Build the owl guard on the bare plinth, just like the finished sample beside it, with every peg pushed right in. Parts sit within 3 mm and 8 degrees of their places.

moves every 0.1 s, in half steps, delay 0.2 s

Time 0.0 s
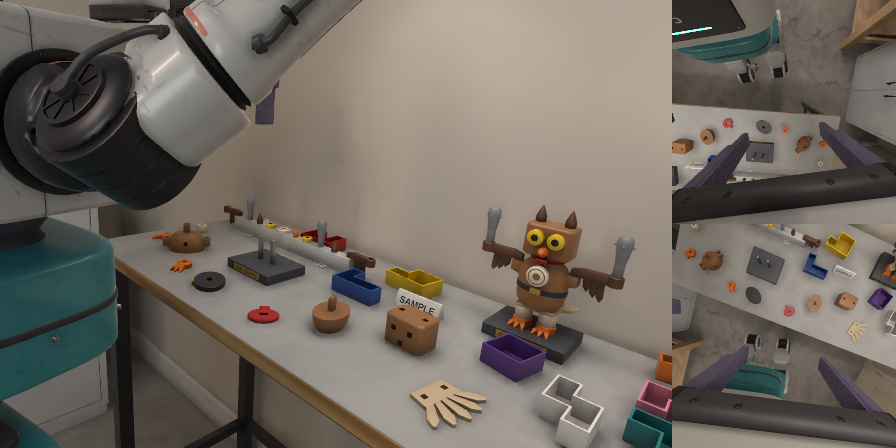C516 R463507401500600500587500451128e516454349 L414508447500600500413500549128e340454450

hold
R500494500 L500494500
R500480500e500482500 L500480500e500482500
R500468500e500464500 L500468500e500464500
R500466500e502460501 L500466500e499460502
R500476500e502472501 L500476500e499472502
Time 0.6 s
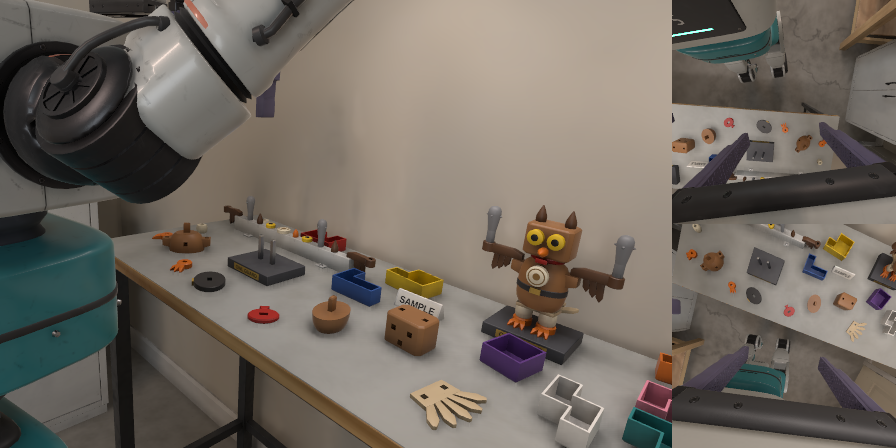C516 R463504401500600500587500451128e516452349 L414504447500600500413500549128e340453450

R500490500 L500490500
R500498500
hold
hold
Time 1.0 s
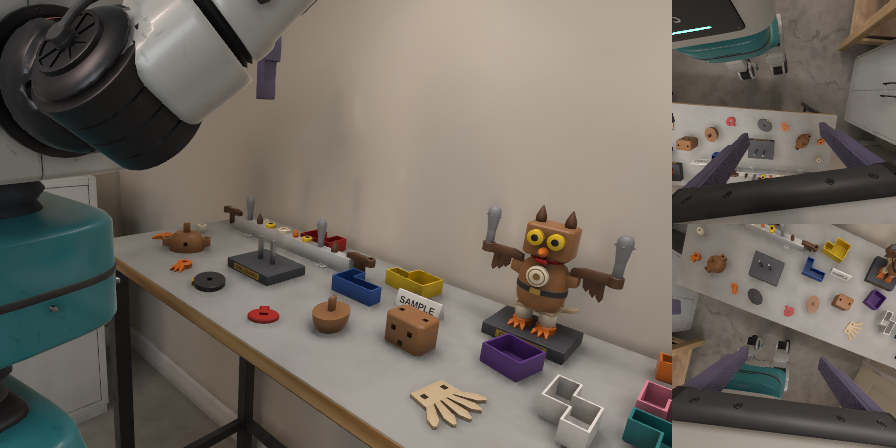C516 R463500401500600500587500451128e516446349 L414500447500600500413500549128e340447450

L500498500
L499504504500498500460
L496526524500494500460
L491550545500490500460
L488570564500488500460
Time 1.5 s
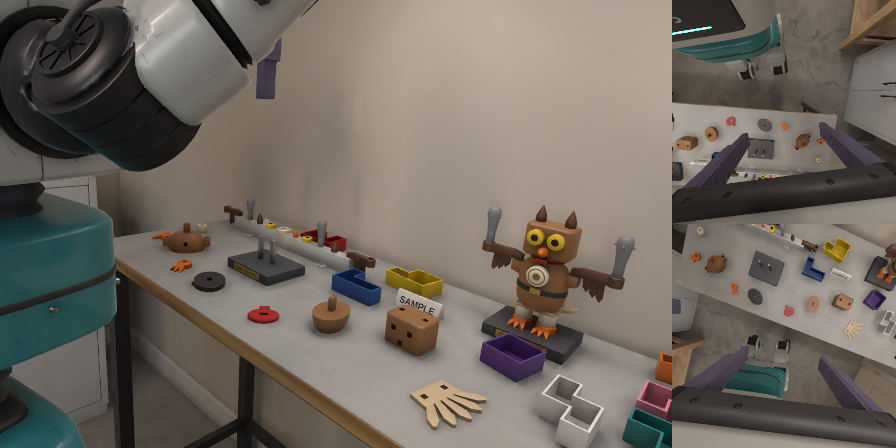C516 R463500401500600500587500451128e516446349 L414501448500600500412500548128e340448451

L486582575500484500467e483538525
L485584576500482500500e485536522
L486584575500484500500e490538522
L486584578501484498500e492540523
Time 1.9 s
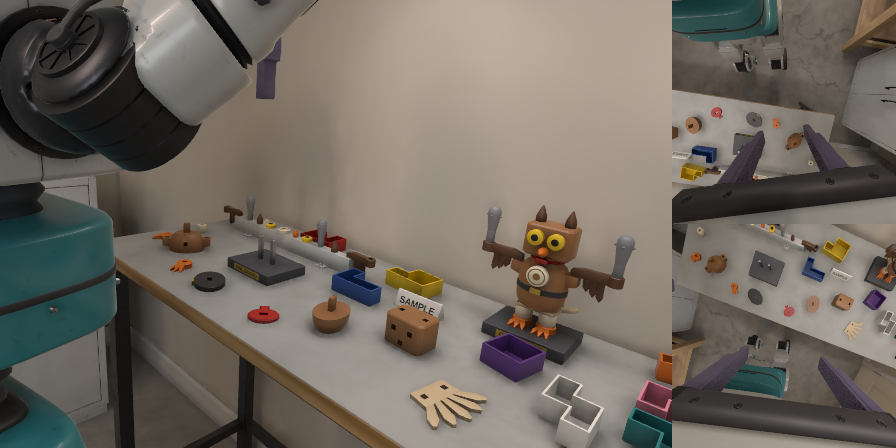C516 R463500401500600500587500451128e516446349 L411517462500600499408500538066e337456456

L486584578503482499500e497538522
L485584576502482501500e500538522
L485584576502484501500e504540522
L486584578501484498500e508538520
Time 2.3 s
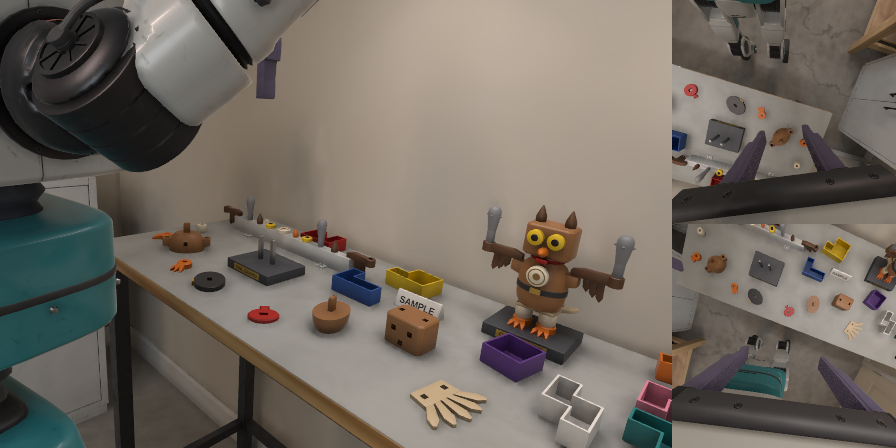C516 R463500401500600500587500451128e516446349 L408536479500600499403500526066e336465462

L486586578501482498500
L486584578503482499500
L487582576503484499500
L489576567502486501500
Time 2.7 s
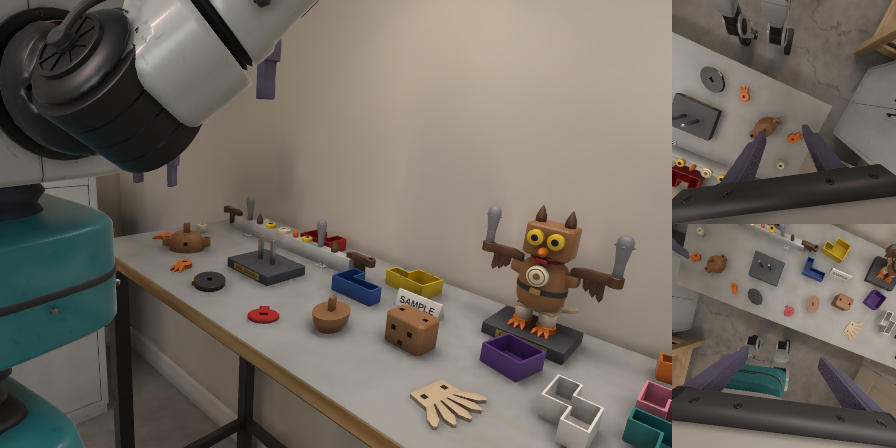C516 R463500401500600500587500451128e516447349 L405555496500600499401500513066e339474466

L492566555502488501500e518548517
L496550531501492498500
L497534512
L501516503
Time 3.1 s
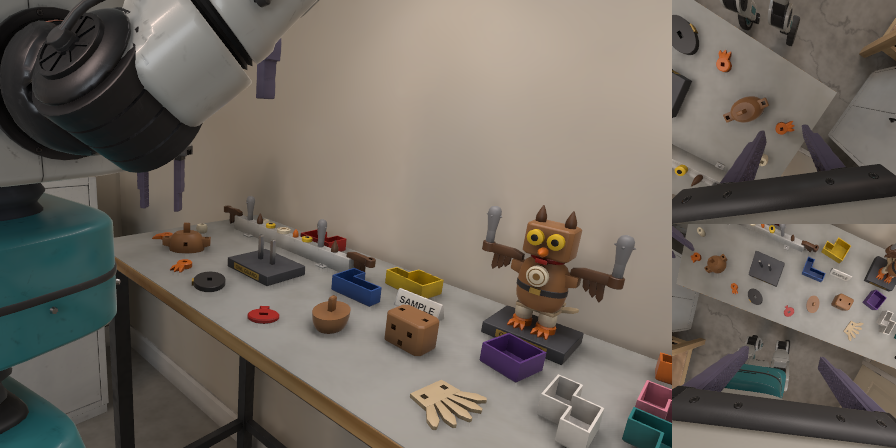C516 R463500401500600500587500451128e516446349 L403570509499600499400499504066e343482469

hold
L503500499
hold
L500500500
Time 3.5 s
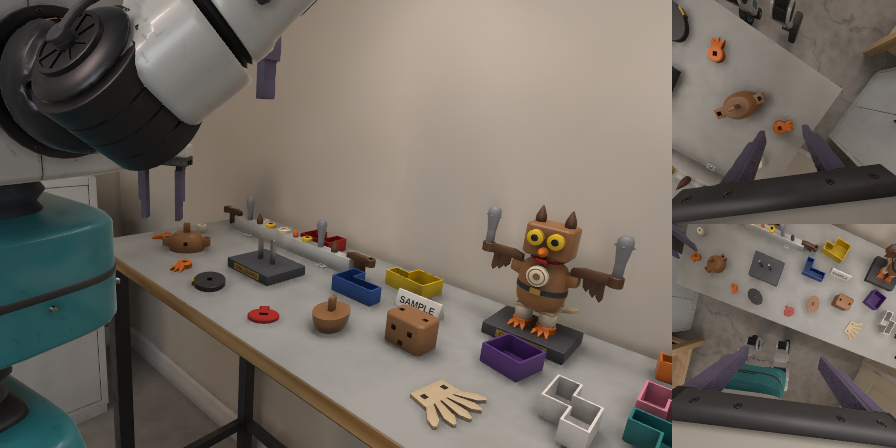C516 R463500401500600500587500451128e516446349 L403575511500600500400500502066e343485470

hold
L500504500
L500520500
L500538500502498501500
L502546501
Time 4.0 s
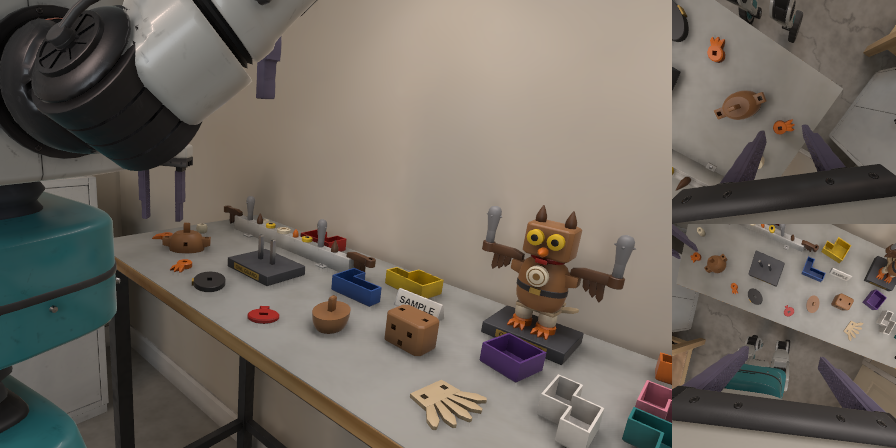C516 R463500401500600500587500451128e516446349 L403577511500600500400500502066e344486470

L502542501
L499532502
L497520501
L500510500
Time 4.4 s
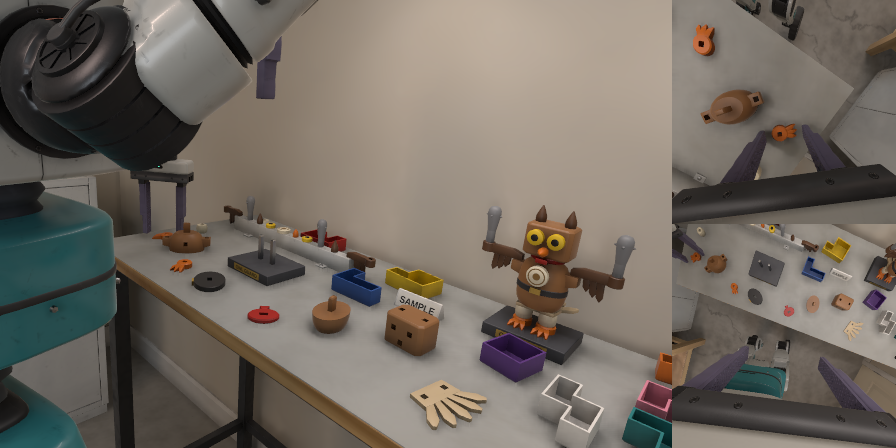C516 R463500401500600500587500451128e516446349 L403585511499600500400499501066e345490471

hold
hold
L500500500500500500473
hold
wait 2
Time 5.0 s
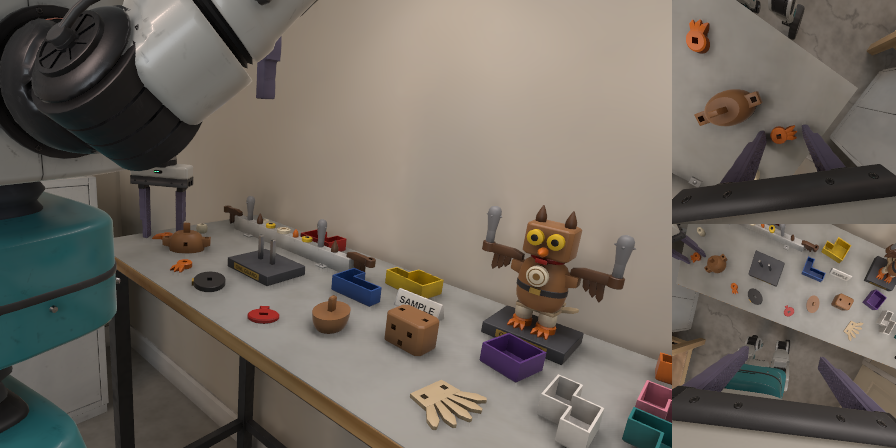C516 R463500401500600500587500451128e516446349 L403587511499600500400499501066e345491471

hold
hold
hold
L500480500
L501452498
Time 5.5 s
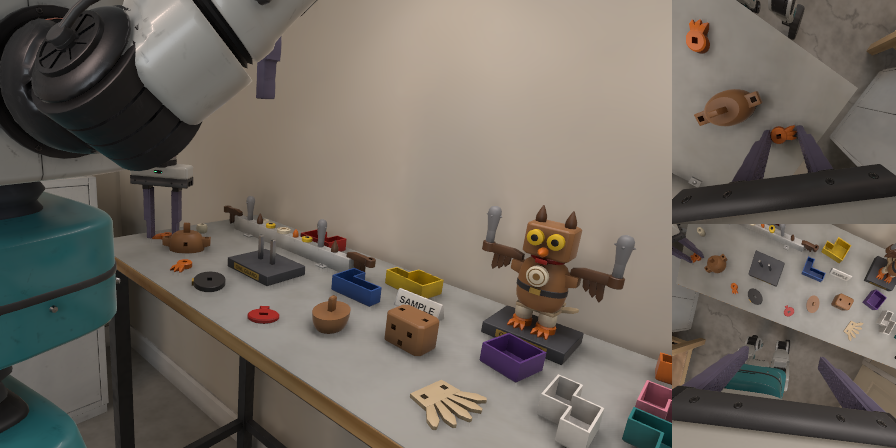C516 R463500401500600500587500451128e516446349 L403587511499600500400499501047e346491471

L517430490500492500500
L541422475500480500500e516456494
L567424461500472500500e535454495
L581430451498464499500e551456496
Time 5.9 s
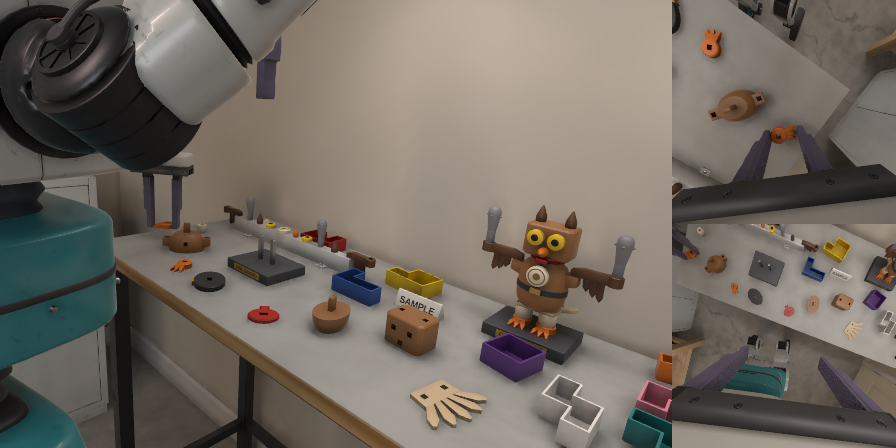C516 R463500401500600500587500451128e516446349 L405575509500600501400500497047e346484470

L594450443498460499500e563466496
L602474438500460500500e577480496
L606492439500462500500e585488492
L607498437498462499500e590494488
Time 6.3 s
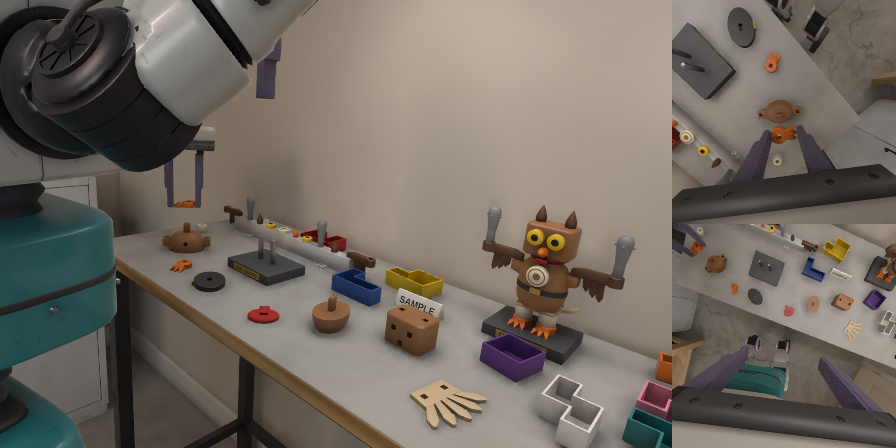C516 R463499401500600500587500451128e516446350 L424562498500600501405500470047e359476469

L607500437499460497500e590498484
L607500437501460498500e593500476
L601502440501464498500e589502471
L592506446499468497500
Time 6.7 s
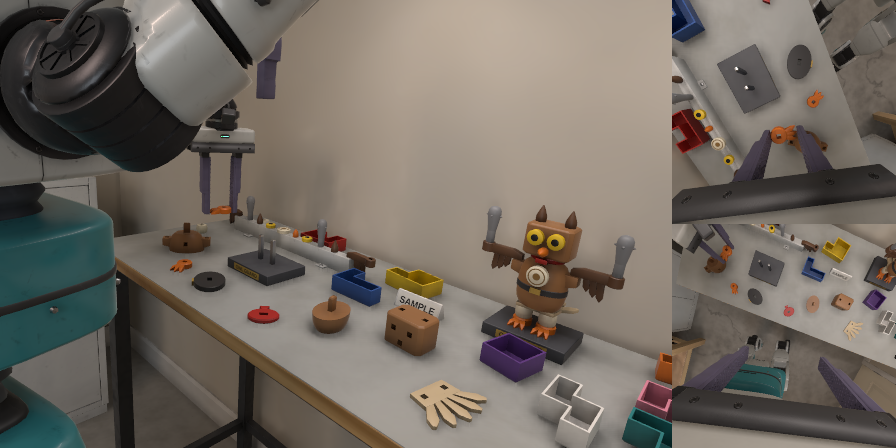C516 R463500401500600500587500451128e516446350 L448562484499600500418500443047e380476465

L565514461499476497500
L531524482500488500500
L509522497
L500512500
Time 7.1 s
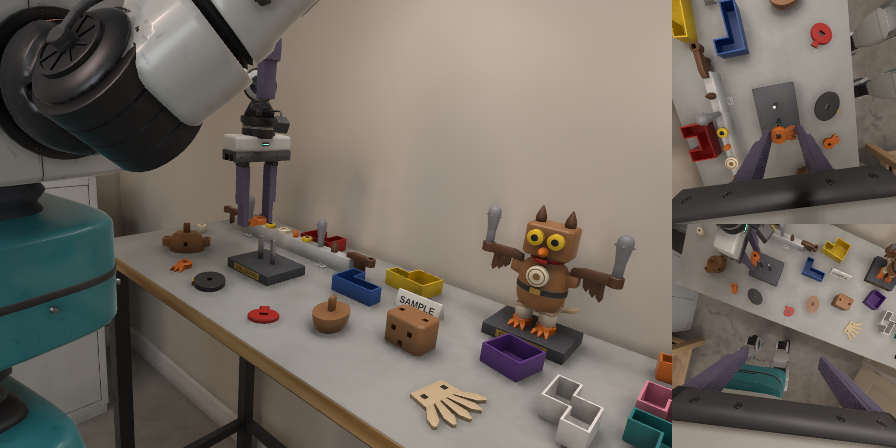C516 R463500401500600500587500451128e516446349 L465564473500600500432500427047e394479460

hold
hold
hold
L499510502
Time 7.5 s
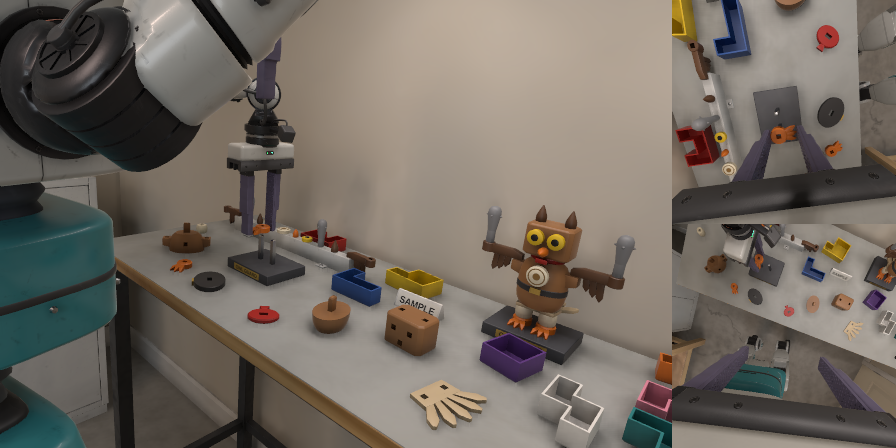C516 R463500401500600500587500451128e516446349 L465566473500600500432500426047e394479460

L496522502498500499500
L497532501
L500538500
L500546500
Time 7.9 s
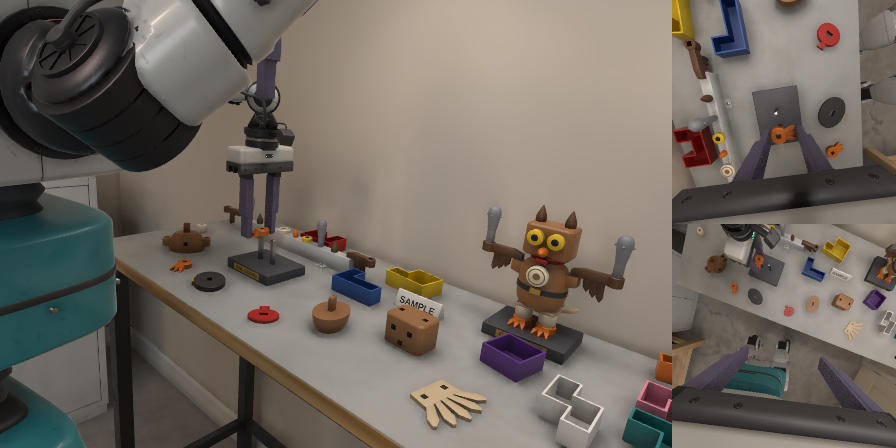C516 R463500401500600500587500451128e516446349 L465569473500600500432500426047e394481460

L500548500
L500538500501500498500
L500526500
L500512500
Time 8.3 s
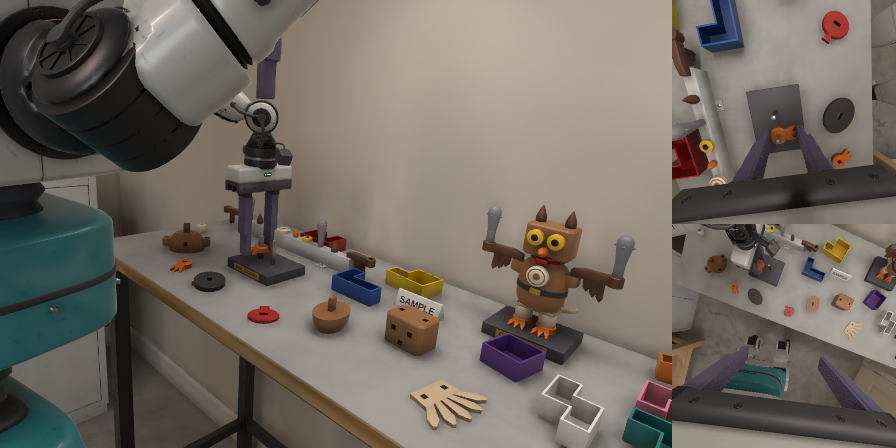C516 R463500401500600500587500451128e516446349 L465579473500600500432500426047e395487461

hold
hold
L500504500500500500513
hold
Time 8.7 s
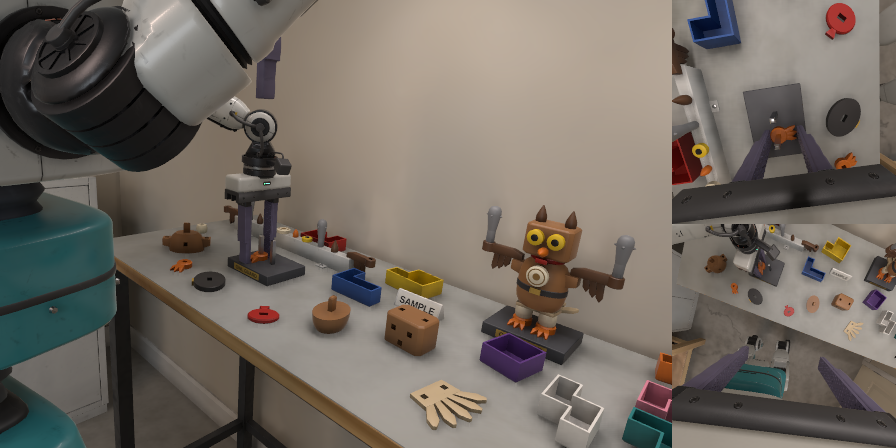C516 R463500401500600500587500451128e516446349 L465581473500600500432500426047e395488461

hold
hold
hold
hold
L499500497
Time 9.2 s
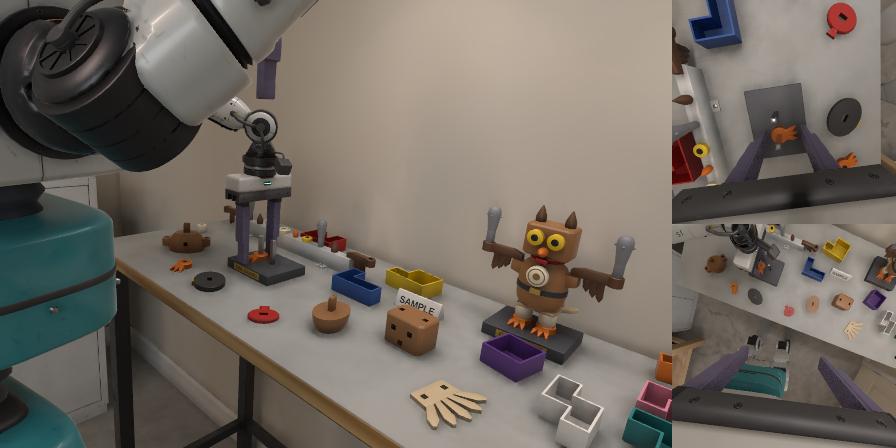C516 R463500401500600500587500451128e516446349 L465581473500600500432500426059e395488461

L499476497
L500446500500498500500
L503428502500490500500
L498428499500482500506e493454493
L458446487500474500500
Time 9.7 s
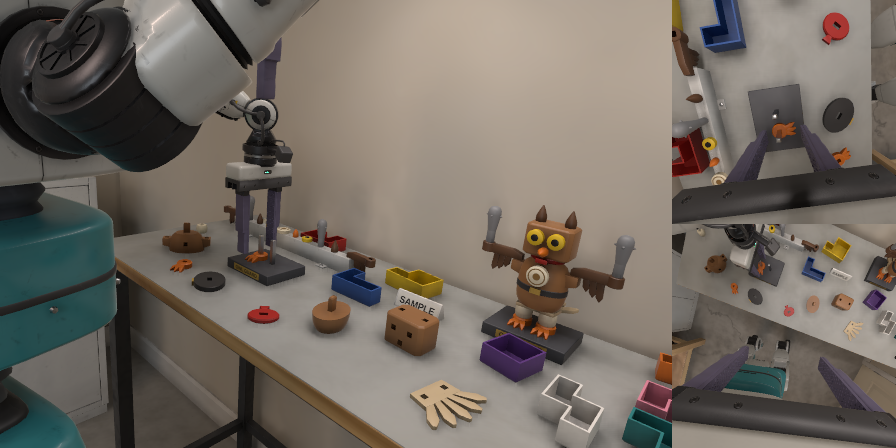C516 R463500401500600500587500451128e516446349 L465572473500600500435500424060e394483461

L410470469500470500500
L387488460500472500500
L383496460499474502500
L384500458497474501500e401458501
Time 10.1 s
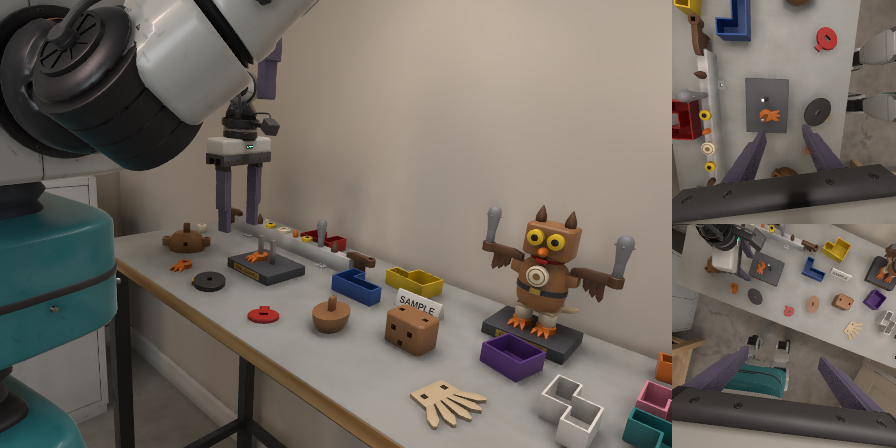C516 R463500401500600500587500451128e516446349 L452564469501600501449501414066e384473462

L382500457497474501500e399466497
L382502457499474502500e391492501
L384504458499474502500e385516502
L385510459499474502500e384536501
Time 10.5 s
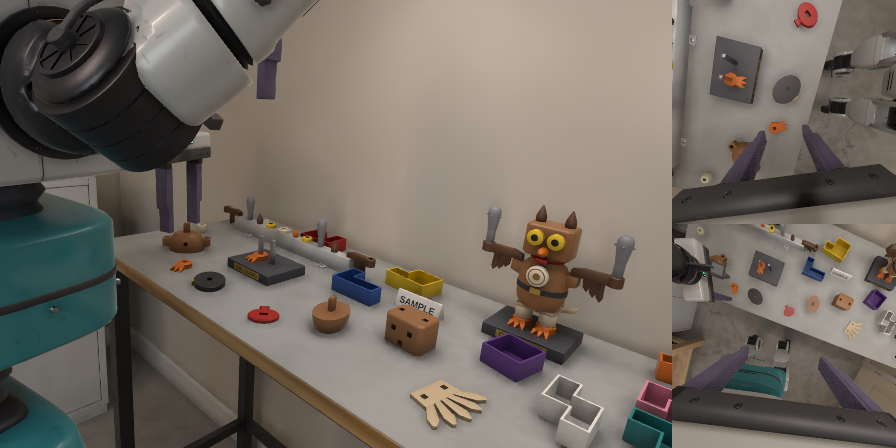C516 R463500401500600500587500451128e516446349 L423563459501600501470501405066e355463464

L392516463499474502500e389548497
L424526473499480502500e423552499
L457532485499488502500e460546502
L482522495e486526503
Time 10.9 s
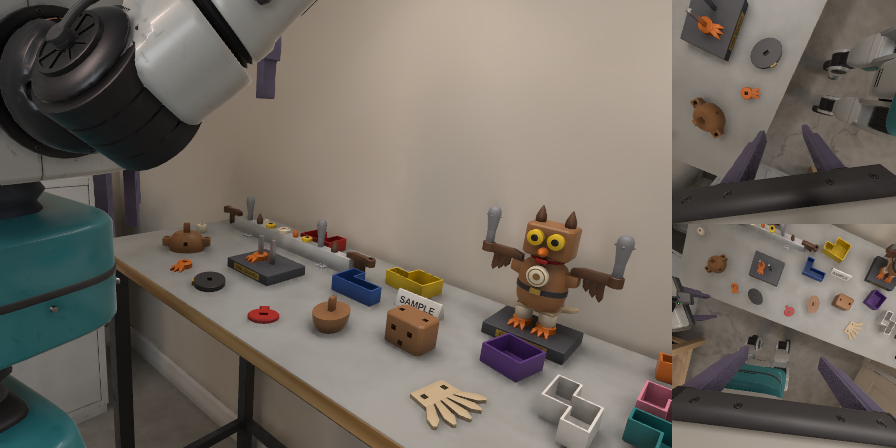C516 R463499401500600500587500451128e516446349 L403566452502600500487501401066e335470464

L496508499499498502500e499506502
Le503502502
hold
L500500500
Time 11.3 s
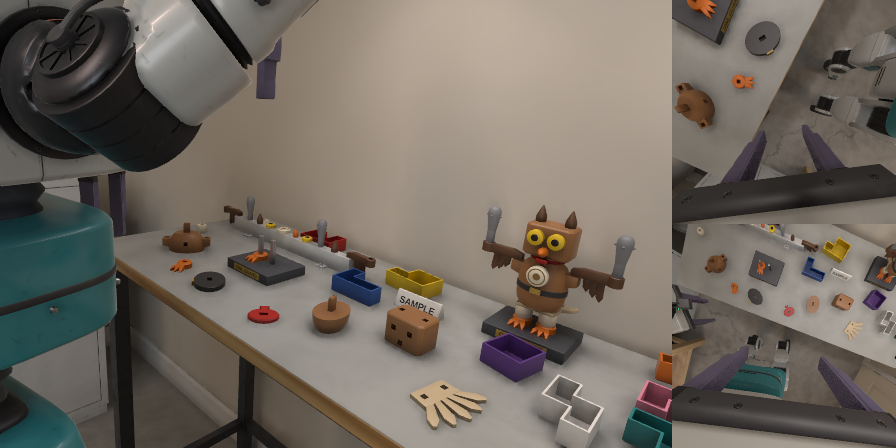C516 R463500401500600500587500451128e516446349 L399570451501600500490500400066e330476464

B501500501
B505500510
B514500527
B523501544
L499502504 B530502555
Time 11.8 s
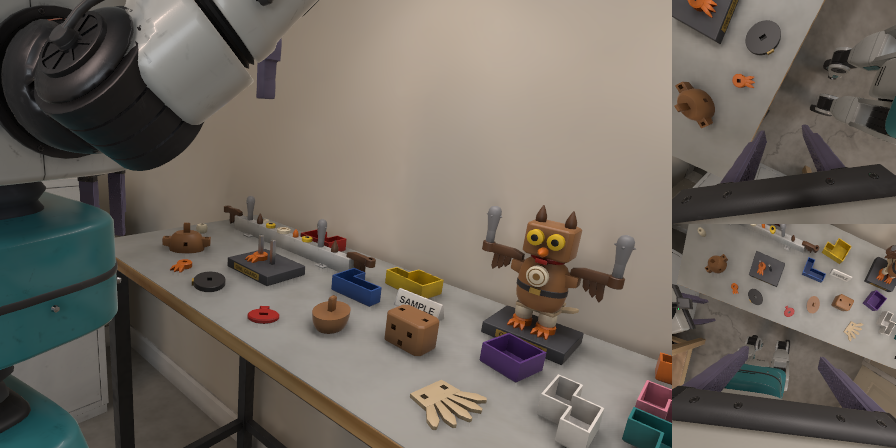C516 R463499403500600500588500453128e518446356 L398570451501600500492500400066e327476464

B532502559
R497500501 B530501556
B524501546
B515501529
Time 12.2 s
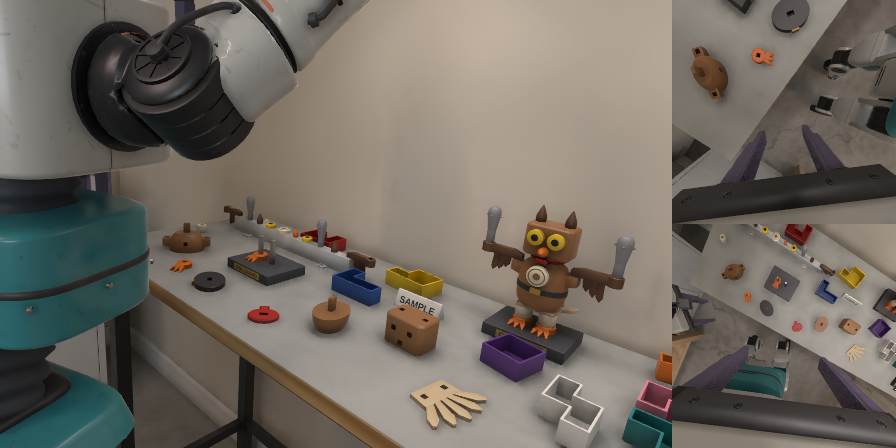C516 R459500425500600500595500468128e521446388 L387570462501600500509500400066e315476461

hold
R503498495 B500500492
R503498495 L502498497 B499500476
B499500462
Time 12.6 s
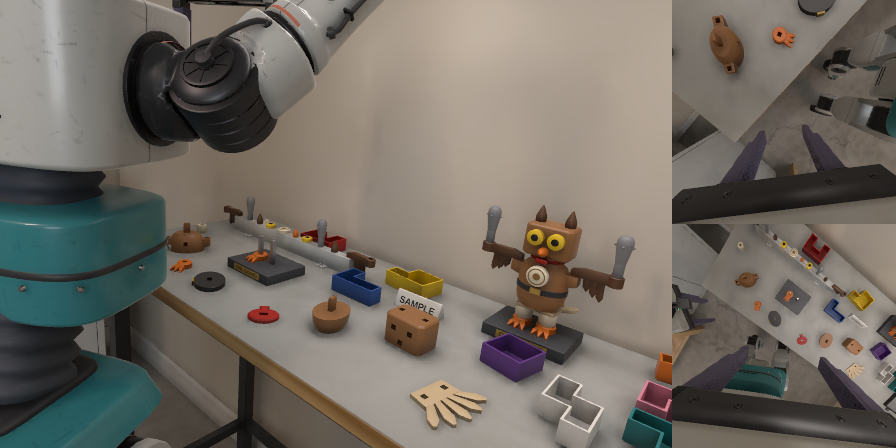C516 R456500434500600500597500475128e521446398 L381570465501600500517500401066e311476460

B499500450
R501500498 L502500501 B499500441
B499500434
B500500430
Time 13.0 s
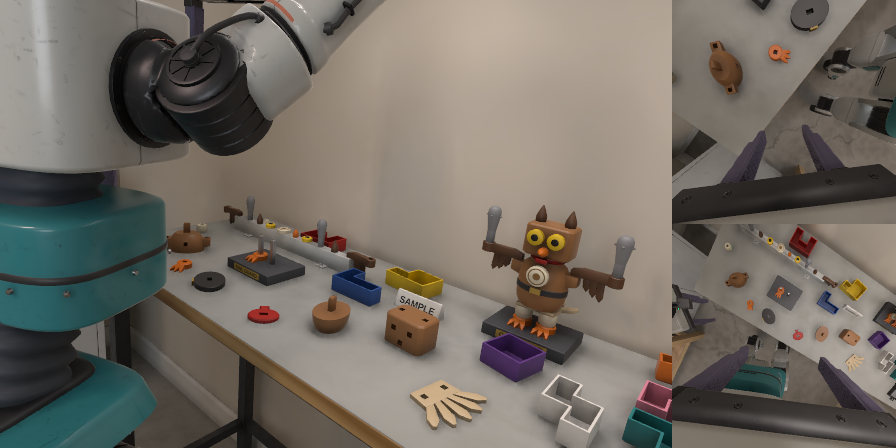C516 R464500427500600500593500463128e523446380 L394570467501600500504500400066e326476474

B500500430
B499500433
B499500440
B499500449
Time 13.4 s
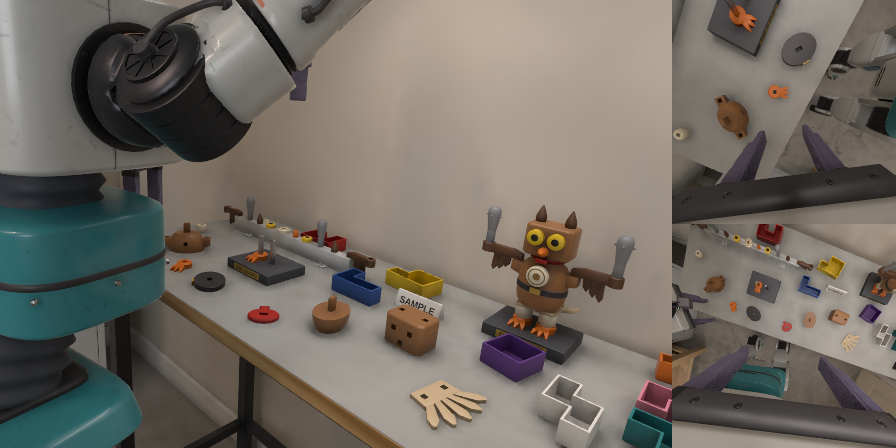C516 R474500414500600500583500444128e522446355 L415570469500600500482500402066e349476489

B499500461
B500500474
R499500502 L498500499 B500500489
L497500501
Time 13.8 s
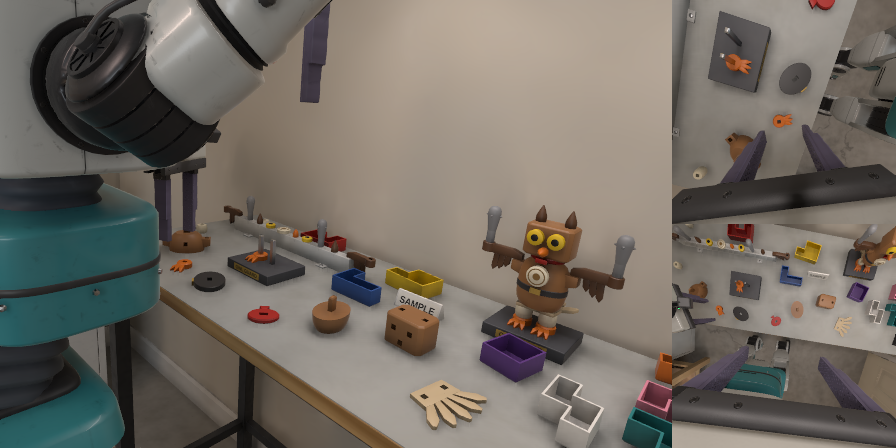C516 R479500403500600500574500433128e519446341 L428570466500600500468500405066e364476496

hold
hold
hold
L499518502
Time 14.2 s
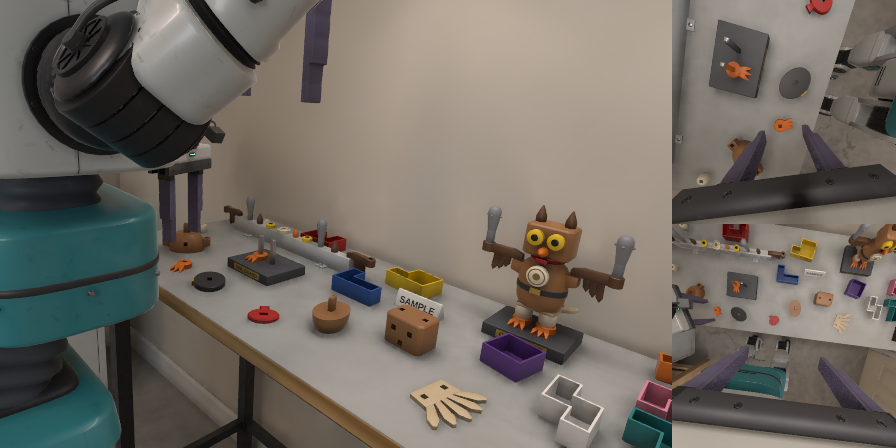C516 R479500403500600500573500432128e519446341 L429570466501600500467500405066e364476496

L496538502e504528508
L494548501500498500500e505540511
L497550501e505536511
L499546502
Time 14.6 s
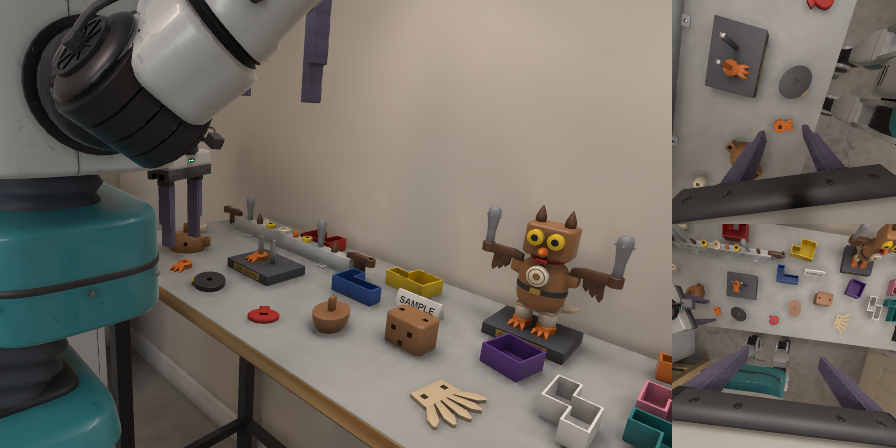C516 R479500403500600500573500432128e519446341 L428575466500600500467500405066e365481497

L500540500
L500530500
L500520500e503520502
L500510500
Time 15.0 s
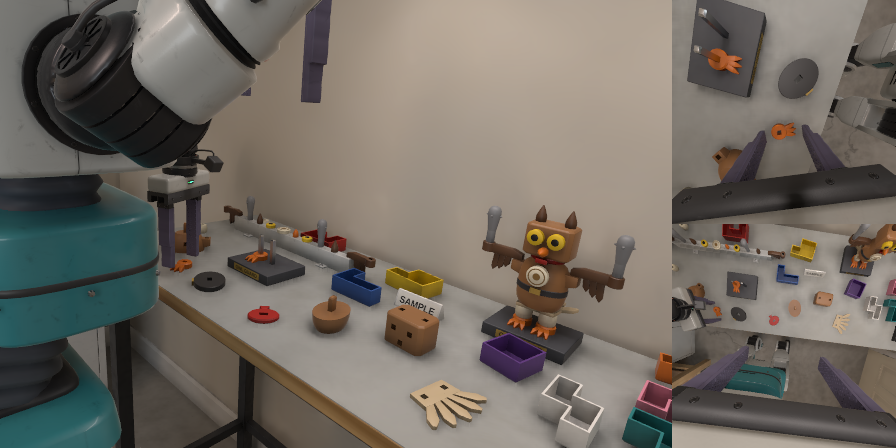C516 R479500403500600500573500432128e519446341 L428585467500600500468500405066e367486498

hold
hold
hold
L500500500500500500473
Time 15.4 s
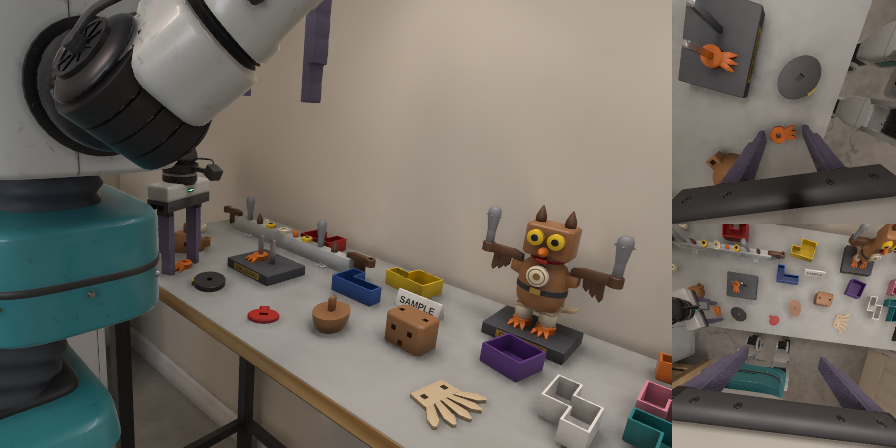C516 R479500403500600500573500432128e519447341 L428587467501600500468500405066e367488499

hold
hold
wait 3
L500484500
L500454500
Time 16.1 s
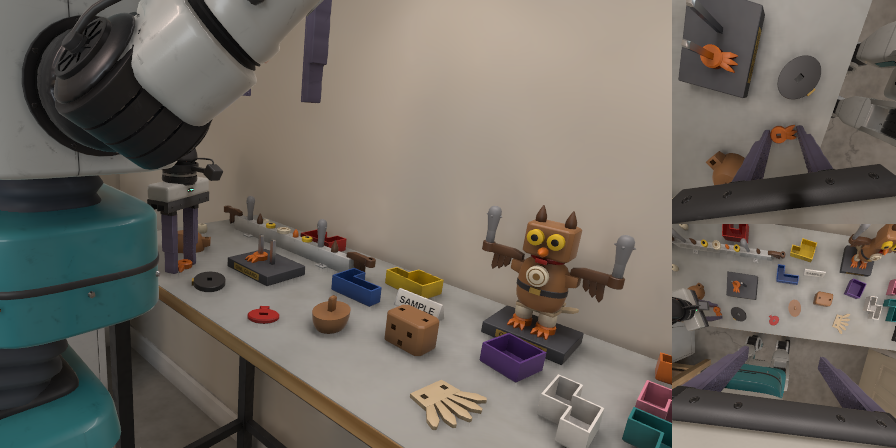C516 R479500403500600500573500432128e519447341 L428587467501600500468500405047e367488499

L513428499500504500500
L534412499500514500500
L562414501499522502500
L587428500499528502500e578456492
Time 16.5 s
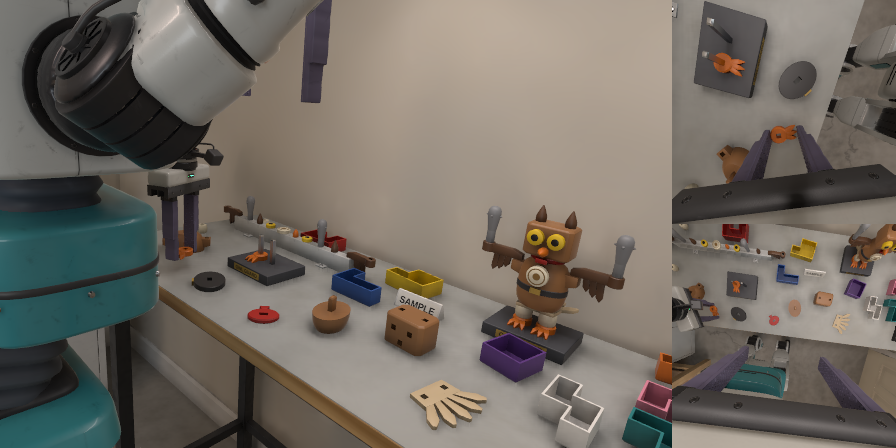C516 R479499403500600500573500432128e519447341 L430575467501600500466500406047e366482497

L605454501500530500500
L620480501501530498500
L620498501501528498500
L611506500501526498500
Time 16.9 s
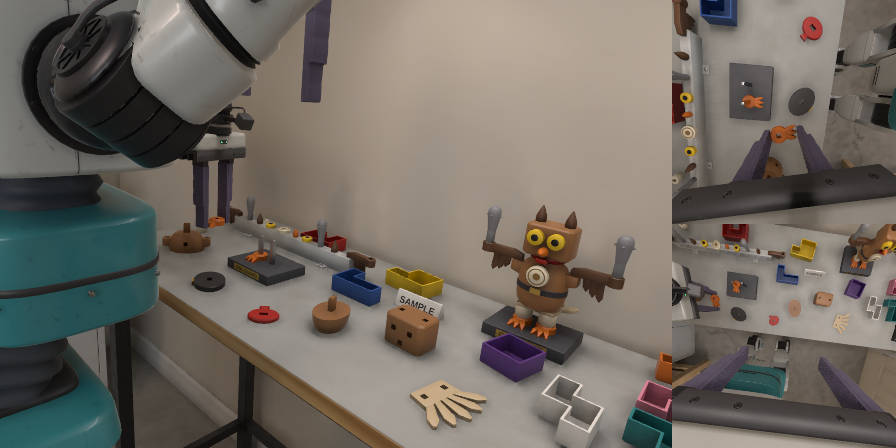C516 R479500403500600500573500432128e519446341 L450561467500600499447499415047e387476495

L582514500499520497500
L542524502
L515524503502504497500
L503514502
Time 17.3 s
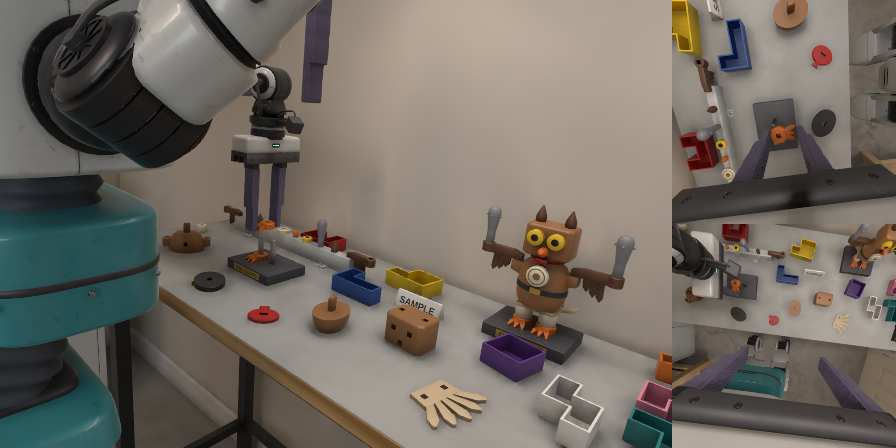C516 R480500403500600500573500432128e519446341 L470563466499600499433499425047e401478492

L499506502500500500500
hold
hold
hold
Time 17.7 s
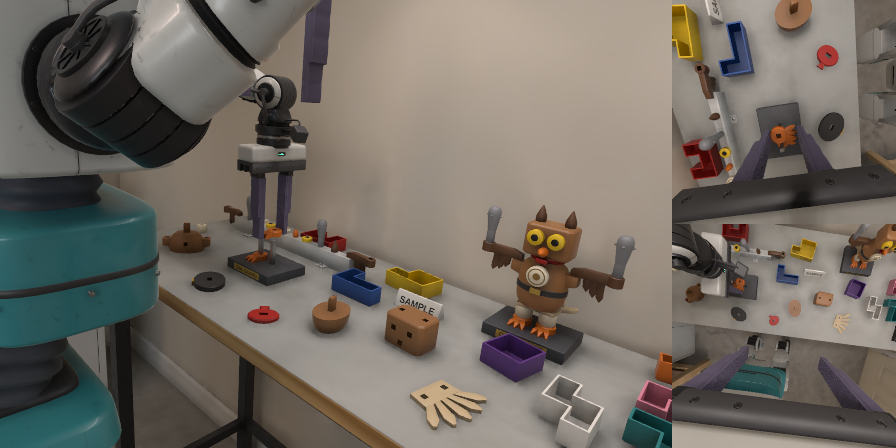C516 R479500403500600500573500432128e519446341 L472566466500600500432500427047e403480492

hold
L499510502500498500500
L499522502
L499534502502498501500
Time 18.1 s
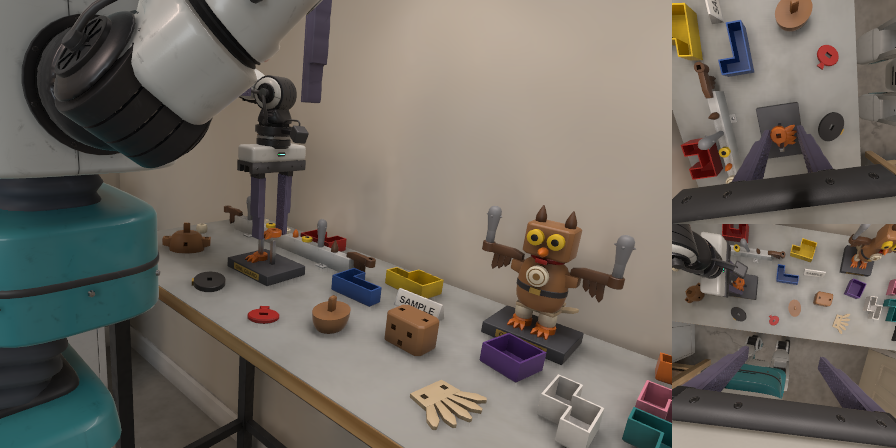C516 R479500403500600500573500432128e519446341 L472566467500600500432500426047e403480492

L500540500e511510498
L500546500500500500500
L500546500
L500538500
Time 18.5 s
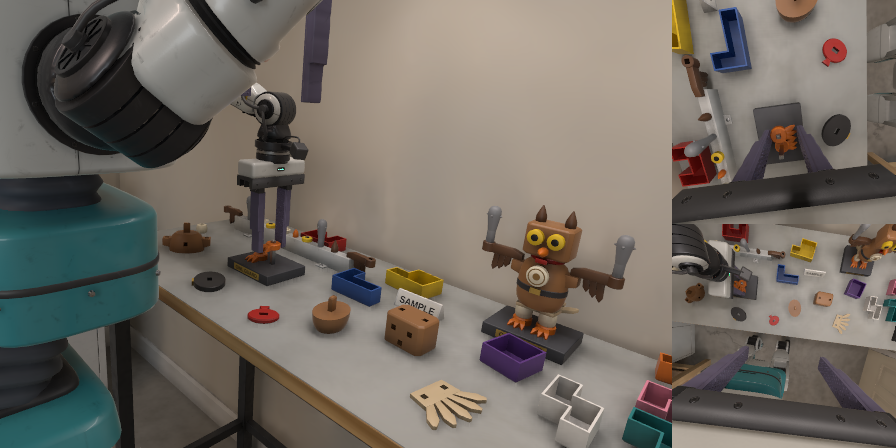C516 R479500403500600500573500432128e519446341 L471575467500600500433500426047e405484492

L500526500
L500512500
L500504500
hold
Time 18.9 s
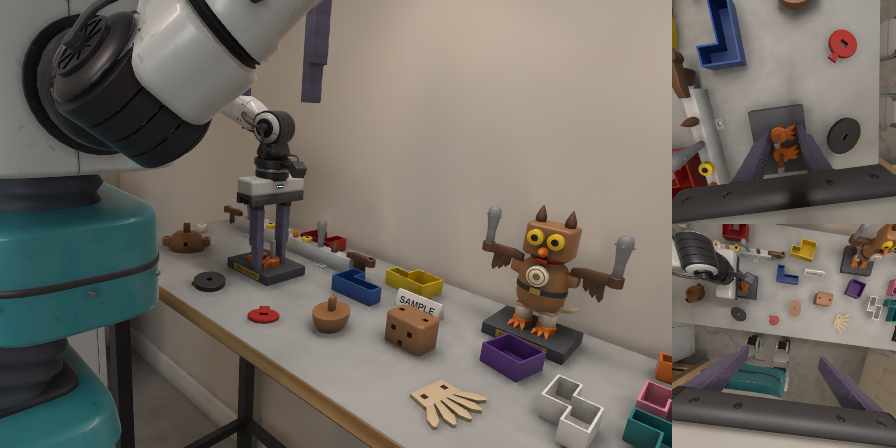C516 R479499403500600500573500432128e519446341 L471581467500600500433500426047e406487492

hold
L500502500500500500513
hold
hold
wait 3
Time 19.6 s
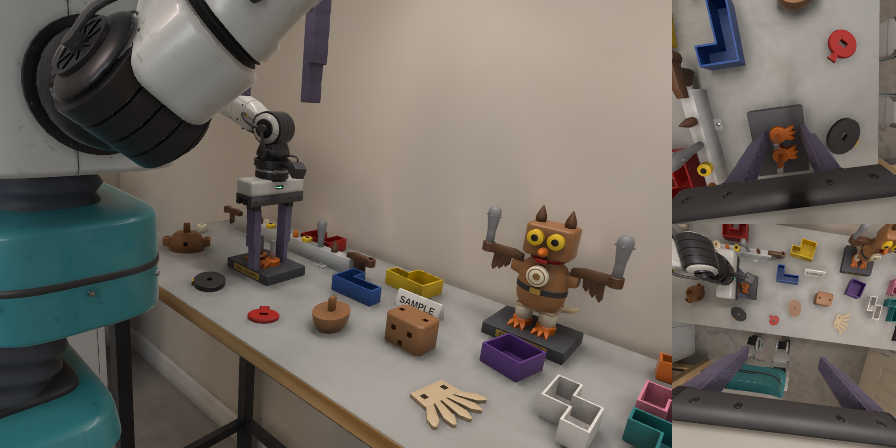C516 R479500403500600500573500432128e519446341 L471581467500600500433500426060e406487492

L500486500
L500460500
L488448514
L467452538500498500500
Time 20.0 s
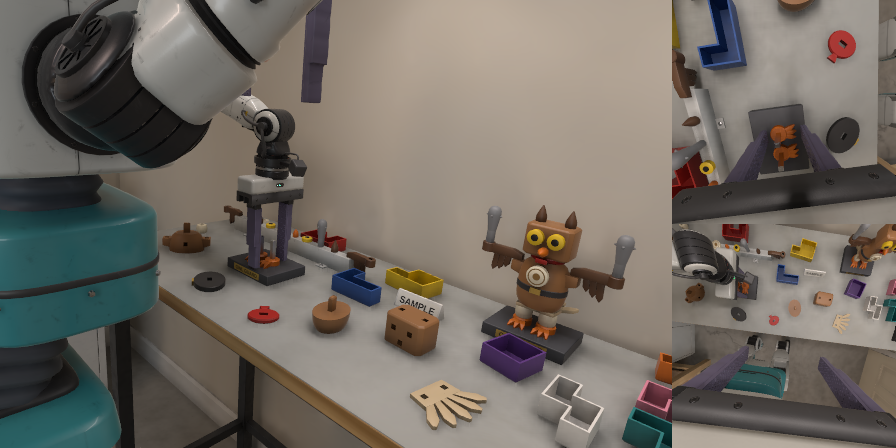C516 R479500403500600500573500432128e519446341 L472577467500600500433500426060e405485492

L446468565500496500485
L429488585500496500500
L419498595500496500500e403500519
L417500598499494502500e407504512
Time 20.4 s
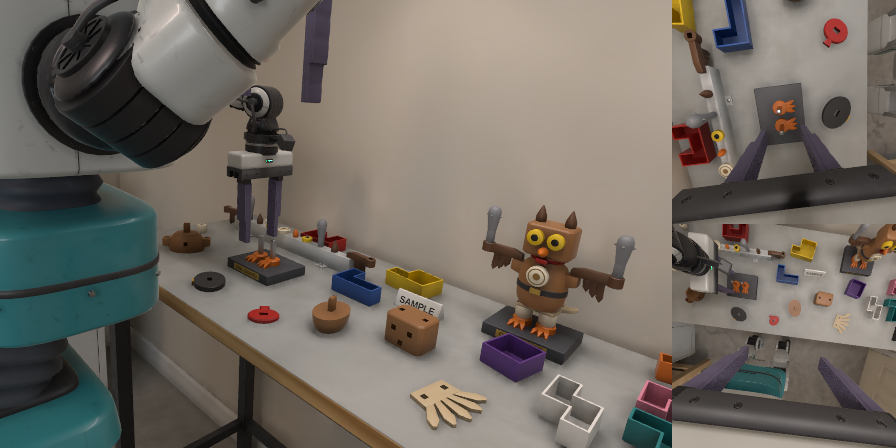C516 R479500403500600500573500432128e519446341 L463570477500600500435500424060e395482495

L417500598e413510507
L416502600502496501500e415510501
L417500598502494501500
L417500598502494501500
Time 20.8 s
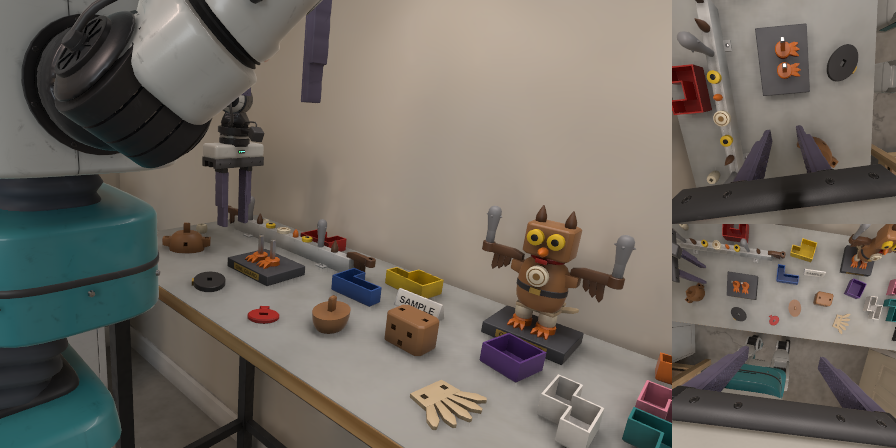C516 R479500403500600500573500432128e519446341 L442570502501600500438500422045e369484498

L419500595502496501500
L423502590502496501500
L441508569
L470522538e491506499
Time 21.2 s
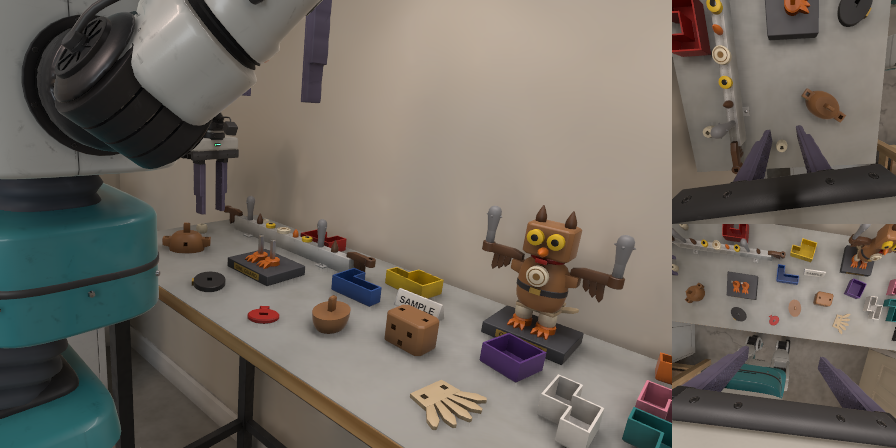C516 R479500403500600500573500432128e519447341 L425570523501600500440500420045e355488497

L491524513502498501500e502502501
L498512503e506498502
L500504500e504498501
L503500499500500500500e500502500
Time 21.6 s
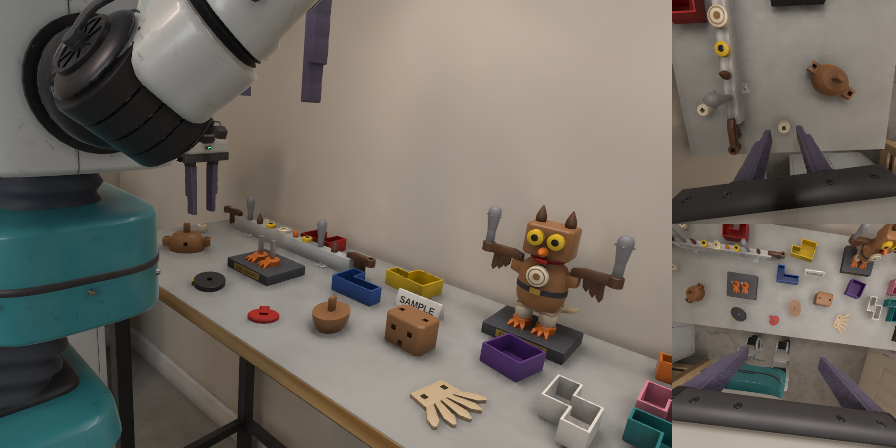C516 R479500403500600500573500432128e519446341 L420574528500600500441500419045e354489497

L501500498
hold
hold
L500520500500502500500
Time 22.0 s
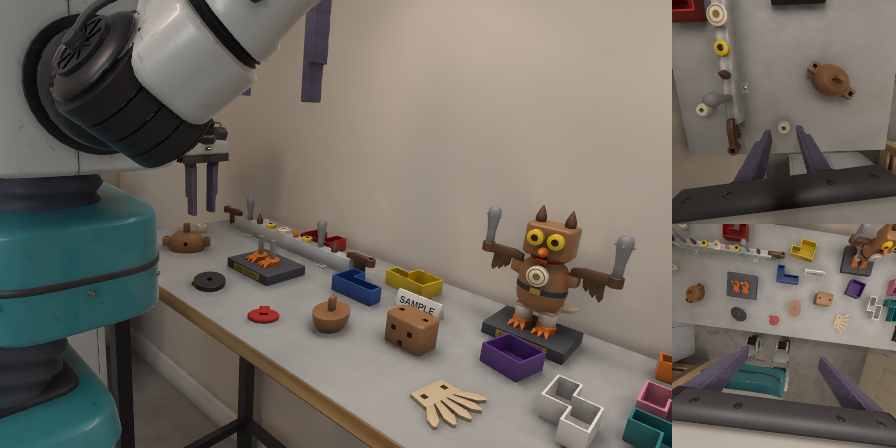C516 R479499403500600500573500432128e519446341 L421574528500600500441500419045e354489497

L502538501500504500500
L502546501
L500542500
L500532500
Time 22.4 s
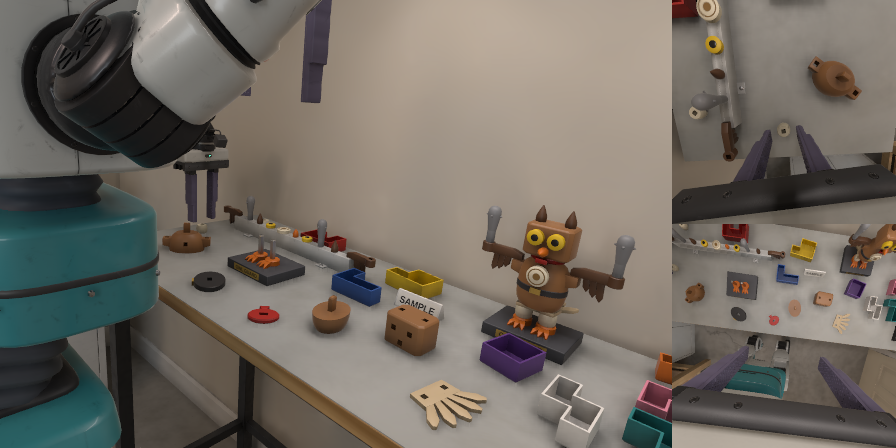C516 R479500403500600500573500432128e519446341 L421581528500600500440500420045e356492497

L500522500
hold
L500504500
hold
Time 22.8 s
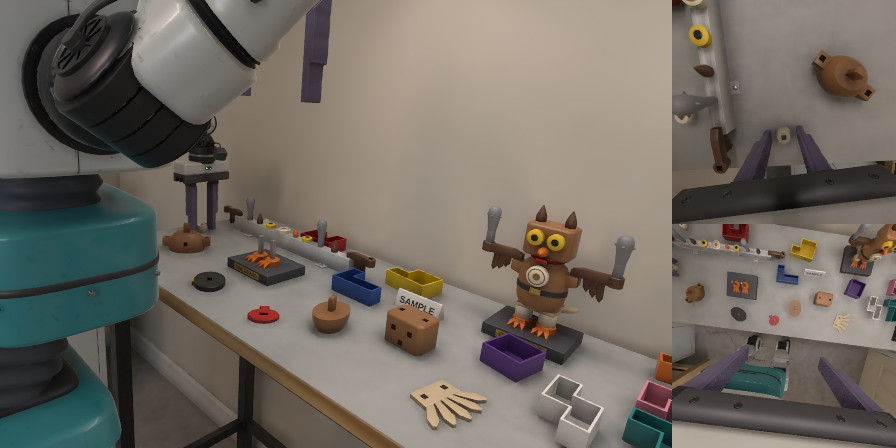C516 R479500403500600500573500432128e519446341 L421586528500600500440500420045e357493498

hold
L500500500500500500473
hold
hold
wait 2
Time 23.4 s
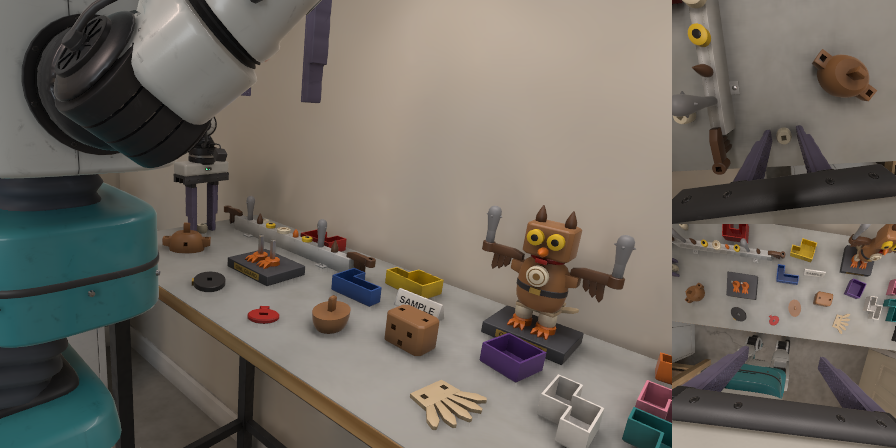C516 R479500403500600500573500432128e519446341 L421586528500600500440500420038e357493498

hold
L500494500
L500470500
L503444495
L520426477500502500500e498470496
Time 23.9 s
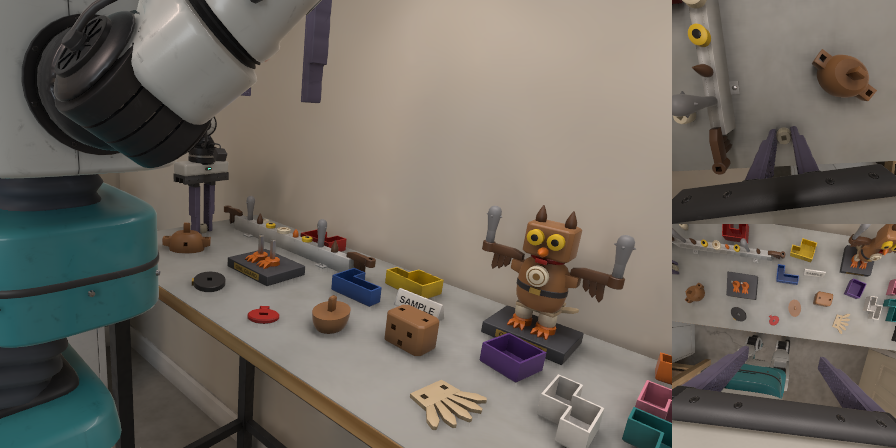C516 R479500403500600500573500432128e519446341 L421585528500600500440500420026e356493497

L537420455499504502500e511464498
L554426438499504502500e524464500
L565436425499504502500
L573458417500504500500
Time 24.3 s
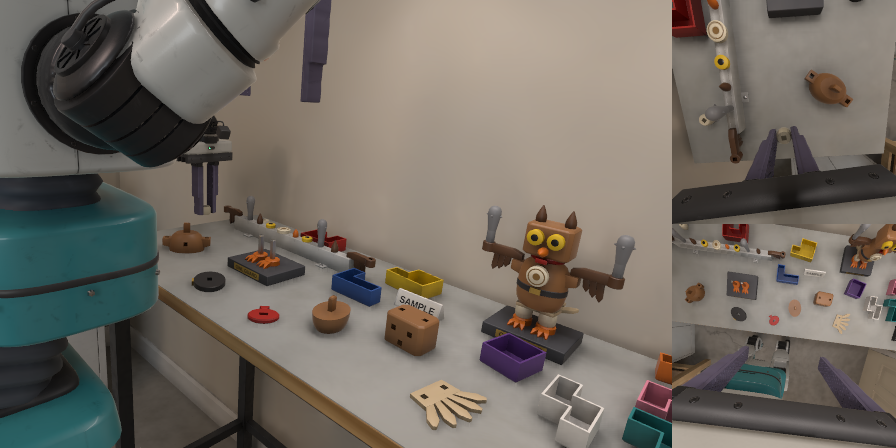C516 R479500403500600500573500432128e519447341 L426569521500600500439500421026e358486497

L577482410498504499500
L580496407498506499500e573482503
L581500408498506499500e580480499
L581500408498504499500
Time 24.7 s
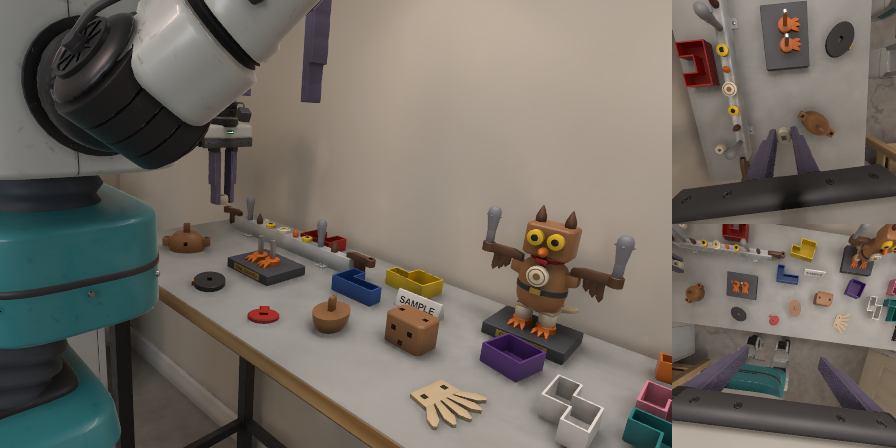C516 R479500403500600500573500432128e519447341 L440561505500600501437500423026e367482497

L579500408498504499500
L572502418498504499500
L560506432498504499500
L534518460
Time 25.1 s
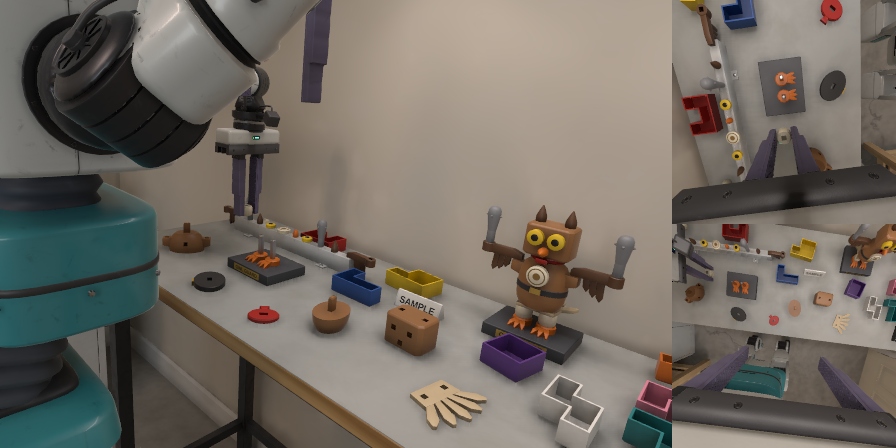C516 R479500403500600500573500432128e519446341 L460561482499600500433500426026e390478495

L512526486
L501520498
hold
hold
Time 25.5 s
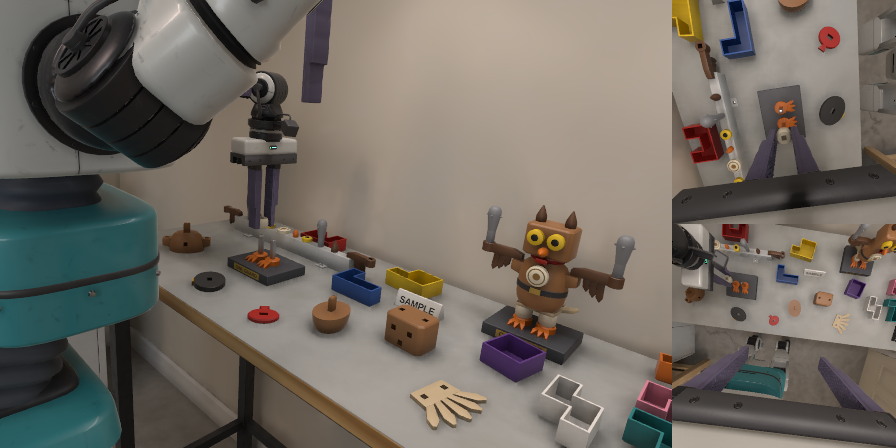C516 R479500403500600500573500432128e519446341 L466565475500600500432499426026e396480494

hold
hold
L500512500503500499500e504498498
L502528501e508502498
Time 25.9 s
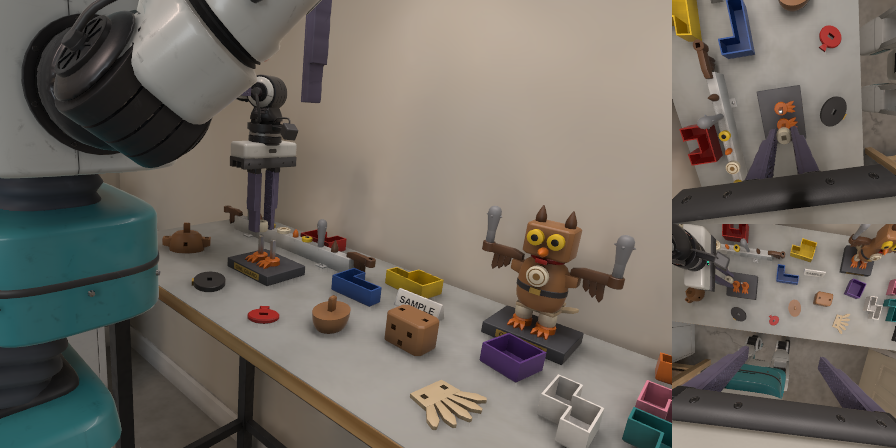C516 R479500403500600500573500432128e519446341 L466566475500600499432500426026e396480494

L502540501
L500548500
L500544500
L500532500
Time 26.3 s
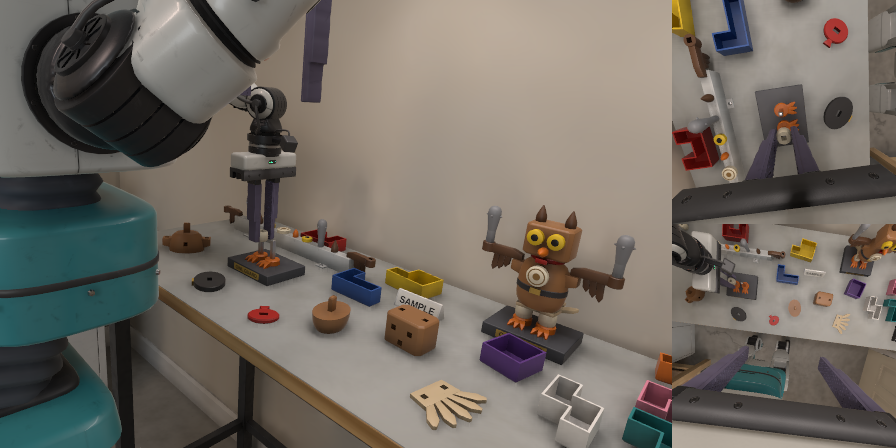C516 R479499403500600500573500432128e519446341 L466572475500600501432500426026e397481494

L500518500
hold
hold
hold
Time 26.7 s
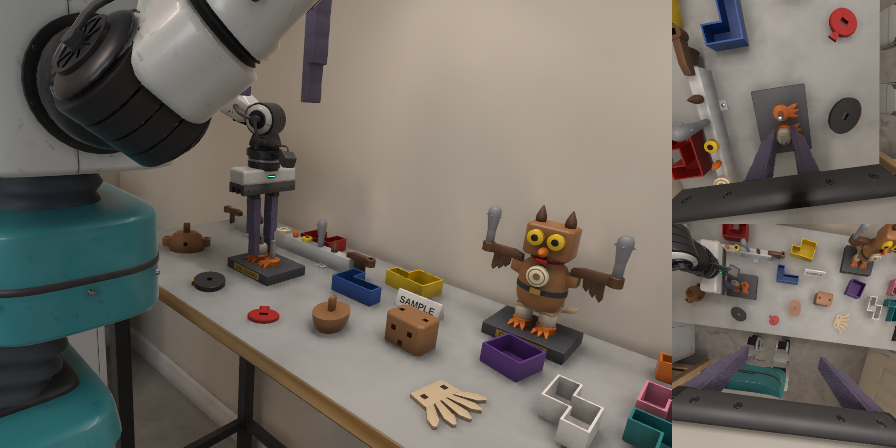C516 R479500403500600500573500432128e519446341 L466578475500600501432501426026e399485494

L500504500500500500513
hold
hold
hold
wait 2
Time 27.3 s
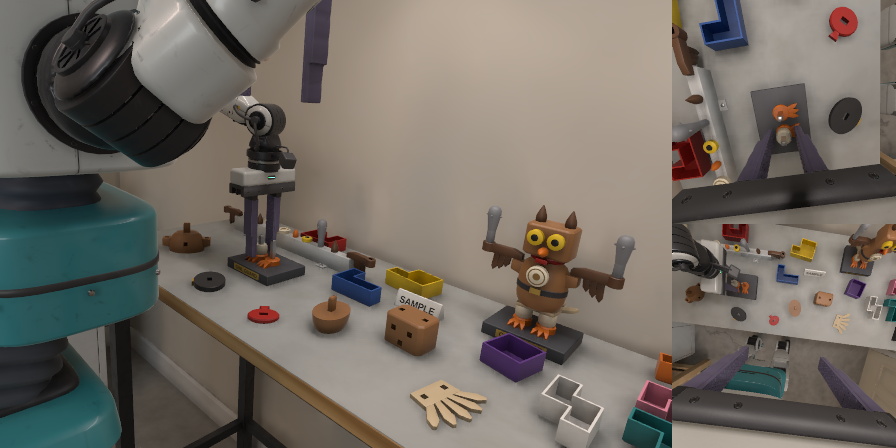C516 R479500403500600500573500432128e519446341 L466579475500600501432501426039e399485494

L500490500
L500478500
L500466500
L498458499
L499444504499494497500
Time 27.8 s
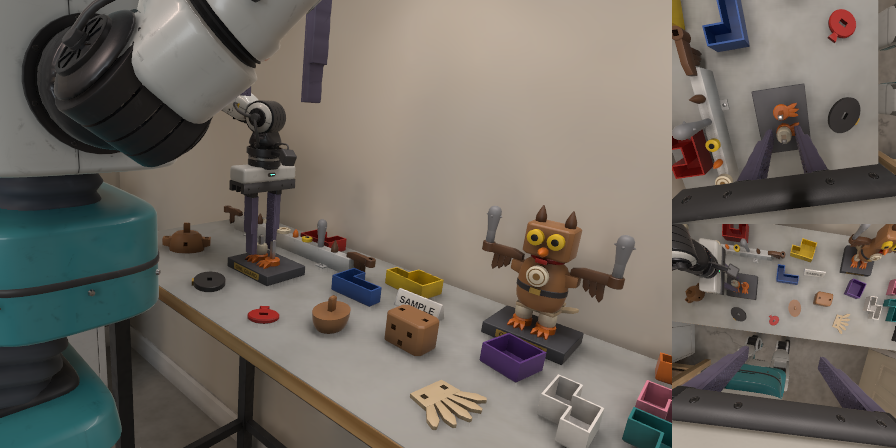C516 R479500403500600500573500432128e519446341 L466576475500600501432501426039e398484494

L499428516500486493500
L498418542498476484506
L494418573497470479500
L491436600497466479500e421490507
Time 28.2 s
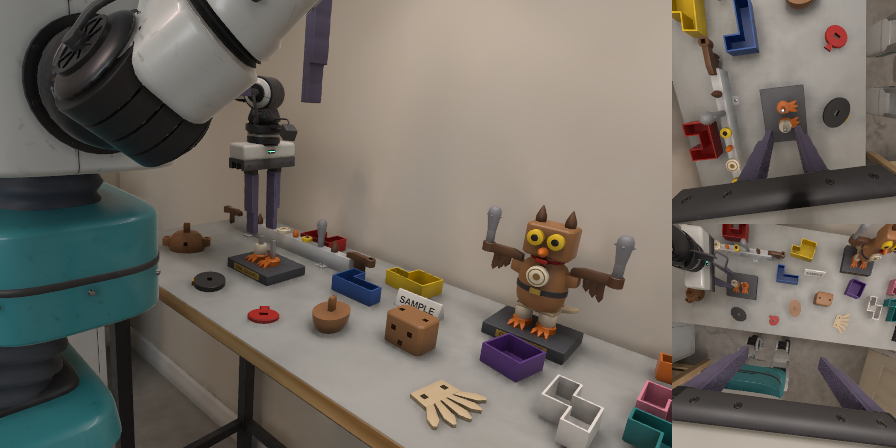C516 R479500403500600500573500432128e519446341 L466564476503600501436503423039e394479494

L487464616497468479500e428506507
L486486625495470479500e437520508
L485496630495470479500
L483504629496470481500
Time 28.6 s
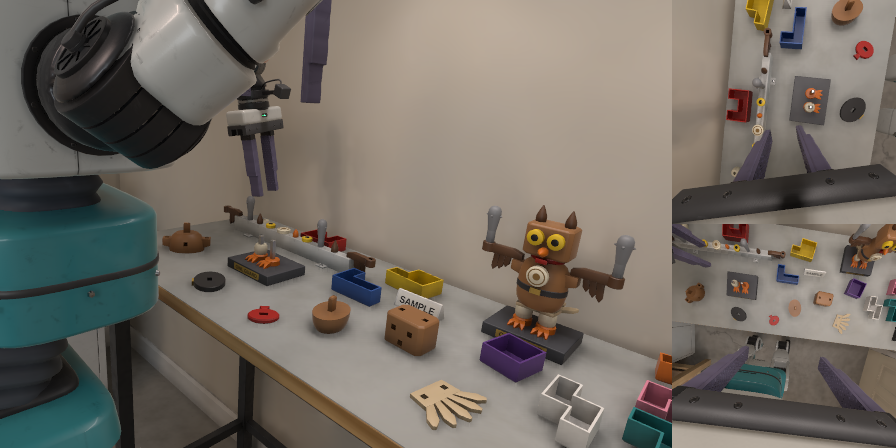C516 R479500403500600500573500432128e519446341 L465550497519598501458509410045e377477497

L484512627495470479500
L486530621492472480500
L488556610490472479500
L491572600490472479500
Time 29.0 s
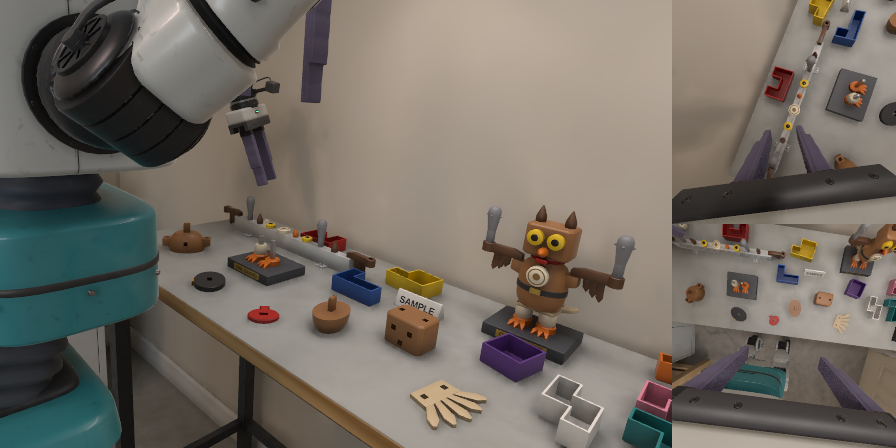C516 R479500403500600500573500432128e519446341 L461551525534594502481509402045e368484498

L491576588492474480500
L495568564495482487500
L500554532498490492500
L504534508
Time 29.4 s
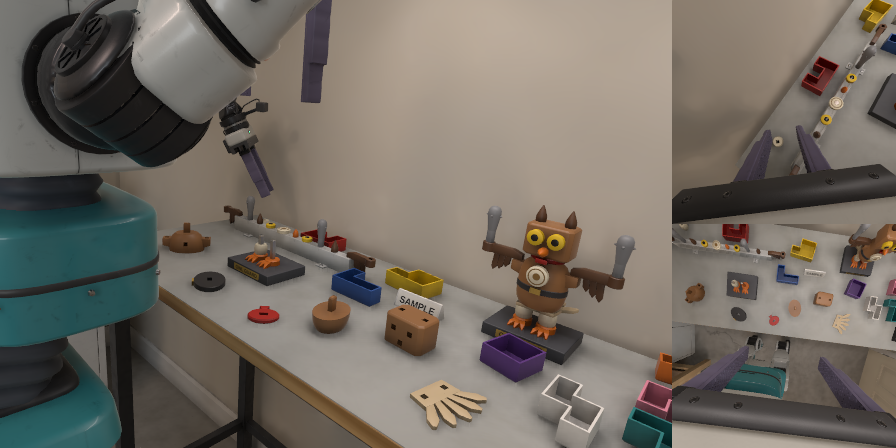C516 R479500403500600500573500432128e519446341 L458567549548588503504501400045e370498500

L502514501
hold
hold
L501522498499504502500
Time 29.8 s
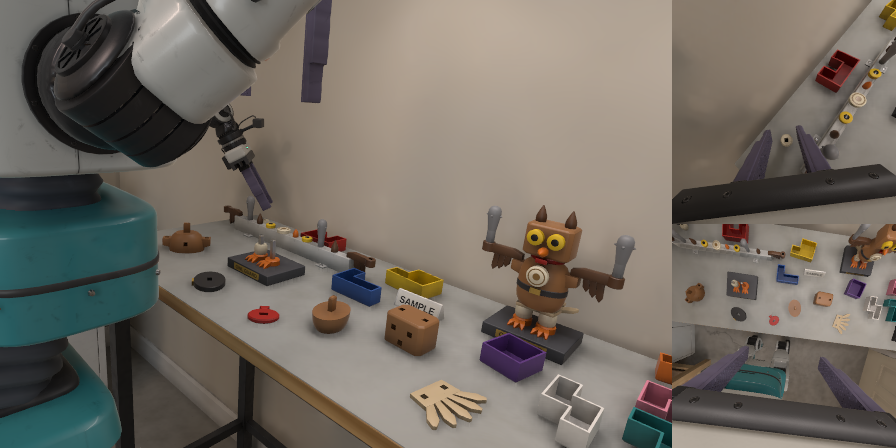C516 R479500403500600500573500432128e519446341 L459573552550586504507501400045e370500500

L501540498499506502500
L501548498
L501546498500502500500
L501536498
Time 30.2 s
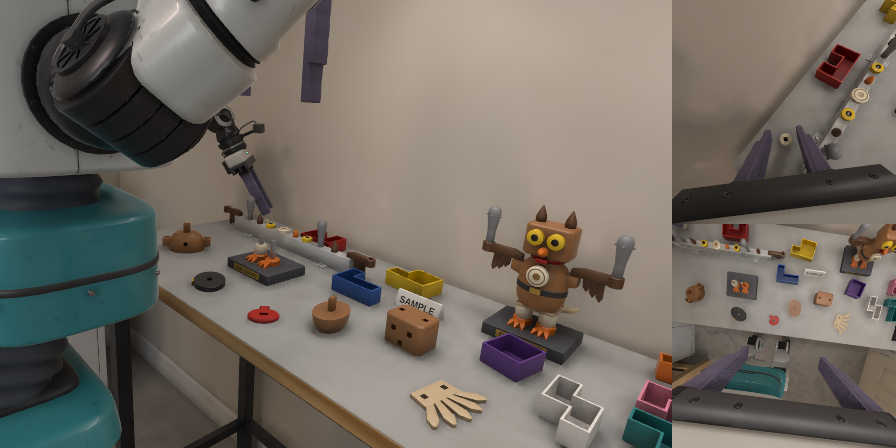C516 R479500403500600500573500432128e519446341 L459578552550587502504500400045e372504500

L502522501
L500510500
hold
hold
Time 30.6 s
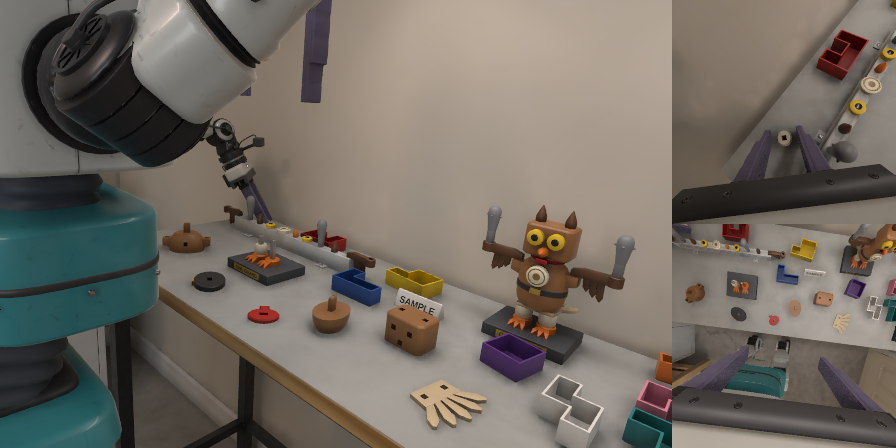C516 R479500403500600500573500432128e519446341 L459585552550587502503500400045e374507499

hold
L500500500500500500473
hold
hold
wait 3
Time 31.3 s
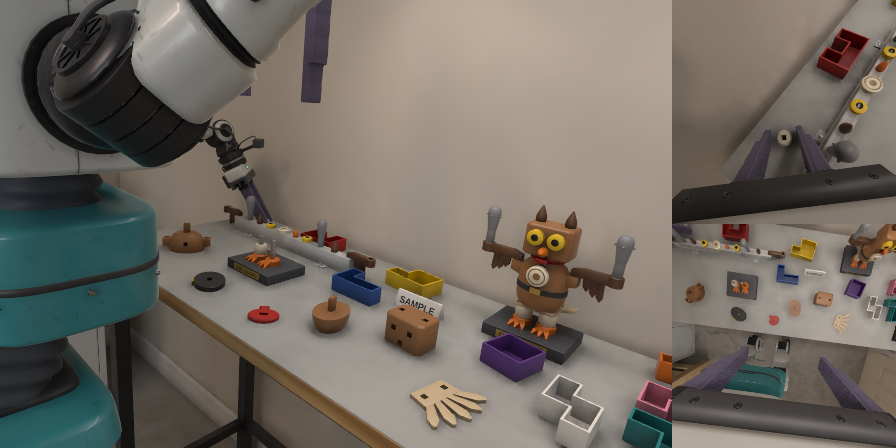C516 R479500403500600500573500432128e519446341 L459585551550587502503500400040e374507499

L500494500
L500470500e498478503
L501440498500502500500
L503412488499510502500
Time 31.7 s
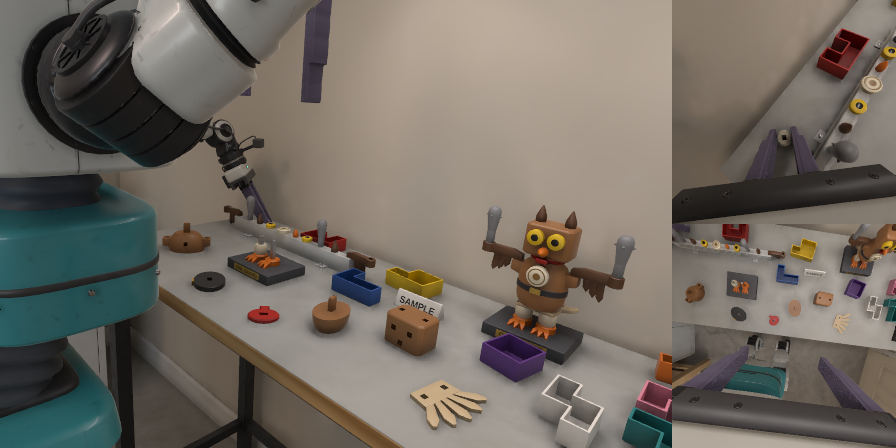C516 R479500403500600500573500432128e519446341 L459584551550587502503500400026e373505500

L506402470501518503500
L512418436501526503500
L520446402501532503500
L523474383499532502500
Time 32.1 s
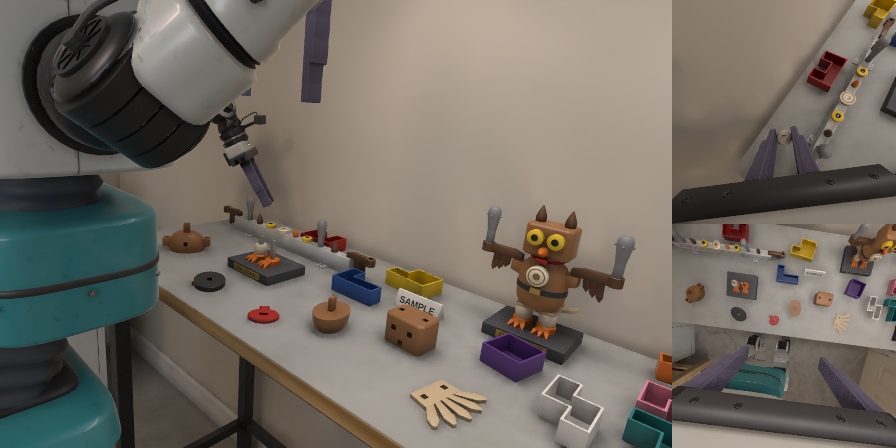C516 R479500403500600500573500432128e519446341 L460565547549587498494501400026e370496500

L526492375499532502500
L525500373497530501500e494488498
L527500371497530501500
L527500371497530501500
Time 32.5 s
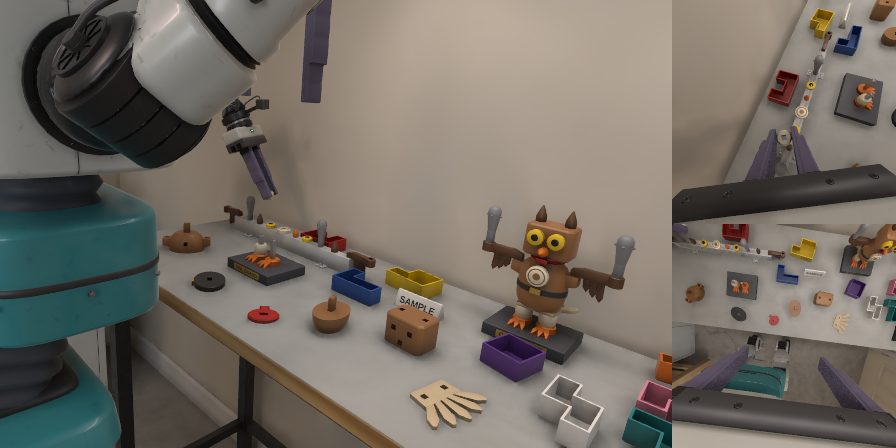C516 R479500403500600500573500432128e519447341 L465560521545588487470501405026e366492499

L527500371497532501500
L525500373497532498500
L524500374497530498500
L522502385497526498500e533492501
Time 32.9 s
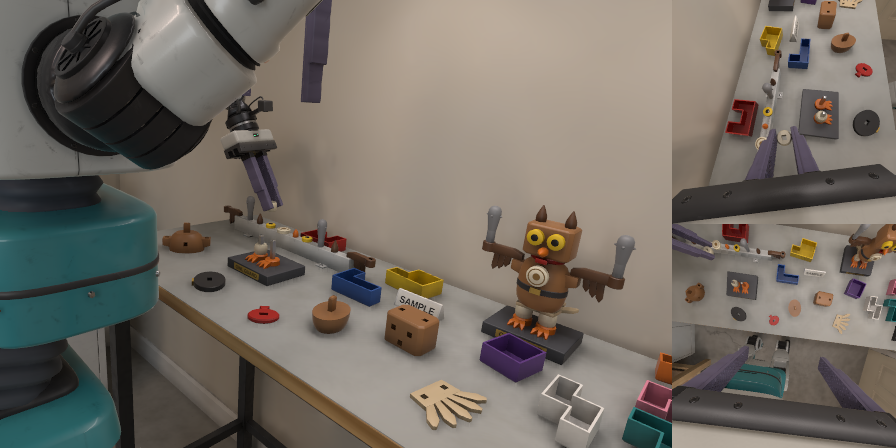C516 R479500403500600500573500432128e519447341 L470560492541588476449500414026e370492499

L521506401498522496500
L512518438498514499500
L505526475498506499500
L500520493498502499500
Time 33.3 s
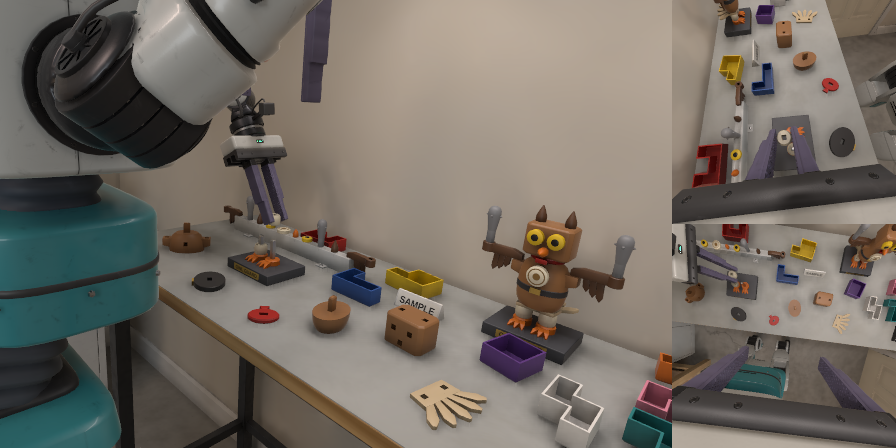C516 R479499403500600500573500432128e519446341 L474561470537587468435500424026e375490499

hold
hold
hold
L501500503
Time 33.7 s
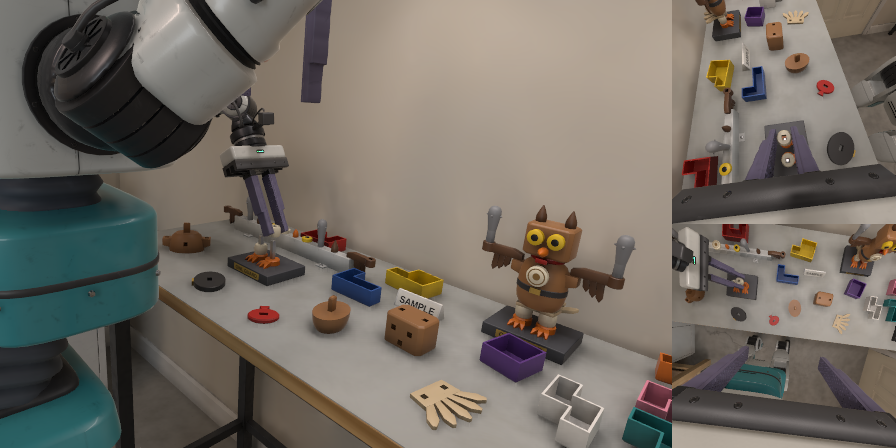C516 R479500403500600500573500432128e519446341 L475565467537587466433500426026e377492499

hold
L500502500
L500512500500502500500
L499524502
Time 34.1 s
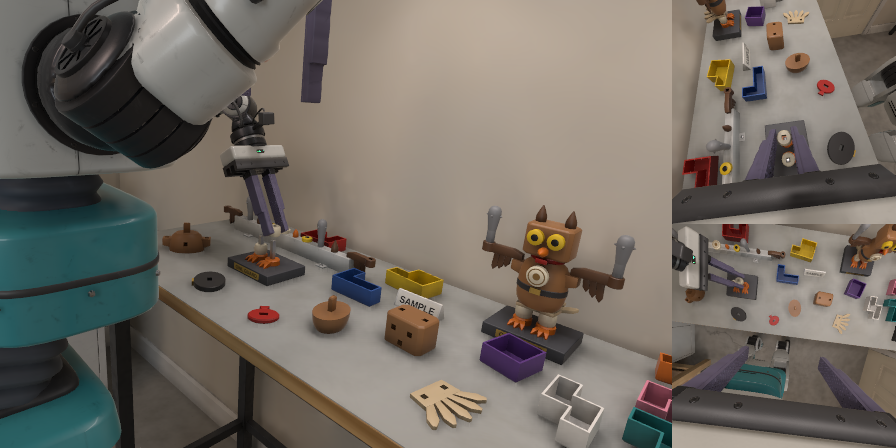C516 R479500403500600500573500432128e519446341 L475565467537587466433500426026e377492499

L499538502
L500548500
L500546500
L499534502
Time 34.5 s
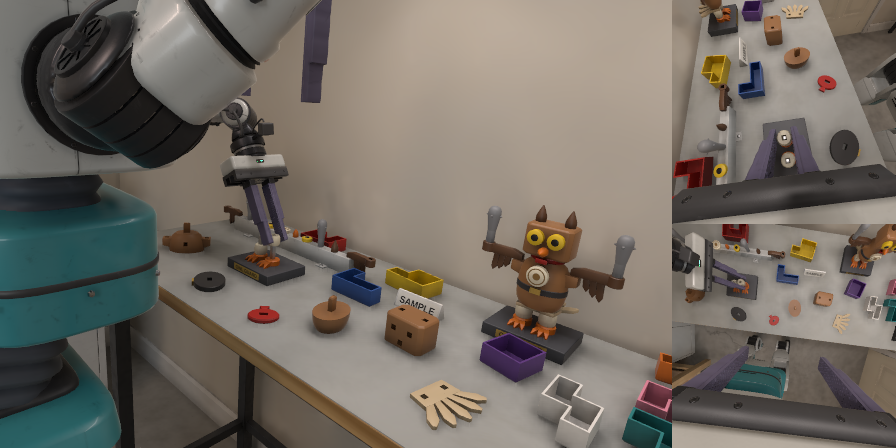C516 R479500403500600500573500432128e519446341 L475571467536587466432500427026e378495500

L500516500
L500504500
hold
hold
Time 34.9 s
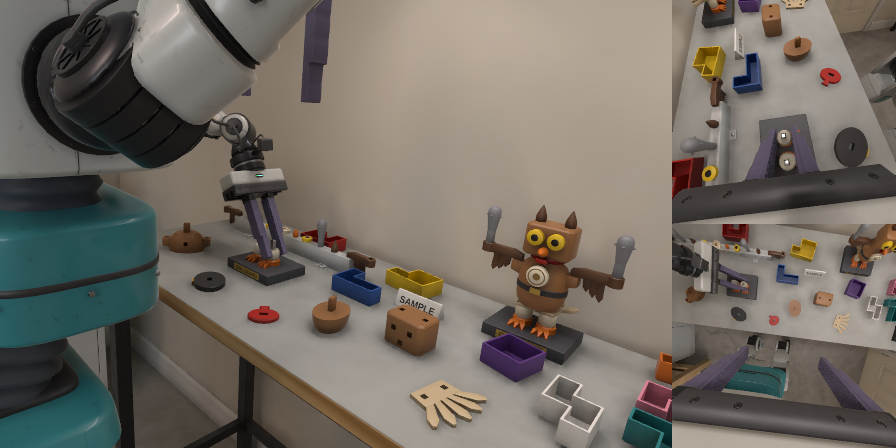C516 R479500403500600500573500432128e519446341 L475577467536587466432500427026e379498500

L500502500500502500513
hold
hold
hold
hold
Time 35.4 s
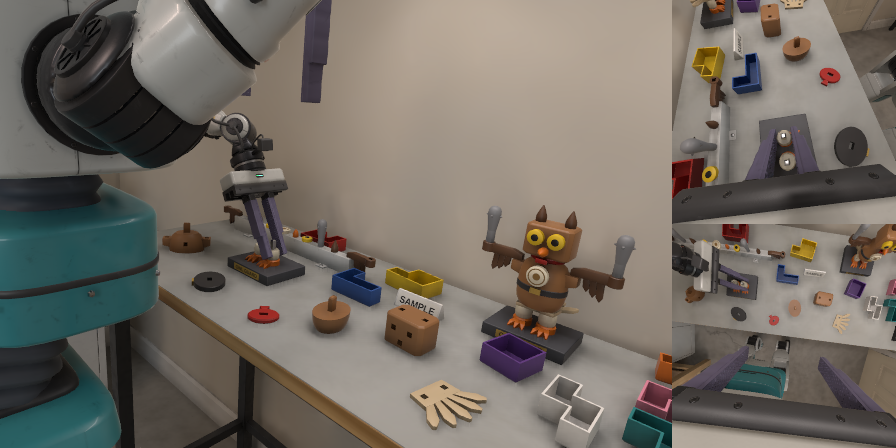C516 R479500403500600500573500432128e519446341 L475577467536587465431500427026e379498500

hold
R511512495500510500460 L500482500
R531536487500526500460 L500454500
R551560479500540500460 L491444511
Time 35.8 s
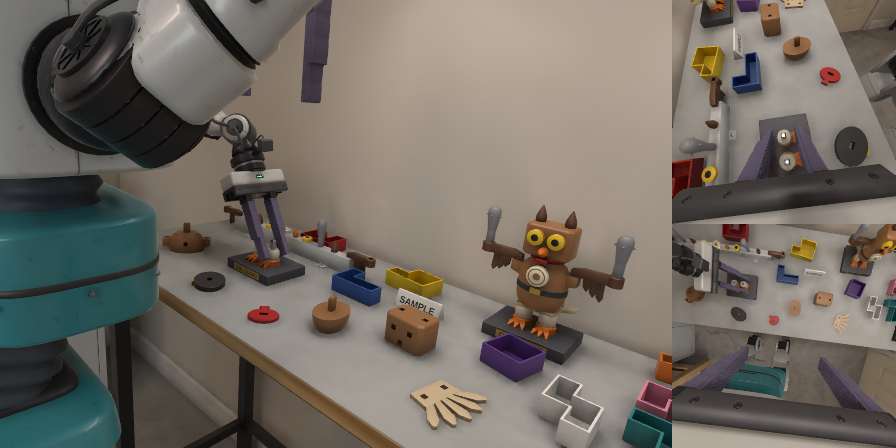C516 R480500403500600500573500431128e519446341 L475577467536587465431499427039e379499500

R565576471500552500500e529538447 L472454527e462478499
R571582470500558500500e526544440 L450468546500500500540e442486497
R571584470500560500473e524550444 L433476561e427496494
R571586470500560500500e521554447 L423482571e422502491
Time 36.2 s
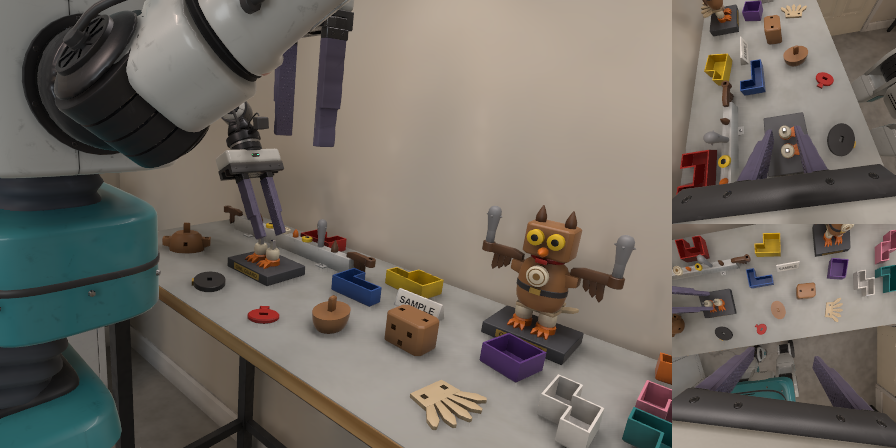C516 R491514398500600500546500411097e524453332 L471566471536587466431500427039e374494500

R572586469499560497500 L421494575500500500500e428508488
R572584469499560497500 L423510571e437510486
R572584469500560500500 L427524566
R572584469500560500500e511570455 L440530554
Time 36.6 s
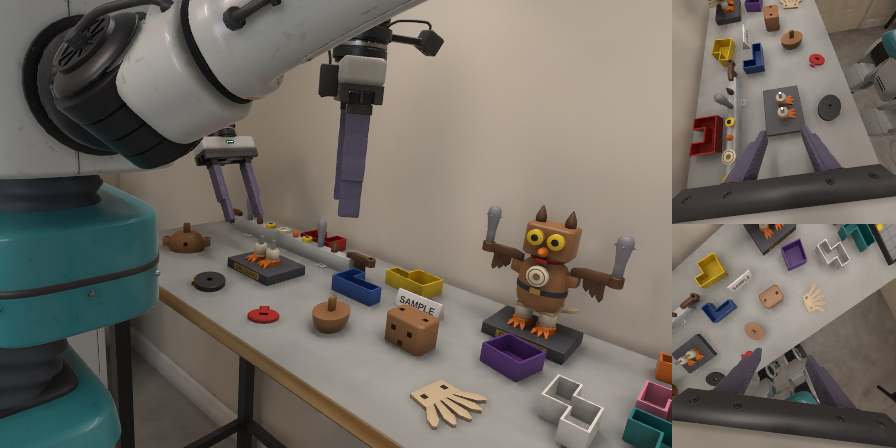C516 R509535390500600500495500400081e529468317 L452564489537586466432500427079e354495497

R573584470499560497500e508570460 L460524538
R573586470499560497500e505572465 L478514522
R573586470499560497500e499562466 L492506509
R569580472501558498500e495550472
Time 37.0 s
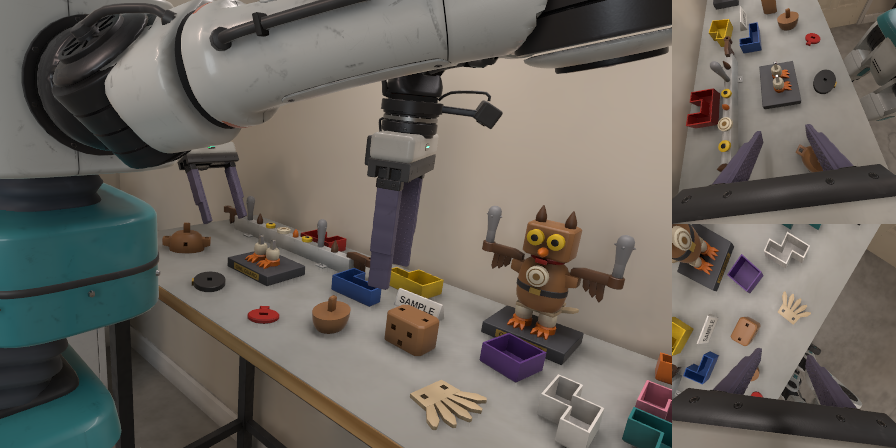C516 R525555383499600500451500413081e531484308 L442569498537586466431500427079e348497495

R560572475501550498500e495538479
R544560481498536499500e498522489 L501500498
R523546491498518499500e503518499
R508528498
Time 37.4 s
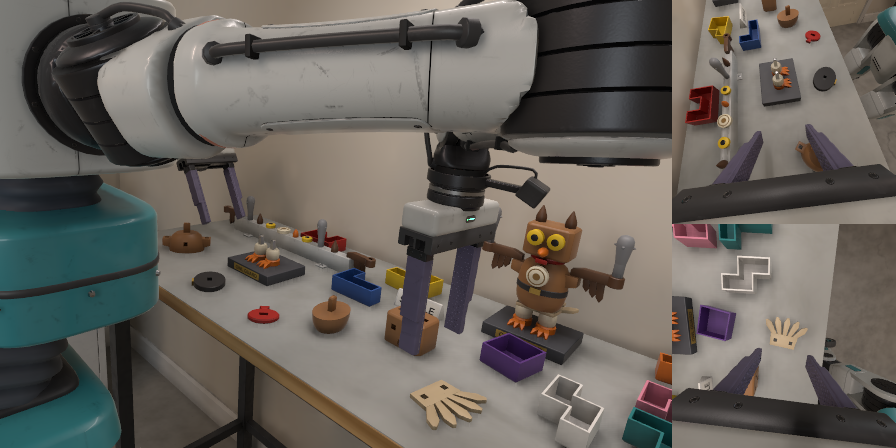C516 R538571377499600500422499438081e530492303 L442569498536587466432500427079e348498495

R500512500501500498500
R499502502
hold
hold
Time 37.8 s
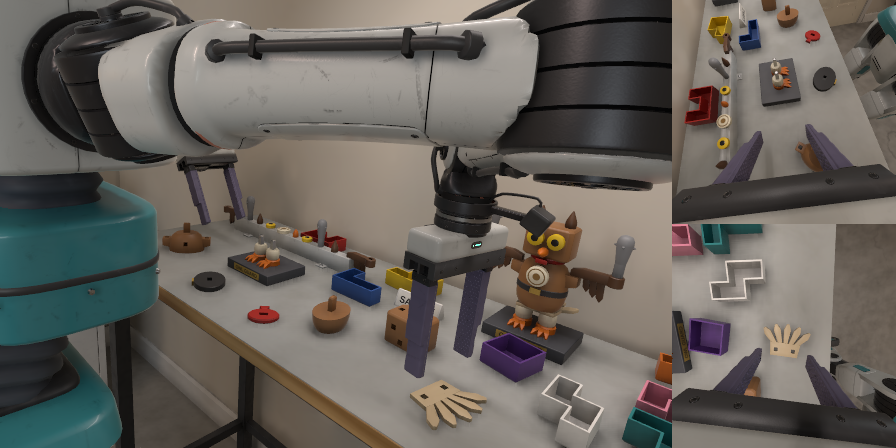C516 R538575377500600500421500439081e531494303 L442569498536587466432500427079e348497495

hold
R501518498
R502538497
R501546496
R498542499
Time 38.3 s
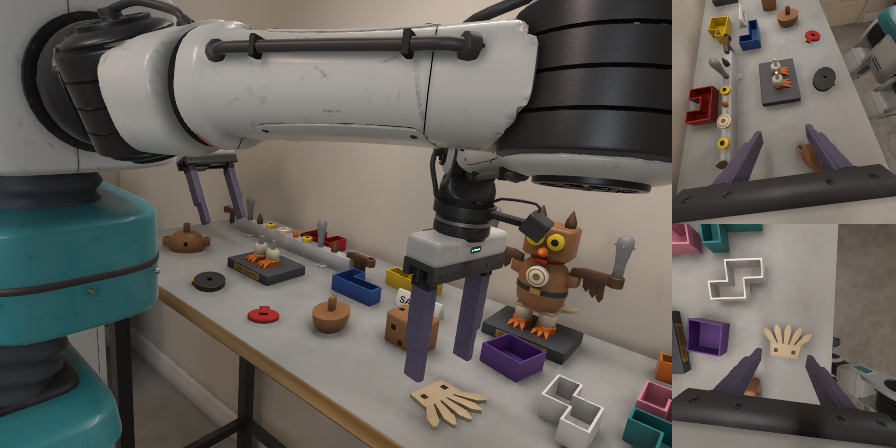C516 R539579377500600500421500439081e531494304 L442569498536587466432500427079e348497495

R500532500
R502522501
R500512500
hold
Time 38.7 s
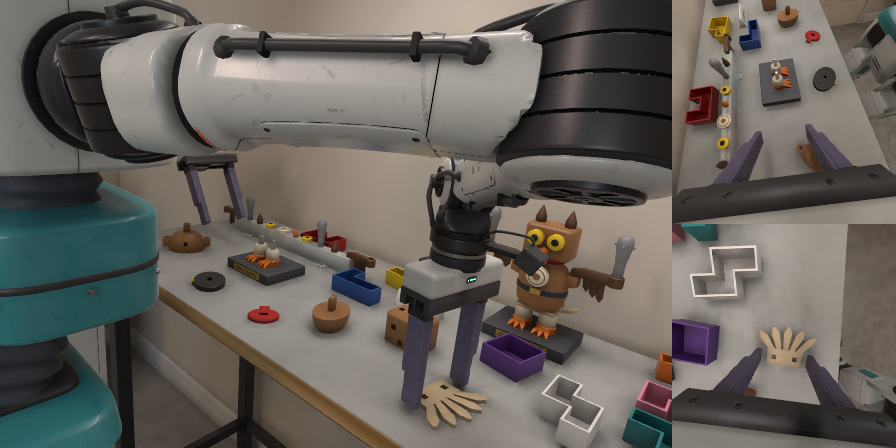C516 R539586376500600500421500439081e532496305 L442569498536587466432500427079e348497495

hold
R500500500500500500475
hold
hold
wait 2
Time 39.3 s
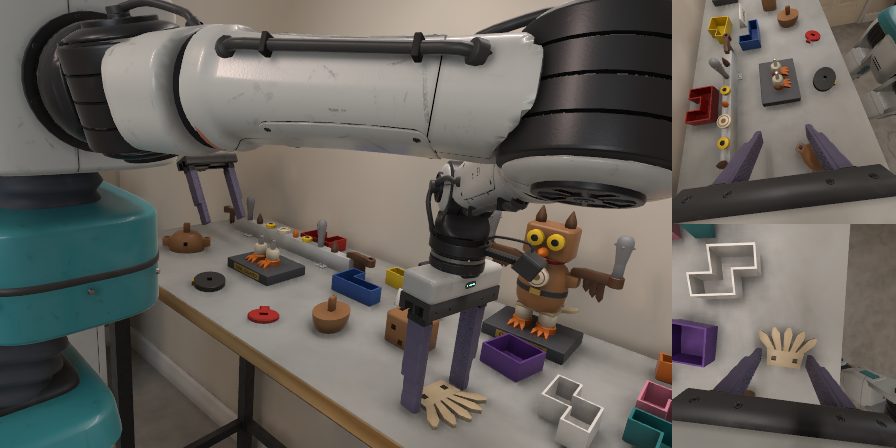C516 R539587376500600500421500439072e532496305 L442569498536587466432500427079e348497495

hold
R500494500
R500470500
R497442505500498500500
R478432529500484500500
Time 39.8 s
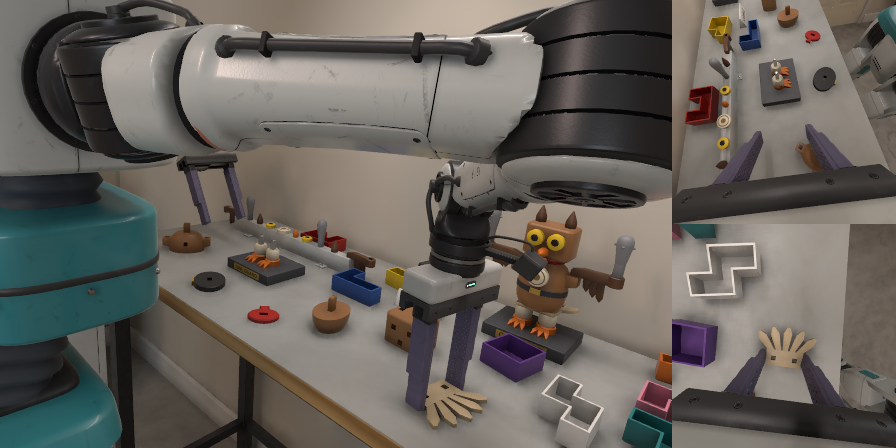C516 R539586376500600500421500439064e532496305 L442569498536587466432500427079e348497495

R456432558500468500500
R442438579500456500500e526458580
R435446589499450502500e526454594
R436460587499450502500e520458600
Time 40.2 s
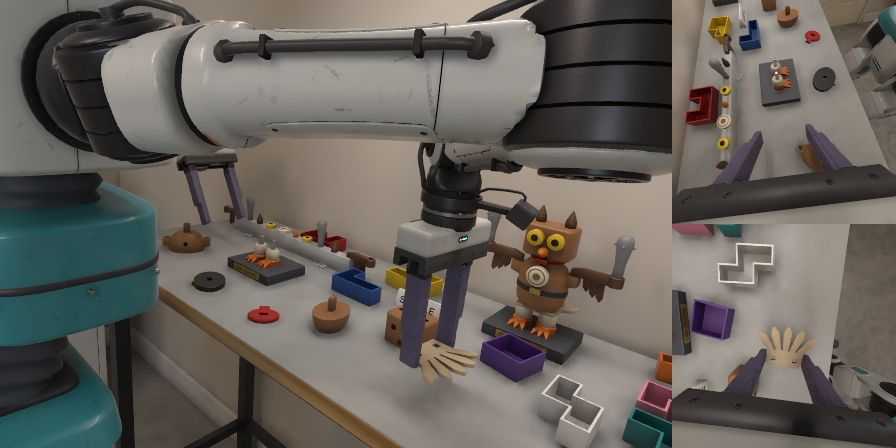C516 R534573383500600500429501430059e533492309 L442569498536587466432500427079e348497495

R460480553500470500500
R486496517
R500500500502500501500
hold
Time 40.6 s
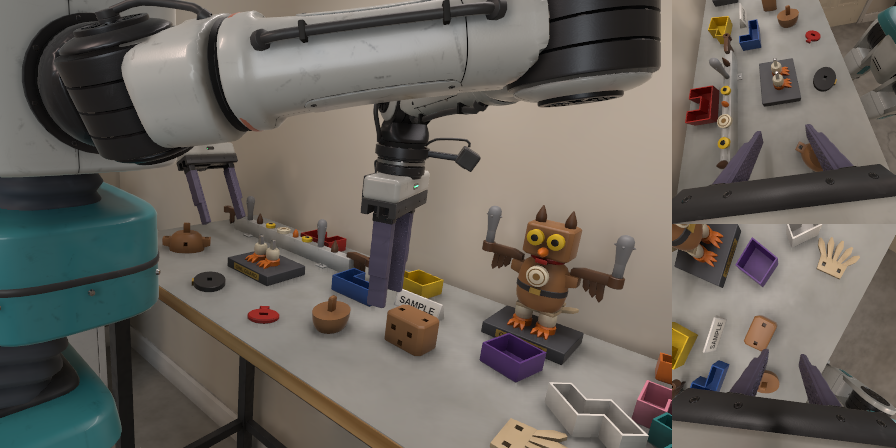C516 R522564400501600499455500411056e537484328 L442570498536587466432500427079e348497495

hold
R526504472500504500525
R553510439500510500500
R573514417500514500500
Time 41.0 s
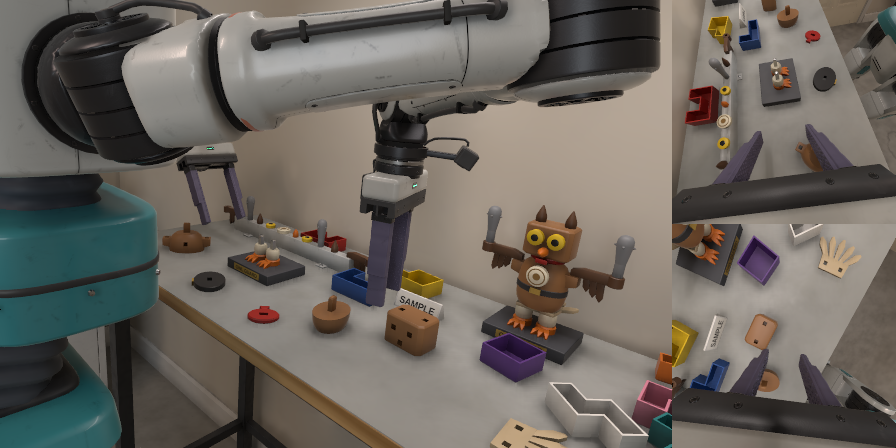C516 R522564399500600500455500411056e537485324 L442569498536587466432500427079e348497495

R582516406500516500500
R586518401500518500500
R587518402498518499500
R584516407498516499500
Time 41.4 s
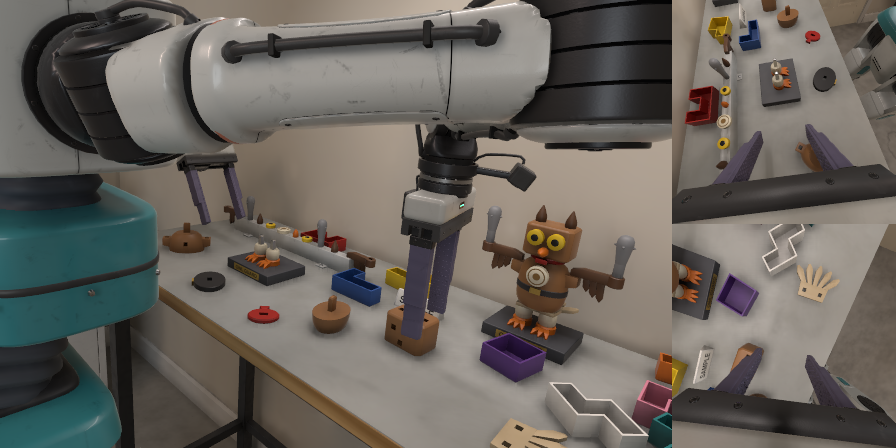C516 R536566383500600500447500415081e533491308 L442569498536587466432500427079e348497495

R573518417498514499500
R548524443498510499500
R524528475
R508520496
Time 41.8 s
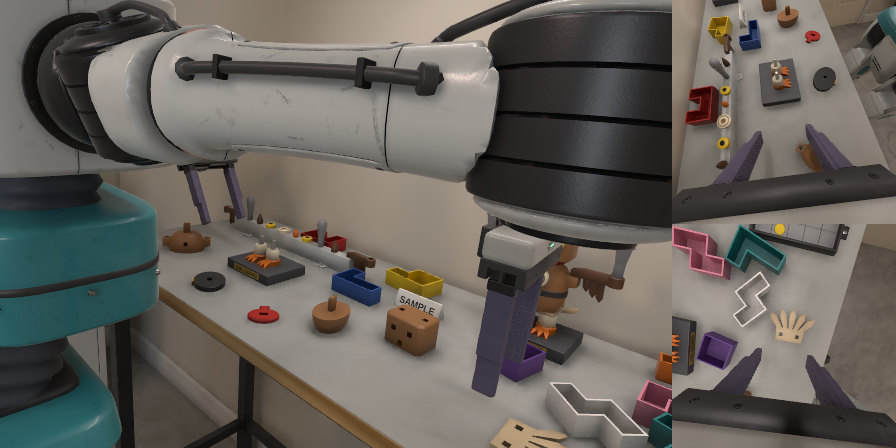C516 R554570362499600500437500423081e524498293 L442569498537587466432500427079e348497495

R502508501
hold
hold
R501520498
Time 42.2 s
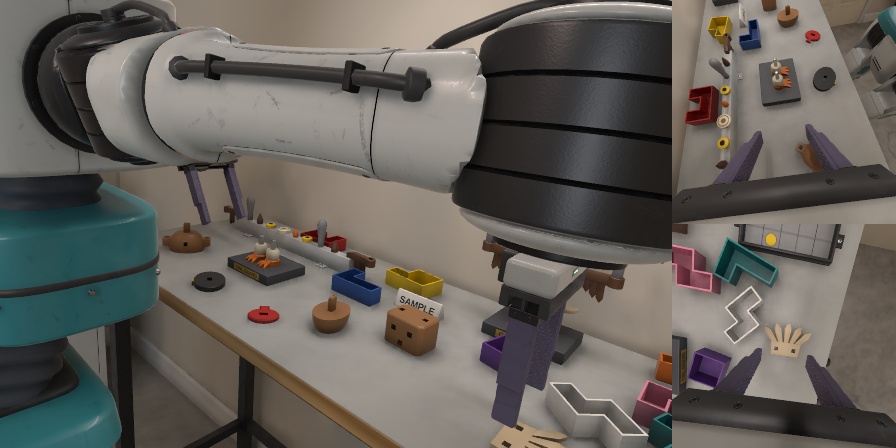C516 R557575359500600500435500424081e524499292 L442569498536587466432500427079e348497495

R502542497501502498500
R502550497
R501544498
R500534500
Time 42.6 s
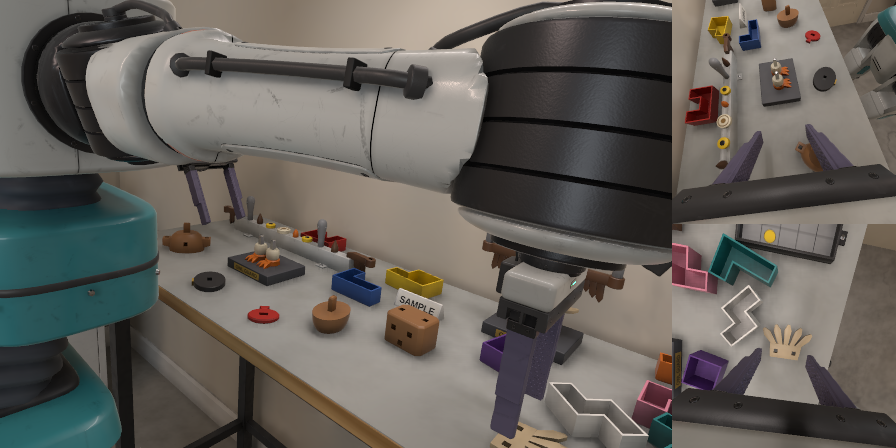C516 R557579359500600500435500424081e524499293 L442569498536587466432500427079e348497495

R500524500
hold
R500504500
hold
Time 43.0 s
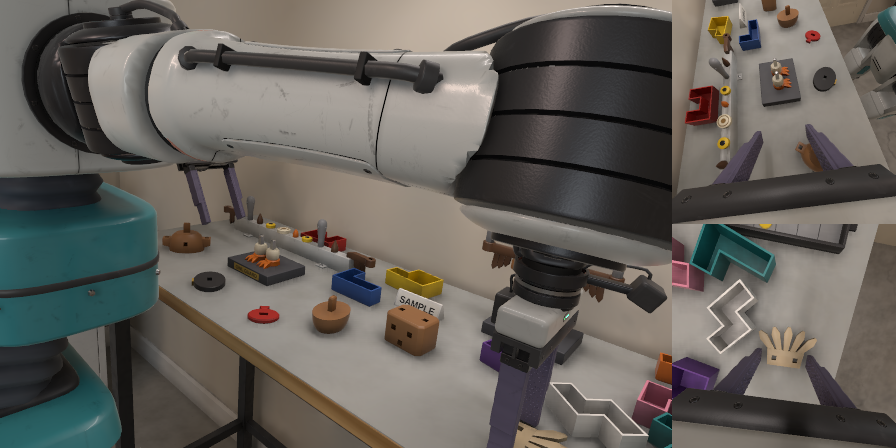C516 R558587359500600500435500424081e525500294 L442569498536587466432500427079e348497495

hold
R500504500500500500475
hold
hold
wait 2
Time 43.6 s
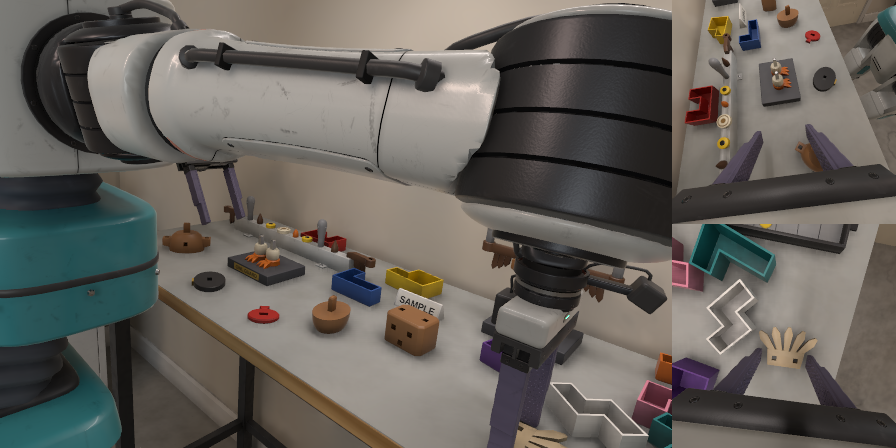C516 R558587359500600500435500424081e525499294 L442569498536587466432500427079e348497495

hold
hold
hold
R500488500
R500460500
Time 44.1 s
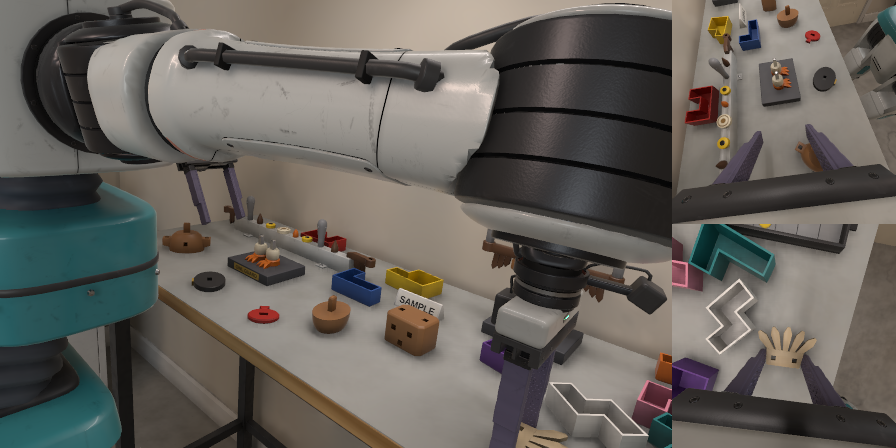C516 R557587359500600500435500424064e525499294 L442569498536587466432500427079e348497495

R487438515500494500500
R465434541500482500500
R447440568500472500500
R436448585499466502500e530466552
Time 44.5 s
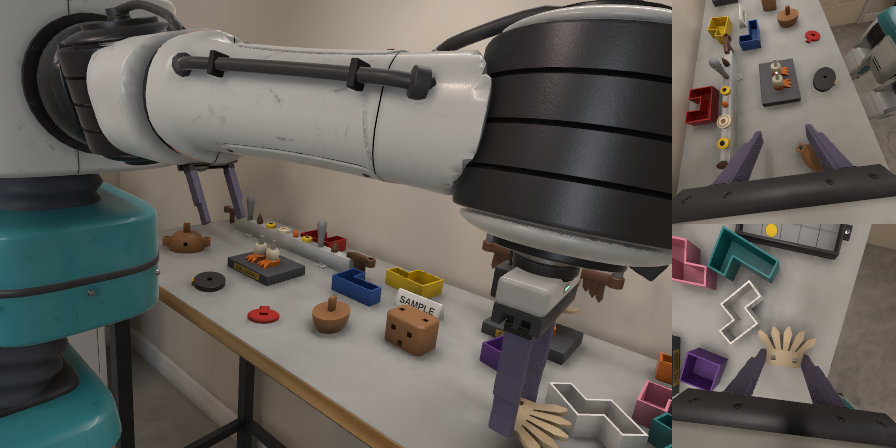C516 R555577361500600500438501422064e524499293 L442569498536587466432500427079e348497495

R430456590499462502500
R429460592500462500500
R423470593502462501504
R424478596502462501500
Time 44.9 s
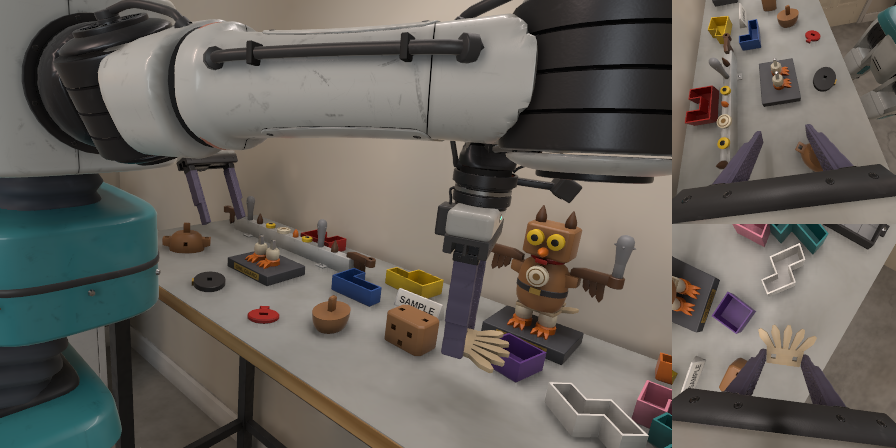C516 R539565382501600499464500407064e533491308 L442569498536587466432500427079e348497495

R425486597502462501500e521464608
R425494597502464501500e513466613
R424498596502464501500e505474614
R422500597502462501500
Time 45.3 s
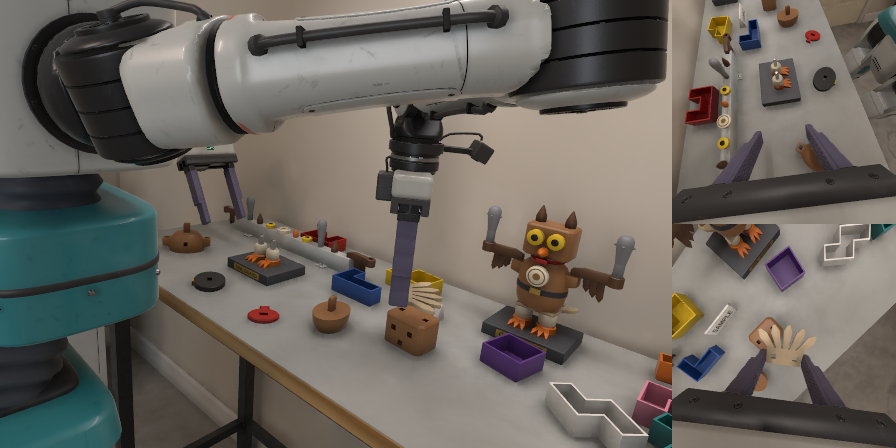C516 R523562404501600499492500400064e538483331 L442569498536587466432500427079e348497495

R424500598502462501500
R424500598502464501500
R424500598502464501500
R424500598502462501500e458498612
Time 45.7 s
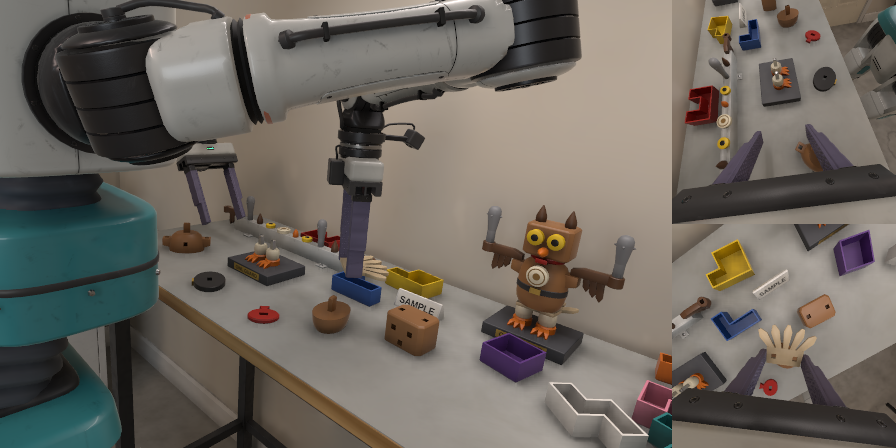C516 R506562425500600499521499402064e535481358 L442569498536587466432500427079e348497495

R425502597503462499500e449500608
R425500597503462499500e442506601
R425500597502464501500
R424500598502464501500
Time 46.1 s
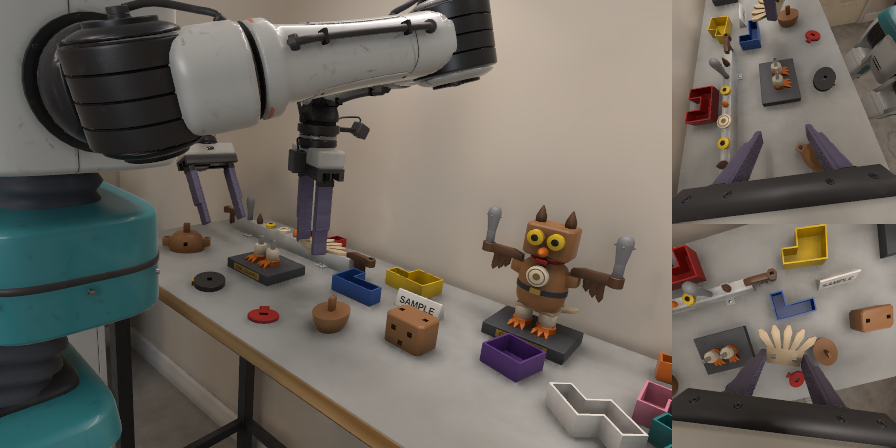C516 R489562447500600499548499412064e524481383 L442570498536587466432500427079e348497495

R429500595503464499500
R437504583501468498500
R454512561503476499500
R479524532503488499500
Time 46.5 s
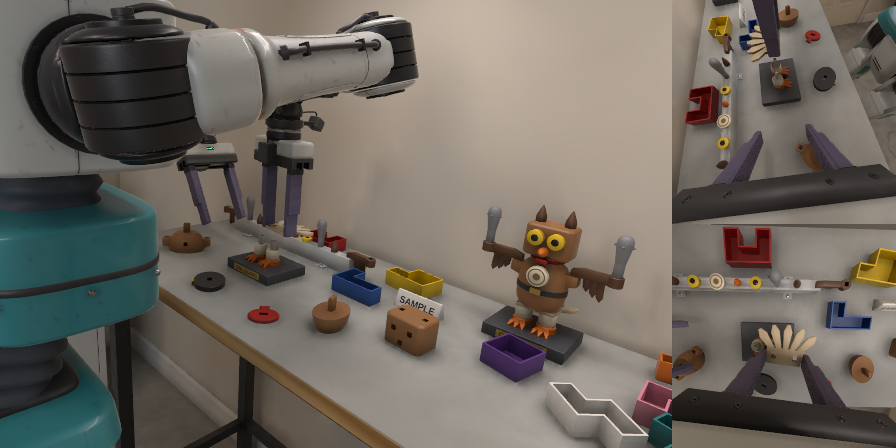C516 R473562467500600499569499428064e507486402 L442569498536587466432500427079e348497495

R498522513503496499500
R502512504
R502504501
hold
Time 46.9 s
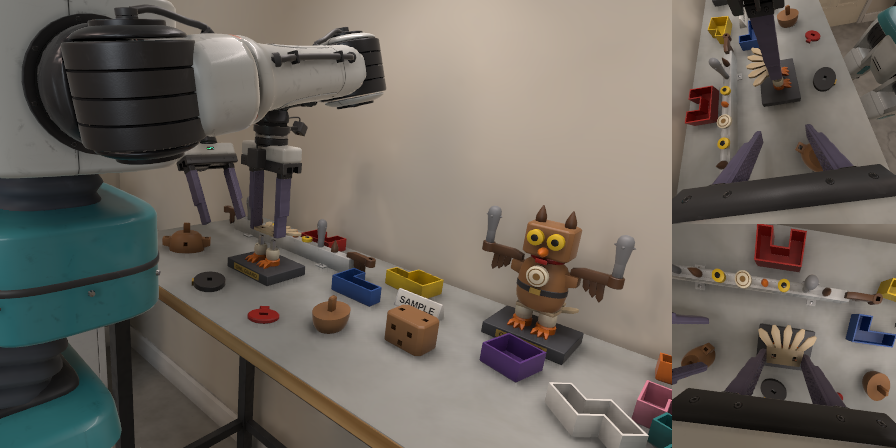C516 R470566472500600500574500432064e503489405 L442569498536587466432500427079e348497495

hold
R499506494
R496512492501500498500
R499522494
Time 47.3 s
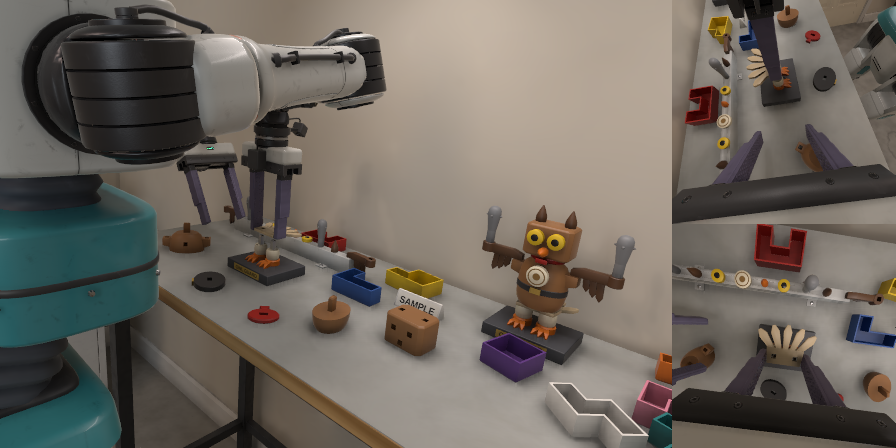C516 R470567471500600500574500432064e503489405 L442569498536587466432500427079e348497495

R501526498
R500526500
R500522500
hold
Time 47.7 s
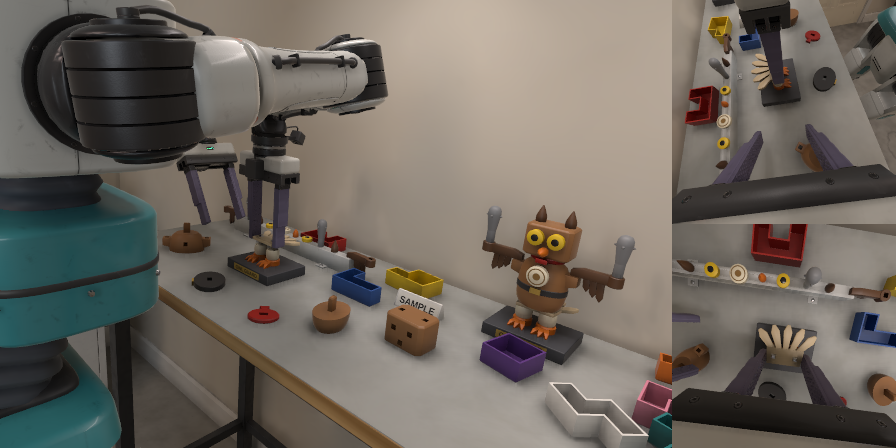C516 R470572471501600501574500432064e504492405 L442569498536587466432500427079e348497495

hold
hold
R500502500500500500513
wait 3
R500502500
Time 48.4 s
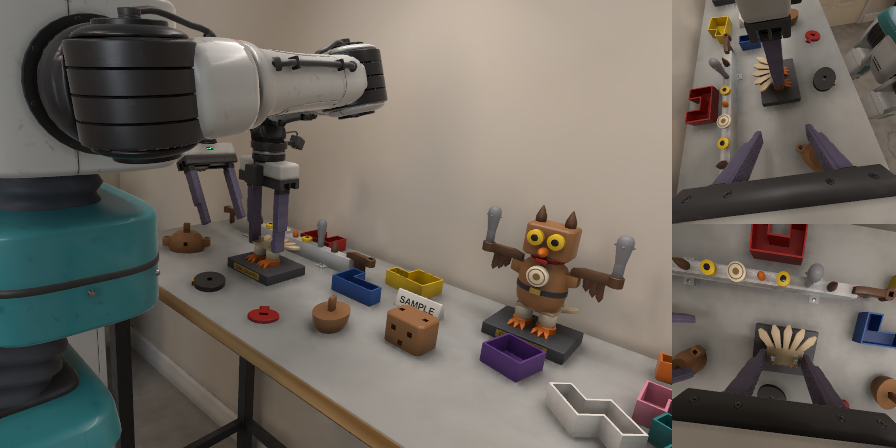C516 R470573471501600501574500432064e504492405 L442569498536587466432500427079e348497495

hold
R500488500
R500466500
R510456485500498500500
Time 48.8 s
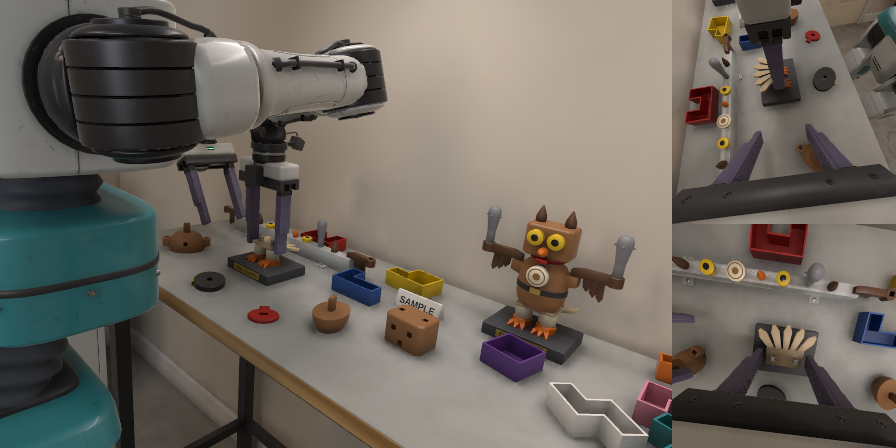C516 R470574471501600501574500432077e504492405 L442569498536587466432500427079e348497495

R529466457500494500500
R547476430499490502460e567472444
R560482410499488502460e577470424
R567488400499486502460
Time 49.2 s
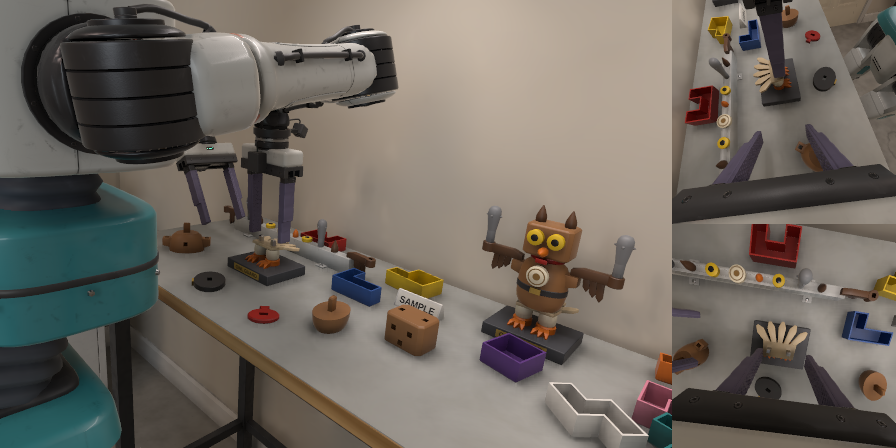C516 R472566467501600501575500434077e509488401 L442569498537587466432500427079e348497495

R570494395497486501500
R570498395496486499475
R570502395497486501500
R568502399497488501500
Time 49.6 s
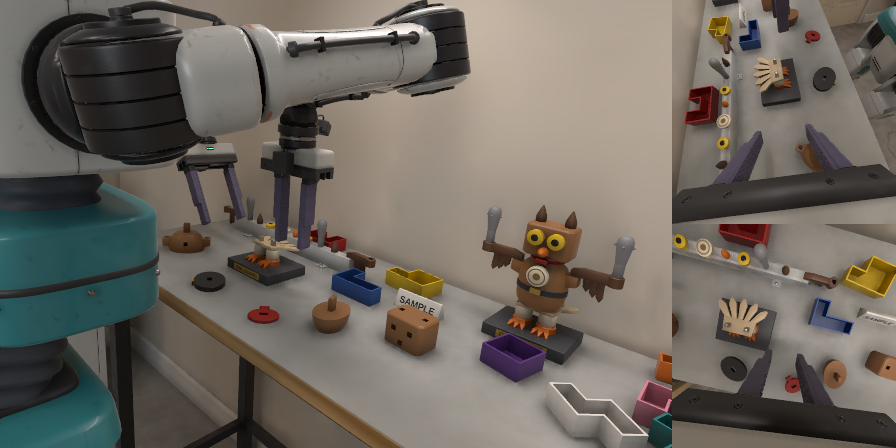C516 R486563446500600502581501442036e526483382 L442569498537587466432500427079e348497495

R564502405497488501500e534498395
R548510429497490501500e521502422
R525522459
R510524485497498498500
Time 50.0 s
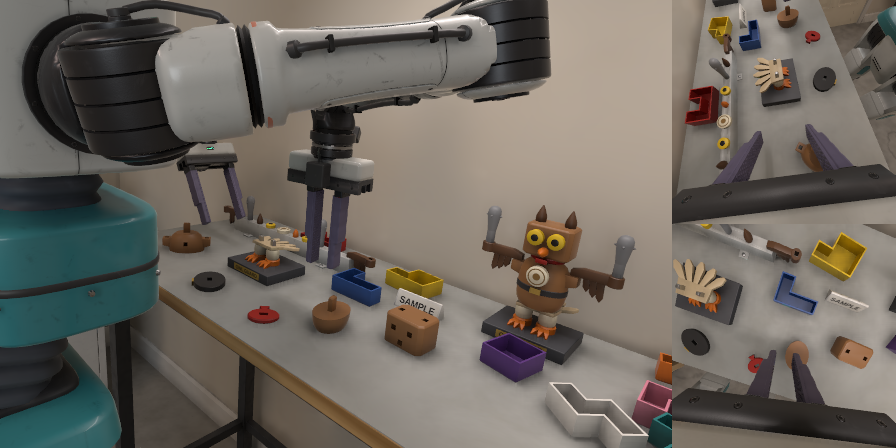C516 R502564422500600501587501451030e537484354 L442569498537587466432500427079e348497495

R502514497
R500506500
hold
hold
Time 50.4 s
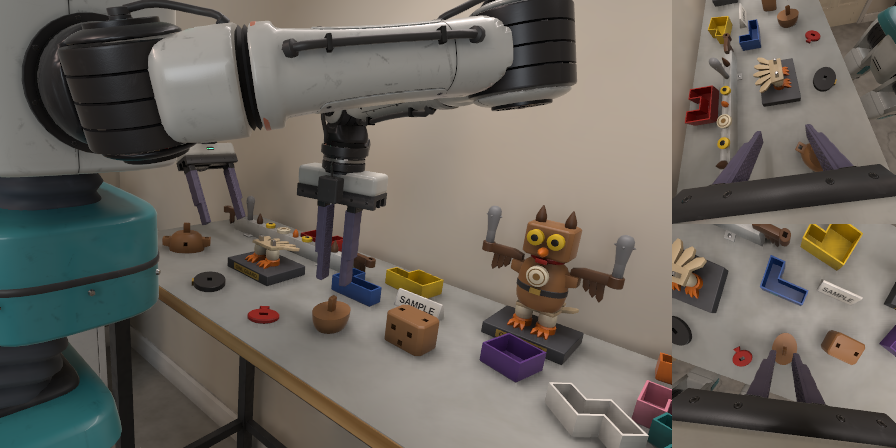C516 R504567418500600500588500452030e537485353 L442569498536587466432500427079e348497495

hold
R502518501
R503538499502502501500
R501544498
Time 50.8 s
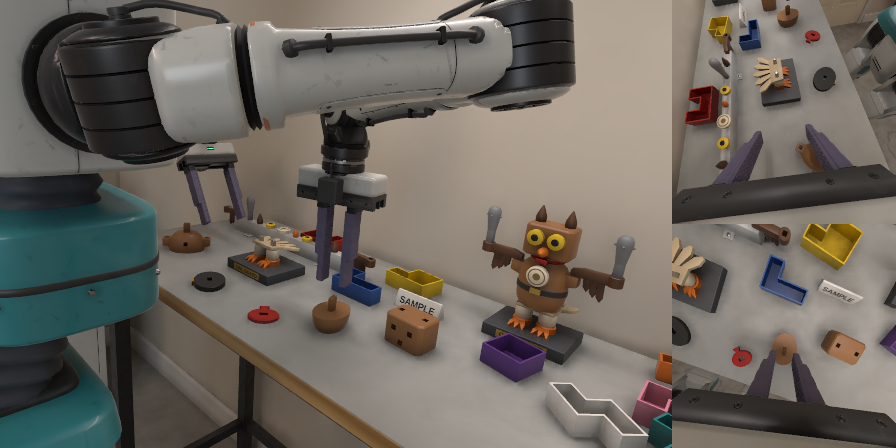C516 R504568418500600500588500452030e537485353 L442569498536587466432500427079e348497495

R501542498
R500534500
R500522500
R500510500
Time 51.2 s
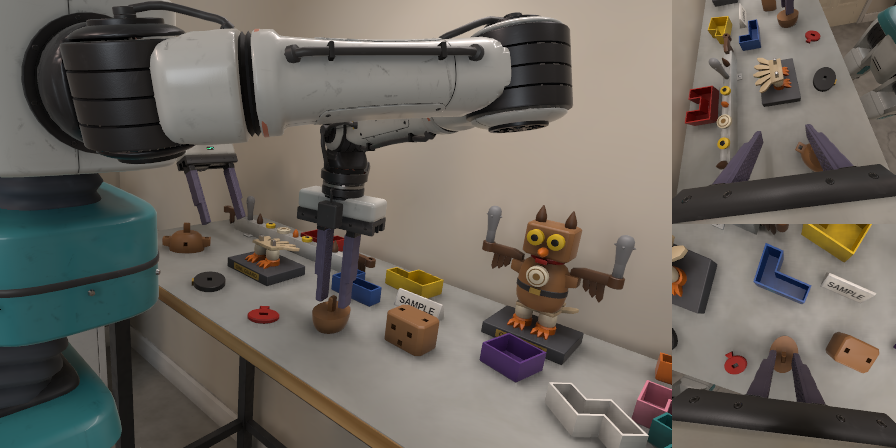C516 R504577418500600500587500451030e538490353 L442569498536587466432500427079e348497495

hold
hold
R498500499500500500471
hold
R500500500
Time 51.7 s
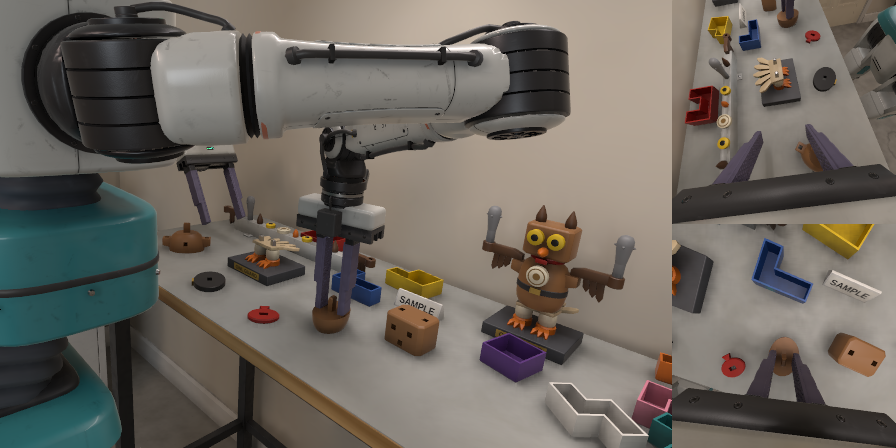C516 R504579418500600500587500451030e538491354 L442569498536587466432500427079e348497495

hold
hold
hold
R500496500
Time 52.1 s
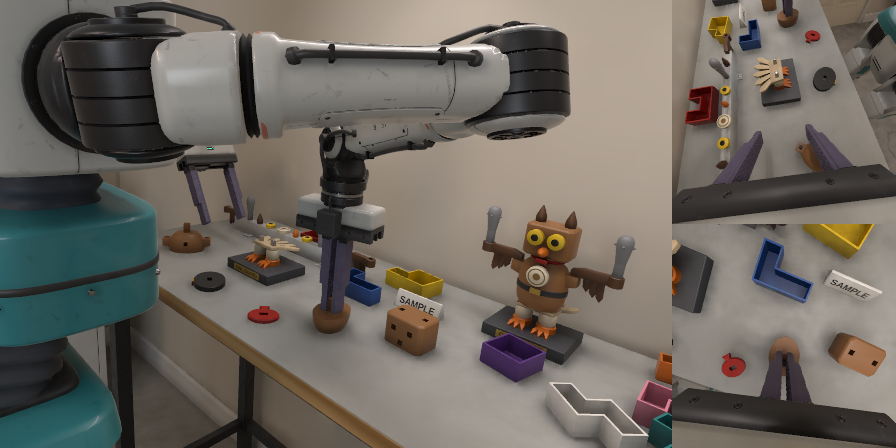C516 R504579418500600500587500451007e538491354 L442569498536587466432500427079e348497495

R500474500
R498446503500504500500
R487428520499522502500
R476422539497546501500e484454538
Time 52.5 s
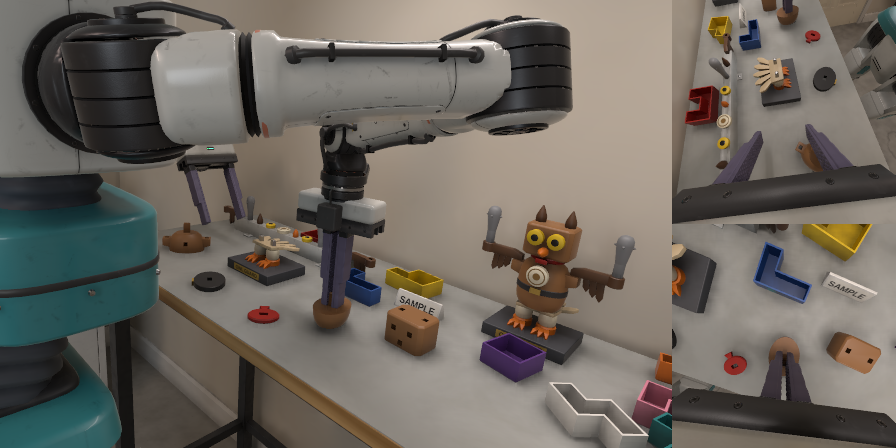C516 R504574418500600501587500450007e538489353 L442569498536587466432500427079e348497495

R464426558498566499500e474448560
R455434571500580500500
R445454581500586500500
R441476591500588500500
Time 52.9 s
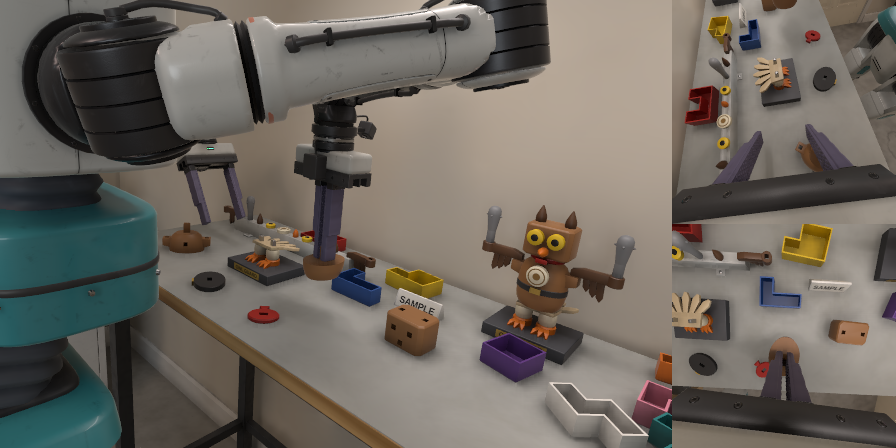C516 R497557430500600500555500416007e533479365 L442569498536587466432500427079e348497495

R438492596502588501500
R437498597503588499500e434488588
R437500597503588499500e425492587
R438500596503586499500e419498581
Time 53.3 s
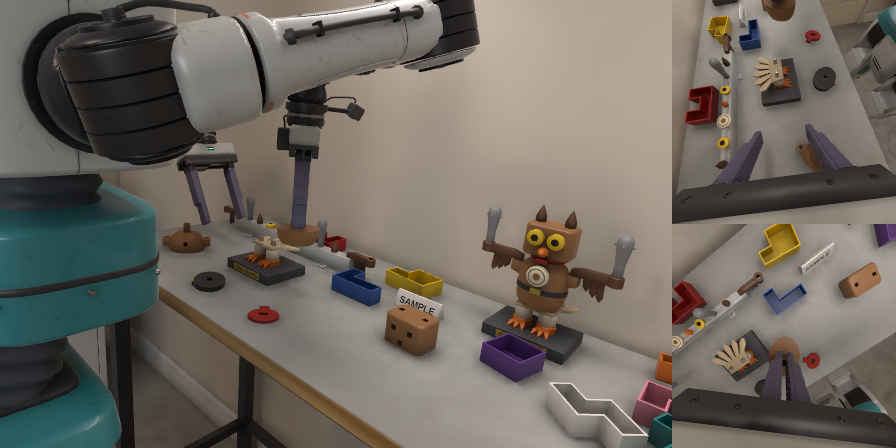C516 R483554451500600499491499400007e520476386 L442569498536587466432500427079e348497495

R446506584503576499500
R456510569503562499500
R474520543502538501500
R490526518502516501500
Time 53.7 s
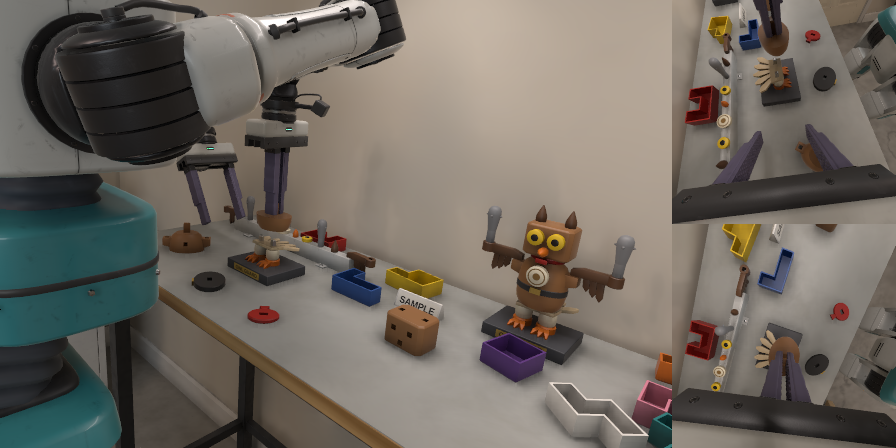C516 R472555468500600499442499418007e506476399 L442569498536587466432500427079e348497495

R501518506
hold
R503502499
hold
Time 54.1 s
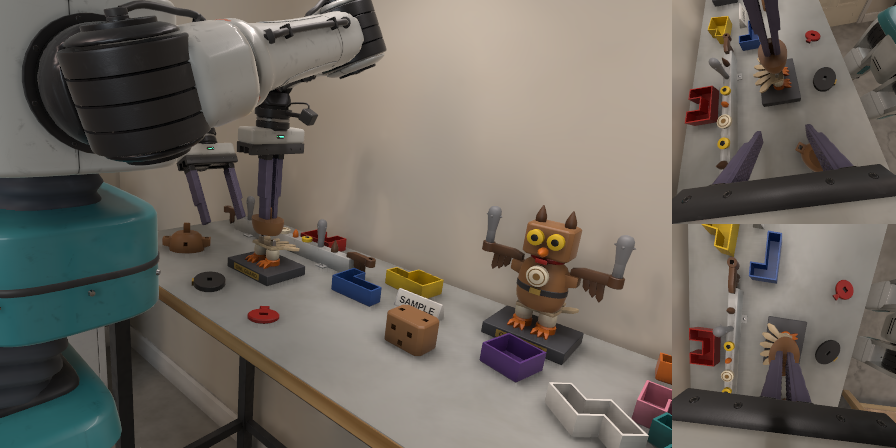C516 R470558472499600500433500426007e501479404 L442569498536587466432500427079e348497495

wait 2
R499510497499502497500
R499520497
R498522499
R500518500
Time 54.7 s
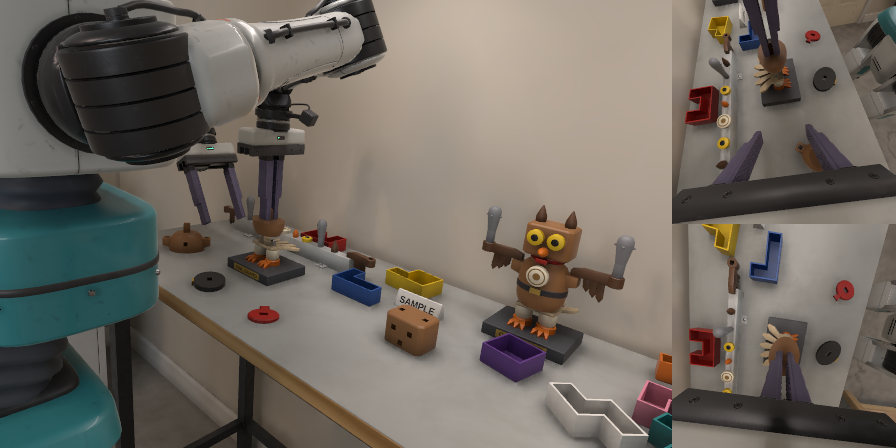C516 R470560471500600500432500427007e501480404 L442569498536587466432500427079e348497495

R500516500
R500516500
hold
hold
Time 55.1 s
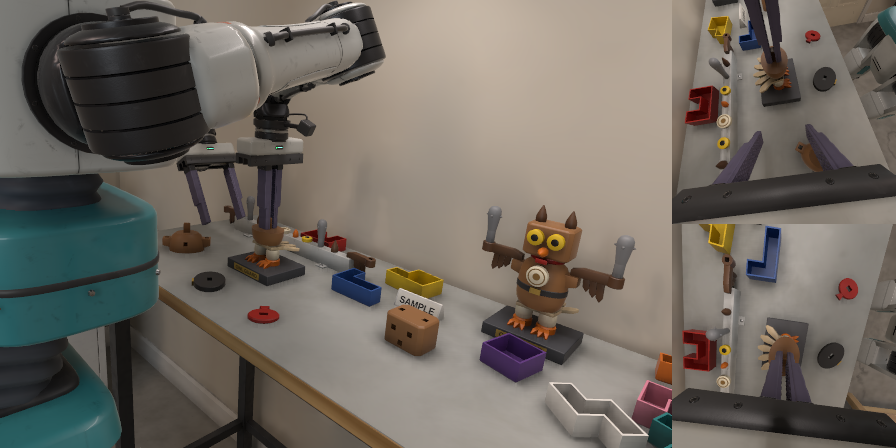C516 R470564471500600500432500427007e501482405 L442569498536587466432500427079e348497495

hold
R500504500500500500515
hold
hold
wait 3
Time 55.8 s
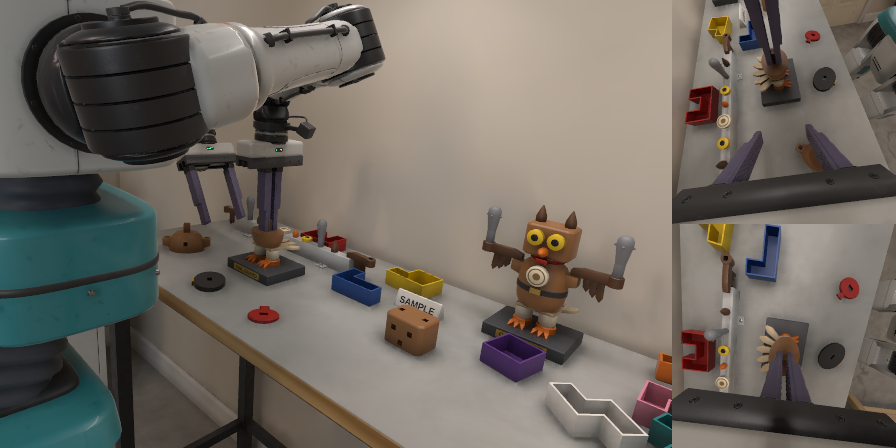C516 R470565471500600500432500427016e501482405 L442569498536587466432500427079e348497495

R500494500
R500478500
R500462500
R500450500
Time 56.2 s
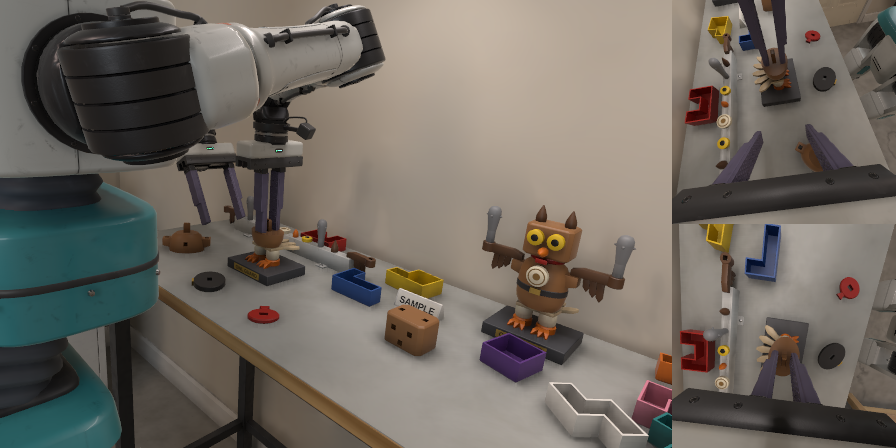C516 R470564471500600500432500427022e501481405 L442569498536587466432500427079e348497495

R513460487500502500500
R538484465500506500500
R561502445500510500540
R579510430500514500540
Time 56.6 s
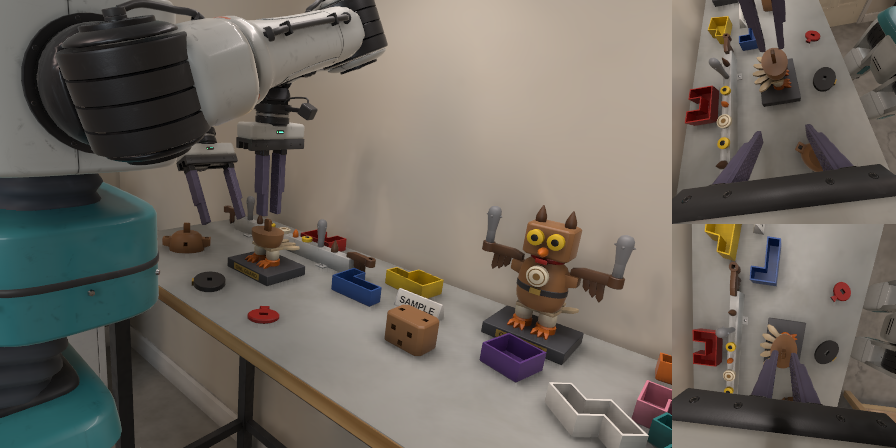C516 R472555469501600500431501427022e505476400 L442569498537587466432500427079e348497495

R587510421497516501540e571482423
R588508419497516501540
R586510418500516500539
R586510418500516500500
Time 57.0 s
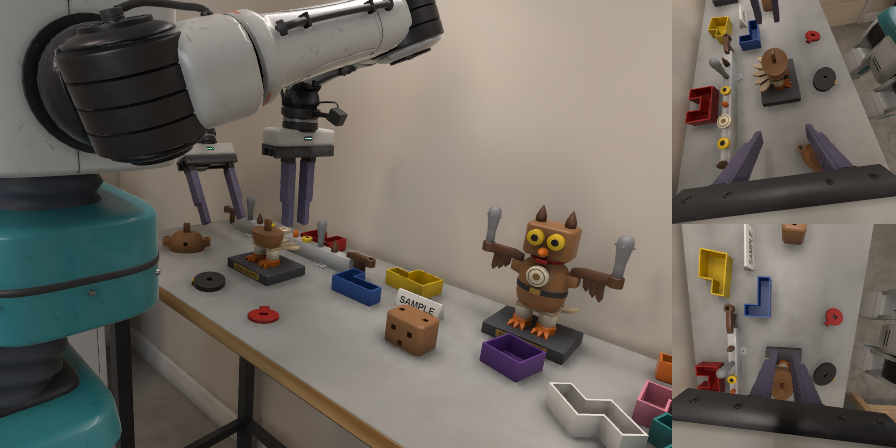C516 R487557456501600500425501434036e517474388 L442569498536587466432500427079e348497495

R588510419497516501500
R588510419497516501500
R588508419498516499500
R588508419498518499500e524506410
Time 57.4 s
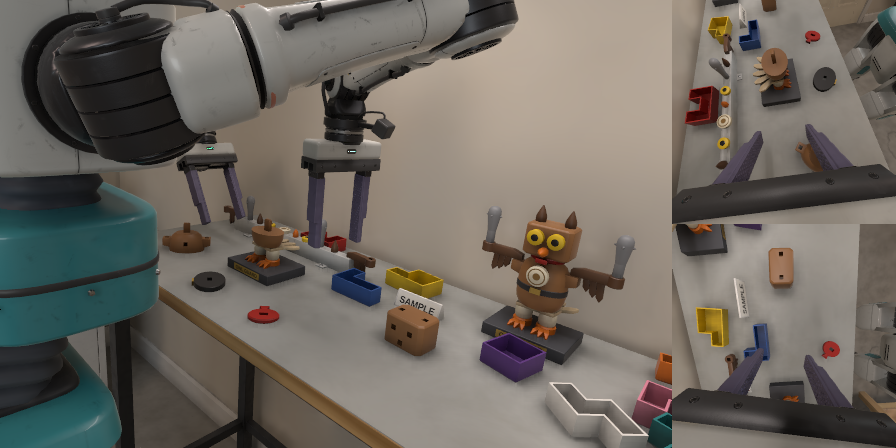C516 R509559435500600500416500445075e532474363 L442569498537587466432500427079e348497495

R588510419498516499500e517506410
R588510419498516499500
R588510419498516499500
R586510418498516499500
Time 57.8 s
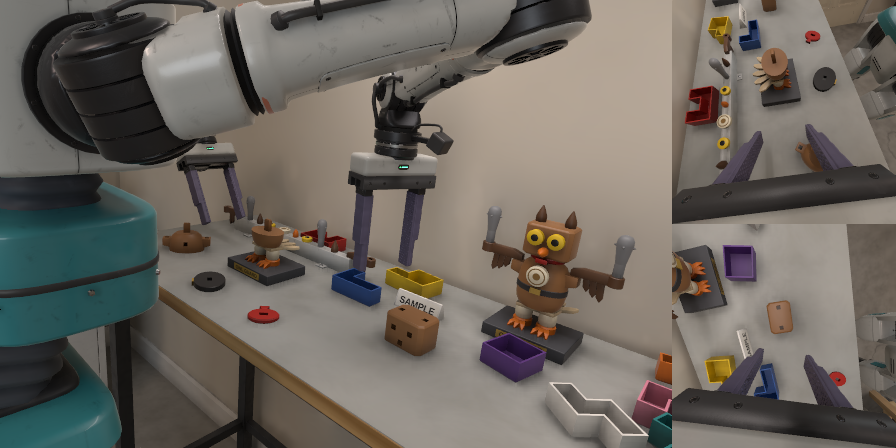C516 R528561417500600500410500456075e537477342 L442569498537587466432500427079e348497495

R587508421500516500500
R587510421500516500500e494518431
R590510420498516499500
R588508419498516499500e492532444
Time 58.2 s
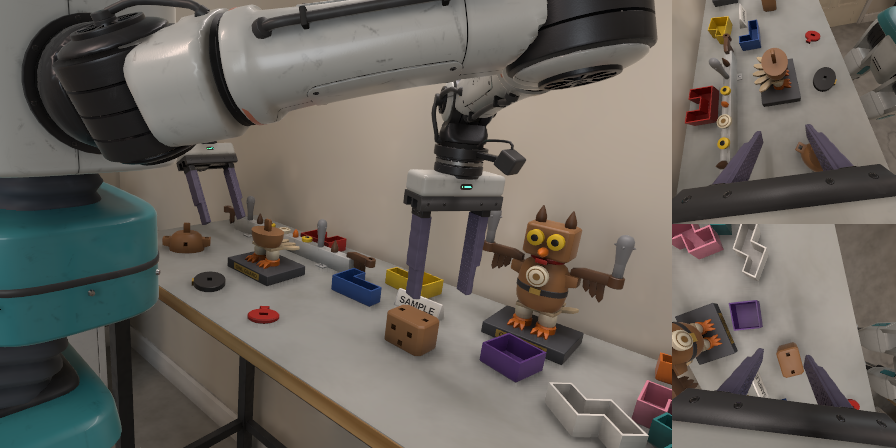C516 R545563401500600500406500466075e537481327 L442569498537587466432500427079e348497495

R586510418498516499500
R588510419498516499500
R586510423498516499500
R581510427499516497500
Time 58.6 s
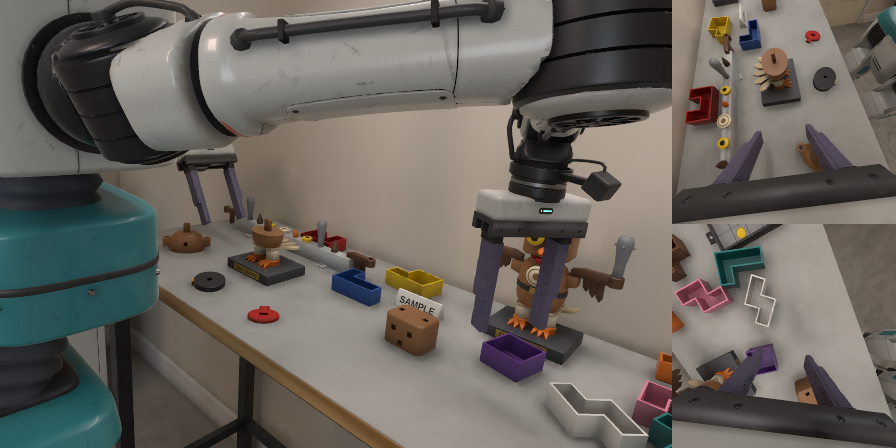C516 R564565383500600500402500478075e535487314 L442569498537587466432500427079e348497495

R562514443499512497500
R535522470
R514522490498502499500
R504512498
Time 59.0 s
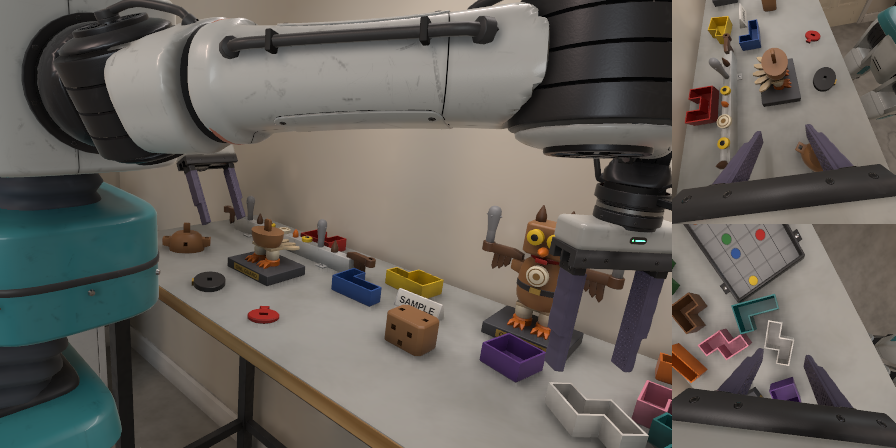C516 R581568366500600500401500490075e533491310 L442569498536587466432500427079e348497495

hold
hold
hold
R502520501502500501500
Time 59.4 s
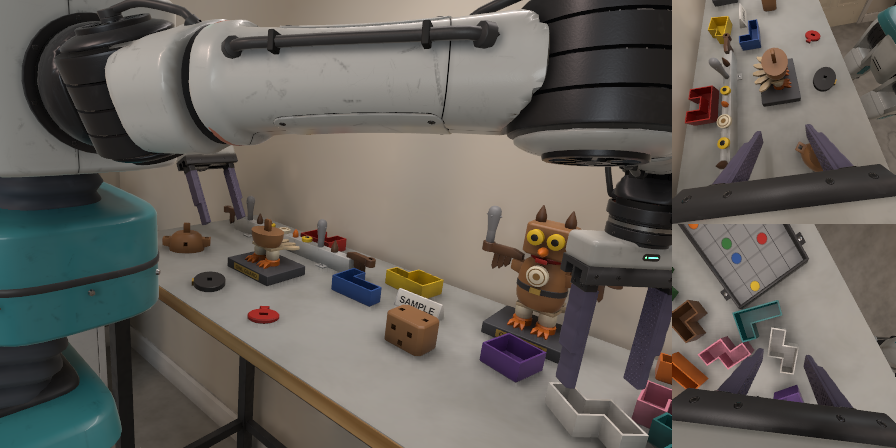C516 R582571366500600499400500490075e533491310 L442569498536587466432500427079e348497495

R503540502
R503548502
R501544503
R500534500
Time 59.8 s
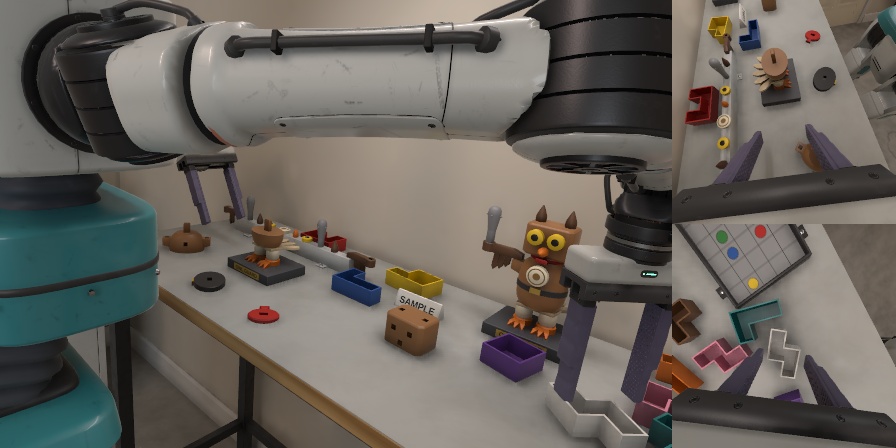C516 R583578366500600500400500490075e534493311 L442569498536587466432500427079e348497495

R498524499501500498483
R500512500
R500504500500500500500
hold
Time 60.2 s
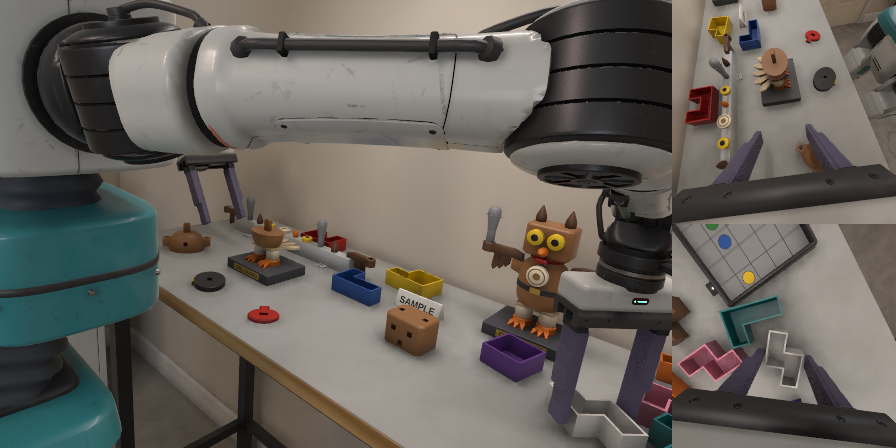C516 R583583366500600500401500490063e534495312 L442569498536587466432500427079e348497495

R500498500500502500500
R497492501500512500500
R493484503500524500500
R489488505500542500500
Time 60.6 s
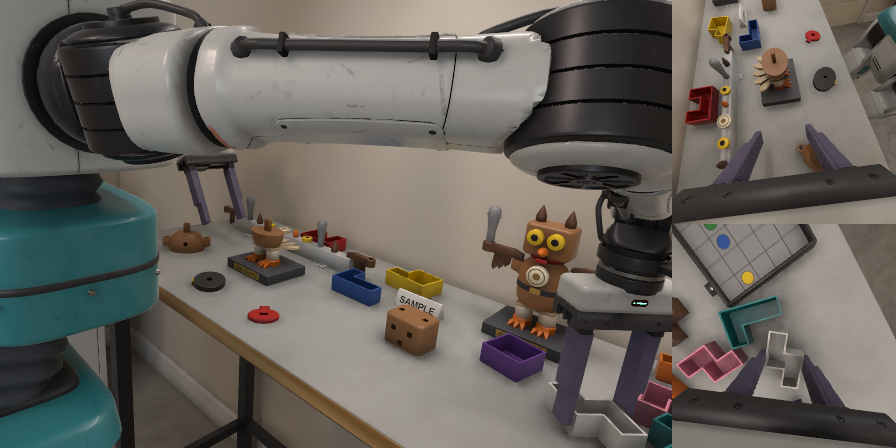C516 R583583366500600500400500494063e534494312 L442569498536587466432500427079e348497495

R487496505500556500500
R486500507500560500500
R486500507502560501500
R487500505502560501500
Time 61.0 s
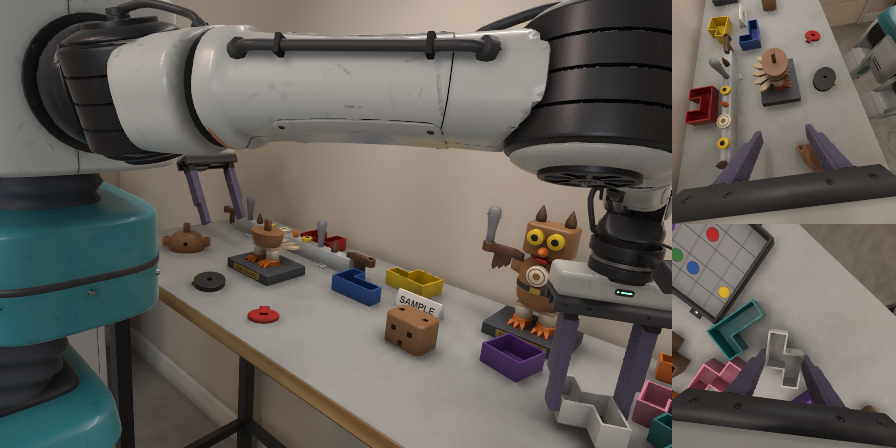C516 R580581367501600500405500532063e534494311 L442569498536587466432500427079e348497495

R488502507499554502500
R492508504499536502500
R496512502500518500500
R497510501
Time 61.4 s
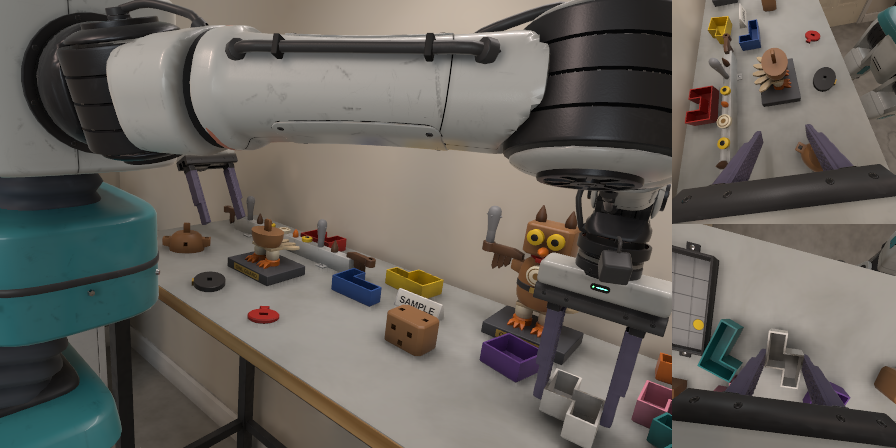C516 R578582369500600500424500565063e534495311 L442569498536587466432500427079e348497495

R500504500500502500500
hold
R500498500
R500498500500500500514
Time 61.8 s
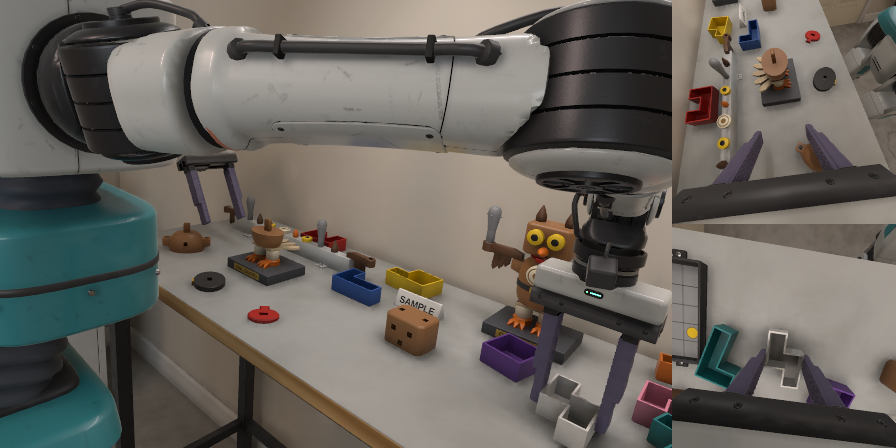C516 R577583369500600500426500567063e534495311 L442569498536587466432500427079e348497495

hold
R500500500
hold
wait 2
R500498500 L501498496502502501500
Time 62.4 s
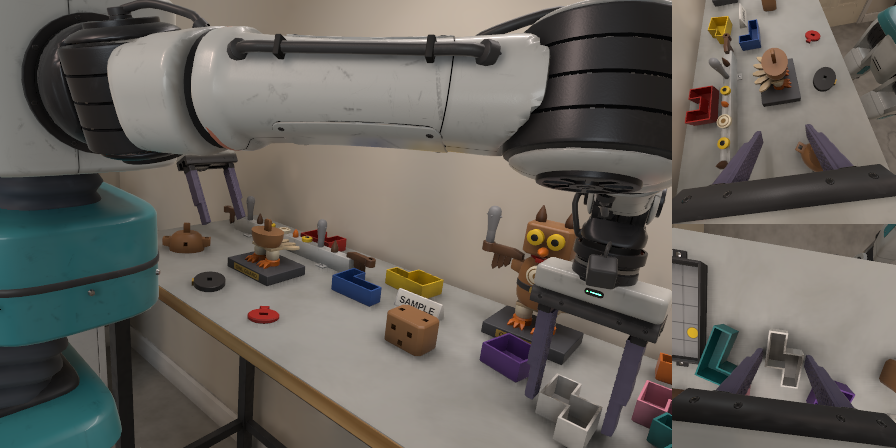C516 R577583369500600500426500567077e534495311 L442569498536587466432500427079e348497495

R500480500 L503486466511510505500
R500460500 L507474432522522510500
R500446500 L509474405530530513500
R501444498 L511484387533536515500
R500462500 L513496381533538520500
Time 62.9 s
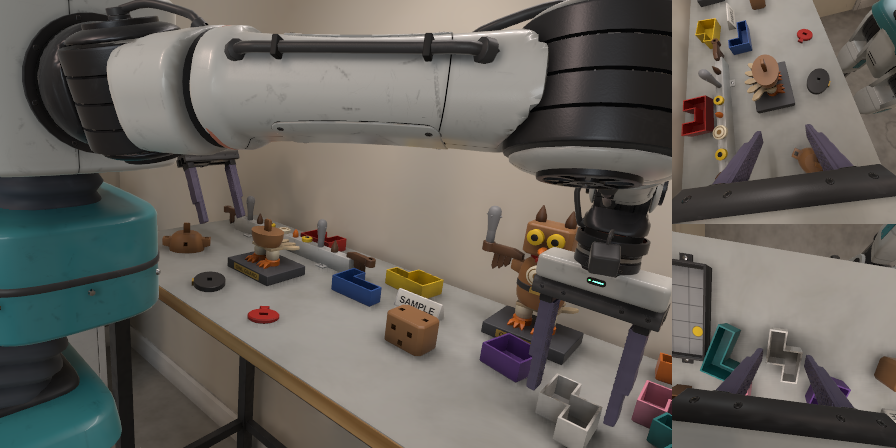C516 R577579369500600500426500567077e534494310 L443566490530591471426503433079e349495496

L513508381530538523500e625454514
L510526389526538522500
L507538404523534520500
L505540438513522513500
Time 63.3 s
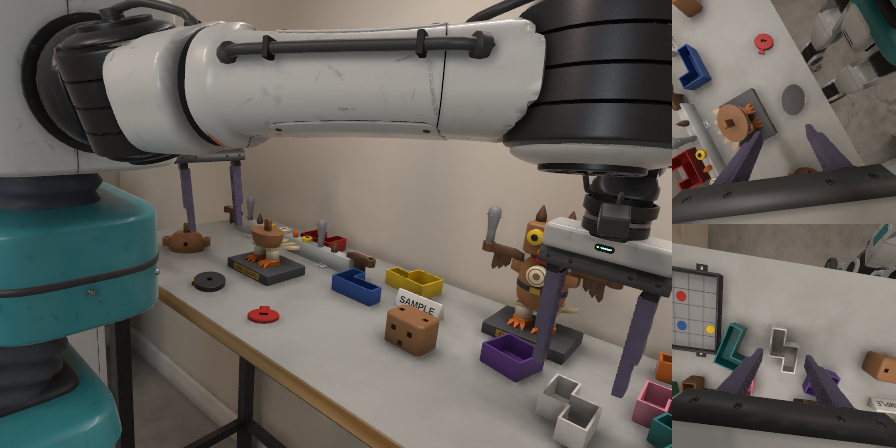C516 R577571369500600500426500567077e533493309 L445565465511599489409506458079e368487499

L502536472506510506500
L500524493
hold
hold
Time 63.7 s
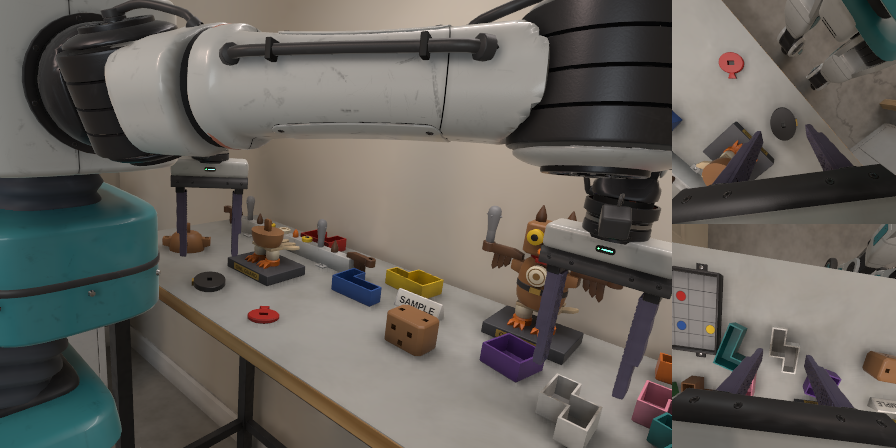C516 R577571369500600500426500567077e533493309 L446574450499600501403500475079e392486497

hold
L501520498498500499500
L501540496
L501546496
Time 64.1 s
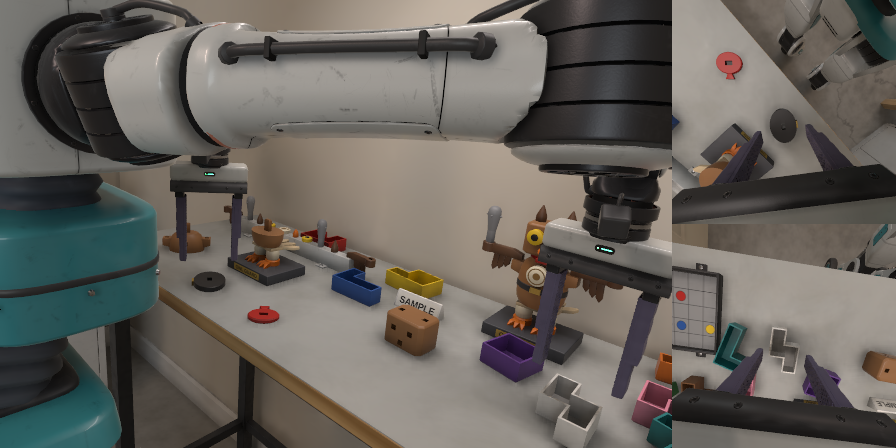C516 R577571369500600500426500567077e533493309 L446574450500600500403500475079e391486497

L501542498
L500532500
L500520500e506506499
L500510500e503500499
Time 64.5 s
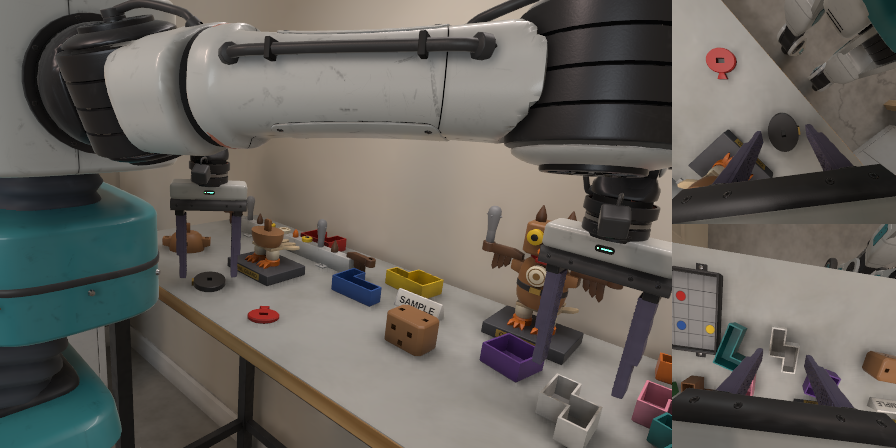C516 R577571369500600500426500567077e533493309 L446584450500600500403500475079e393491497

Le500500500
hold
hold
L500500500500500500473
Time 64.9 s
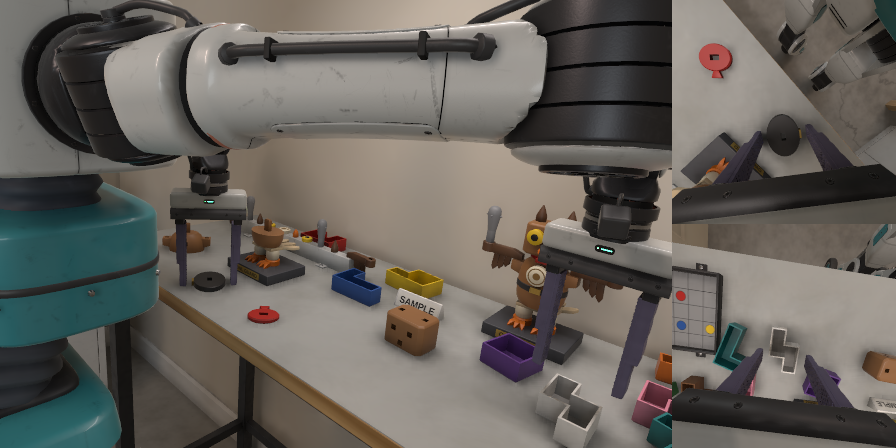C516 R577571369500600500426500567077e533493309 L446587450500600500403500475079e394492497

hold
hold
hold
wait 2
L500496500
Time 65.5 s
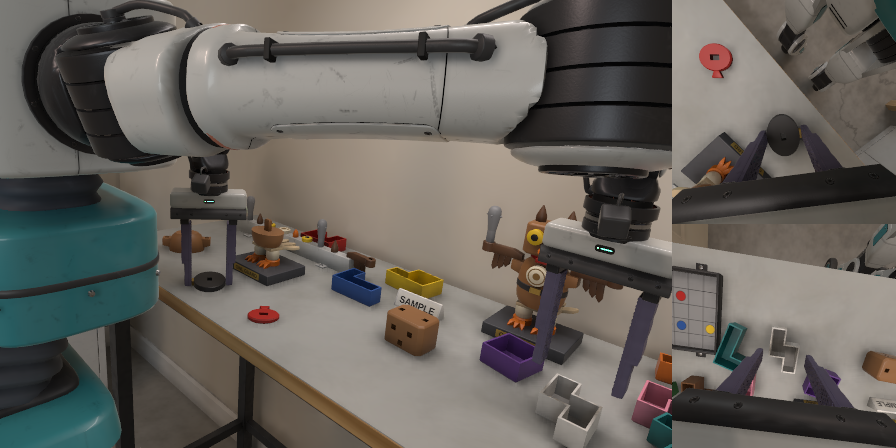C516 R577571369500600500426500567077e533493309 L446586450500600500403500475060e394492497

L500470500
L502440501500498500500
L507414507500488500500
L516398516499474502500e483444493
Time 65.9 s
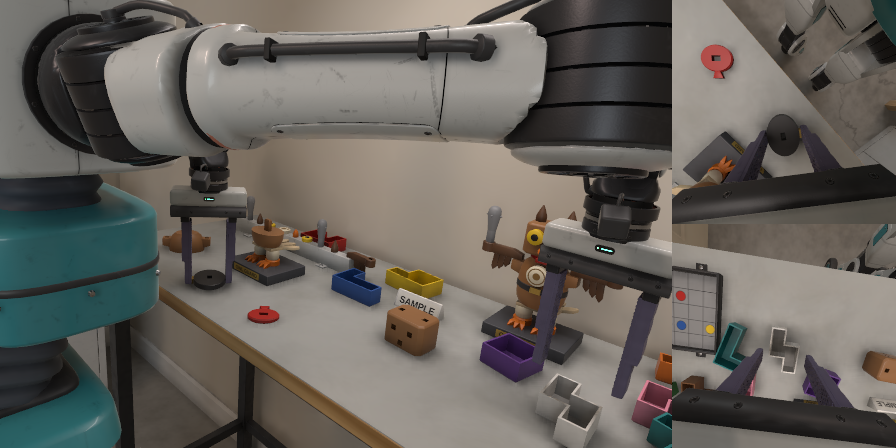C516 R577571369500600500426500567077e533493309 L446582450500600500403500475060e392489497

L525388524499464502500e485438490
L534390532500460500500
L556428552500456500500
L577470571500456500500
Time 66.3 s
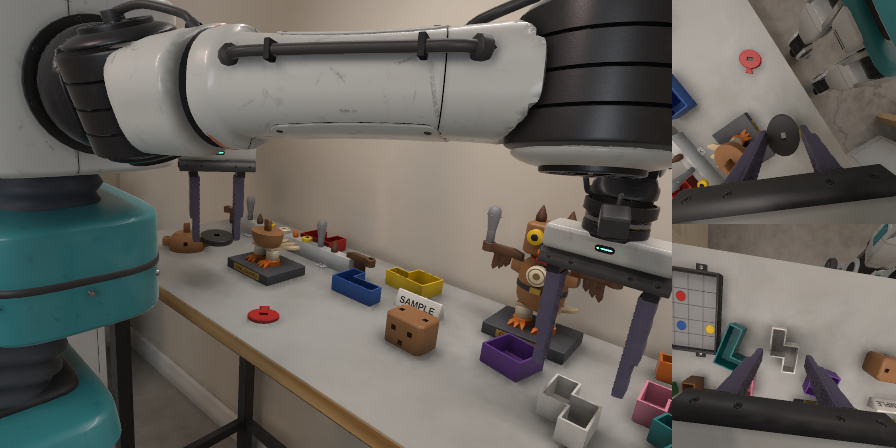C516 R577571369500600500426500567077e533493309 L451559454500600499411500455060e389477495

L581494576502460501500
L567506565502468501500
L539520538501482498500
L514530514e507508500
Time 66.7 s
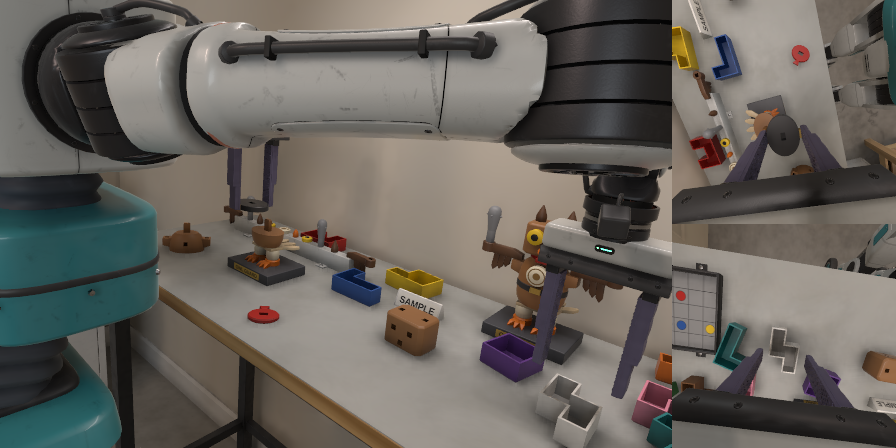C516 R577571369500600500426500567077e533493309 L467552468499600499429499430060e397477493

L502524501
hold
hold
hold
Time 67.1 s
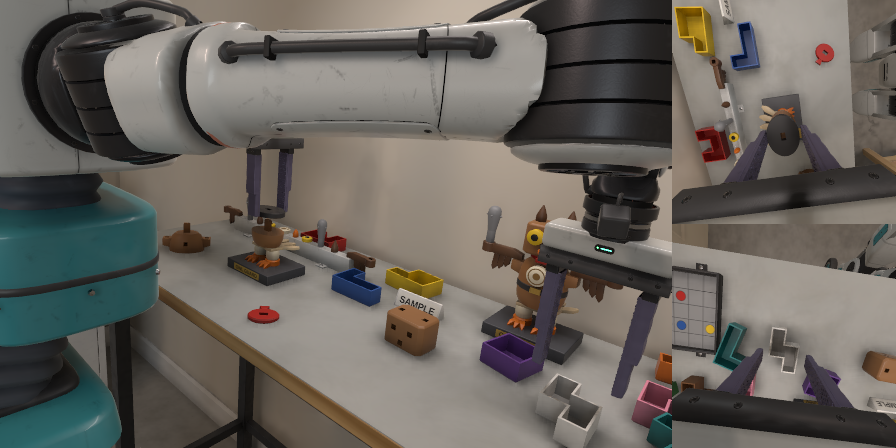C516 R577571369500600500426500567077e533493309 L470556471500600499433500426060e398478493

L500510500502504501500
L501520498503506502500
L502530497
L501532498
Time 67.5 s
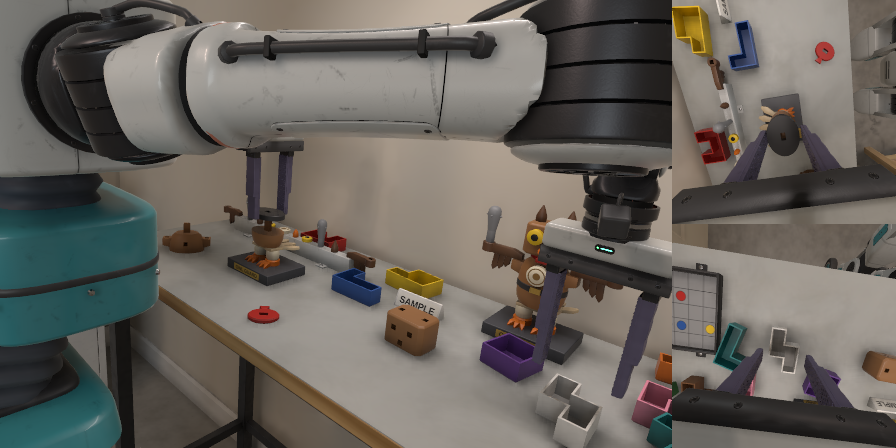C516 R577571369500600500426500567077e533493309 L470559471500600501431500428060e399479493

L500528500
L500520500
L500512500
hold
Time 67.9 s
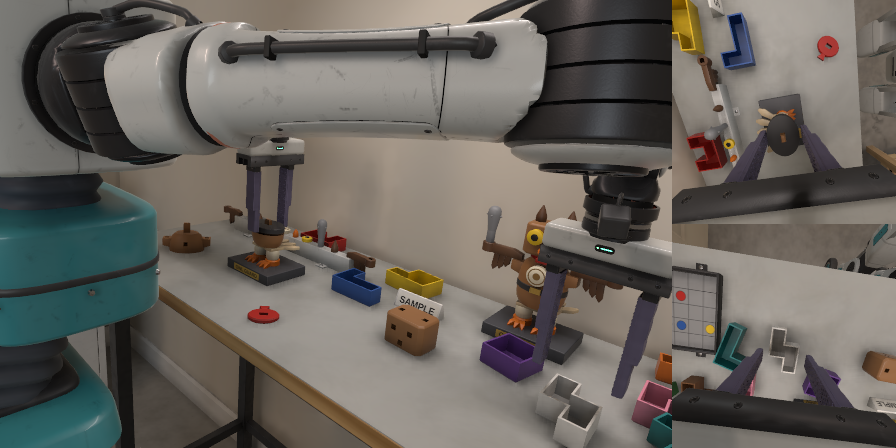C516 R577571369500600500426500567077e533493309 L470564471499600501431500428060e400482493

hold
L500504500499500502513
hold
L498504499500500500500
hold
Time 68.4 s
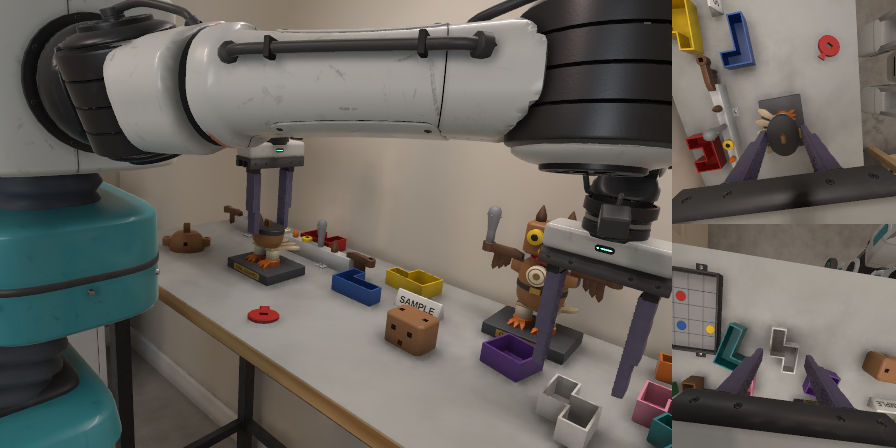C516 R577571369500600500426500567077e533493309 L470565471499600501431500428060e401482493

L500502500
hold
L500486500
L500462500
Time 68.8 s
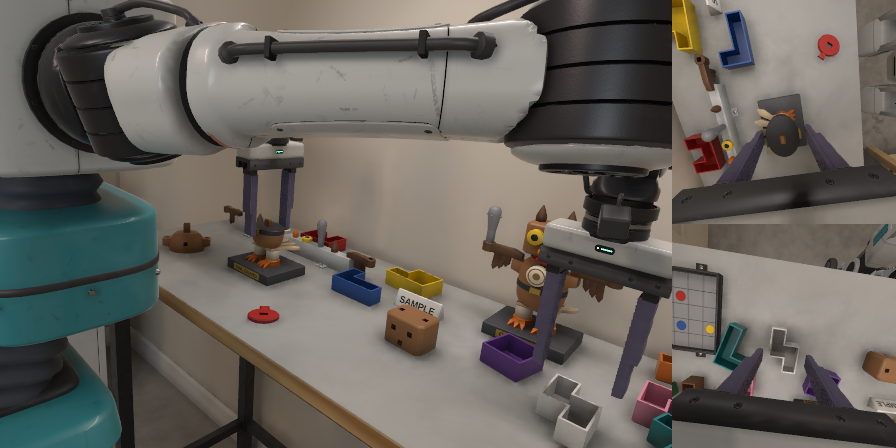C516 R577571369500600500426500567077e533493309 L470565471499600501431500428073e401482493

L486450507500492500500
L461460519500478500500
L433470535500462500460
L412474545500450500460e405482513
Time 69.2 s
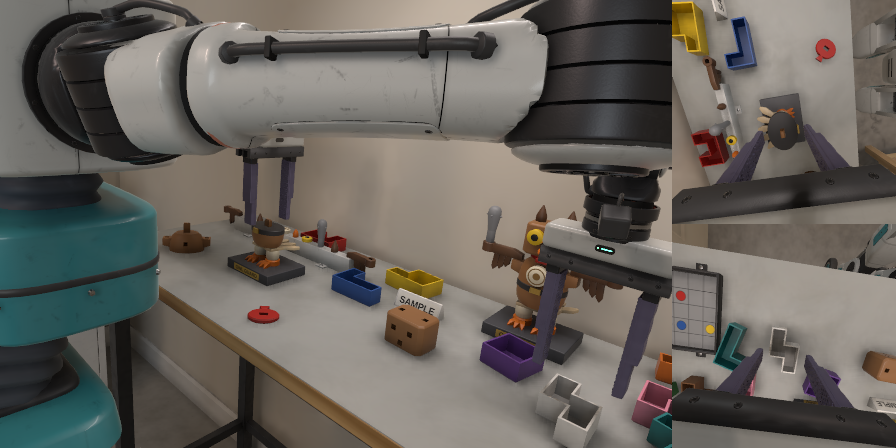C516 R577571369500600500426500567077e533493309 L468557472499600501434500425073e395479494

L402480550500446500460e392488510
L397490549500446500500e388502505
L396504551499444502461e392514500
L399518550499444502500
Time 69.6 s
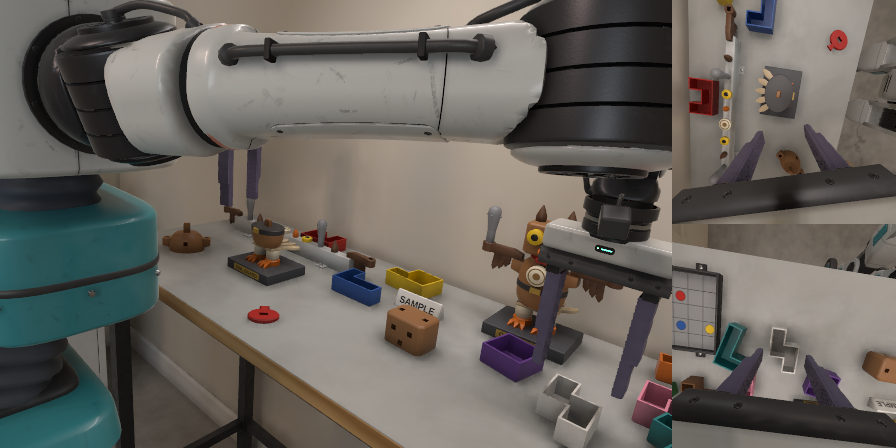C516 R577571369500600500426500567077e533493309 L448552482500600501466501406057e372477496

L408530547499448502500
L420542540501454503500
L445544528502466501500
L474538514502482501500
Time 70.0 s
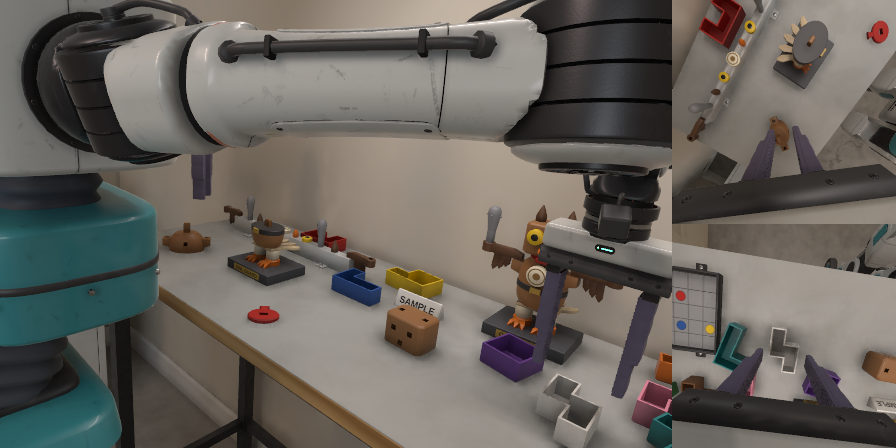C516 R577571369500600500426500567077e533493309 L427557493500600500507500400030e350484495

L492526504
hold
L500502500
hold
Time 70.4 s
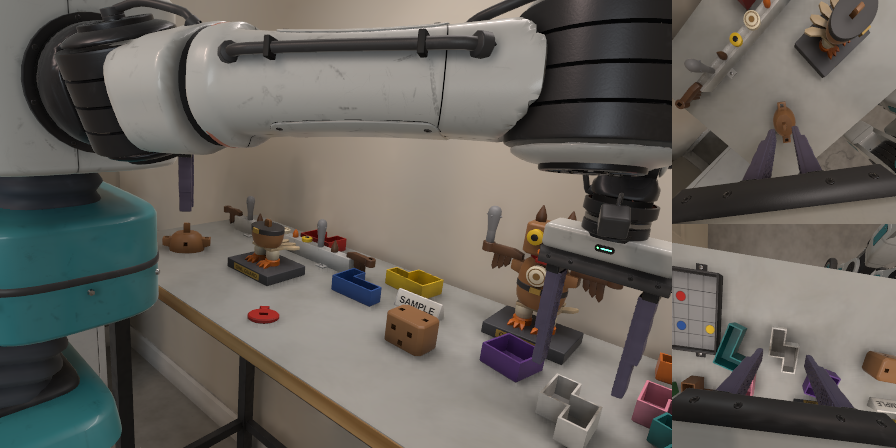C516 R577571369500600500426500567077e533493309 L422564495500600500519500402030e347487494

hold
L503520499
L503540499498502499500
R500500500 L500546500
L500542500e508506503
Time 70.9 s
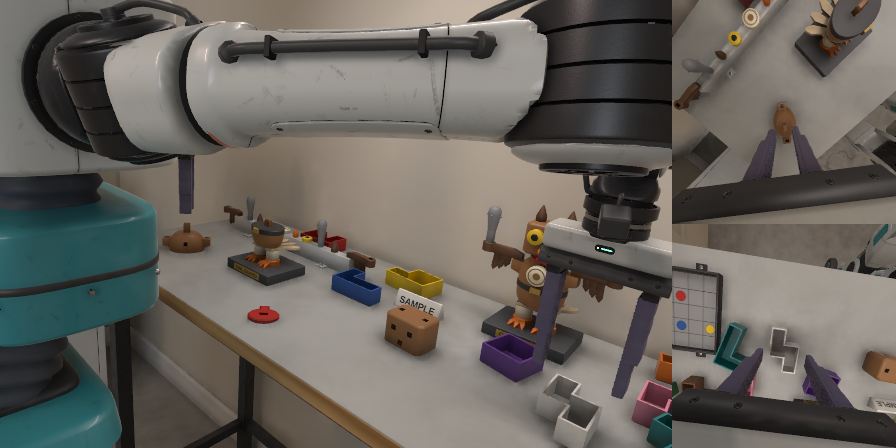C516 R577571369500600500426500567077e533493309 L422567495500600500519500402030e348488495

L501534498
L500520500
L498510499
L500504500
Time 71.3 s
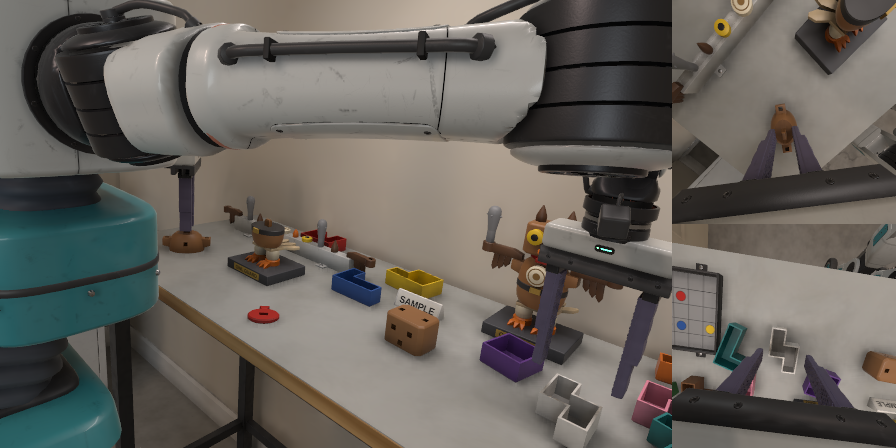C516 R577571369500600500426500567077e533493309 L422576495500600500518500402030e349489495

hold
hold
L500500500500500500470
hold
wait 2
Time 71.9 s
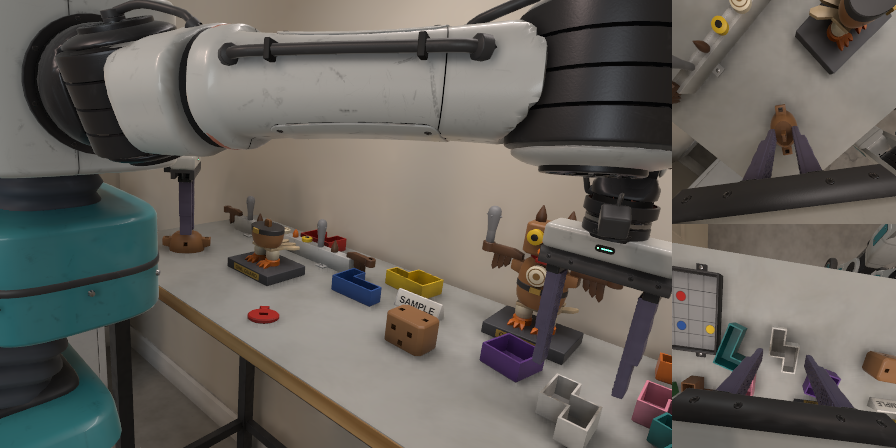C516 R577571369500600500426500567077e533493309 L422577495500600500518500402030e349490495

hold
hold
L500494500
L500472500
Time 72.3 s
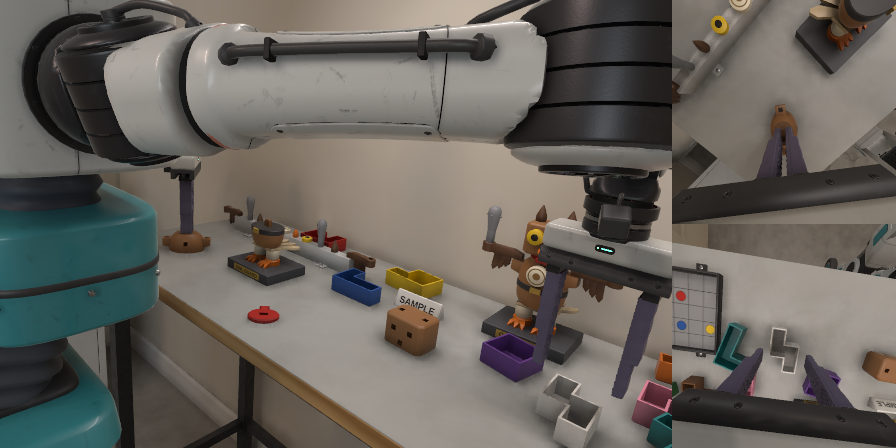C516 R577571369500600500426500567077e533493309 L422577495500600500518500402007e349490495

L503448499
L512426493500510500500
L525412488500524500500
L539404481499534502500e537456503
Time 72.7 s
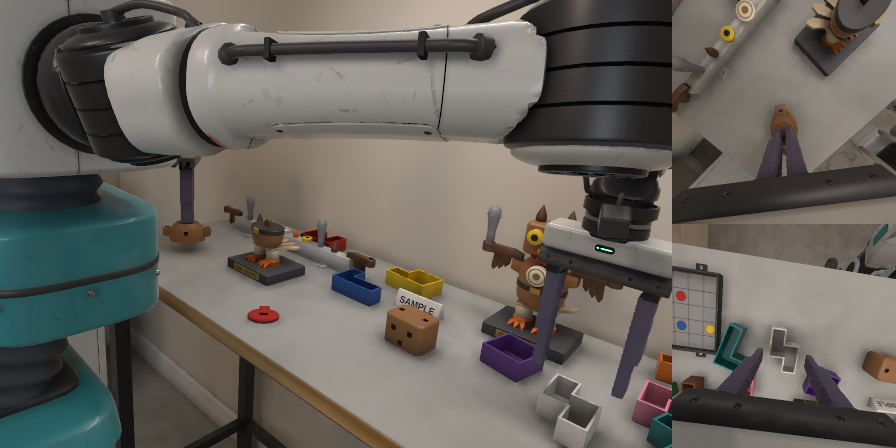C516 R577571369500600500426500567077e533493309 L423566495501600500515500401007e348487494

L550404476499542502500e548450504
L563418470500546500500e564454505
L578440463500548500500e582460504
L591468455500548500500e595468502
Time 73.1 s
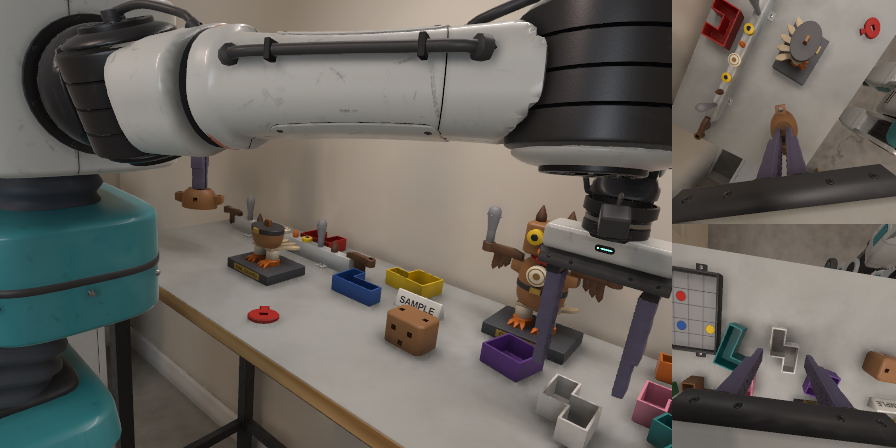C516 R577571369500600500426500567077e533493309 L432548490500600500489500401007e355480495

L600490452500546500500
L603500451499544497500
L602502453499542497500
L588504458499538497500
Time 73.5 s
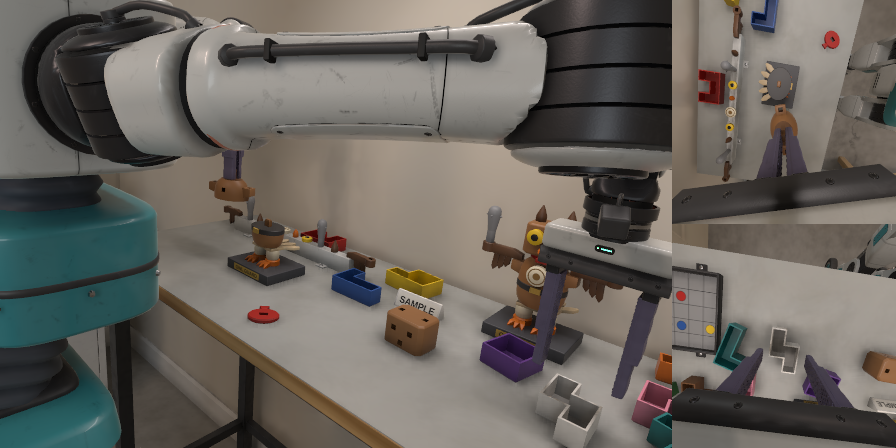C516 R577571369500600500426500567077e533493309 L455542479499600500451499413007e382472494

L571508466501530498500
L539516481501516498500
L512524493e510504499
L499518502
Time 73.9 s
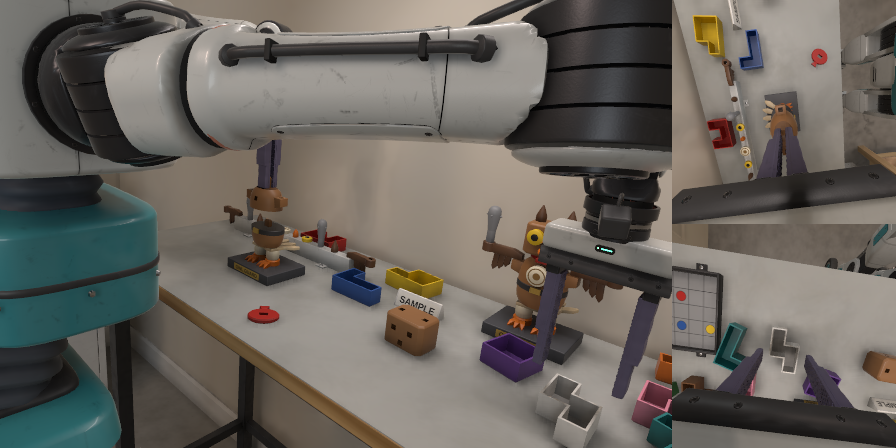C516 R577571368500600500426500567077e533493309 L470544471499600500433500426007e398473491

L499508502498500499500
hold
hold
L499498502
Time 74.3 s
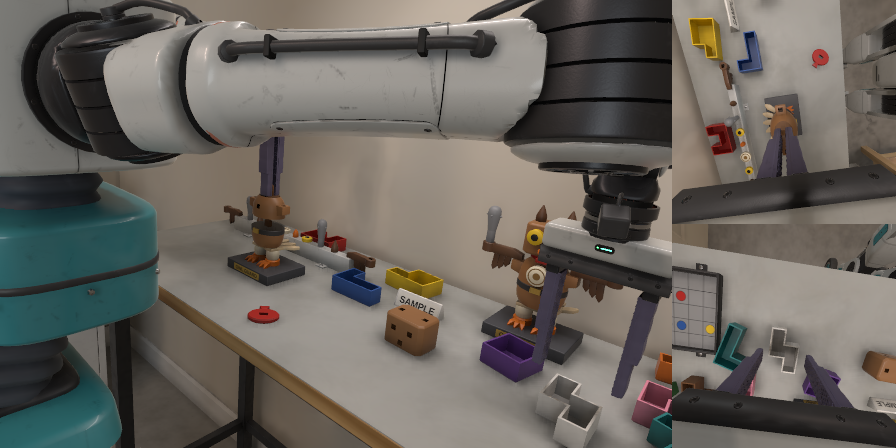C516 R577571369500600500426500567077e533493309 L470547471500600499432500426007e398474492

hold
L500502500
L500512500502500501500
L499524502502502501500
L499528502
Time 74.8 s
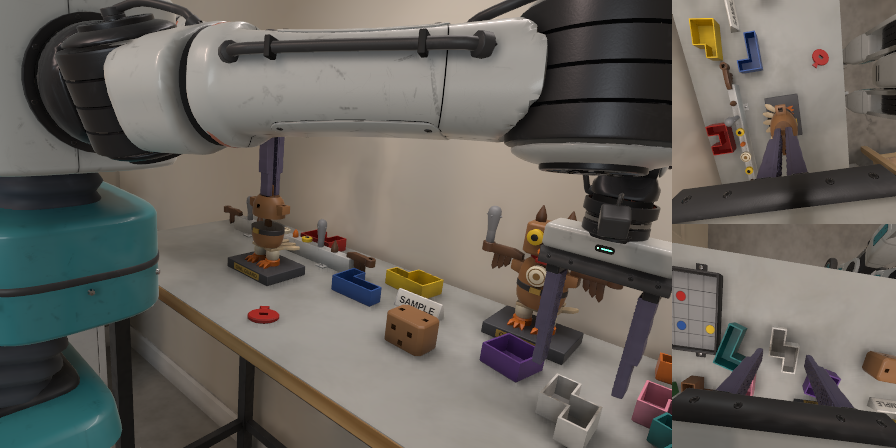C516 R577571369500600500426500567077e533493309 L470547471500600499432500426007e398474492

L498524499
L498514499
hold
hold
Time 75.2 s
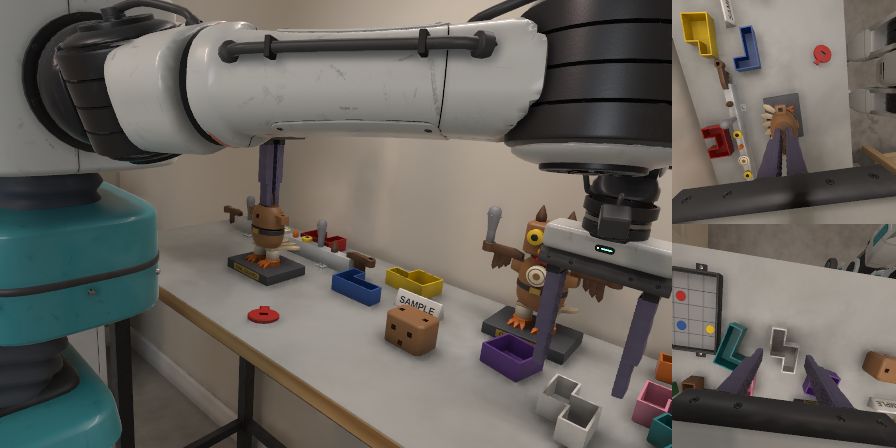C516 R577571369500600500426500567077e533493309 L470552471500600500432500427007e398476492

L500502500500500500515
hold
hold
hold
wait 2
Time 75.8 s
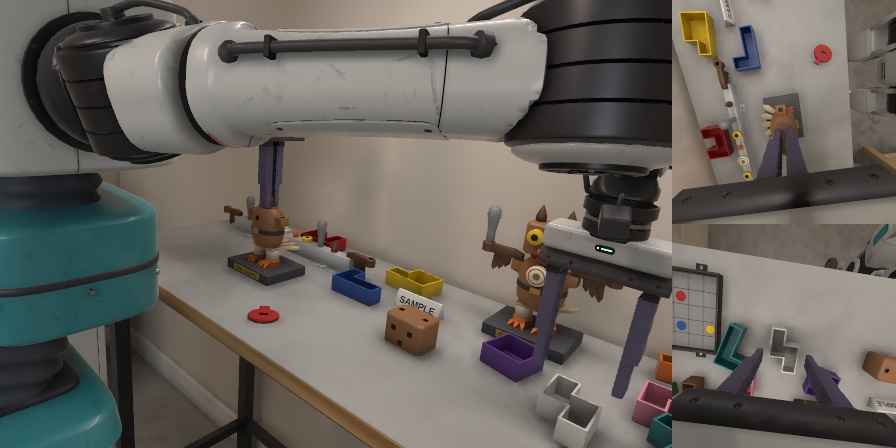C516 R577571369500600500426500567077e533493309 L470552471500600500432500427023e398476492

L500492500
L502478501
L502462501
L500454500
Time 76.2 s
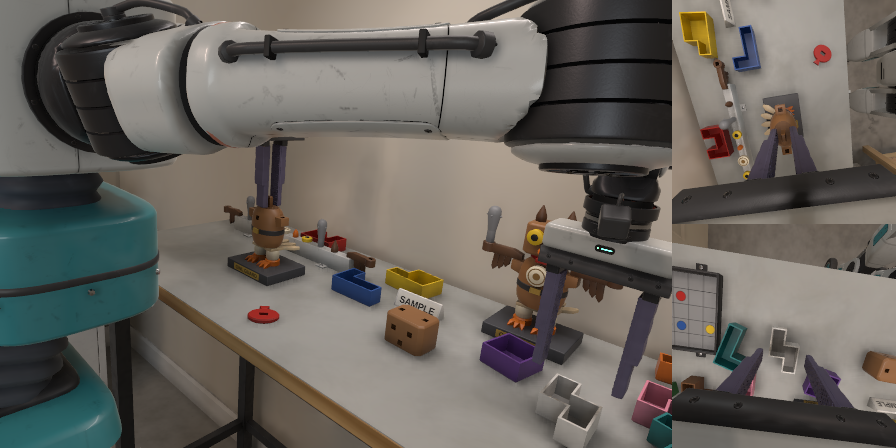C516 R577571369500600500426500567077e533493309 L470550471500600500432500427022e398475492

L492462516
L479482546
L469496575500500500507
L460500596e444510515
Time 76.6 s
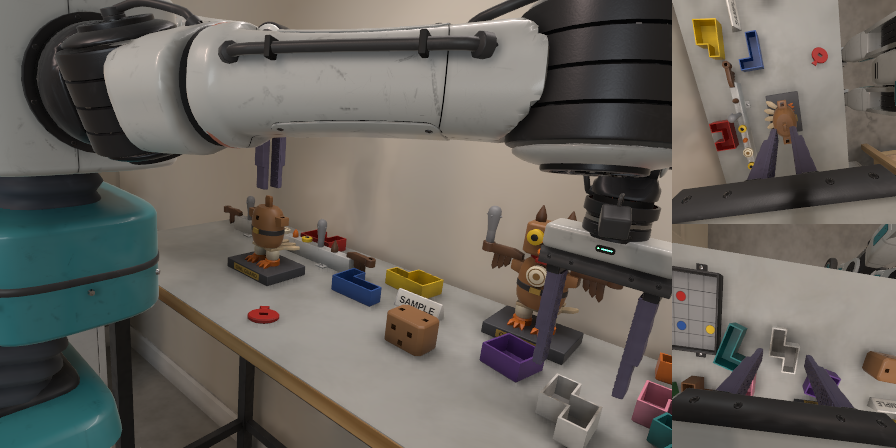C516 R577571368500600500426500567077e533493309 L469543474500600500432500427022e397473492

L453500606498498499500e442510514
L454500609
L454500609
L454500609501500498500
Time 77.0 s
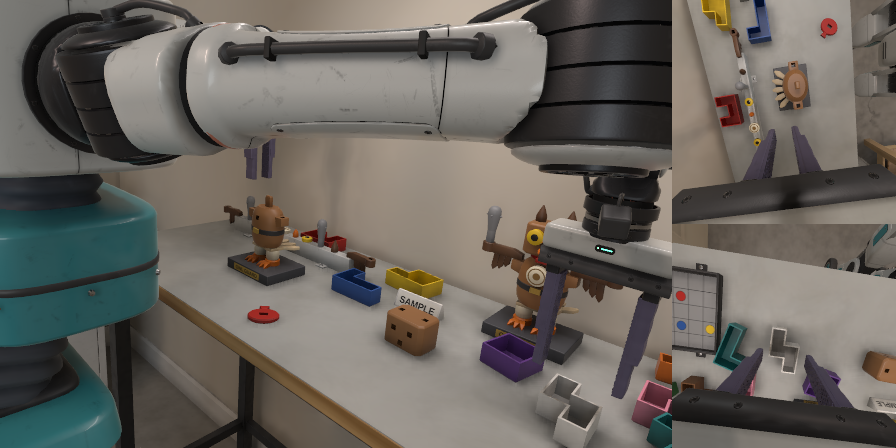C516 R577571369500600500426500567077e533493309 L459543499501600499432500426029e383476496

L454506609499500497500
L455516607
L458534602
L462556592
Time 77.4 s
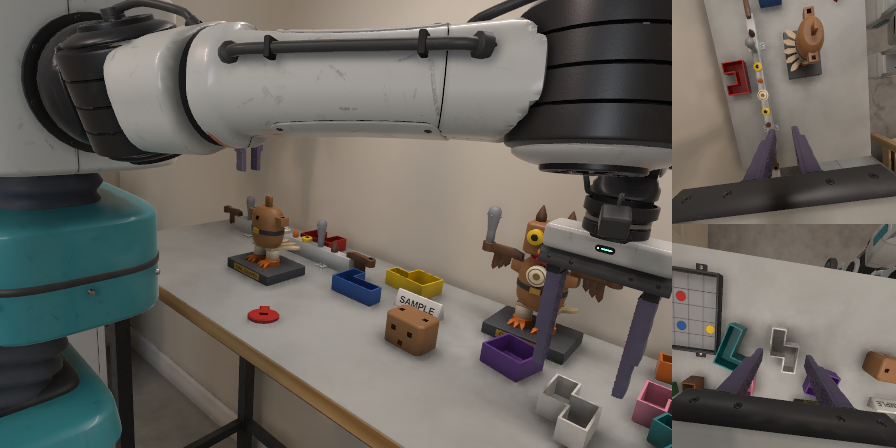C516 R577571369500600500426500567077e533493309 L448544523502600498432500426029e377481498

L466570579501498498500
L471570568
L481560550501500498500
L492546526e509514501
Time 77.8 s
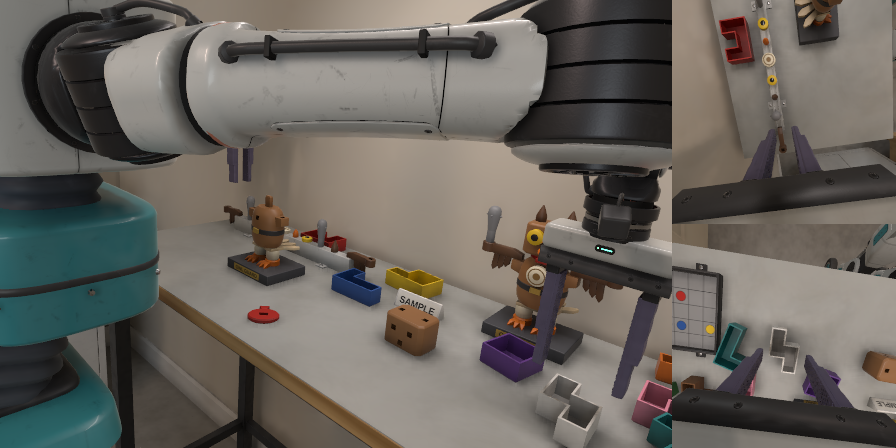C516 R577571369500600500426500567077e533493309 L441558541503600497433500426029e377488499

L500528507
L500510500
hold
hold
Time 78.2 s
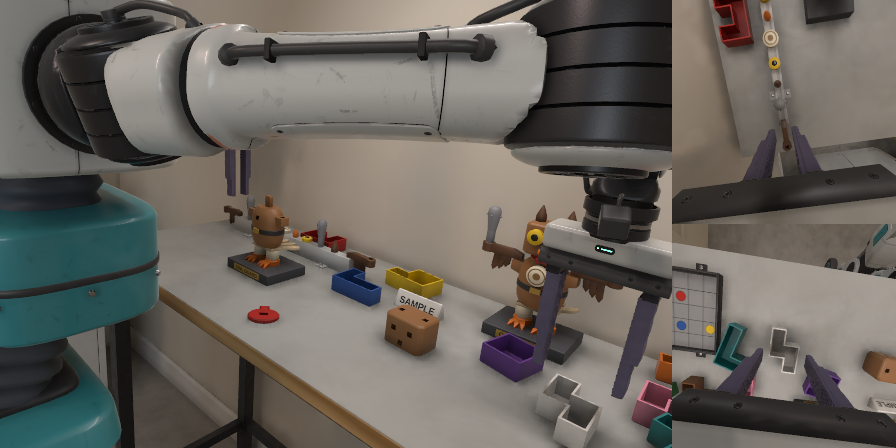C516 R577571369500600500426500567077e533493309 L440565544503600497433500426029e379491499

hold
L502522501499498502500
L502542501
L501548498
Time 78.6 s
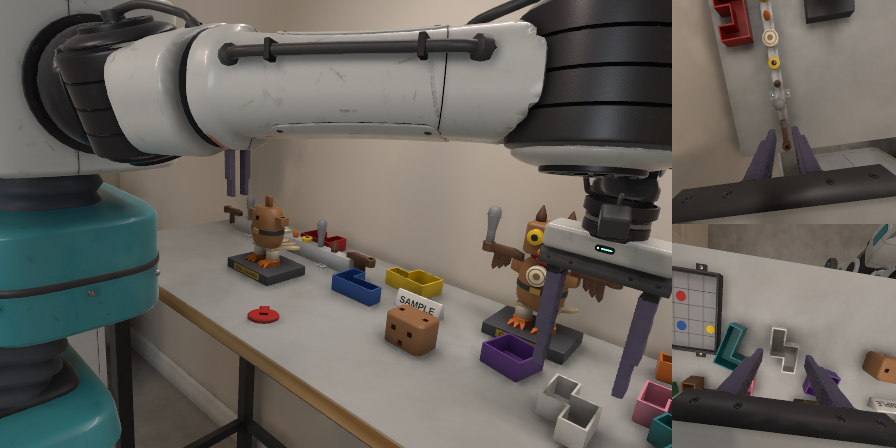C516 R577571368500600500426500567077e533493309 L440566544503600497433500426029e379492499

L501544498
L500534500
L500522500
L500510500
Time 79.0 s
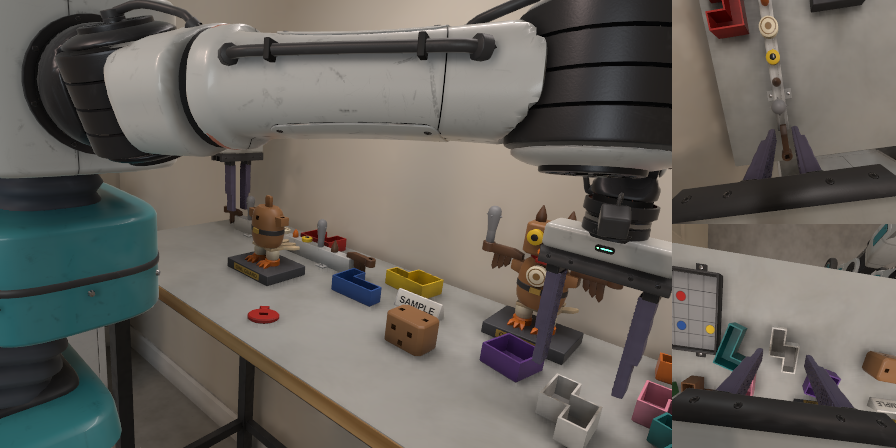C516 R577571369500600500426500567077e533493309 L440576544503600497433499425029e380496499

hold
hold
L500500500500500500471
hold
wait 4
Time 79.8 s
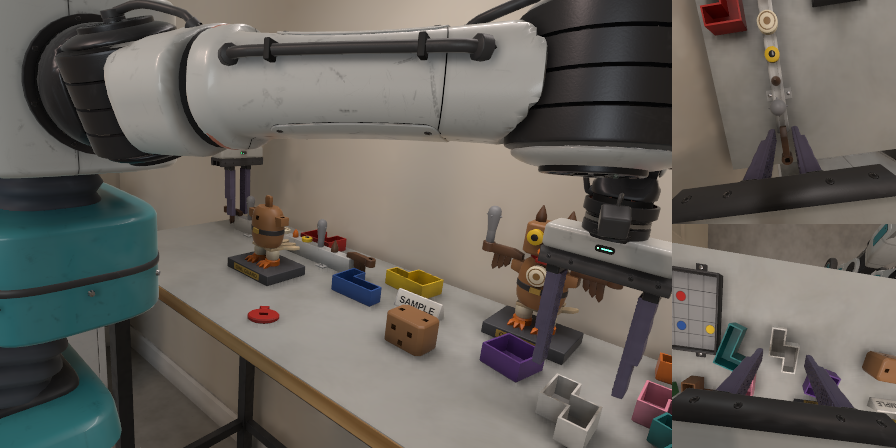C516 R577571369500600500426500567077e533493309 L440577544503600497433500425029e380496500

hold
hold
L500498500
L500484500
L500466500
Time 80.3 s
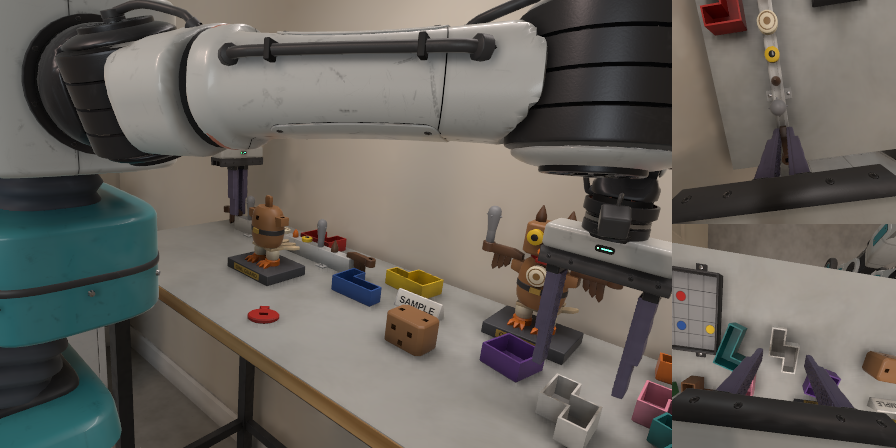C516 R577571369500600500426500567077e533493309 L440577544503600497433500425011e380496500

L499442494
L497422483
L490412457
L485412429
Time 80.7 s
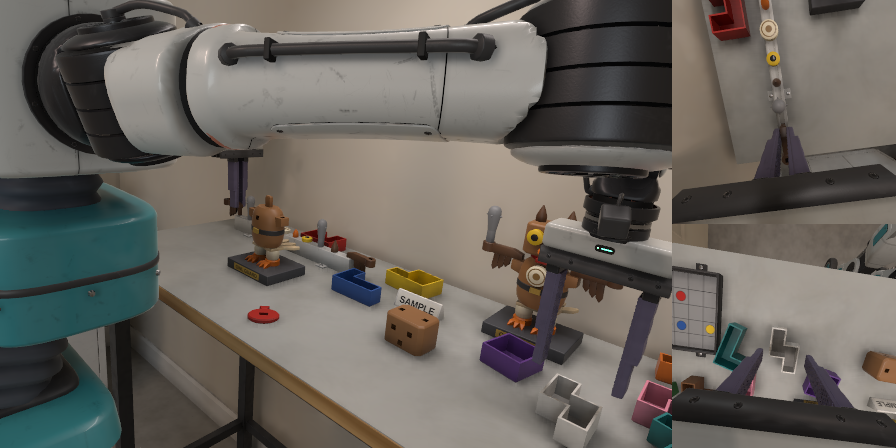C516 R577571369500600500426500567077e533493309 L440568543503600497433500425011e377491499

L486418413501500503500
L493428403e459462489
L505456392e472472491
L519482385498502503500e492482494
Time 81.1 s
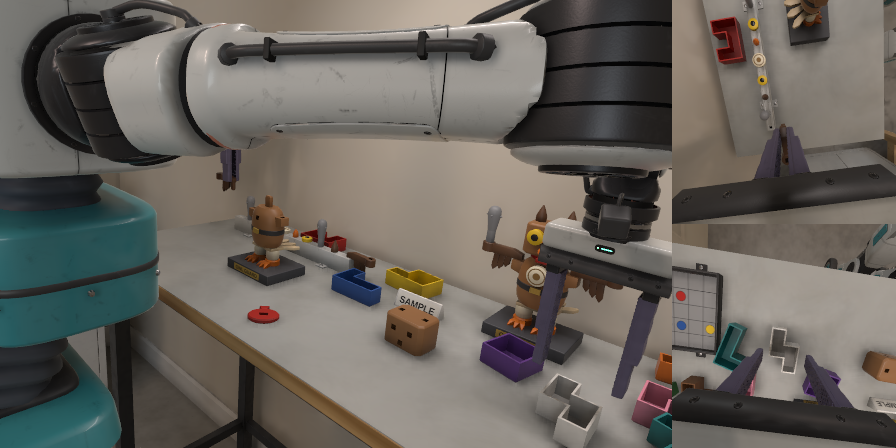C516 R577571369500600500426500567077e533493309 L437549527502600499433501425011e366482498

L538496386e518484498
L556498391499500502500
L566500395
L570502400500502500500
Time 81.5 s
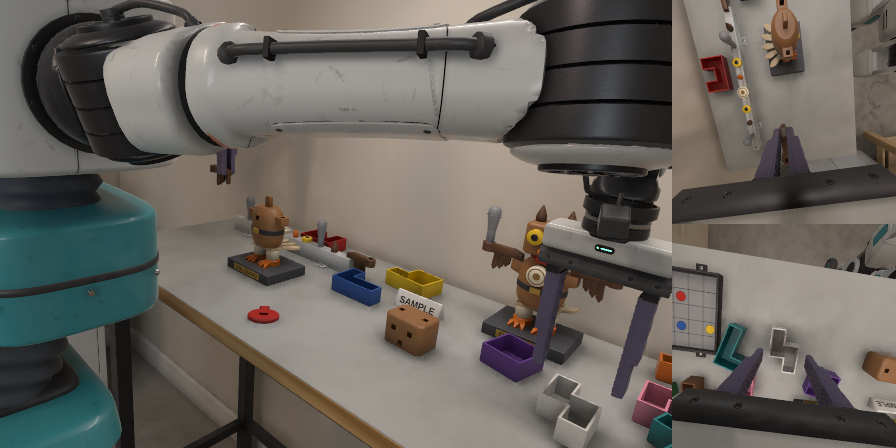C516 R577571369500600500426500567077e533493309 L443545503501600499433500426011e369478497

L567504418500502500500
L561508438
L541518465e546494492
L515526488500500500500e518502498
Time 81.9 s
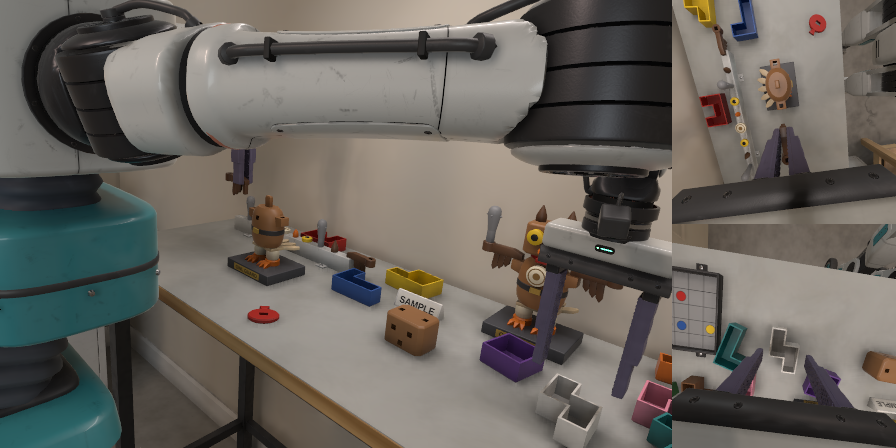C516 R577571369500600500426500567077e533493309 L457545483500600500432500426011e385476495

L502518501
L500508500
L500502500
hold
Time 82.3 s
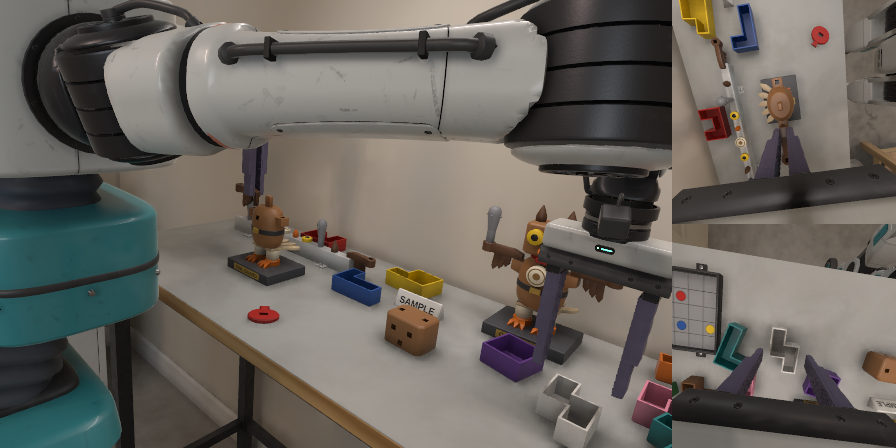C516 R577571369500600500426500567077e533493309 L461549480500600500432500426011e388476495

hold
hold
L499512502
L497524501
L497526501
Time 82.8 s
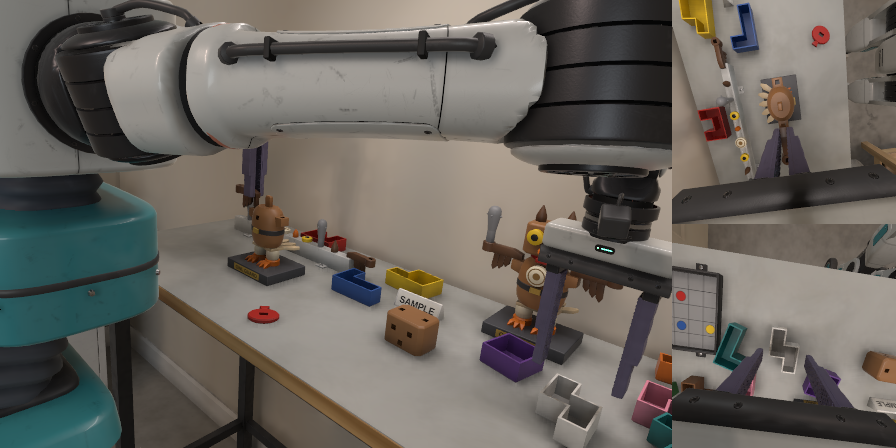C516 R577571369500600500426500567077e533493309 L461550480500600500432500426011e388477495

L498522499499500497500
L500514500
L500504500500500500500
hold
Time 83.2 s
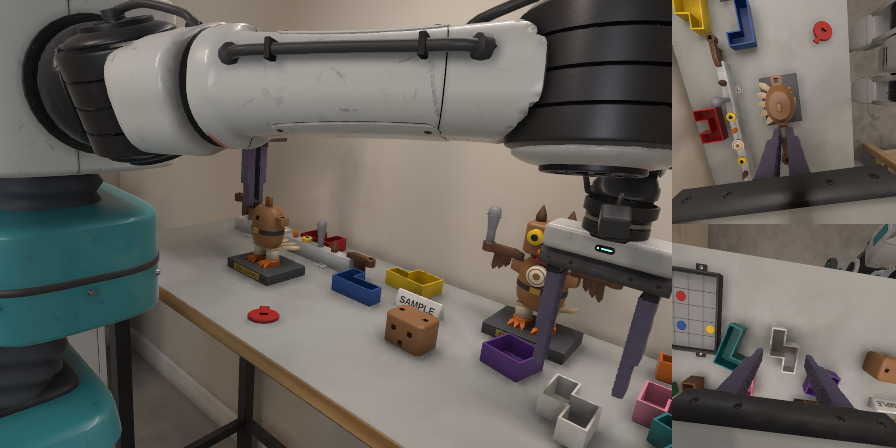C516 R577571369500600500426500567077e533493309 L460555480500600500432500426011e387479496

L500502500
L500502500500500500514
hold
hold
hold
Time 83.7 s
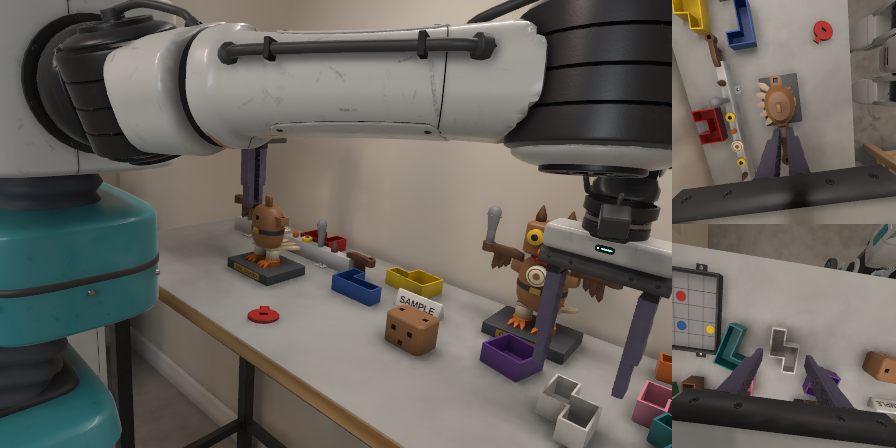C516 R577571369500600500426500567077e533493309 L460555480500600500432500426011e387479496

hold
hold
R497500505500498500460 L500494500
R484498528500488500460 L500468500
R466494557500476500460e510486528 L494446501
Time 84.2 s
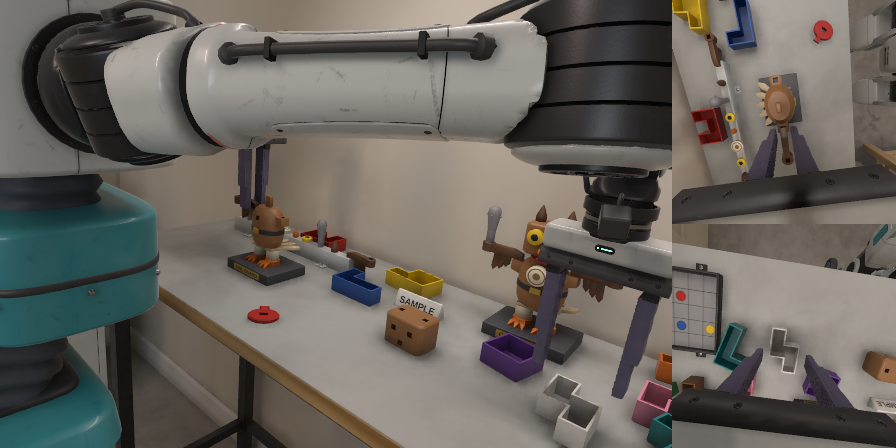C516 R577571369500600500426500567077e533493309 L460555480500600500432500426025e387479496

R453492581500466500500e513478542 L466460508
R442490596502460501460 L431488514500500500540
R437490600502458501500 L400500520500500500540
R439490601502458501500 L385500521500500500540
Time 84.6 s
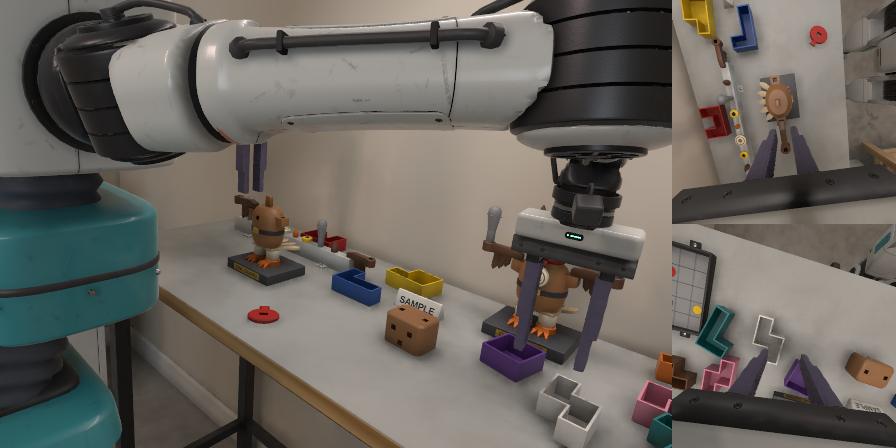C516 R569570383500600500414500551038e536489318 L455547481500600500432500426025e379476496

R439490601502458501500 L379502522499500502540e377522490
R439490601502458501500 L379504522e378524478
R440492600503458499500 L382514522
R440490600504458501500e496488584 L388524519501502503500
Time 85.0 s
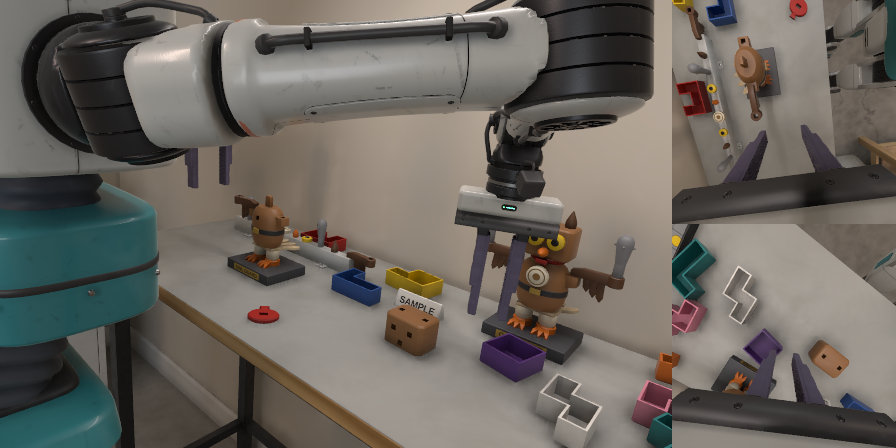C516 R556567405499600500402499520030e539487335 L430548486501600500432501426069e351481494

R440490600502458501500 L415526515
R441490602503458499500 L446520509
R441492602503458499500 L475512505
R440492600502458501500
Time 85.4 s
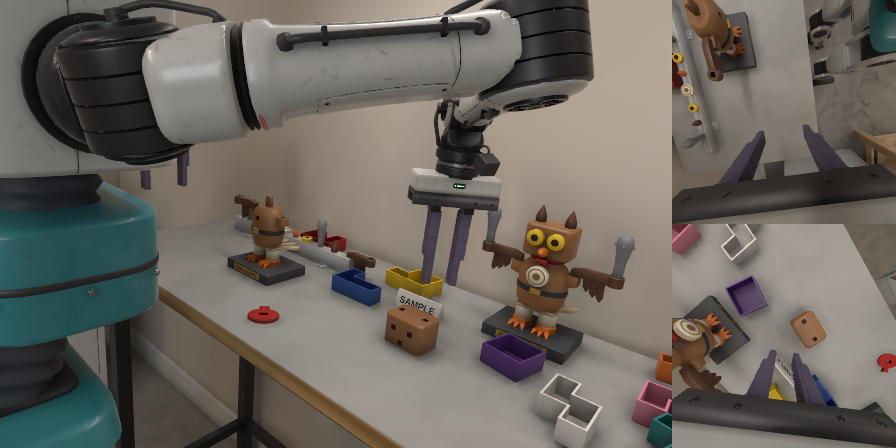C516 R543565428498600501401499488030e537485356 L409552490501600500432501427069e333491487

R440492600503458499500 L499500502
R439492601504458501500
R442490601504458501500
R443490599503458499500
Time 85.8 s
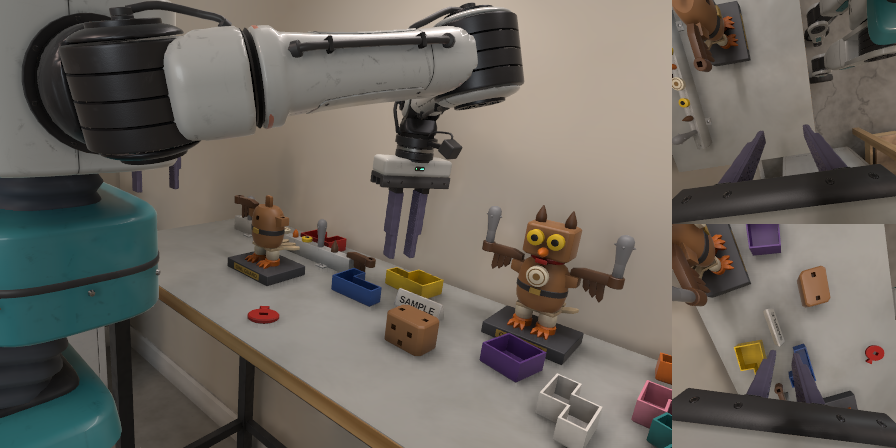C516 R531564447498600502408499460030e532486372 L407553490500600500432500427069e332491487

R444492595503460499500
R450498582503466499500
R470510552504478498500
R490522522
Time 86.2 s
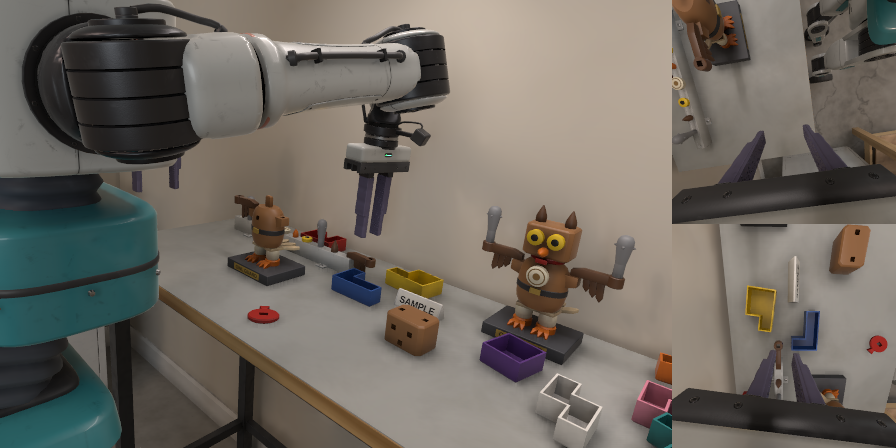C516 R517562472496600502428499431030e514490397 L407553490500600500432500427069e332491487

R501518506503498499500
hold
hold
hold
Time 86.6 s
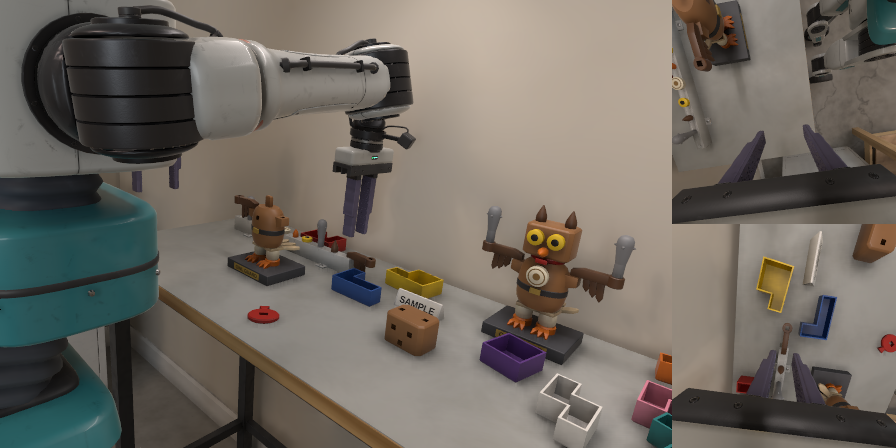C516 R514565476497600503433500426030e512492399 L407553490500600500432500427069e332491487

R503520499499500502500
R503542499496500502500
R501550498
R500544500
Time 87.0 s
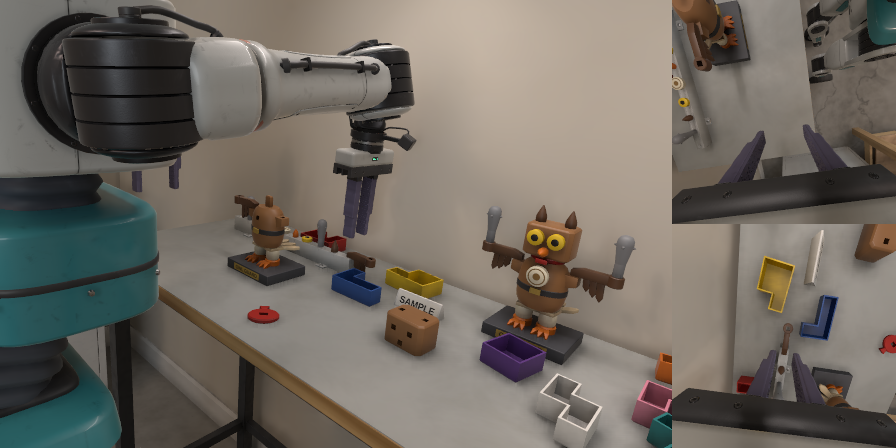C516 R514568476496600503433499426030e511495400 L407553490500600500432500427069e332491487

R501534498
R500522500
R500510500
hold
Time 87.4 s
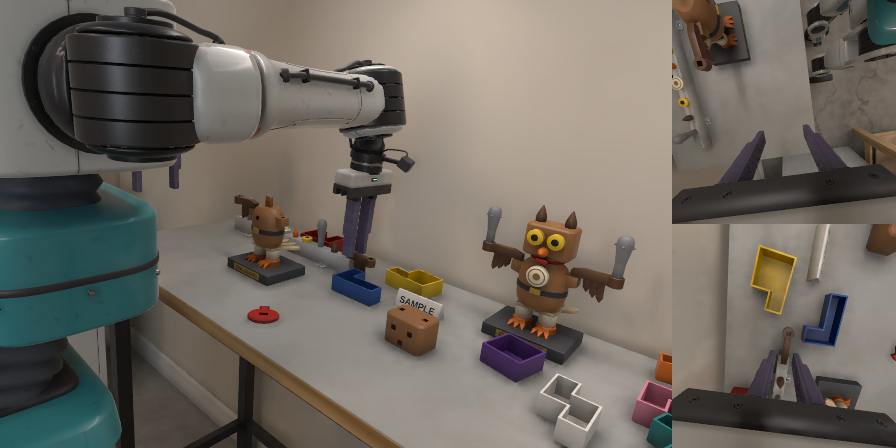C516 R514577476496600502433498426030e510499401 L407553490500600500432500427069e332491487

hold
R502500501500500500470
hold
hold
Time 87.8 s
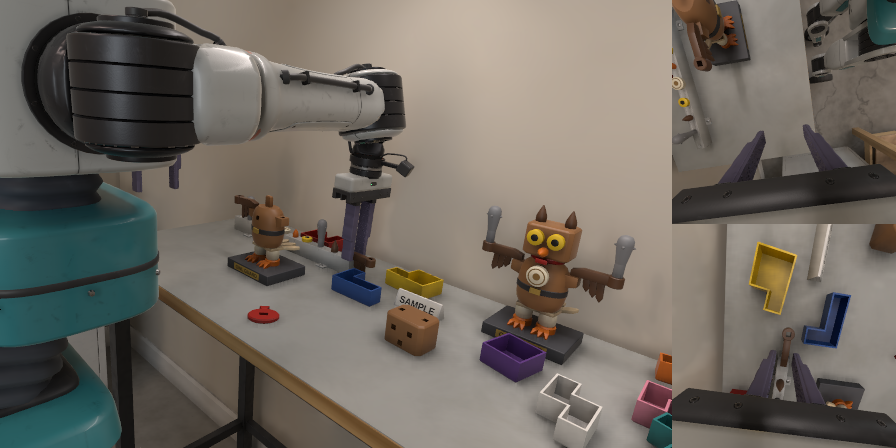C516 R514577476496600502433499426030e510499401 L407553490500600500432500427069e332491487

hold
hold
hold
R500498500
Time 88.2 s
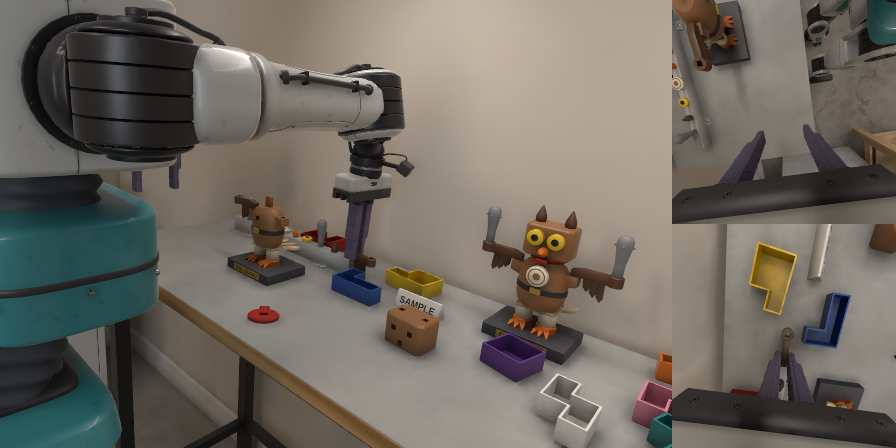C516 R514577476496600502433498426011e510500401 L407553490500600500432500427069e332491487

R500486500
R500468500
R498444499
R494424498
R478408493e503442492
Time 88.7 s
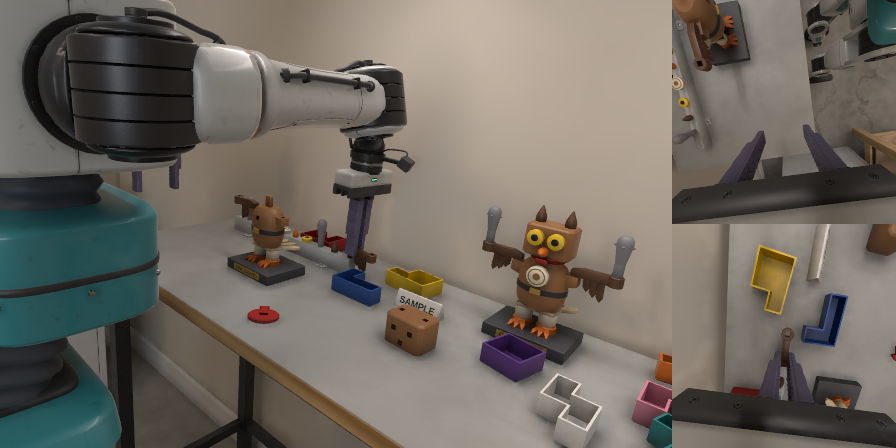C516 R514572476496600502433499426011e511496400 L407553490500600500432500427069e332491487

R460402485498500499500
R444410476497502498500
R429428469497502498500
R413460465498500496500
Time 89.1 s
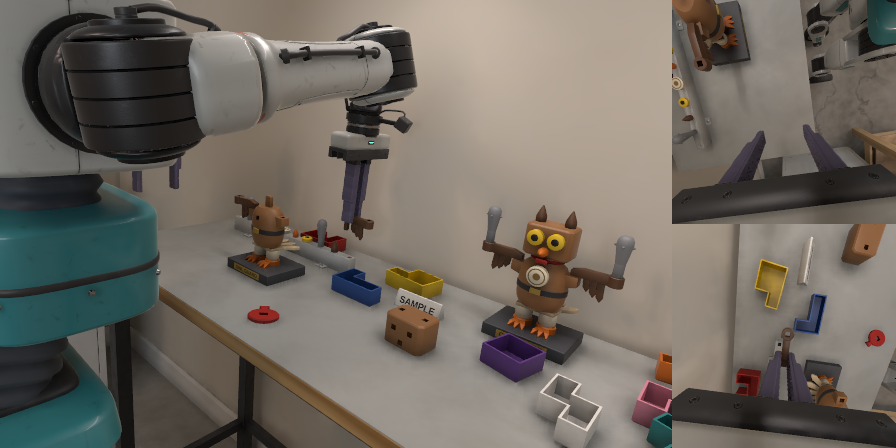C516 R510555475497600502433499426011e512486398 L407553490500600500432500427069e332491487

R400488462
R405504462498500499500
R420510468497502501500
R452518482
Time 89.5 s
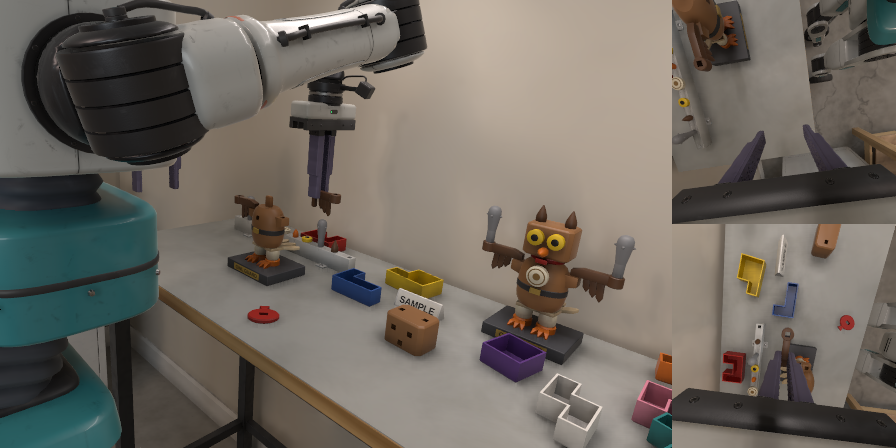C516 R489545466500600501432501426011e512476394 L407553490500600500432500427069e332491487

R481524492
R497520498
R500508500
hold
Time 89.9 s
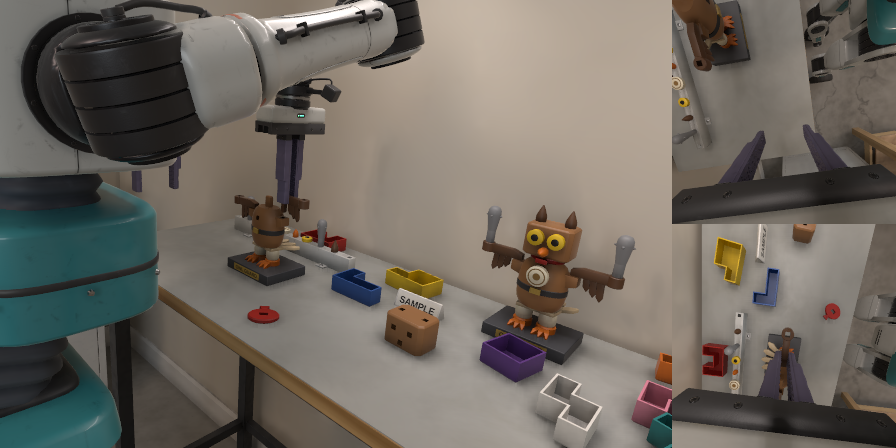C516 R480549463500600500432500427011e512477395 L407553490500600500432500427069e332491487

hold
R500512500501498498500
R498524499
R498528499e500502500
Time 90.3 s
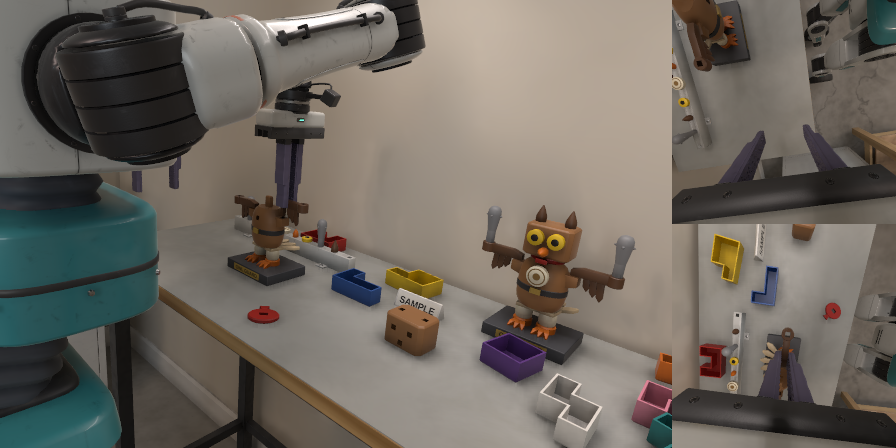C516 R479550463500600500432500427011e512477395 L407553490500600500432500427069e332491487

R500524500e500502500
R500514500e502506501
hold
hold
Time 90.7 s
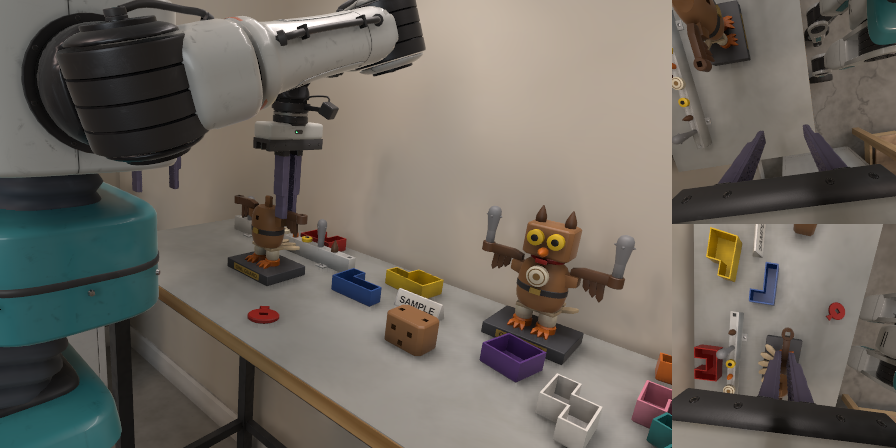C516 R479555463500600500432500426011e512478395 L407553490500600500432500427069e332491487

hold
R500502500500500500514
hold
hold
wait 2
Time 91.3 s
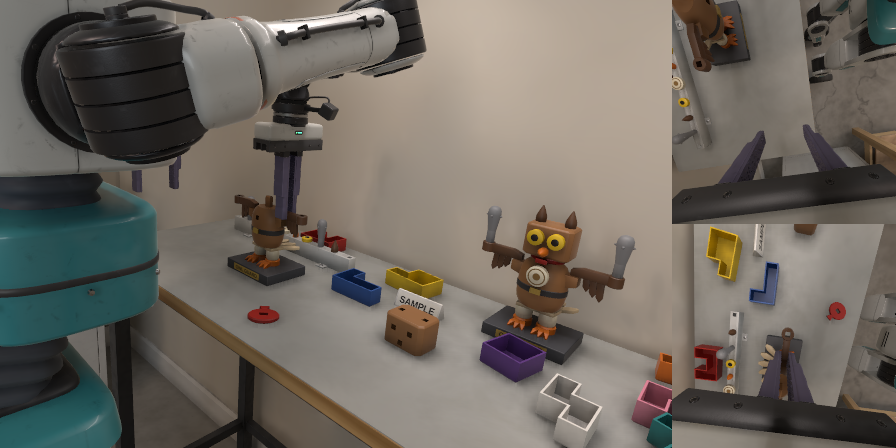C516 R479555463500600501432501426026e512478395 L407553490500600500432500427069e332491487

hold
R500484500 L513502487500512500500
R500454500 L535508466500532500500
R516450487500512500500 L557514444500554500500
R539474464500530500500 L575518428500570500500
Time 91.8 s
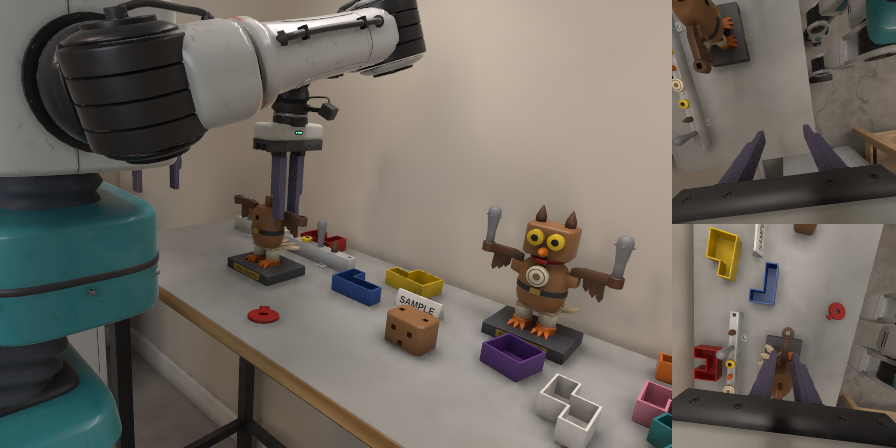C516 R479554463500600500432500426025e512478395 L408553489500600500429500429069e333490488

R563494441500548500540 L585520420498578499500e604466536
R582500425500560500540 L586520418498578499500e612470530
R587500417499568502540 L584520419499578497500e622478519
R589500415499570502540 L584522419499580497500
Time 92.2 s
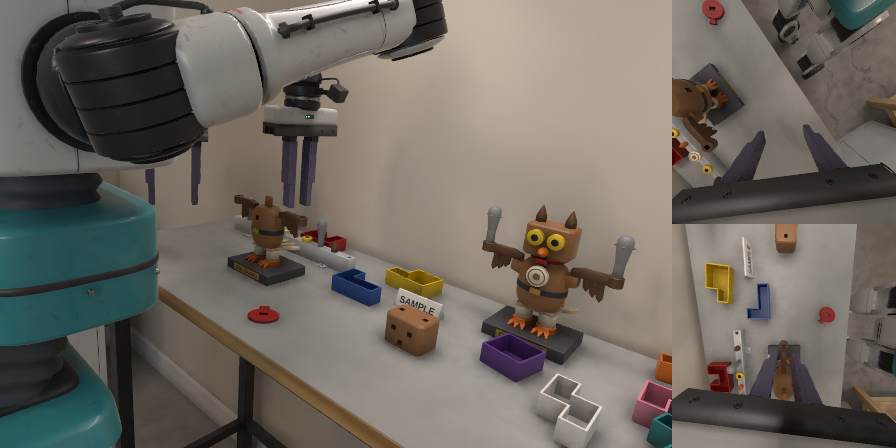C516 R487547455501600501418501442025e518473387 L423557475500600500404499472069e352484495

R590500416500568500540 L584520419498580499500
R590500416498568499532e533490401 L584520419498578499500
R587508417497570501500 L586520418499578497500
R584524419497572501500 L584520419499578497500e624510466
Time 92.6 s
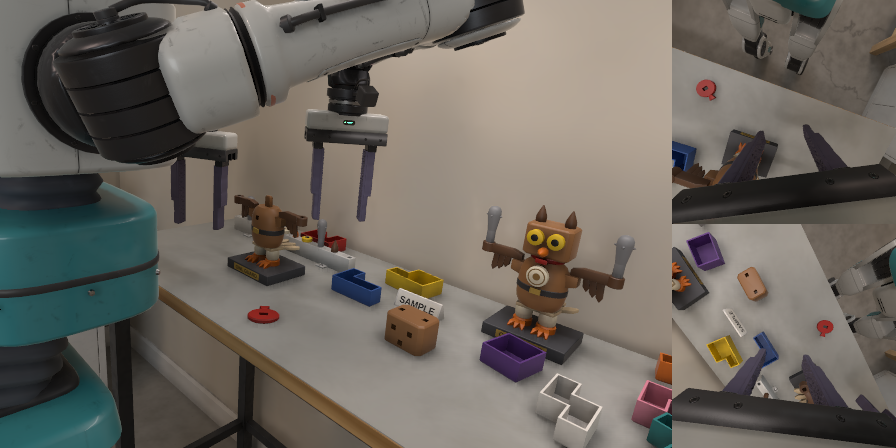C516 R507547437500600501400500491075e530471365 L441562456499600500405499532069e380481497

R580544424498570499500 L584520419498578499500e617508456
R575562432498568499500 L585520420498578499500e609516448
R558560445500558500500 L580520424499576497500
R540546462500540500500 L574520429499570497500
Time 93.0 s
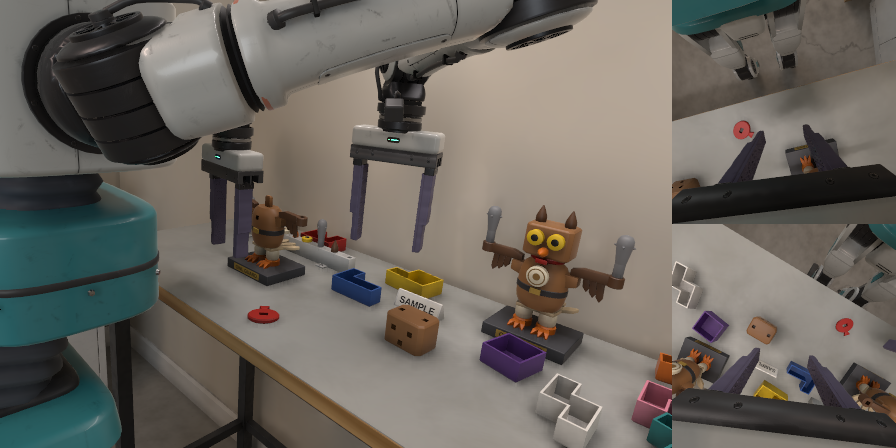C516 R527554417500600501413500550088e536475341 L462567436499600500446500584069e414484487

R523526477498524499500 L555524448501552498500
R510508492 L528528476501526498500
L508524496499508497500
R499500502 L502512501
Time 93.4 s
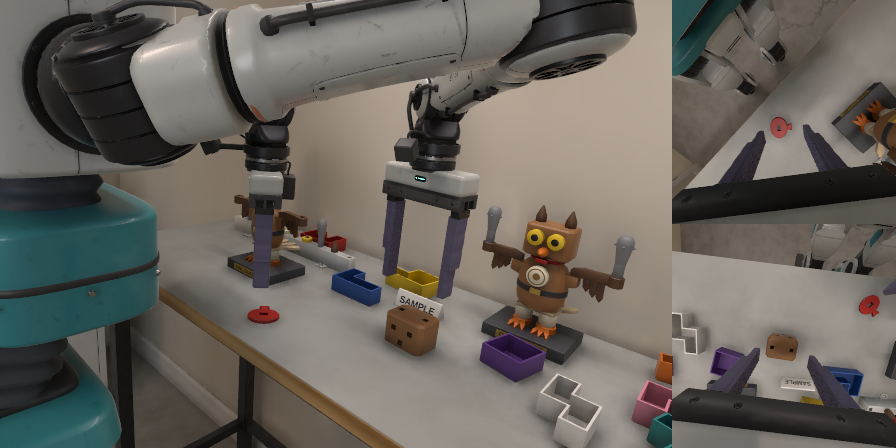C516 R535563409500600500430500571088e537479336 L475571422499600500487500599069e427488478

hold
hold
hold
L499500502
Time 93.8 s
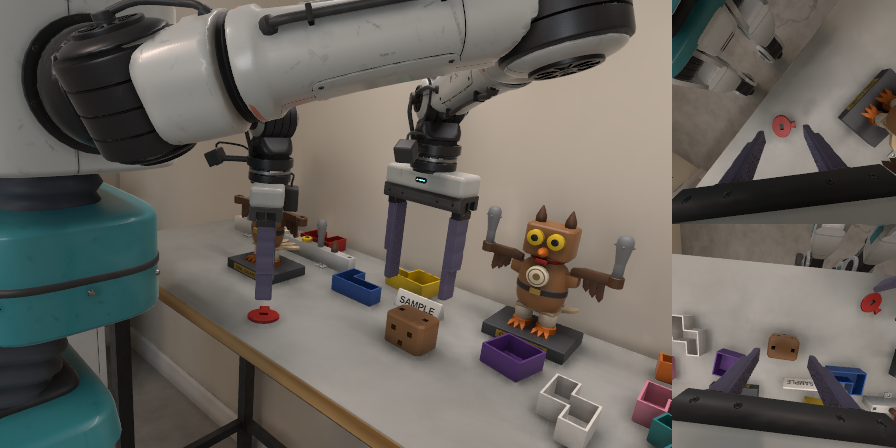C516 R535563409500600500430500571088e537479336 L477574422500600500491500600069e428490477

hold
L500510500
L500530500
L500544500
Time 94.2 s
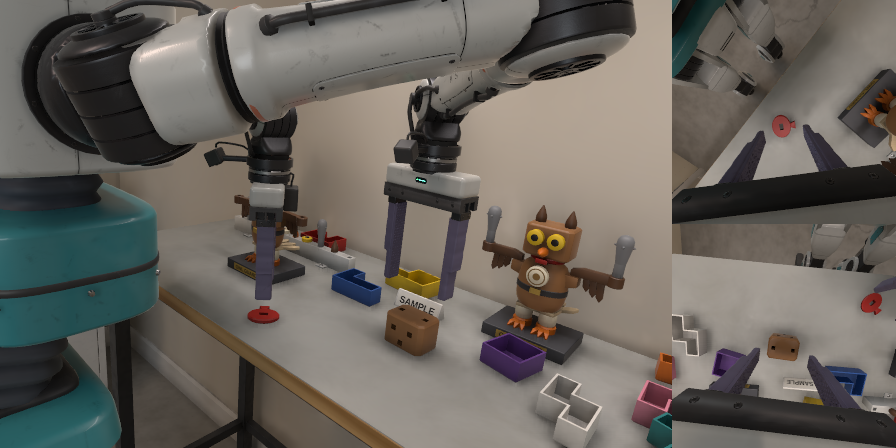C516 R535563409500600500430500571088e537479336 L477574422500600500490500600069e428490477

L500546500
L500538500
L500528500
L500516500
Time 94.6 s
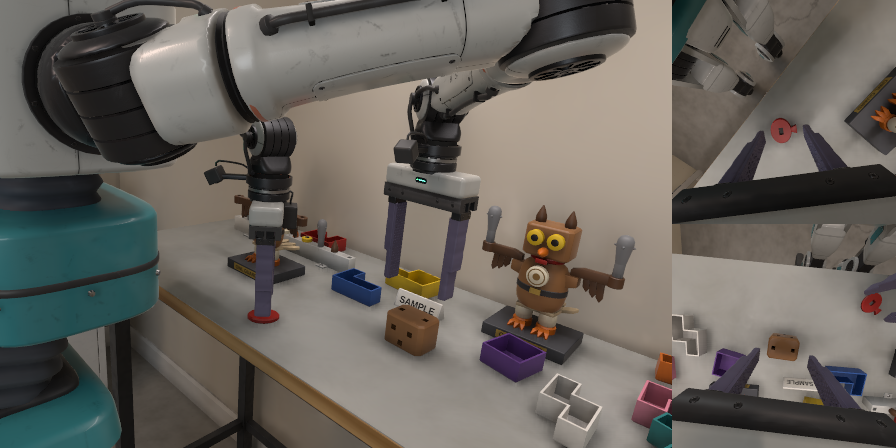C516 R535563409500600500430500571088e537479336 L477584422500600500491500600069e429496477

L500506500
hold
hold
L500500500500500500474
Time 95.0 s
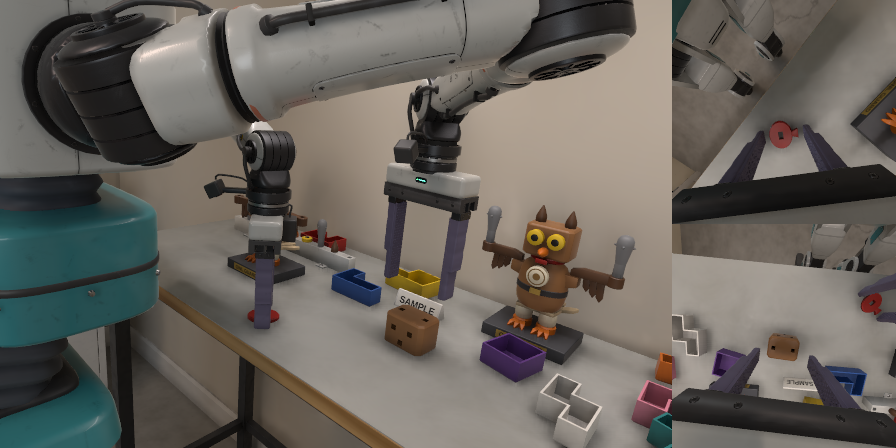C516 R535563409500600500430500571088e537479336 L477587422500600500490500600069e430497476

hold
hold
hold
hold
hold
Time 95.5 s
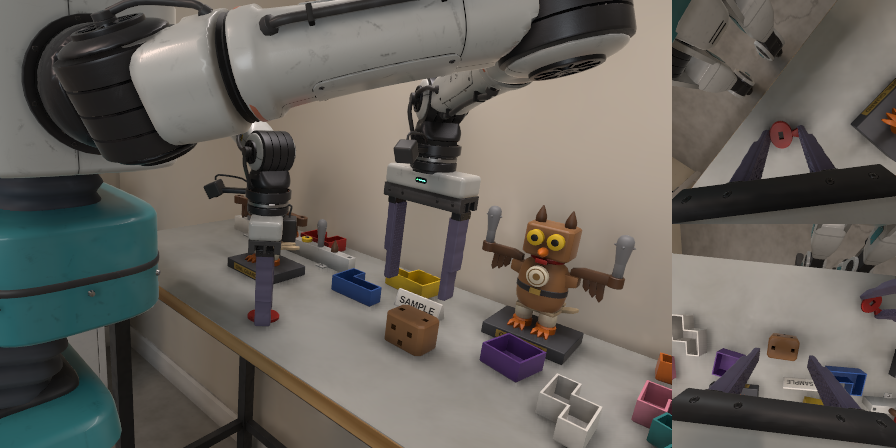C516 R535563409500600500430500571088e537479336 L477587422500600500490500600051e430497476

L500484500
L500458500
L498432506500484500500
L497414515500458500500
L496406524499436502500
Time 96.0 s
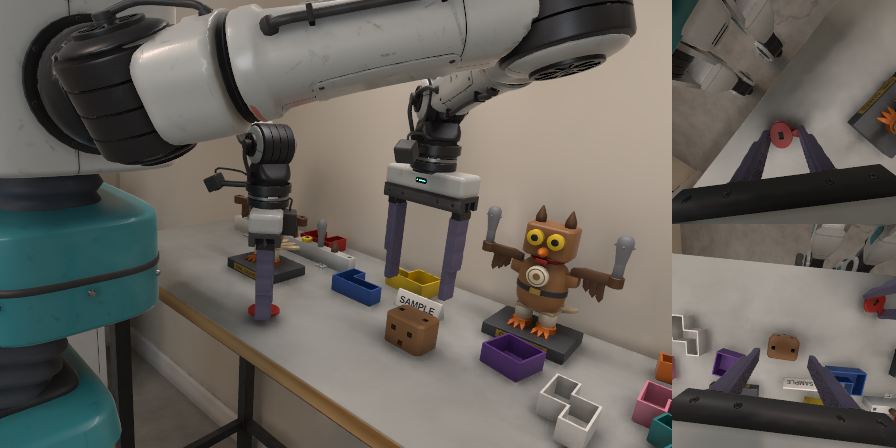C516 R535563409500600500430500571088e537479336 L477580422500600500489500599051e428492477

L494402530501420503500e471436512
L495402533501412503500e468434508
L496404531500408500500e467440507
L493414539500408500500e461446508
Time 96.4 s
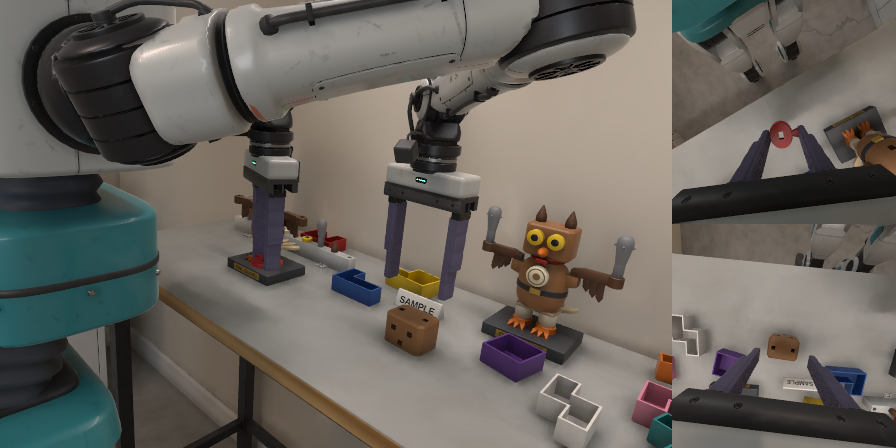C516 R535563409500600500430500571088e537479336 L476559428500600500441500581051e422479480

L491428552499410502500e457452510
L489452567499408502500
L485478586500408500500
L485496598500410500500
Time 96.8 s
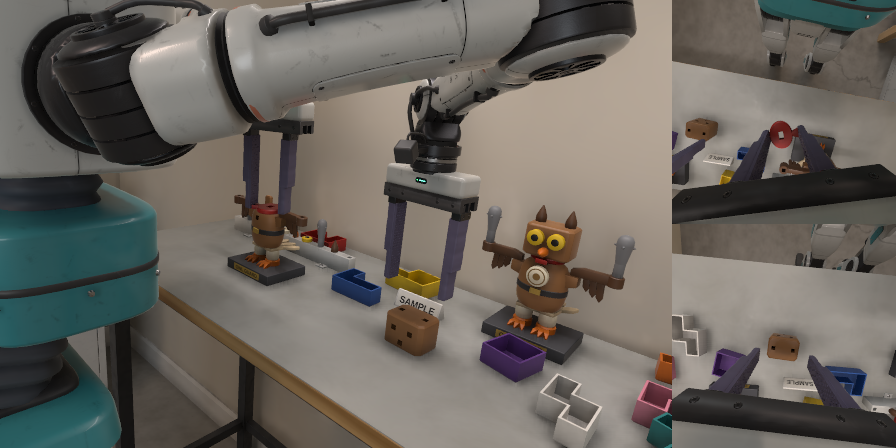C516 R535563409500600500430500571088e537479336 L474541438500600500403500523051e412469483

L484502603502408501500
L486502596502414501500
L486504585502424501500e459496514
L488512564502442501500e473498508
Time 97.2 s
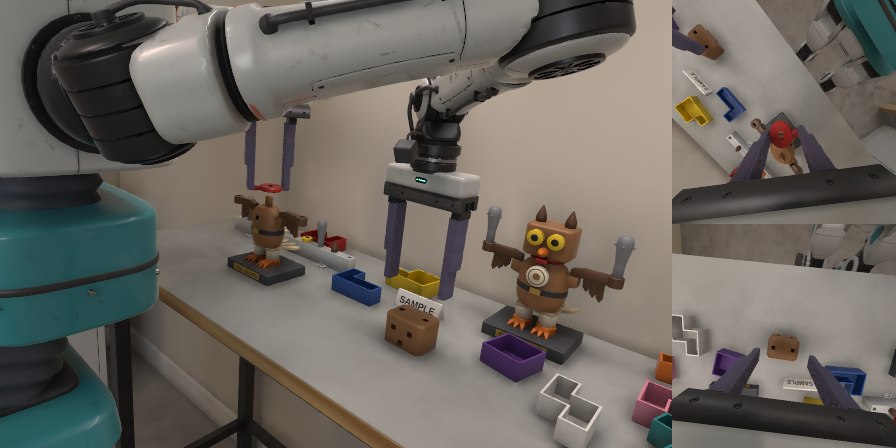C516 R535563409500600500430500571088e537479336 L471540459500600500411500455051e400469489

L495524533500470500500e488506507
L499524512501490498500
L501512503
L500504500
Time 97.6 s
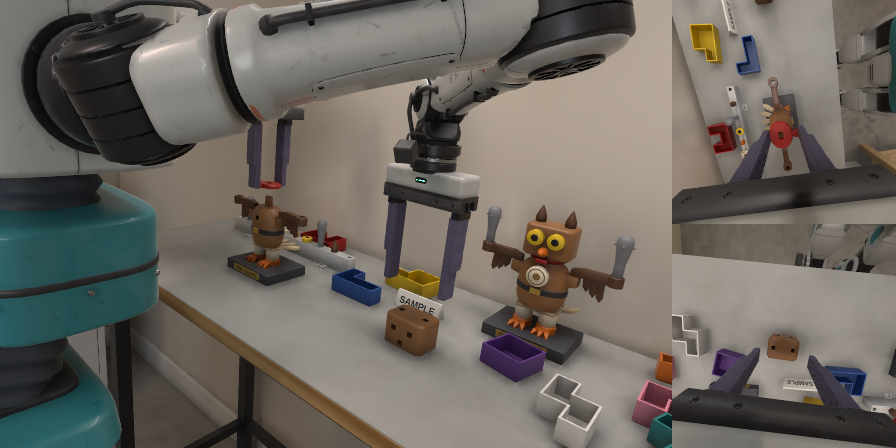C516 R535563409500600500430500571088e537479336 L469544470500600499432499426051e397470490

hold
hold
hold
L499508497501500503500
L499518497
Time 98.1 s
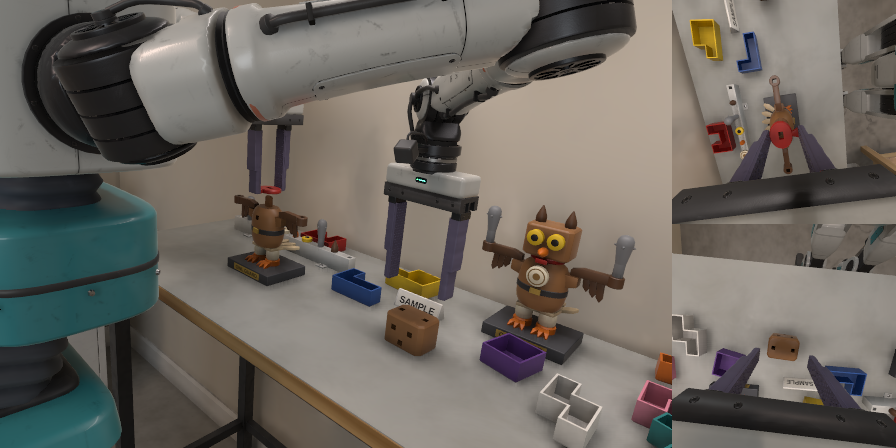C516 R535563409500600500430500571088e537479336 L469545471500600500433500426051e397470490

L501526498
L500528500
L500526500
L500520500
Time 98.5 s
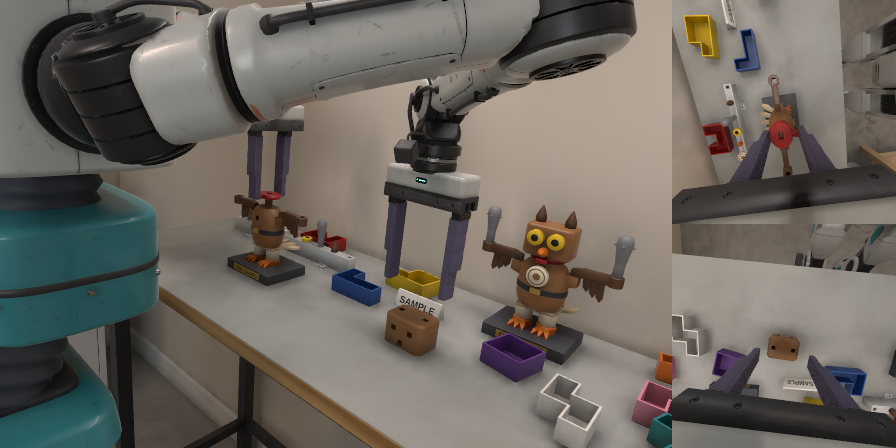C516 R535563409500600500430500571088e537479336 L469548470499600500433500426051e398471491

L500510500
hold
hold
L498502499500500500513
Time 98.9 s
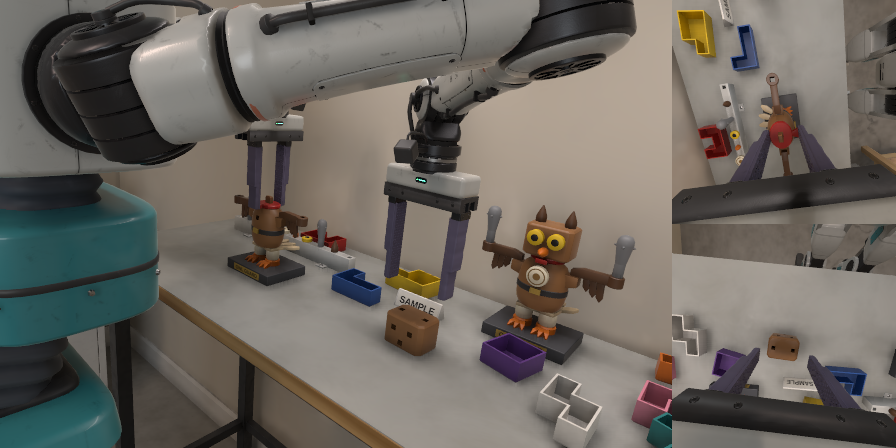C516 R535563409500600500430500571088e537479336 L469552470499600500433500426051e398473491

hold
hold
hold
L502488501
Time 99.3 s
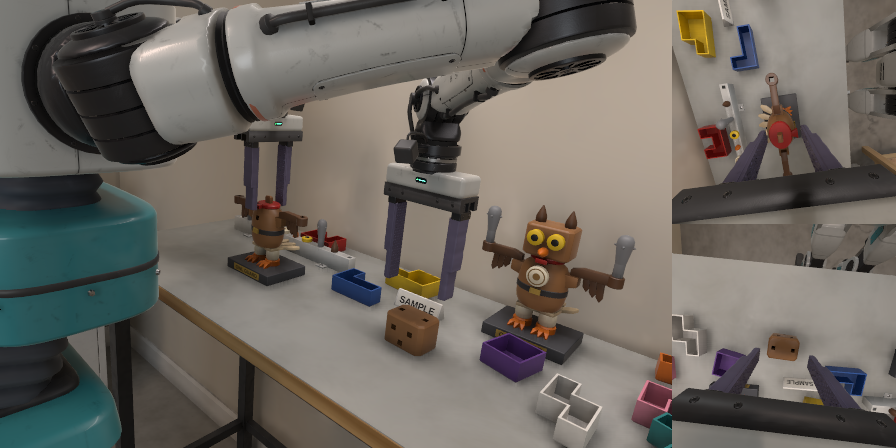C516 R535563409500600500430500571088e537479336 L469553470500600501432500426064e398473491

L502464501
L487454508500488500500
L462462520500468500500
L437470537500446500468
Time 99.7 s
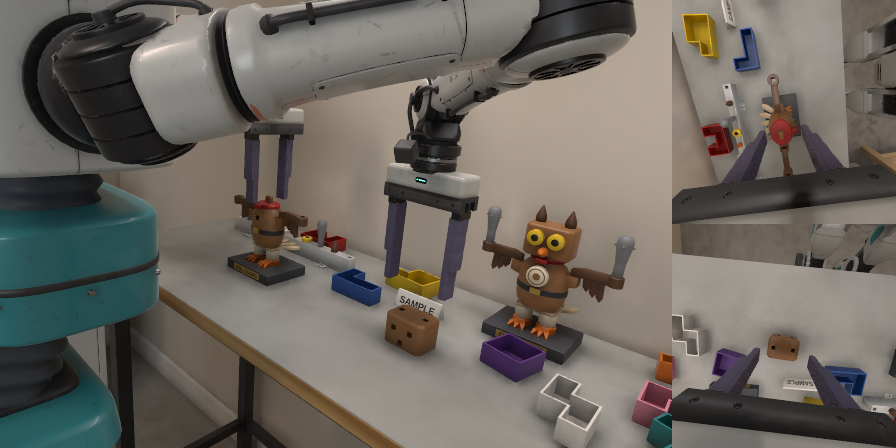C516 R535563409500600500430500571088e537479336 L468546471500600501435500424064e396471491

L416474550500428500500e407482510
L405480555500420500500e397488506
L402490557499418502500e397500503
L402502557499418502500
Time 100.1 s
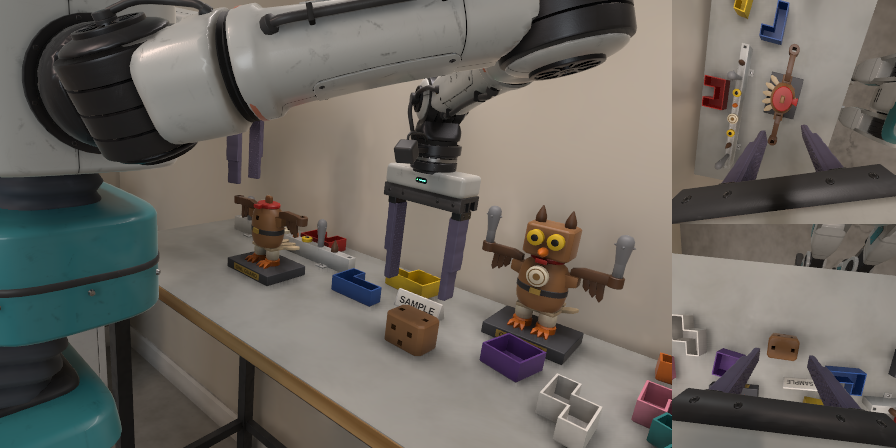C516 R535563409500600500430500571088e537479336 L451541481500600500480501402042e377468493

L403512555501418503500
L408530554501420503500
L417550548502422501500
L434552537502432501500
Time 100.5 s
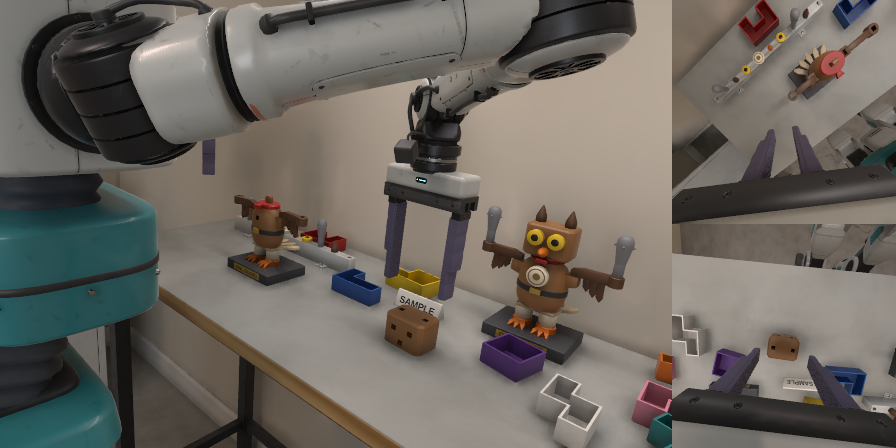C516 R535563409500600500430500571088e537479336 L430544493500600500542500409032e355473493

L457538524502452501500
L477522513501474503500e483508496
Le497498498
hold
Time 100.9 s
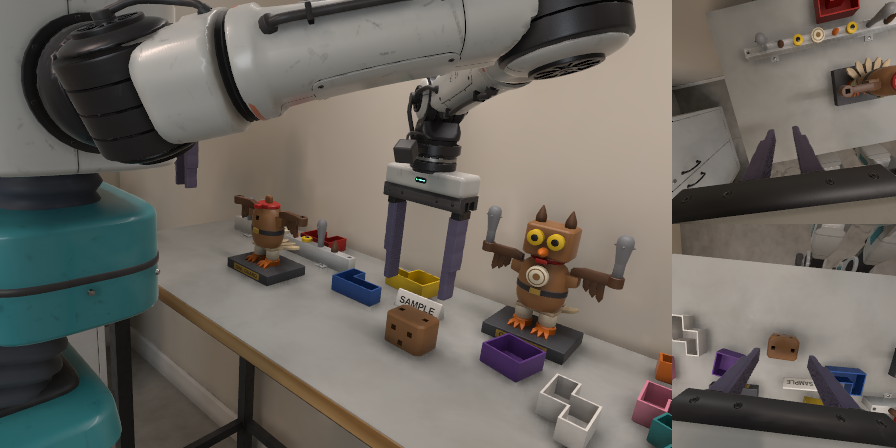C516 R535563409500600500430500571088e537479336 L420552499500600500572500430032e346479492

L500500500500500500500
hold
hold
R501518498
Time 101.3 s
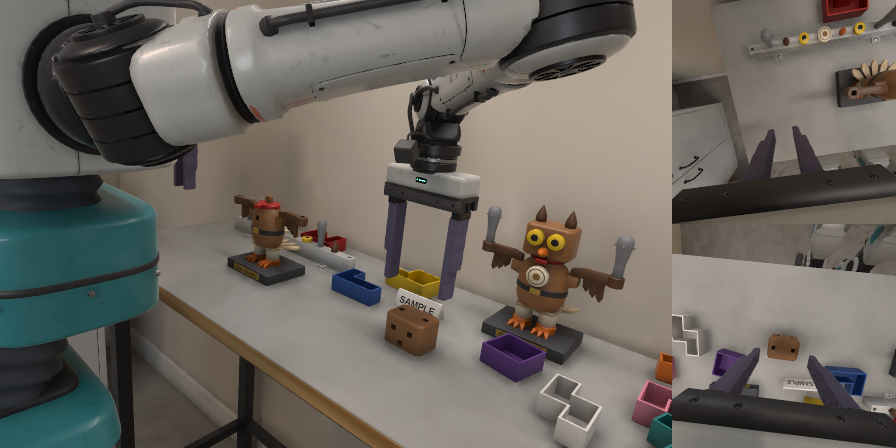C516 R535563409500600500430500571088e537479336 L419553499499600500573500432032e345479491

R501538498
R501548498
R501550498
R501546498
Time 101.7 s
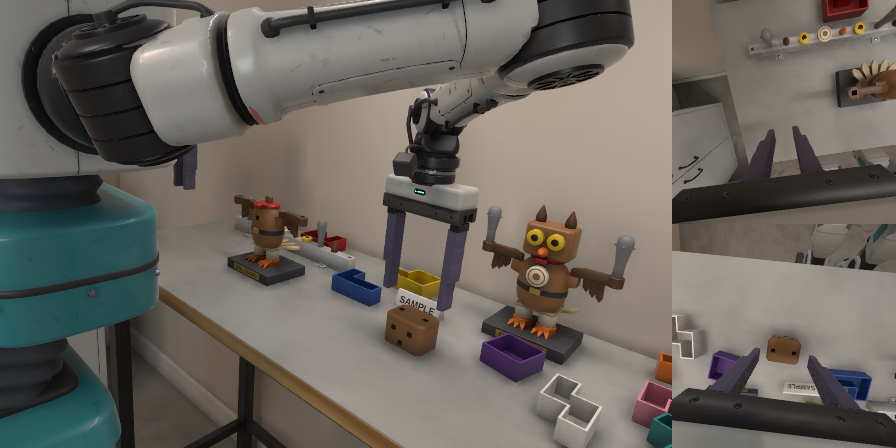C516 R535569409500600500430500571088e537481336 L419553499499600500573500432032e345479491

R501540498
R500530500
R500520500
R500510500
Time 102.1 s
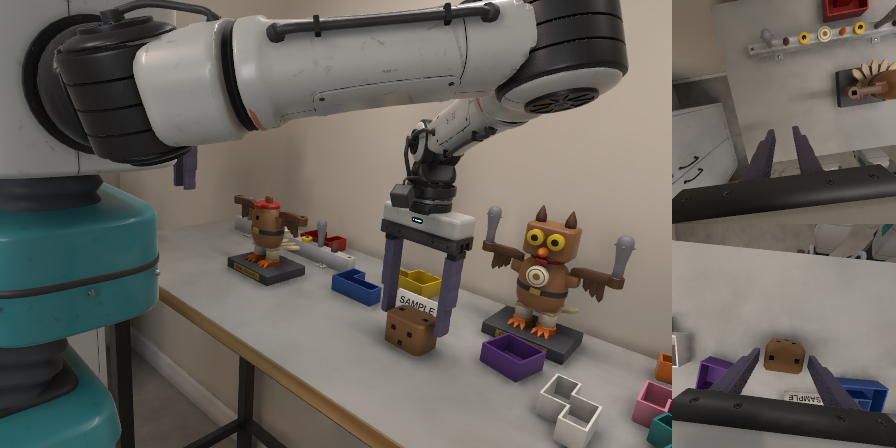C516 R535579409500600500430500571088e538485338 L419553499499600500573500432032e345479491

hold
hold
hold
R500500500500500500473
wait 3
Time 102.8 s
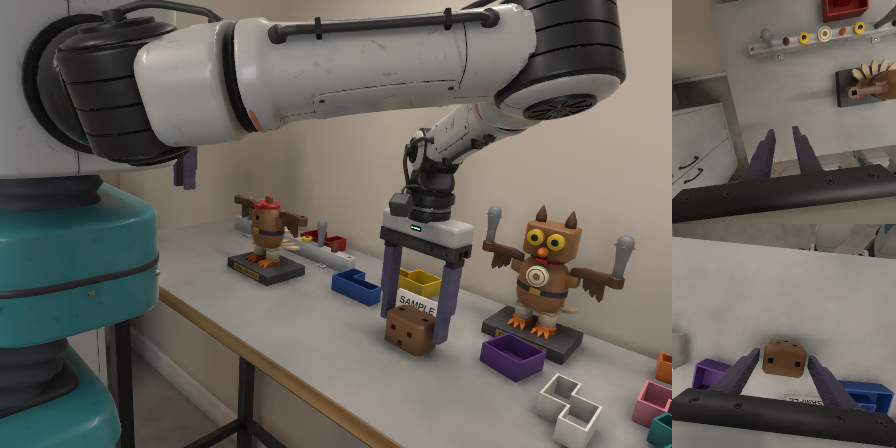C516 R535580409500600500430500571088e539486339 L419553499499600500573500432032e345479491

hold
hold
R500484500e497484501
R499454502
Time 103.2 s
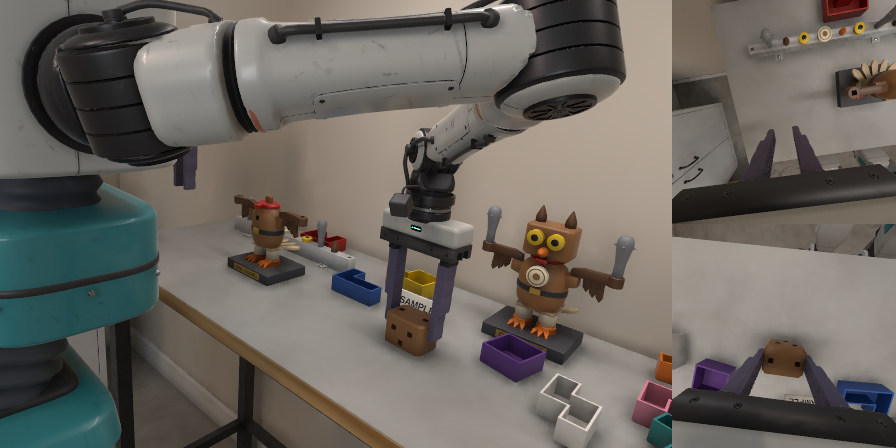C516 R535580409500600500430500571070e539486338 L419553499499600500573500432032e345479491

R491424511
R476406522500500500500
R462396535
R455394542500498500500
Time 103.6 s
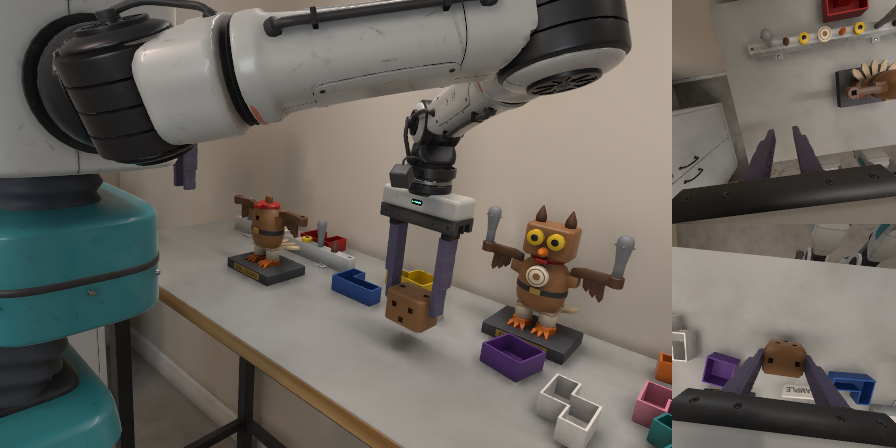C516 R534568410500600500430500571070e538481338 L419553499499600500573500432032e345479491

R449394547
R445396550500498500500e474444550
R435414560e469448564
R422442573500498500500e465460580
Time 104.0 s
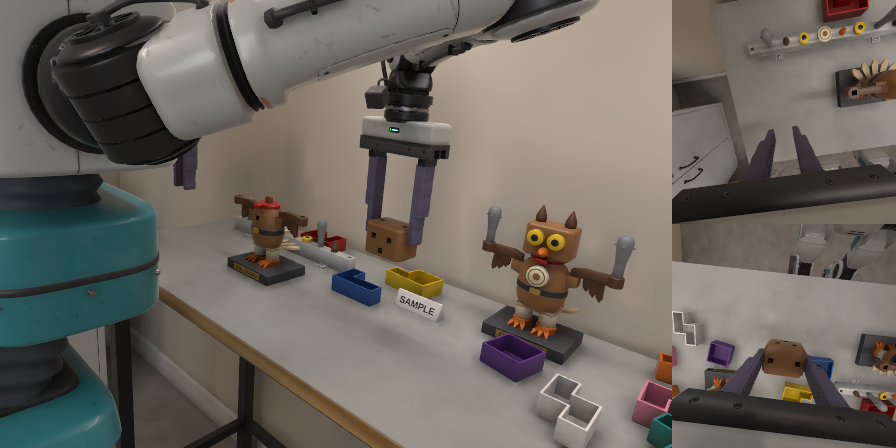C516 R522542421501600500429500570070e533468347 L419553499499600500573501432032e345479491

R414472582e462472592
R409490588e456484598
R408498587502498501500e450492599
R408500587e442498596
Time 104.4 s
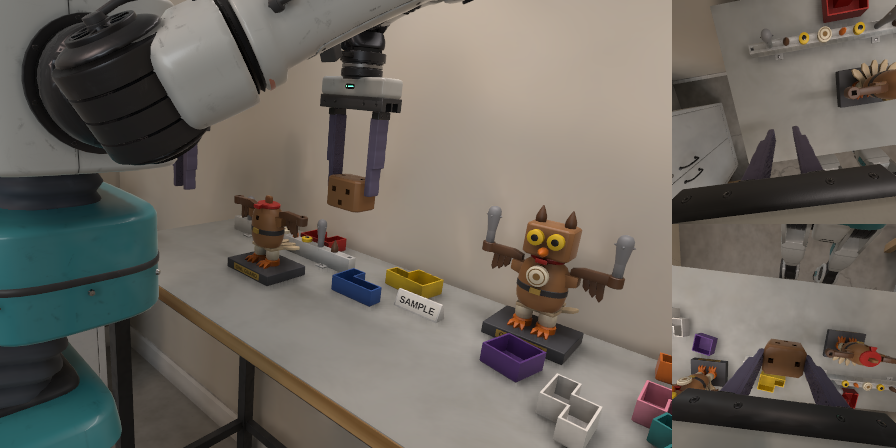C516 R506534436501600500428501570070e527462361 L419552499499600500573501432032e345479491

R408502590502498501500e435502593
R406502589502498501500
R411502585
R420504576503498499500
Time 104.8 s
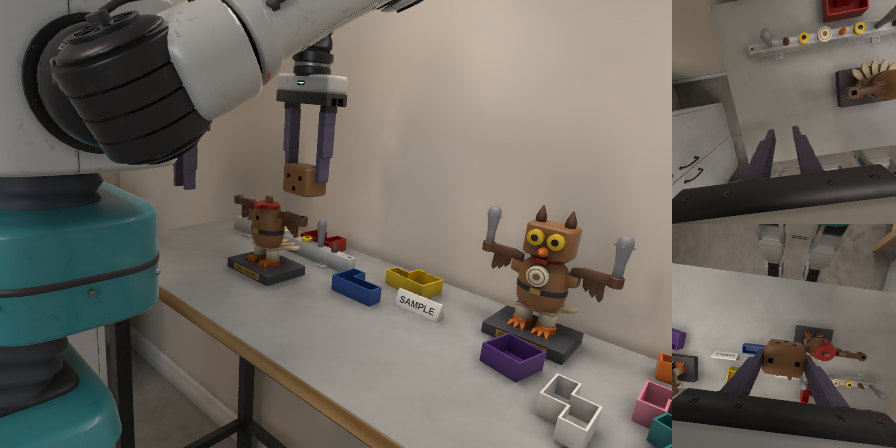C516 R486534456500600499427501569070e514461384 L419552499499600500573501432032e345479491

R440512556
R470522530
R492524512
hold
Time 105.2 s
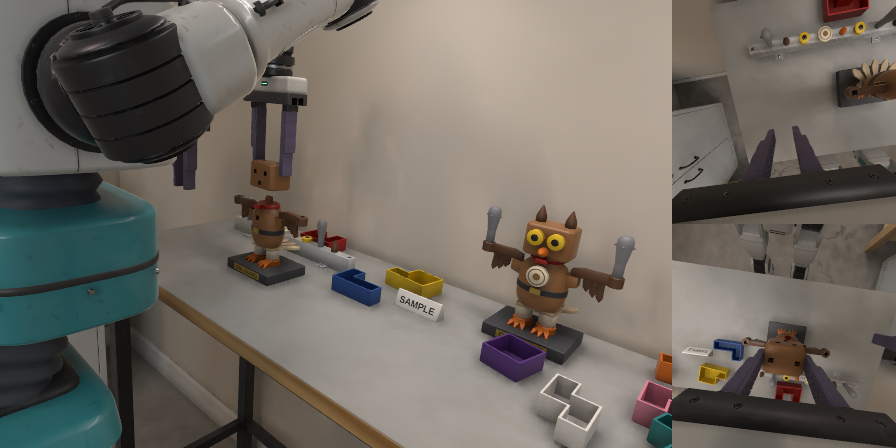C516 R470536471501600500426501568070e498465400 L419553500499600500573500432032e345479491

R502502501
L500500500
hold
hold
R503502499501500498500
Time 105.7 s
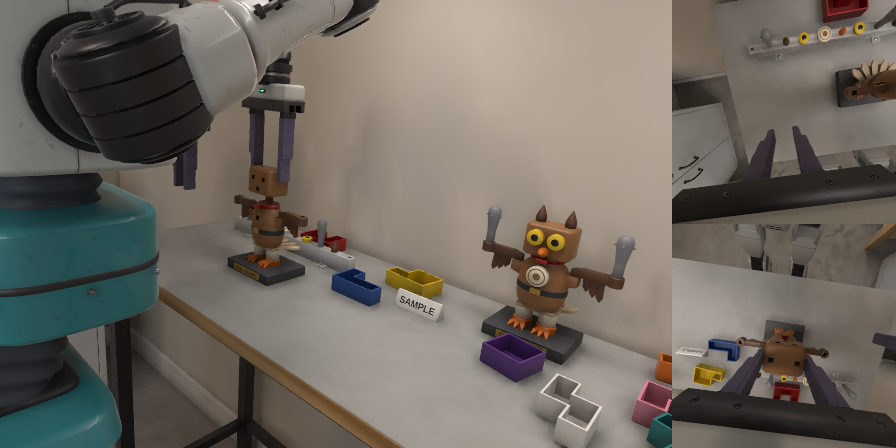C516 R470538471501600500426500568070e497467401 L419553499499600500573500432032e345479491

R506506499504498498500
R506512499
R503518499
R500518500
R500516500
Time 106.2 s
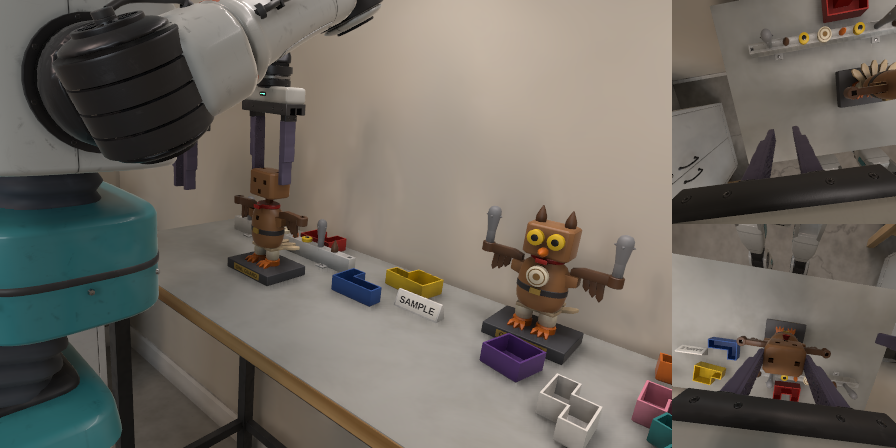C516 R471540471502600502426500567070e498467401 L419553499499600500573500432032e345479491

R500510500
hold
hold
R500502500500500500512
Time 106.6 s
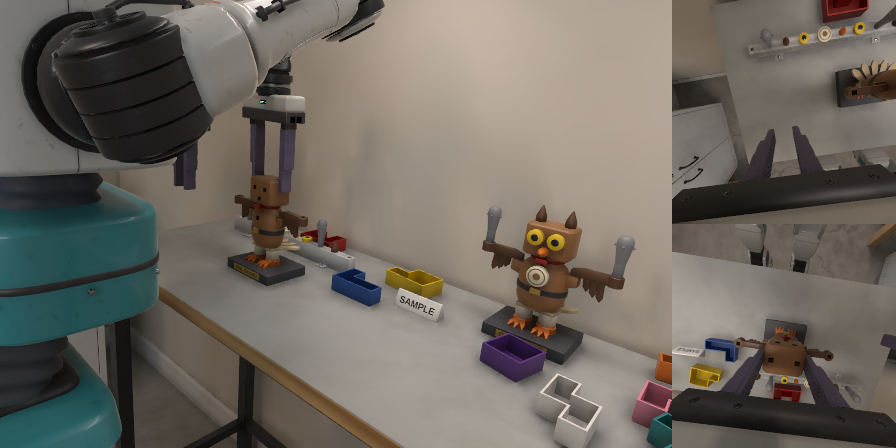C516 R471543471502600502426500567070e499468401 L419553499499600500573500432032e345479491

hold
hold
hold
R500492500 L511502509500486500500
R500478500 L532508524500462500500
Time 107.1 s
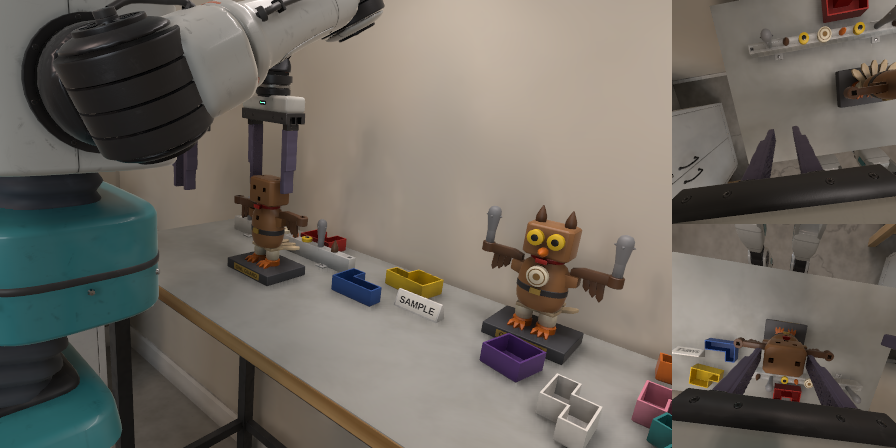C516 R471543471502600502426500567082e499468401 L419553499499600500573500432032e345479491

R500464500 L552512537500440500500
R500454500 L566516549500422500500
R514460486 L573516556501412498500e585482514
R541482457 L575518557503410499500
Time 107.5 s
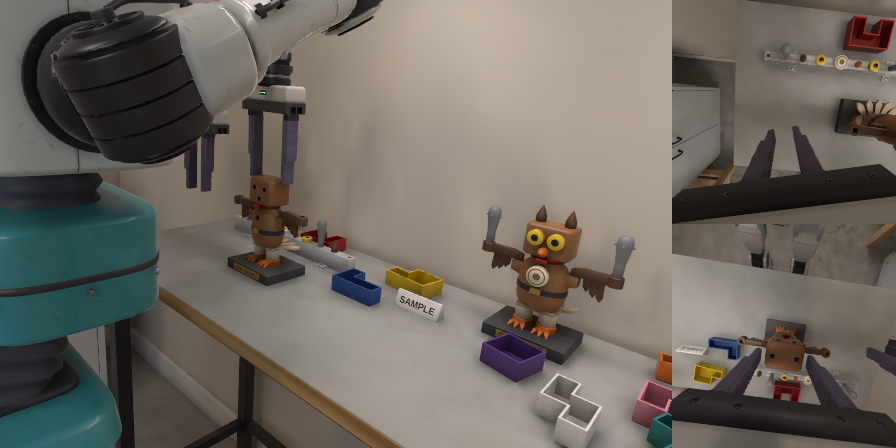C516 R471536471502600502426500567082e498466400 L430555507499600499595501468032e357476494

R567496432 L576516556503410499500
R585500417 L576516556503410499500
R590500409e577484407 L571516555503412499500e584524504
R592500406 L566518552501420498500
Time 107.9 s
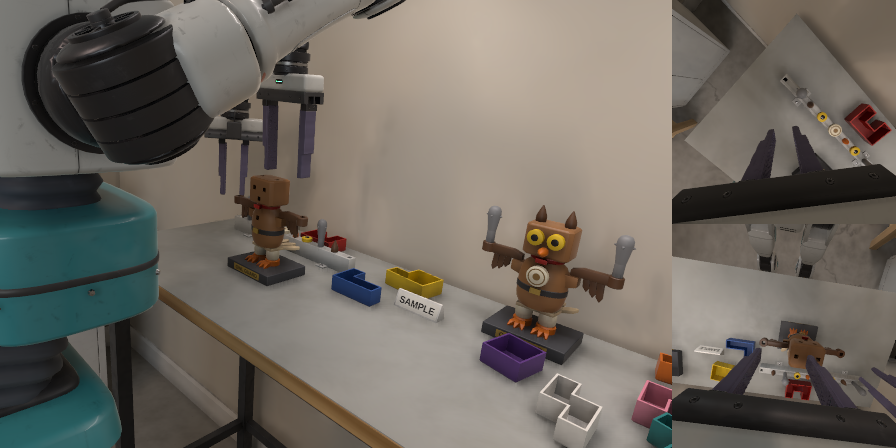C516 R484534458502600503426499567082e511462387 L446559520499600500593501536032e377475496

R592500406 L549522538501440498500
R592502406498500499500 L525526520501468498500
R591508404 L507524507503488499500
R589516408 L501514503
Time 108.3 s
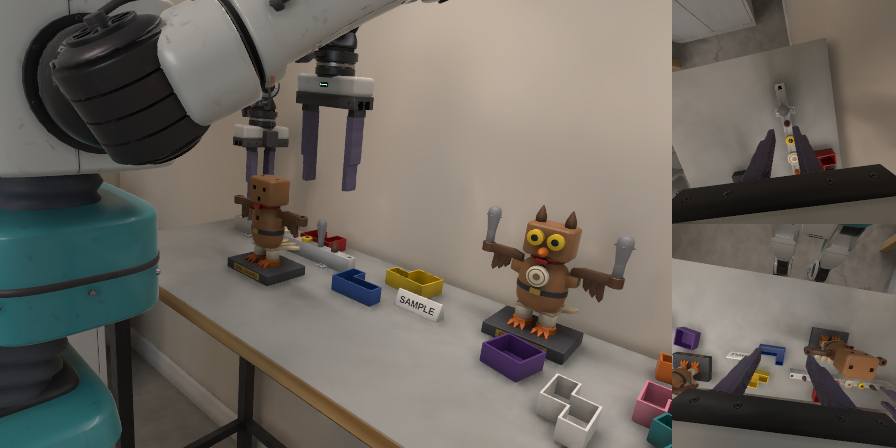C516 R501534440501600503426499567082e523461370 L457563527499600499569501572032e390480496

R577518422e526520414
R555516443
R531510468
R513504487
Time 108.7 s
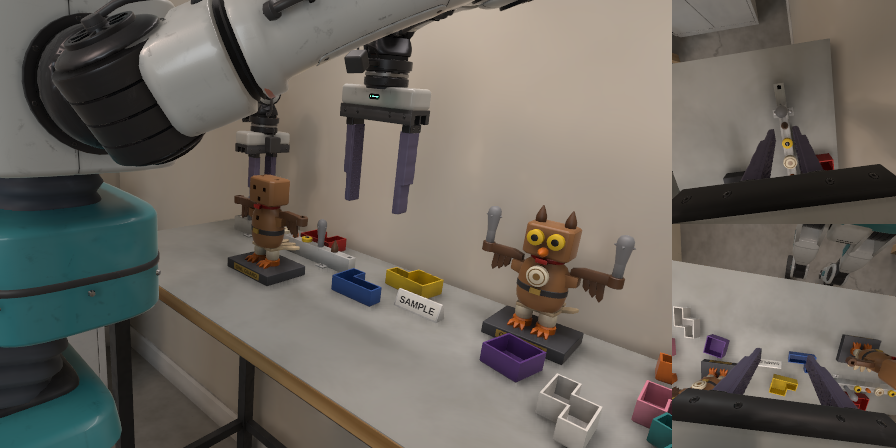C516 R520537420502600503426499567082e532466344 L457565528499600500567500574032e391482496

hold
hold
hold
L499518502498500499500
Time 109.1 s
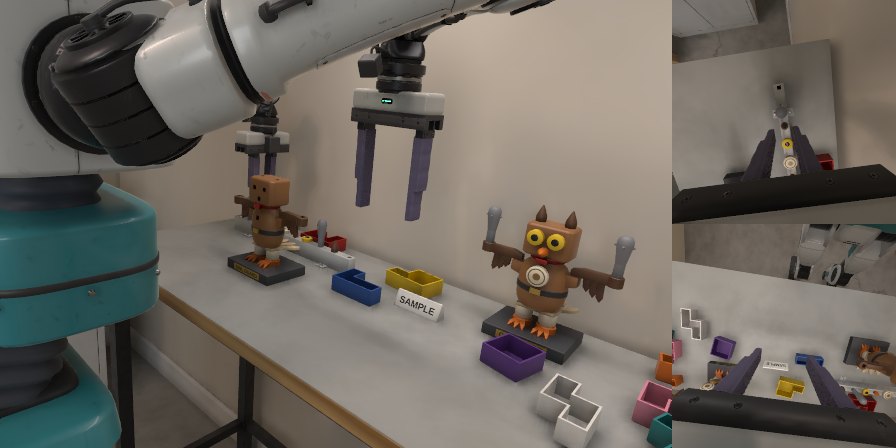C516 R522538418502600502426500567082e533467343 L457565528499600500567500574032e391482496

L501538503
L501548503
L502544501
L498534499
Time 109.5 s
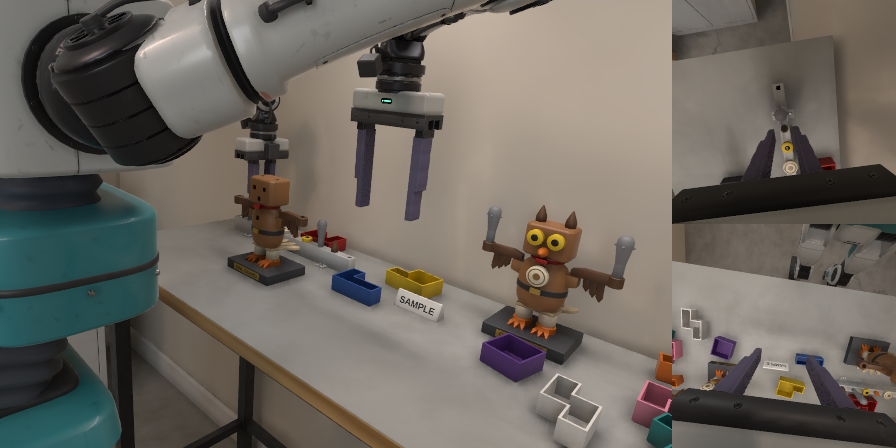C516 R522538418502600502426500567082e533467343 L457572528500600500567500574032e392485496

L500522500
L500510500
L500502500
hold
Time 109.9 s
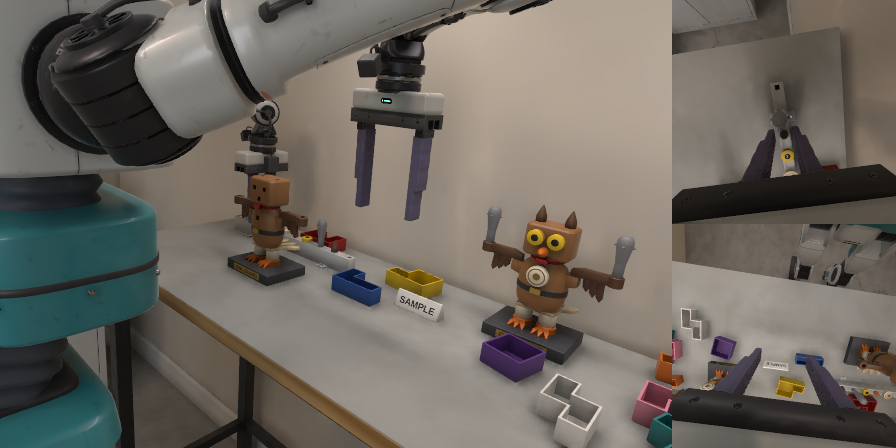C516 R522538418502600502426500567082e533467343 L457577528500600500567500574032e393488497

hold
L500500500500500500477
hold
hold
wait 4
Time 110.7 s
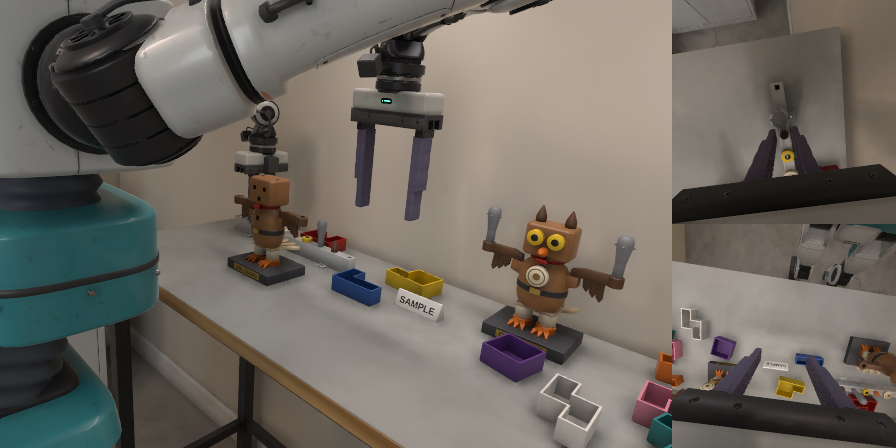C516 R522538418502600502426500567082e533467343 L457577528500600500567500574015e393488497

hold
L500490500
L500474500
L496450495500504500500
L490426486500514500500
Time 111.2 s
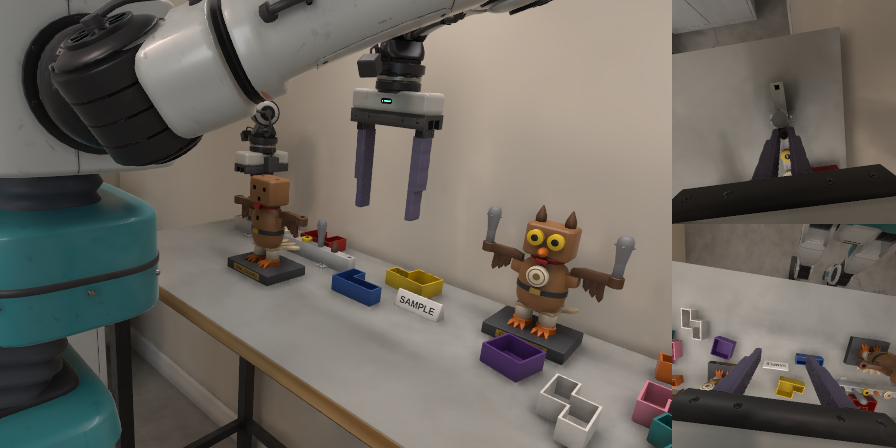C516 R522538418502600502426500567082e533467343 L457576528500600500567500574015e392486497

L480406472500528500500
L467396456500544500500
L462394445499552502500
L460394444497554501500e444452486
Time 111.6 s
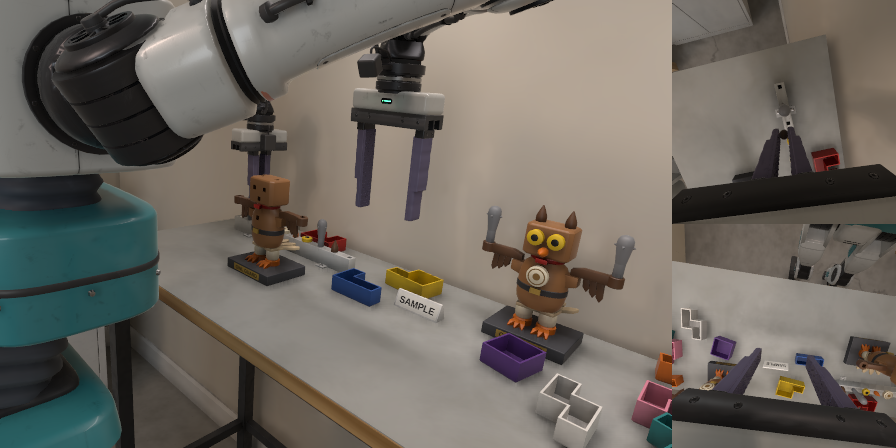C516 R522538418502600502426500567082e533467343 L455561525500600500575500566015e386479496

L461398440497556501500
L463404429499558502500
L474428413499560502500
L492462393499560502500
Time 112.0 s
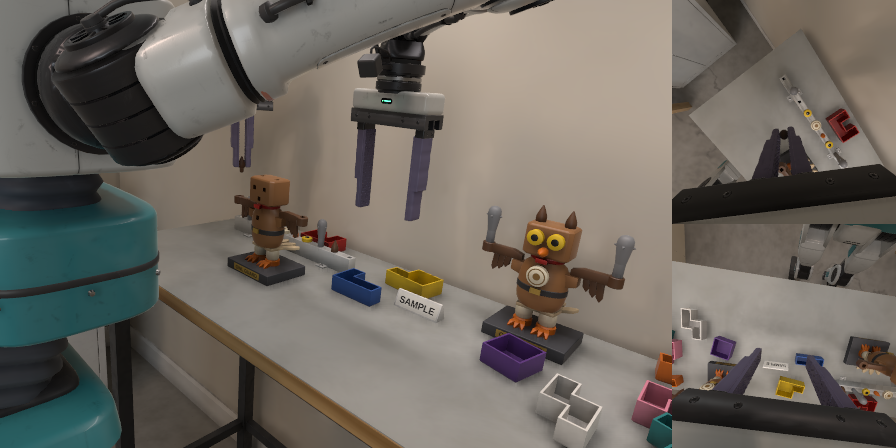C516 R522538418502600502426500567082e533467343 L445536511501600500597499525015e370467493

L523488387499560502500
L558498397499558502500e559478491
L582500406497556501500e587478489
L594500411497556501500e599486485
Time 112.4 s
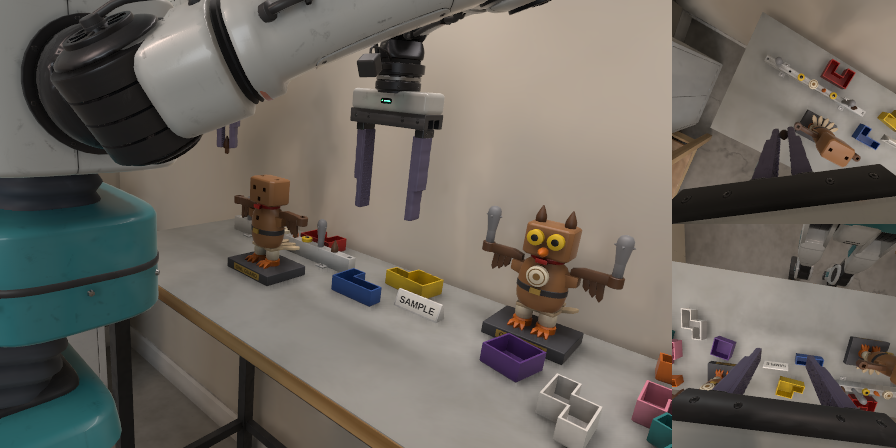C516 R521538418502600502426500567082e533467343 L445528491501600501599500485015e369464491

L593502426498552499500e600494480
L592506446498548499500
L573512467499536497500
L539524488499518497500
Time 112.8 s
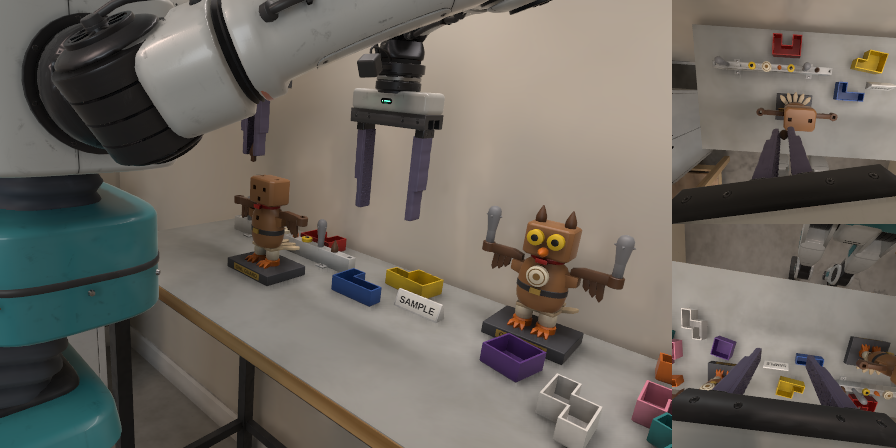C516 R522538418502600502426500567082e533467343 L464528472499600500584501446015e391461488

L513522499499506497500
L502514501
hold
hold
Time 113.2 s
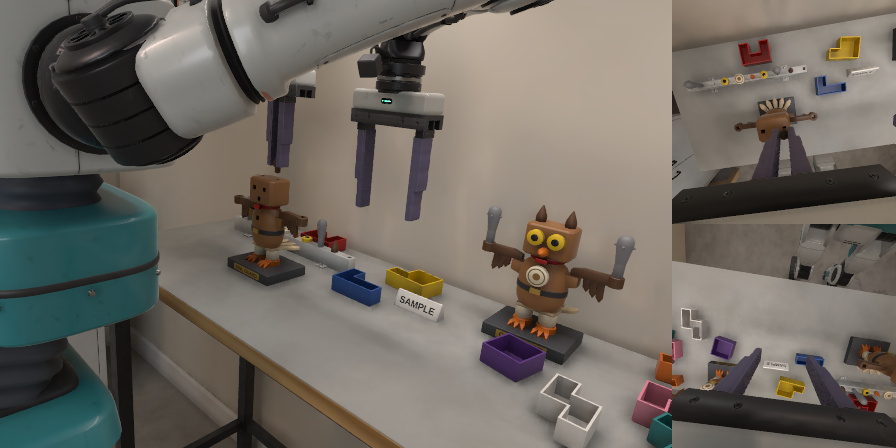C516 R522538418502600502426500567082e533467343 L474532468500600500573500432015e401463485

hold
hold
L502512501500498500500
L503524502502496501500
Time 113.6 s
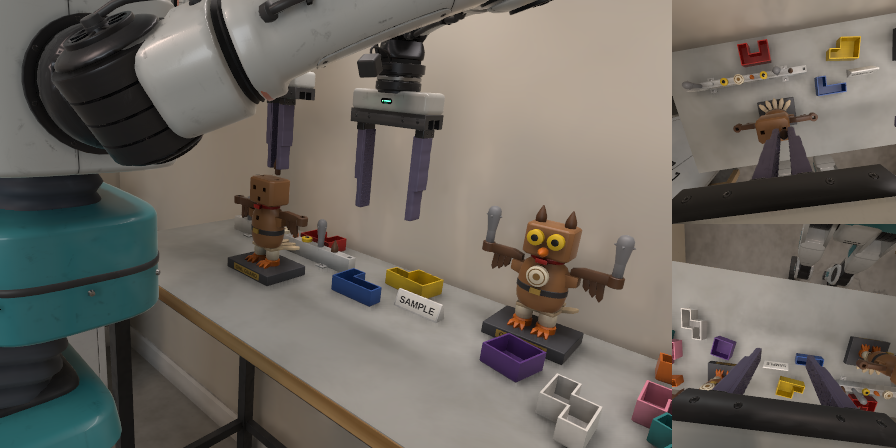C516 R522538418502600502426500567082e533467343 L474532468500600500573500432015e401464486

L502528501
L500522500500500500500
L500512500
hold
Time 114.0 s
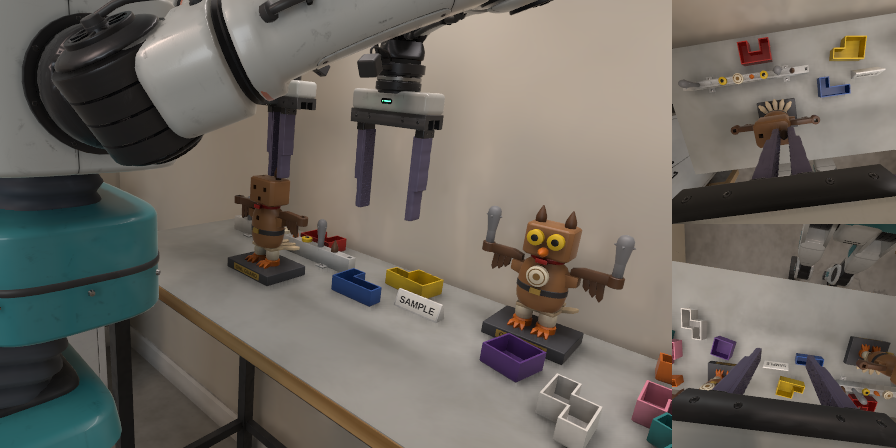C516 R522538418502600502426500567082e533467343 L474537468499600500574501433015e402465486

hold
L499504502500500500513
hold
hold
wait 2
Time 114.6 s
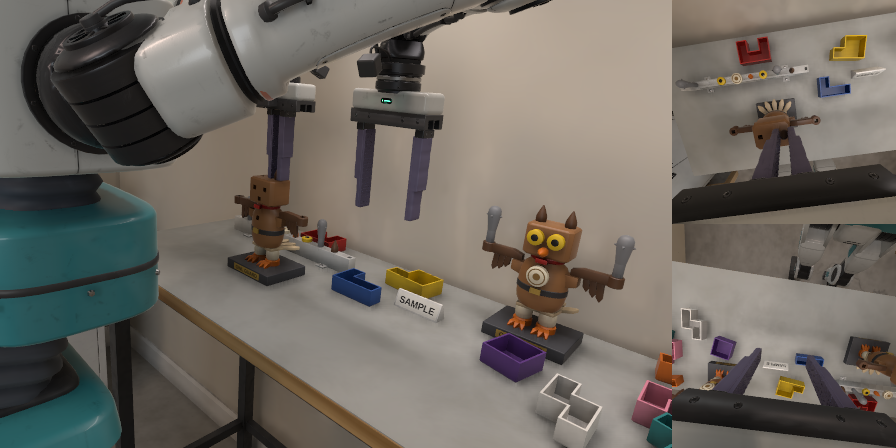C516 R522538418502600502426500567082e533467343 L474538468500600500574500433015e402466486

L500500500
L500498500
L500484500
L502466501
L502452501
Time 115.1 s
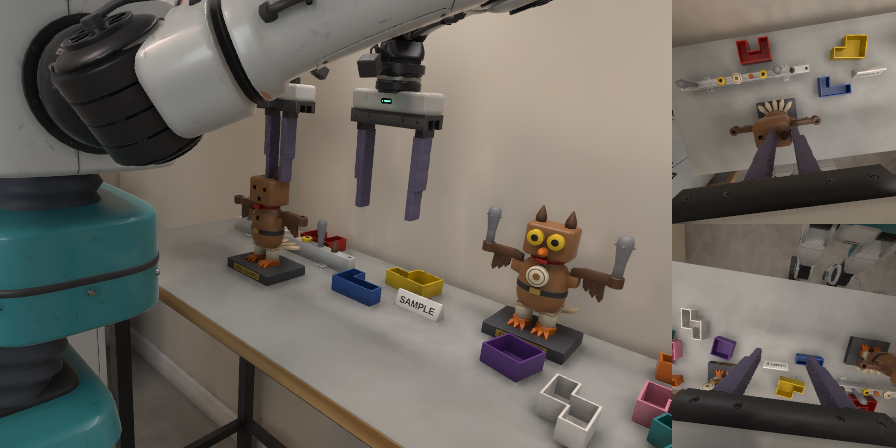C516 R522538418502600502426500567082e533467343 L474538468500600500574500433028e402466486

L503452499500504500500
L516488508500526500500
L534528521500550500504
L548556530499572502500
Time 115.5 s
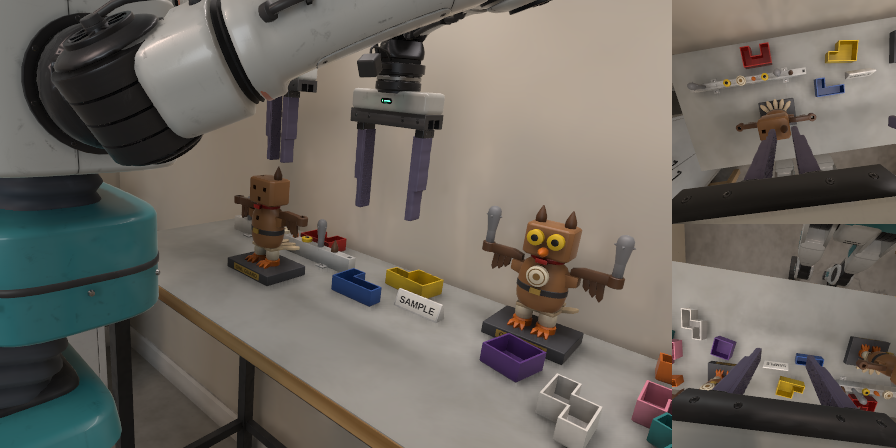C516 R522538418502600502426500567082e533467343 L475528468500600500572500430028e401463485

L557566534500586500500e550548497
L559568535501590498500
L560568536501590498500
L560570536501592498500
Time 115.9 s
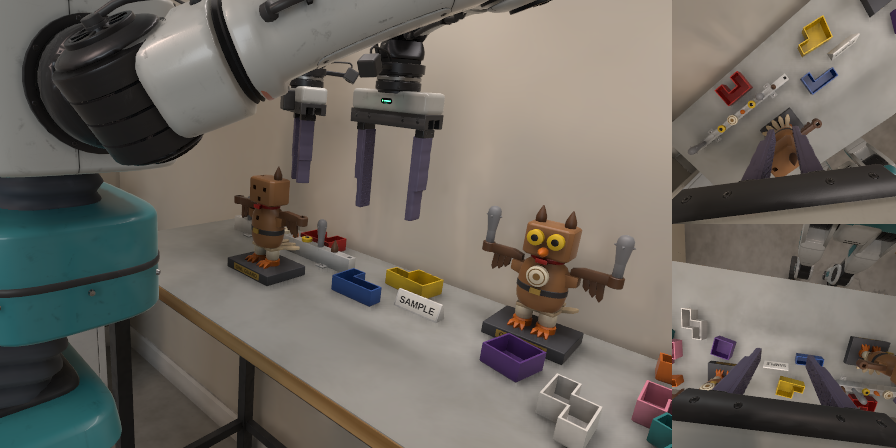C516 R522538418502600502426500567082e533467343 L486540475499600500523500403032e410471485

L560568536501590498500
L555564532501582498500
L547560527501572498500
L531548518501546498500
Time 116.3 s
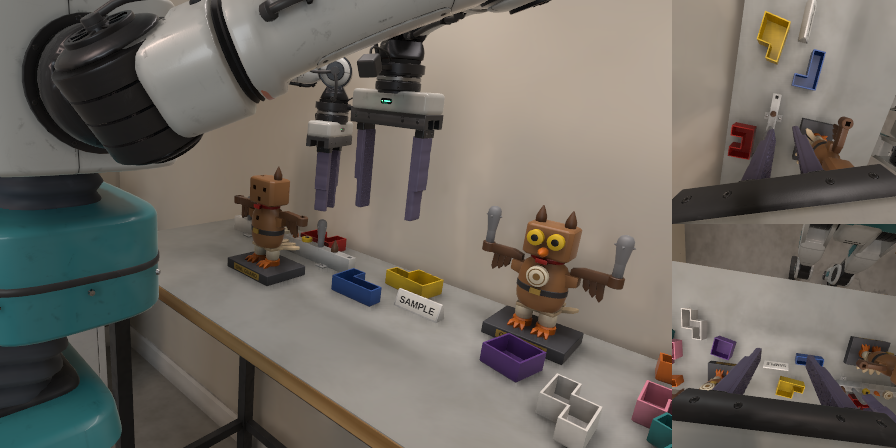C516 R522538418502600502426500567082e533467343 L499555482499600500457499410032e423484481

L513536509501518498500
L505520503501504498500
L502508501
hold
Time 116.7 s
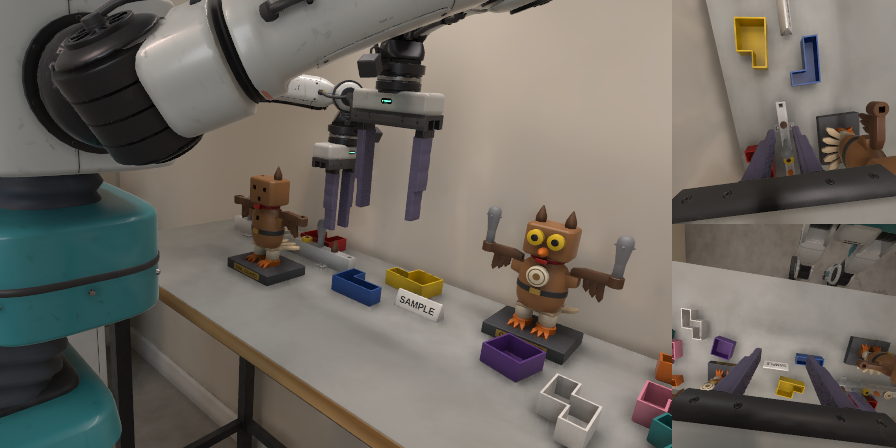C516 R522538418502600502426500567082e533467343 L504565485499600500433499426032e430493475

hold
hold
L501520498501502498500
L501538498
L501546498
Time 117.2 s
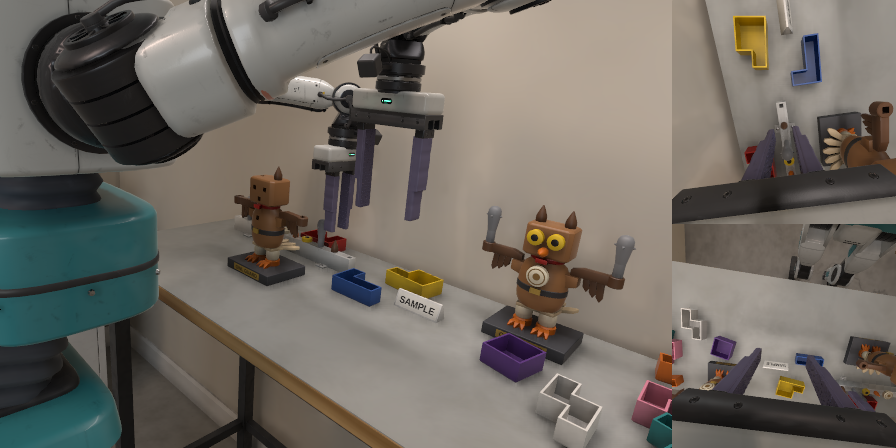C516 R522538418502600502426500567082e533467343 L504565485500600500433500425032e430493475

L501544498
L500534500
L500522500
L500510500
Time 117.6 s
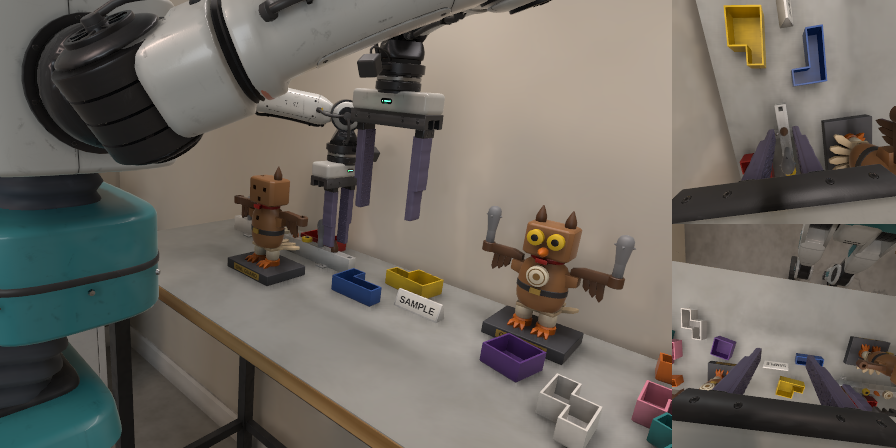C516 R522538418502600502426500567082e533467343 L505575485500600500433500426032e431497475

hold
hold
L500500500498500499477
hold
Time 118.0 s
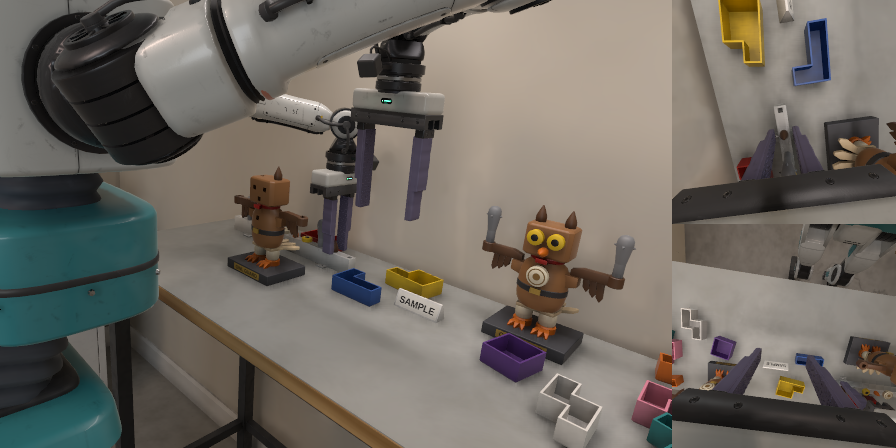C516 R522538418502600502426500567082e533467343 L505578485500600500433500426032e431499475

L500500500500500500500
hold
hold
hold
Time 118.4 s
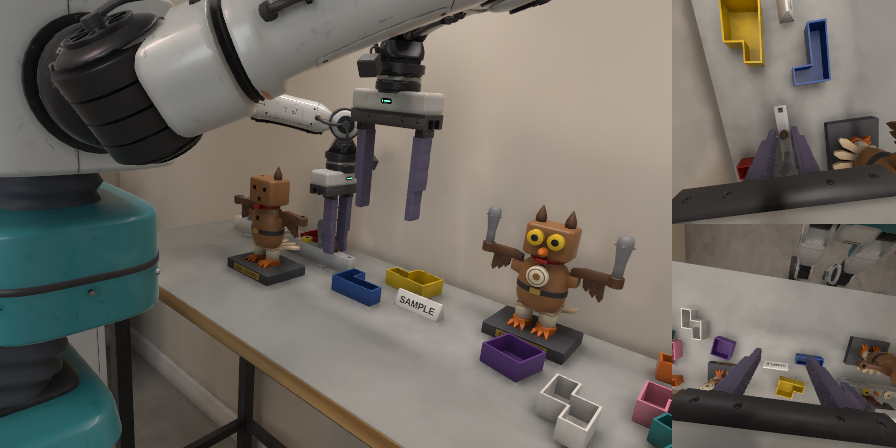C516 R522538418502600502426500567082e533467343 L505578485501600500433500426015e430499475

L500490500
L500474500500500500494
L497448501
L492420497
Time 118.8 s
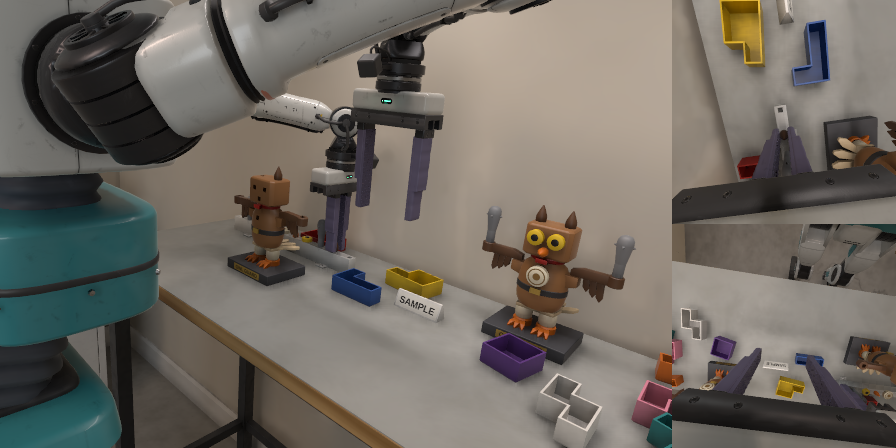C516 R522538418502600502426500567082e533467343 L505576485501600500433500426015e430499476

L476402493
L455394489
L438396485e439430534
L426400481
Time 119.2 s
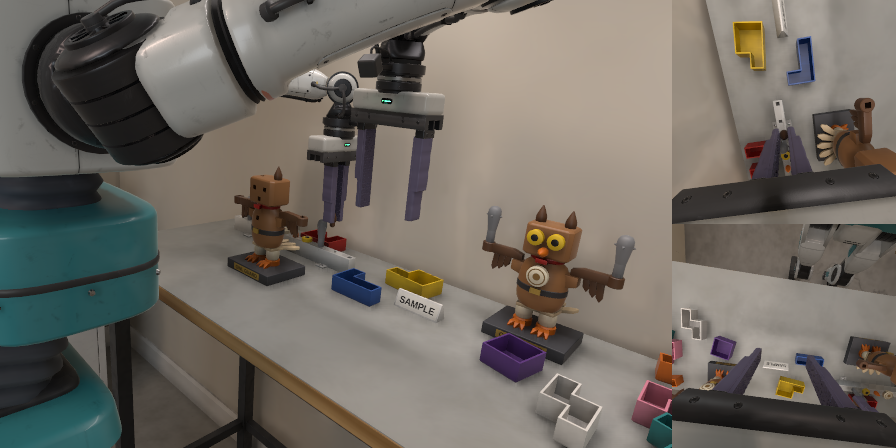C516 R522538418502600502426500567082e533467343 L499555484501600501433501426015e423486481

L416406477
L413412475
L409434475
L404464474498502503500
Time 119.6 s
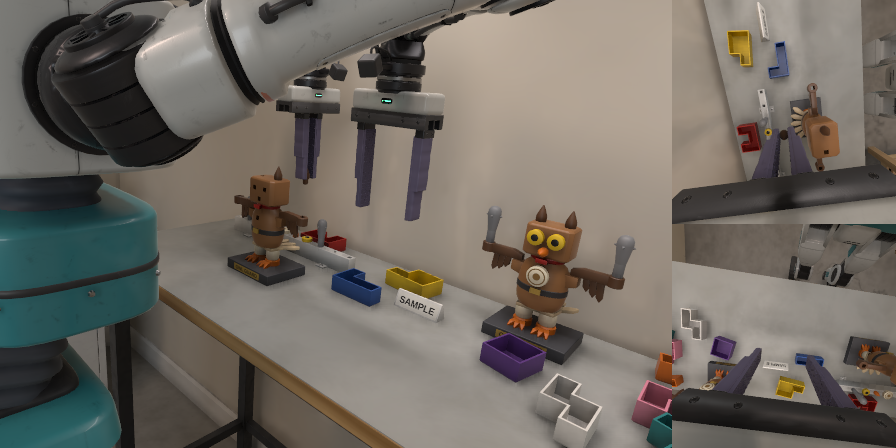C516 R522538418502600502426500567082e533467343 L484536480502600501433502426015e411475486

L422496479
L459520489
L486524496
L497514498
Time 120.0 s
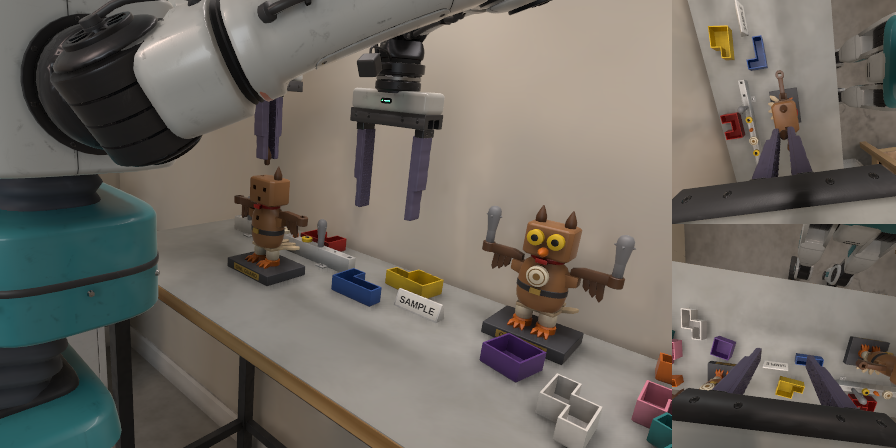C516 R521538418502600502426500567082e533467343 L467530475501600500432501427015e394470491

L500506500
hold
hold
L500500500
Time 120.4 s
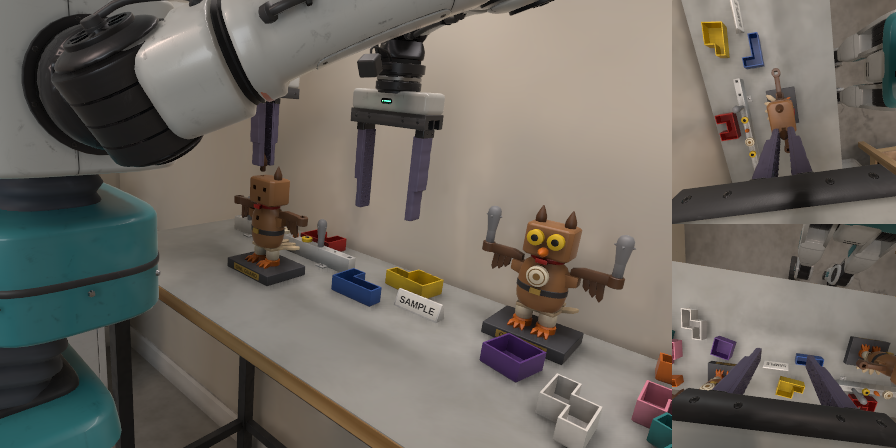C516 R522538418502600502426500567082e533467343 L466533475500600500432500427015e393472492

hold
L500506500500498500500
L500516500502496501500
L501524498502496501500
L501524498
L500516500
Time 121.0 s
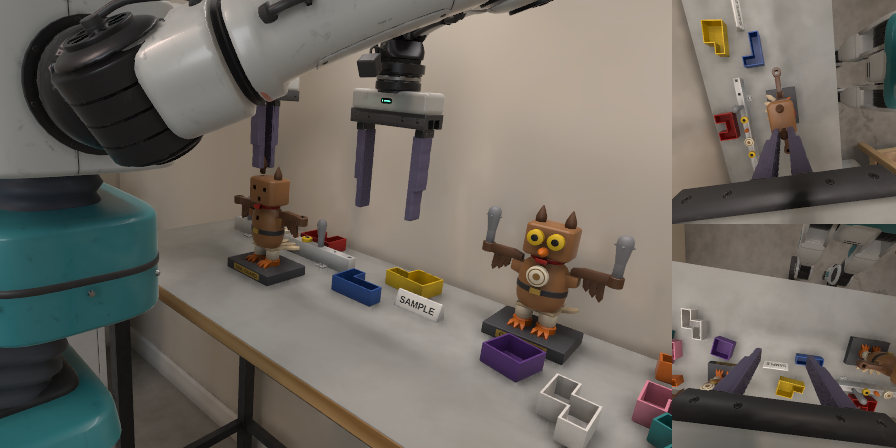C516 R522538418502600502426500567082e533467343 L466535475500600500433500425015e393473493

hold
L500502500
hold
hold
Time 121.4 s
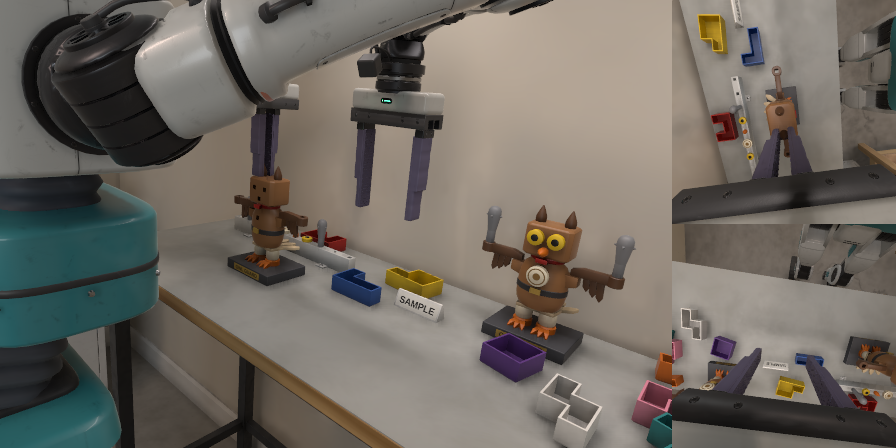C516 R522538418502600502426500567082e533467343 L466538475500600500434500425015e393474493

L500502500500498500513
hold
hold
hold
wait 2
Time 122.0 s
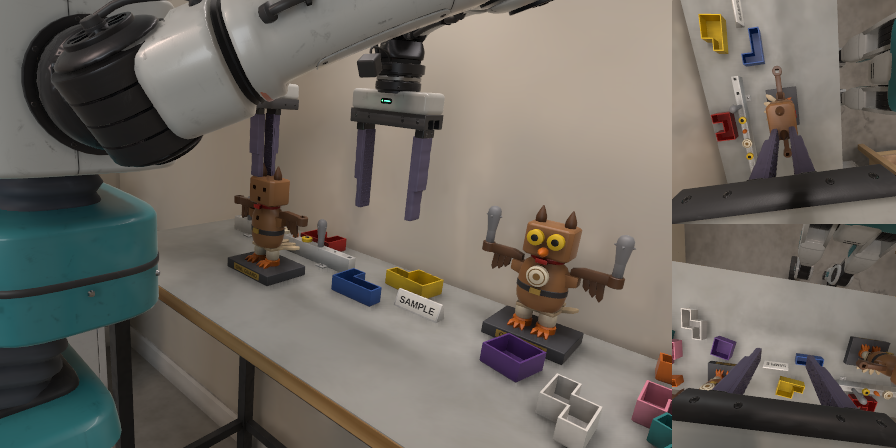C516 R522538418502600502426500567082e533467343 L466538475500600500434500425028e393474493

L500492500
L502476501e499484494
L502460501e501476491
L500448500
L488462511500496500500
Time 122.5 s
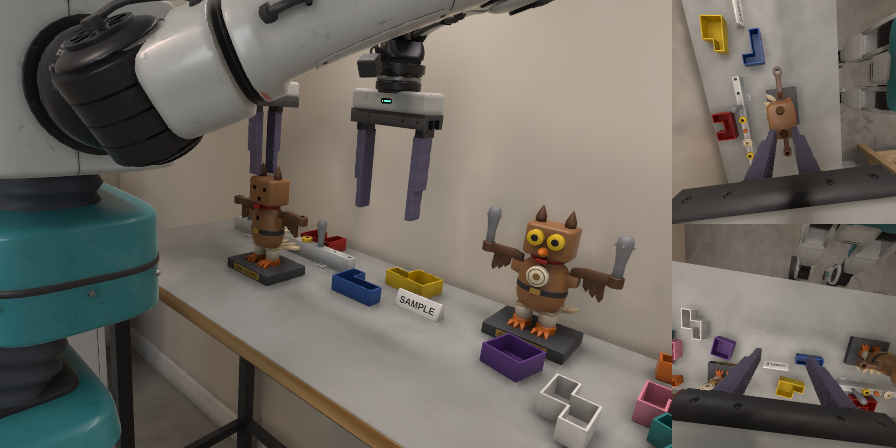C516 R522538418502600502426500567082e533467343 L466536475500600500434500425028e393472492

L464496531500486500500
L443524553500476500512
L431536570500468500500
L434540583500464500500
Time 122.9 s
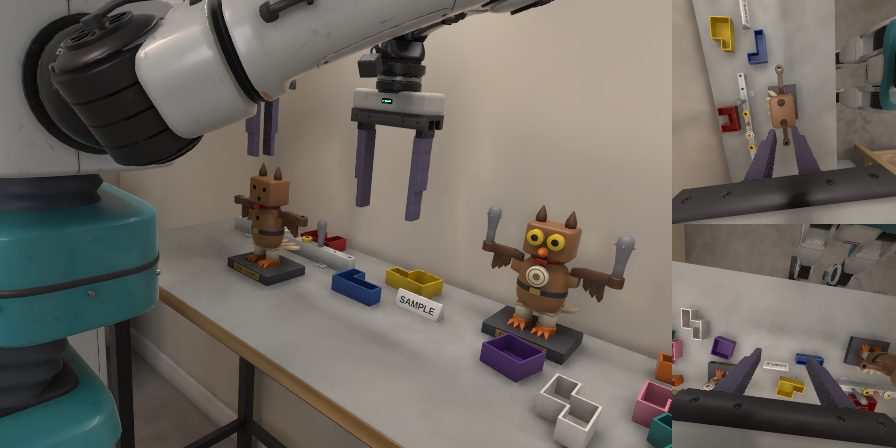C516 R522538418502600502426500567082e533467343 L463529478500600501438500422028e389470492

L445542593500464500500e440526510
L457544599500464500500e459522506
L471544604500464500500
L488544608500464500500
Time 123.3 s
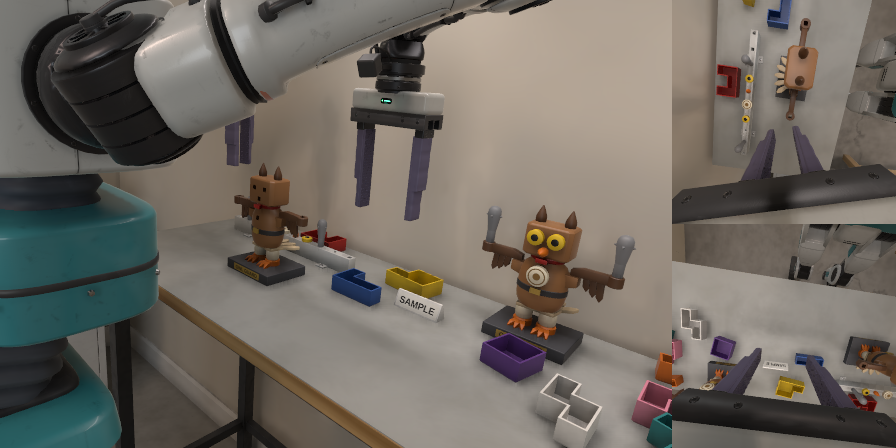C516 R522538418502600502426500567082e533467343 L449538496500600500460500408040e374476496

L503542610502464501500
L515540604502466501500
L523536595503468499500
L522534571503476499500
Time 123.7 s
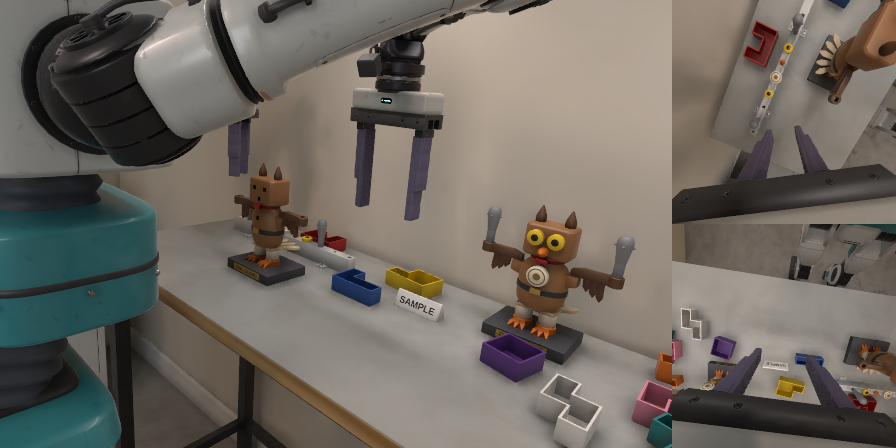C516 R522538418502600502426500567082e533467343 L446548523500600499491499400040e377483498

L515532534503488499500
L508524510
L502512501
hold
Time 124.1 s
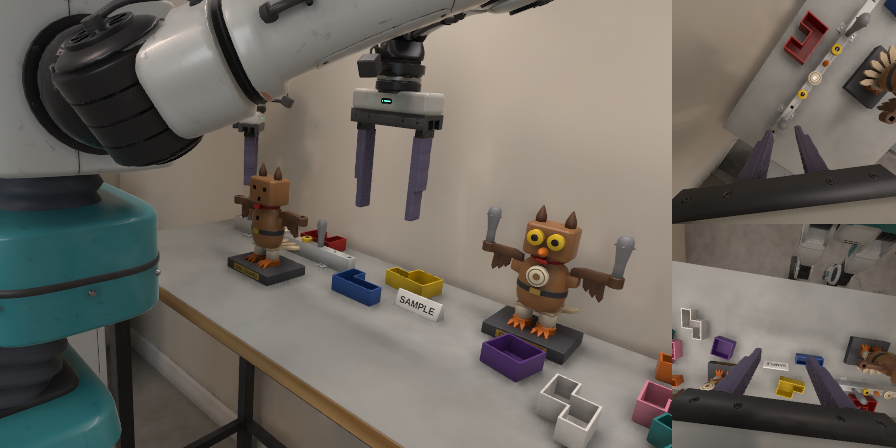C516 R522538418502600502426500567082e533467343 L449555535500600499505499400040e384486498

hold
hold
hold
hold
L502520501
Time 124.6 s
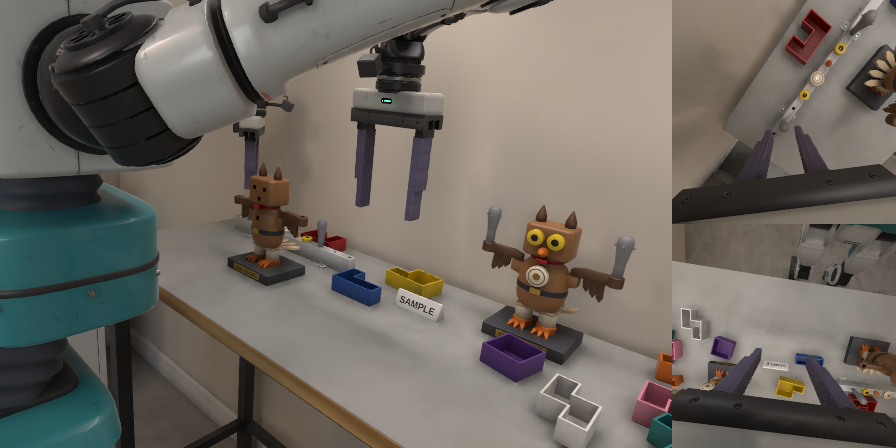C516 R522538418502600502426500567082e533467343 L449557535500600500505500400040e384487498

L504538501
L503546499
L500544500
L500534500
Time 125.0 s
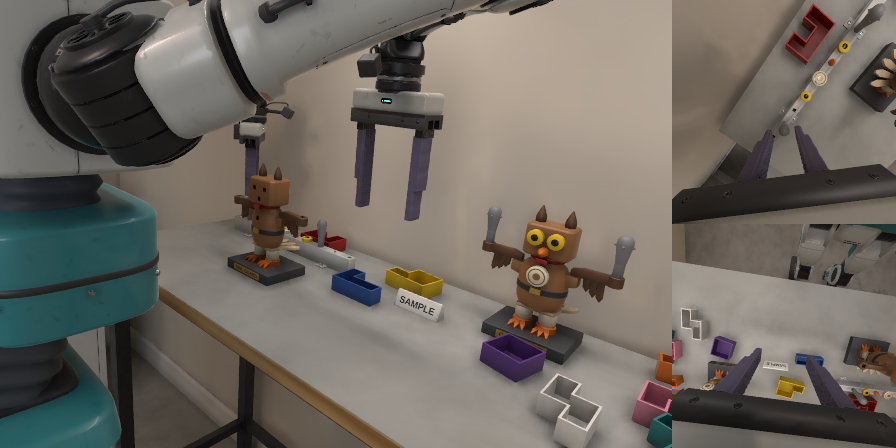C516 R522538418502600502426500567082e533467343 L450563535500600500505500400040e384490499

L500522500
L500510500
L500504500
hold
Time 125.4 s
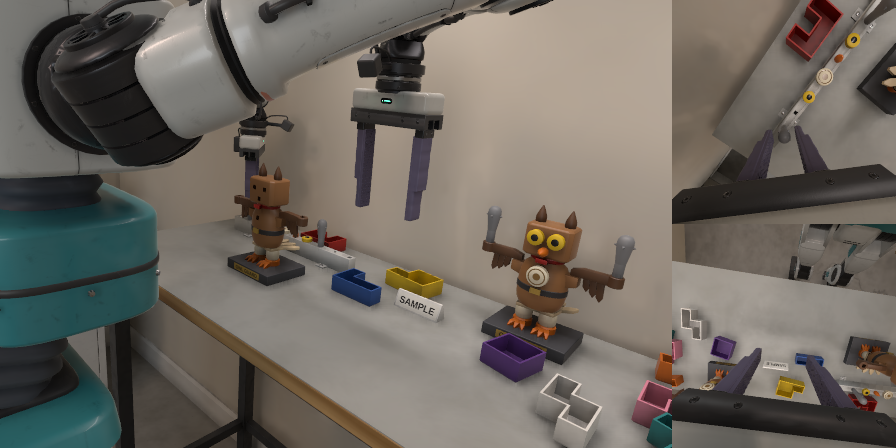C516 R522538418502600502426500567082e533467343 L450569535500600500505500400040e384492499

hold
L500500500500500500472
hold
hold
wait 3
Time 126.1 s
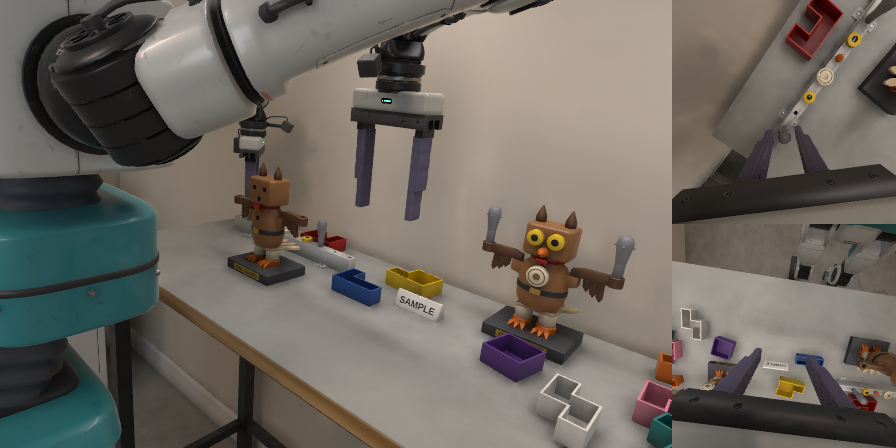C516 R522538418502600502426500567082e533467343 L450569535500600500505500400035e384492499

L500498500
L500484500
L499468497
L501446484e492468497
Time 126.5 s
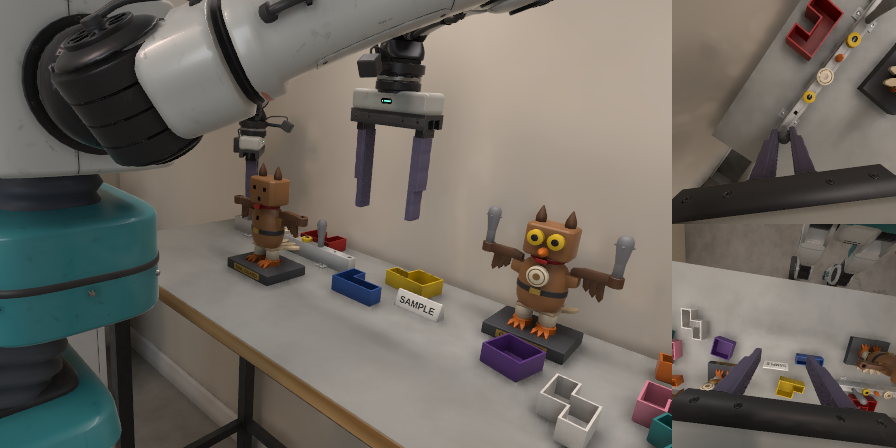C516 R522538418502600502426500567082e533467343 L450568535500600501505500400020e384492499

L502430468498500499500
L502426439
L503430413498502499500
L503434403498502499500
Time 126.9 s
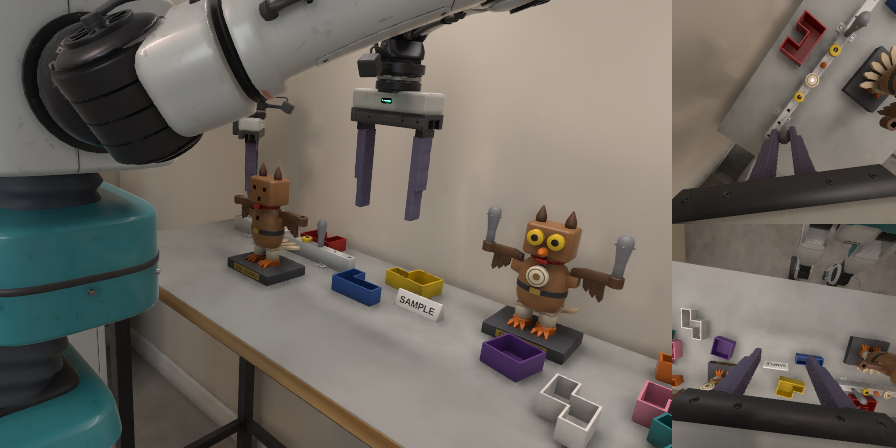C516 R522538418502600502426500567082e533467343 L450554527501600500505500400020e380484498

L504434401496500499500
L504434401496500499500
L504436401
L504440408497500498500e496464488
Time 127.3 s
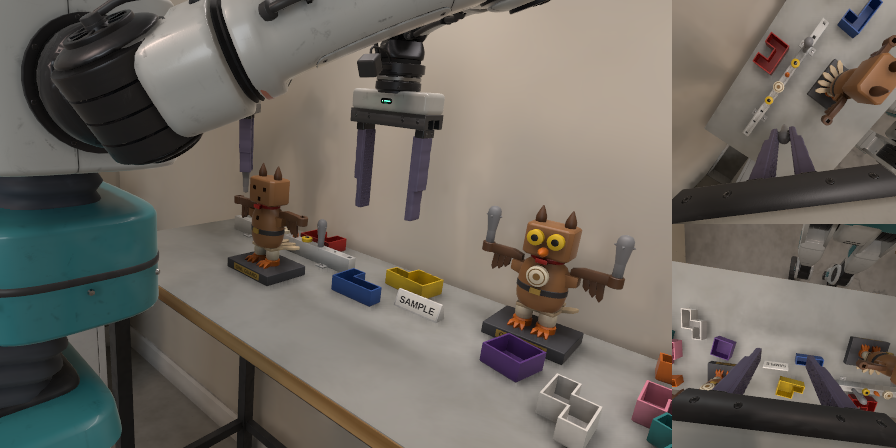C516 R522538418502600502426500567082e533467343 L451539506502600500504499400020e375477497

L503452420
L504484447
L504512476
L502516494
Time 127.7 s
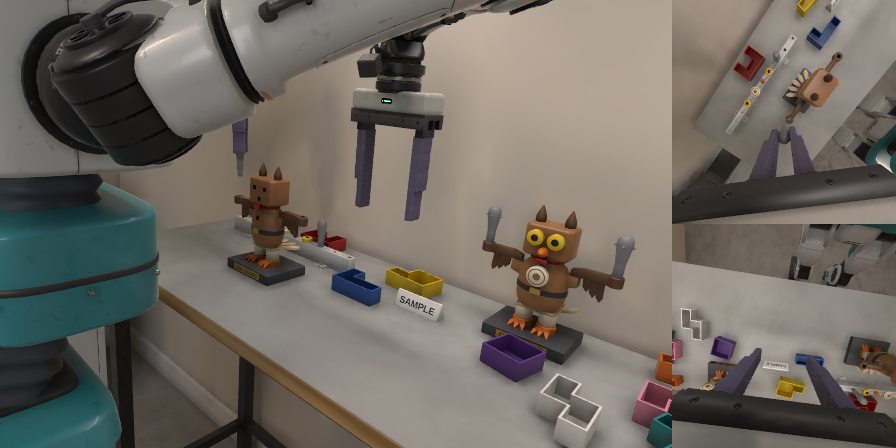C516 R522538418502600502426500567082e533467343 L451529490504600499504499400020e374472495

L501508498
hold
hold
hold
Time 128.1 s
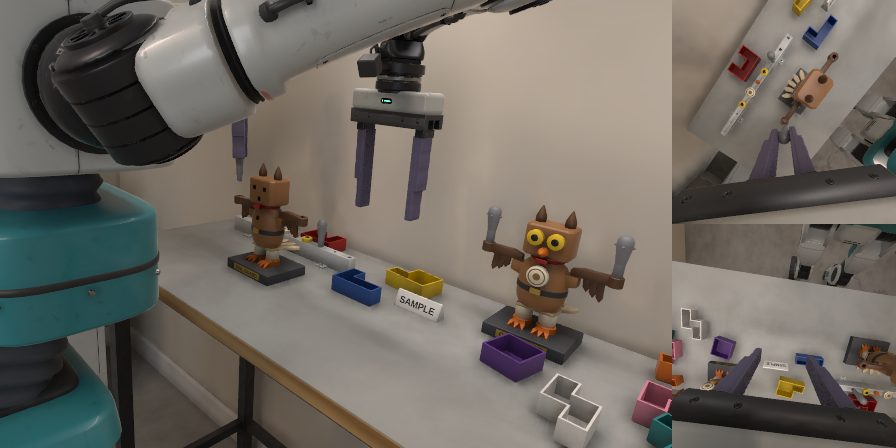C516 R522538418502600502426500567082e533467343 L452532488503600498504498400020e375472495

L500514500
L500528500
L500534500500498500500
L501532498
L501528498
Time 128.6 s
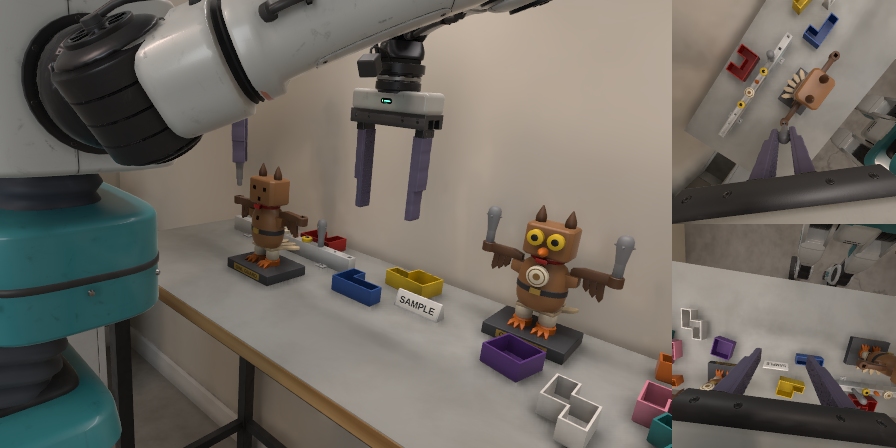C516 R522538418502600502426500567082e533467343 L452536488503600498505498400020e375474496

L500524500
L500520500
L501516498
L500510500
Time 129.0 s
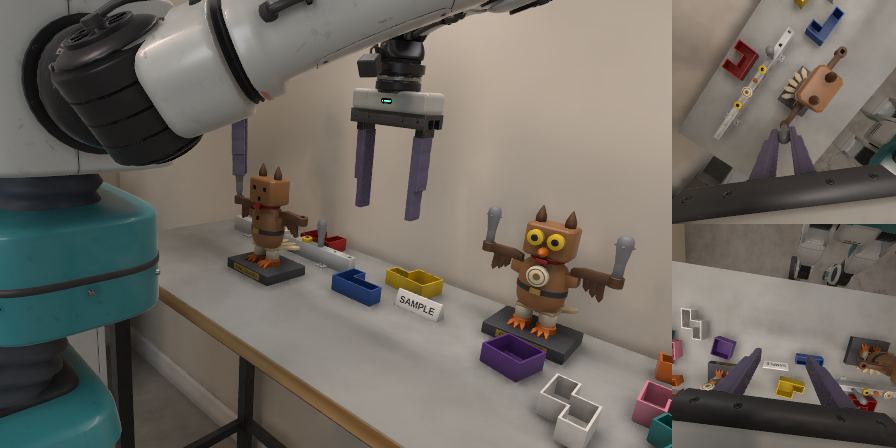C516 R522538418502600502426500567082e533467343 L452542488503600498505498400020e375476496

hold
hold
hold
L501500498500500500517
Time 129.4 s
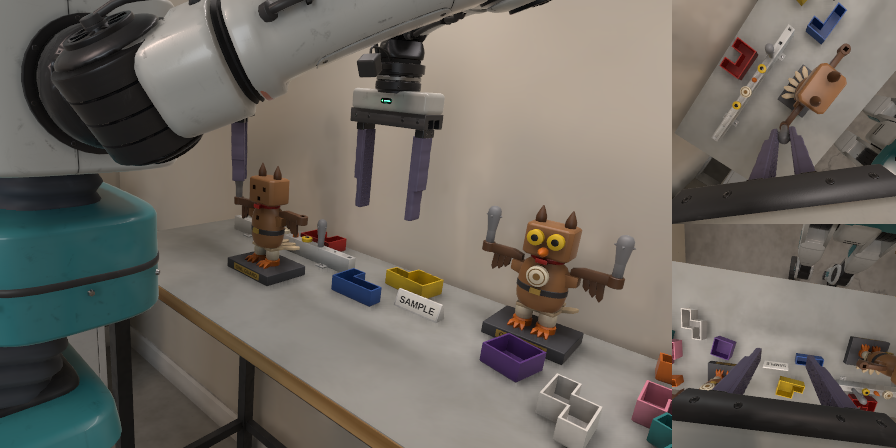C516 R522538418502600502426500567082e533467343 L452544488503600498505498400020e375477497

hold
hold
hold
hold
hold
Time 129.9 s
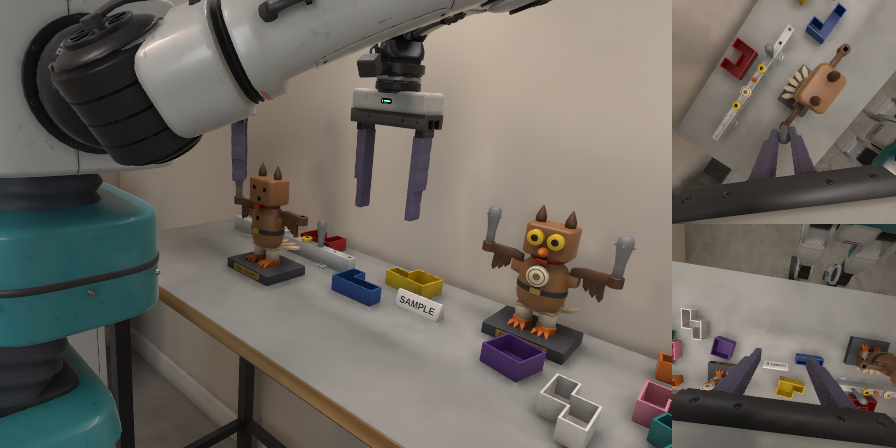C516 R522538418502600502426500567082e533467343 L452543488503600498505498400029e375477497

L499490502
L499474502
L499458502
L499448502
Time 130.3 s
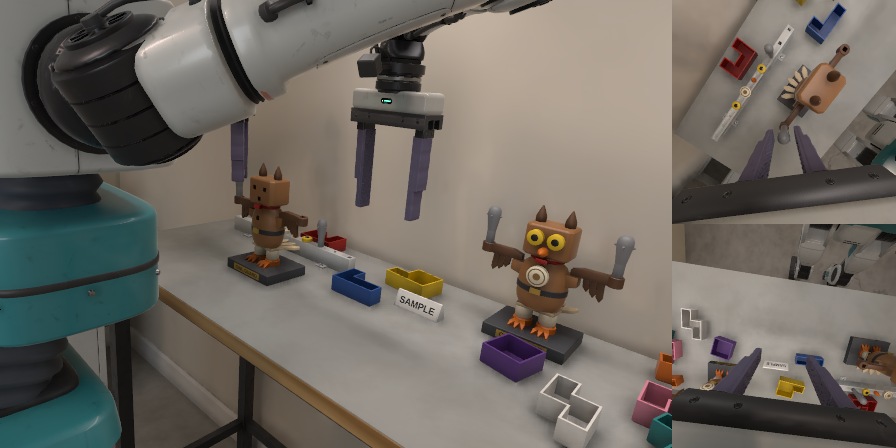C516 R522538418502600502426500567082e533467343 L452543488503600498505498400037e375477496

L499442502e502470489
L500438500
L500442500500500500504
L500454500
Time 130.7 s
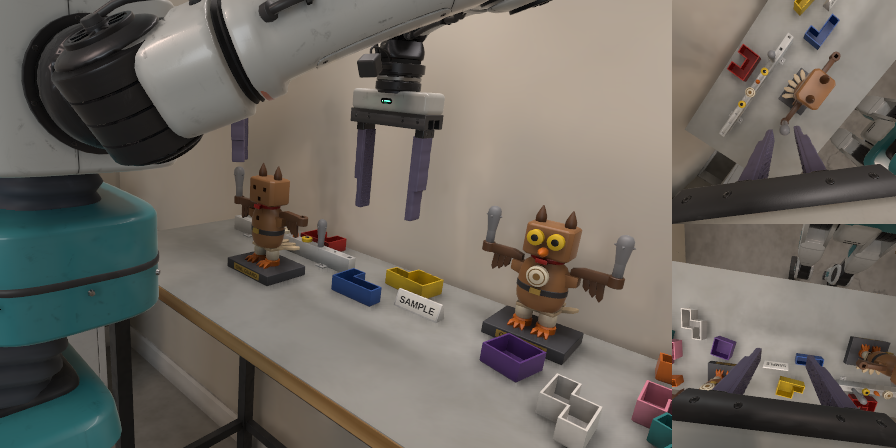C516 R522538418502600502426500567082e533467343 L452530489503600498505498400037e375470494

L500470500
hold
hold
hold
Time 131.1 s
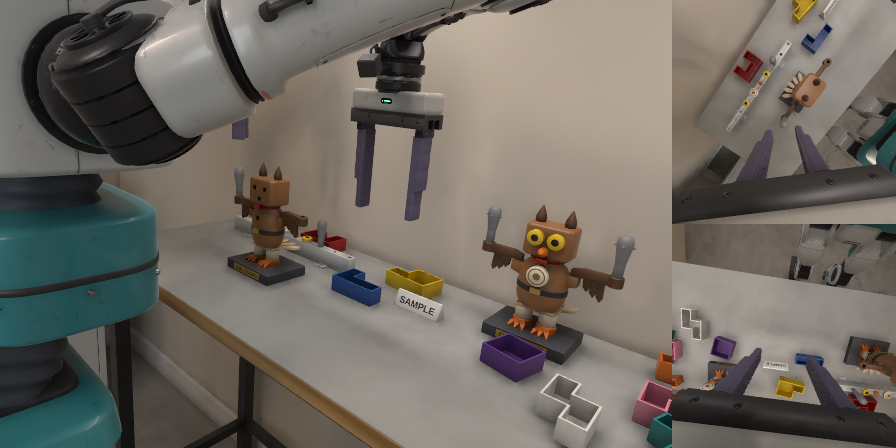C516 R522538418502600502426500567082e533467343 L452521488503600498505498400041e376468493

hold
hold
B500500504
B500500517
R499500502 L497500501 B500500535
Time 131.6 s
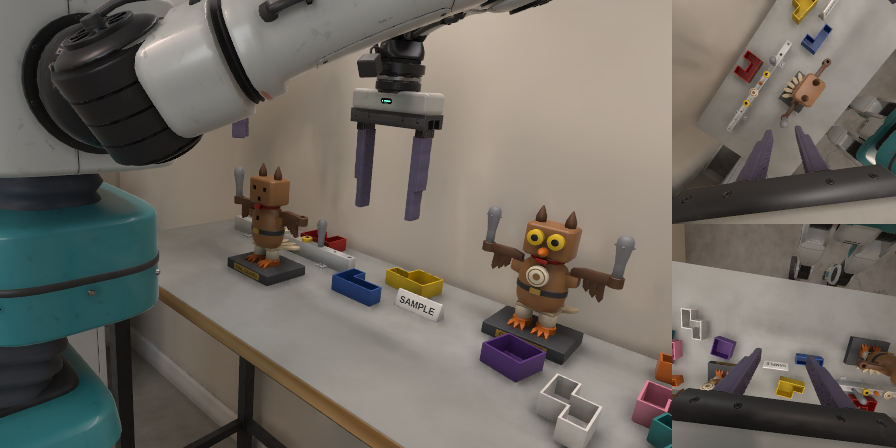C516 R522538418502600502426500567082e533467343 L452521488503600498505498400041e376468493

L496500502 B499500551
L496500502500500500500 B499500559
R497500501 B500500561
R500500500 B500500556
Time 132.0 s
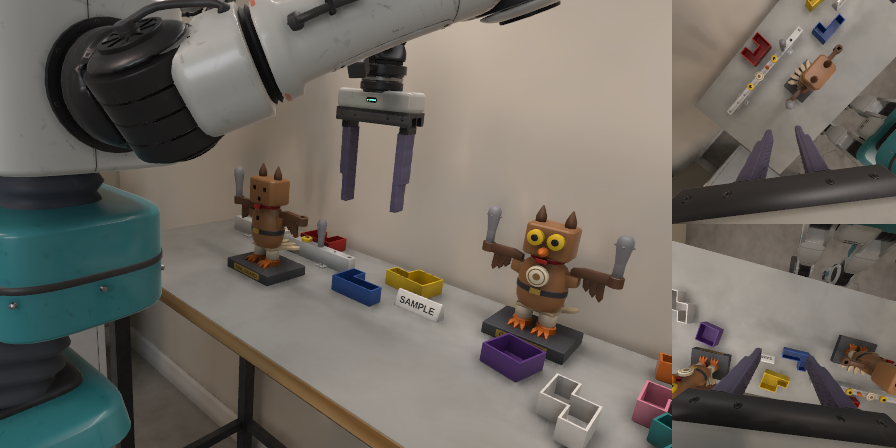C516 R513538434502600502417500556082e535467361 L434521493503600499519498402041e358468487

B499500545
B499500528
B500500511
R504500498 L506500499
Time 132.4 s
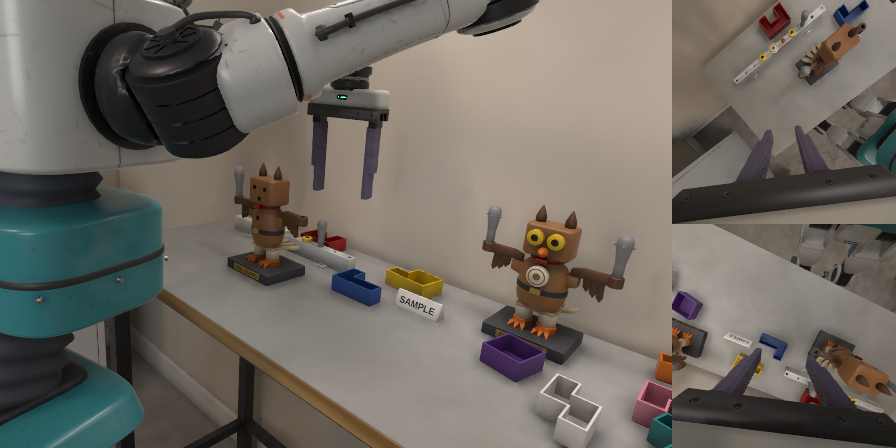C516 R503538448502600502410500544082e535467379 L416521495504600499533498406041e342468479

L504500501
hold
hold
hold
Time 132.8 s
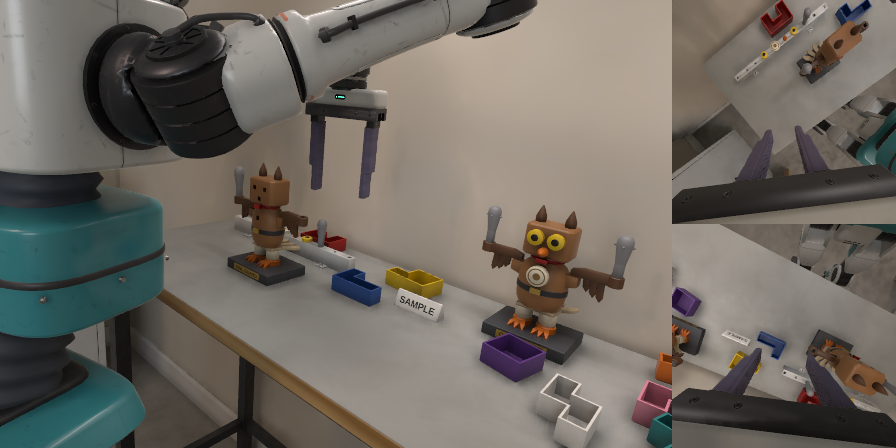C516 R504538448501600503410500544082e536467378 L417521495503600499533498406041e343468479

hold
R495512533500490500460
R489522567498478499460
R485532594497470501460
R483536607497466501465
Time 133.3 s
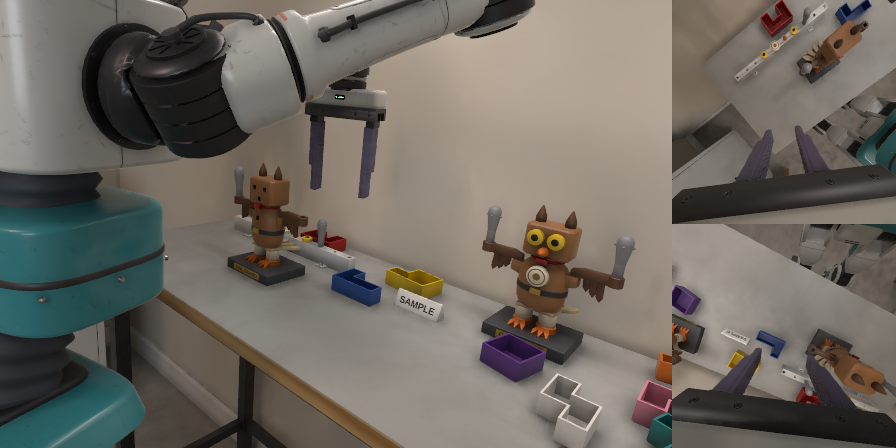C516 R503539452501600502408500539082e533468386 L417521495503600499533498406041e343468479

R483538611500464500500
R482538613500462500500
R482538606500464500500
R485536591500470500500
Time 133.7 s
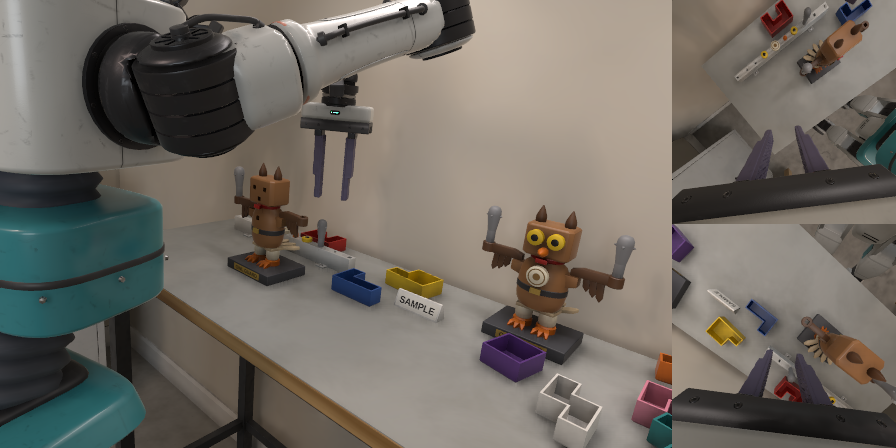C516 R500547476500600500401500514040e521475408 L417521495503600499533498406041e343468479

R493534558503482499500
R498532525503492499500
R503520507
hold
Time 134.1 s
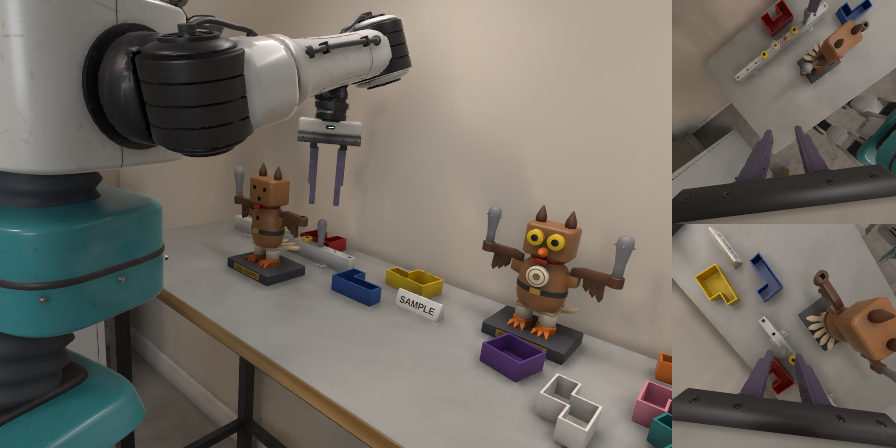C516 R497554491500600499400500496040e511482418 L417521495503600499533498406041e343468479

hold
hold
R500500500
hold
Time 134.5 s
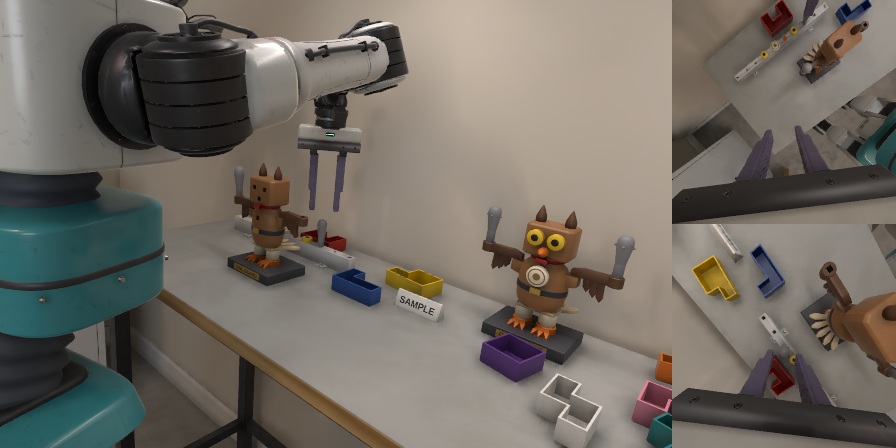C516 R497557492500600499400500494040e511484419 L417521495503600499533498406041e343468479

R500504500
R498520499
R498536499500502500500
R500544500
R500542500
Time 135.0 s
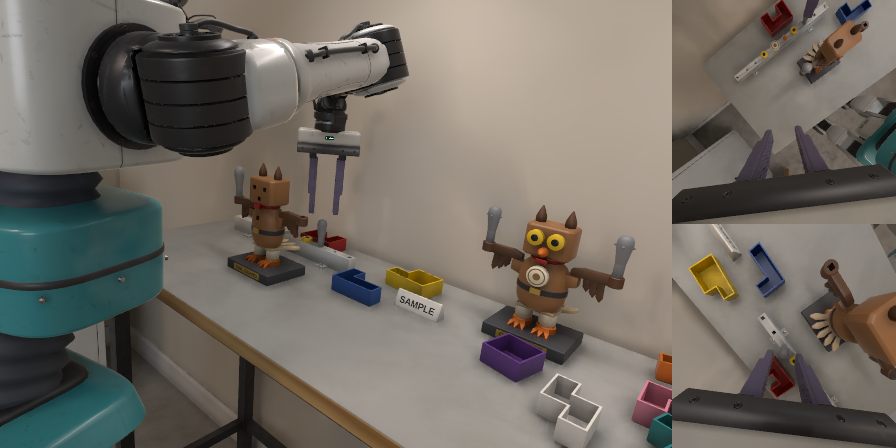C516 R497561492500600499400500495040e512486419 L417521495503600499533498406041e343468479

R500534500
R500522500
R500512500
hold
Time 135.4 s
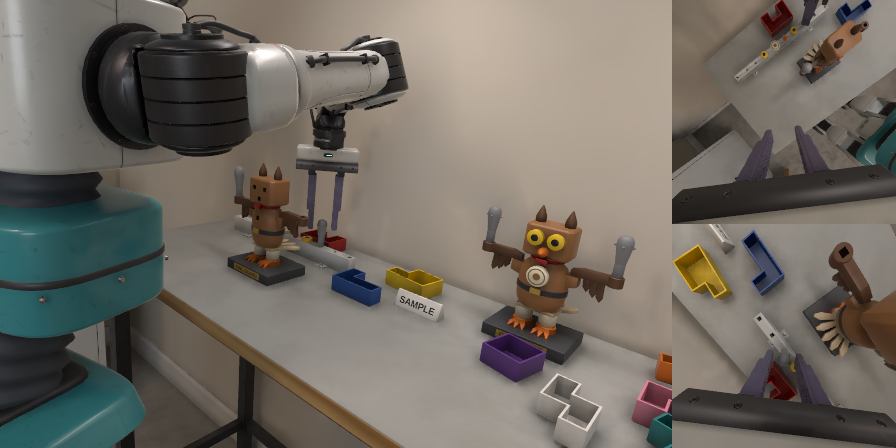C516 R497569492500600500400500495040e512489420 L417521495503600499533498406041e343468479

hold
hold
R499498502502500501472
hold
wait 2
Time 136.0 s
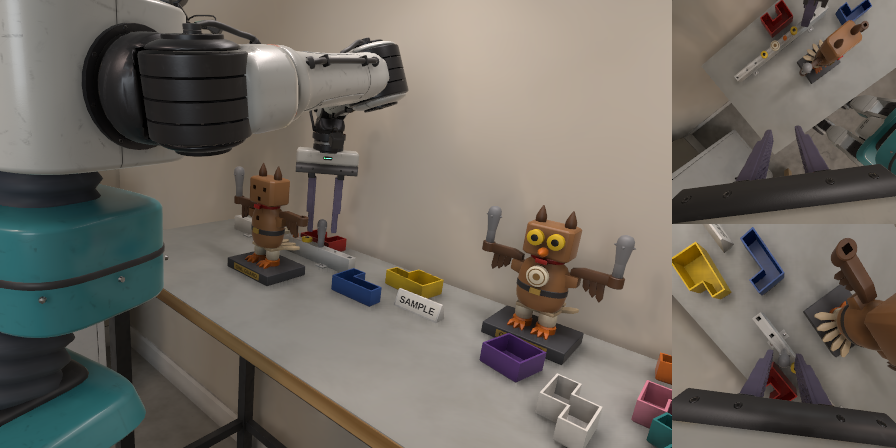C516 R497569492500600500400500495040e512489419 L417521495503600499533498406041e343468479

hold
hold
R501492498
R501474498
R498450489e505462489
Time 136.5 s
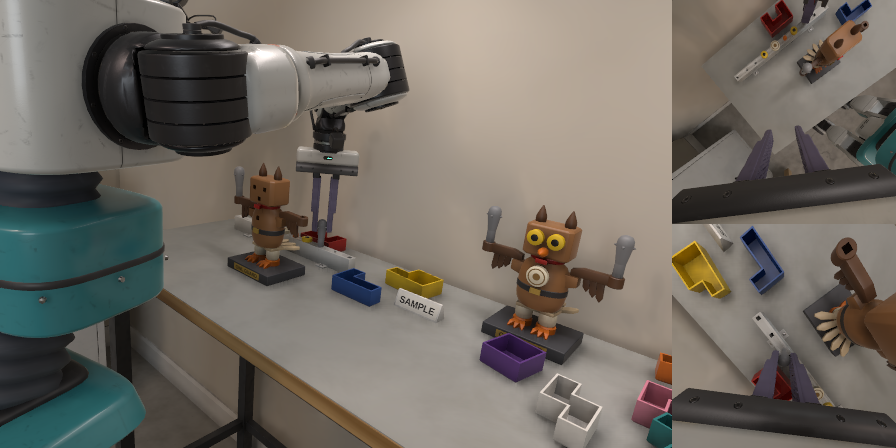C516 R497569492500600500400500495020e512489419 L417521495503600499533498406041e343468479

R493430471e518446473
R490418447e536442454
R486416421501500503500
R482418406
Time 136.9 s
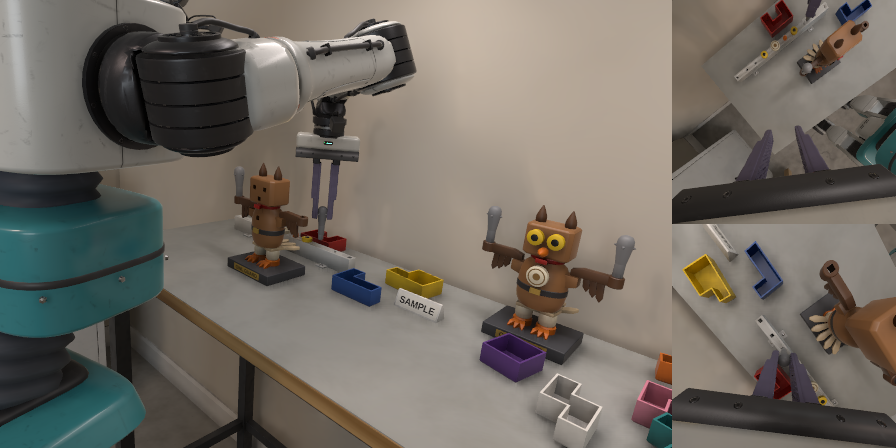C516 R496557488500600501400500495020e517479413 L417521495503600499533498406041e343468479

R480420400499500504500
R479422402499500504500
R480428407
R485452429499500502500
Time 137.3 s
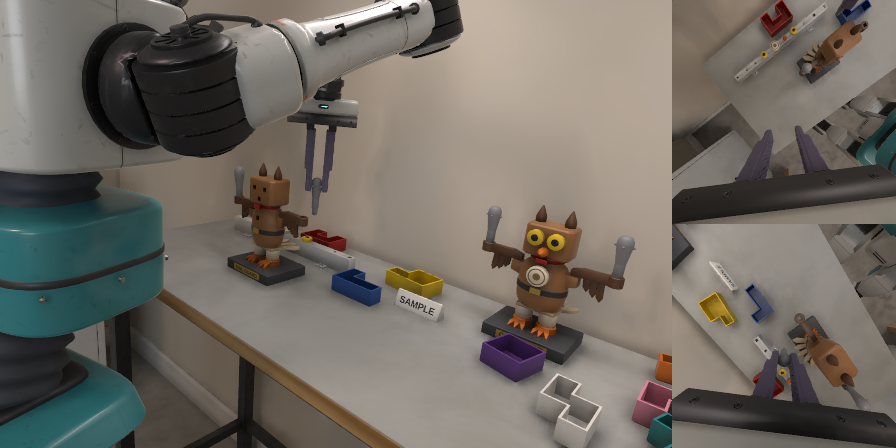C516 R492541470498600503400498495020e525470400 L417521495503600499533498406041e343468479

R492490458499500502500
R495512482
R498512496499500502500
hold
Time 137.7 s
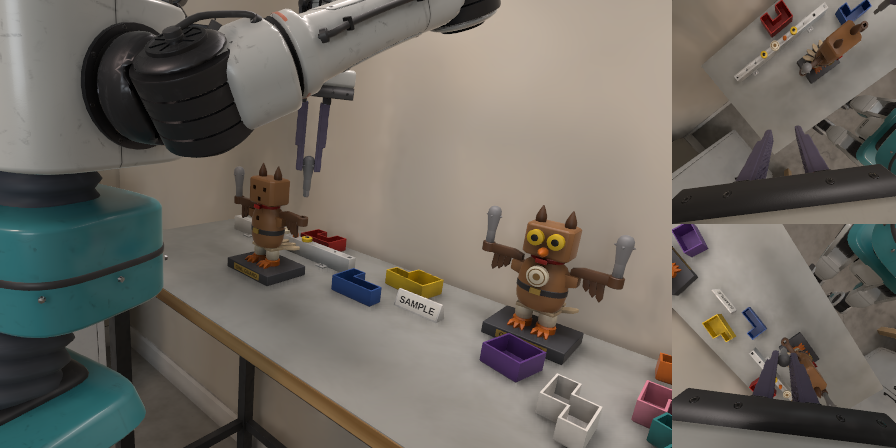C516 R489531455497600504400497495020e530465389 L417521495503600499533498406041e343468479

hold
hold
R500514500
R500528500
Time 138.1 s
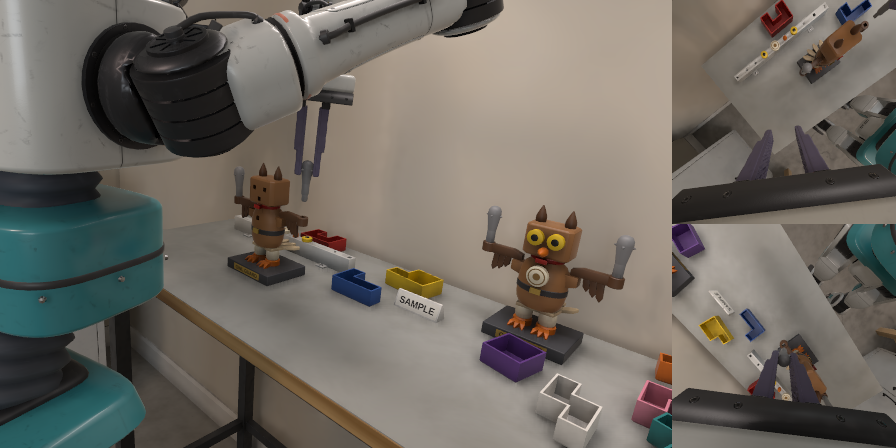C516 R489532454496600503400496495020e531466388 L417521495503600499533498406041e343468479

R500534500499502502500
R499532502e501506503
R500528500
R497522501
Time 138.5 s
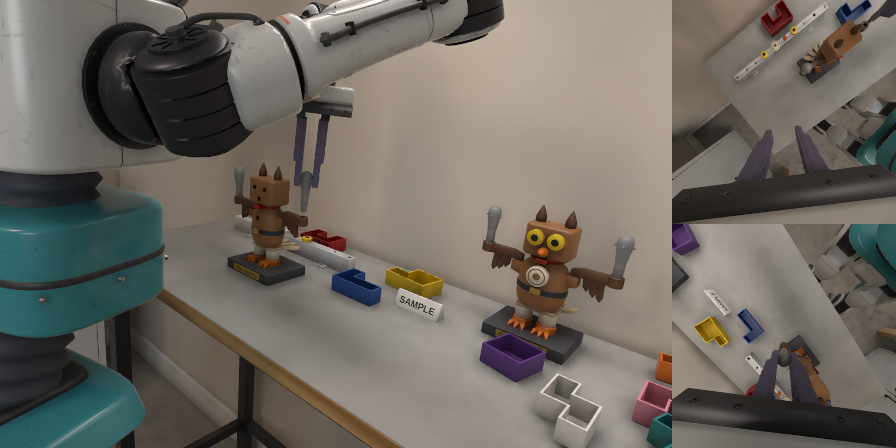C516 R489539454496600503400496496020e532468389 L417521495503600499533498406041e343468479

R499518502500498500500
R499516502
R499510502
R500504500
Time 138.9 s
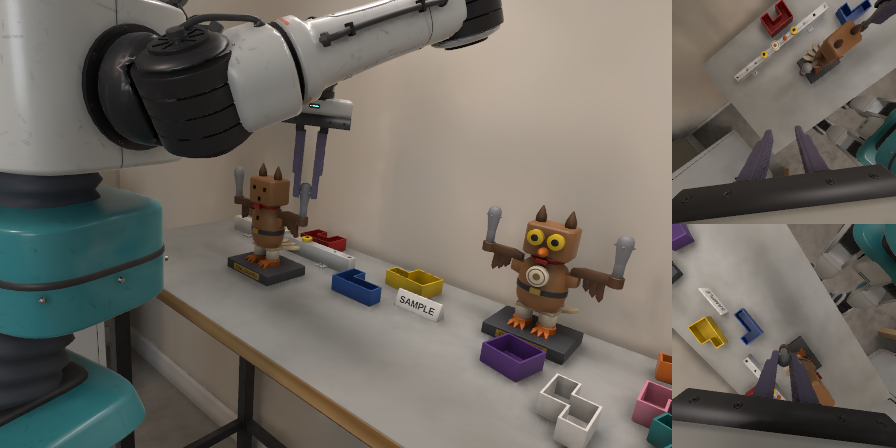C516 R488543455496600503400496495020e532469390 L417521495503600499533498406041e343468479

hold
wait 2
R499500502500500500517
hold
hold
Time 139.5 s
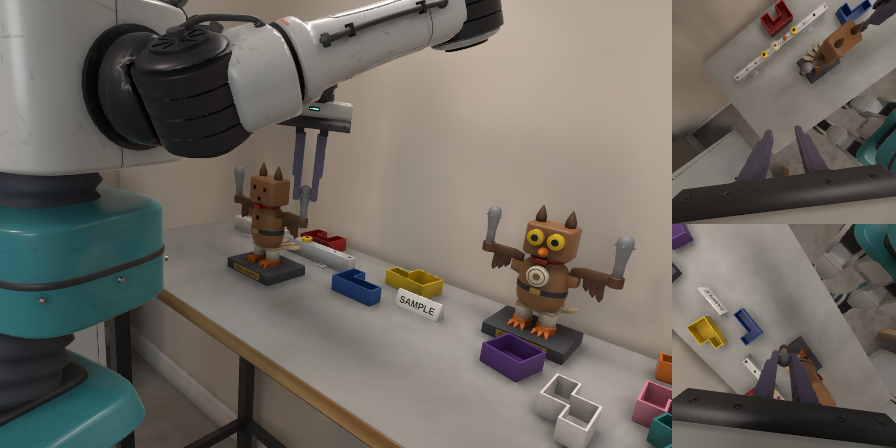C516 R489544455496600503400496495020e532470390 L417521495503600499533498406041e343468479

R500502500
hold
hold
R500490500 L516510506500504493500
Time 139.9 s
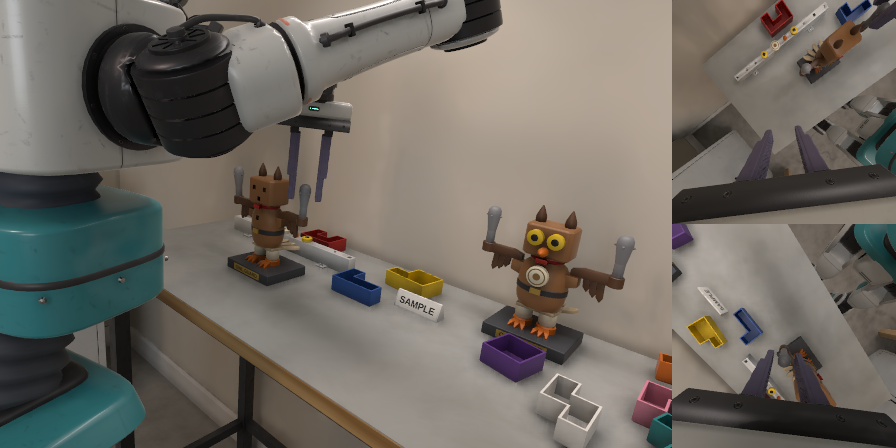C516 R488544455496600503400496495037e532470390 L417521495503600499533498406041e343468479

R502474501 L542528513497510479500
R503458499 L568548521496518466500
R501448498 L587560525497522455500
R498450506504486501500 L598564527499524448500
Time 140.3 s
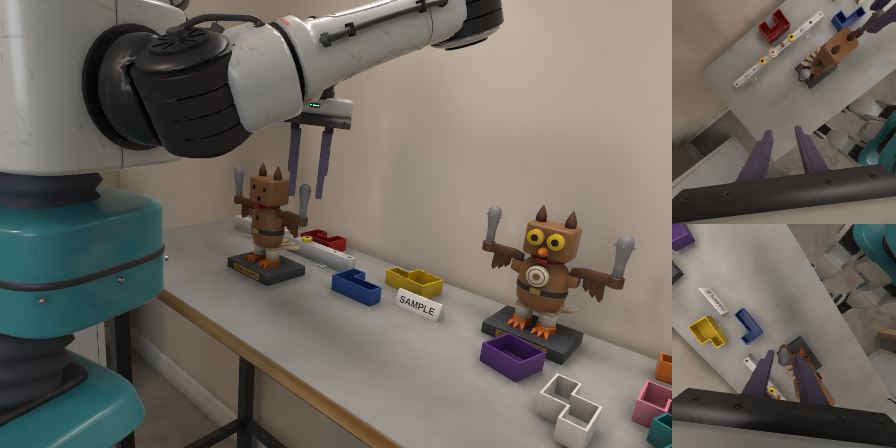C516 R489541455496600503400496495037e532469390 L421524497510599498529495405041e342471480

R493462522513460506500 L600562531500524447500
R488472535520436509485 L600562531501522445500
R487476544527418511500e513524499 L600562531504522445500
R484478552530410508500e512526501 L597560531508520445500
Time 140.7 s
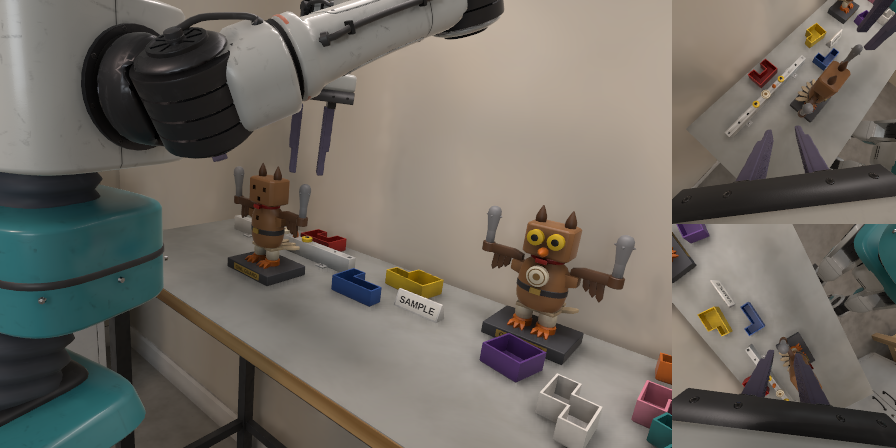C516 R488530458492599508403494475037e532468388 L444539503548587490505486401041e342490485

R481486557537410506500e511532505 L597558531509518443500
R481494560542412502500e511538509 L591556530510514446500
R481498560545414497500e512542508 L580552528510512453500
R482504555551416493500e512542503 L559544520507508464500
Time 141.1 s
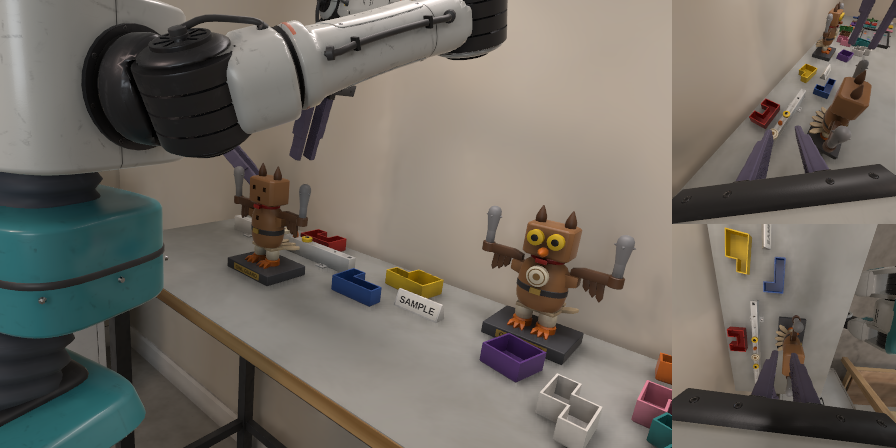C516 R485526468478596520434501425022e534473388 L463551508574566484487490401041e346506486

R485510548552418491500 L529538510503502481500
R487520537554420488500 L508526503502500494500
R489534527559422484500 L502512501
R492544516559426484500
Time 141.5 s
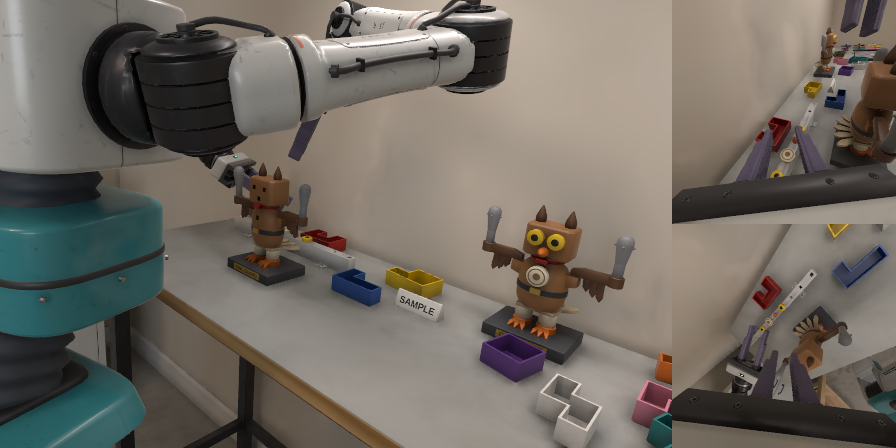C516 R481527480464587535492535407022e537482389 L475561513587546481479499402041e355523484

R492548509556432485500 L501500498
R490552501542450487500
R487560491522476493500
R486552486508492498500e504520486
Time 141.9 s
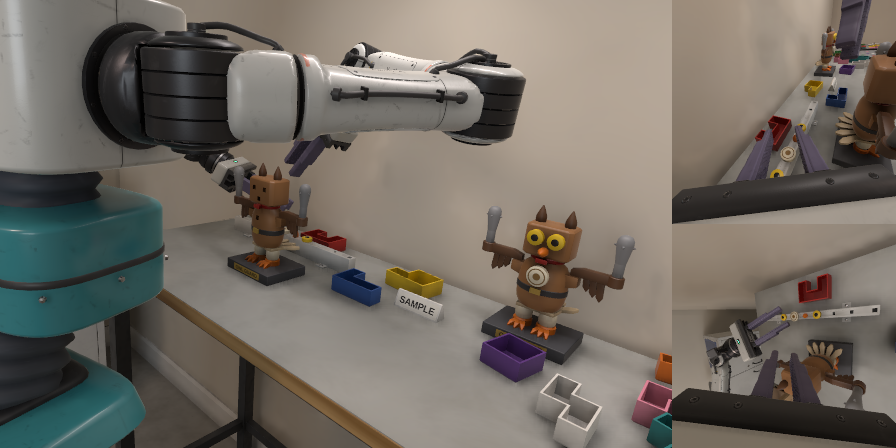C516 R479538484449572547547569445022e541500383 L476563513587545481479500402041e355524483

R487534484
R491516489
R496508495
hold
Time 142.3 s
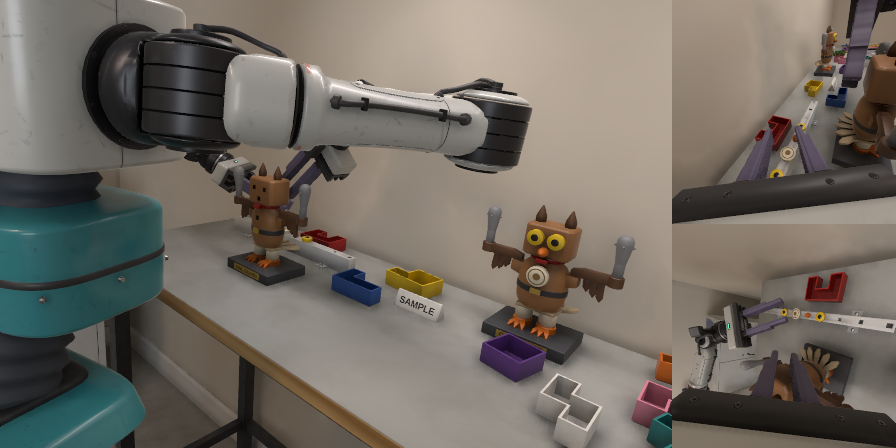C516 R476547481447570548552571453022e542503381 L476563513587545481479500402041e355524483

hold
hold
L500518500
L501538498
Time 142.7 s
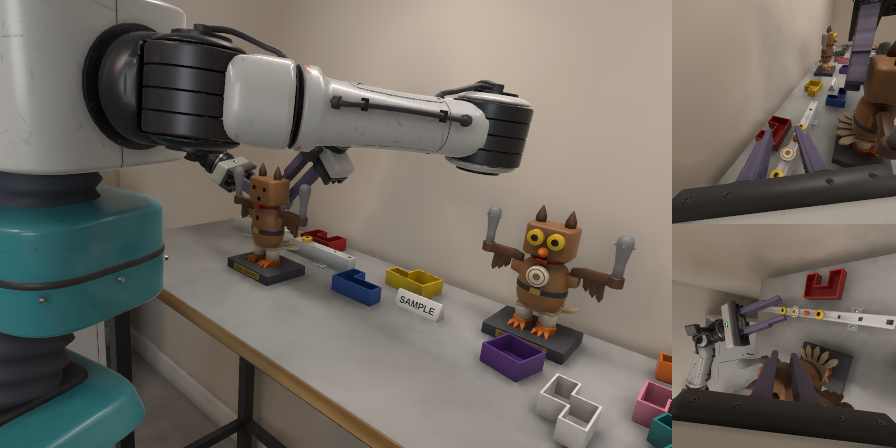C516 R475548481447570548552571453022e542503380 L476563513587545481479500402041e355524483

L501546498501500498500
L500542500
R498500499 L500534500
L500524500
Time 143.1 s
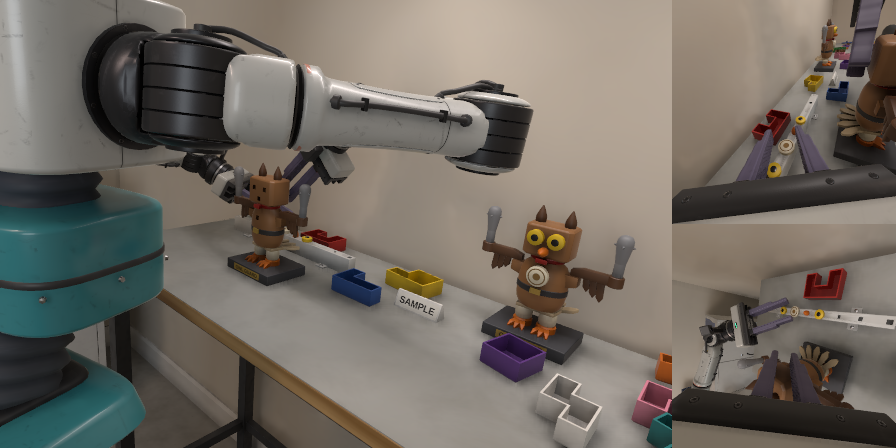C516 R475548481447570548552571453022e542503381 L476571512587545481479500402041e356527482

R500500500
hold
hold
hold
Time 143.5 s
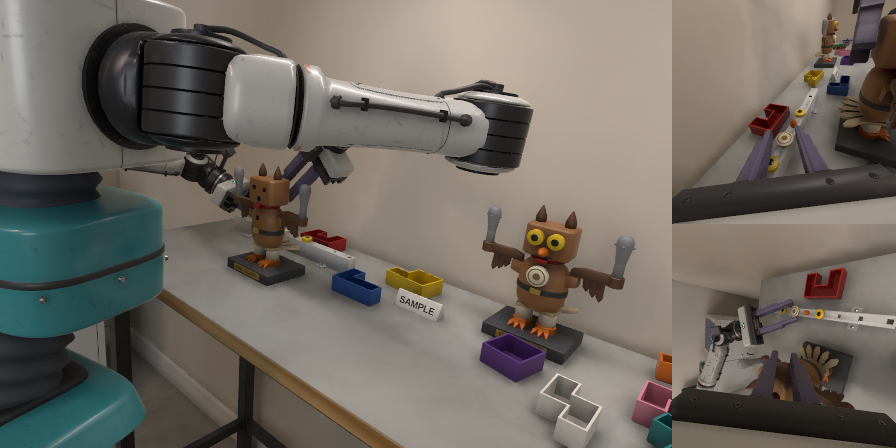C516 R475548481447570548552571453022e542503381 L476575512587545481479500402041e357530481

L500500500500500500482
hold
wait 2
L500498500
L500484500
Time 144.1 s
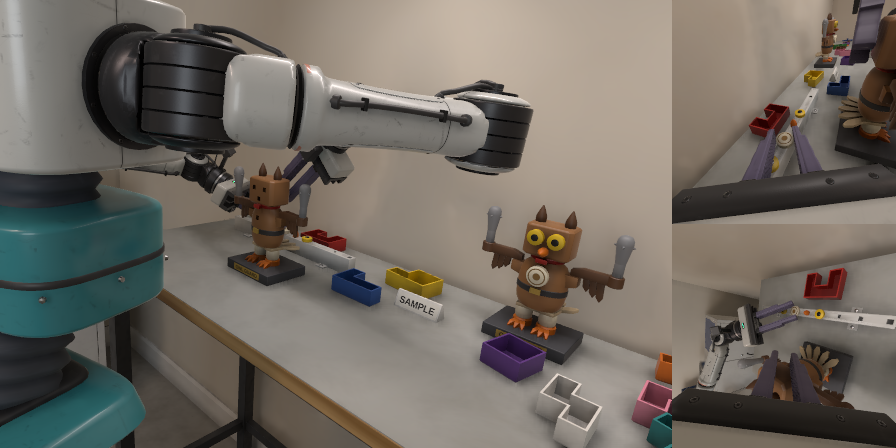C516 R475548481447570548552571453022e542503381 L476575512587545481479500402031e357530481

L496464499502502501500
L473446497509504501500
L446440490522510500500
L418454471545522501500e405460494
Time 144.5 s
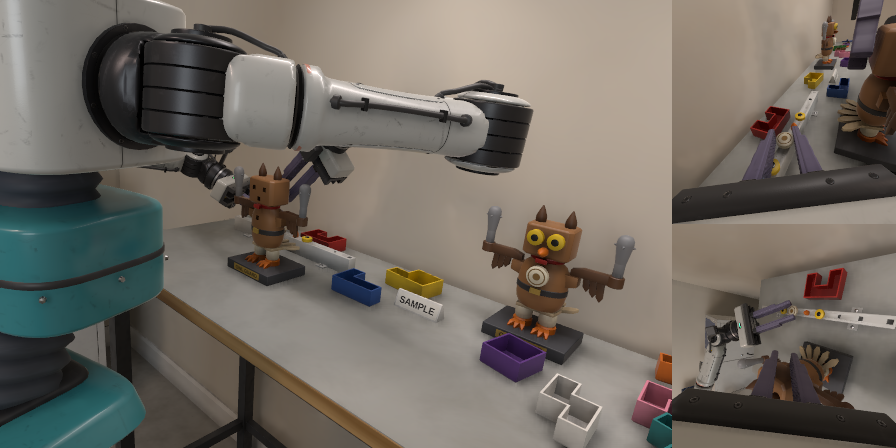C516 R475548481447570548552571453022e542503381 L475571512587545481479501402030e356528482

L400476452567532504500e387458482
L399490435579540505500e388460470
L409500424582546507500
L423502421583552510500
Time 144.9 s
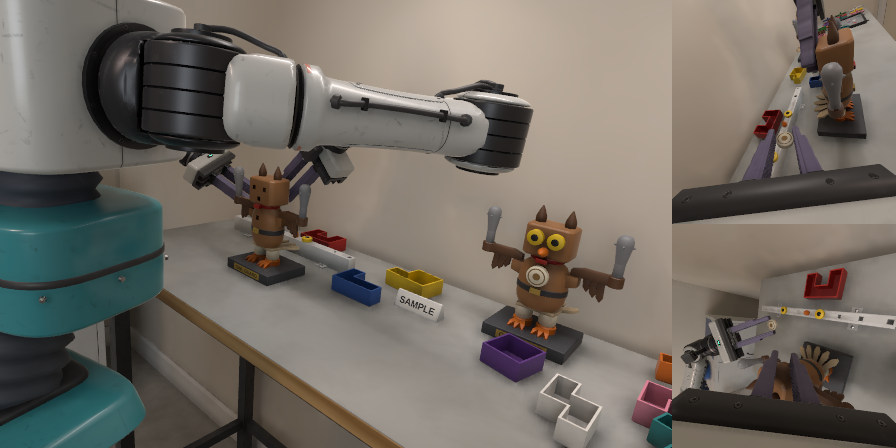C516 R475548481447570548552571453022e542503381 L456561505583553487462538416030e330517479

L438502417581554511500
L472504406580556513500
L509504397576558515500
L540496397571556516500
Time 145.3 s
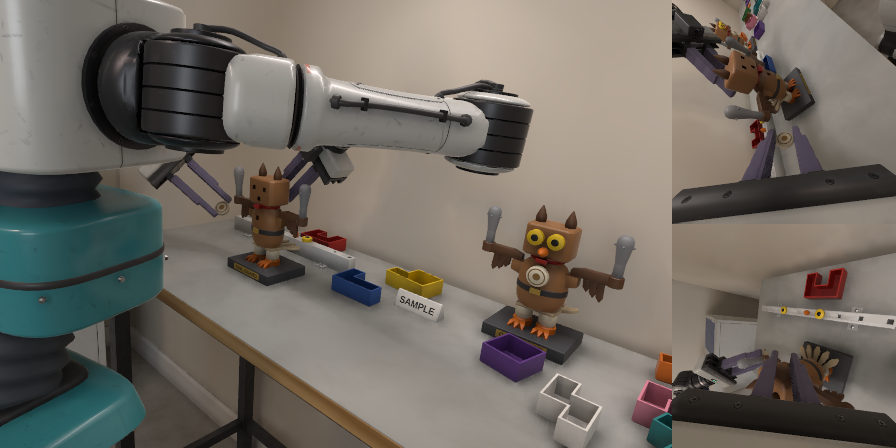C516 R475548481447570548552571453022e542503381 L440561487576565494436572473031e317511472

L560492400564552516500
L569490412553546514500
L570492429543540512504
L555494465527524506500
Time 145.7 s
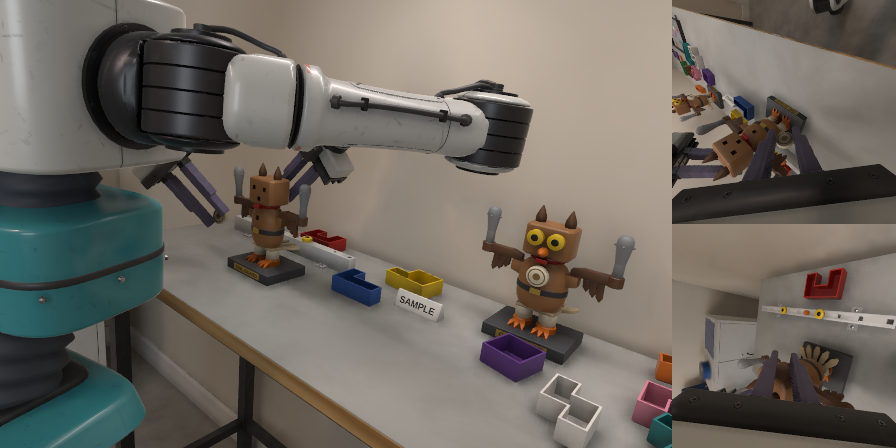C516 R475548481447570548552571453022e542503381 L450560465566575501431561538030e335512482

L536498500511510502500e547486512
L518500510e517490504
hold
hold
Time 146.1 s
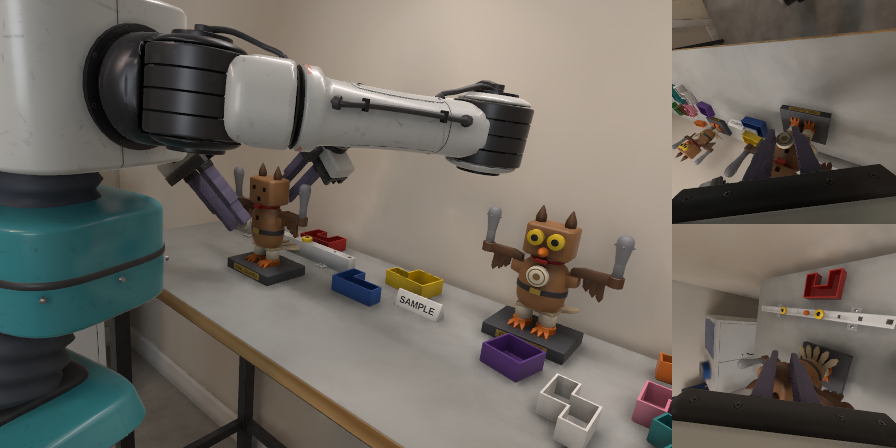C516 R475548481447570548552571453022e542503381 L460559459563577504436550558031e348510486

hold
hold
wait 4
R498500496 L509498511503500499500
R493500493 L517498521
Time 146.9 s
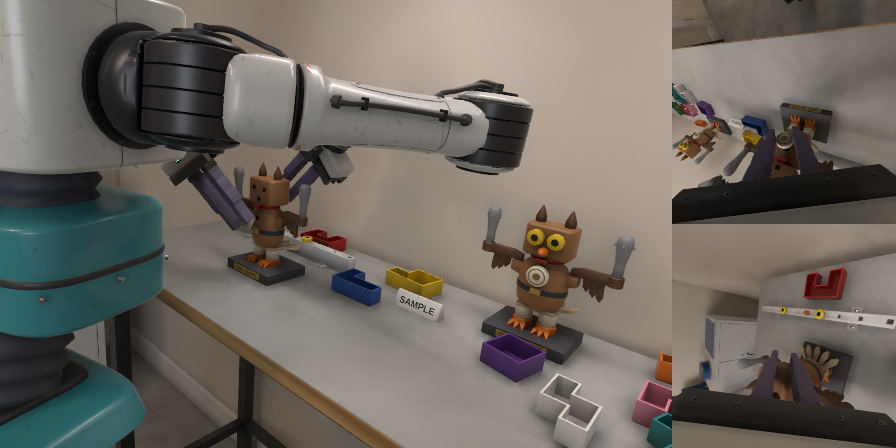C516 R475548481447570548552571453022e542503381 L460559459564577504436550558031e348510486

L519500522
L517500518
L509498511
hold
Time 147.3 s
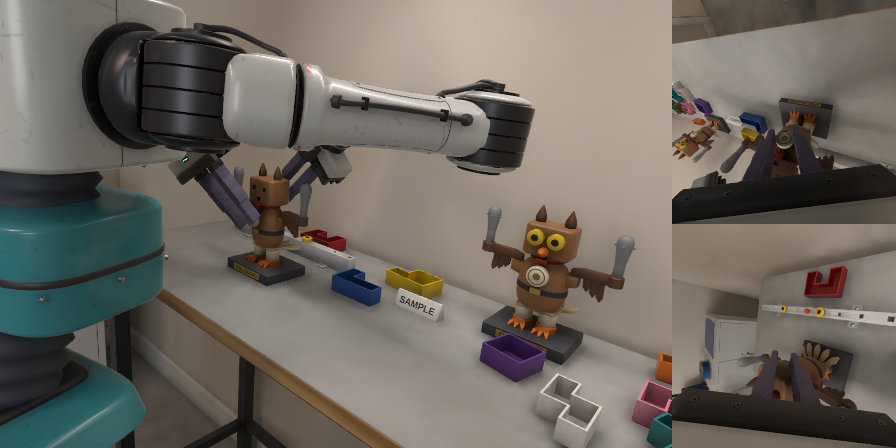C516 R474548480447570548552571453022e542503380 L463559462564577505436549559031e350510486

hold
hold
hold
hold
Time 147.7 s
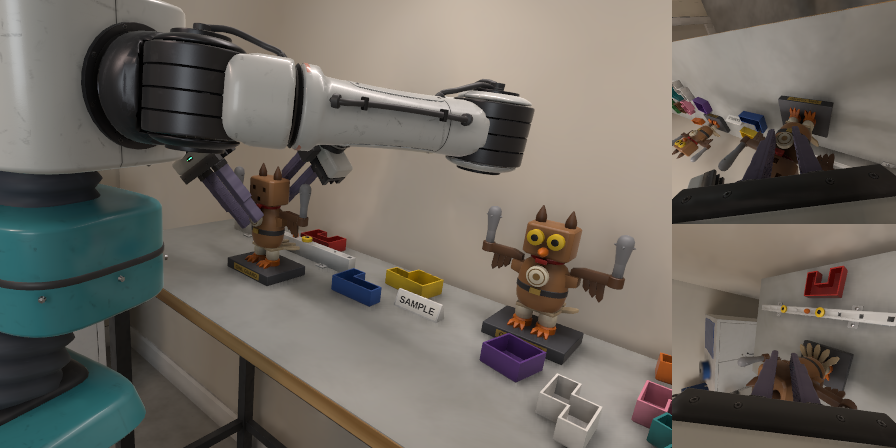C516 R474548480448570548552571453022e542503380 L464559463563577504436550559031e351510486

hold
hold
hold
hold
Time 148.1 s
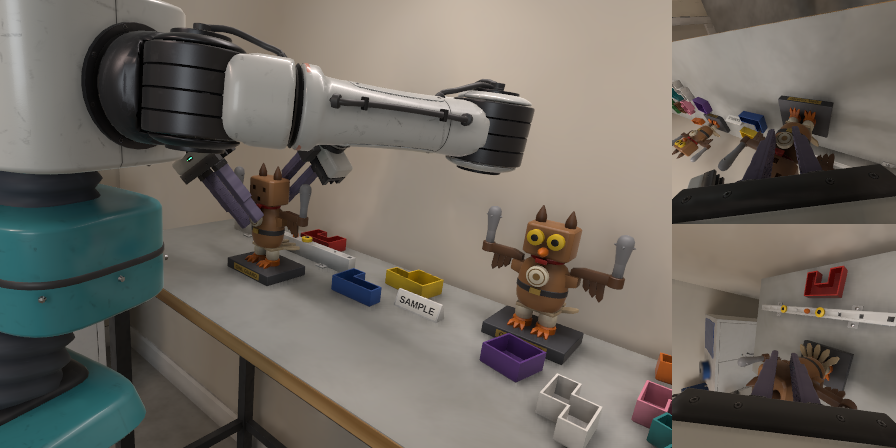C516 R474548480448570548552571453023e542503380 L464559463563577504436550559031e351510486

L502500504501500498510
L502500504501500498507
hold
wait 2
L492500490
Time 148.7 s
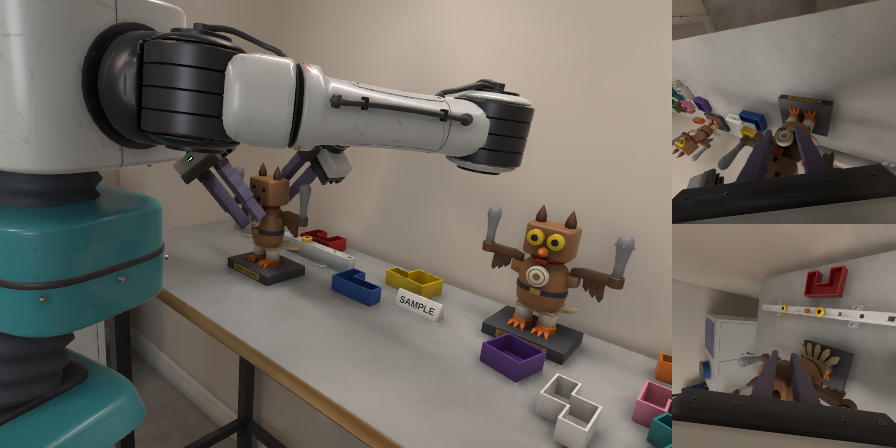C516 R474548480447570548552571453022e542503380 L464559464564577504436550559041e350510486

L483500482
L475500473
L469498467
L470476480
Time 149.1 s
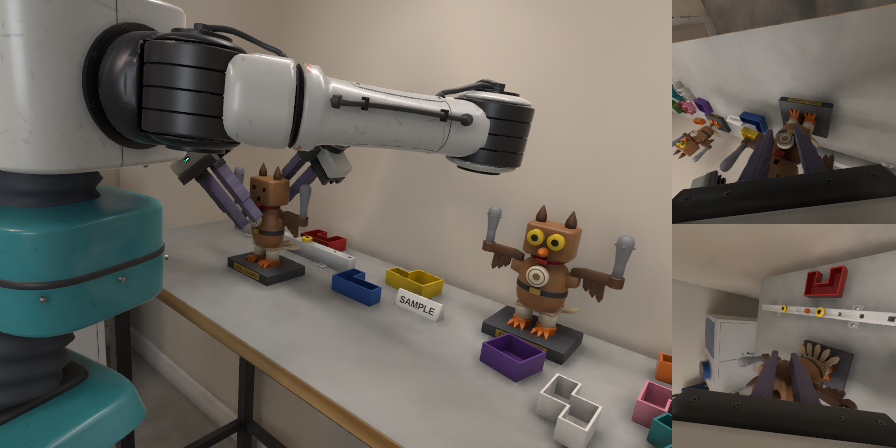C516 R474548480447570548552571453022e542503380 L462559461564577504436550559038e348510486

L472446503500498500485
L474422528488490499500
L478412548471480497500
L494416566453468495500
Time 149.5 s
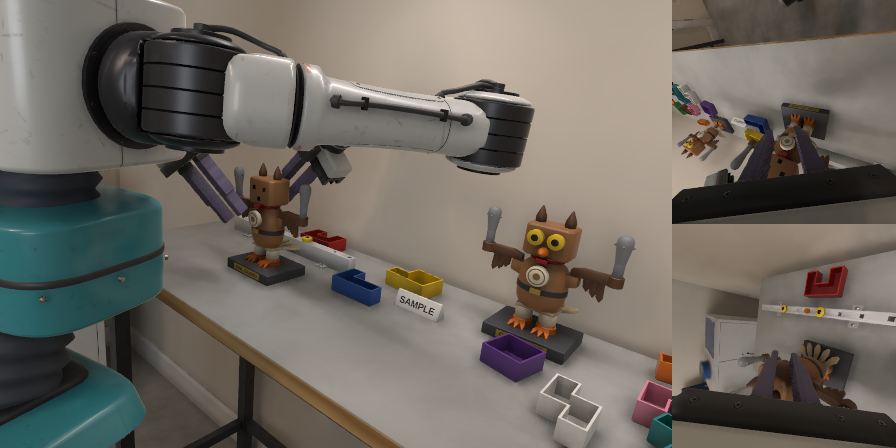C516 R474548480447570548552571453022e542503380 L456553458564577505436550558038e344507485

L512428578438456495500
L535442577428450495500
L555454568427450497500
L562482566427452501500e558506515
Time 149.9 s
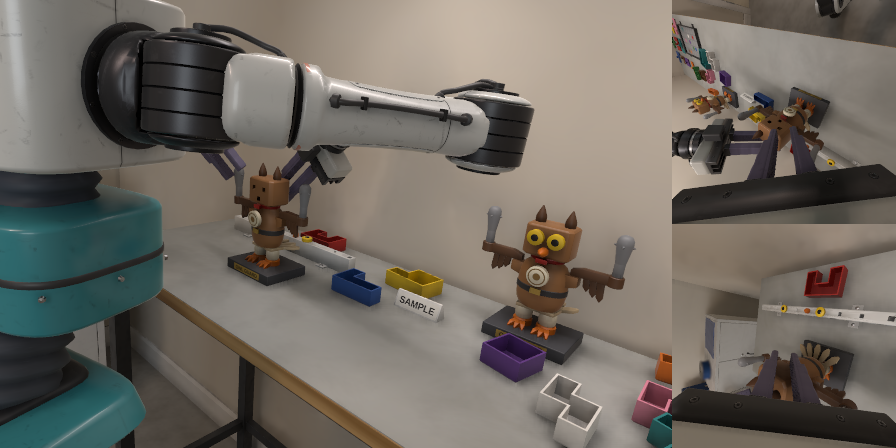C516 R474548480447570548552571453022e542503380 L456533474567574493427567514023e339502484

L561512567426452503500e555518511
L554542570428454507500e558532507
L551566568430456508500e560540504
L549584560436462510500
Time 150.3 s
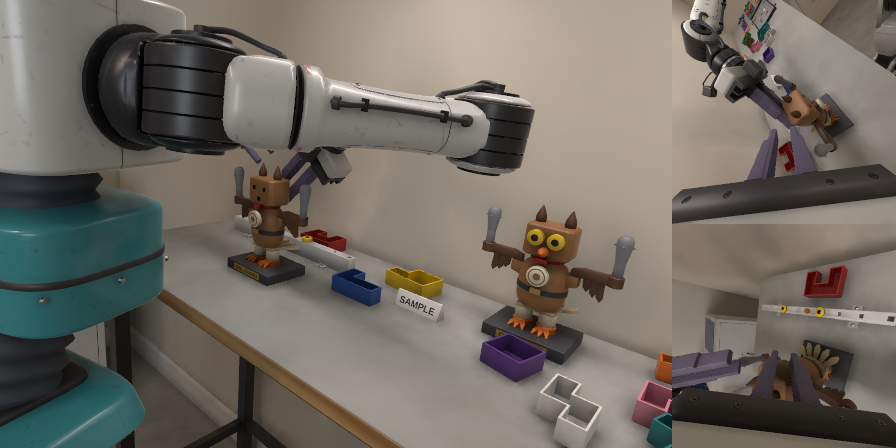C516 R474547480447570548552571453022e542503380 L469532489570567477432554451023e352505487

L546592553444468511500
L540592544453474512500
L534586535462478510500
L522568522476486508500
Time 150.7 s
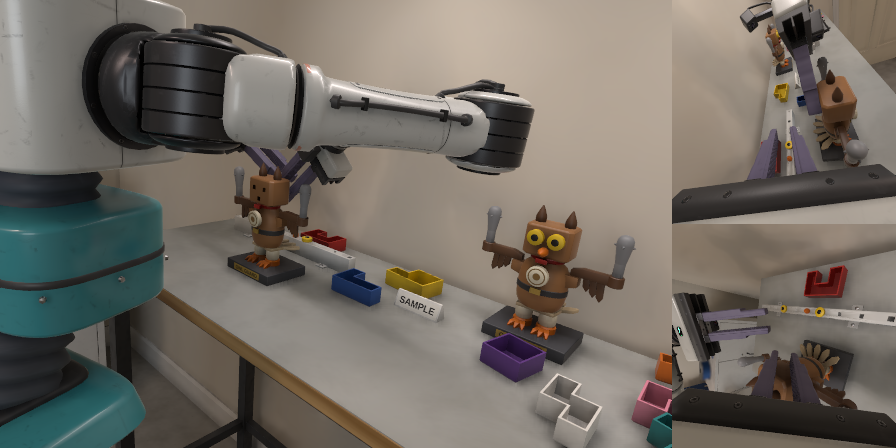C516 R474548480448570548552571452022e542503380 L479549501572560465447516417023e368515486

L509548511491492503500
L502526504
L499512502
hold
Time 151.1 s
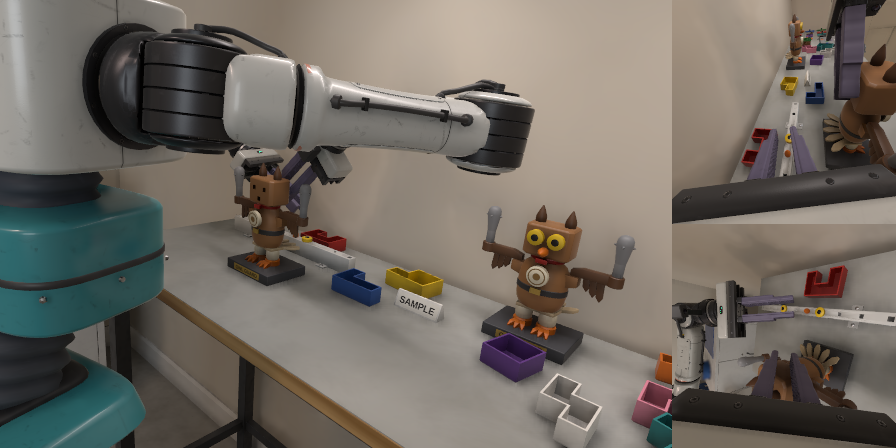C516 R474548480447570548552571453022e542503380 L483561505573557462454500411023e376519483

hold
hold
hold
hold
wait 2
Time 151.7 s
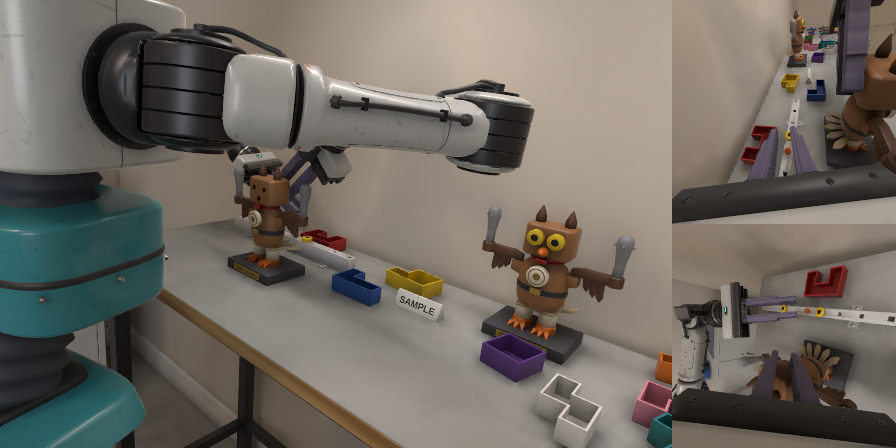C516 R474548480447570548552571453022e542503380 L483563505573557463454501411023e375520483

hold
L500520500
L500538500499502502500
L498546499
L500544500
L500534500
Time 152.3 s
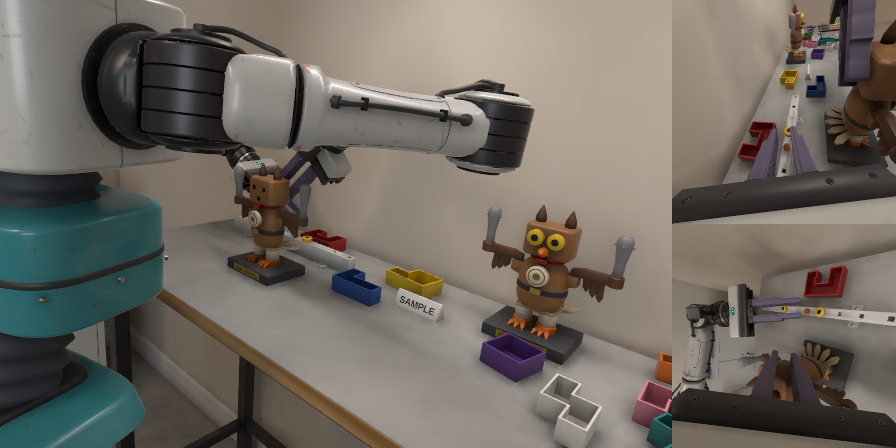C516 R474548480447570548552571453022e542503380 L483568505572558462454500411023e377521482

L501522498
L500512500
hold
hold
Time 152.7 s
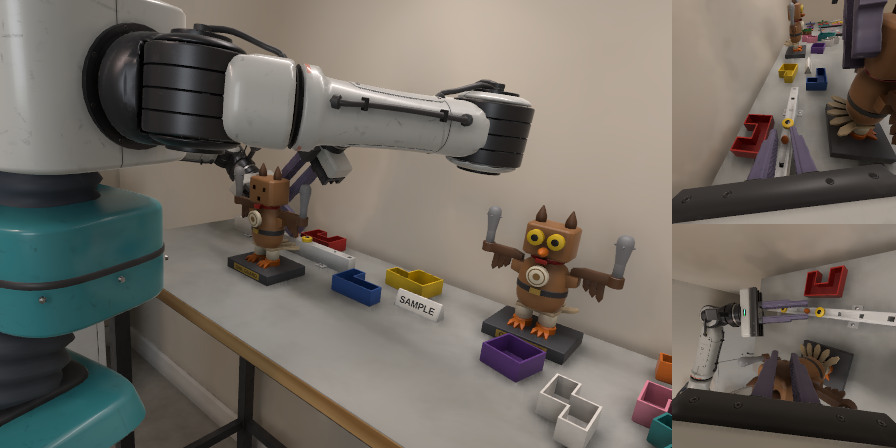C516 R474548480447570548552571453022e542503380 L483575505572558462454500411023e379525481

hold
L499500502500500500485
hold
L500498500
hold
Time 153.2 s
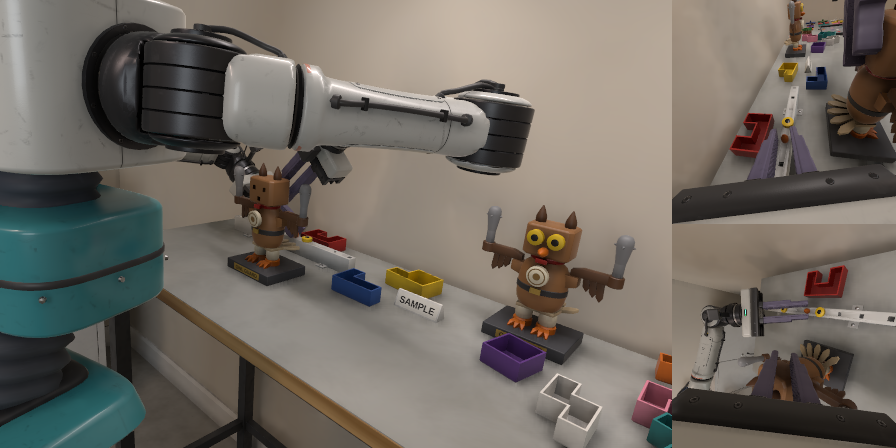C516 R474548480447570548552571453022e542503380 L483575505572558462454500411023e379525481

L500500500
hold
L500490500
L500474500
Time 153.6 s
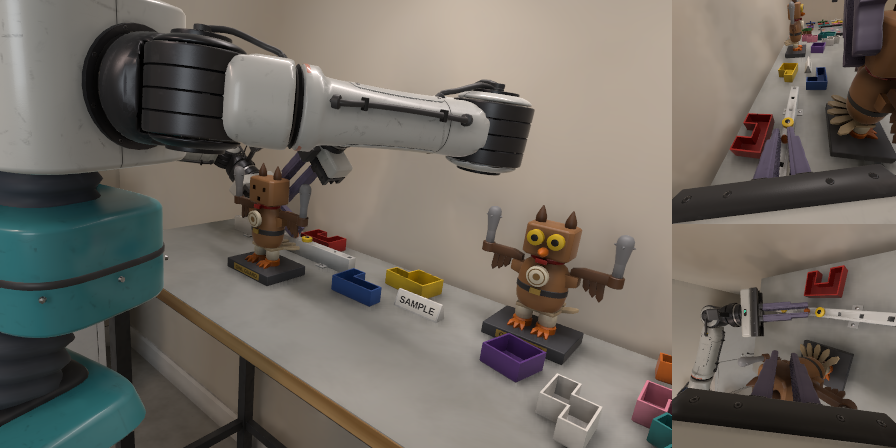C516 R474548480447570548552571453022e542503380 L483575505572558462454500411013e379525481

L498446499503500499500
L493418496507502497500
L485400487518508495500
L470396473536516493500
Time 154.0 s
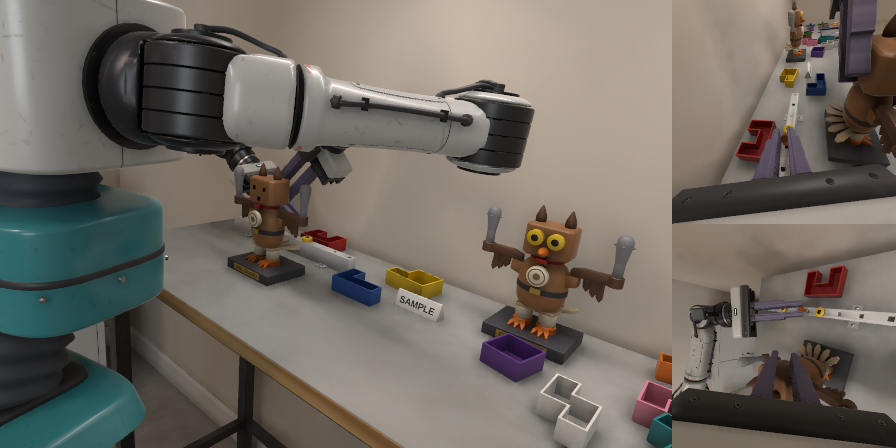C516 R474548480447570548552571453022e542503380 L483566505572558463453501412013e377522482

L455398460553524492500
L446402452566530491500
L441410444574536494500
L436422438579542498500
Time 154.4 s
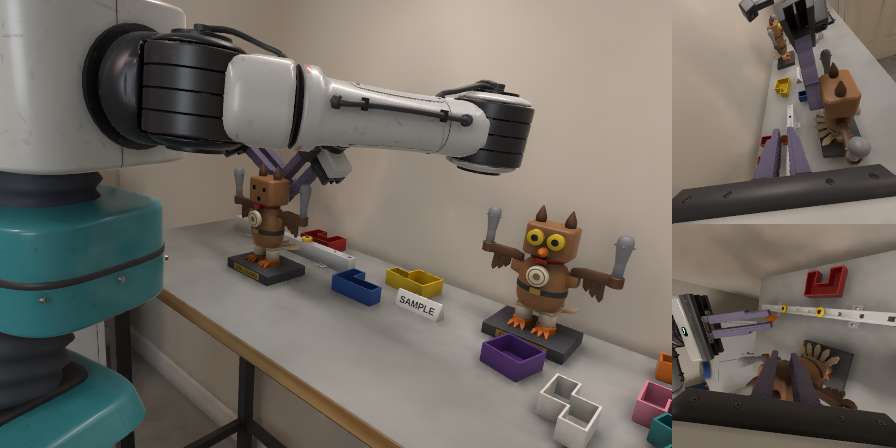C516 R474548480447570548552571453022e542503380 L474541497571566476442537428013e356509487

L435440432583546503500e439440490
L439466430583550510500e456446490
L447494425581552516500e477454492
L459518422580552520500e499464497
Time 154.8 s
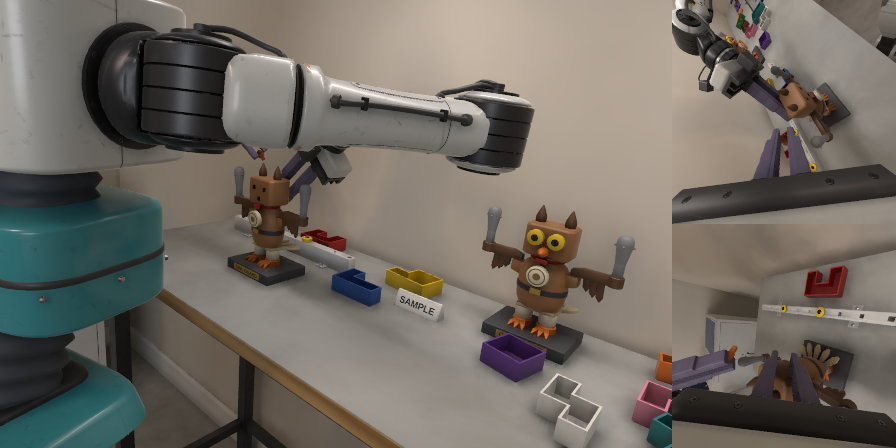C516 R474548480447570548552571453022e542503380 L459528483566575498426565485013e342496485

L471538418578552524500
L484558412575552529500
L504570423561544527500
L529578447536526515500
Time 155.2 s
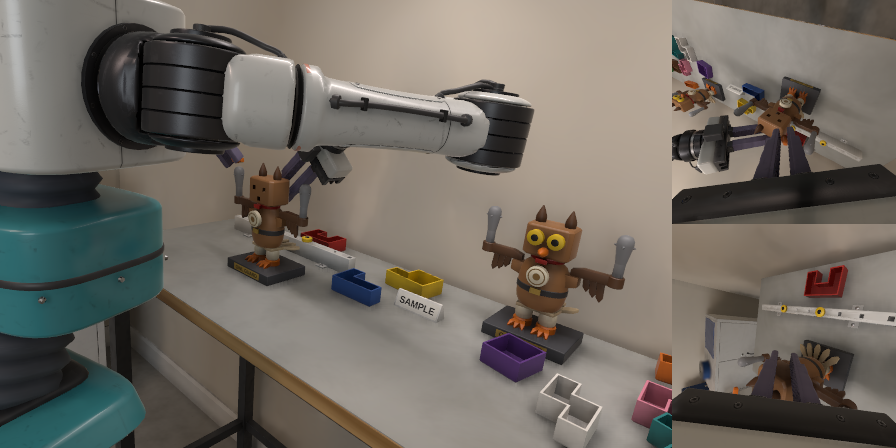C516 R474548480447570548552571453022e542503380 L453534468558579518423547543013e343491485

L538570475514510507500
L532540502503504502500
L523514513
L511504509
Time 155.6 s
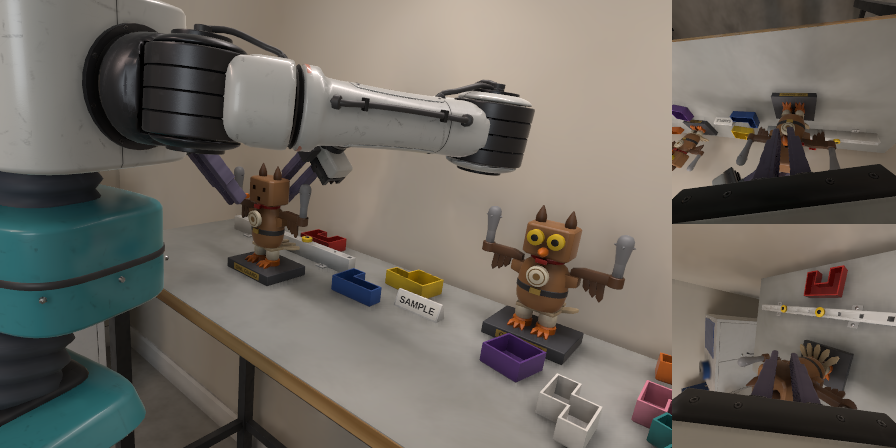C516 R474548480447570548552571453022e542503380 L459549459554580528429525565013e364492487

hold
L502500501
hold
hold
hold
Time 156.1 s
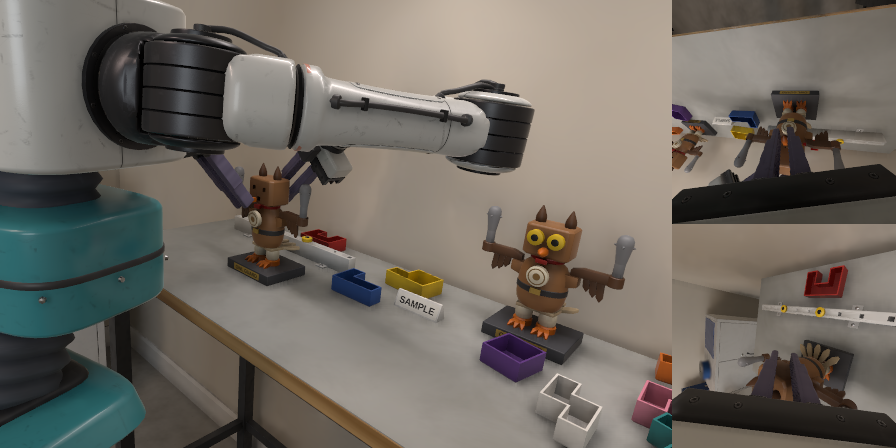C516 R474548480447570548552571453022e542503380 L461550460554579528429526565013e365493487

L508500510
L515500520500498500500
L517500521
L517500518501500498500
L509500511
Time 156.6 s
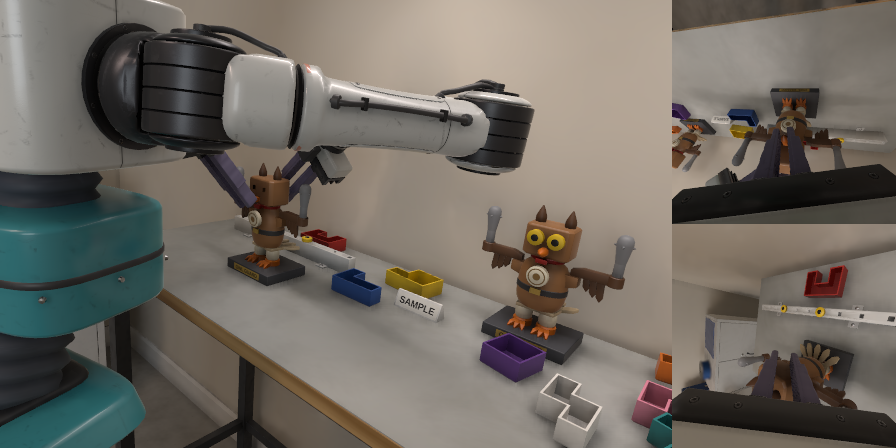C516 R474548480447570548552571453022e542503380 L462550462554580528428526565013e365493487

hold
hold
hold
L502500504500500500510
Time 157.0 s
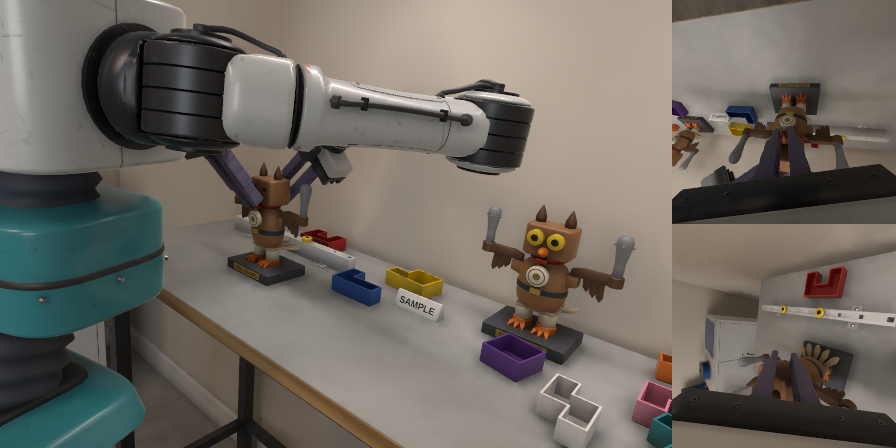C516 R475548480448570548552571453022e542503380 L464550464554579528429526565013e365493487

L502500504500500500507
hold
hold
L500500500
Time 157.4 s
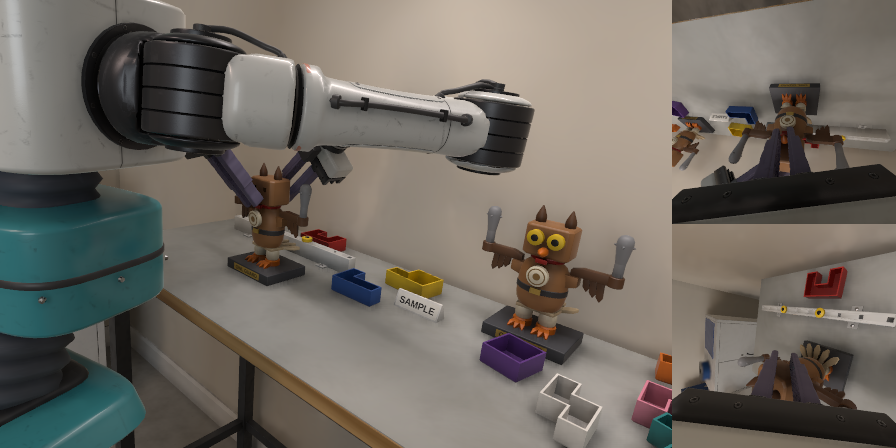C516 R475548480448570548552571453022e542503380 L464550464554579528429526565014e365493487

hold
L496498495
L487500484
L476500474
L471500468
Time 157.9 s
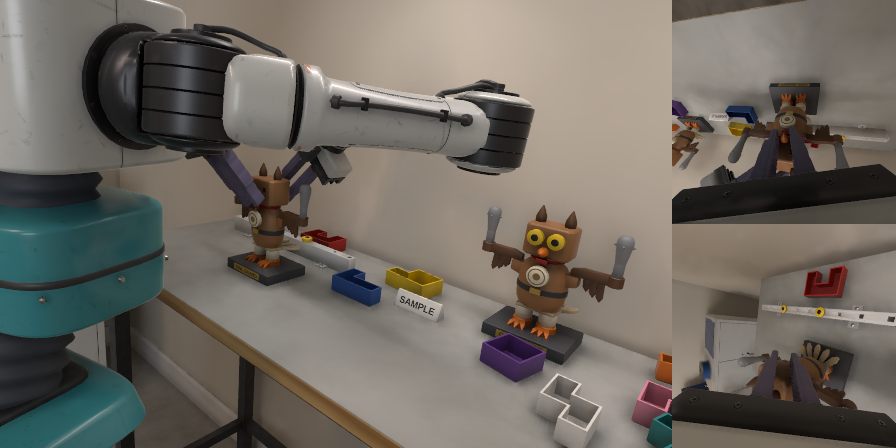C516 R474548480447570548552571453022e542503380 L464550464554579528429526565020e365493487

L475482476494494498500
L487450494481486492500e469478499
L495420511467478485513
L499398523456470483500
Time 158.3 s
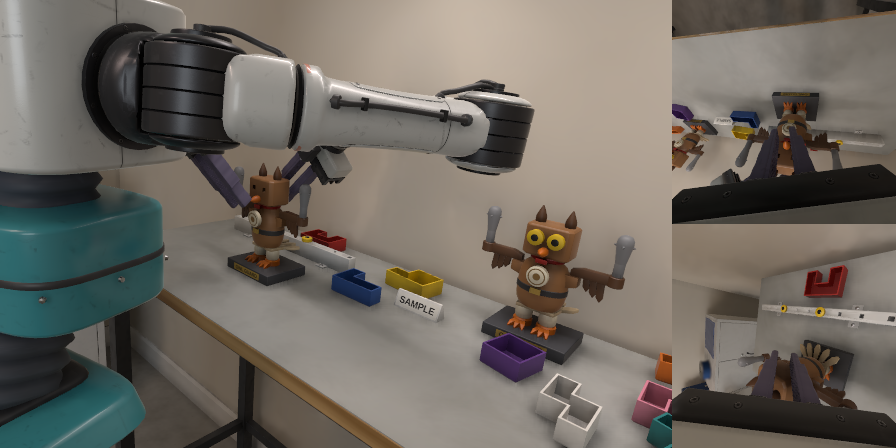C516 R474548480447570548552571453022e542503380 L459548458554579527428528563020e364492487

L507402543450466481500
L517424572446464480500
L527452593443464484500
L539476603446466488500
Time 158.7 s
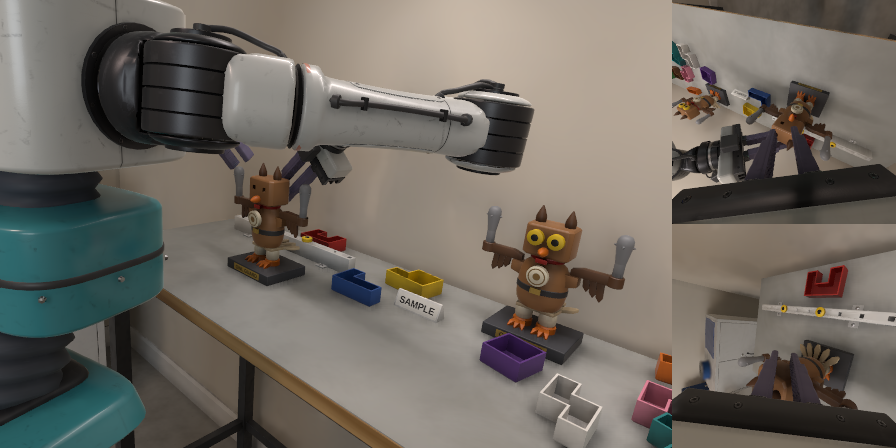C516 R474548480447570548552571453022e542503380 L459526466561578513422555529033e350489486

L556492600449468490500
L573500588448470491500
L586510577447470493500
L594522568445468496500
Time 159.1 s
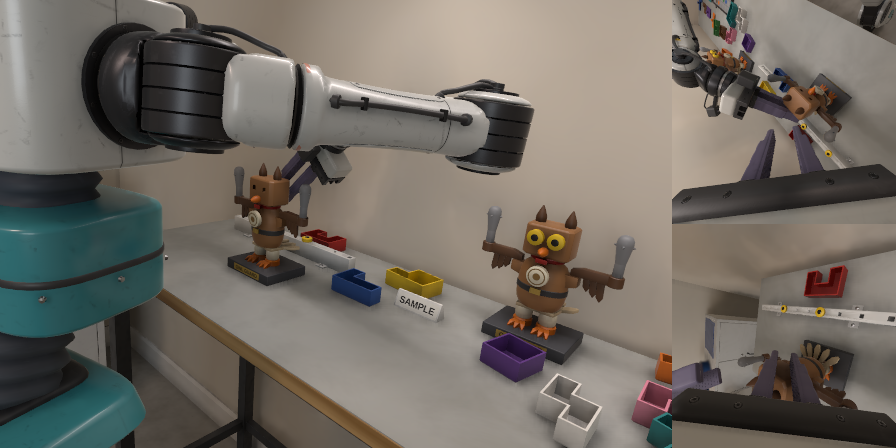C516 R474548480448570548552571453022e542503380 L467521485565576499425565488033e352494487

L585544552441466499500
L564576534436464503500
L539602514436466505500
L515616496441472506500
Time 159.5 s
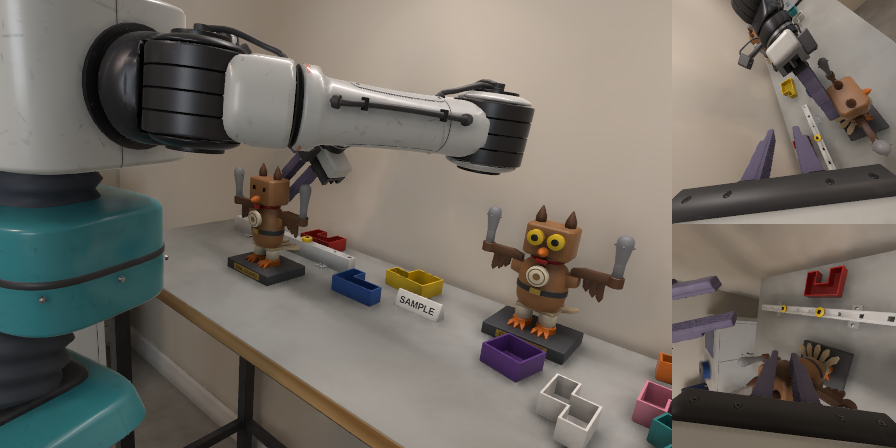C516 R474548480448570548552571452022e542503380 L488528500570569480436547439033e375503486

L500614486448476506500
L495604487455478506500
L496582488468484505500
L497556493484494502500
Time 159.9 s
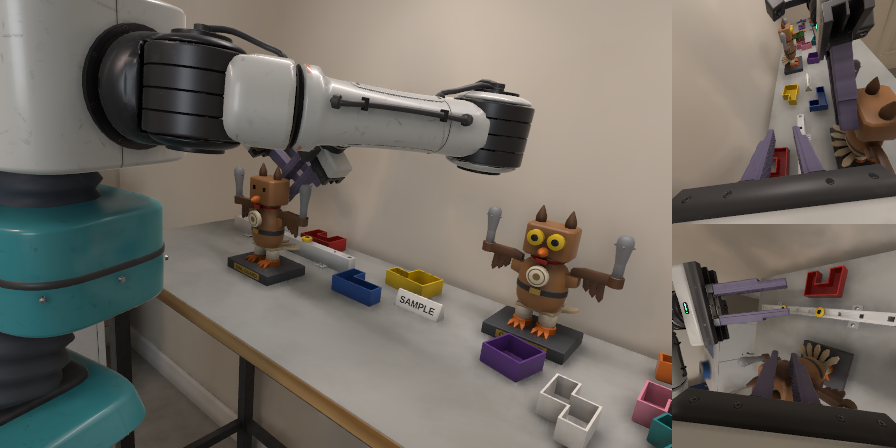C516 R474548480447570548552571453022e542503380 L490552500572560466450511414033e378518483

L499532497
L500514500500500500500
hold
hold
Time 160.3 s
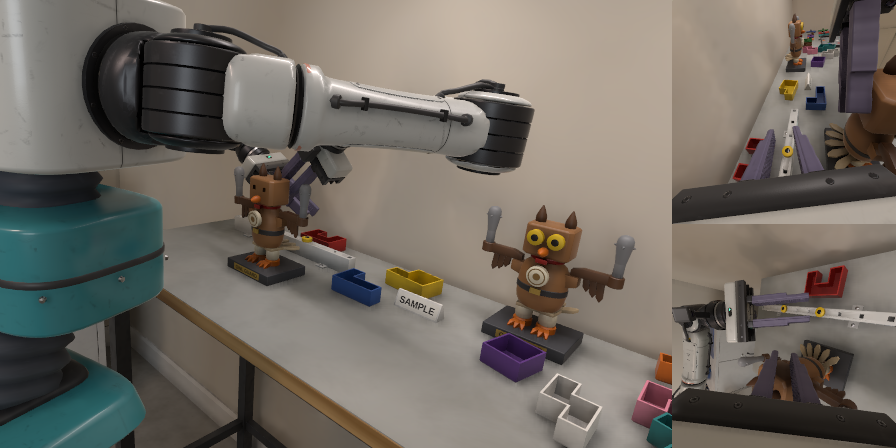C516 R474548480447570548552571453022e542503380 L490563499573557462454500411033e379523482

L500520500501500503500
L500540500
L498548499
L500542500
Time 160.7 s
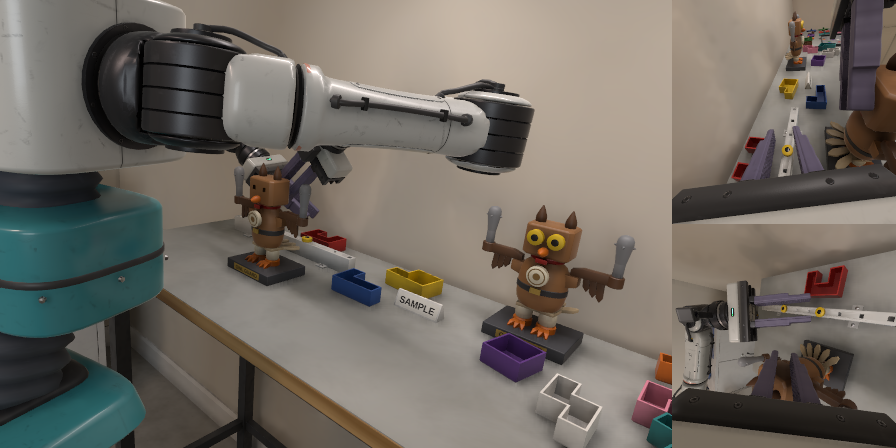C516 R474548480447570548552571453022e542503380 L490566499572558462454500411033e380524481

L500534500
L500522500
L500510500
hold
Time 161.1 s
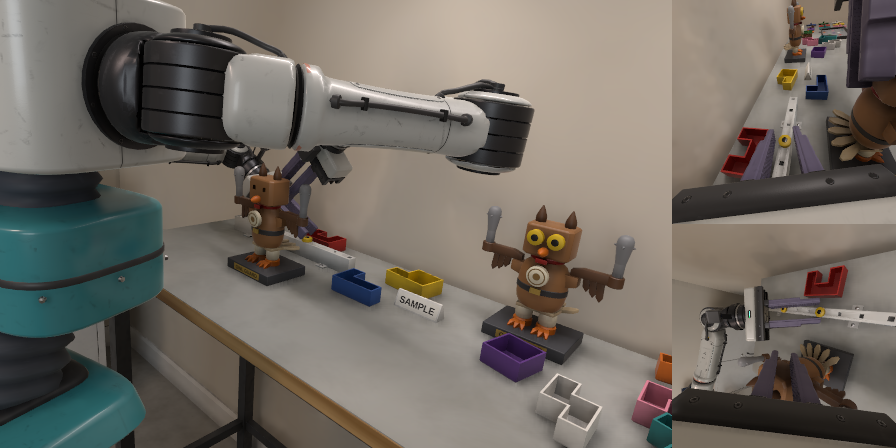C516 R474548480447570548552571453022e542503380 L490574499573558462454500411033e381527479

hold
L500500500502500501482
hold
hold
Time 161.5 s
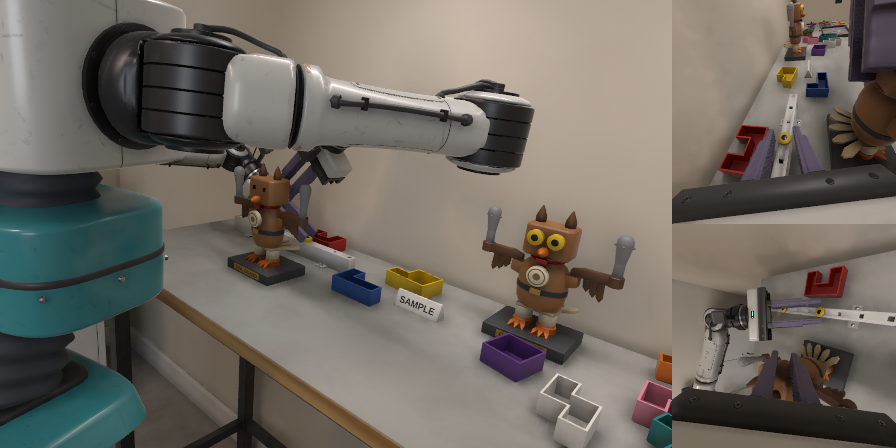C516 R474548480447570548552571453022e542503380 L490575499572558463454500411033e381527479

hold
L500498500
L500484500
L499462502
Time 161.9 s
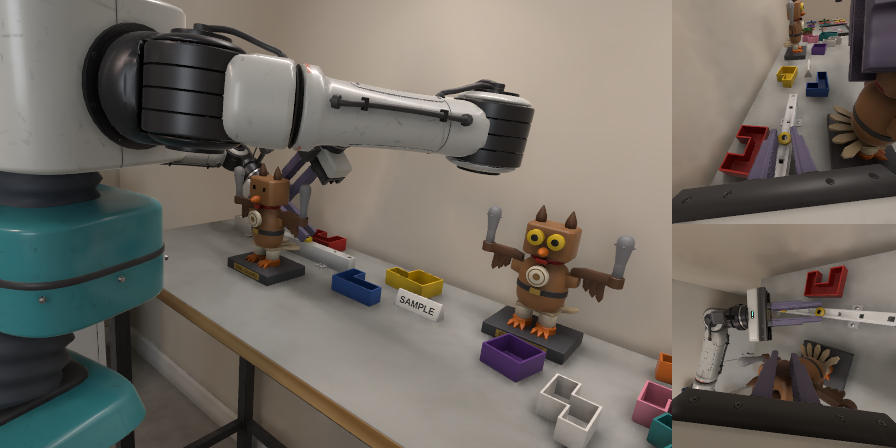C516 R474548480447570548552571453022e542503380 L490575499572558463454500411023e381527479

L492432504
L483408508
L471394504509504497500e454448525
L459388497522510496500
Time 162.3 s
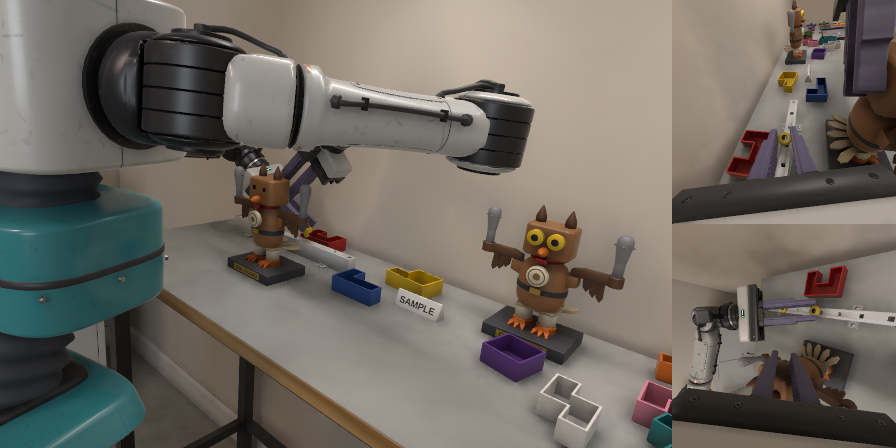C516 R474548480447570548552571453022e542503380 L489564499572558463454500411023e377522482

L449396475545520494500
L444408455566532491500
L443418442578540492500
L441426437583544495500
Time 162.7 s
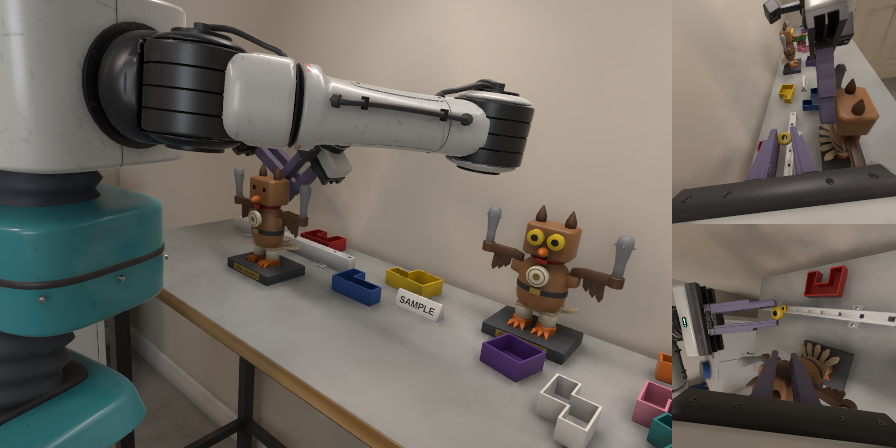C516 R474548480447570548552571453022e542503380 L481543498572563470448519417023e365512486

L443442435584546501500
L445460434585548506500
L449492432583550513500
L457522428580550518500
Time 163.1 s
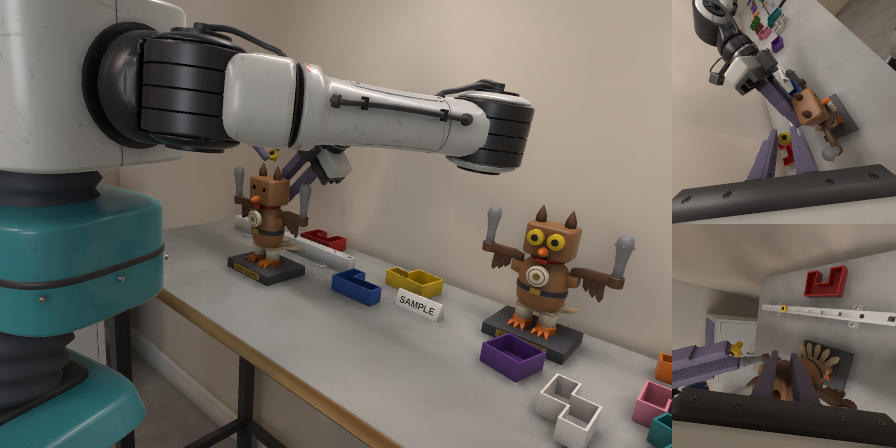C516 R474548480447570548552571453022e542503380 L466526483567574493428563470023e348497486

L474548420576550523500
L490562414571550526500
L508570421558542525500e593474505
L519570436544532520500
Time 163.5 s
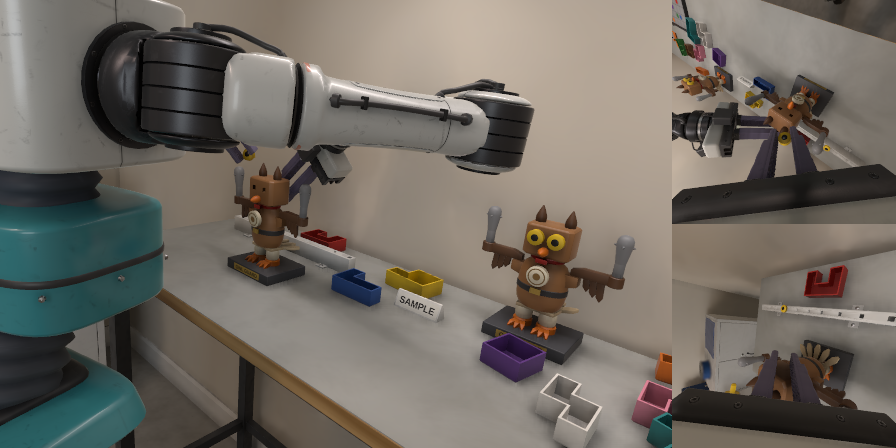C516 R474548480447570548552571453022e542503380 L458532467559579517422550537023e354491487

L523548470527520513500
L523520501511508505500
L515506510502502501500
hold
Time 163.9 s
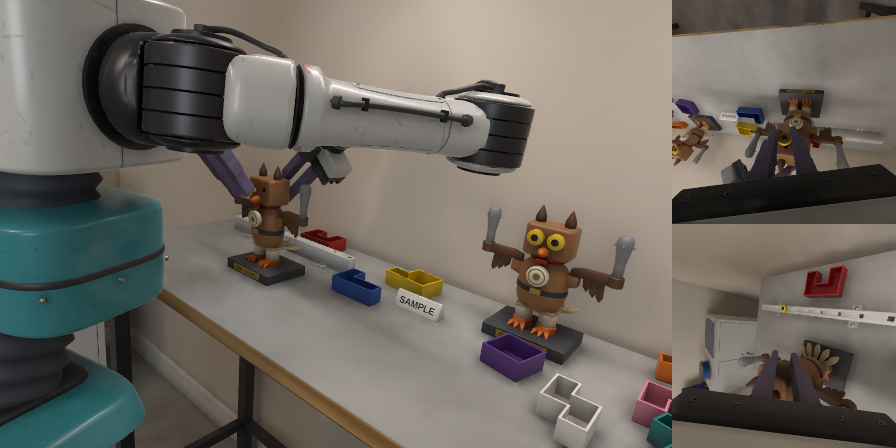C516 R474548480447570548552571453022e542503380 L462544456554579528428526564023e369489486

L502500501
L500500500500500500500
hold
L500500500
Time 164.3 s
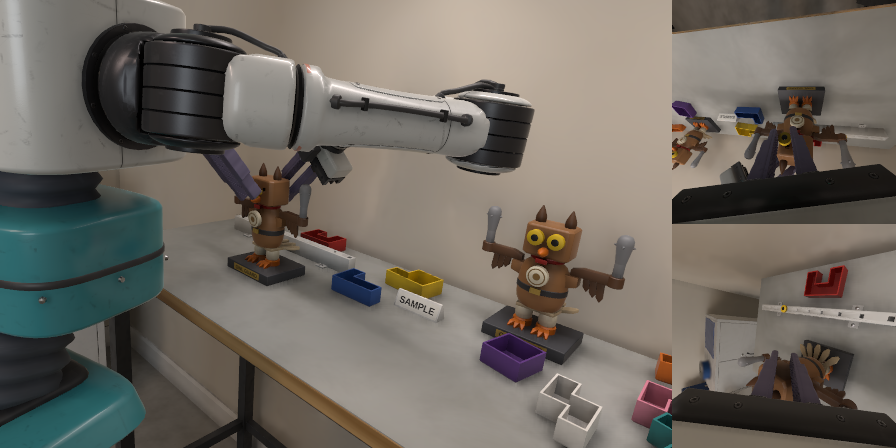C516 R474548480447570548552571453022e542503380 L464545457553579529428525565023e370489486

L502500501
L504498508
L507496514498502499500
L510498517
L513500516
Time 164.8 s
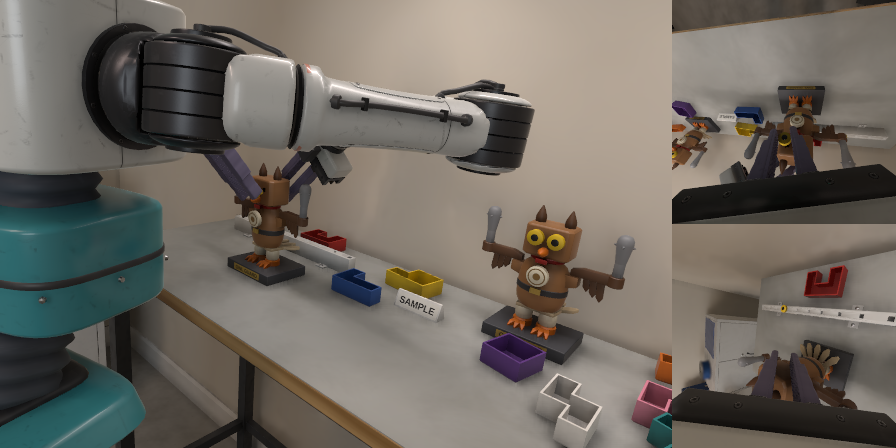C516 R474548480447570548552571453022e542503380 L464545458554580528428525565023e369490486

L513500516
L511500512
hold
L502500504
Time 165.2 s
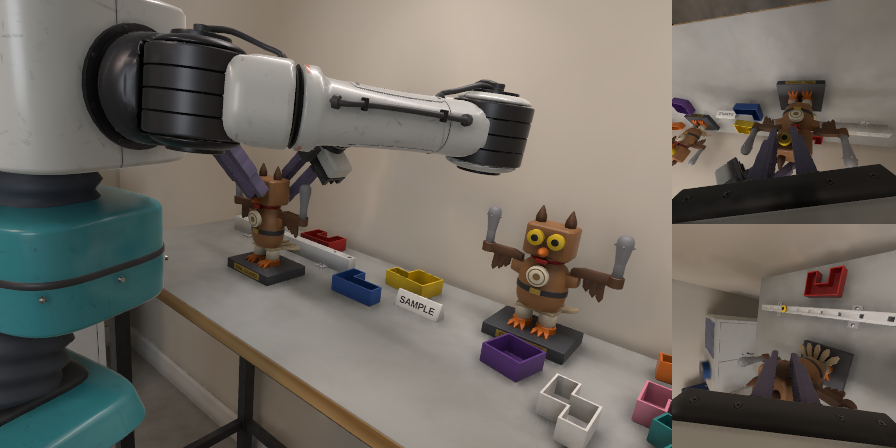C516 R474548480447570548552571453022e542503380 L467544462554580528429526565023e369490487

hold
hold
L502500504501500498510
L502500504501500498507
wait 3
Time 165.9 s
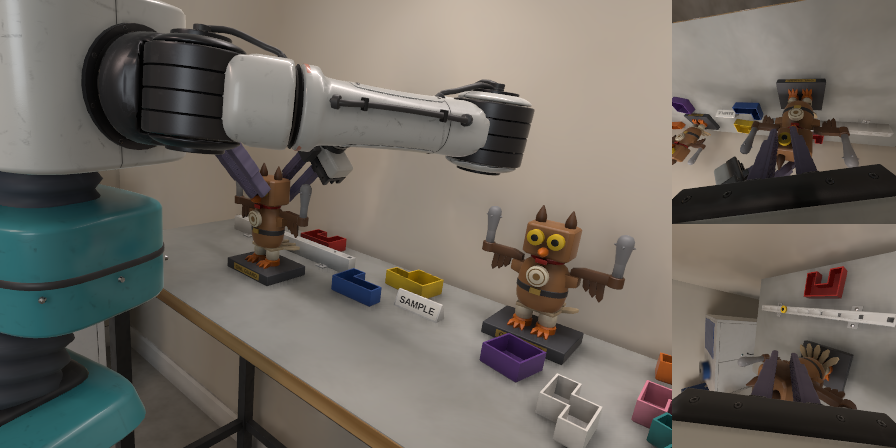C516 R475548480448570548552571453023e542503380 L467544462554579527429526565023e369490487

hold
L496500495
L488498485
L478498476
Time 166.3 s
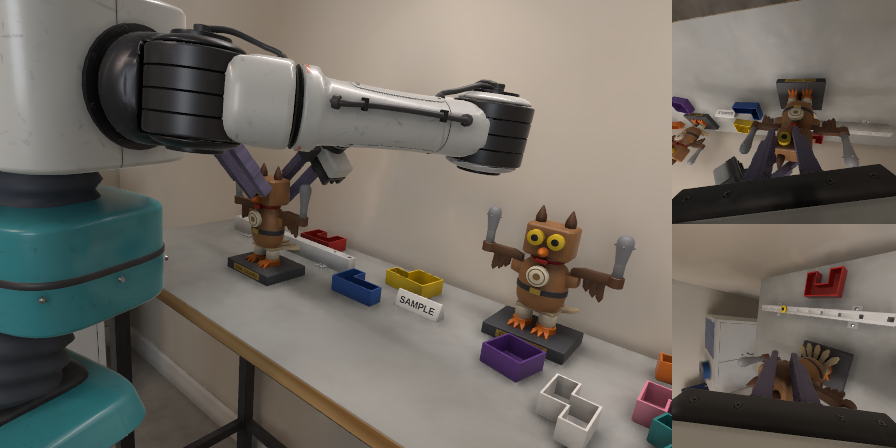C516 R475548480448570548552571453022e542503380 L467545462554579528429526565030e369490487

L471500468
L461496486490490493500
L448486523473472482500
L433480556457456471503
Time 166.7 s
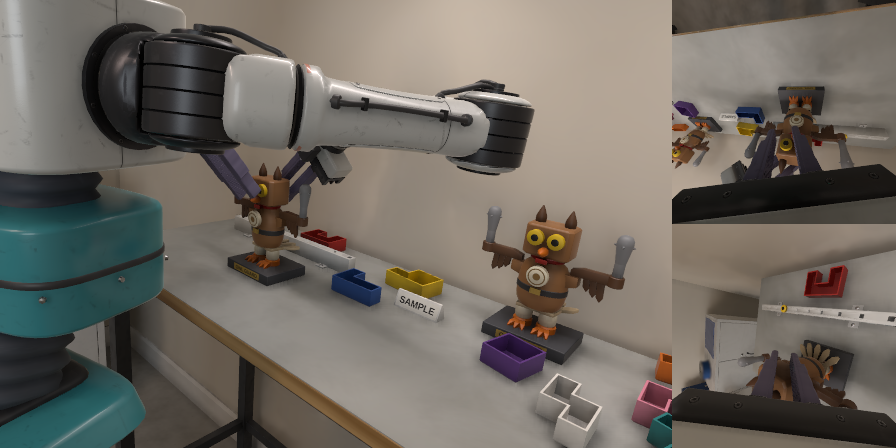C516 R474548480447570548552571453022e542503380 L461544457555579527428529563030e365491487

L421476577445446463500
L426476592437440460500
L443482606434440463500e359524437
L470488617431442463500
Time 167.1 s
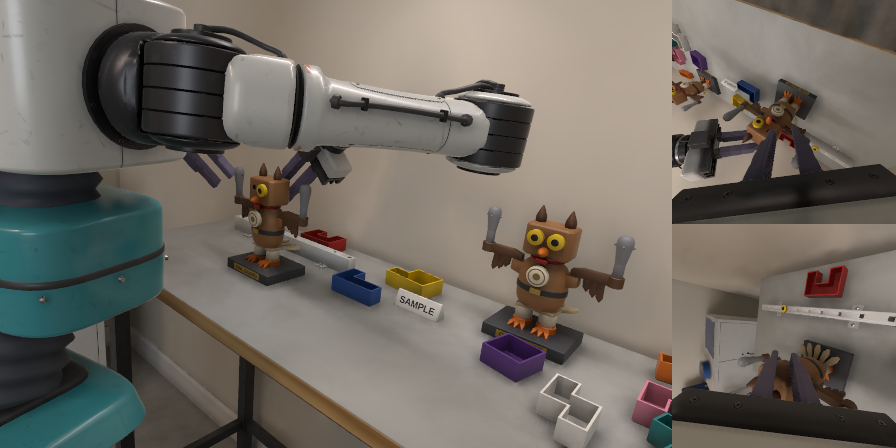C516 R474548480447570548552571453022e542503380 L445539473566572521425565513033e330500481

L497494623428444464500
L524508618426446467500
L547524606424450470500
L565546587421454471500
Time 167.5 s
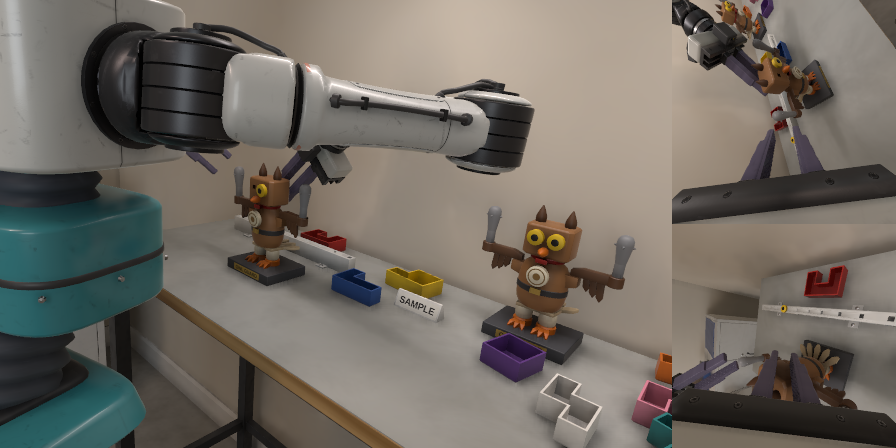C516 R474548480447570548552571453022e542503380 L443537496576564514448572453033e318503474

L576568570420456472500
L576578559423458475500
L574578552426462477500
L558568536445472482500
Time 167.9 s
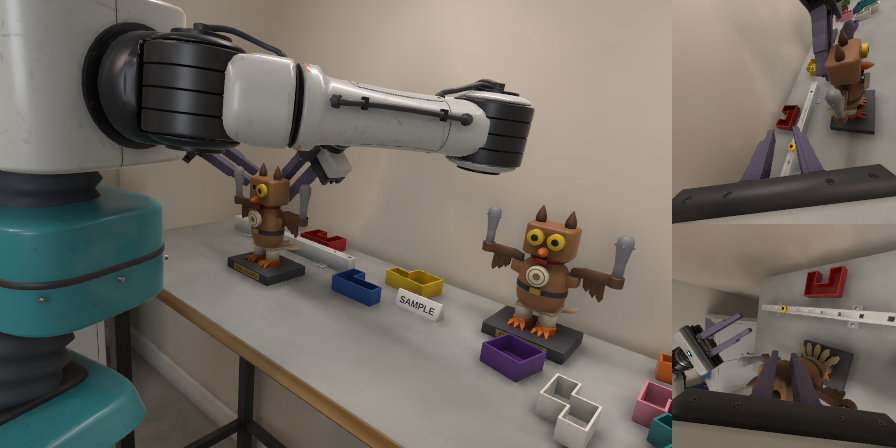C516 R474548480448570548552571452022e542503380 L459551516585552505490527404033e333517480

L532552517472486491500
L512532503491494496500
L504514498
L502504497
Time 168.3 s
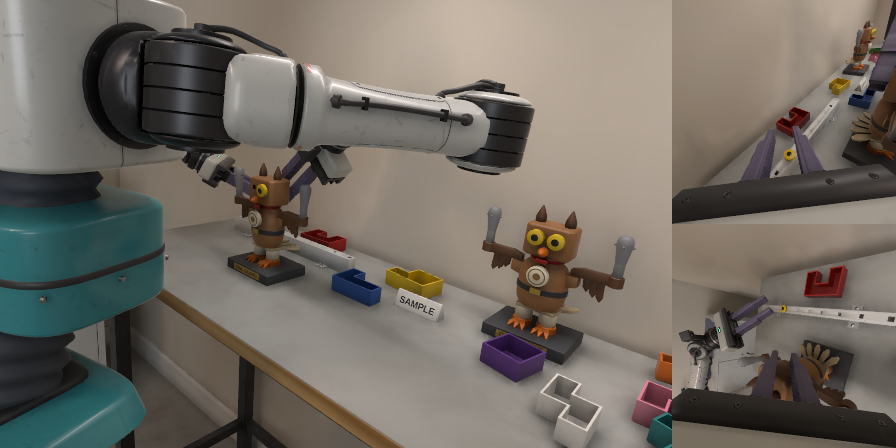C516 R474548480447570548552571453022e542503380 L466562522589545504504500400033e342525480

hold
hold
hold
hold
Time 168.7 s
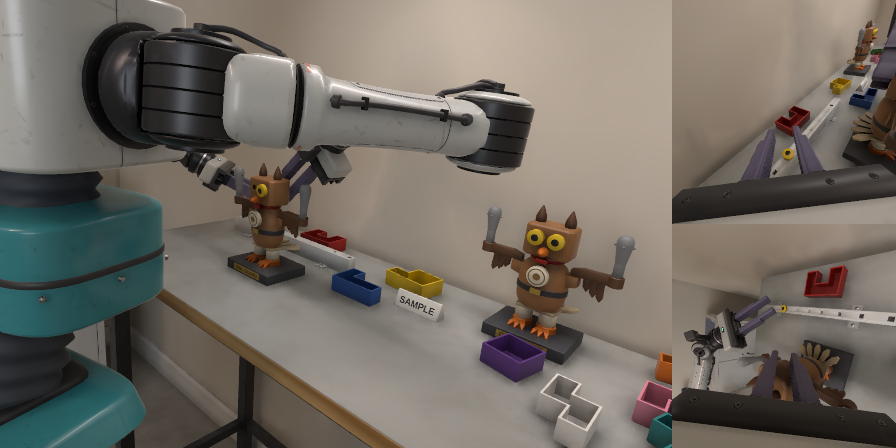C516 R474548480447570548552571453022e542503380 L467563521589545504505500400033e342526480

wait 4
L500520500
L498540499502500501500
L499548497
L501542498e508516496
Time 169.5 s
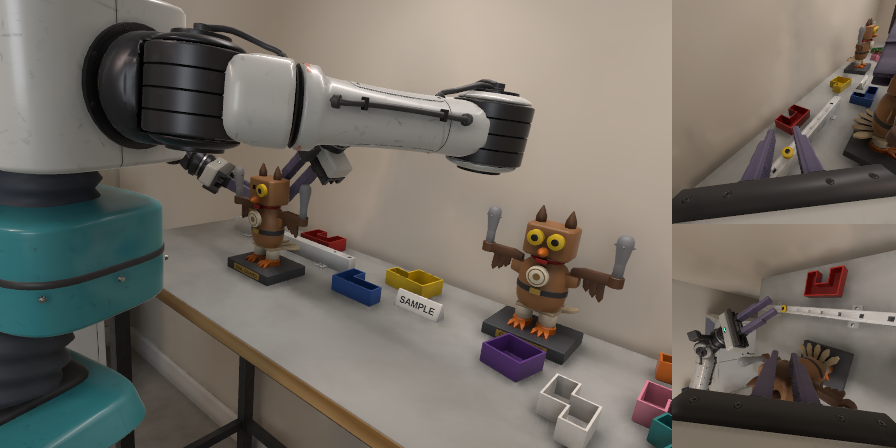C516 R474548480447570548552571453022e542503380 L467566521589546504504500400033e343527480

L500534500
L499522502
L500510500
hold
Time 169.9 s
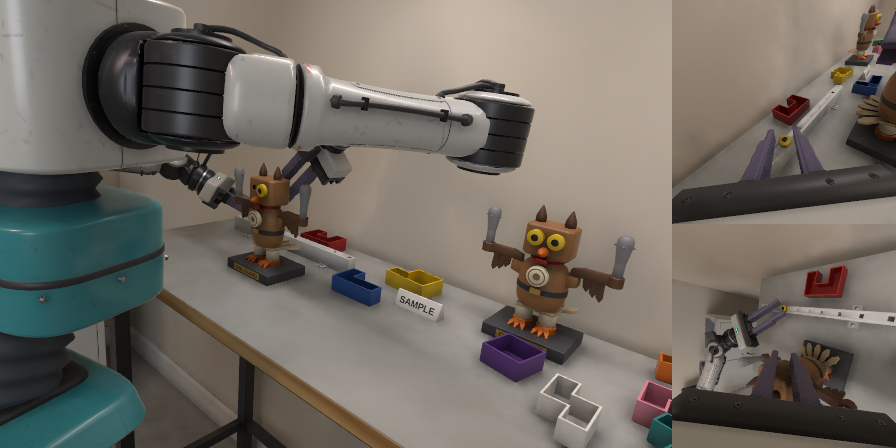C516 R474548480447570548552571453022e542503380 L467575521589546504504500400033e344532478

hold
L500500500500500500482
hold
hold
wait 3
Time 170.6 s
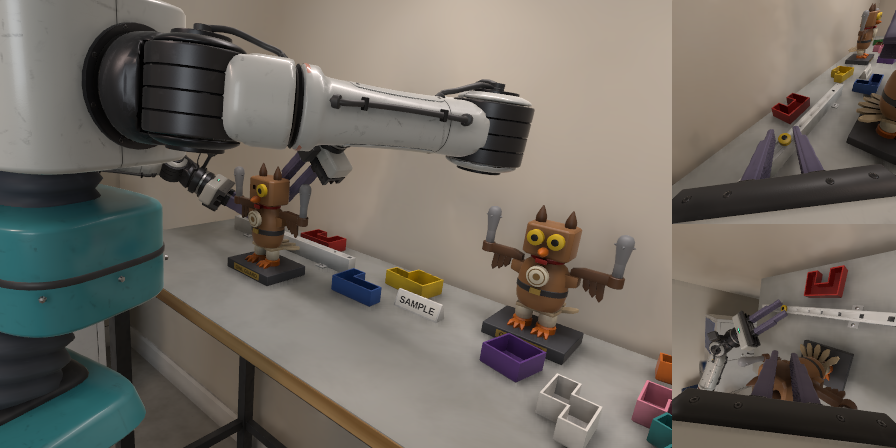C516 R474548480447570548552571453022e542503380 L467575521589546504505500400026e344532478

L500498500
L500482500
L498464499502502501500
L484440492513510502500
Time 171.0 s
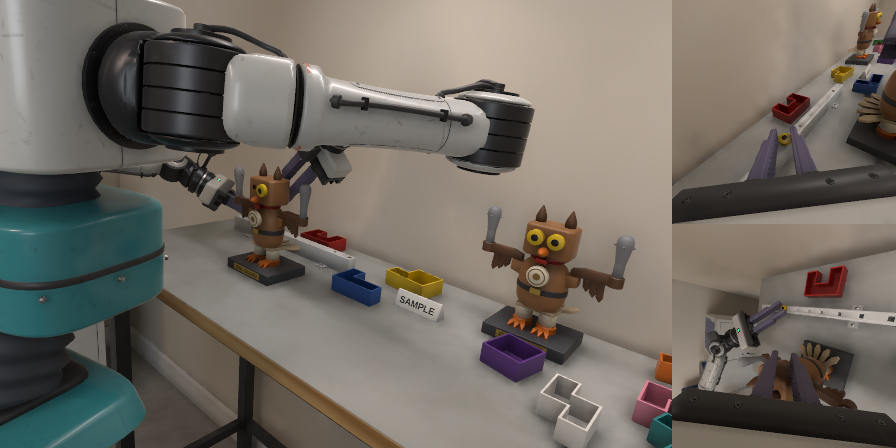C516 R474548480447570548552571453022e542503380 L467573521589546504505500400023e344531479

L466422479528518505500
L441414465546530507500
L425416454562542508500
L419422445571548509500
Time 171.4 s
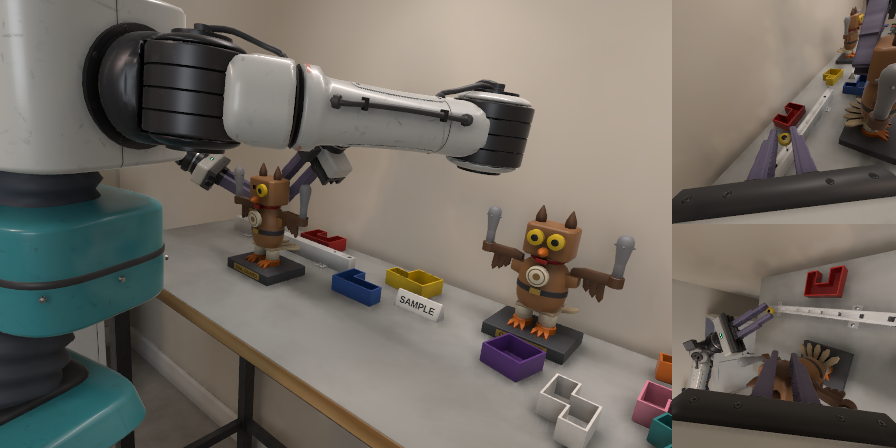C516 R474548480447570548552571453022e542503380 L459558517588548503491522403023e334522479

L419434434573550510500
L428460413571552509500
L444484393571554509500
L475498380569554508500
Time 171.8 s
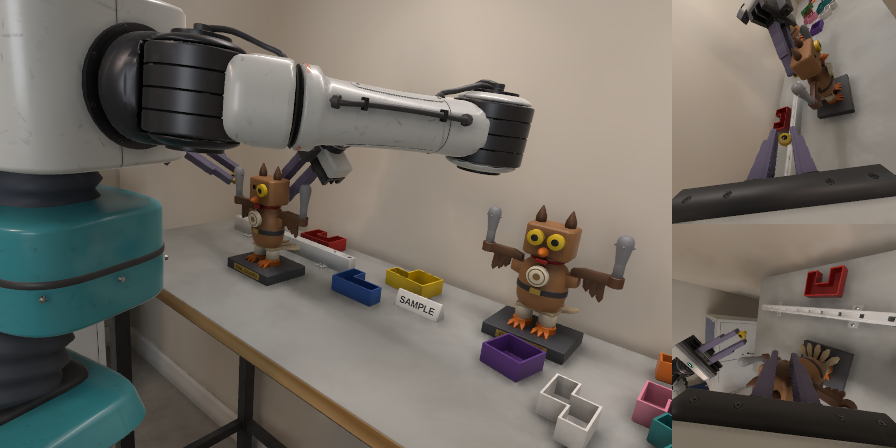C516 R474548480447570548552571453022e542503380 L442544502585553499458565437023e317514472

L506504374568556507500e490486493
L540504380566558506500
L563502393563556504500
L571504408558552503500
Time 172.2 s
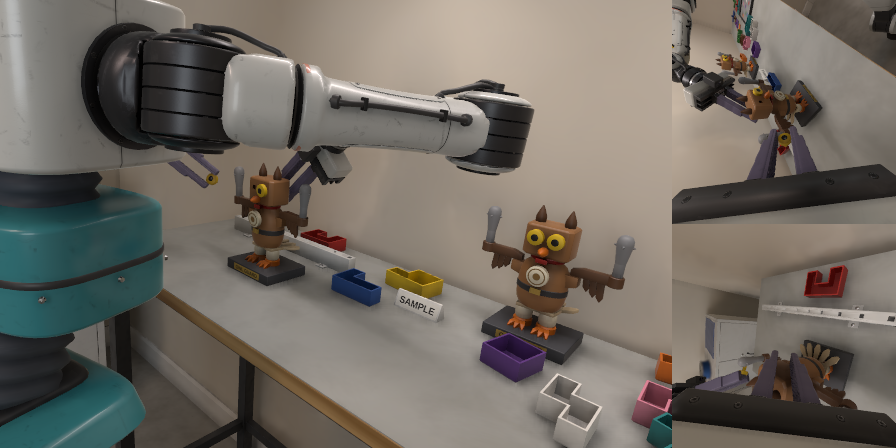C516 R474548480447570548552571453022e542503380 L440544479581559495441580491023e311511468

L568502428549544502500
L553500464531528501500
L534500499513512502500
L518502510
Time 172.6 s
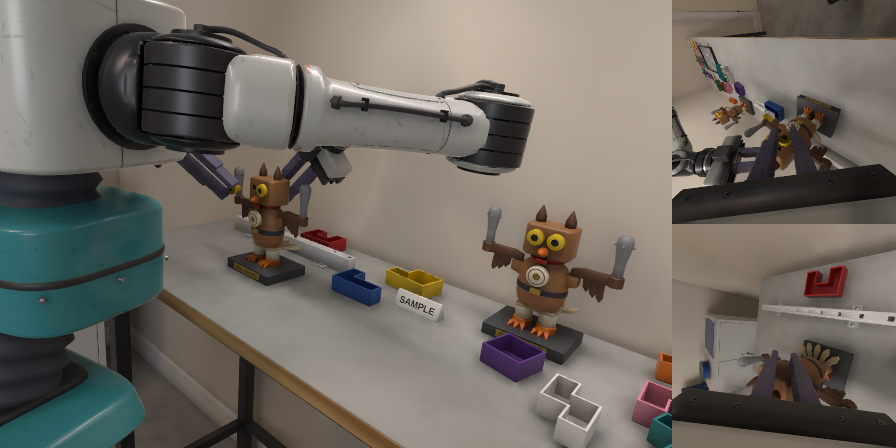C516 R474548480447570548552571453022e542503380 L455544460577563491447572544023e328515478

hold
hold
hold
hold
hold
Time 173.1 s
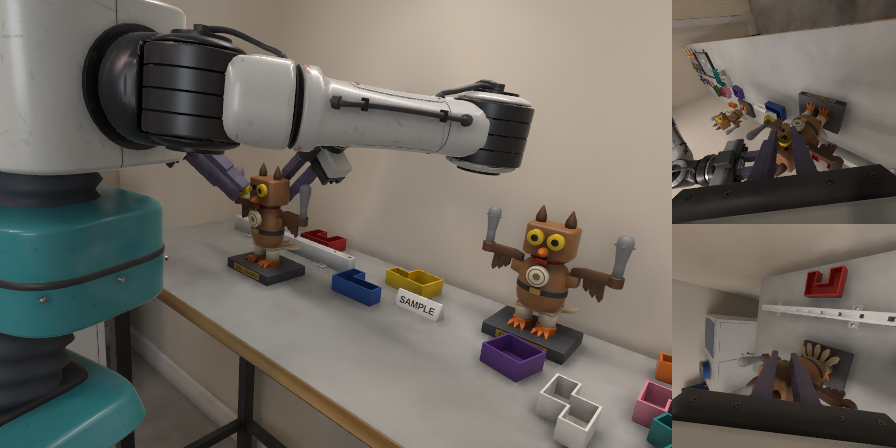C516 R474548480447570548552571453022e542503380 L458544462577564491447570548023e334515481

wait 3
L504498508
L510496517
L512498518
L513500516
L513500513
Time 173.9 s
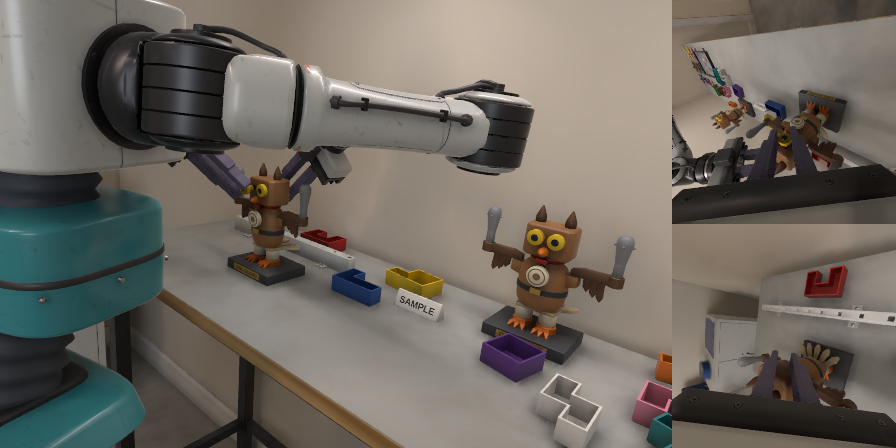C516 R474548480447570548552571453022e542503380 L460544464577564491447570548023e335515481

L511500509
L506500506
L502500504
hold
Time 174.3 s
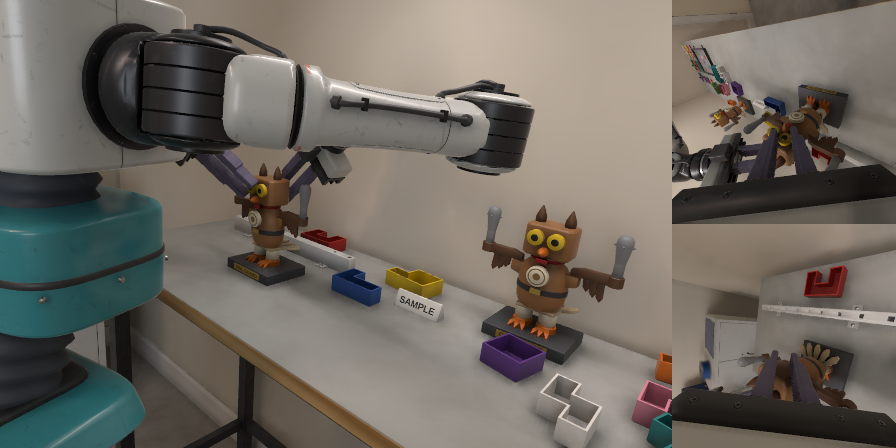C516 R475548480448570548552571452022e542503380 L462544466577564491447570548023e337515482

hold
L501500503500500500510
L501500503500500500507
hold
hold
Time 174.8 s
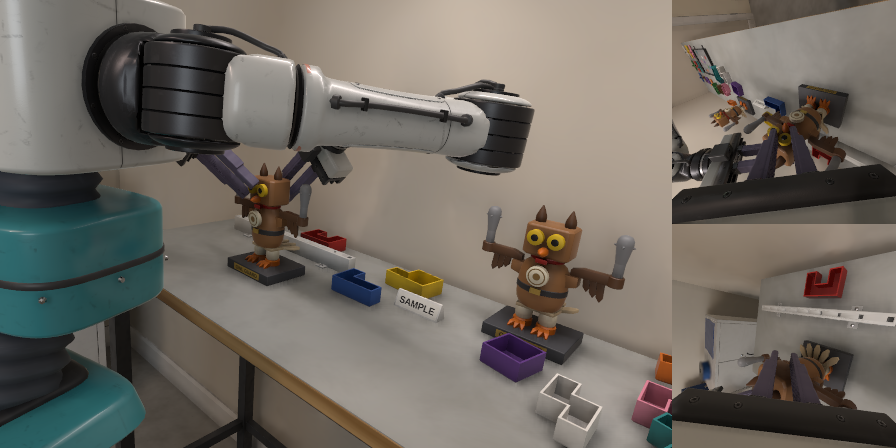C516 R475548480448570548552571452022e542503380 L462544466576564490448570548023e337515482

hold
hold
R500500500 L496500495
R503500502 L487500487
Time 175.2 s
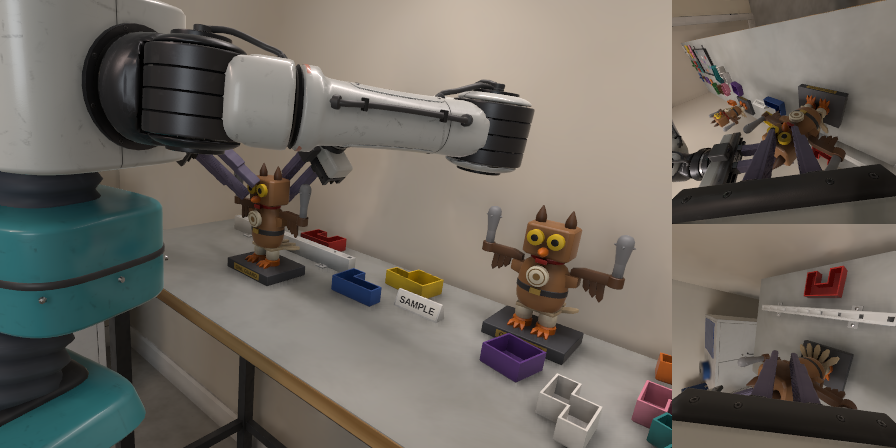C516 R475548480448570548552571452022e542503380 L462544466576564490447570548030e337515482

R507500507 L478500476
R509500511 L471500468
R511484512 L477502470502502511500e502480504
R511454512 L492504483508506534500
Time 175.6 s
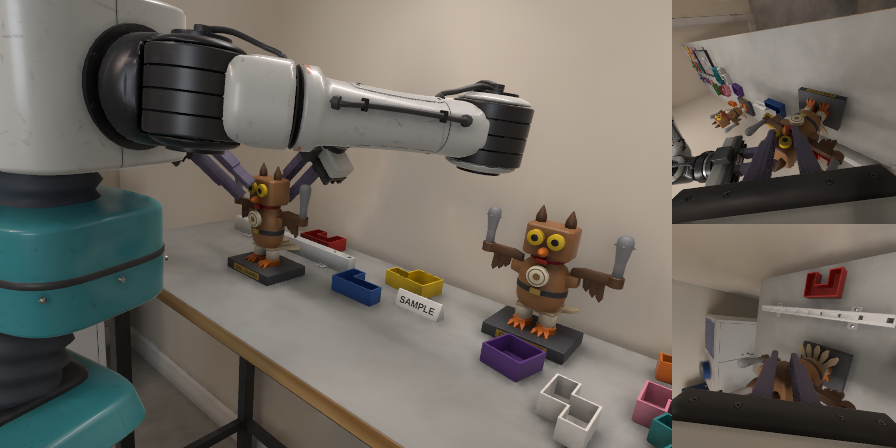C516 R475548481447570548552571453022e542503380 L459544464577564491447570548030e335515481

R529450503 L506506492514510558487
R559476480 L509506494517514574500
R587494460500500500540 L507502493517516582500
R604500449500500500540 L504496491516518580500
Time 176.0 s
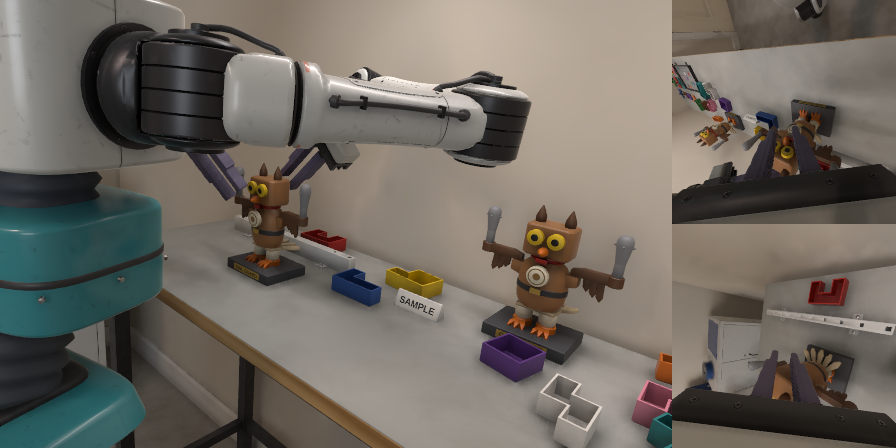C516 R480540482447571548552571453022e543501378 L457545459553584493432547556030e357502487

R594500453500500500540e514496432 L504494498512514561500
R569500465500500500540e508494452 L511496509507508533500
R539500481498500499532 L512500515503502514500
R514502493
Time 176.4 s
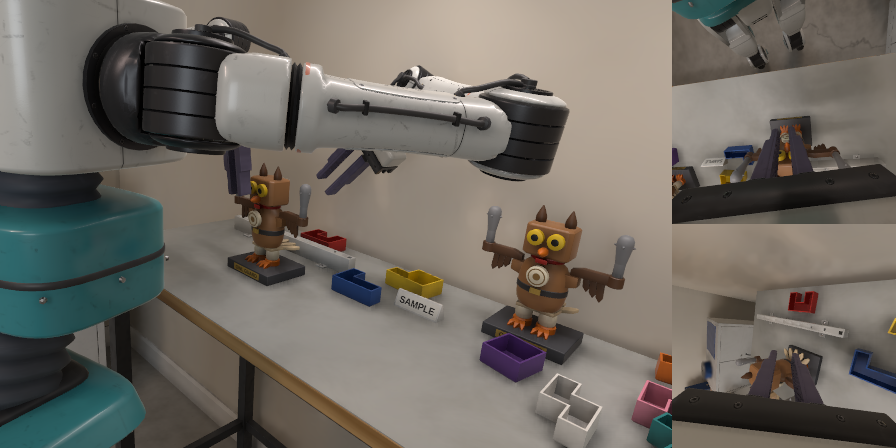C516 R501540472448570548552571453049e546501364 L459544458504600499426503567017e387489482

hold
L502500501
hold
hold
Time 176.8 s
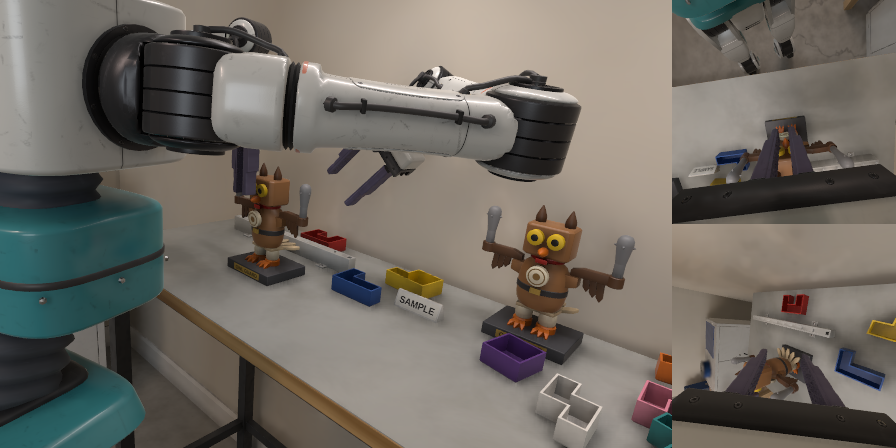C516 R504540470448571548552571452062e546501364 L460544460500600500426500567017e389489482

hold
hold
hold
L504500505500502500500
L509502511
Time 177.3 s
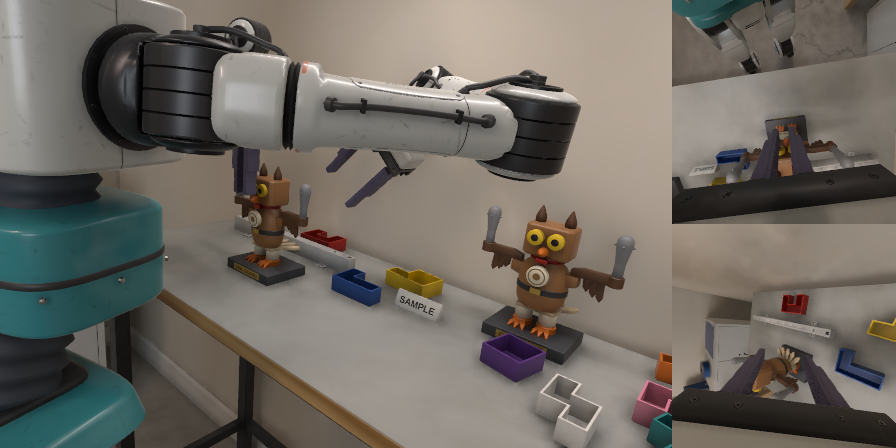C516 R504540470448571548552571452070e546501364 L460544460500600500426500567017e389489482

L509502511
L507500507
hold
L502500501502500501500
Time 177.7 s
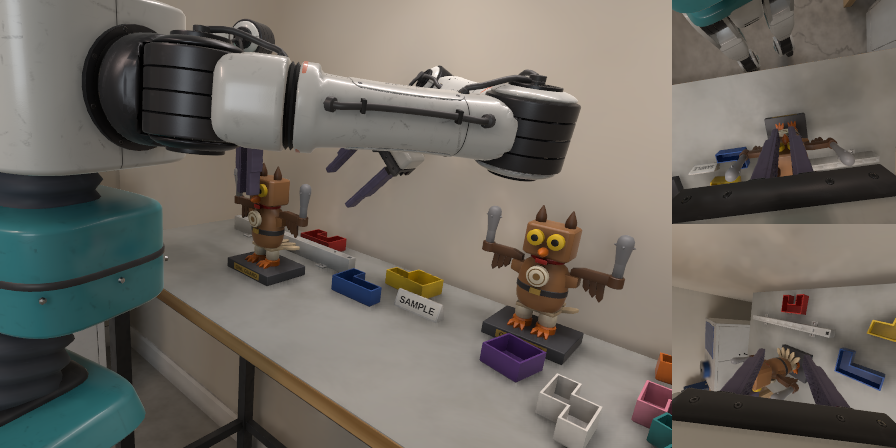C516 R504540470448571548552571452070e546501364 L461545462500600500426500568017e390489481

L497500498
L494500494
L487502487
L482508483
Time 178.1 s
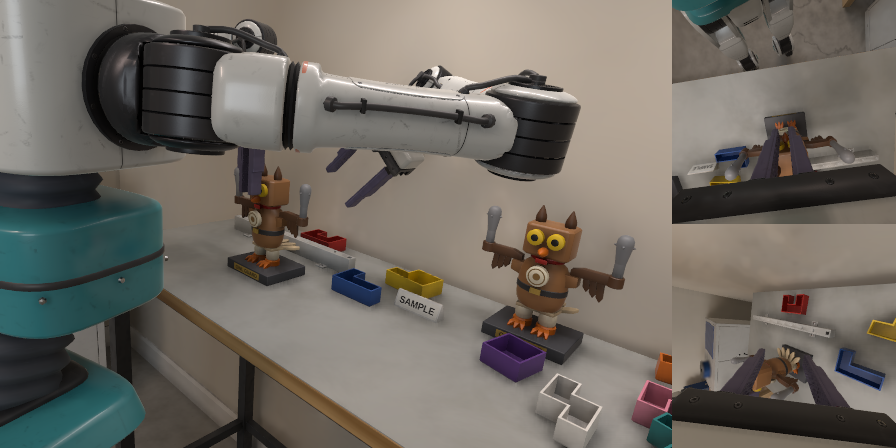C516 R504540470448571548552571452070e546501364 L461544462500600501426499568017e390489481

L478526497
L478538512
L489526517
L501506513
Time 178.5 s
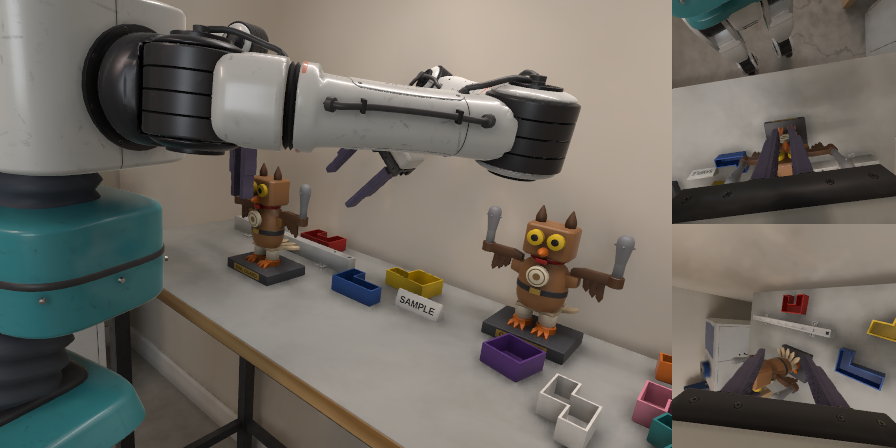C516 R504540470448571548552571452070e546501364 L458547460500600501426499568017e387490482

L508492510
L509490508
L504492505
hold
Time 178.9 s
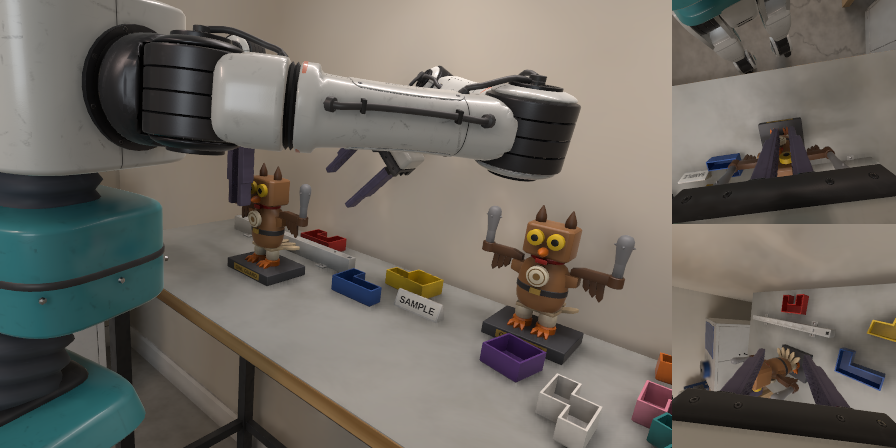C516 R504540470448571548552571452070e546501364 L458549463500600501426499568017e386492483

L498500496
L494500491500500500540
L481494478500500500540
L469482464500500500540
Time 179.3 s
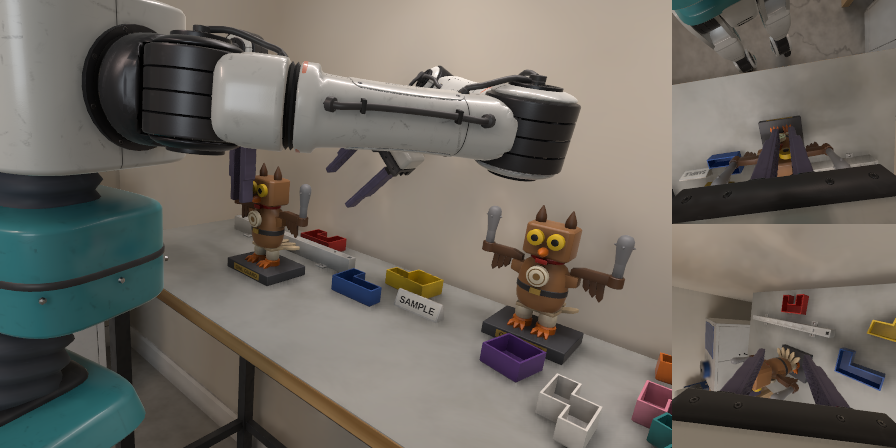C516 R504540470448571548552571452070e546501364 L458549463500600501426499568017e386491483

L460452456500500500540
L457428452500500500535e478444497
L465436462499500502500e478434493
L476456474e486454493
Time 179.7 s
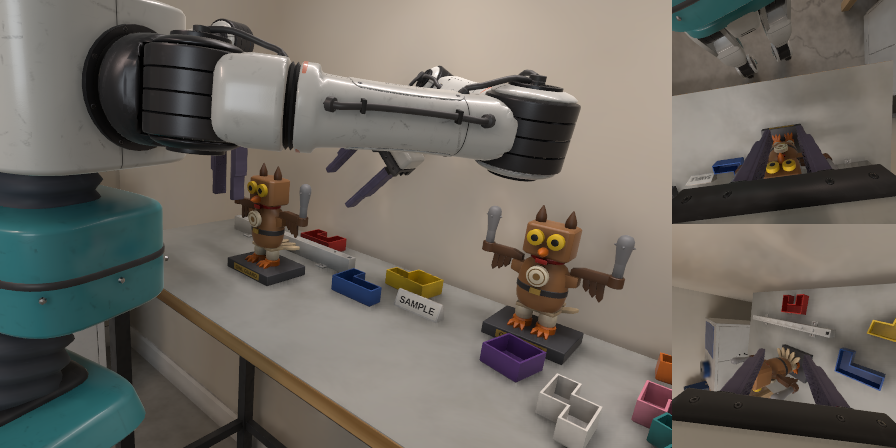C516 R504540470448571547552571452070e546501364 L452544456500600501426500568056e383489484

L489478488
hold
L500500500
hold
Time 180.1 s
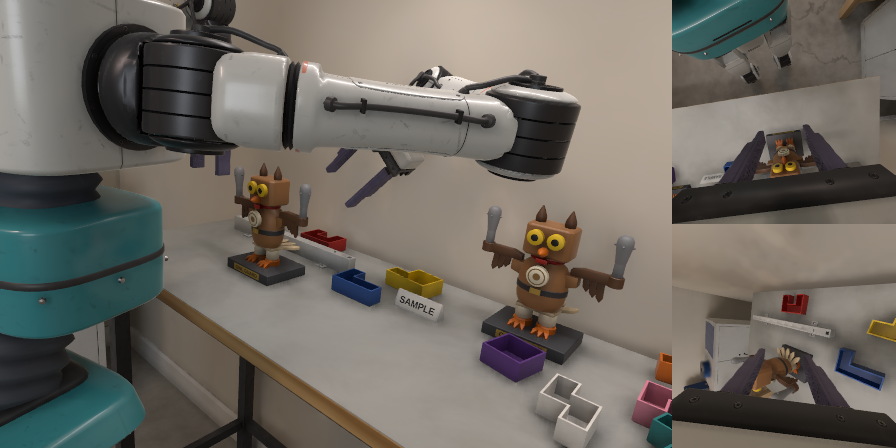C516 R504540470448571547552571452070e546501364 L446533450500600501426499568070e380479482

hold
hold
hold
hold
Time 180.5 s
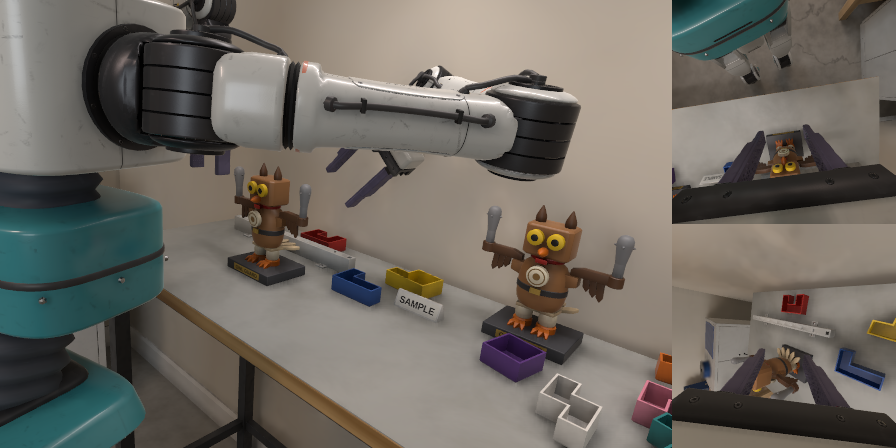C516 R504540470448571548552571452070e546501364 L446533450499600500426499568070e380479482

hold
hold
hold
hold
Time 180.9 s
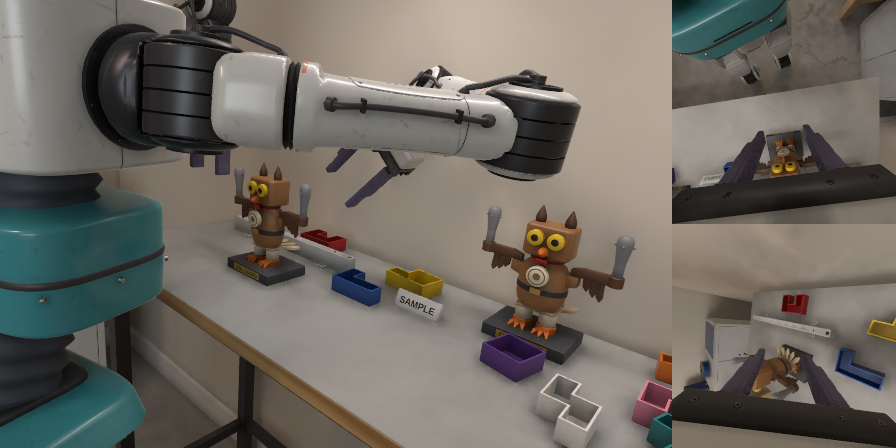C516 R504540470448571548552571452070e546501364 L446533450499600500426499568070e380479482

done
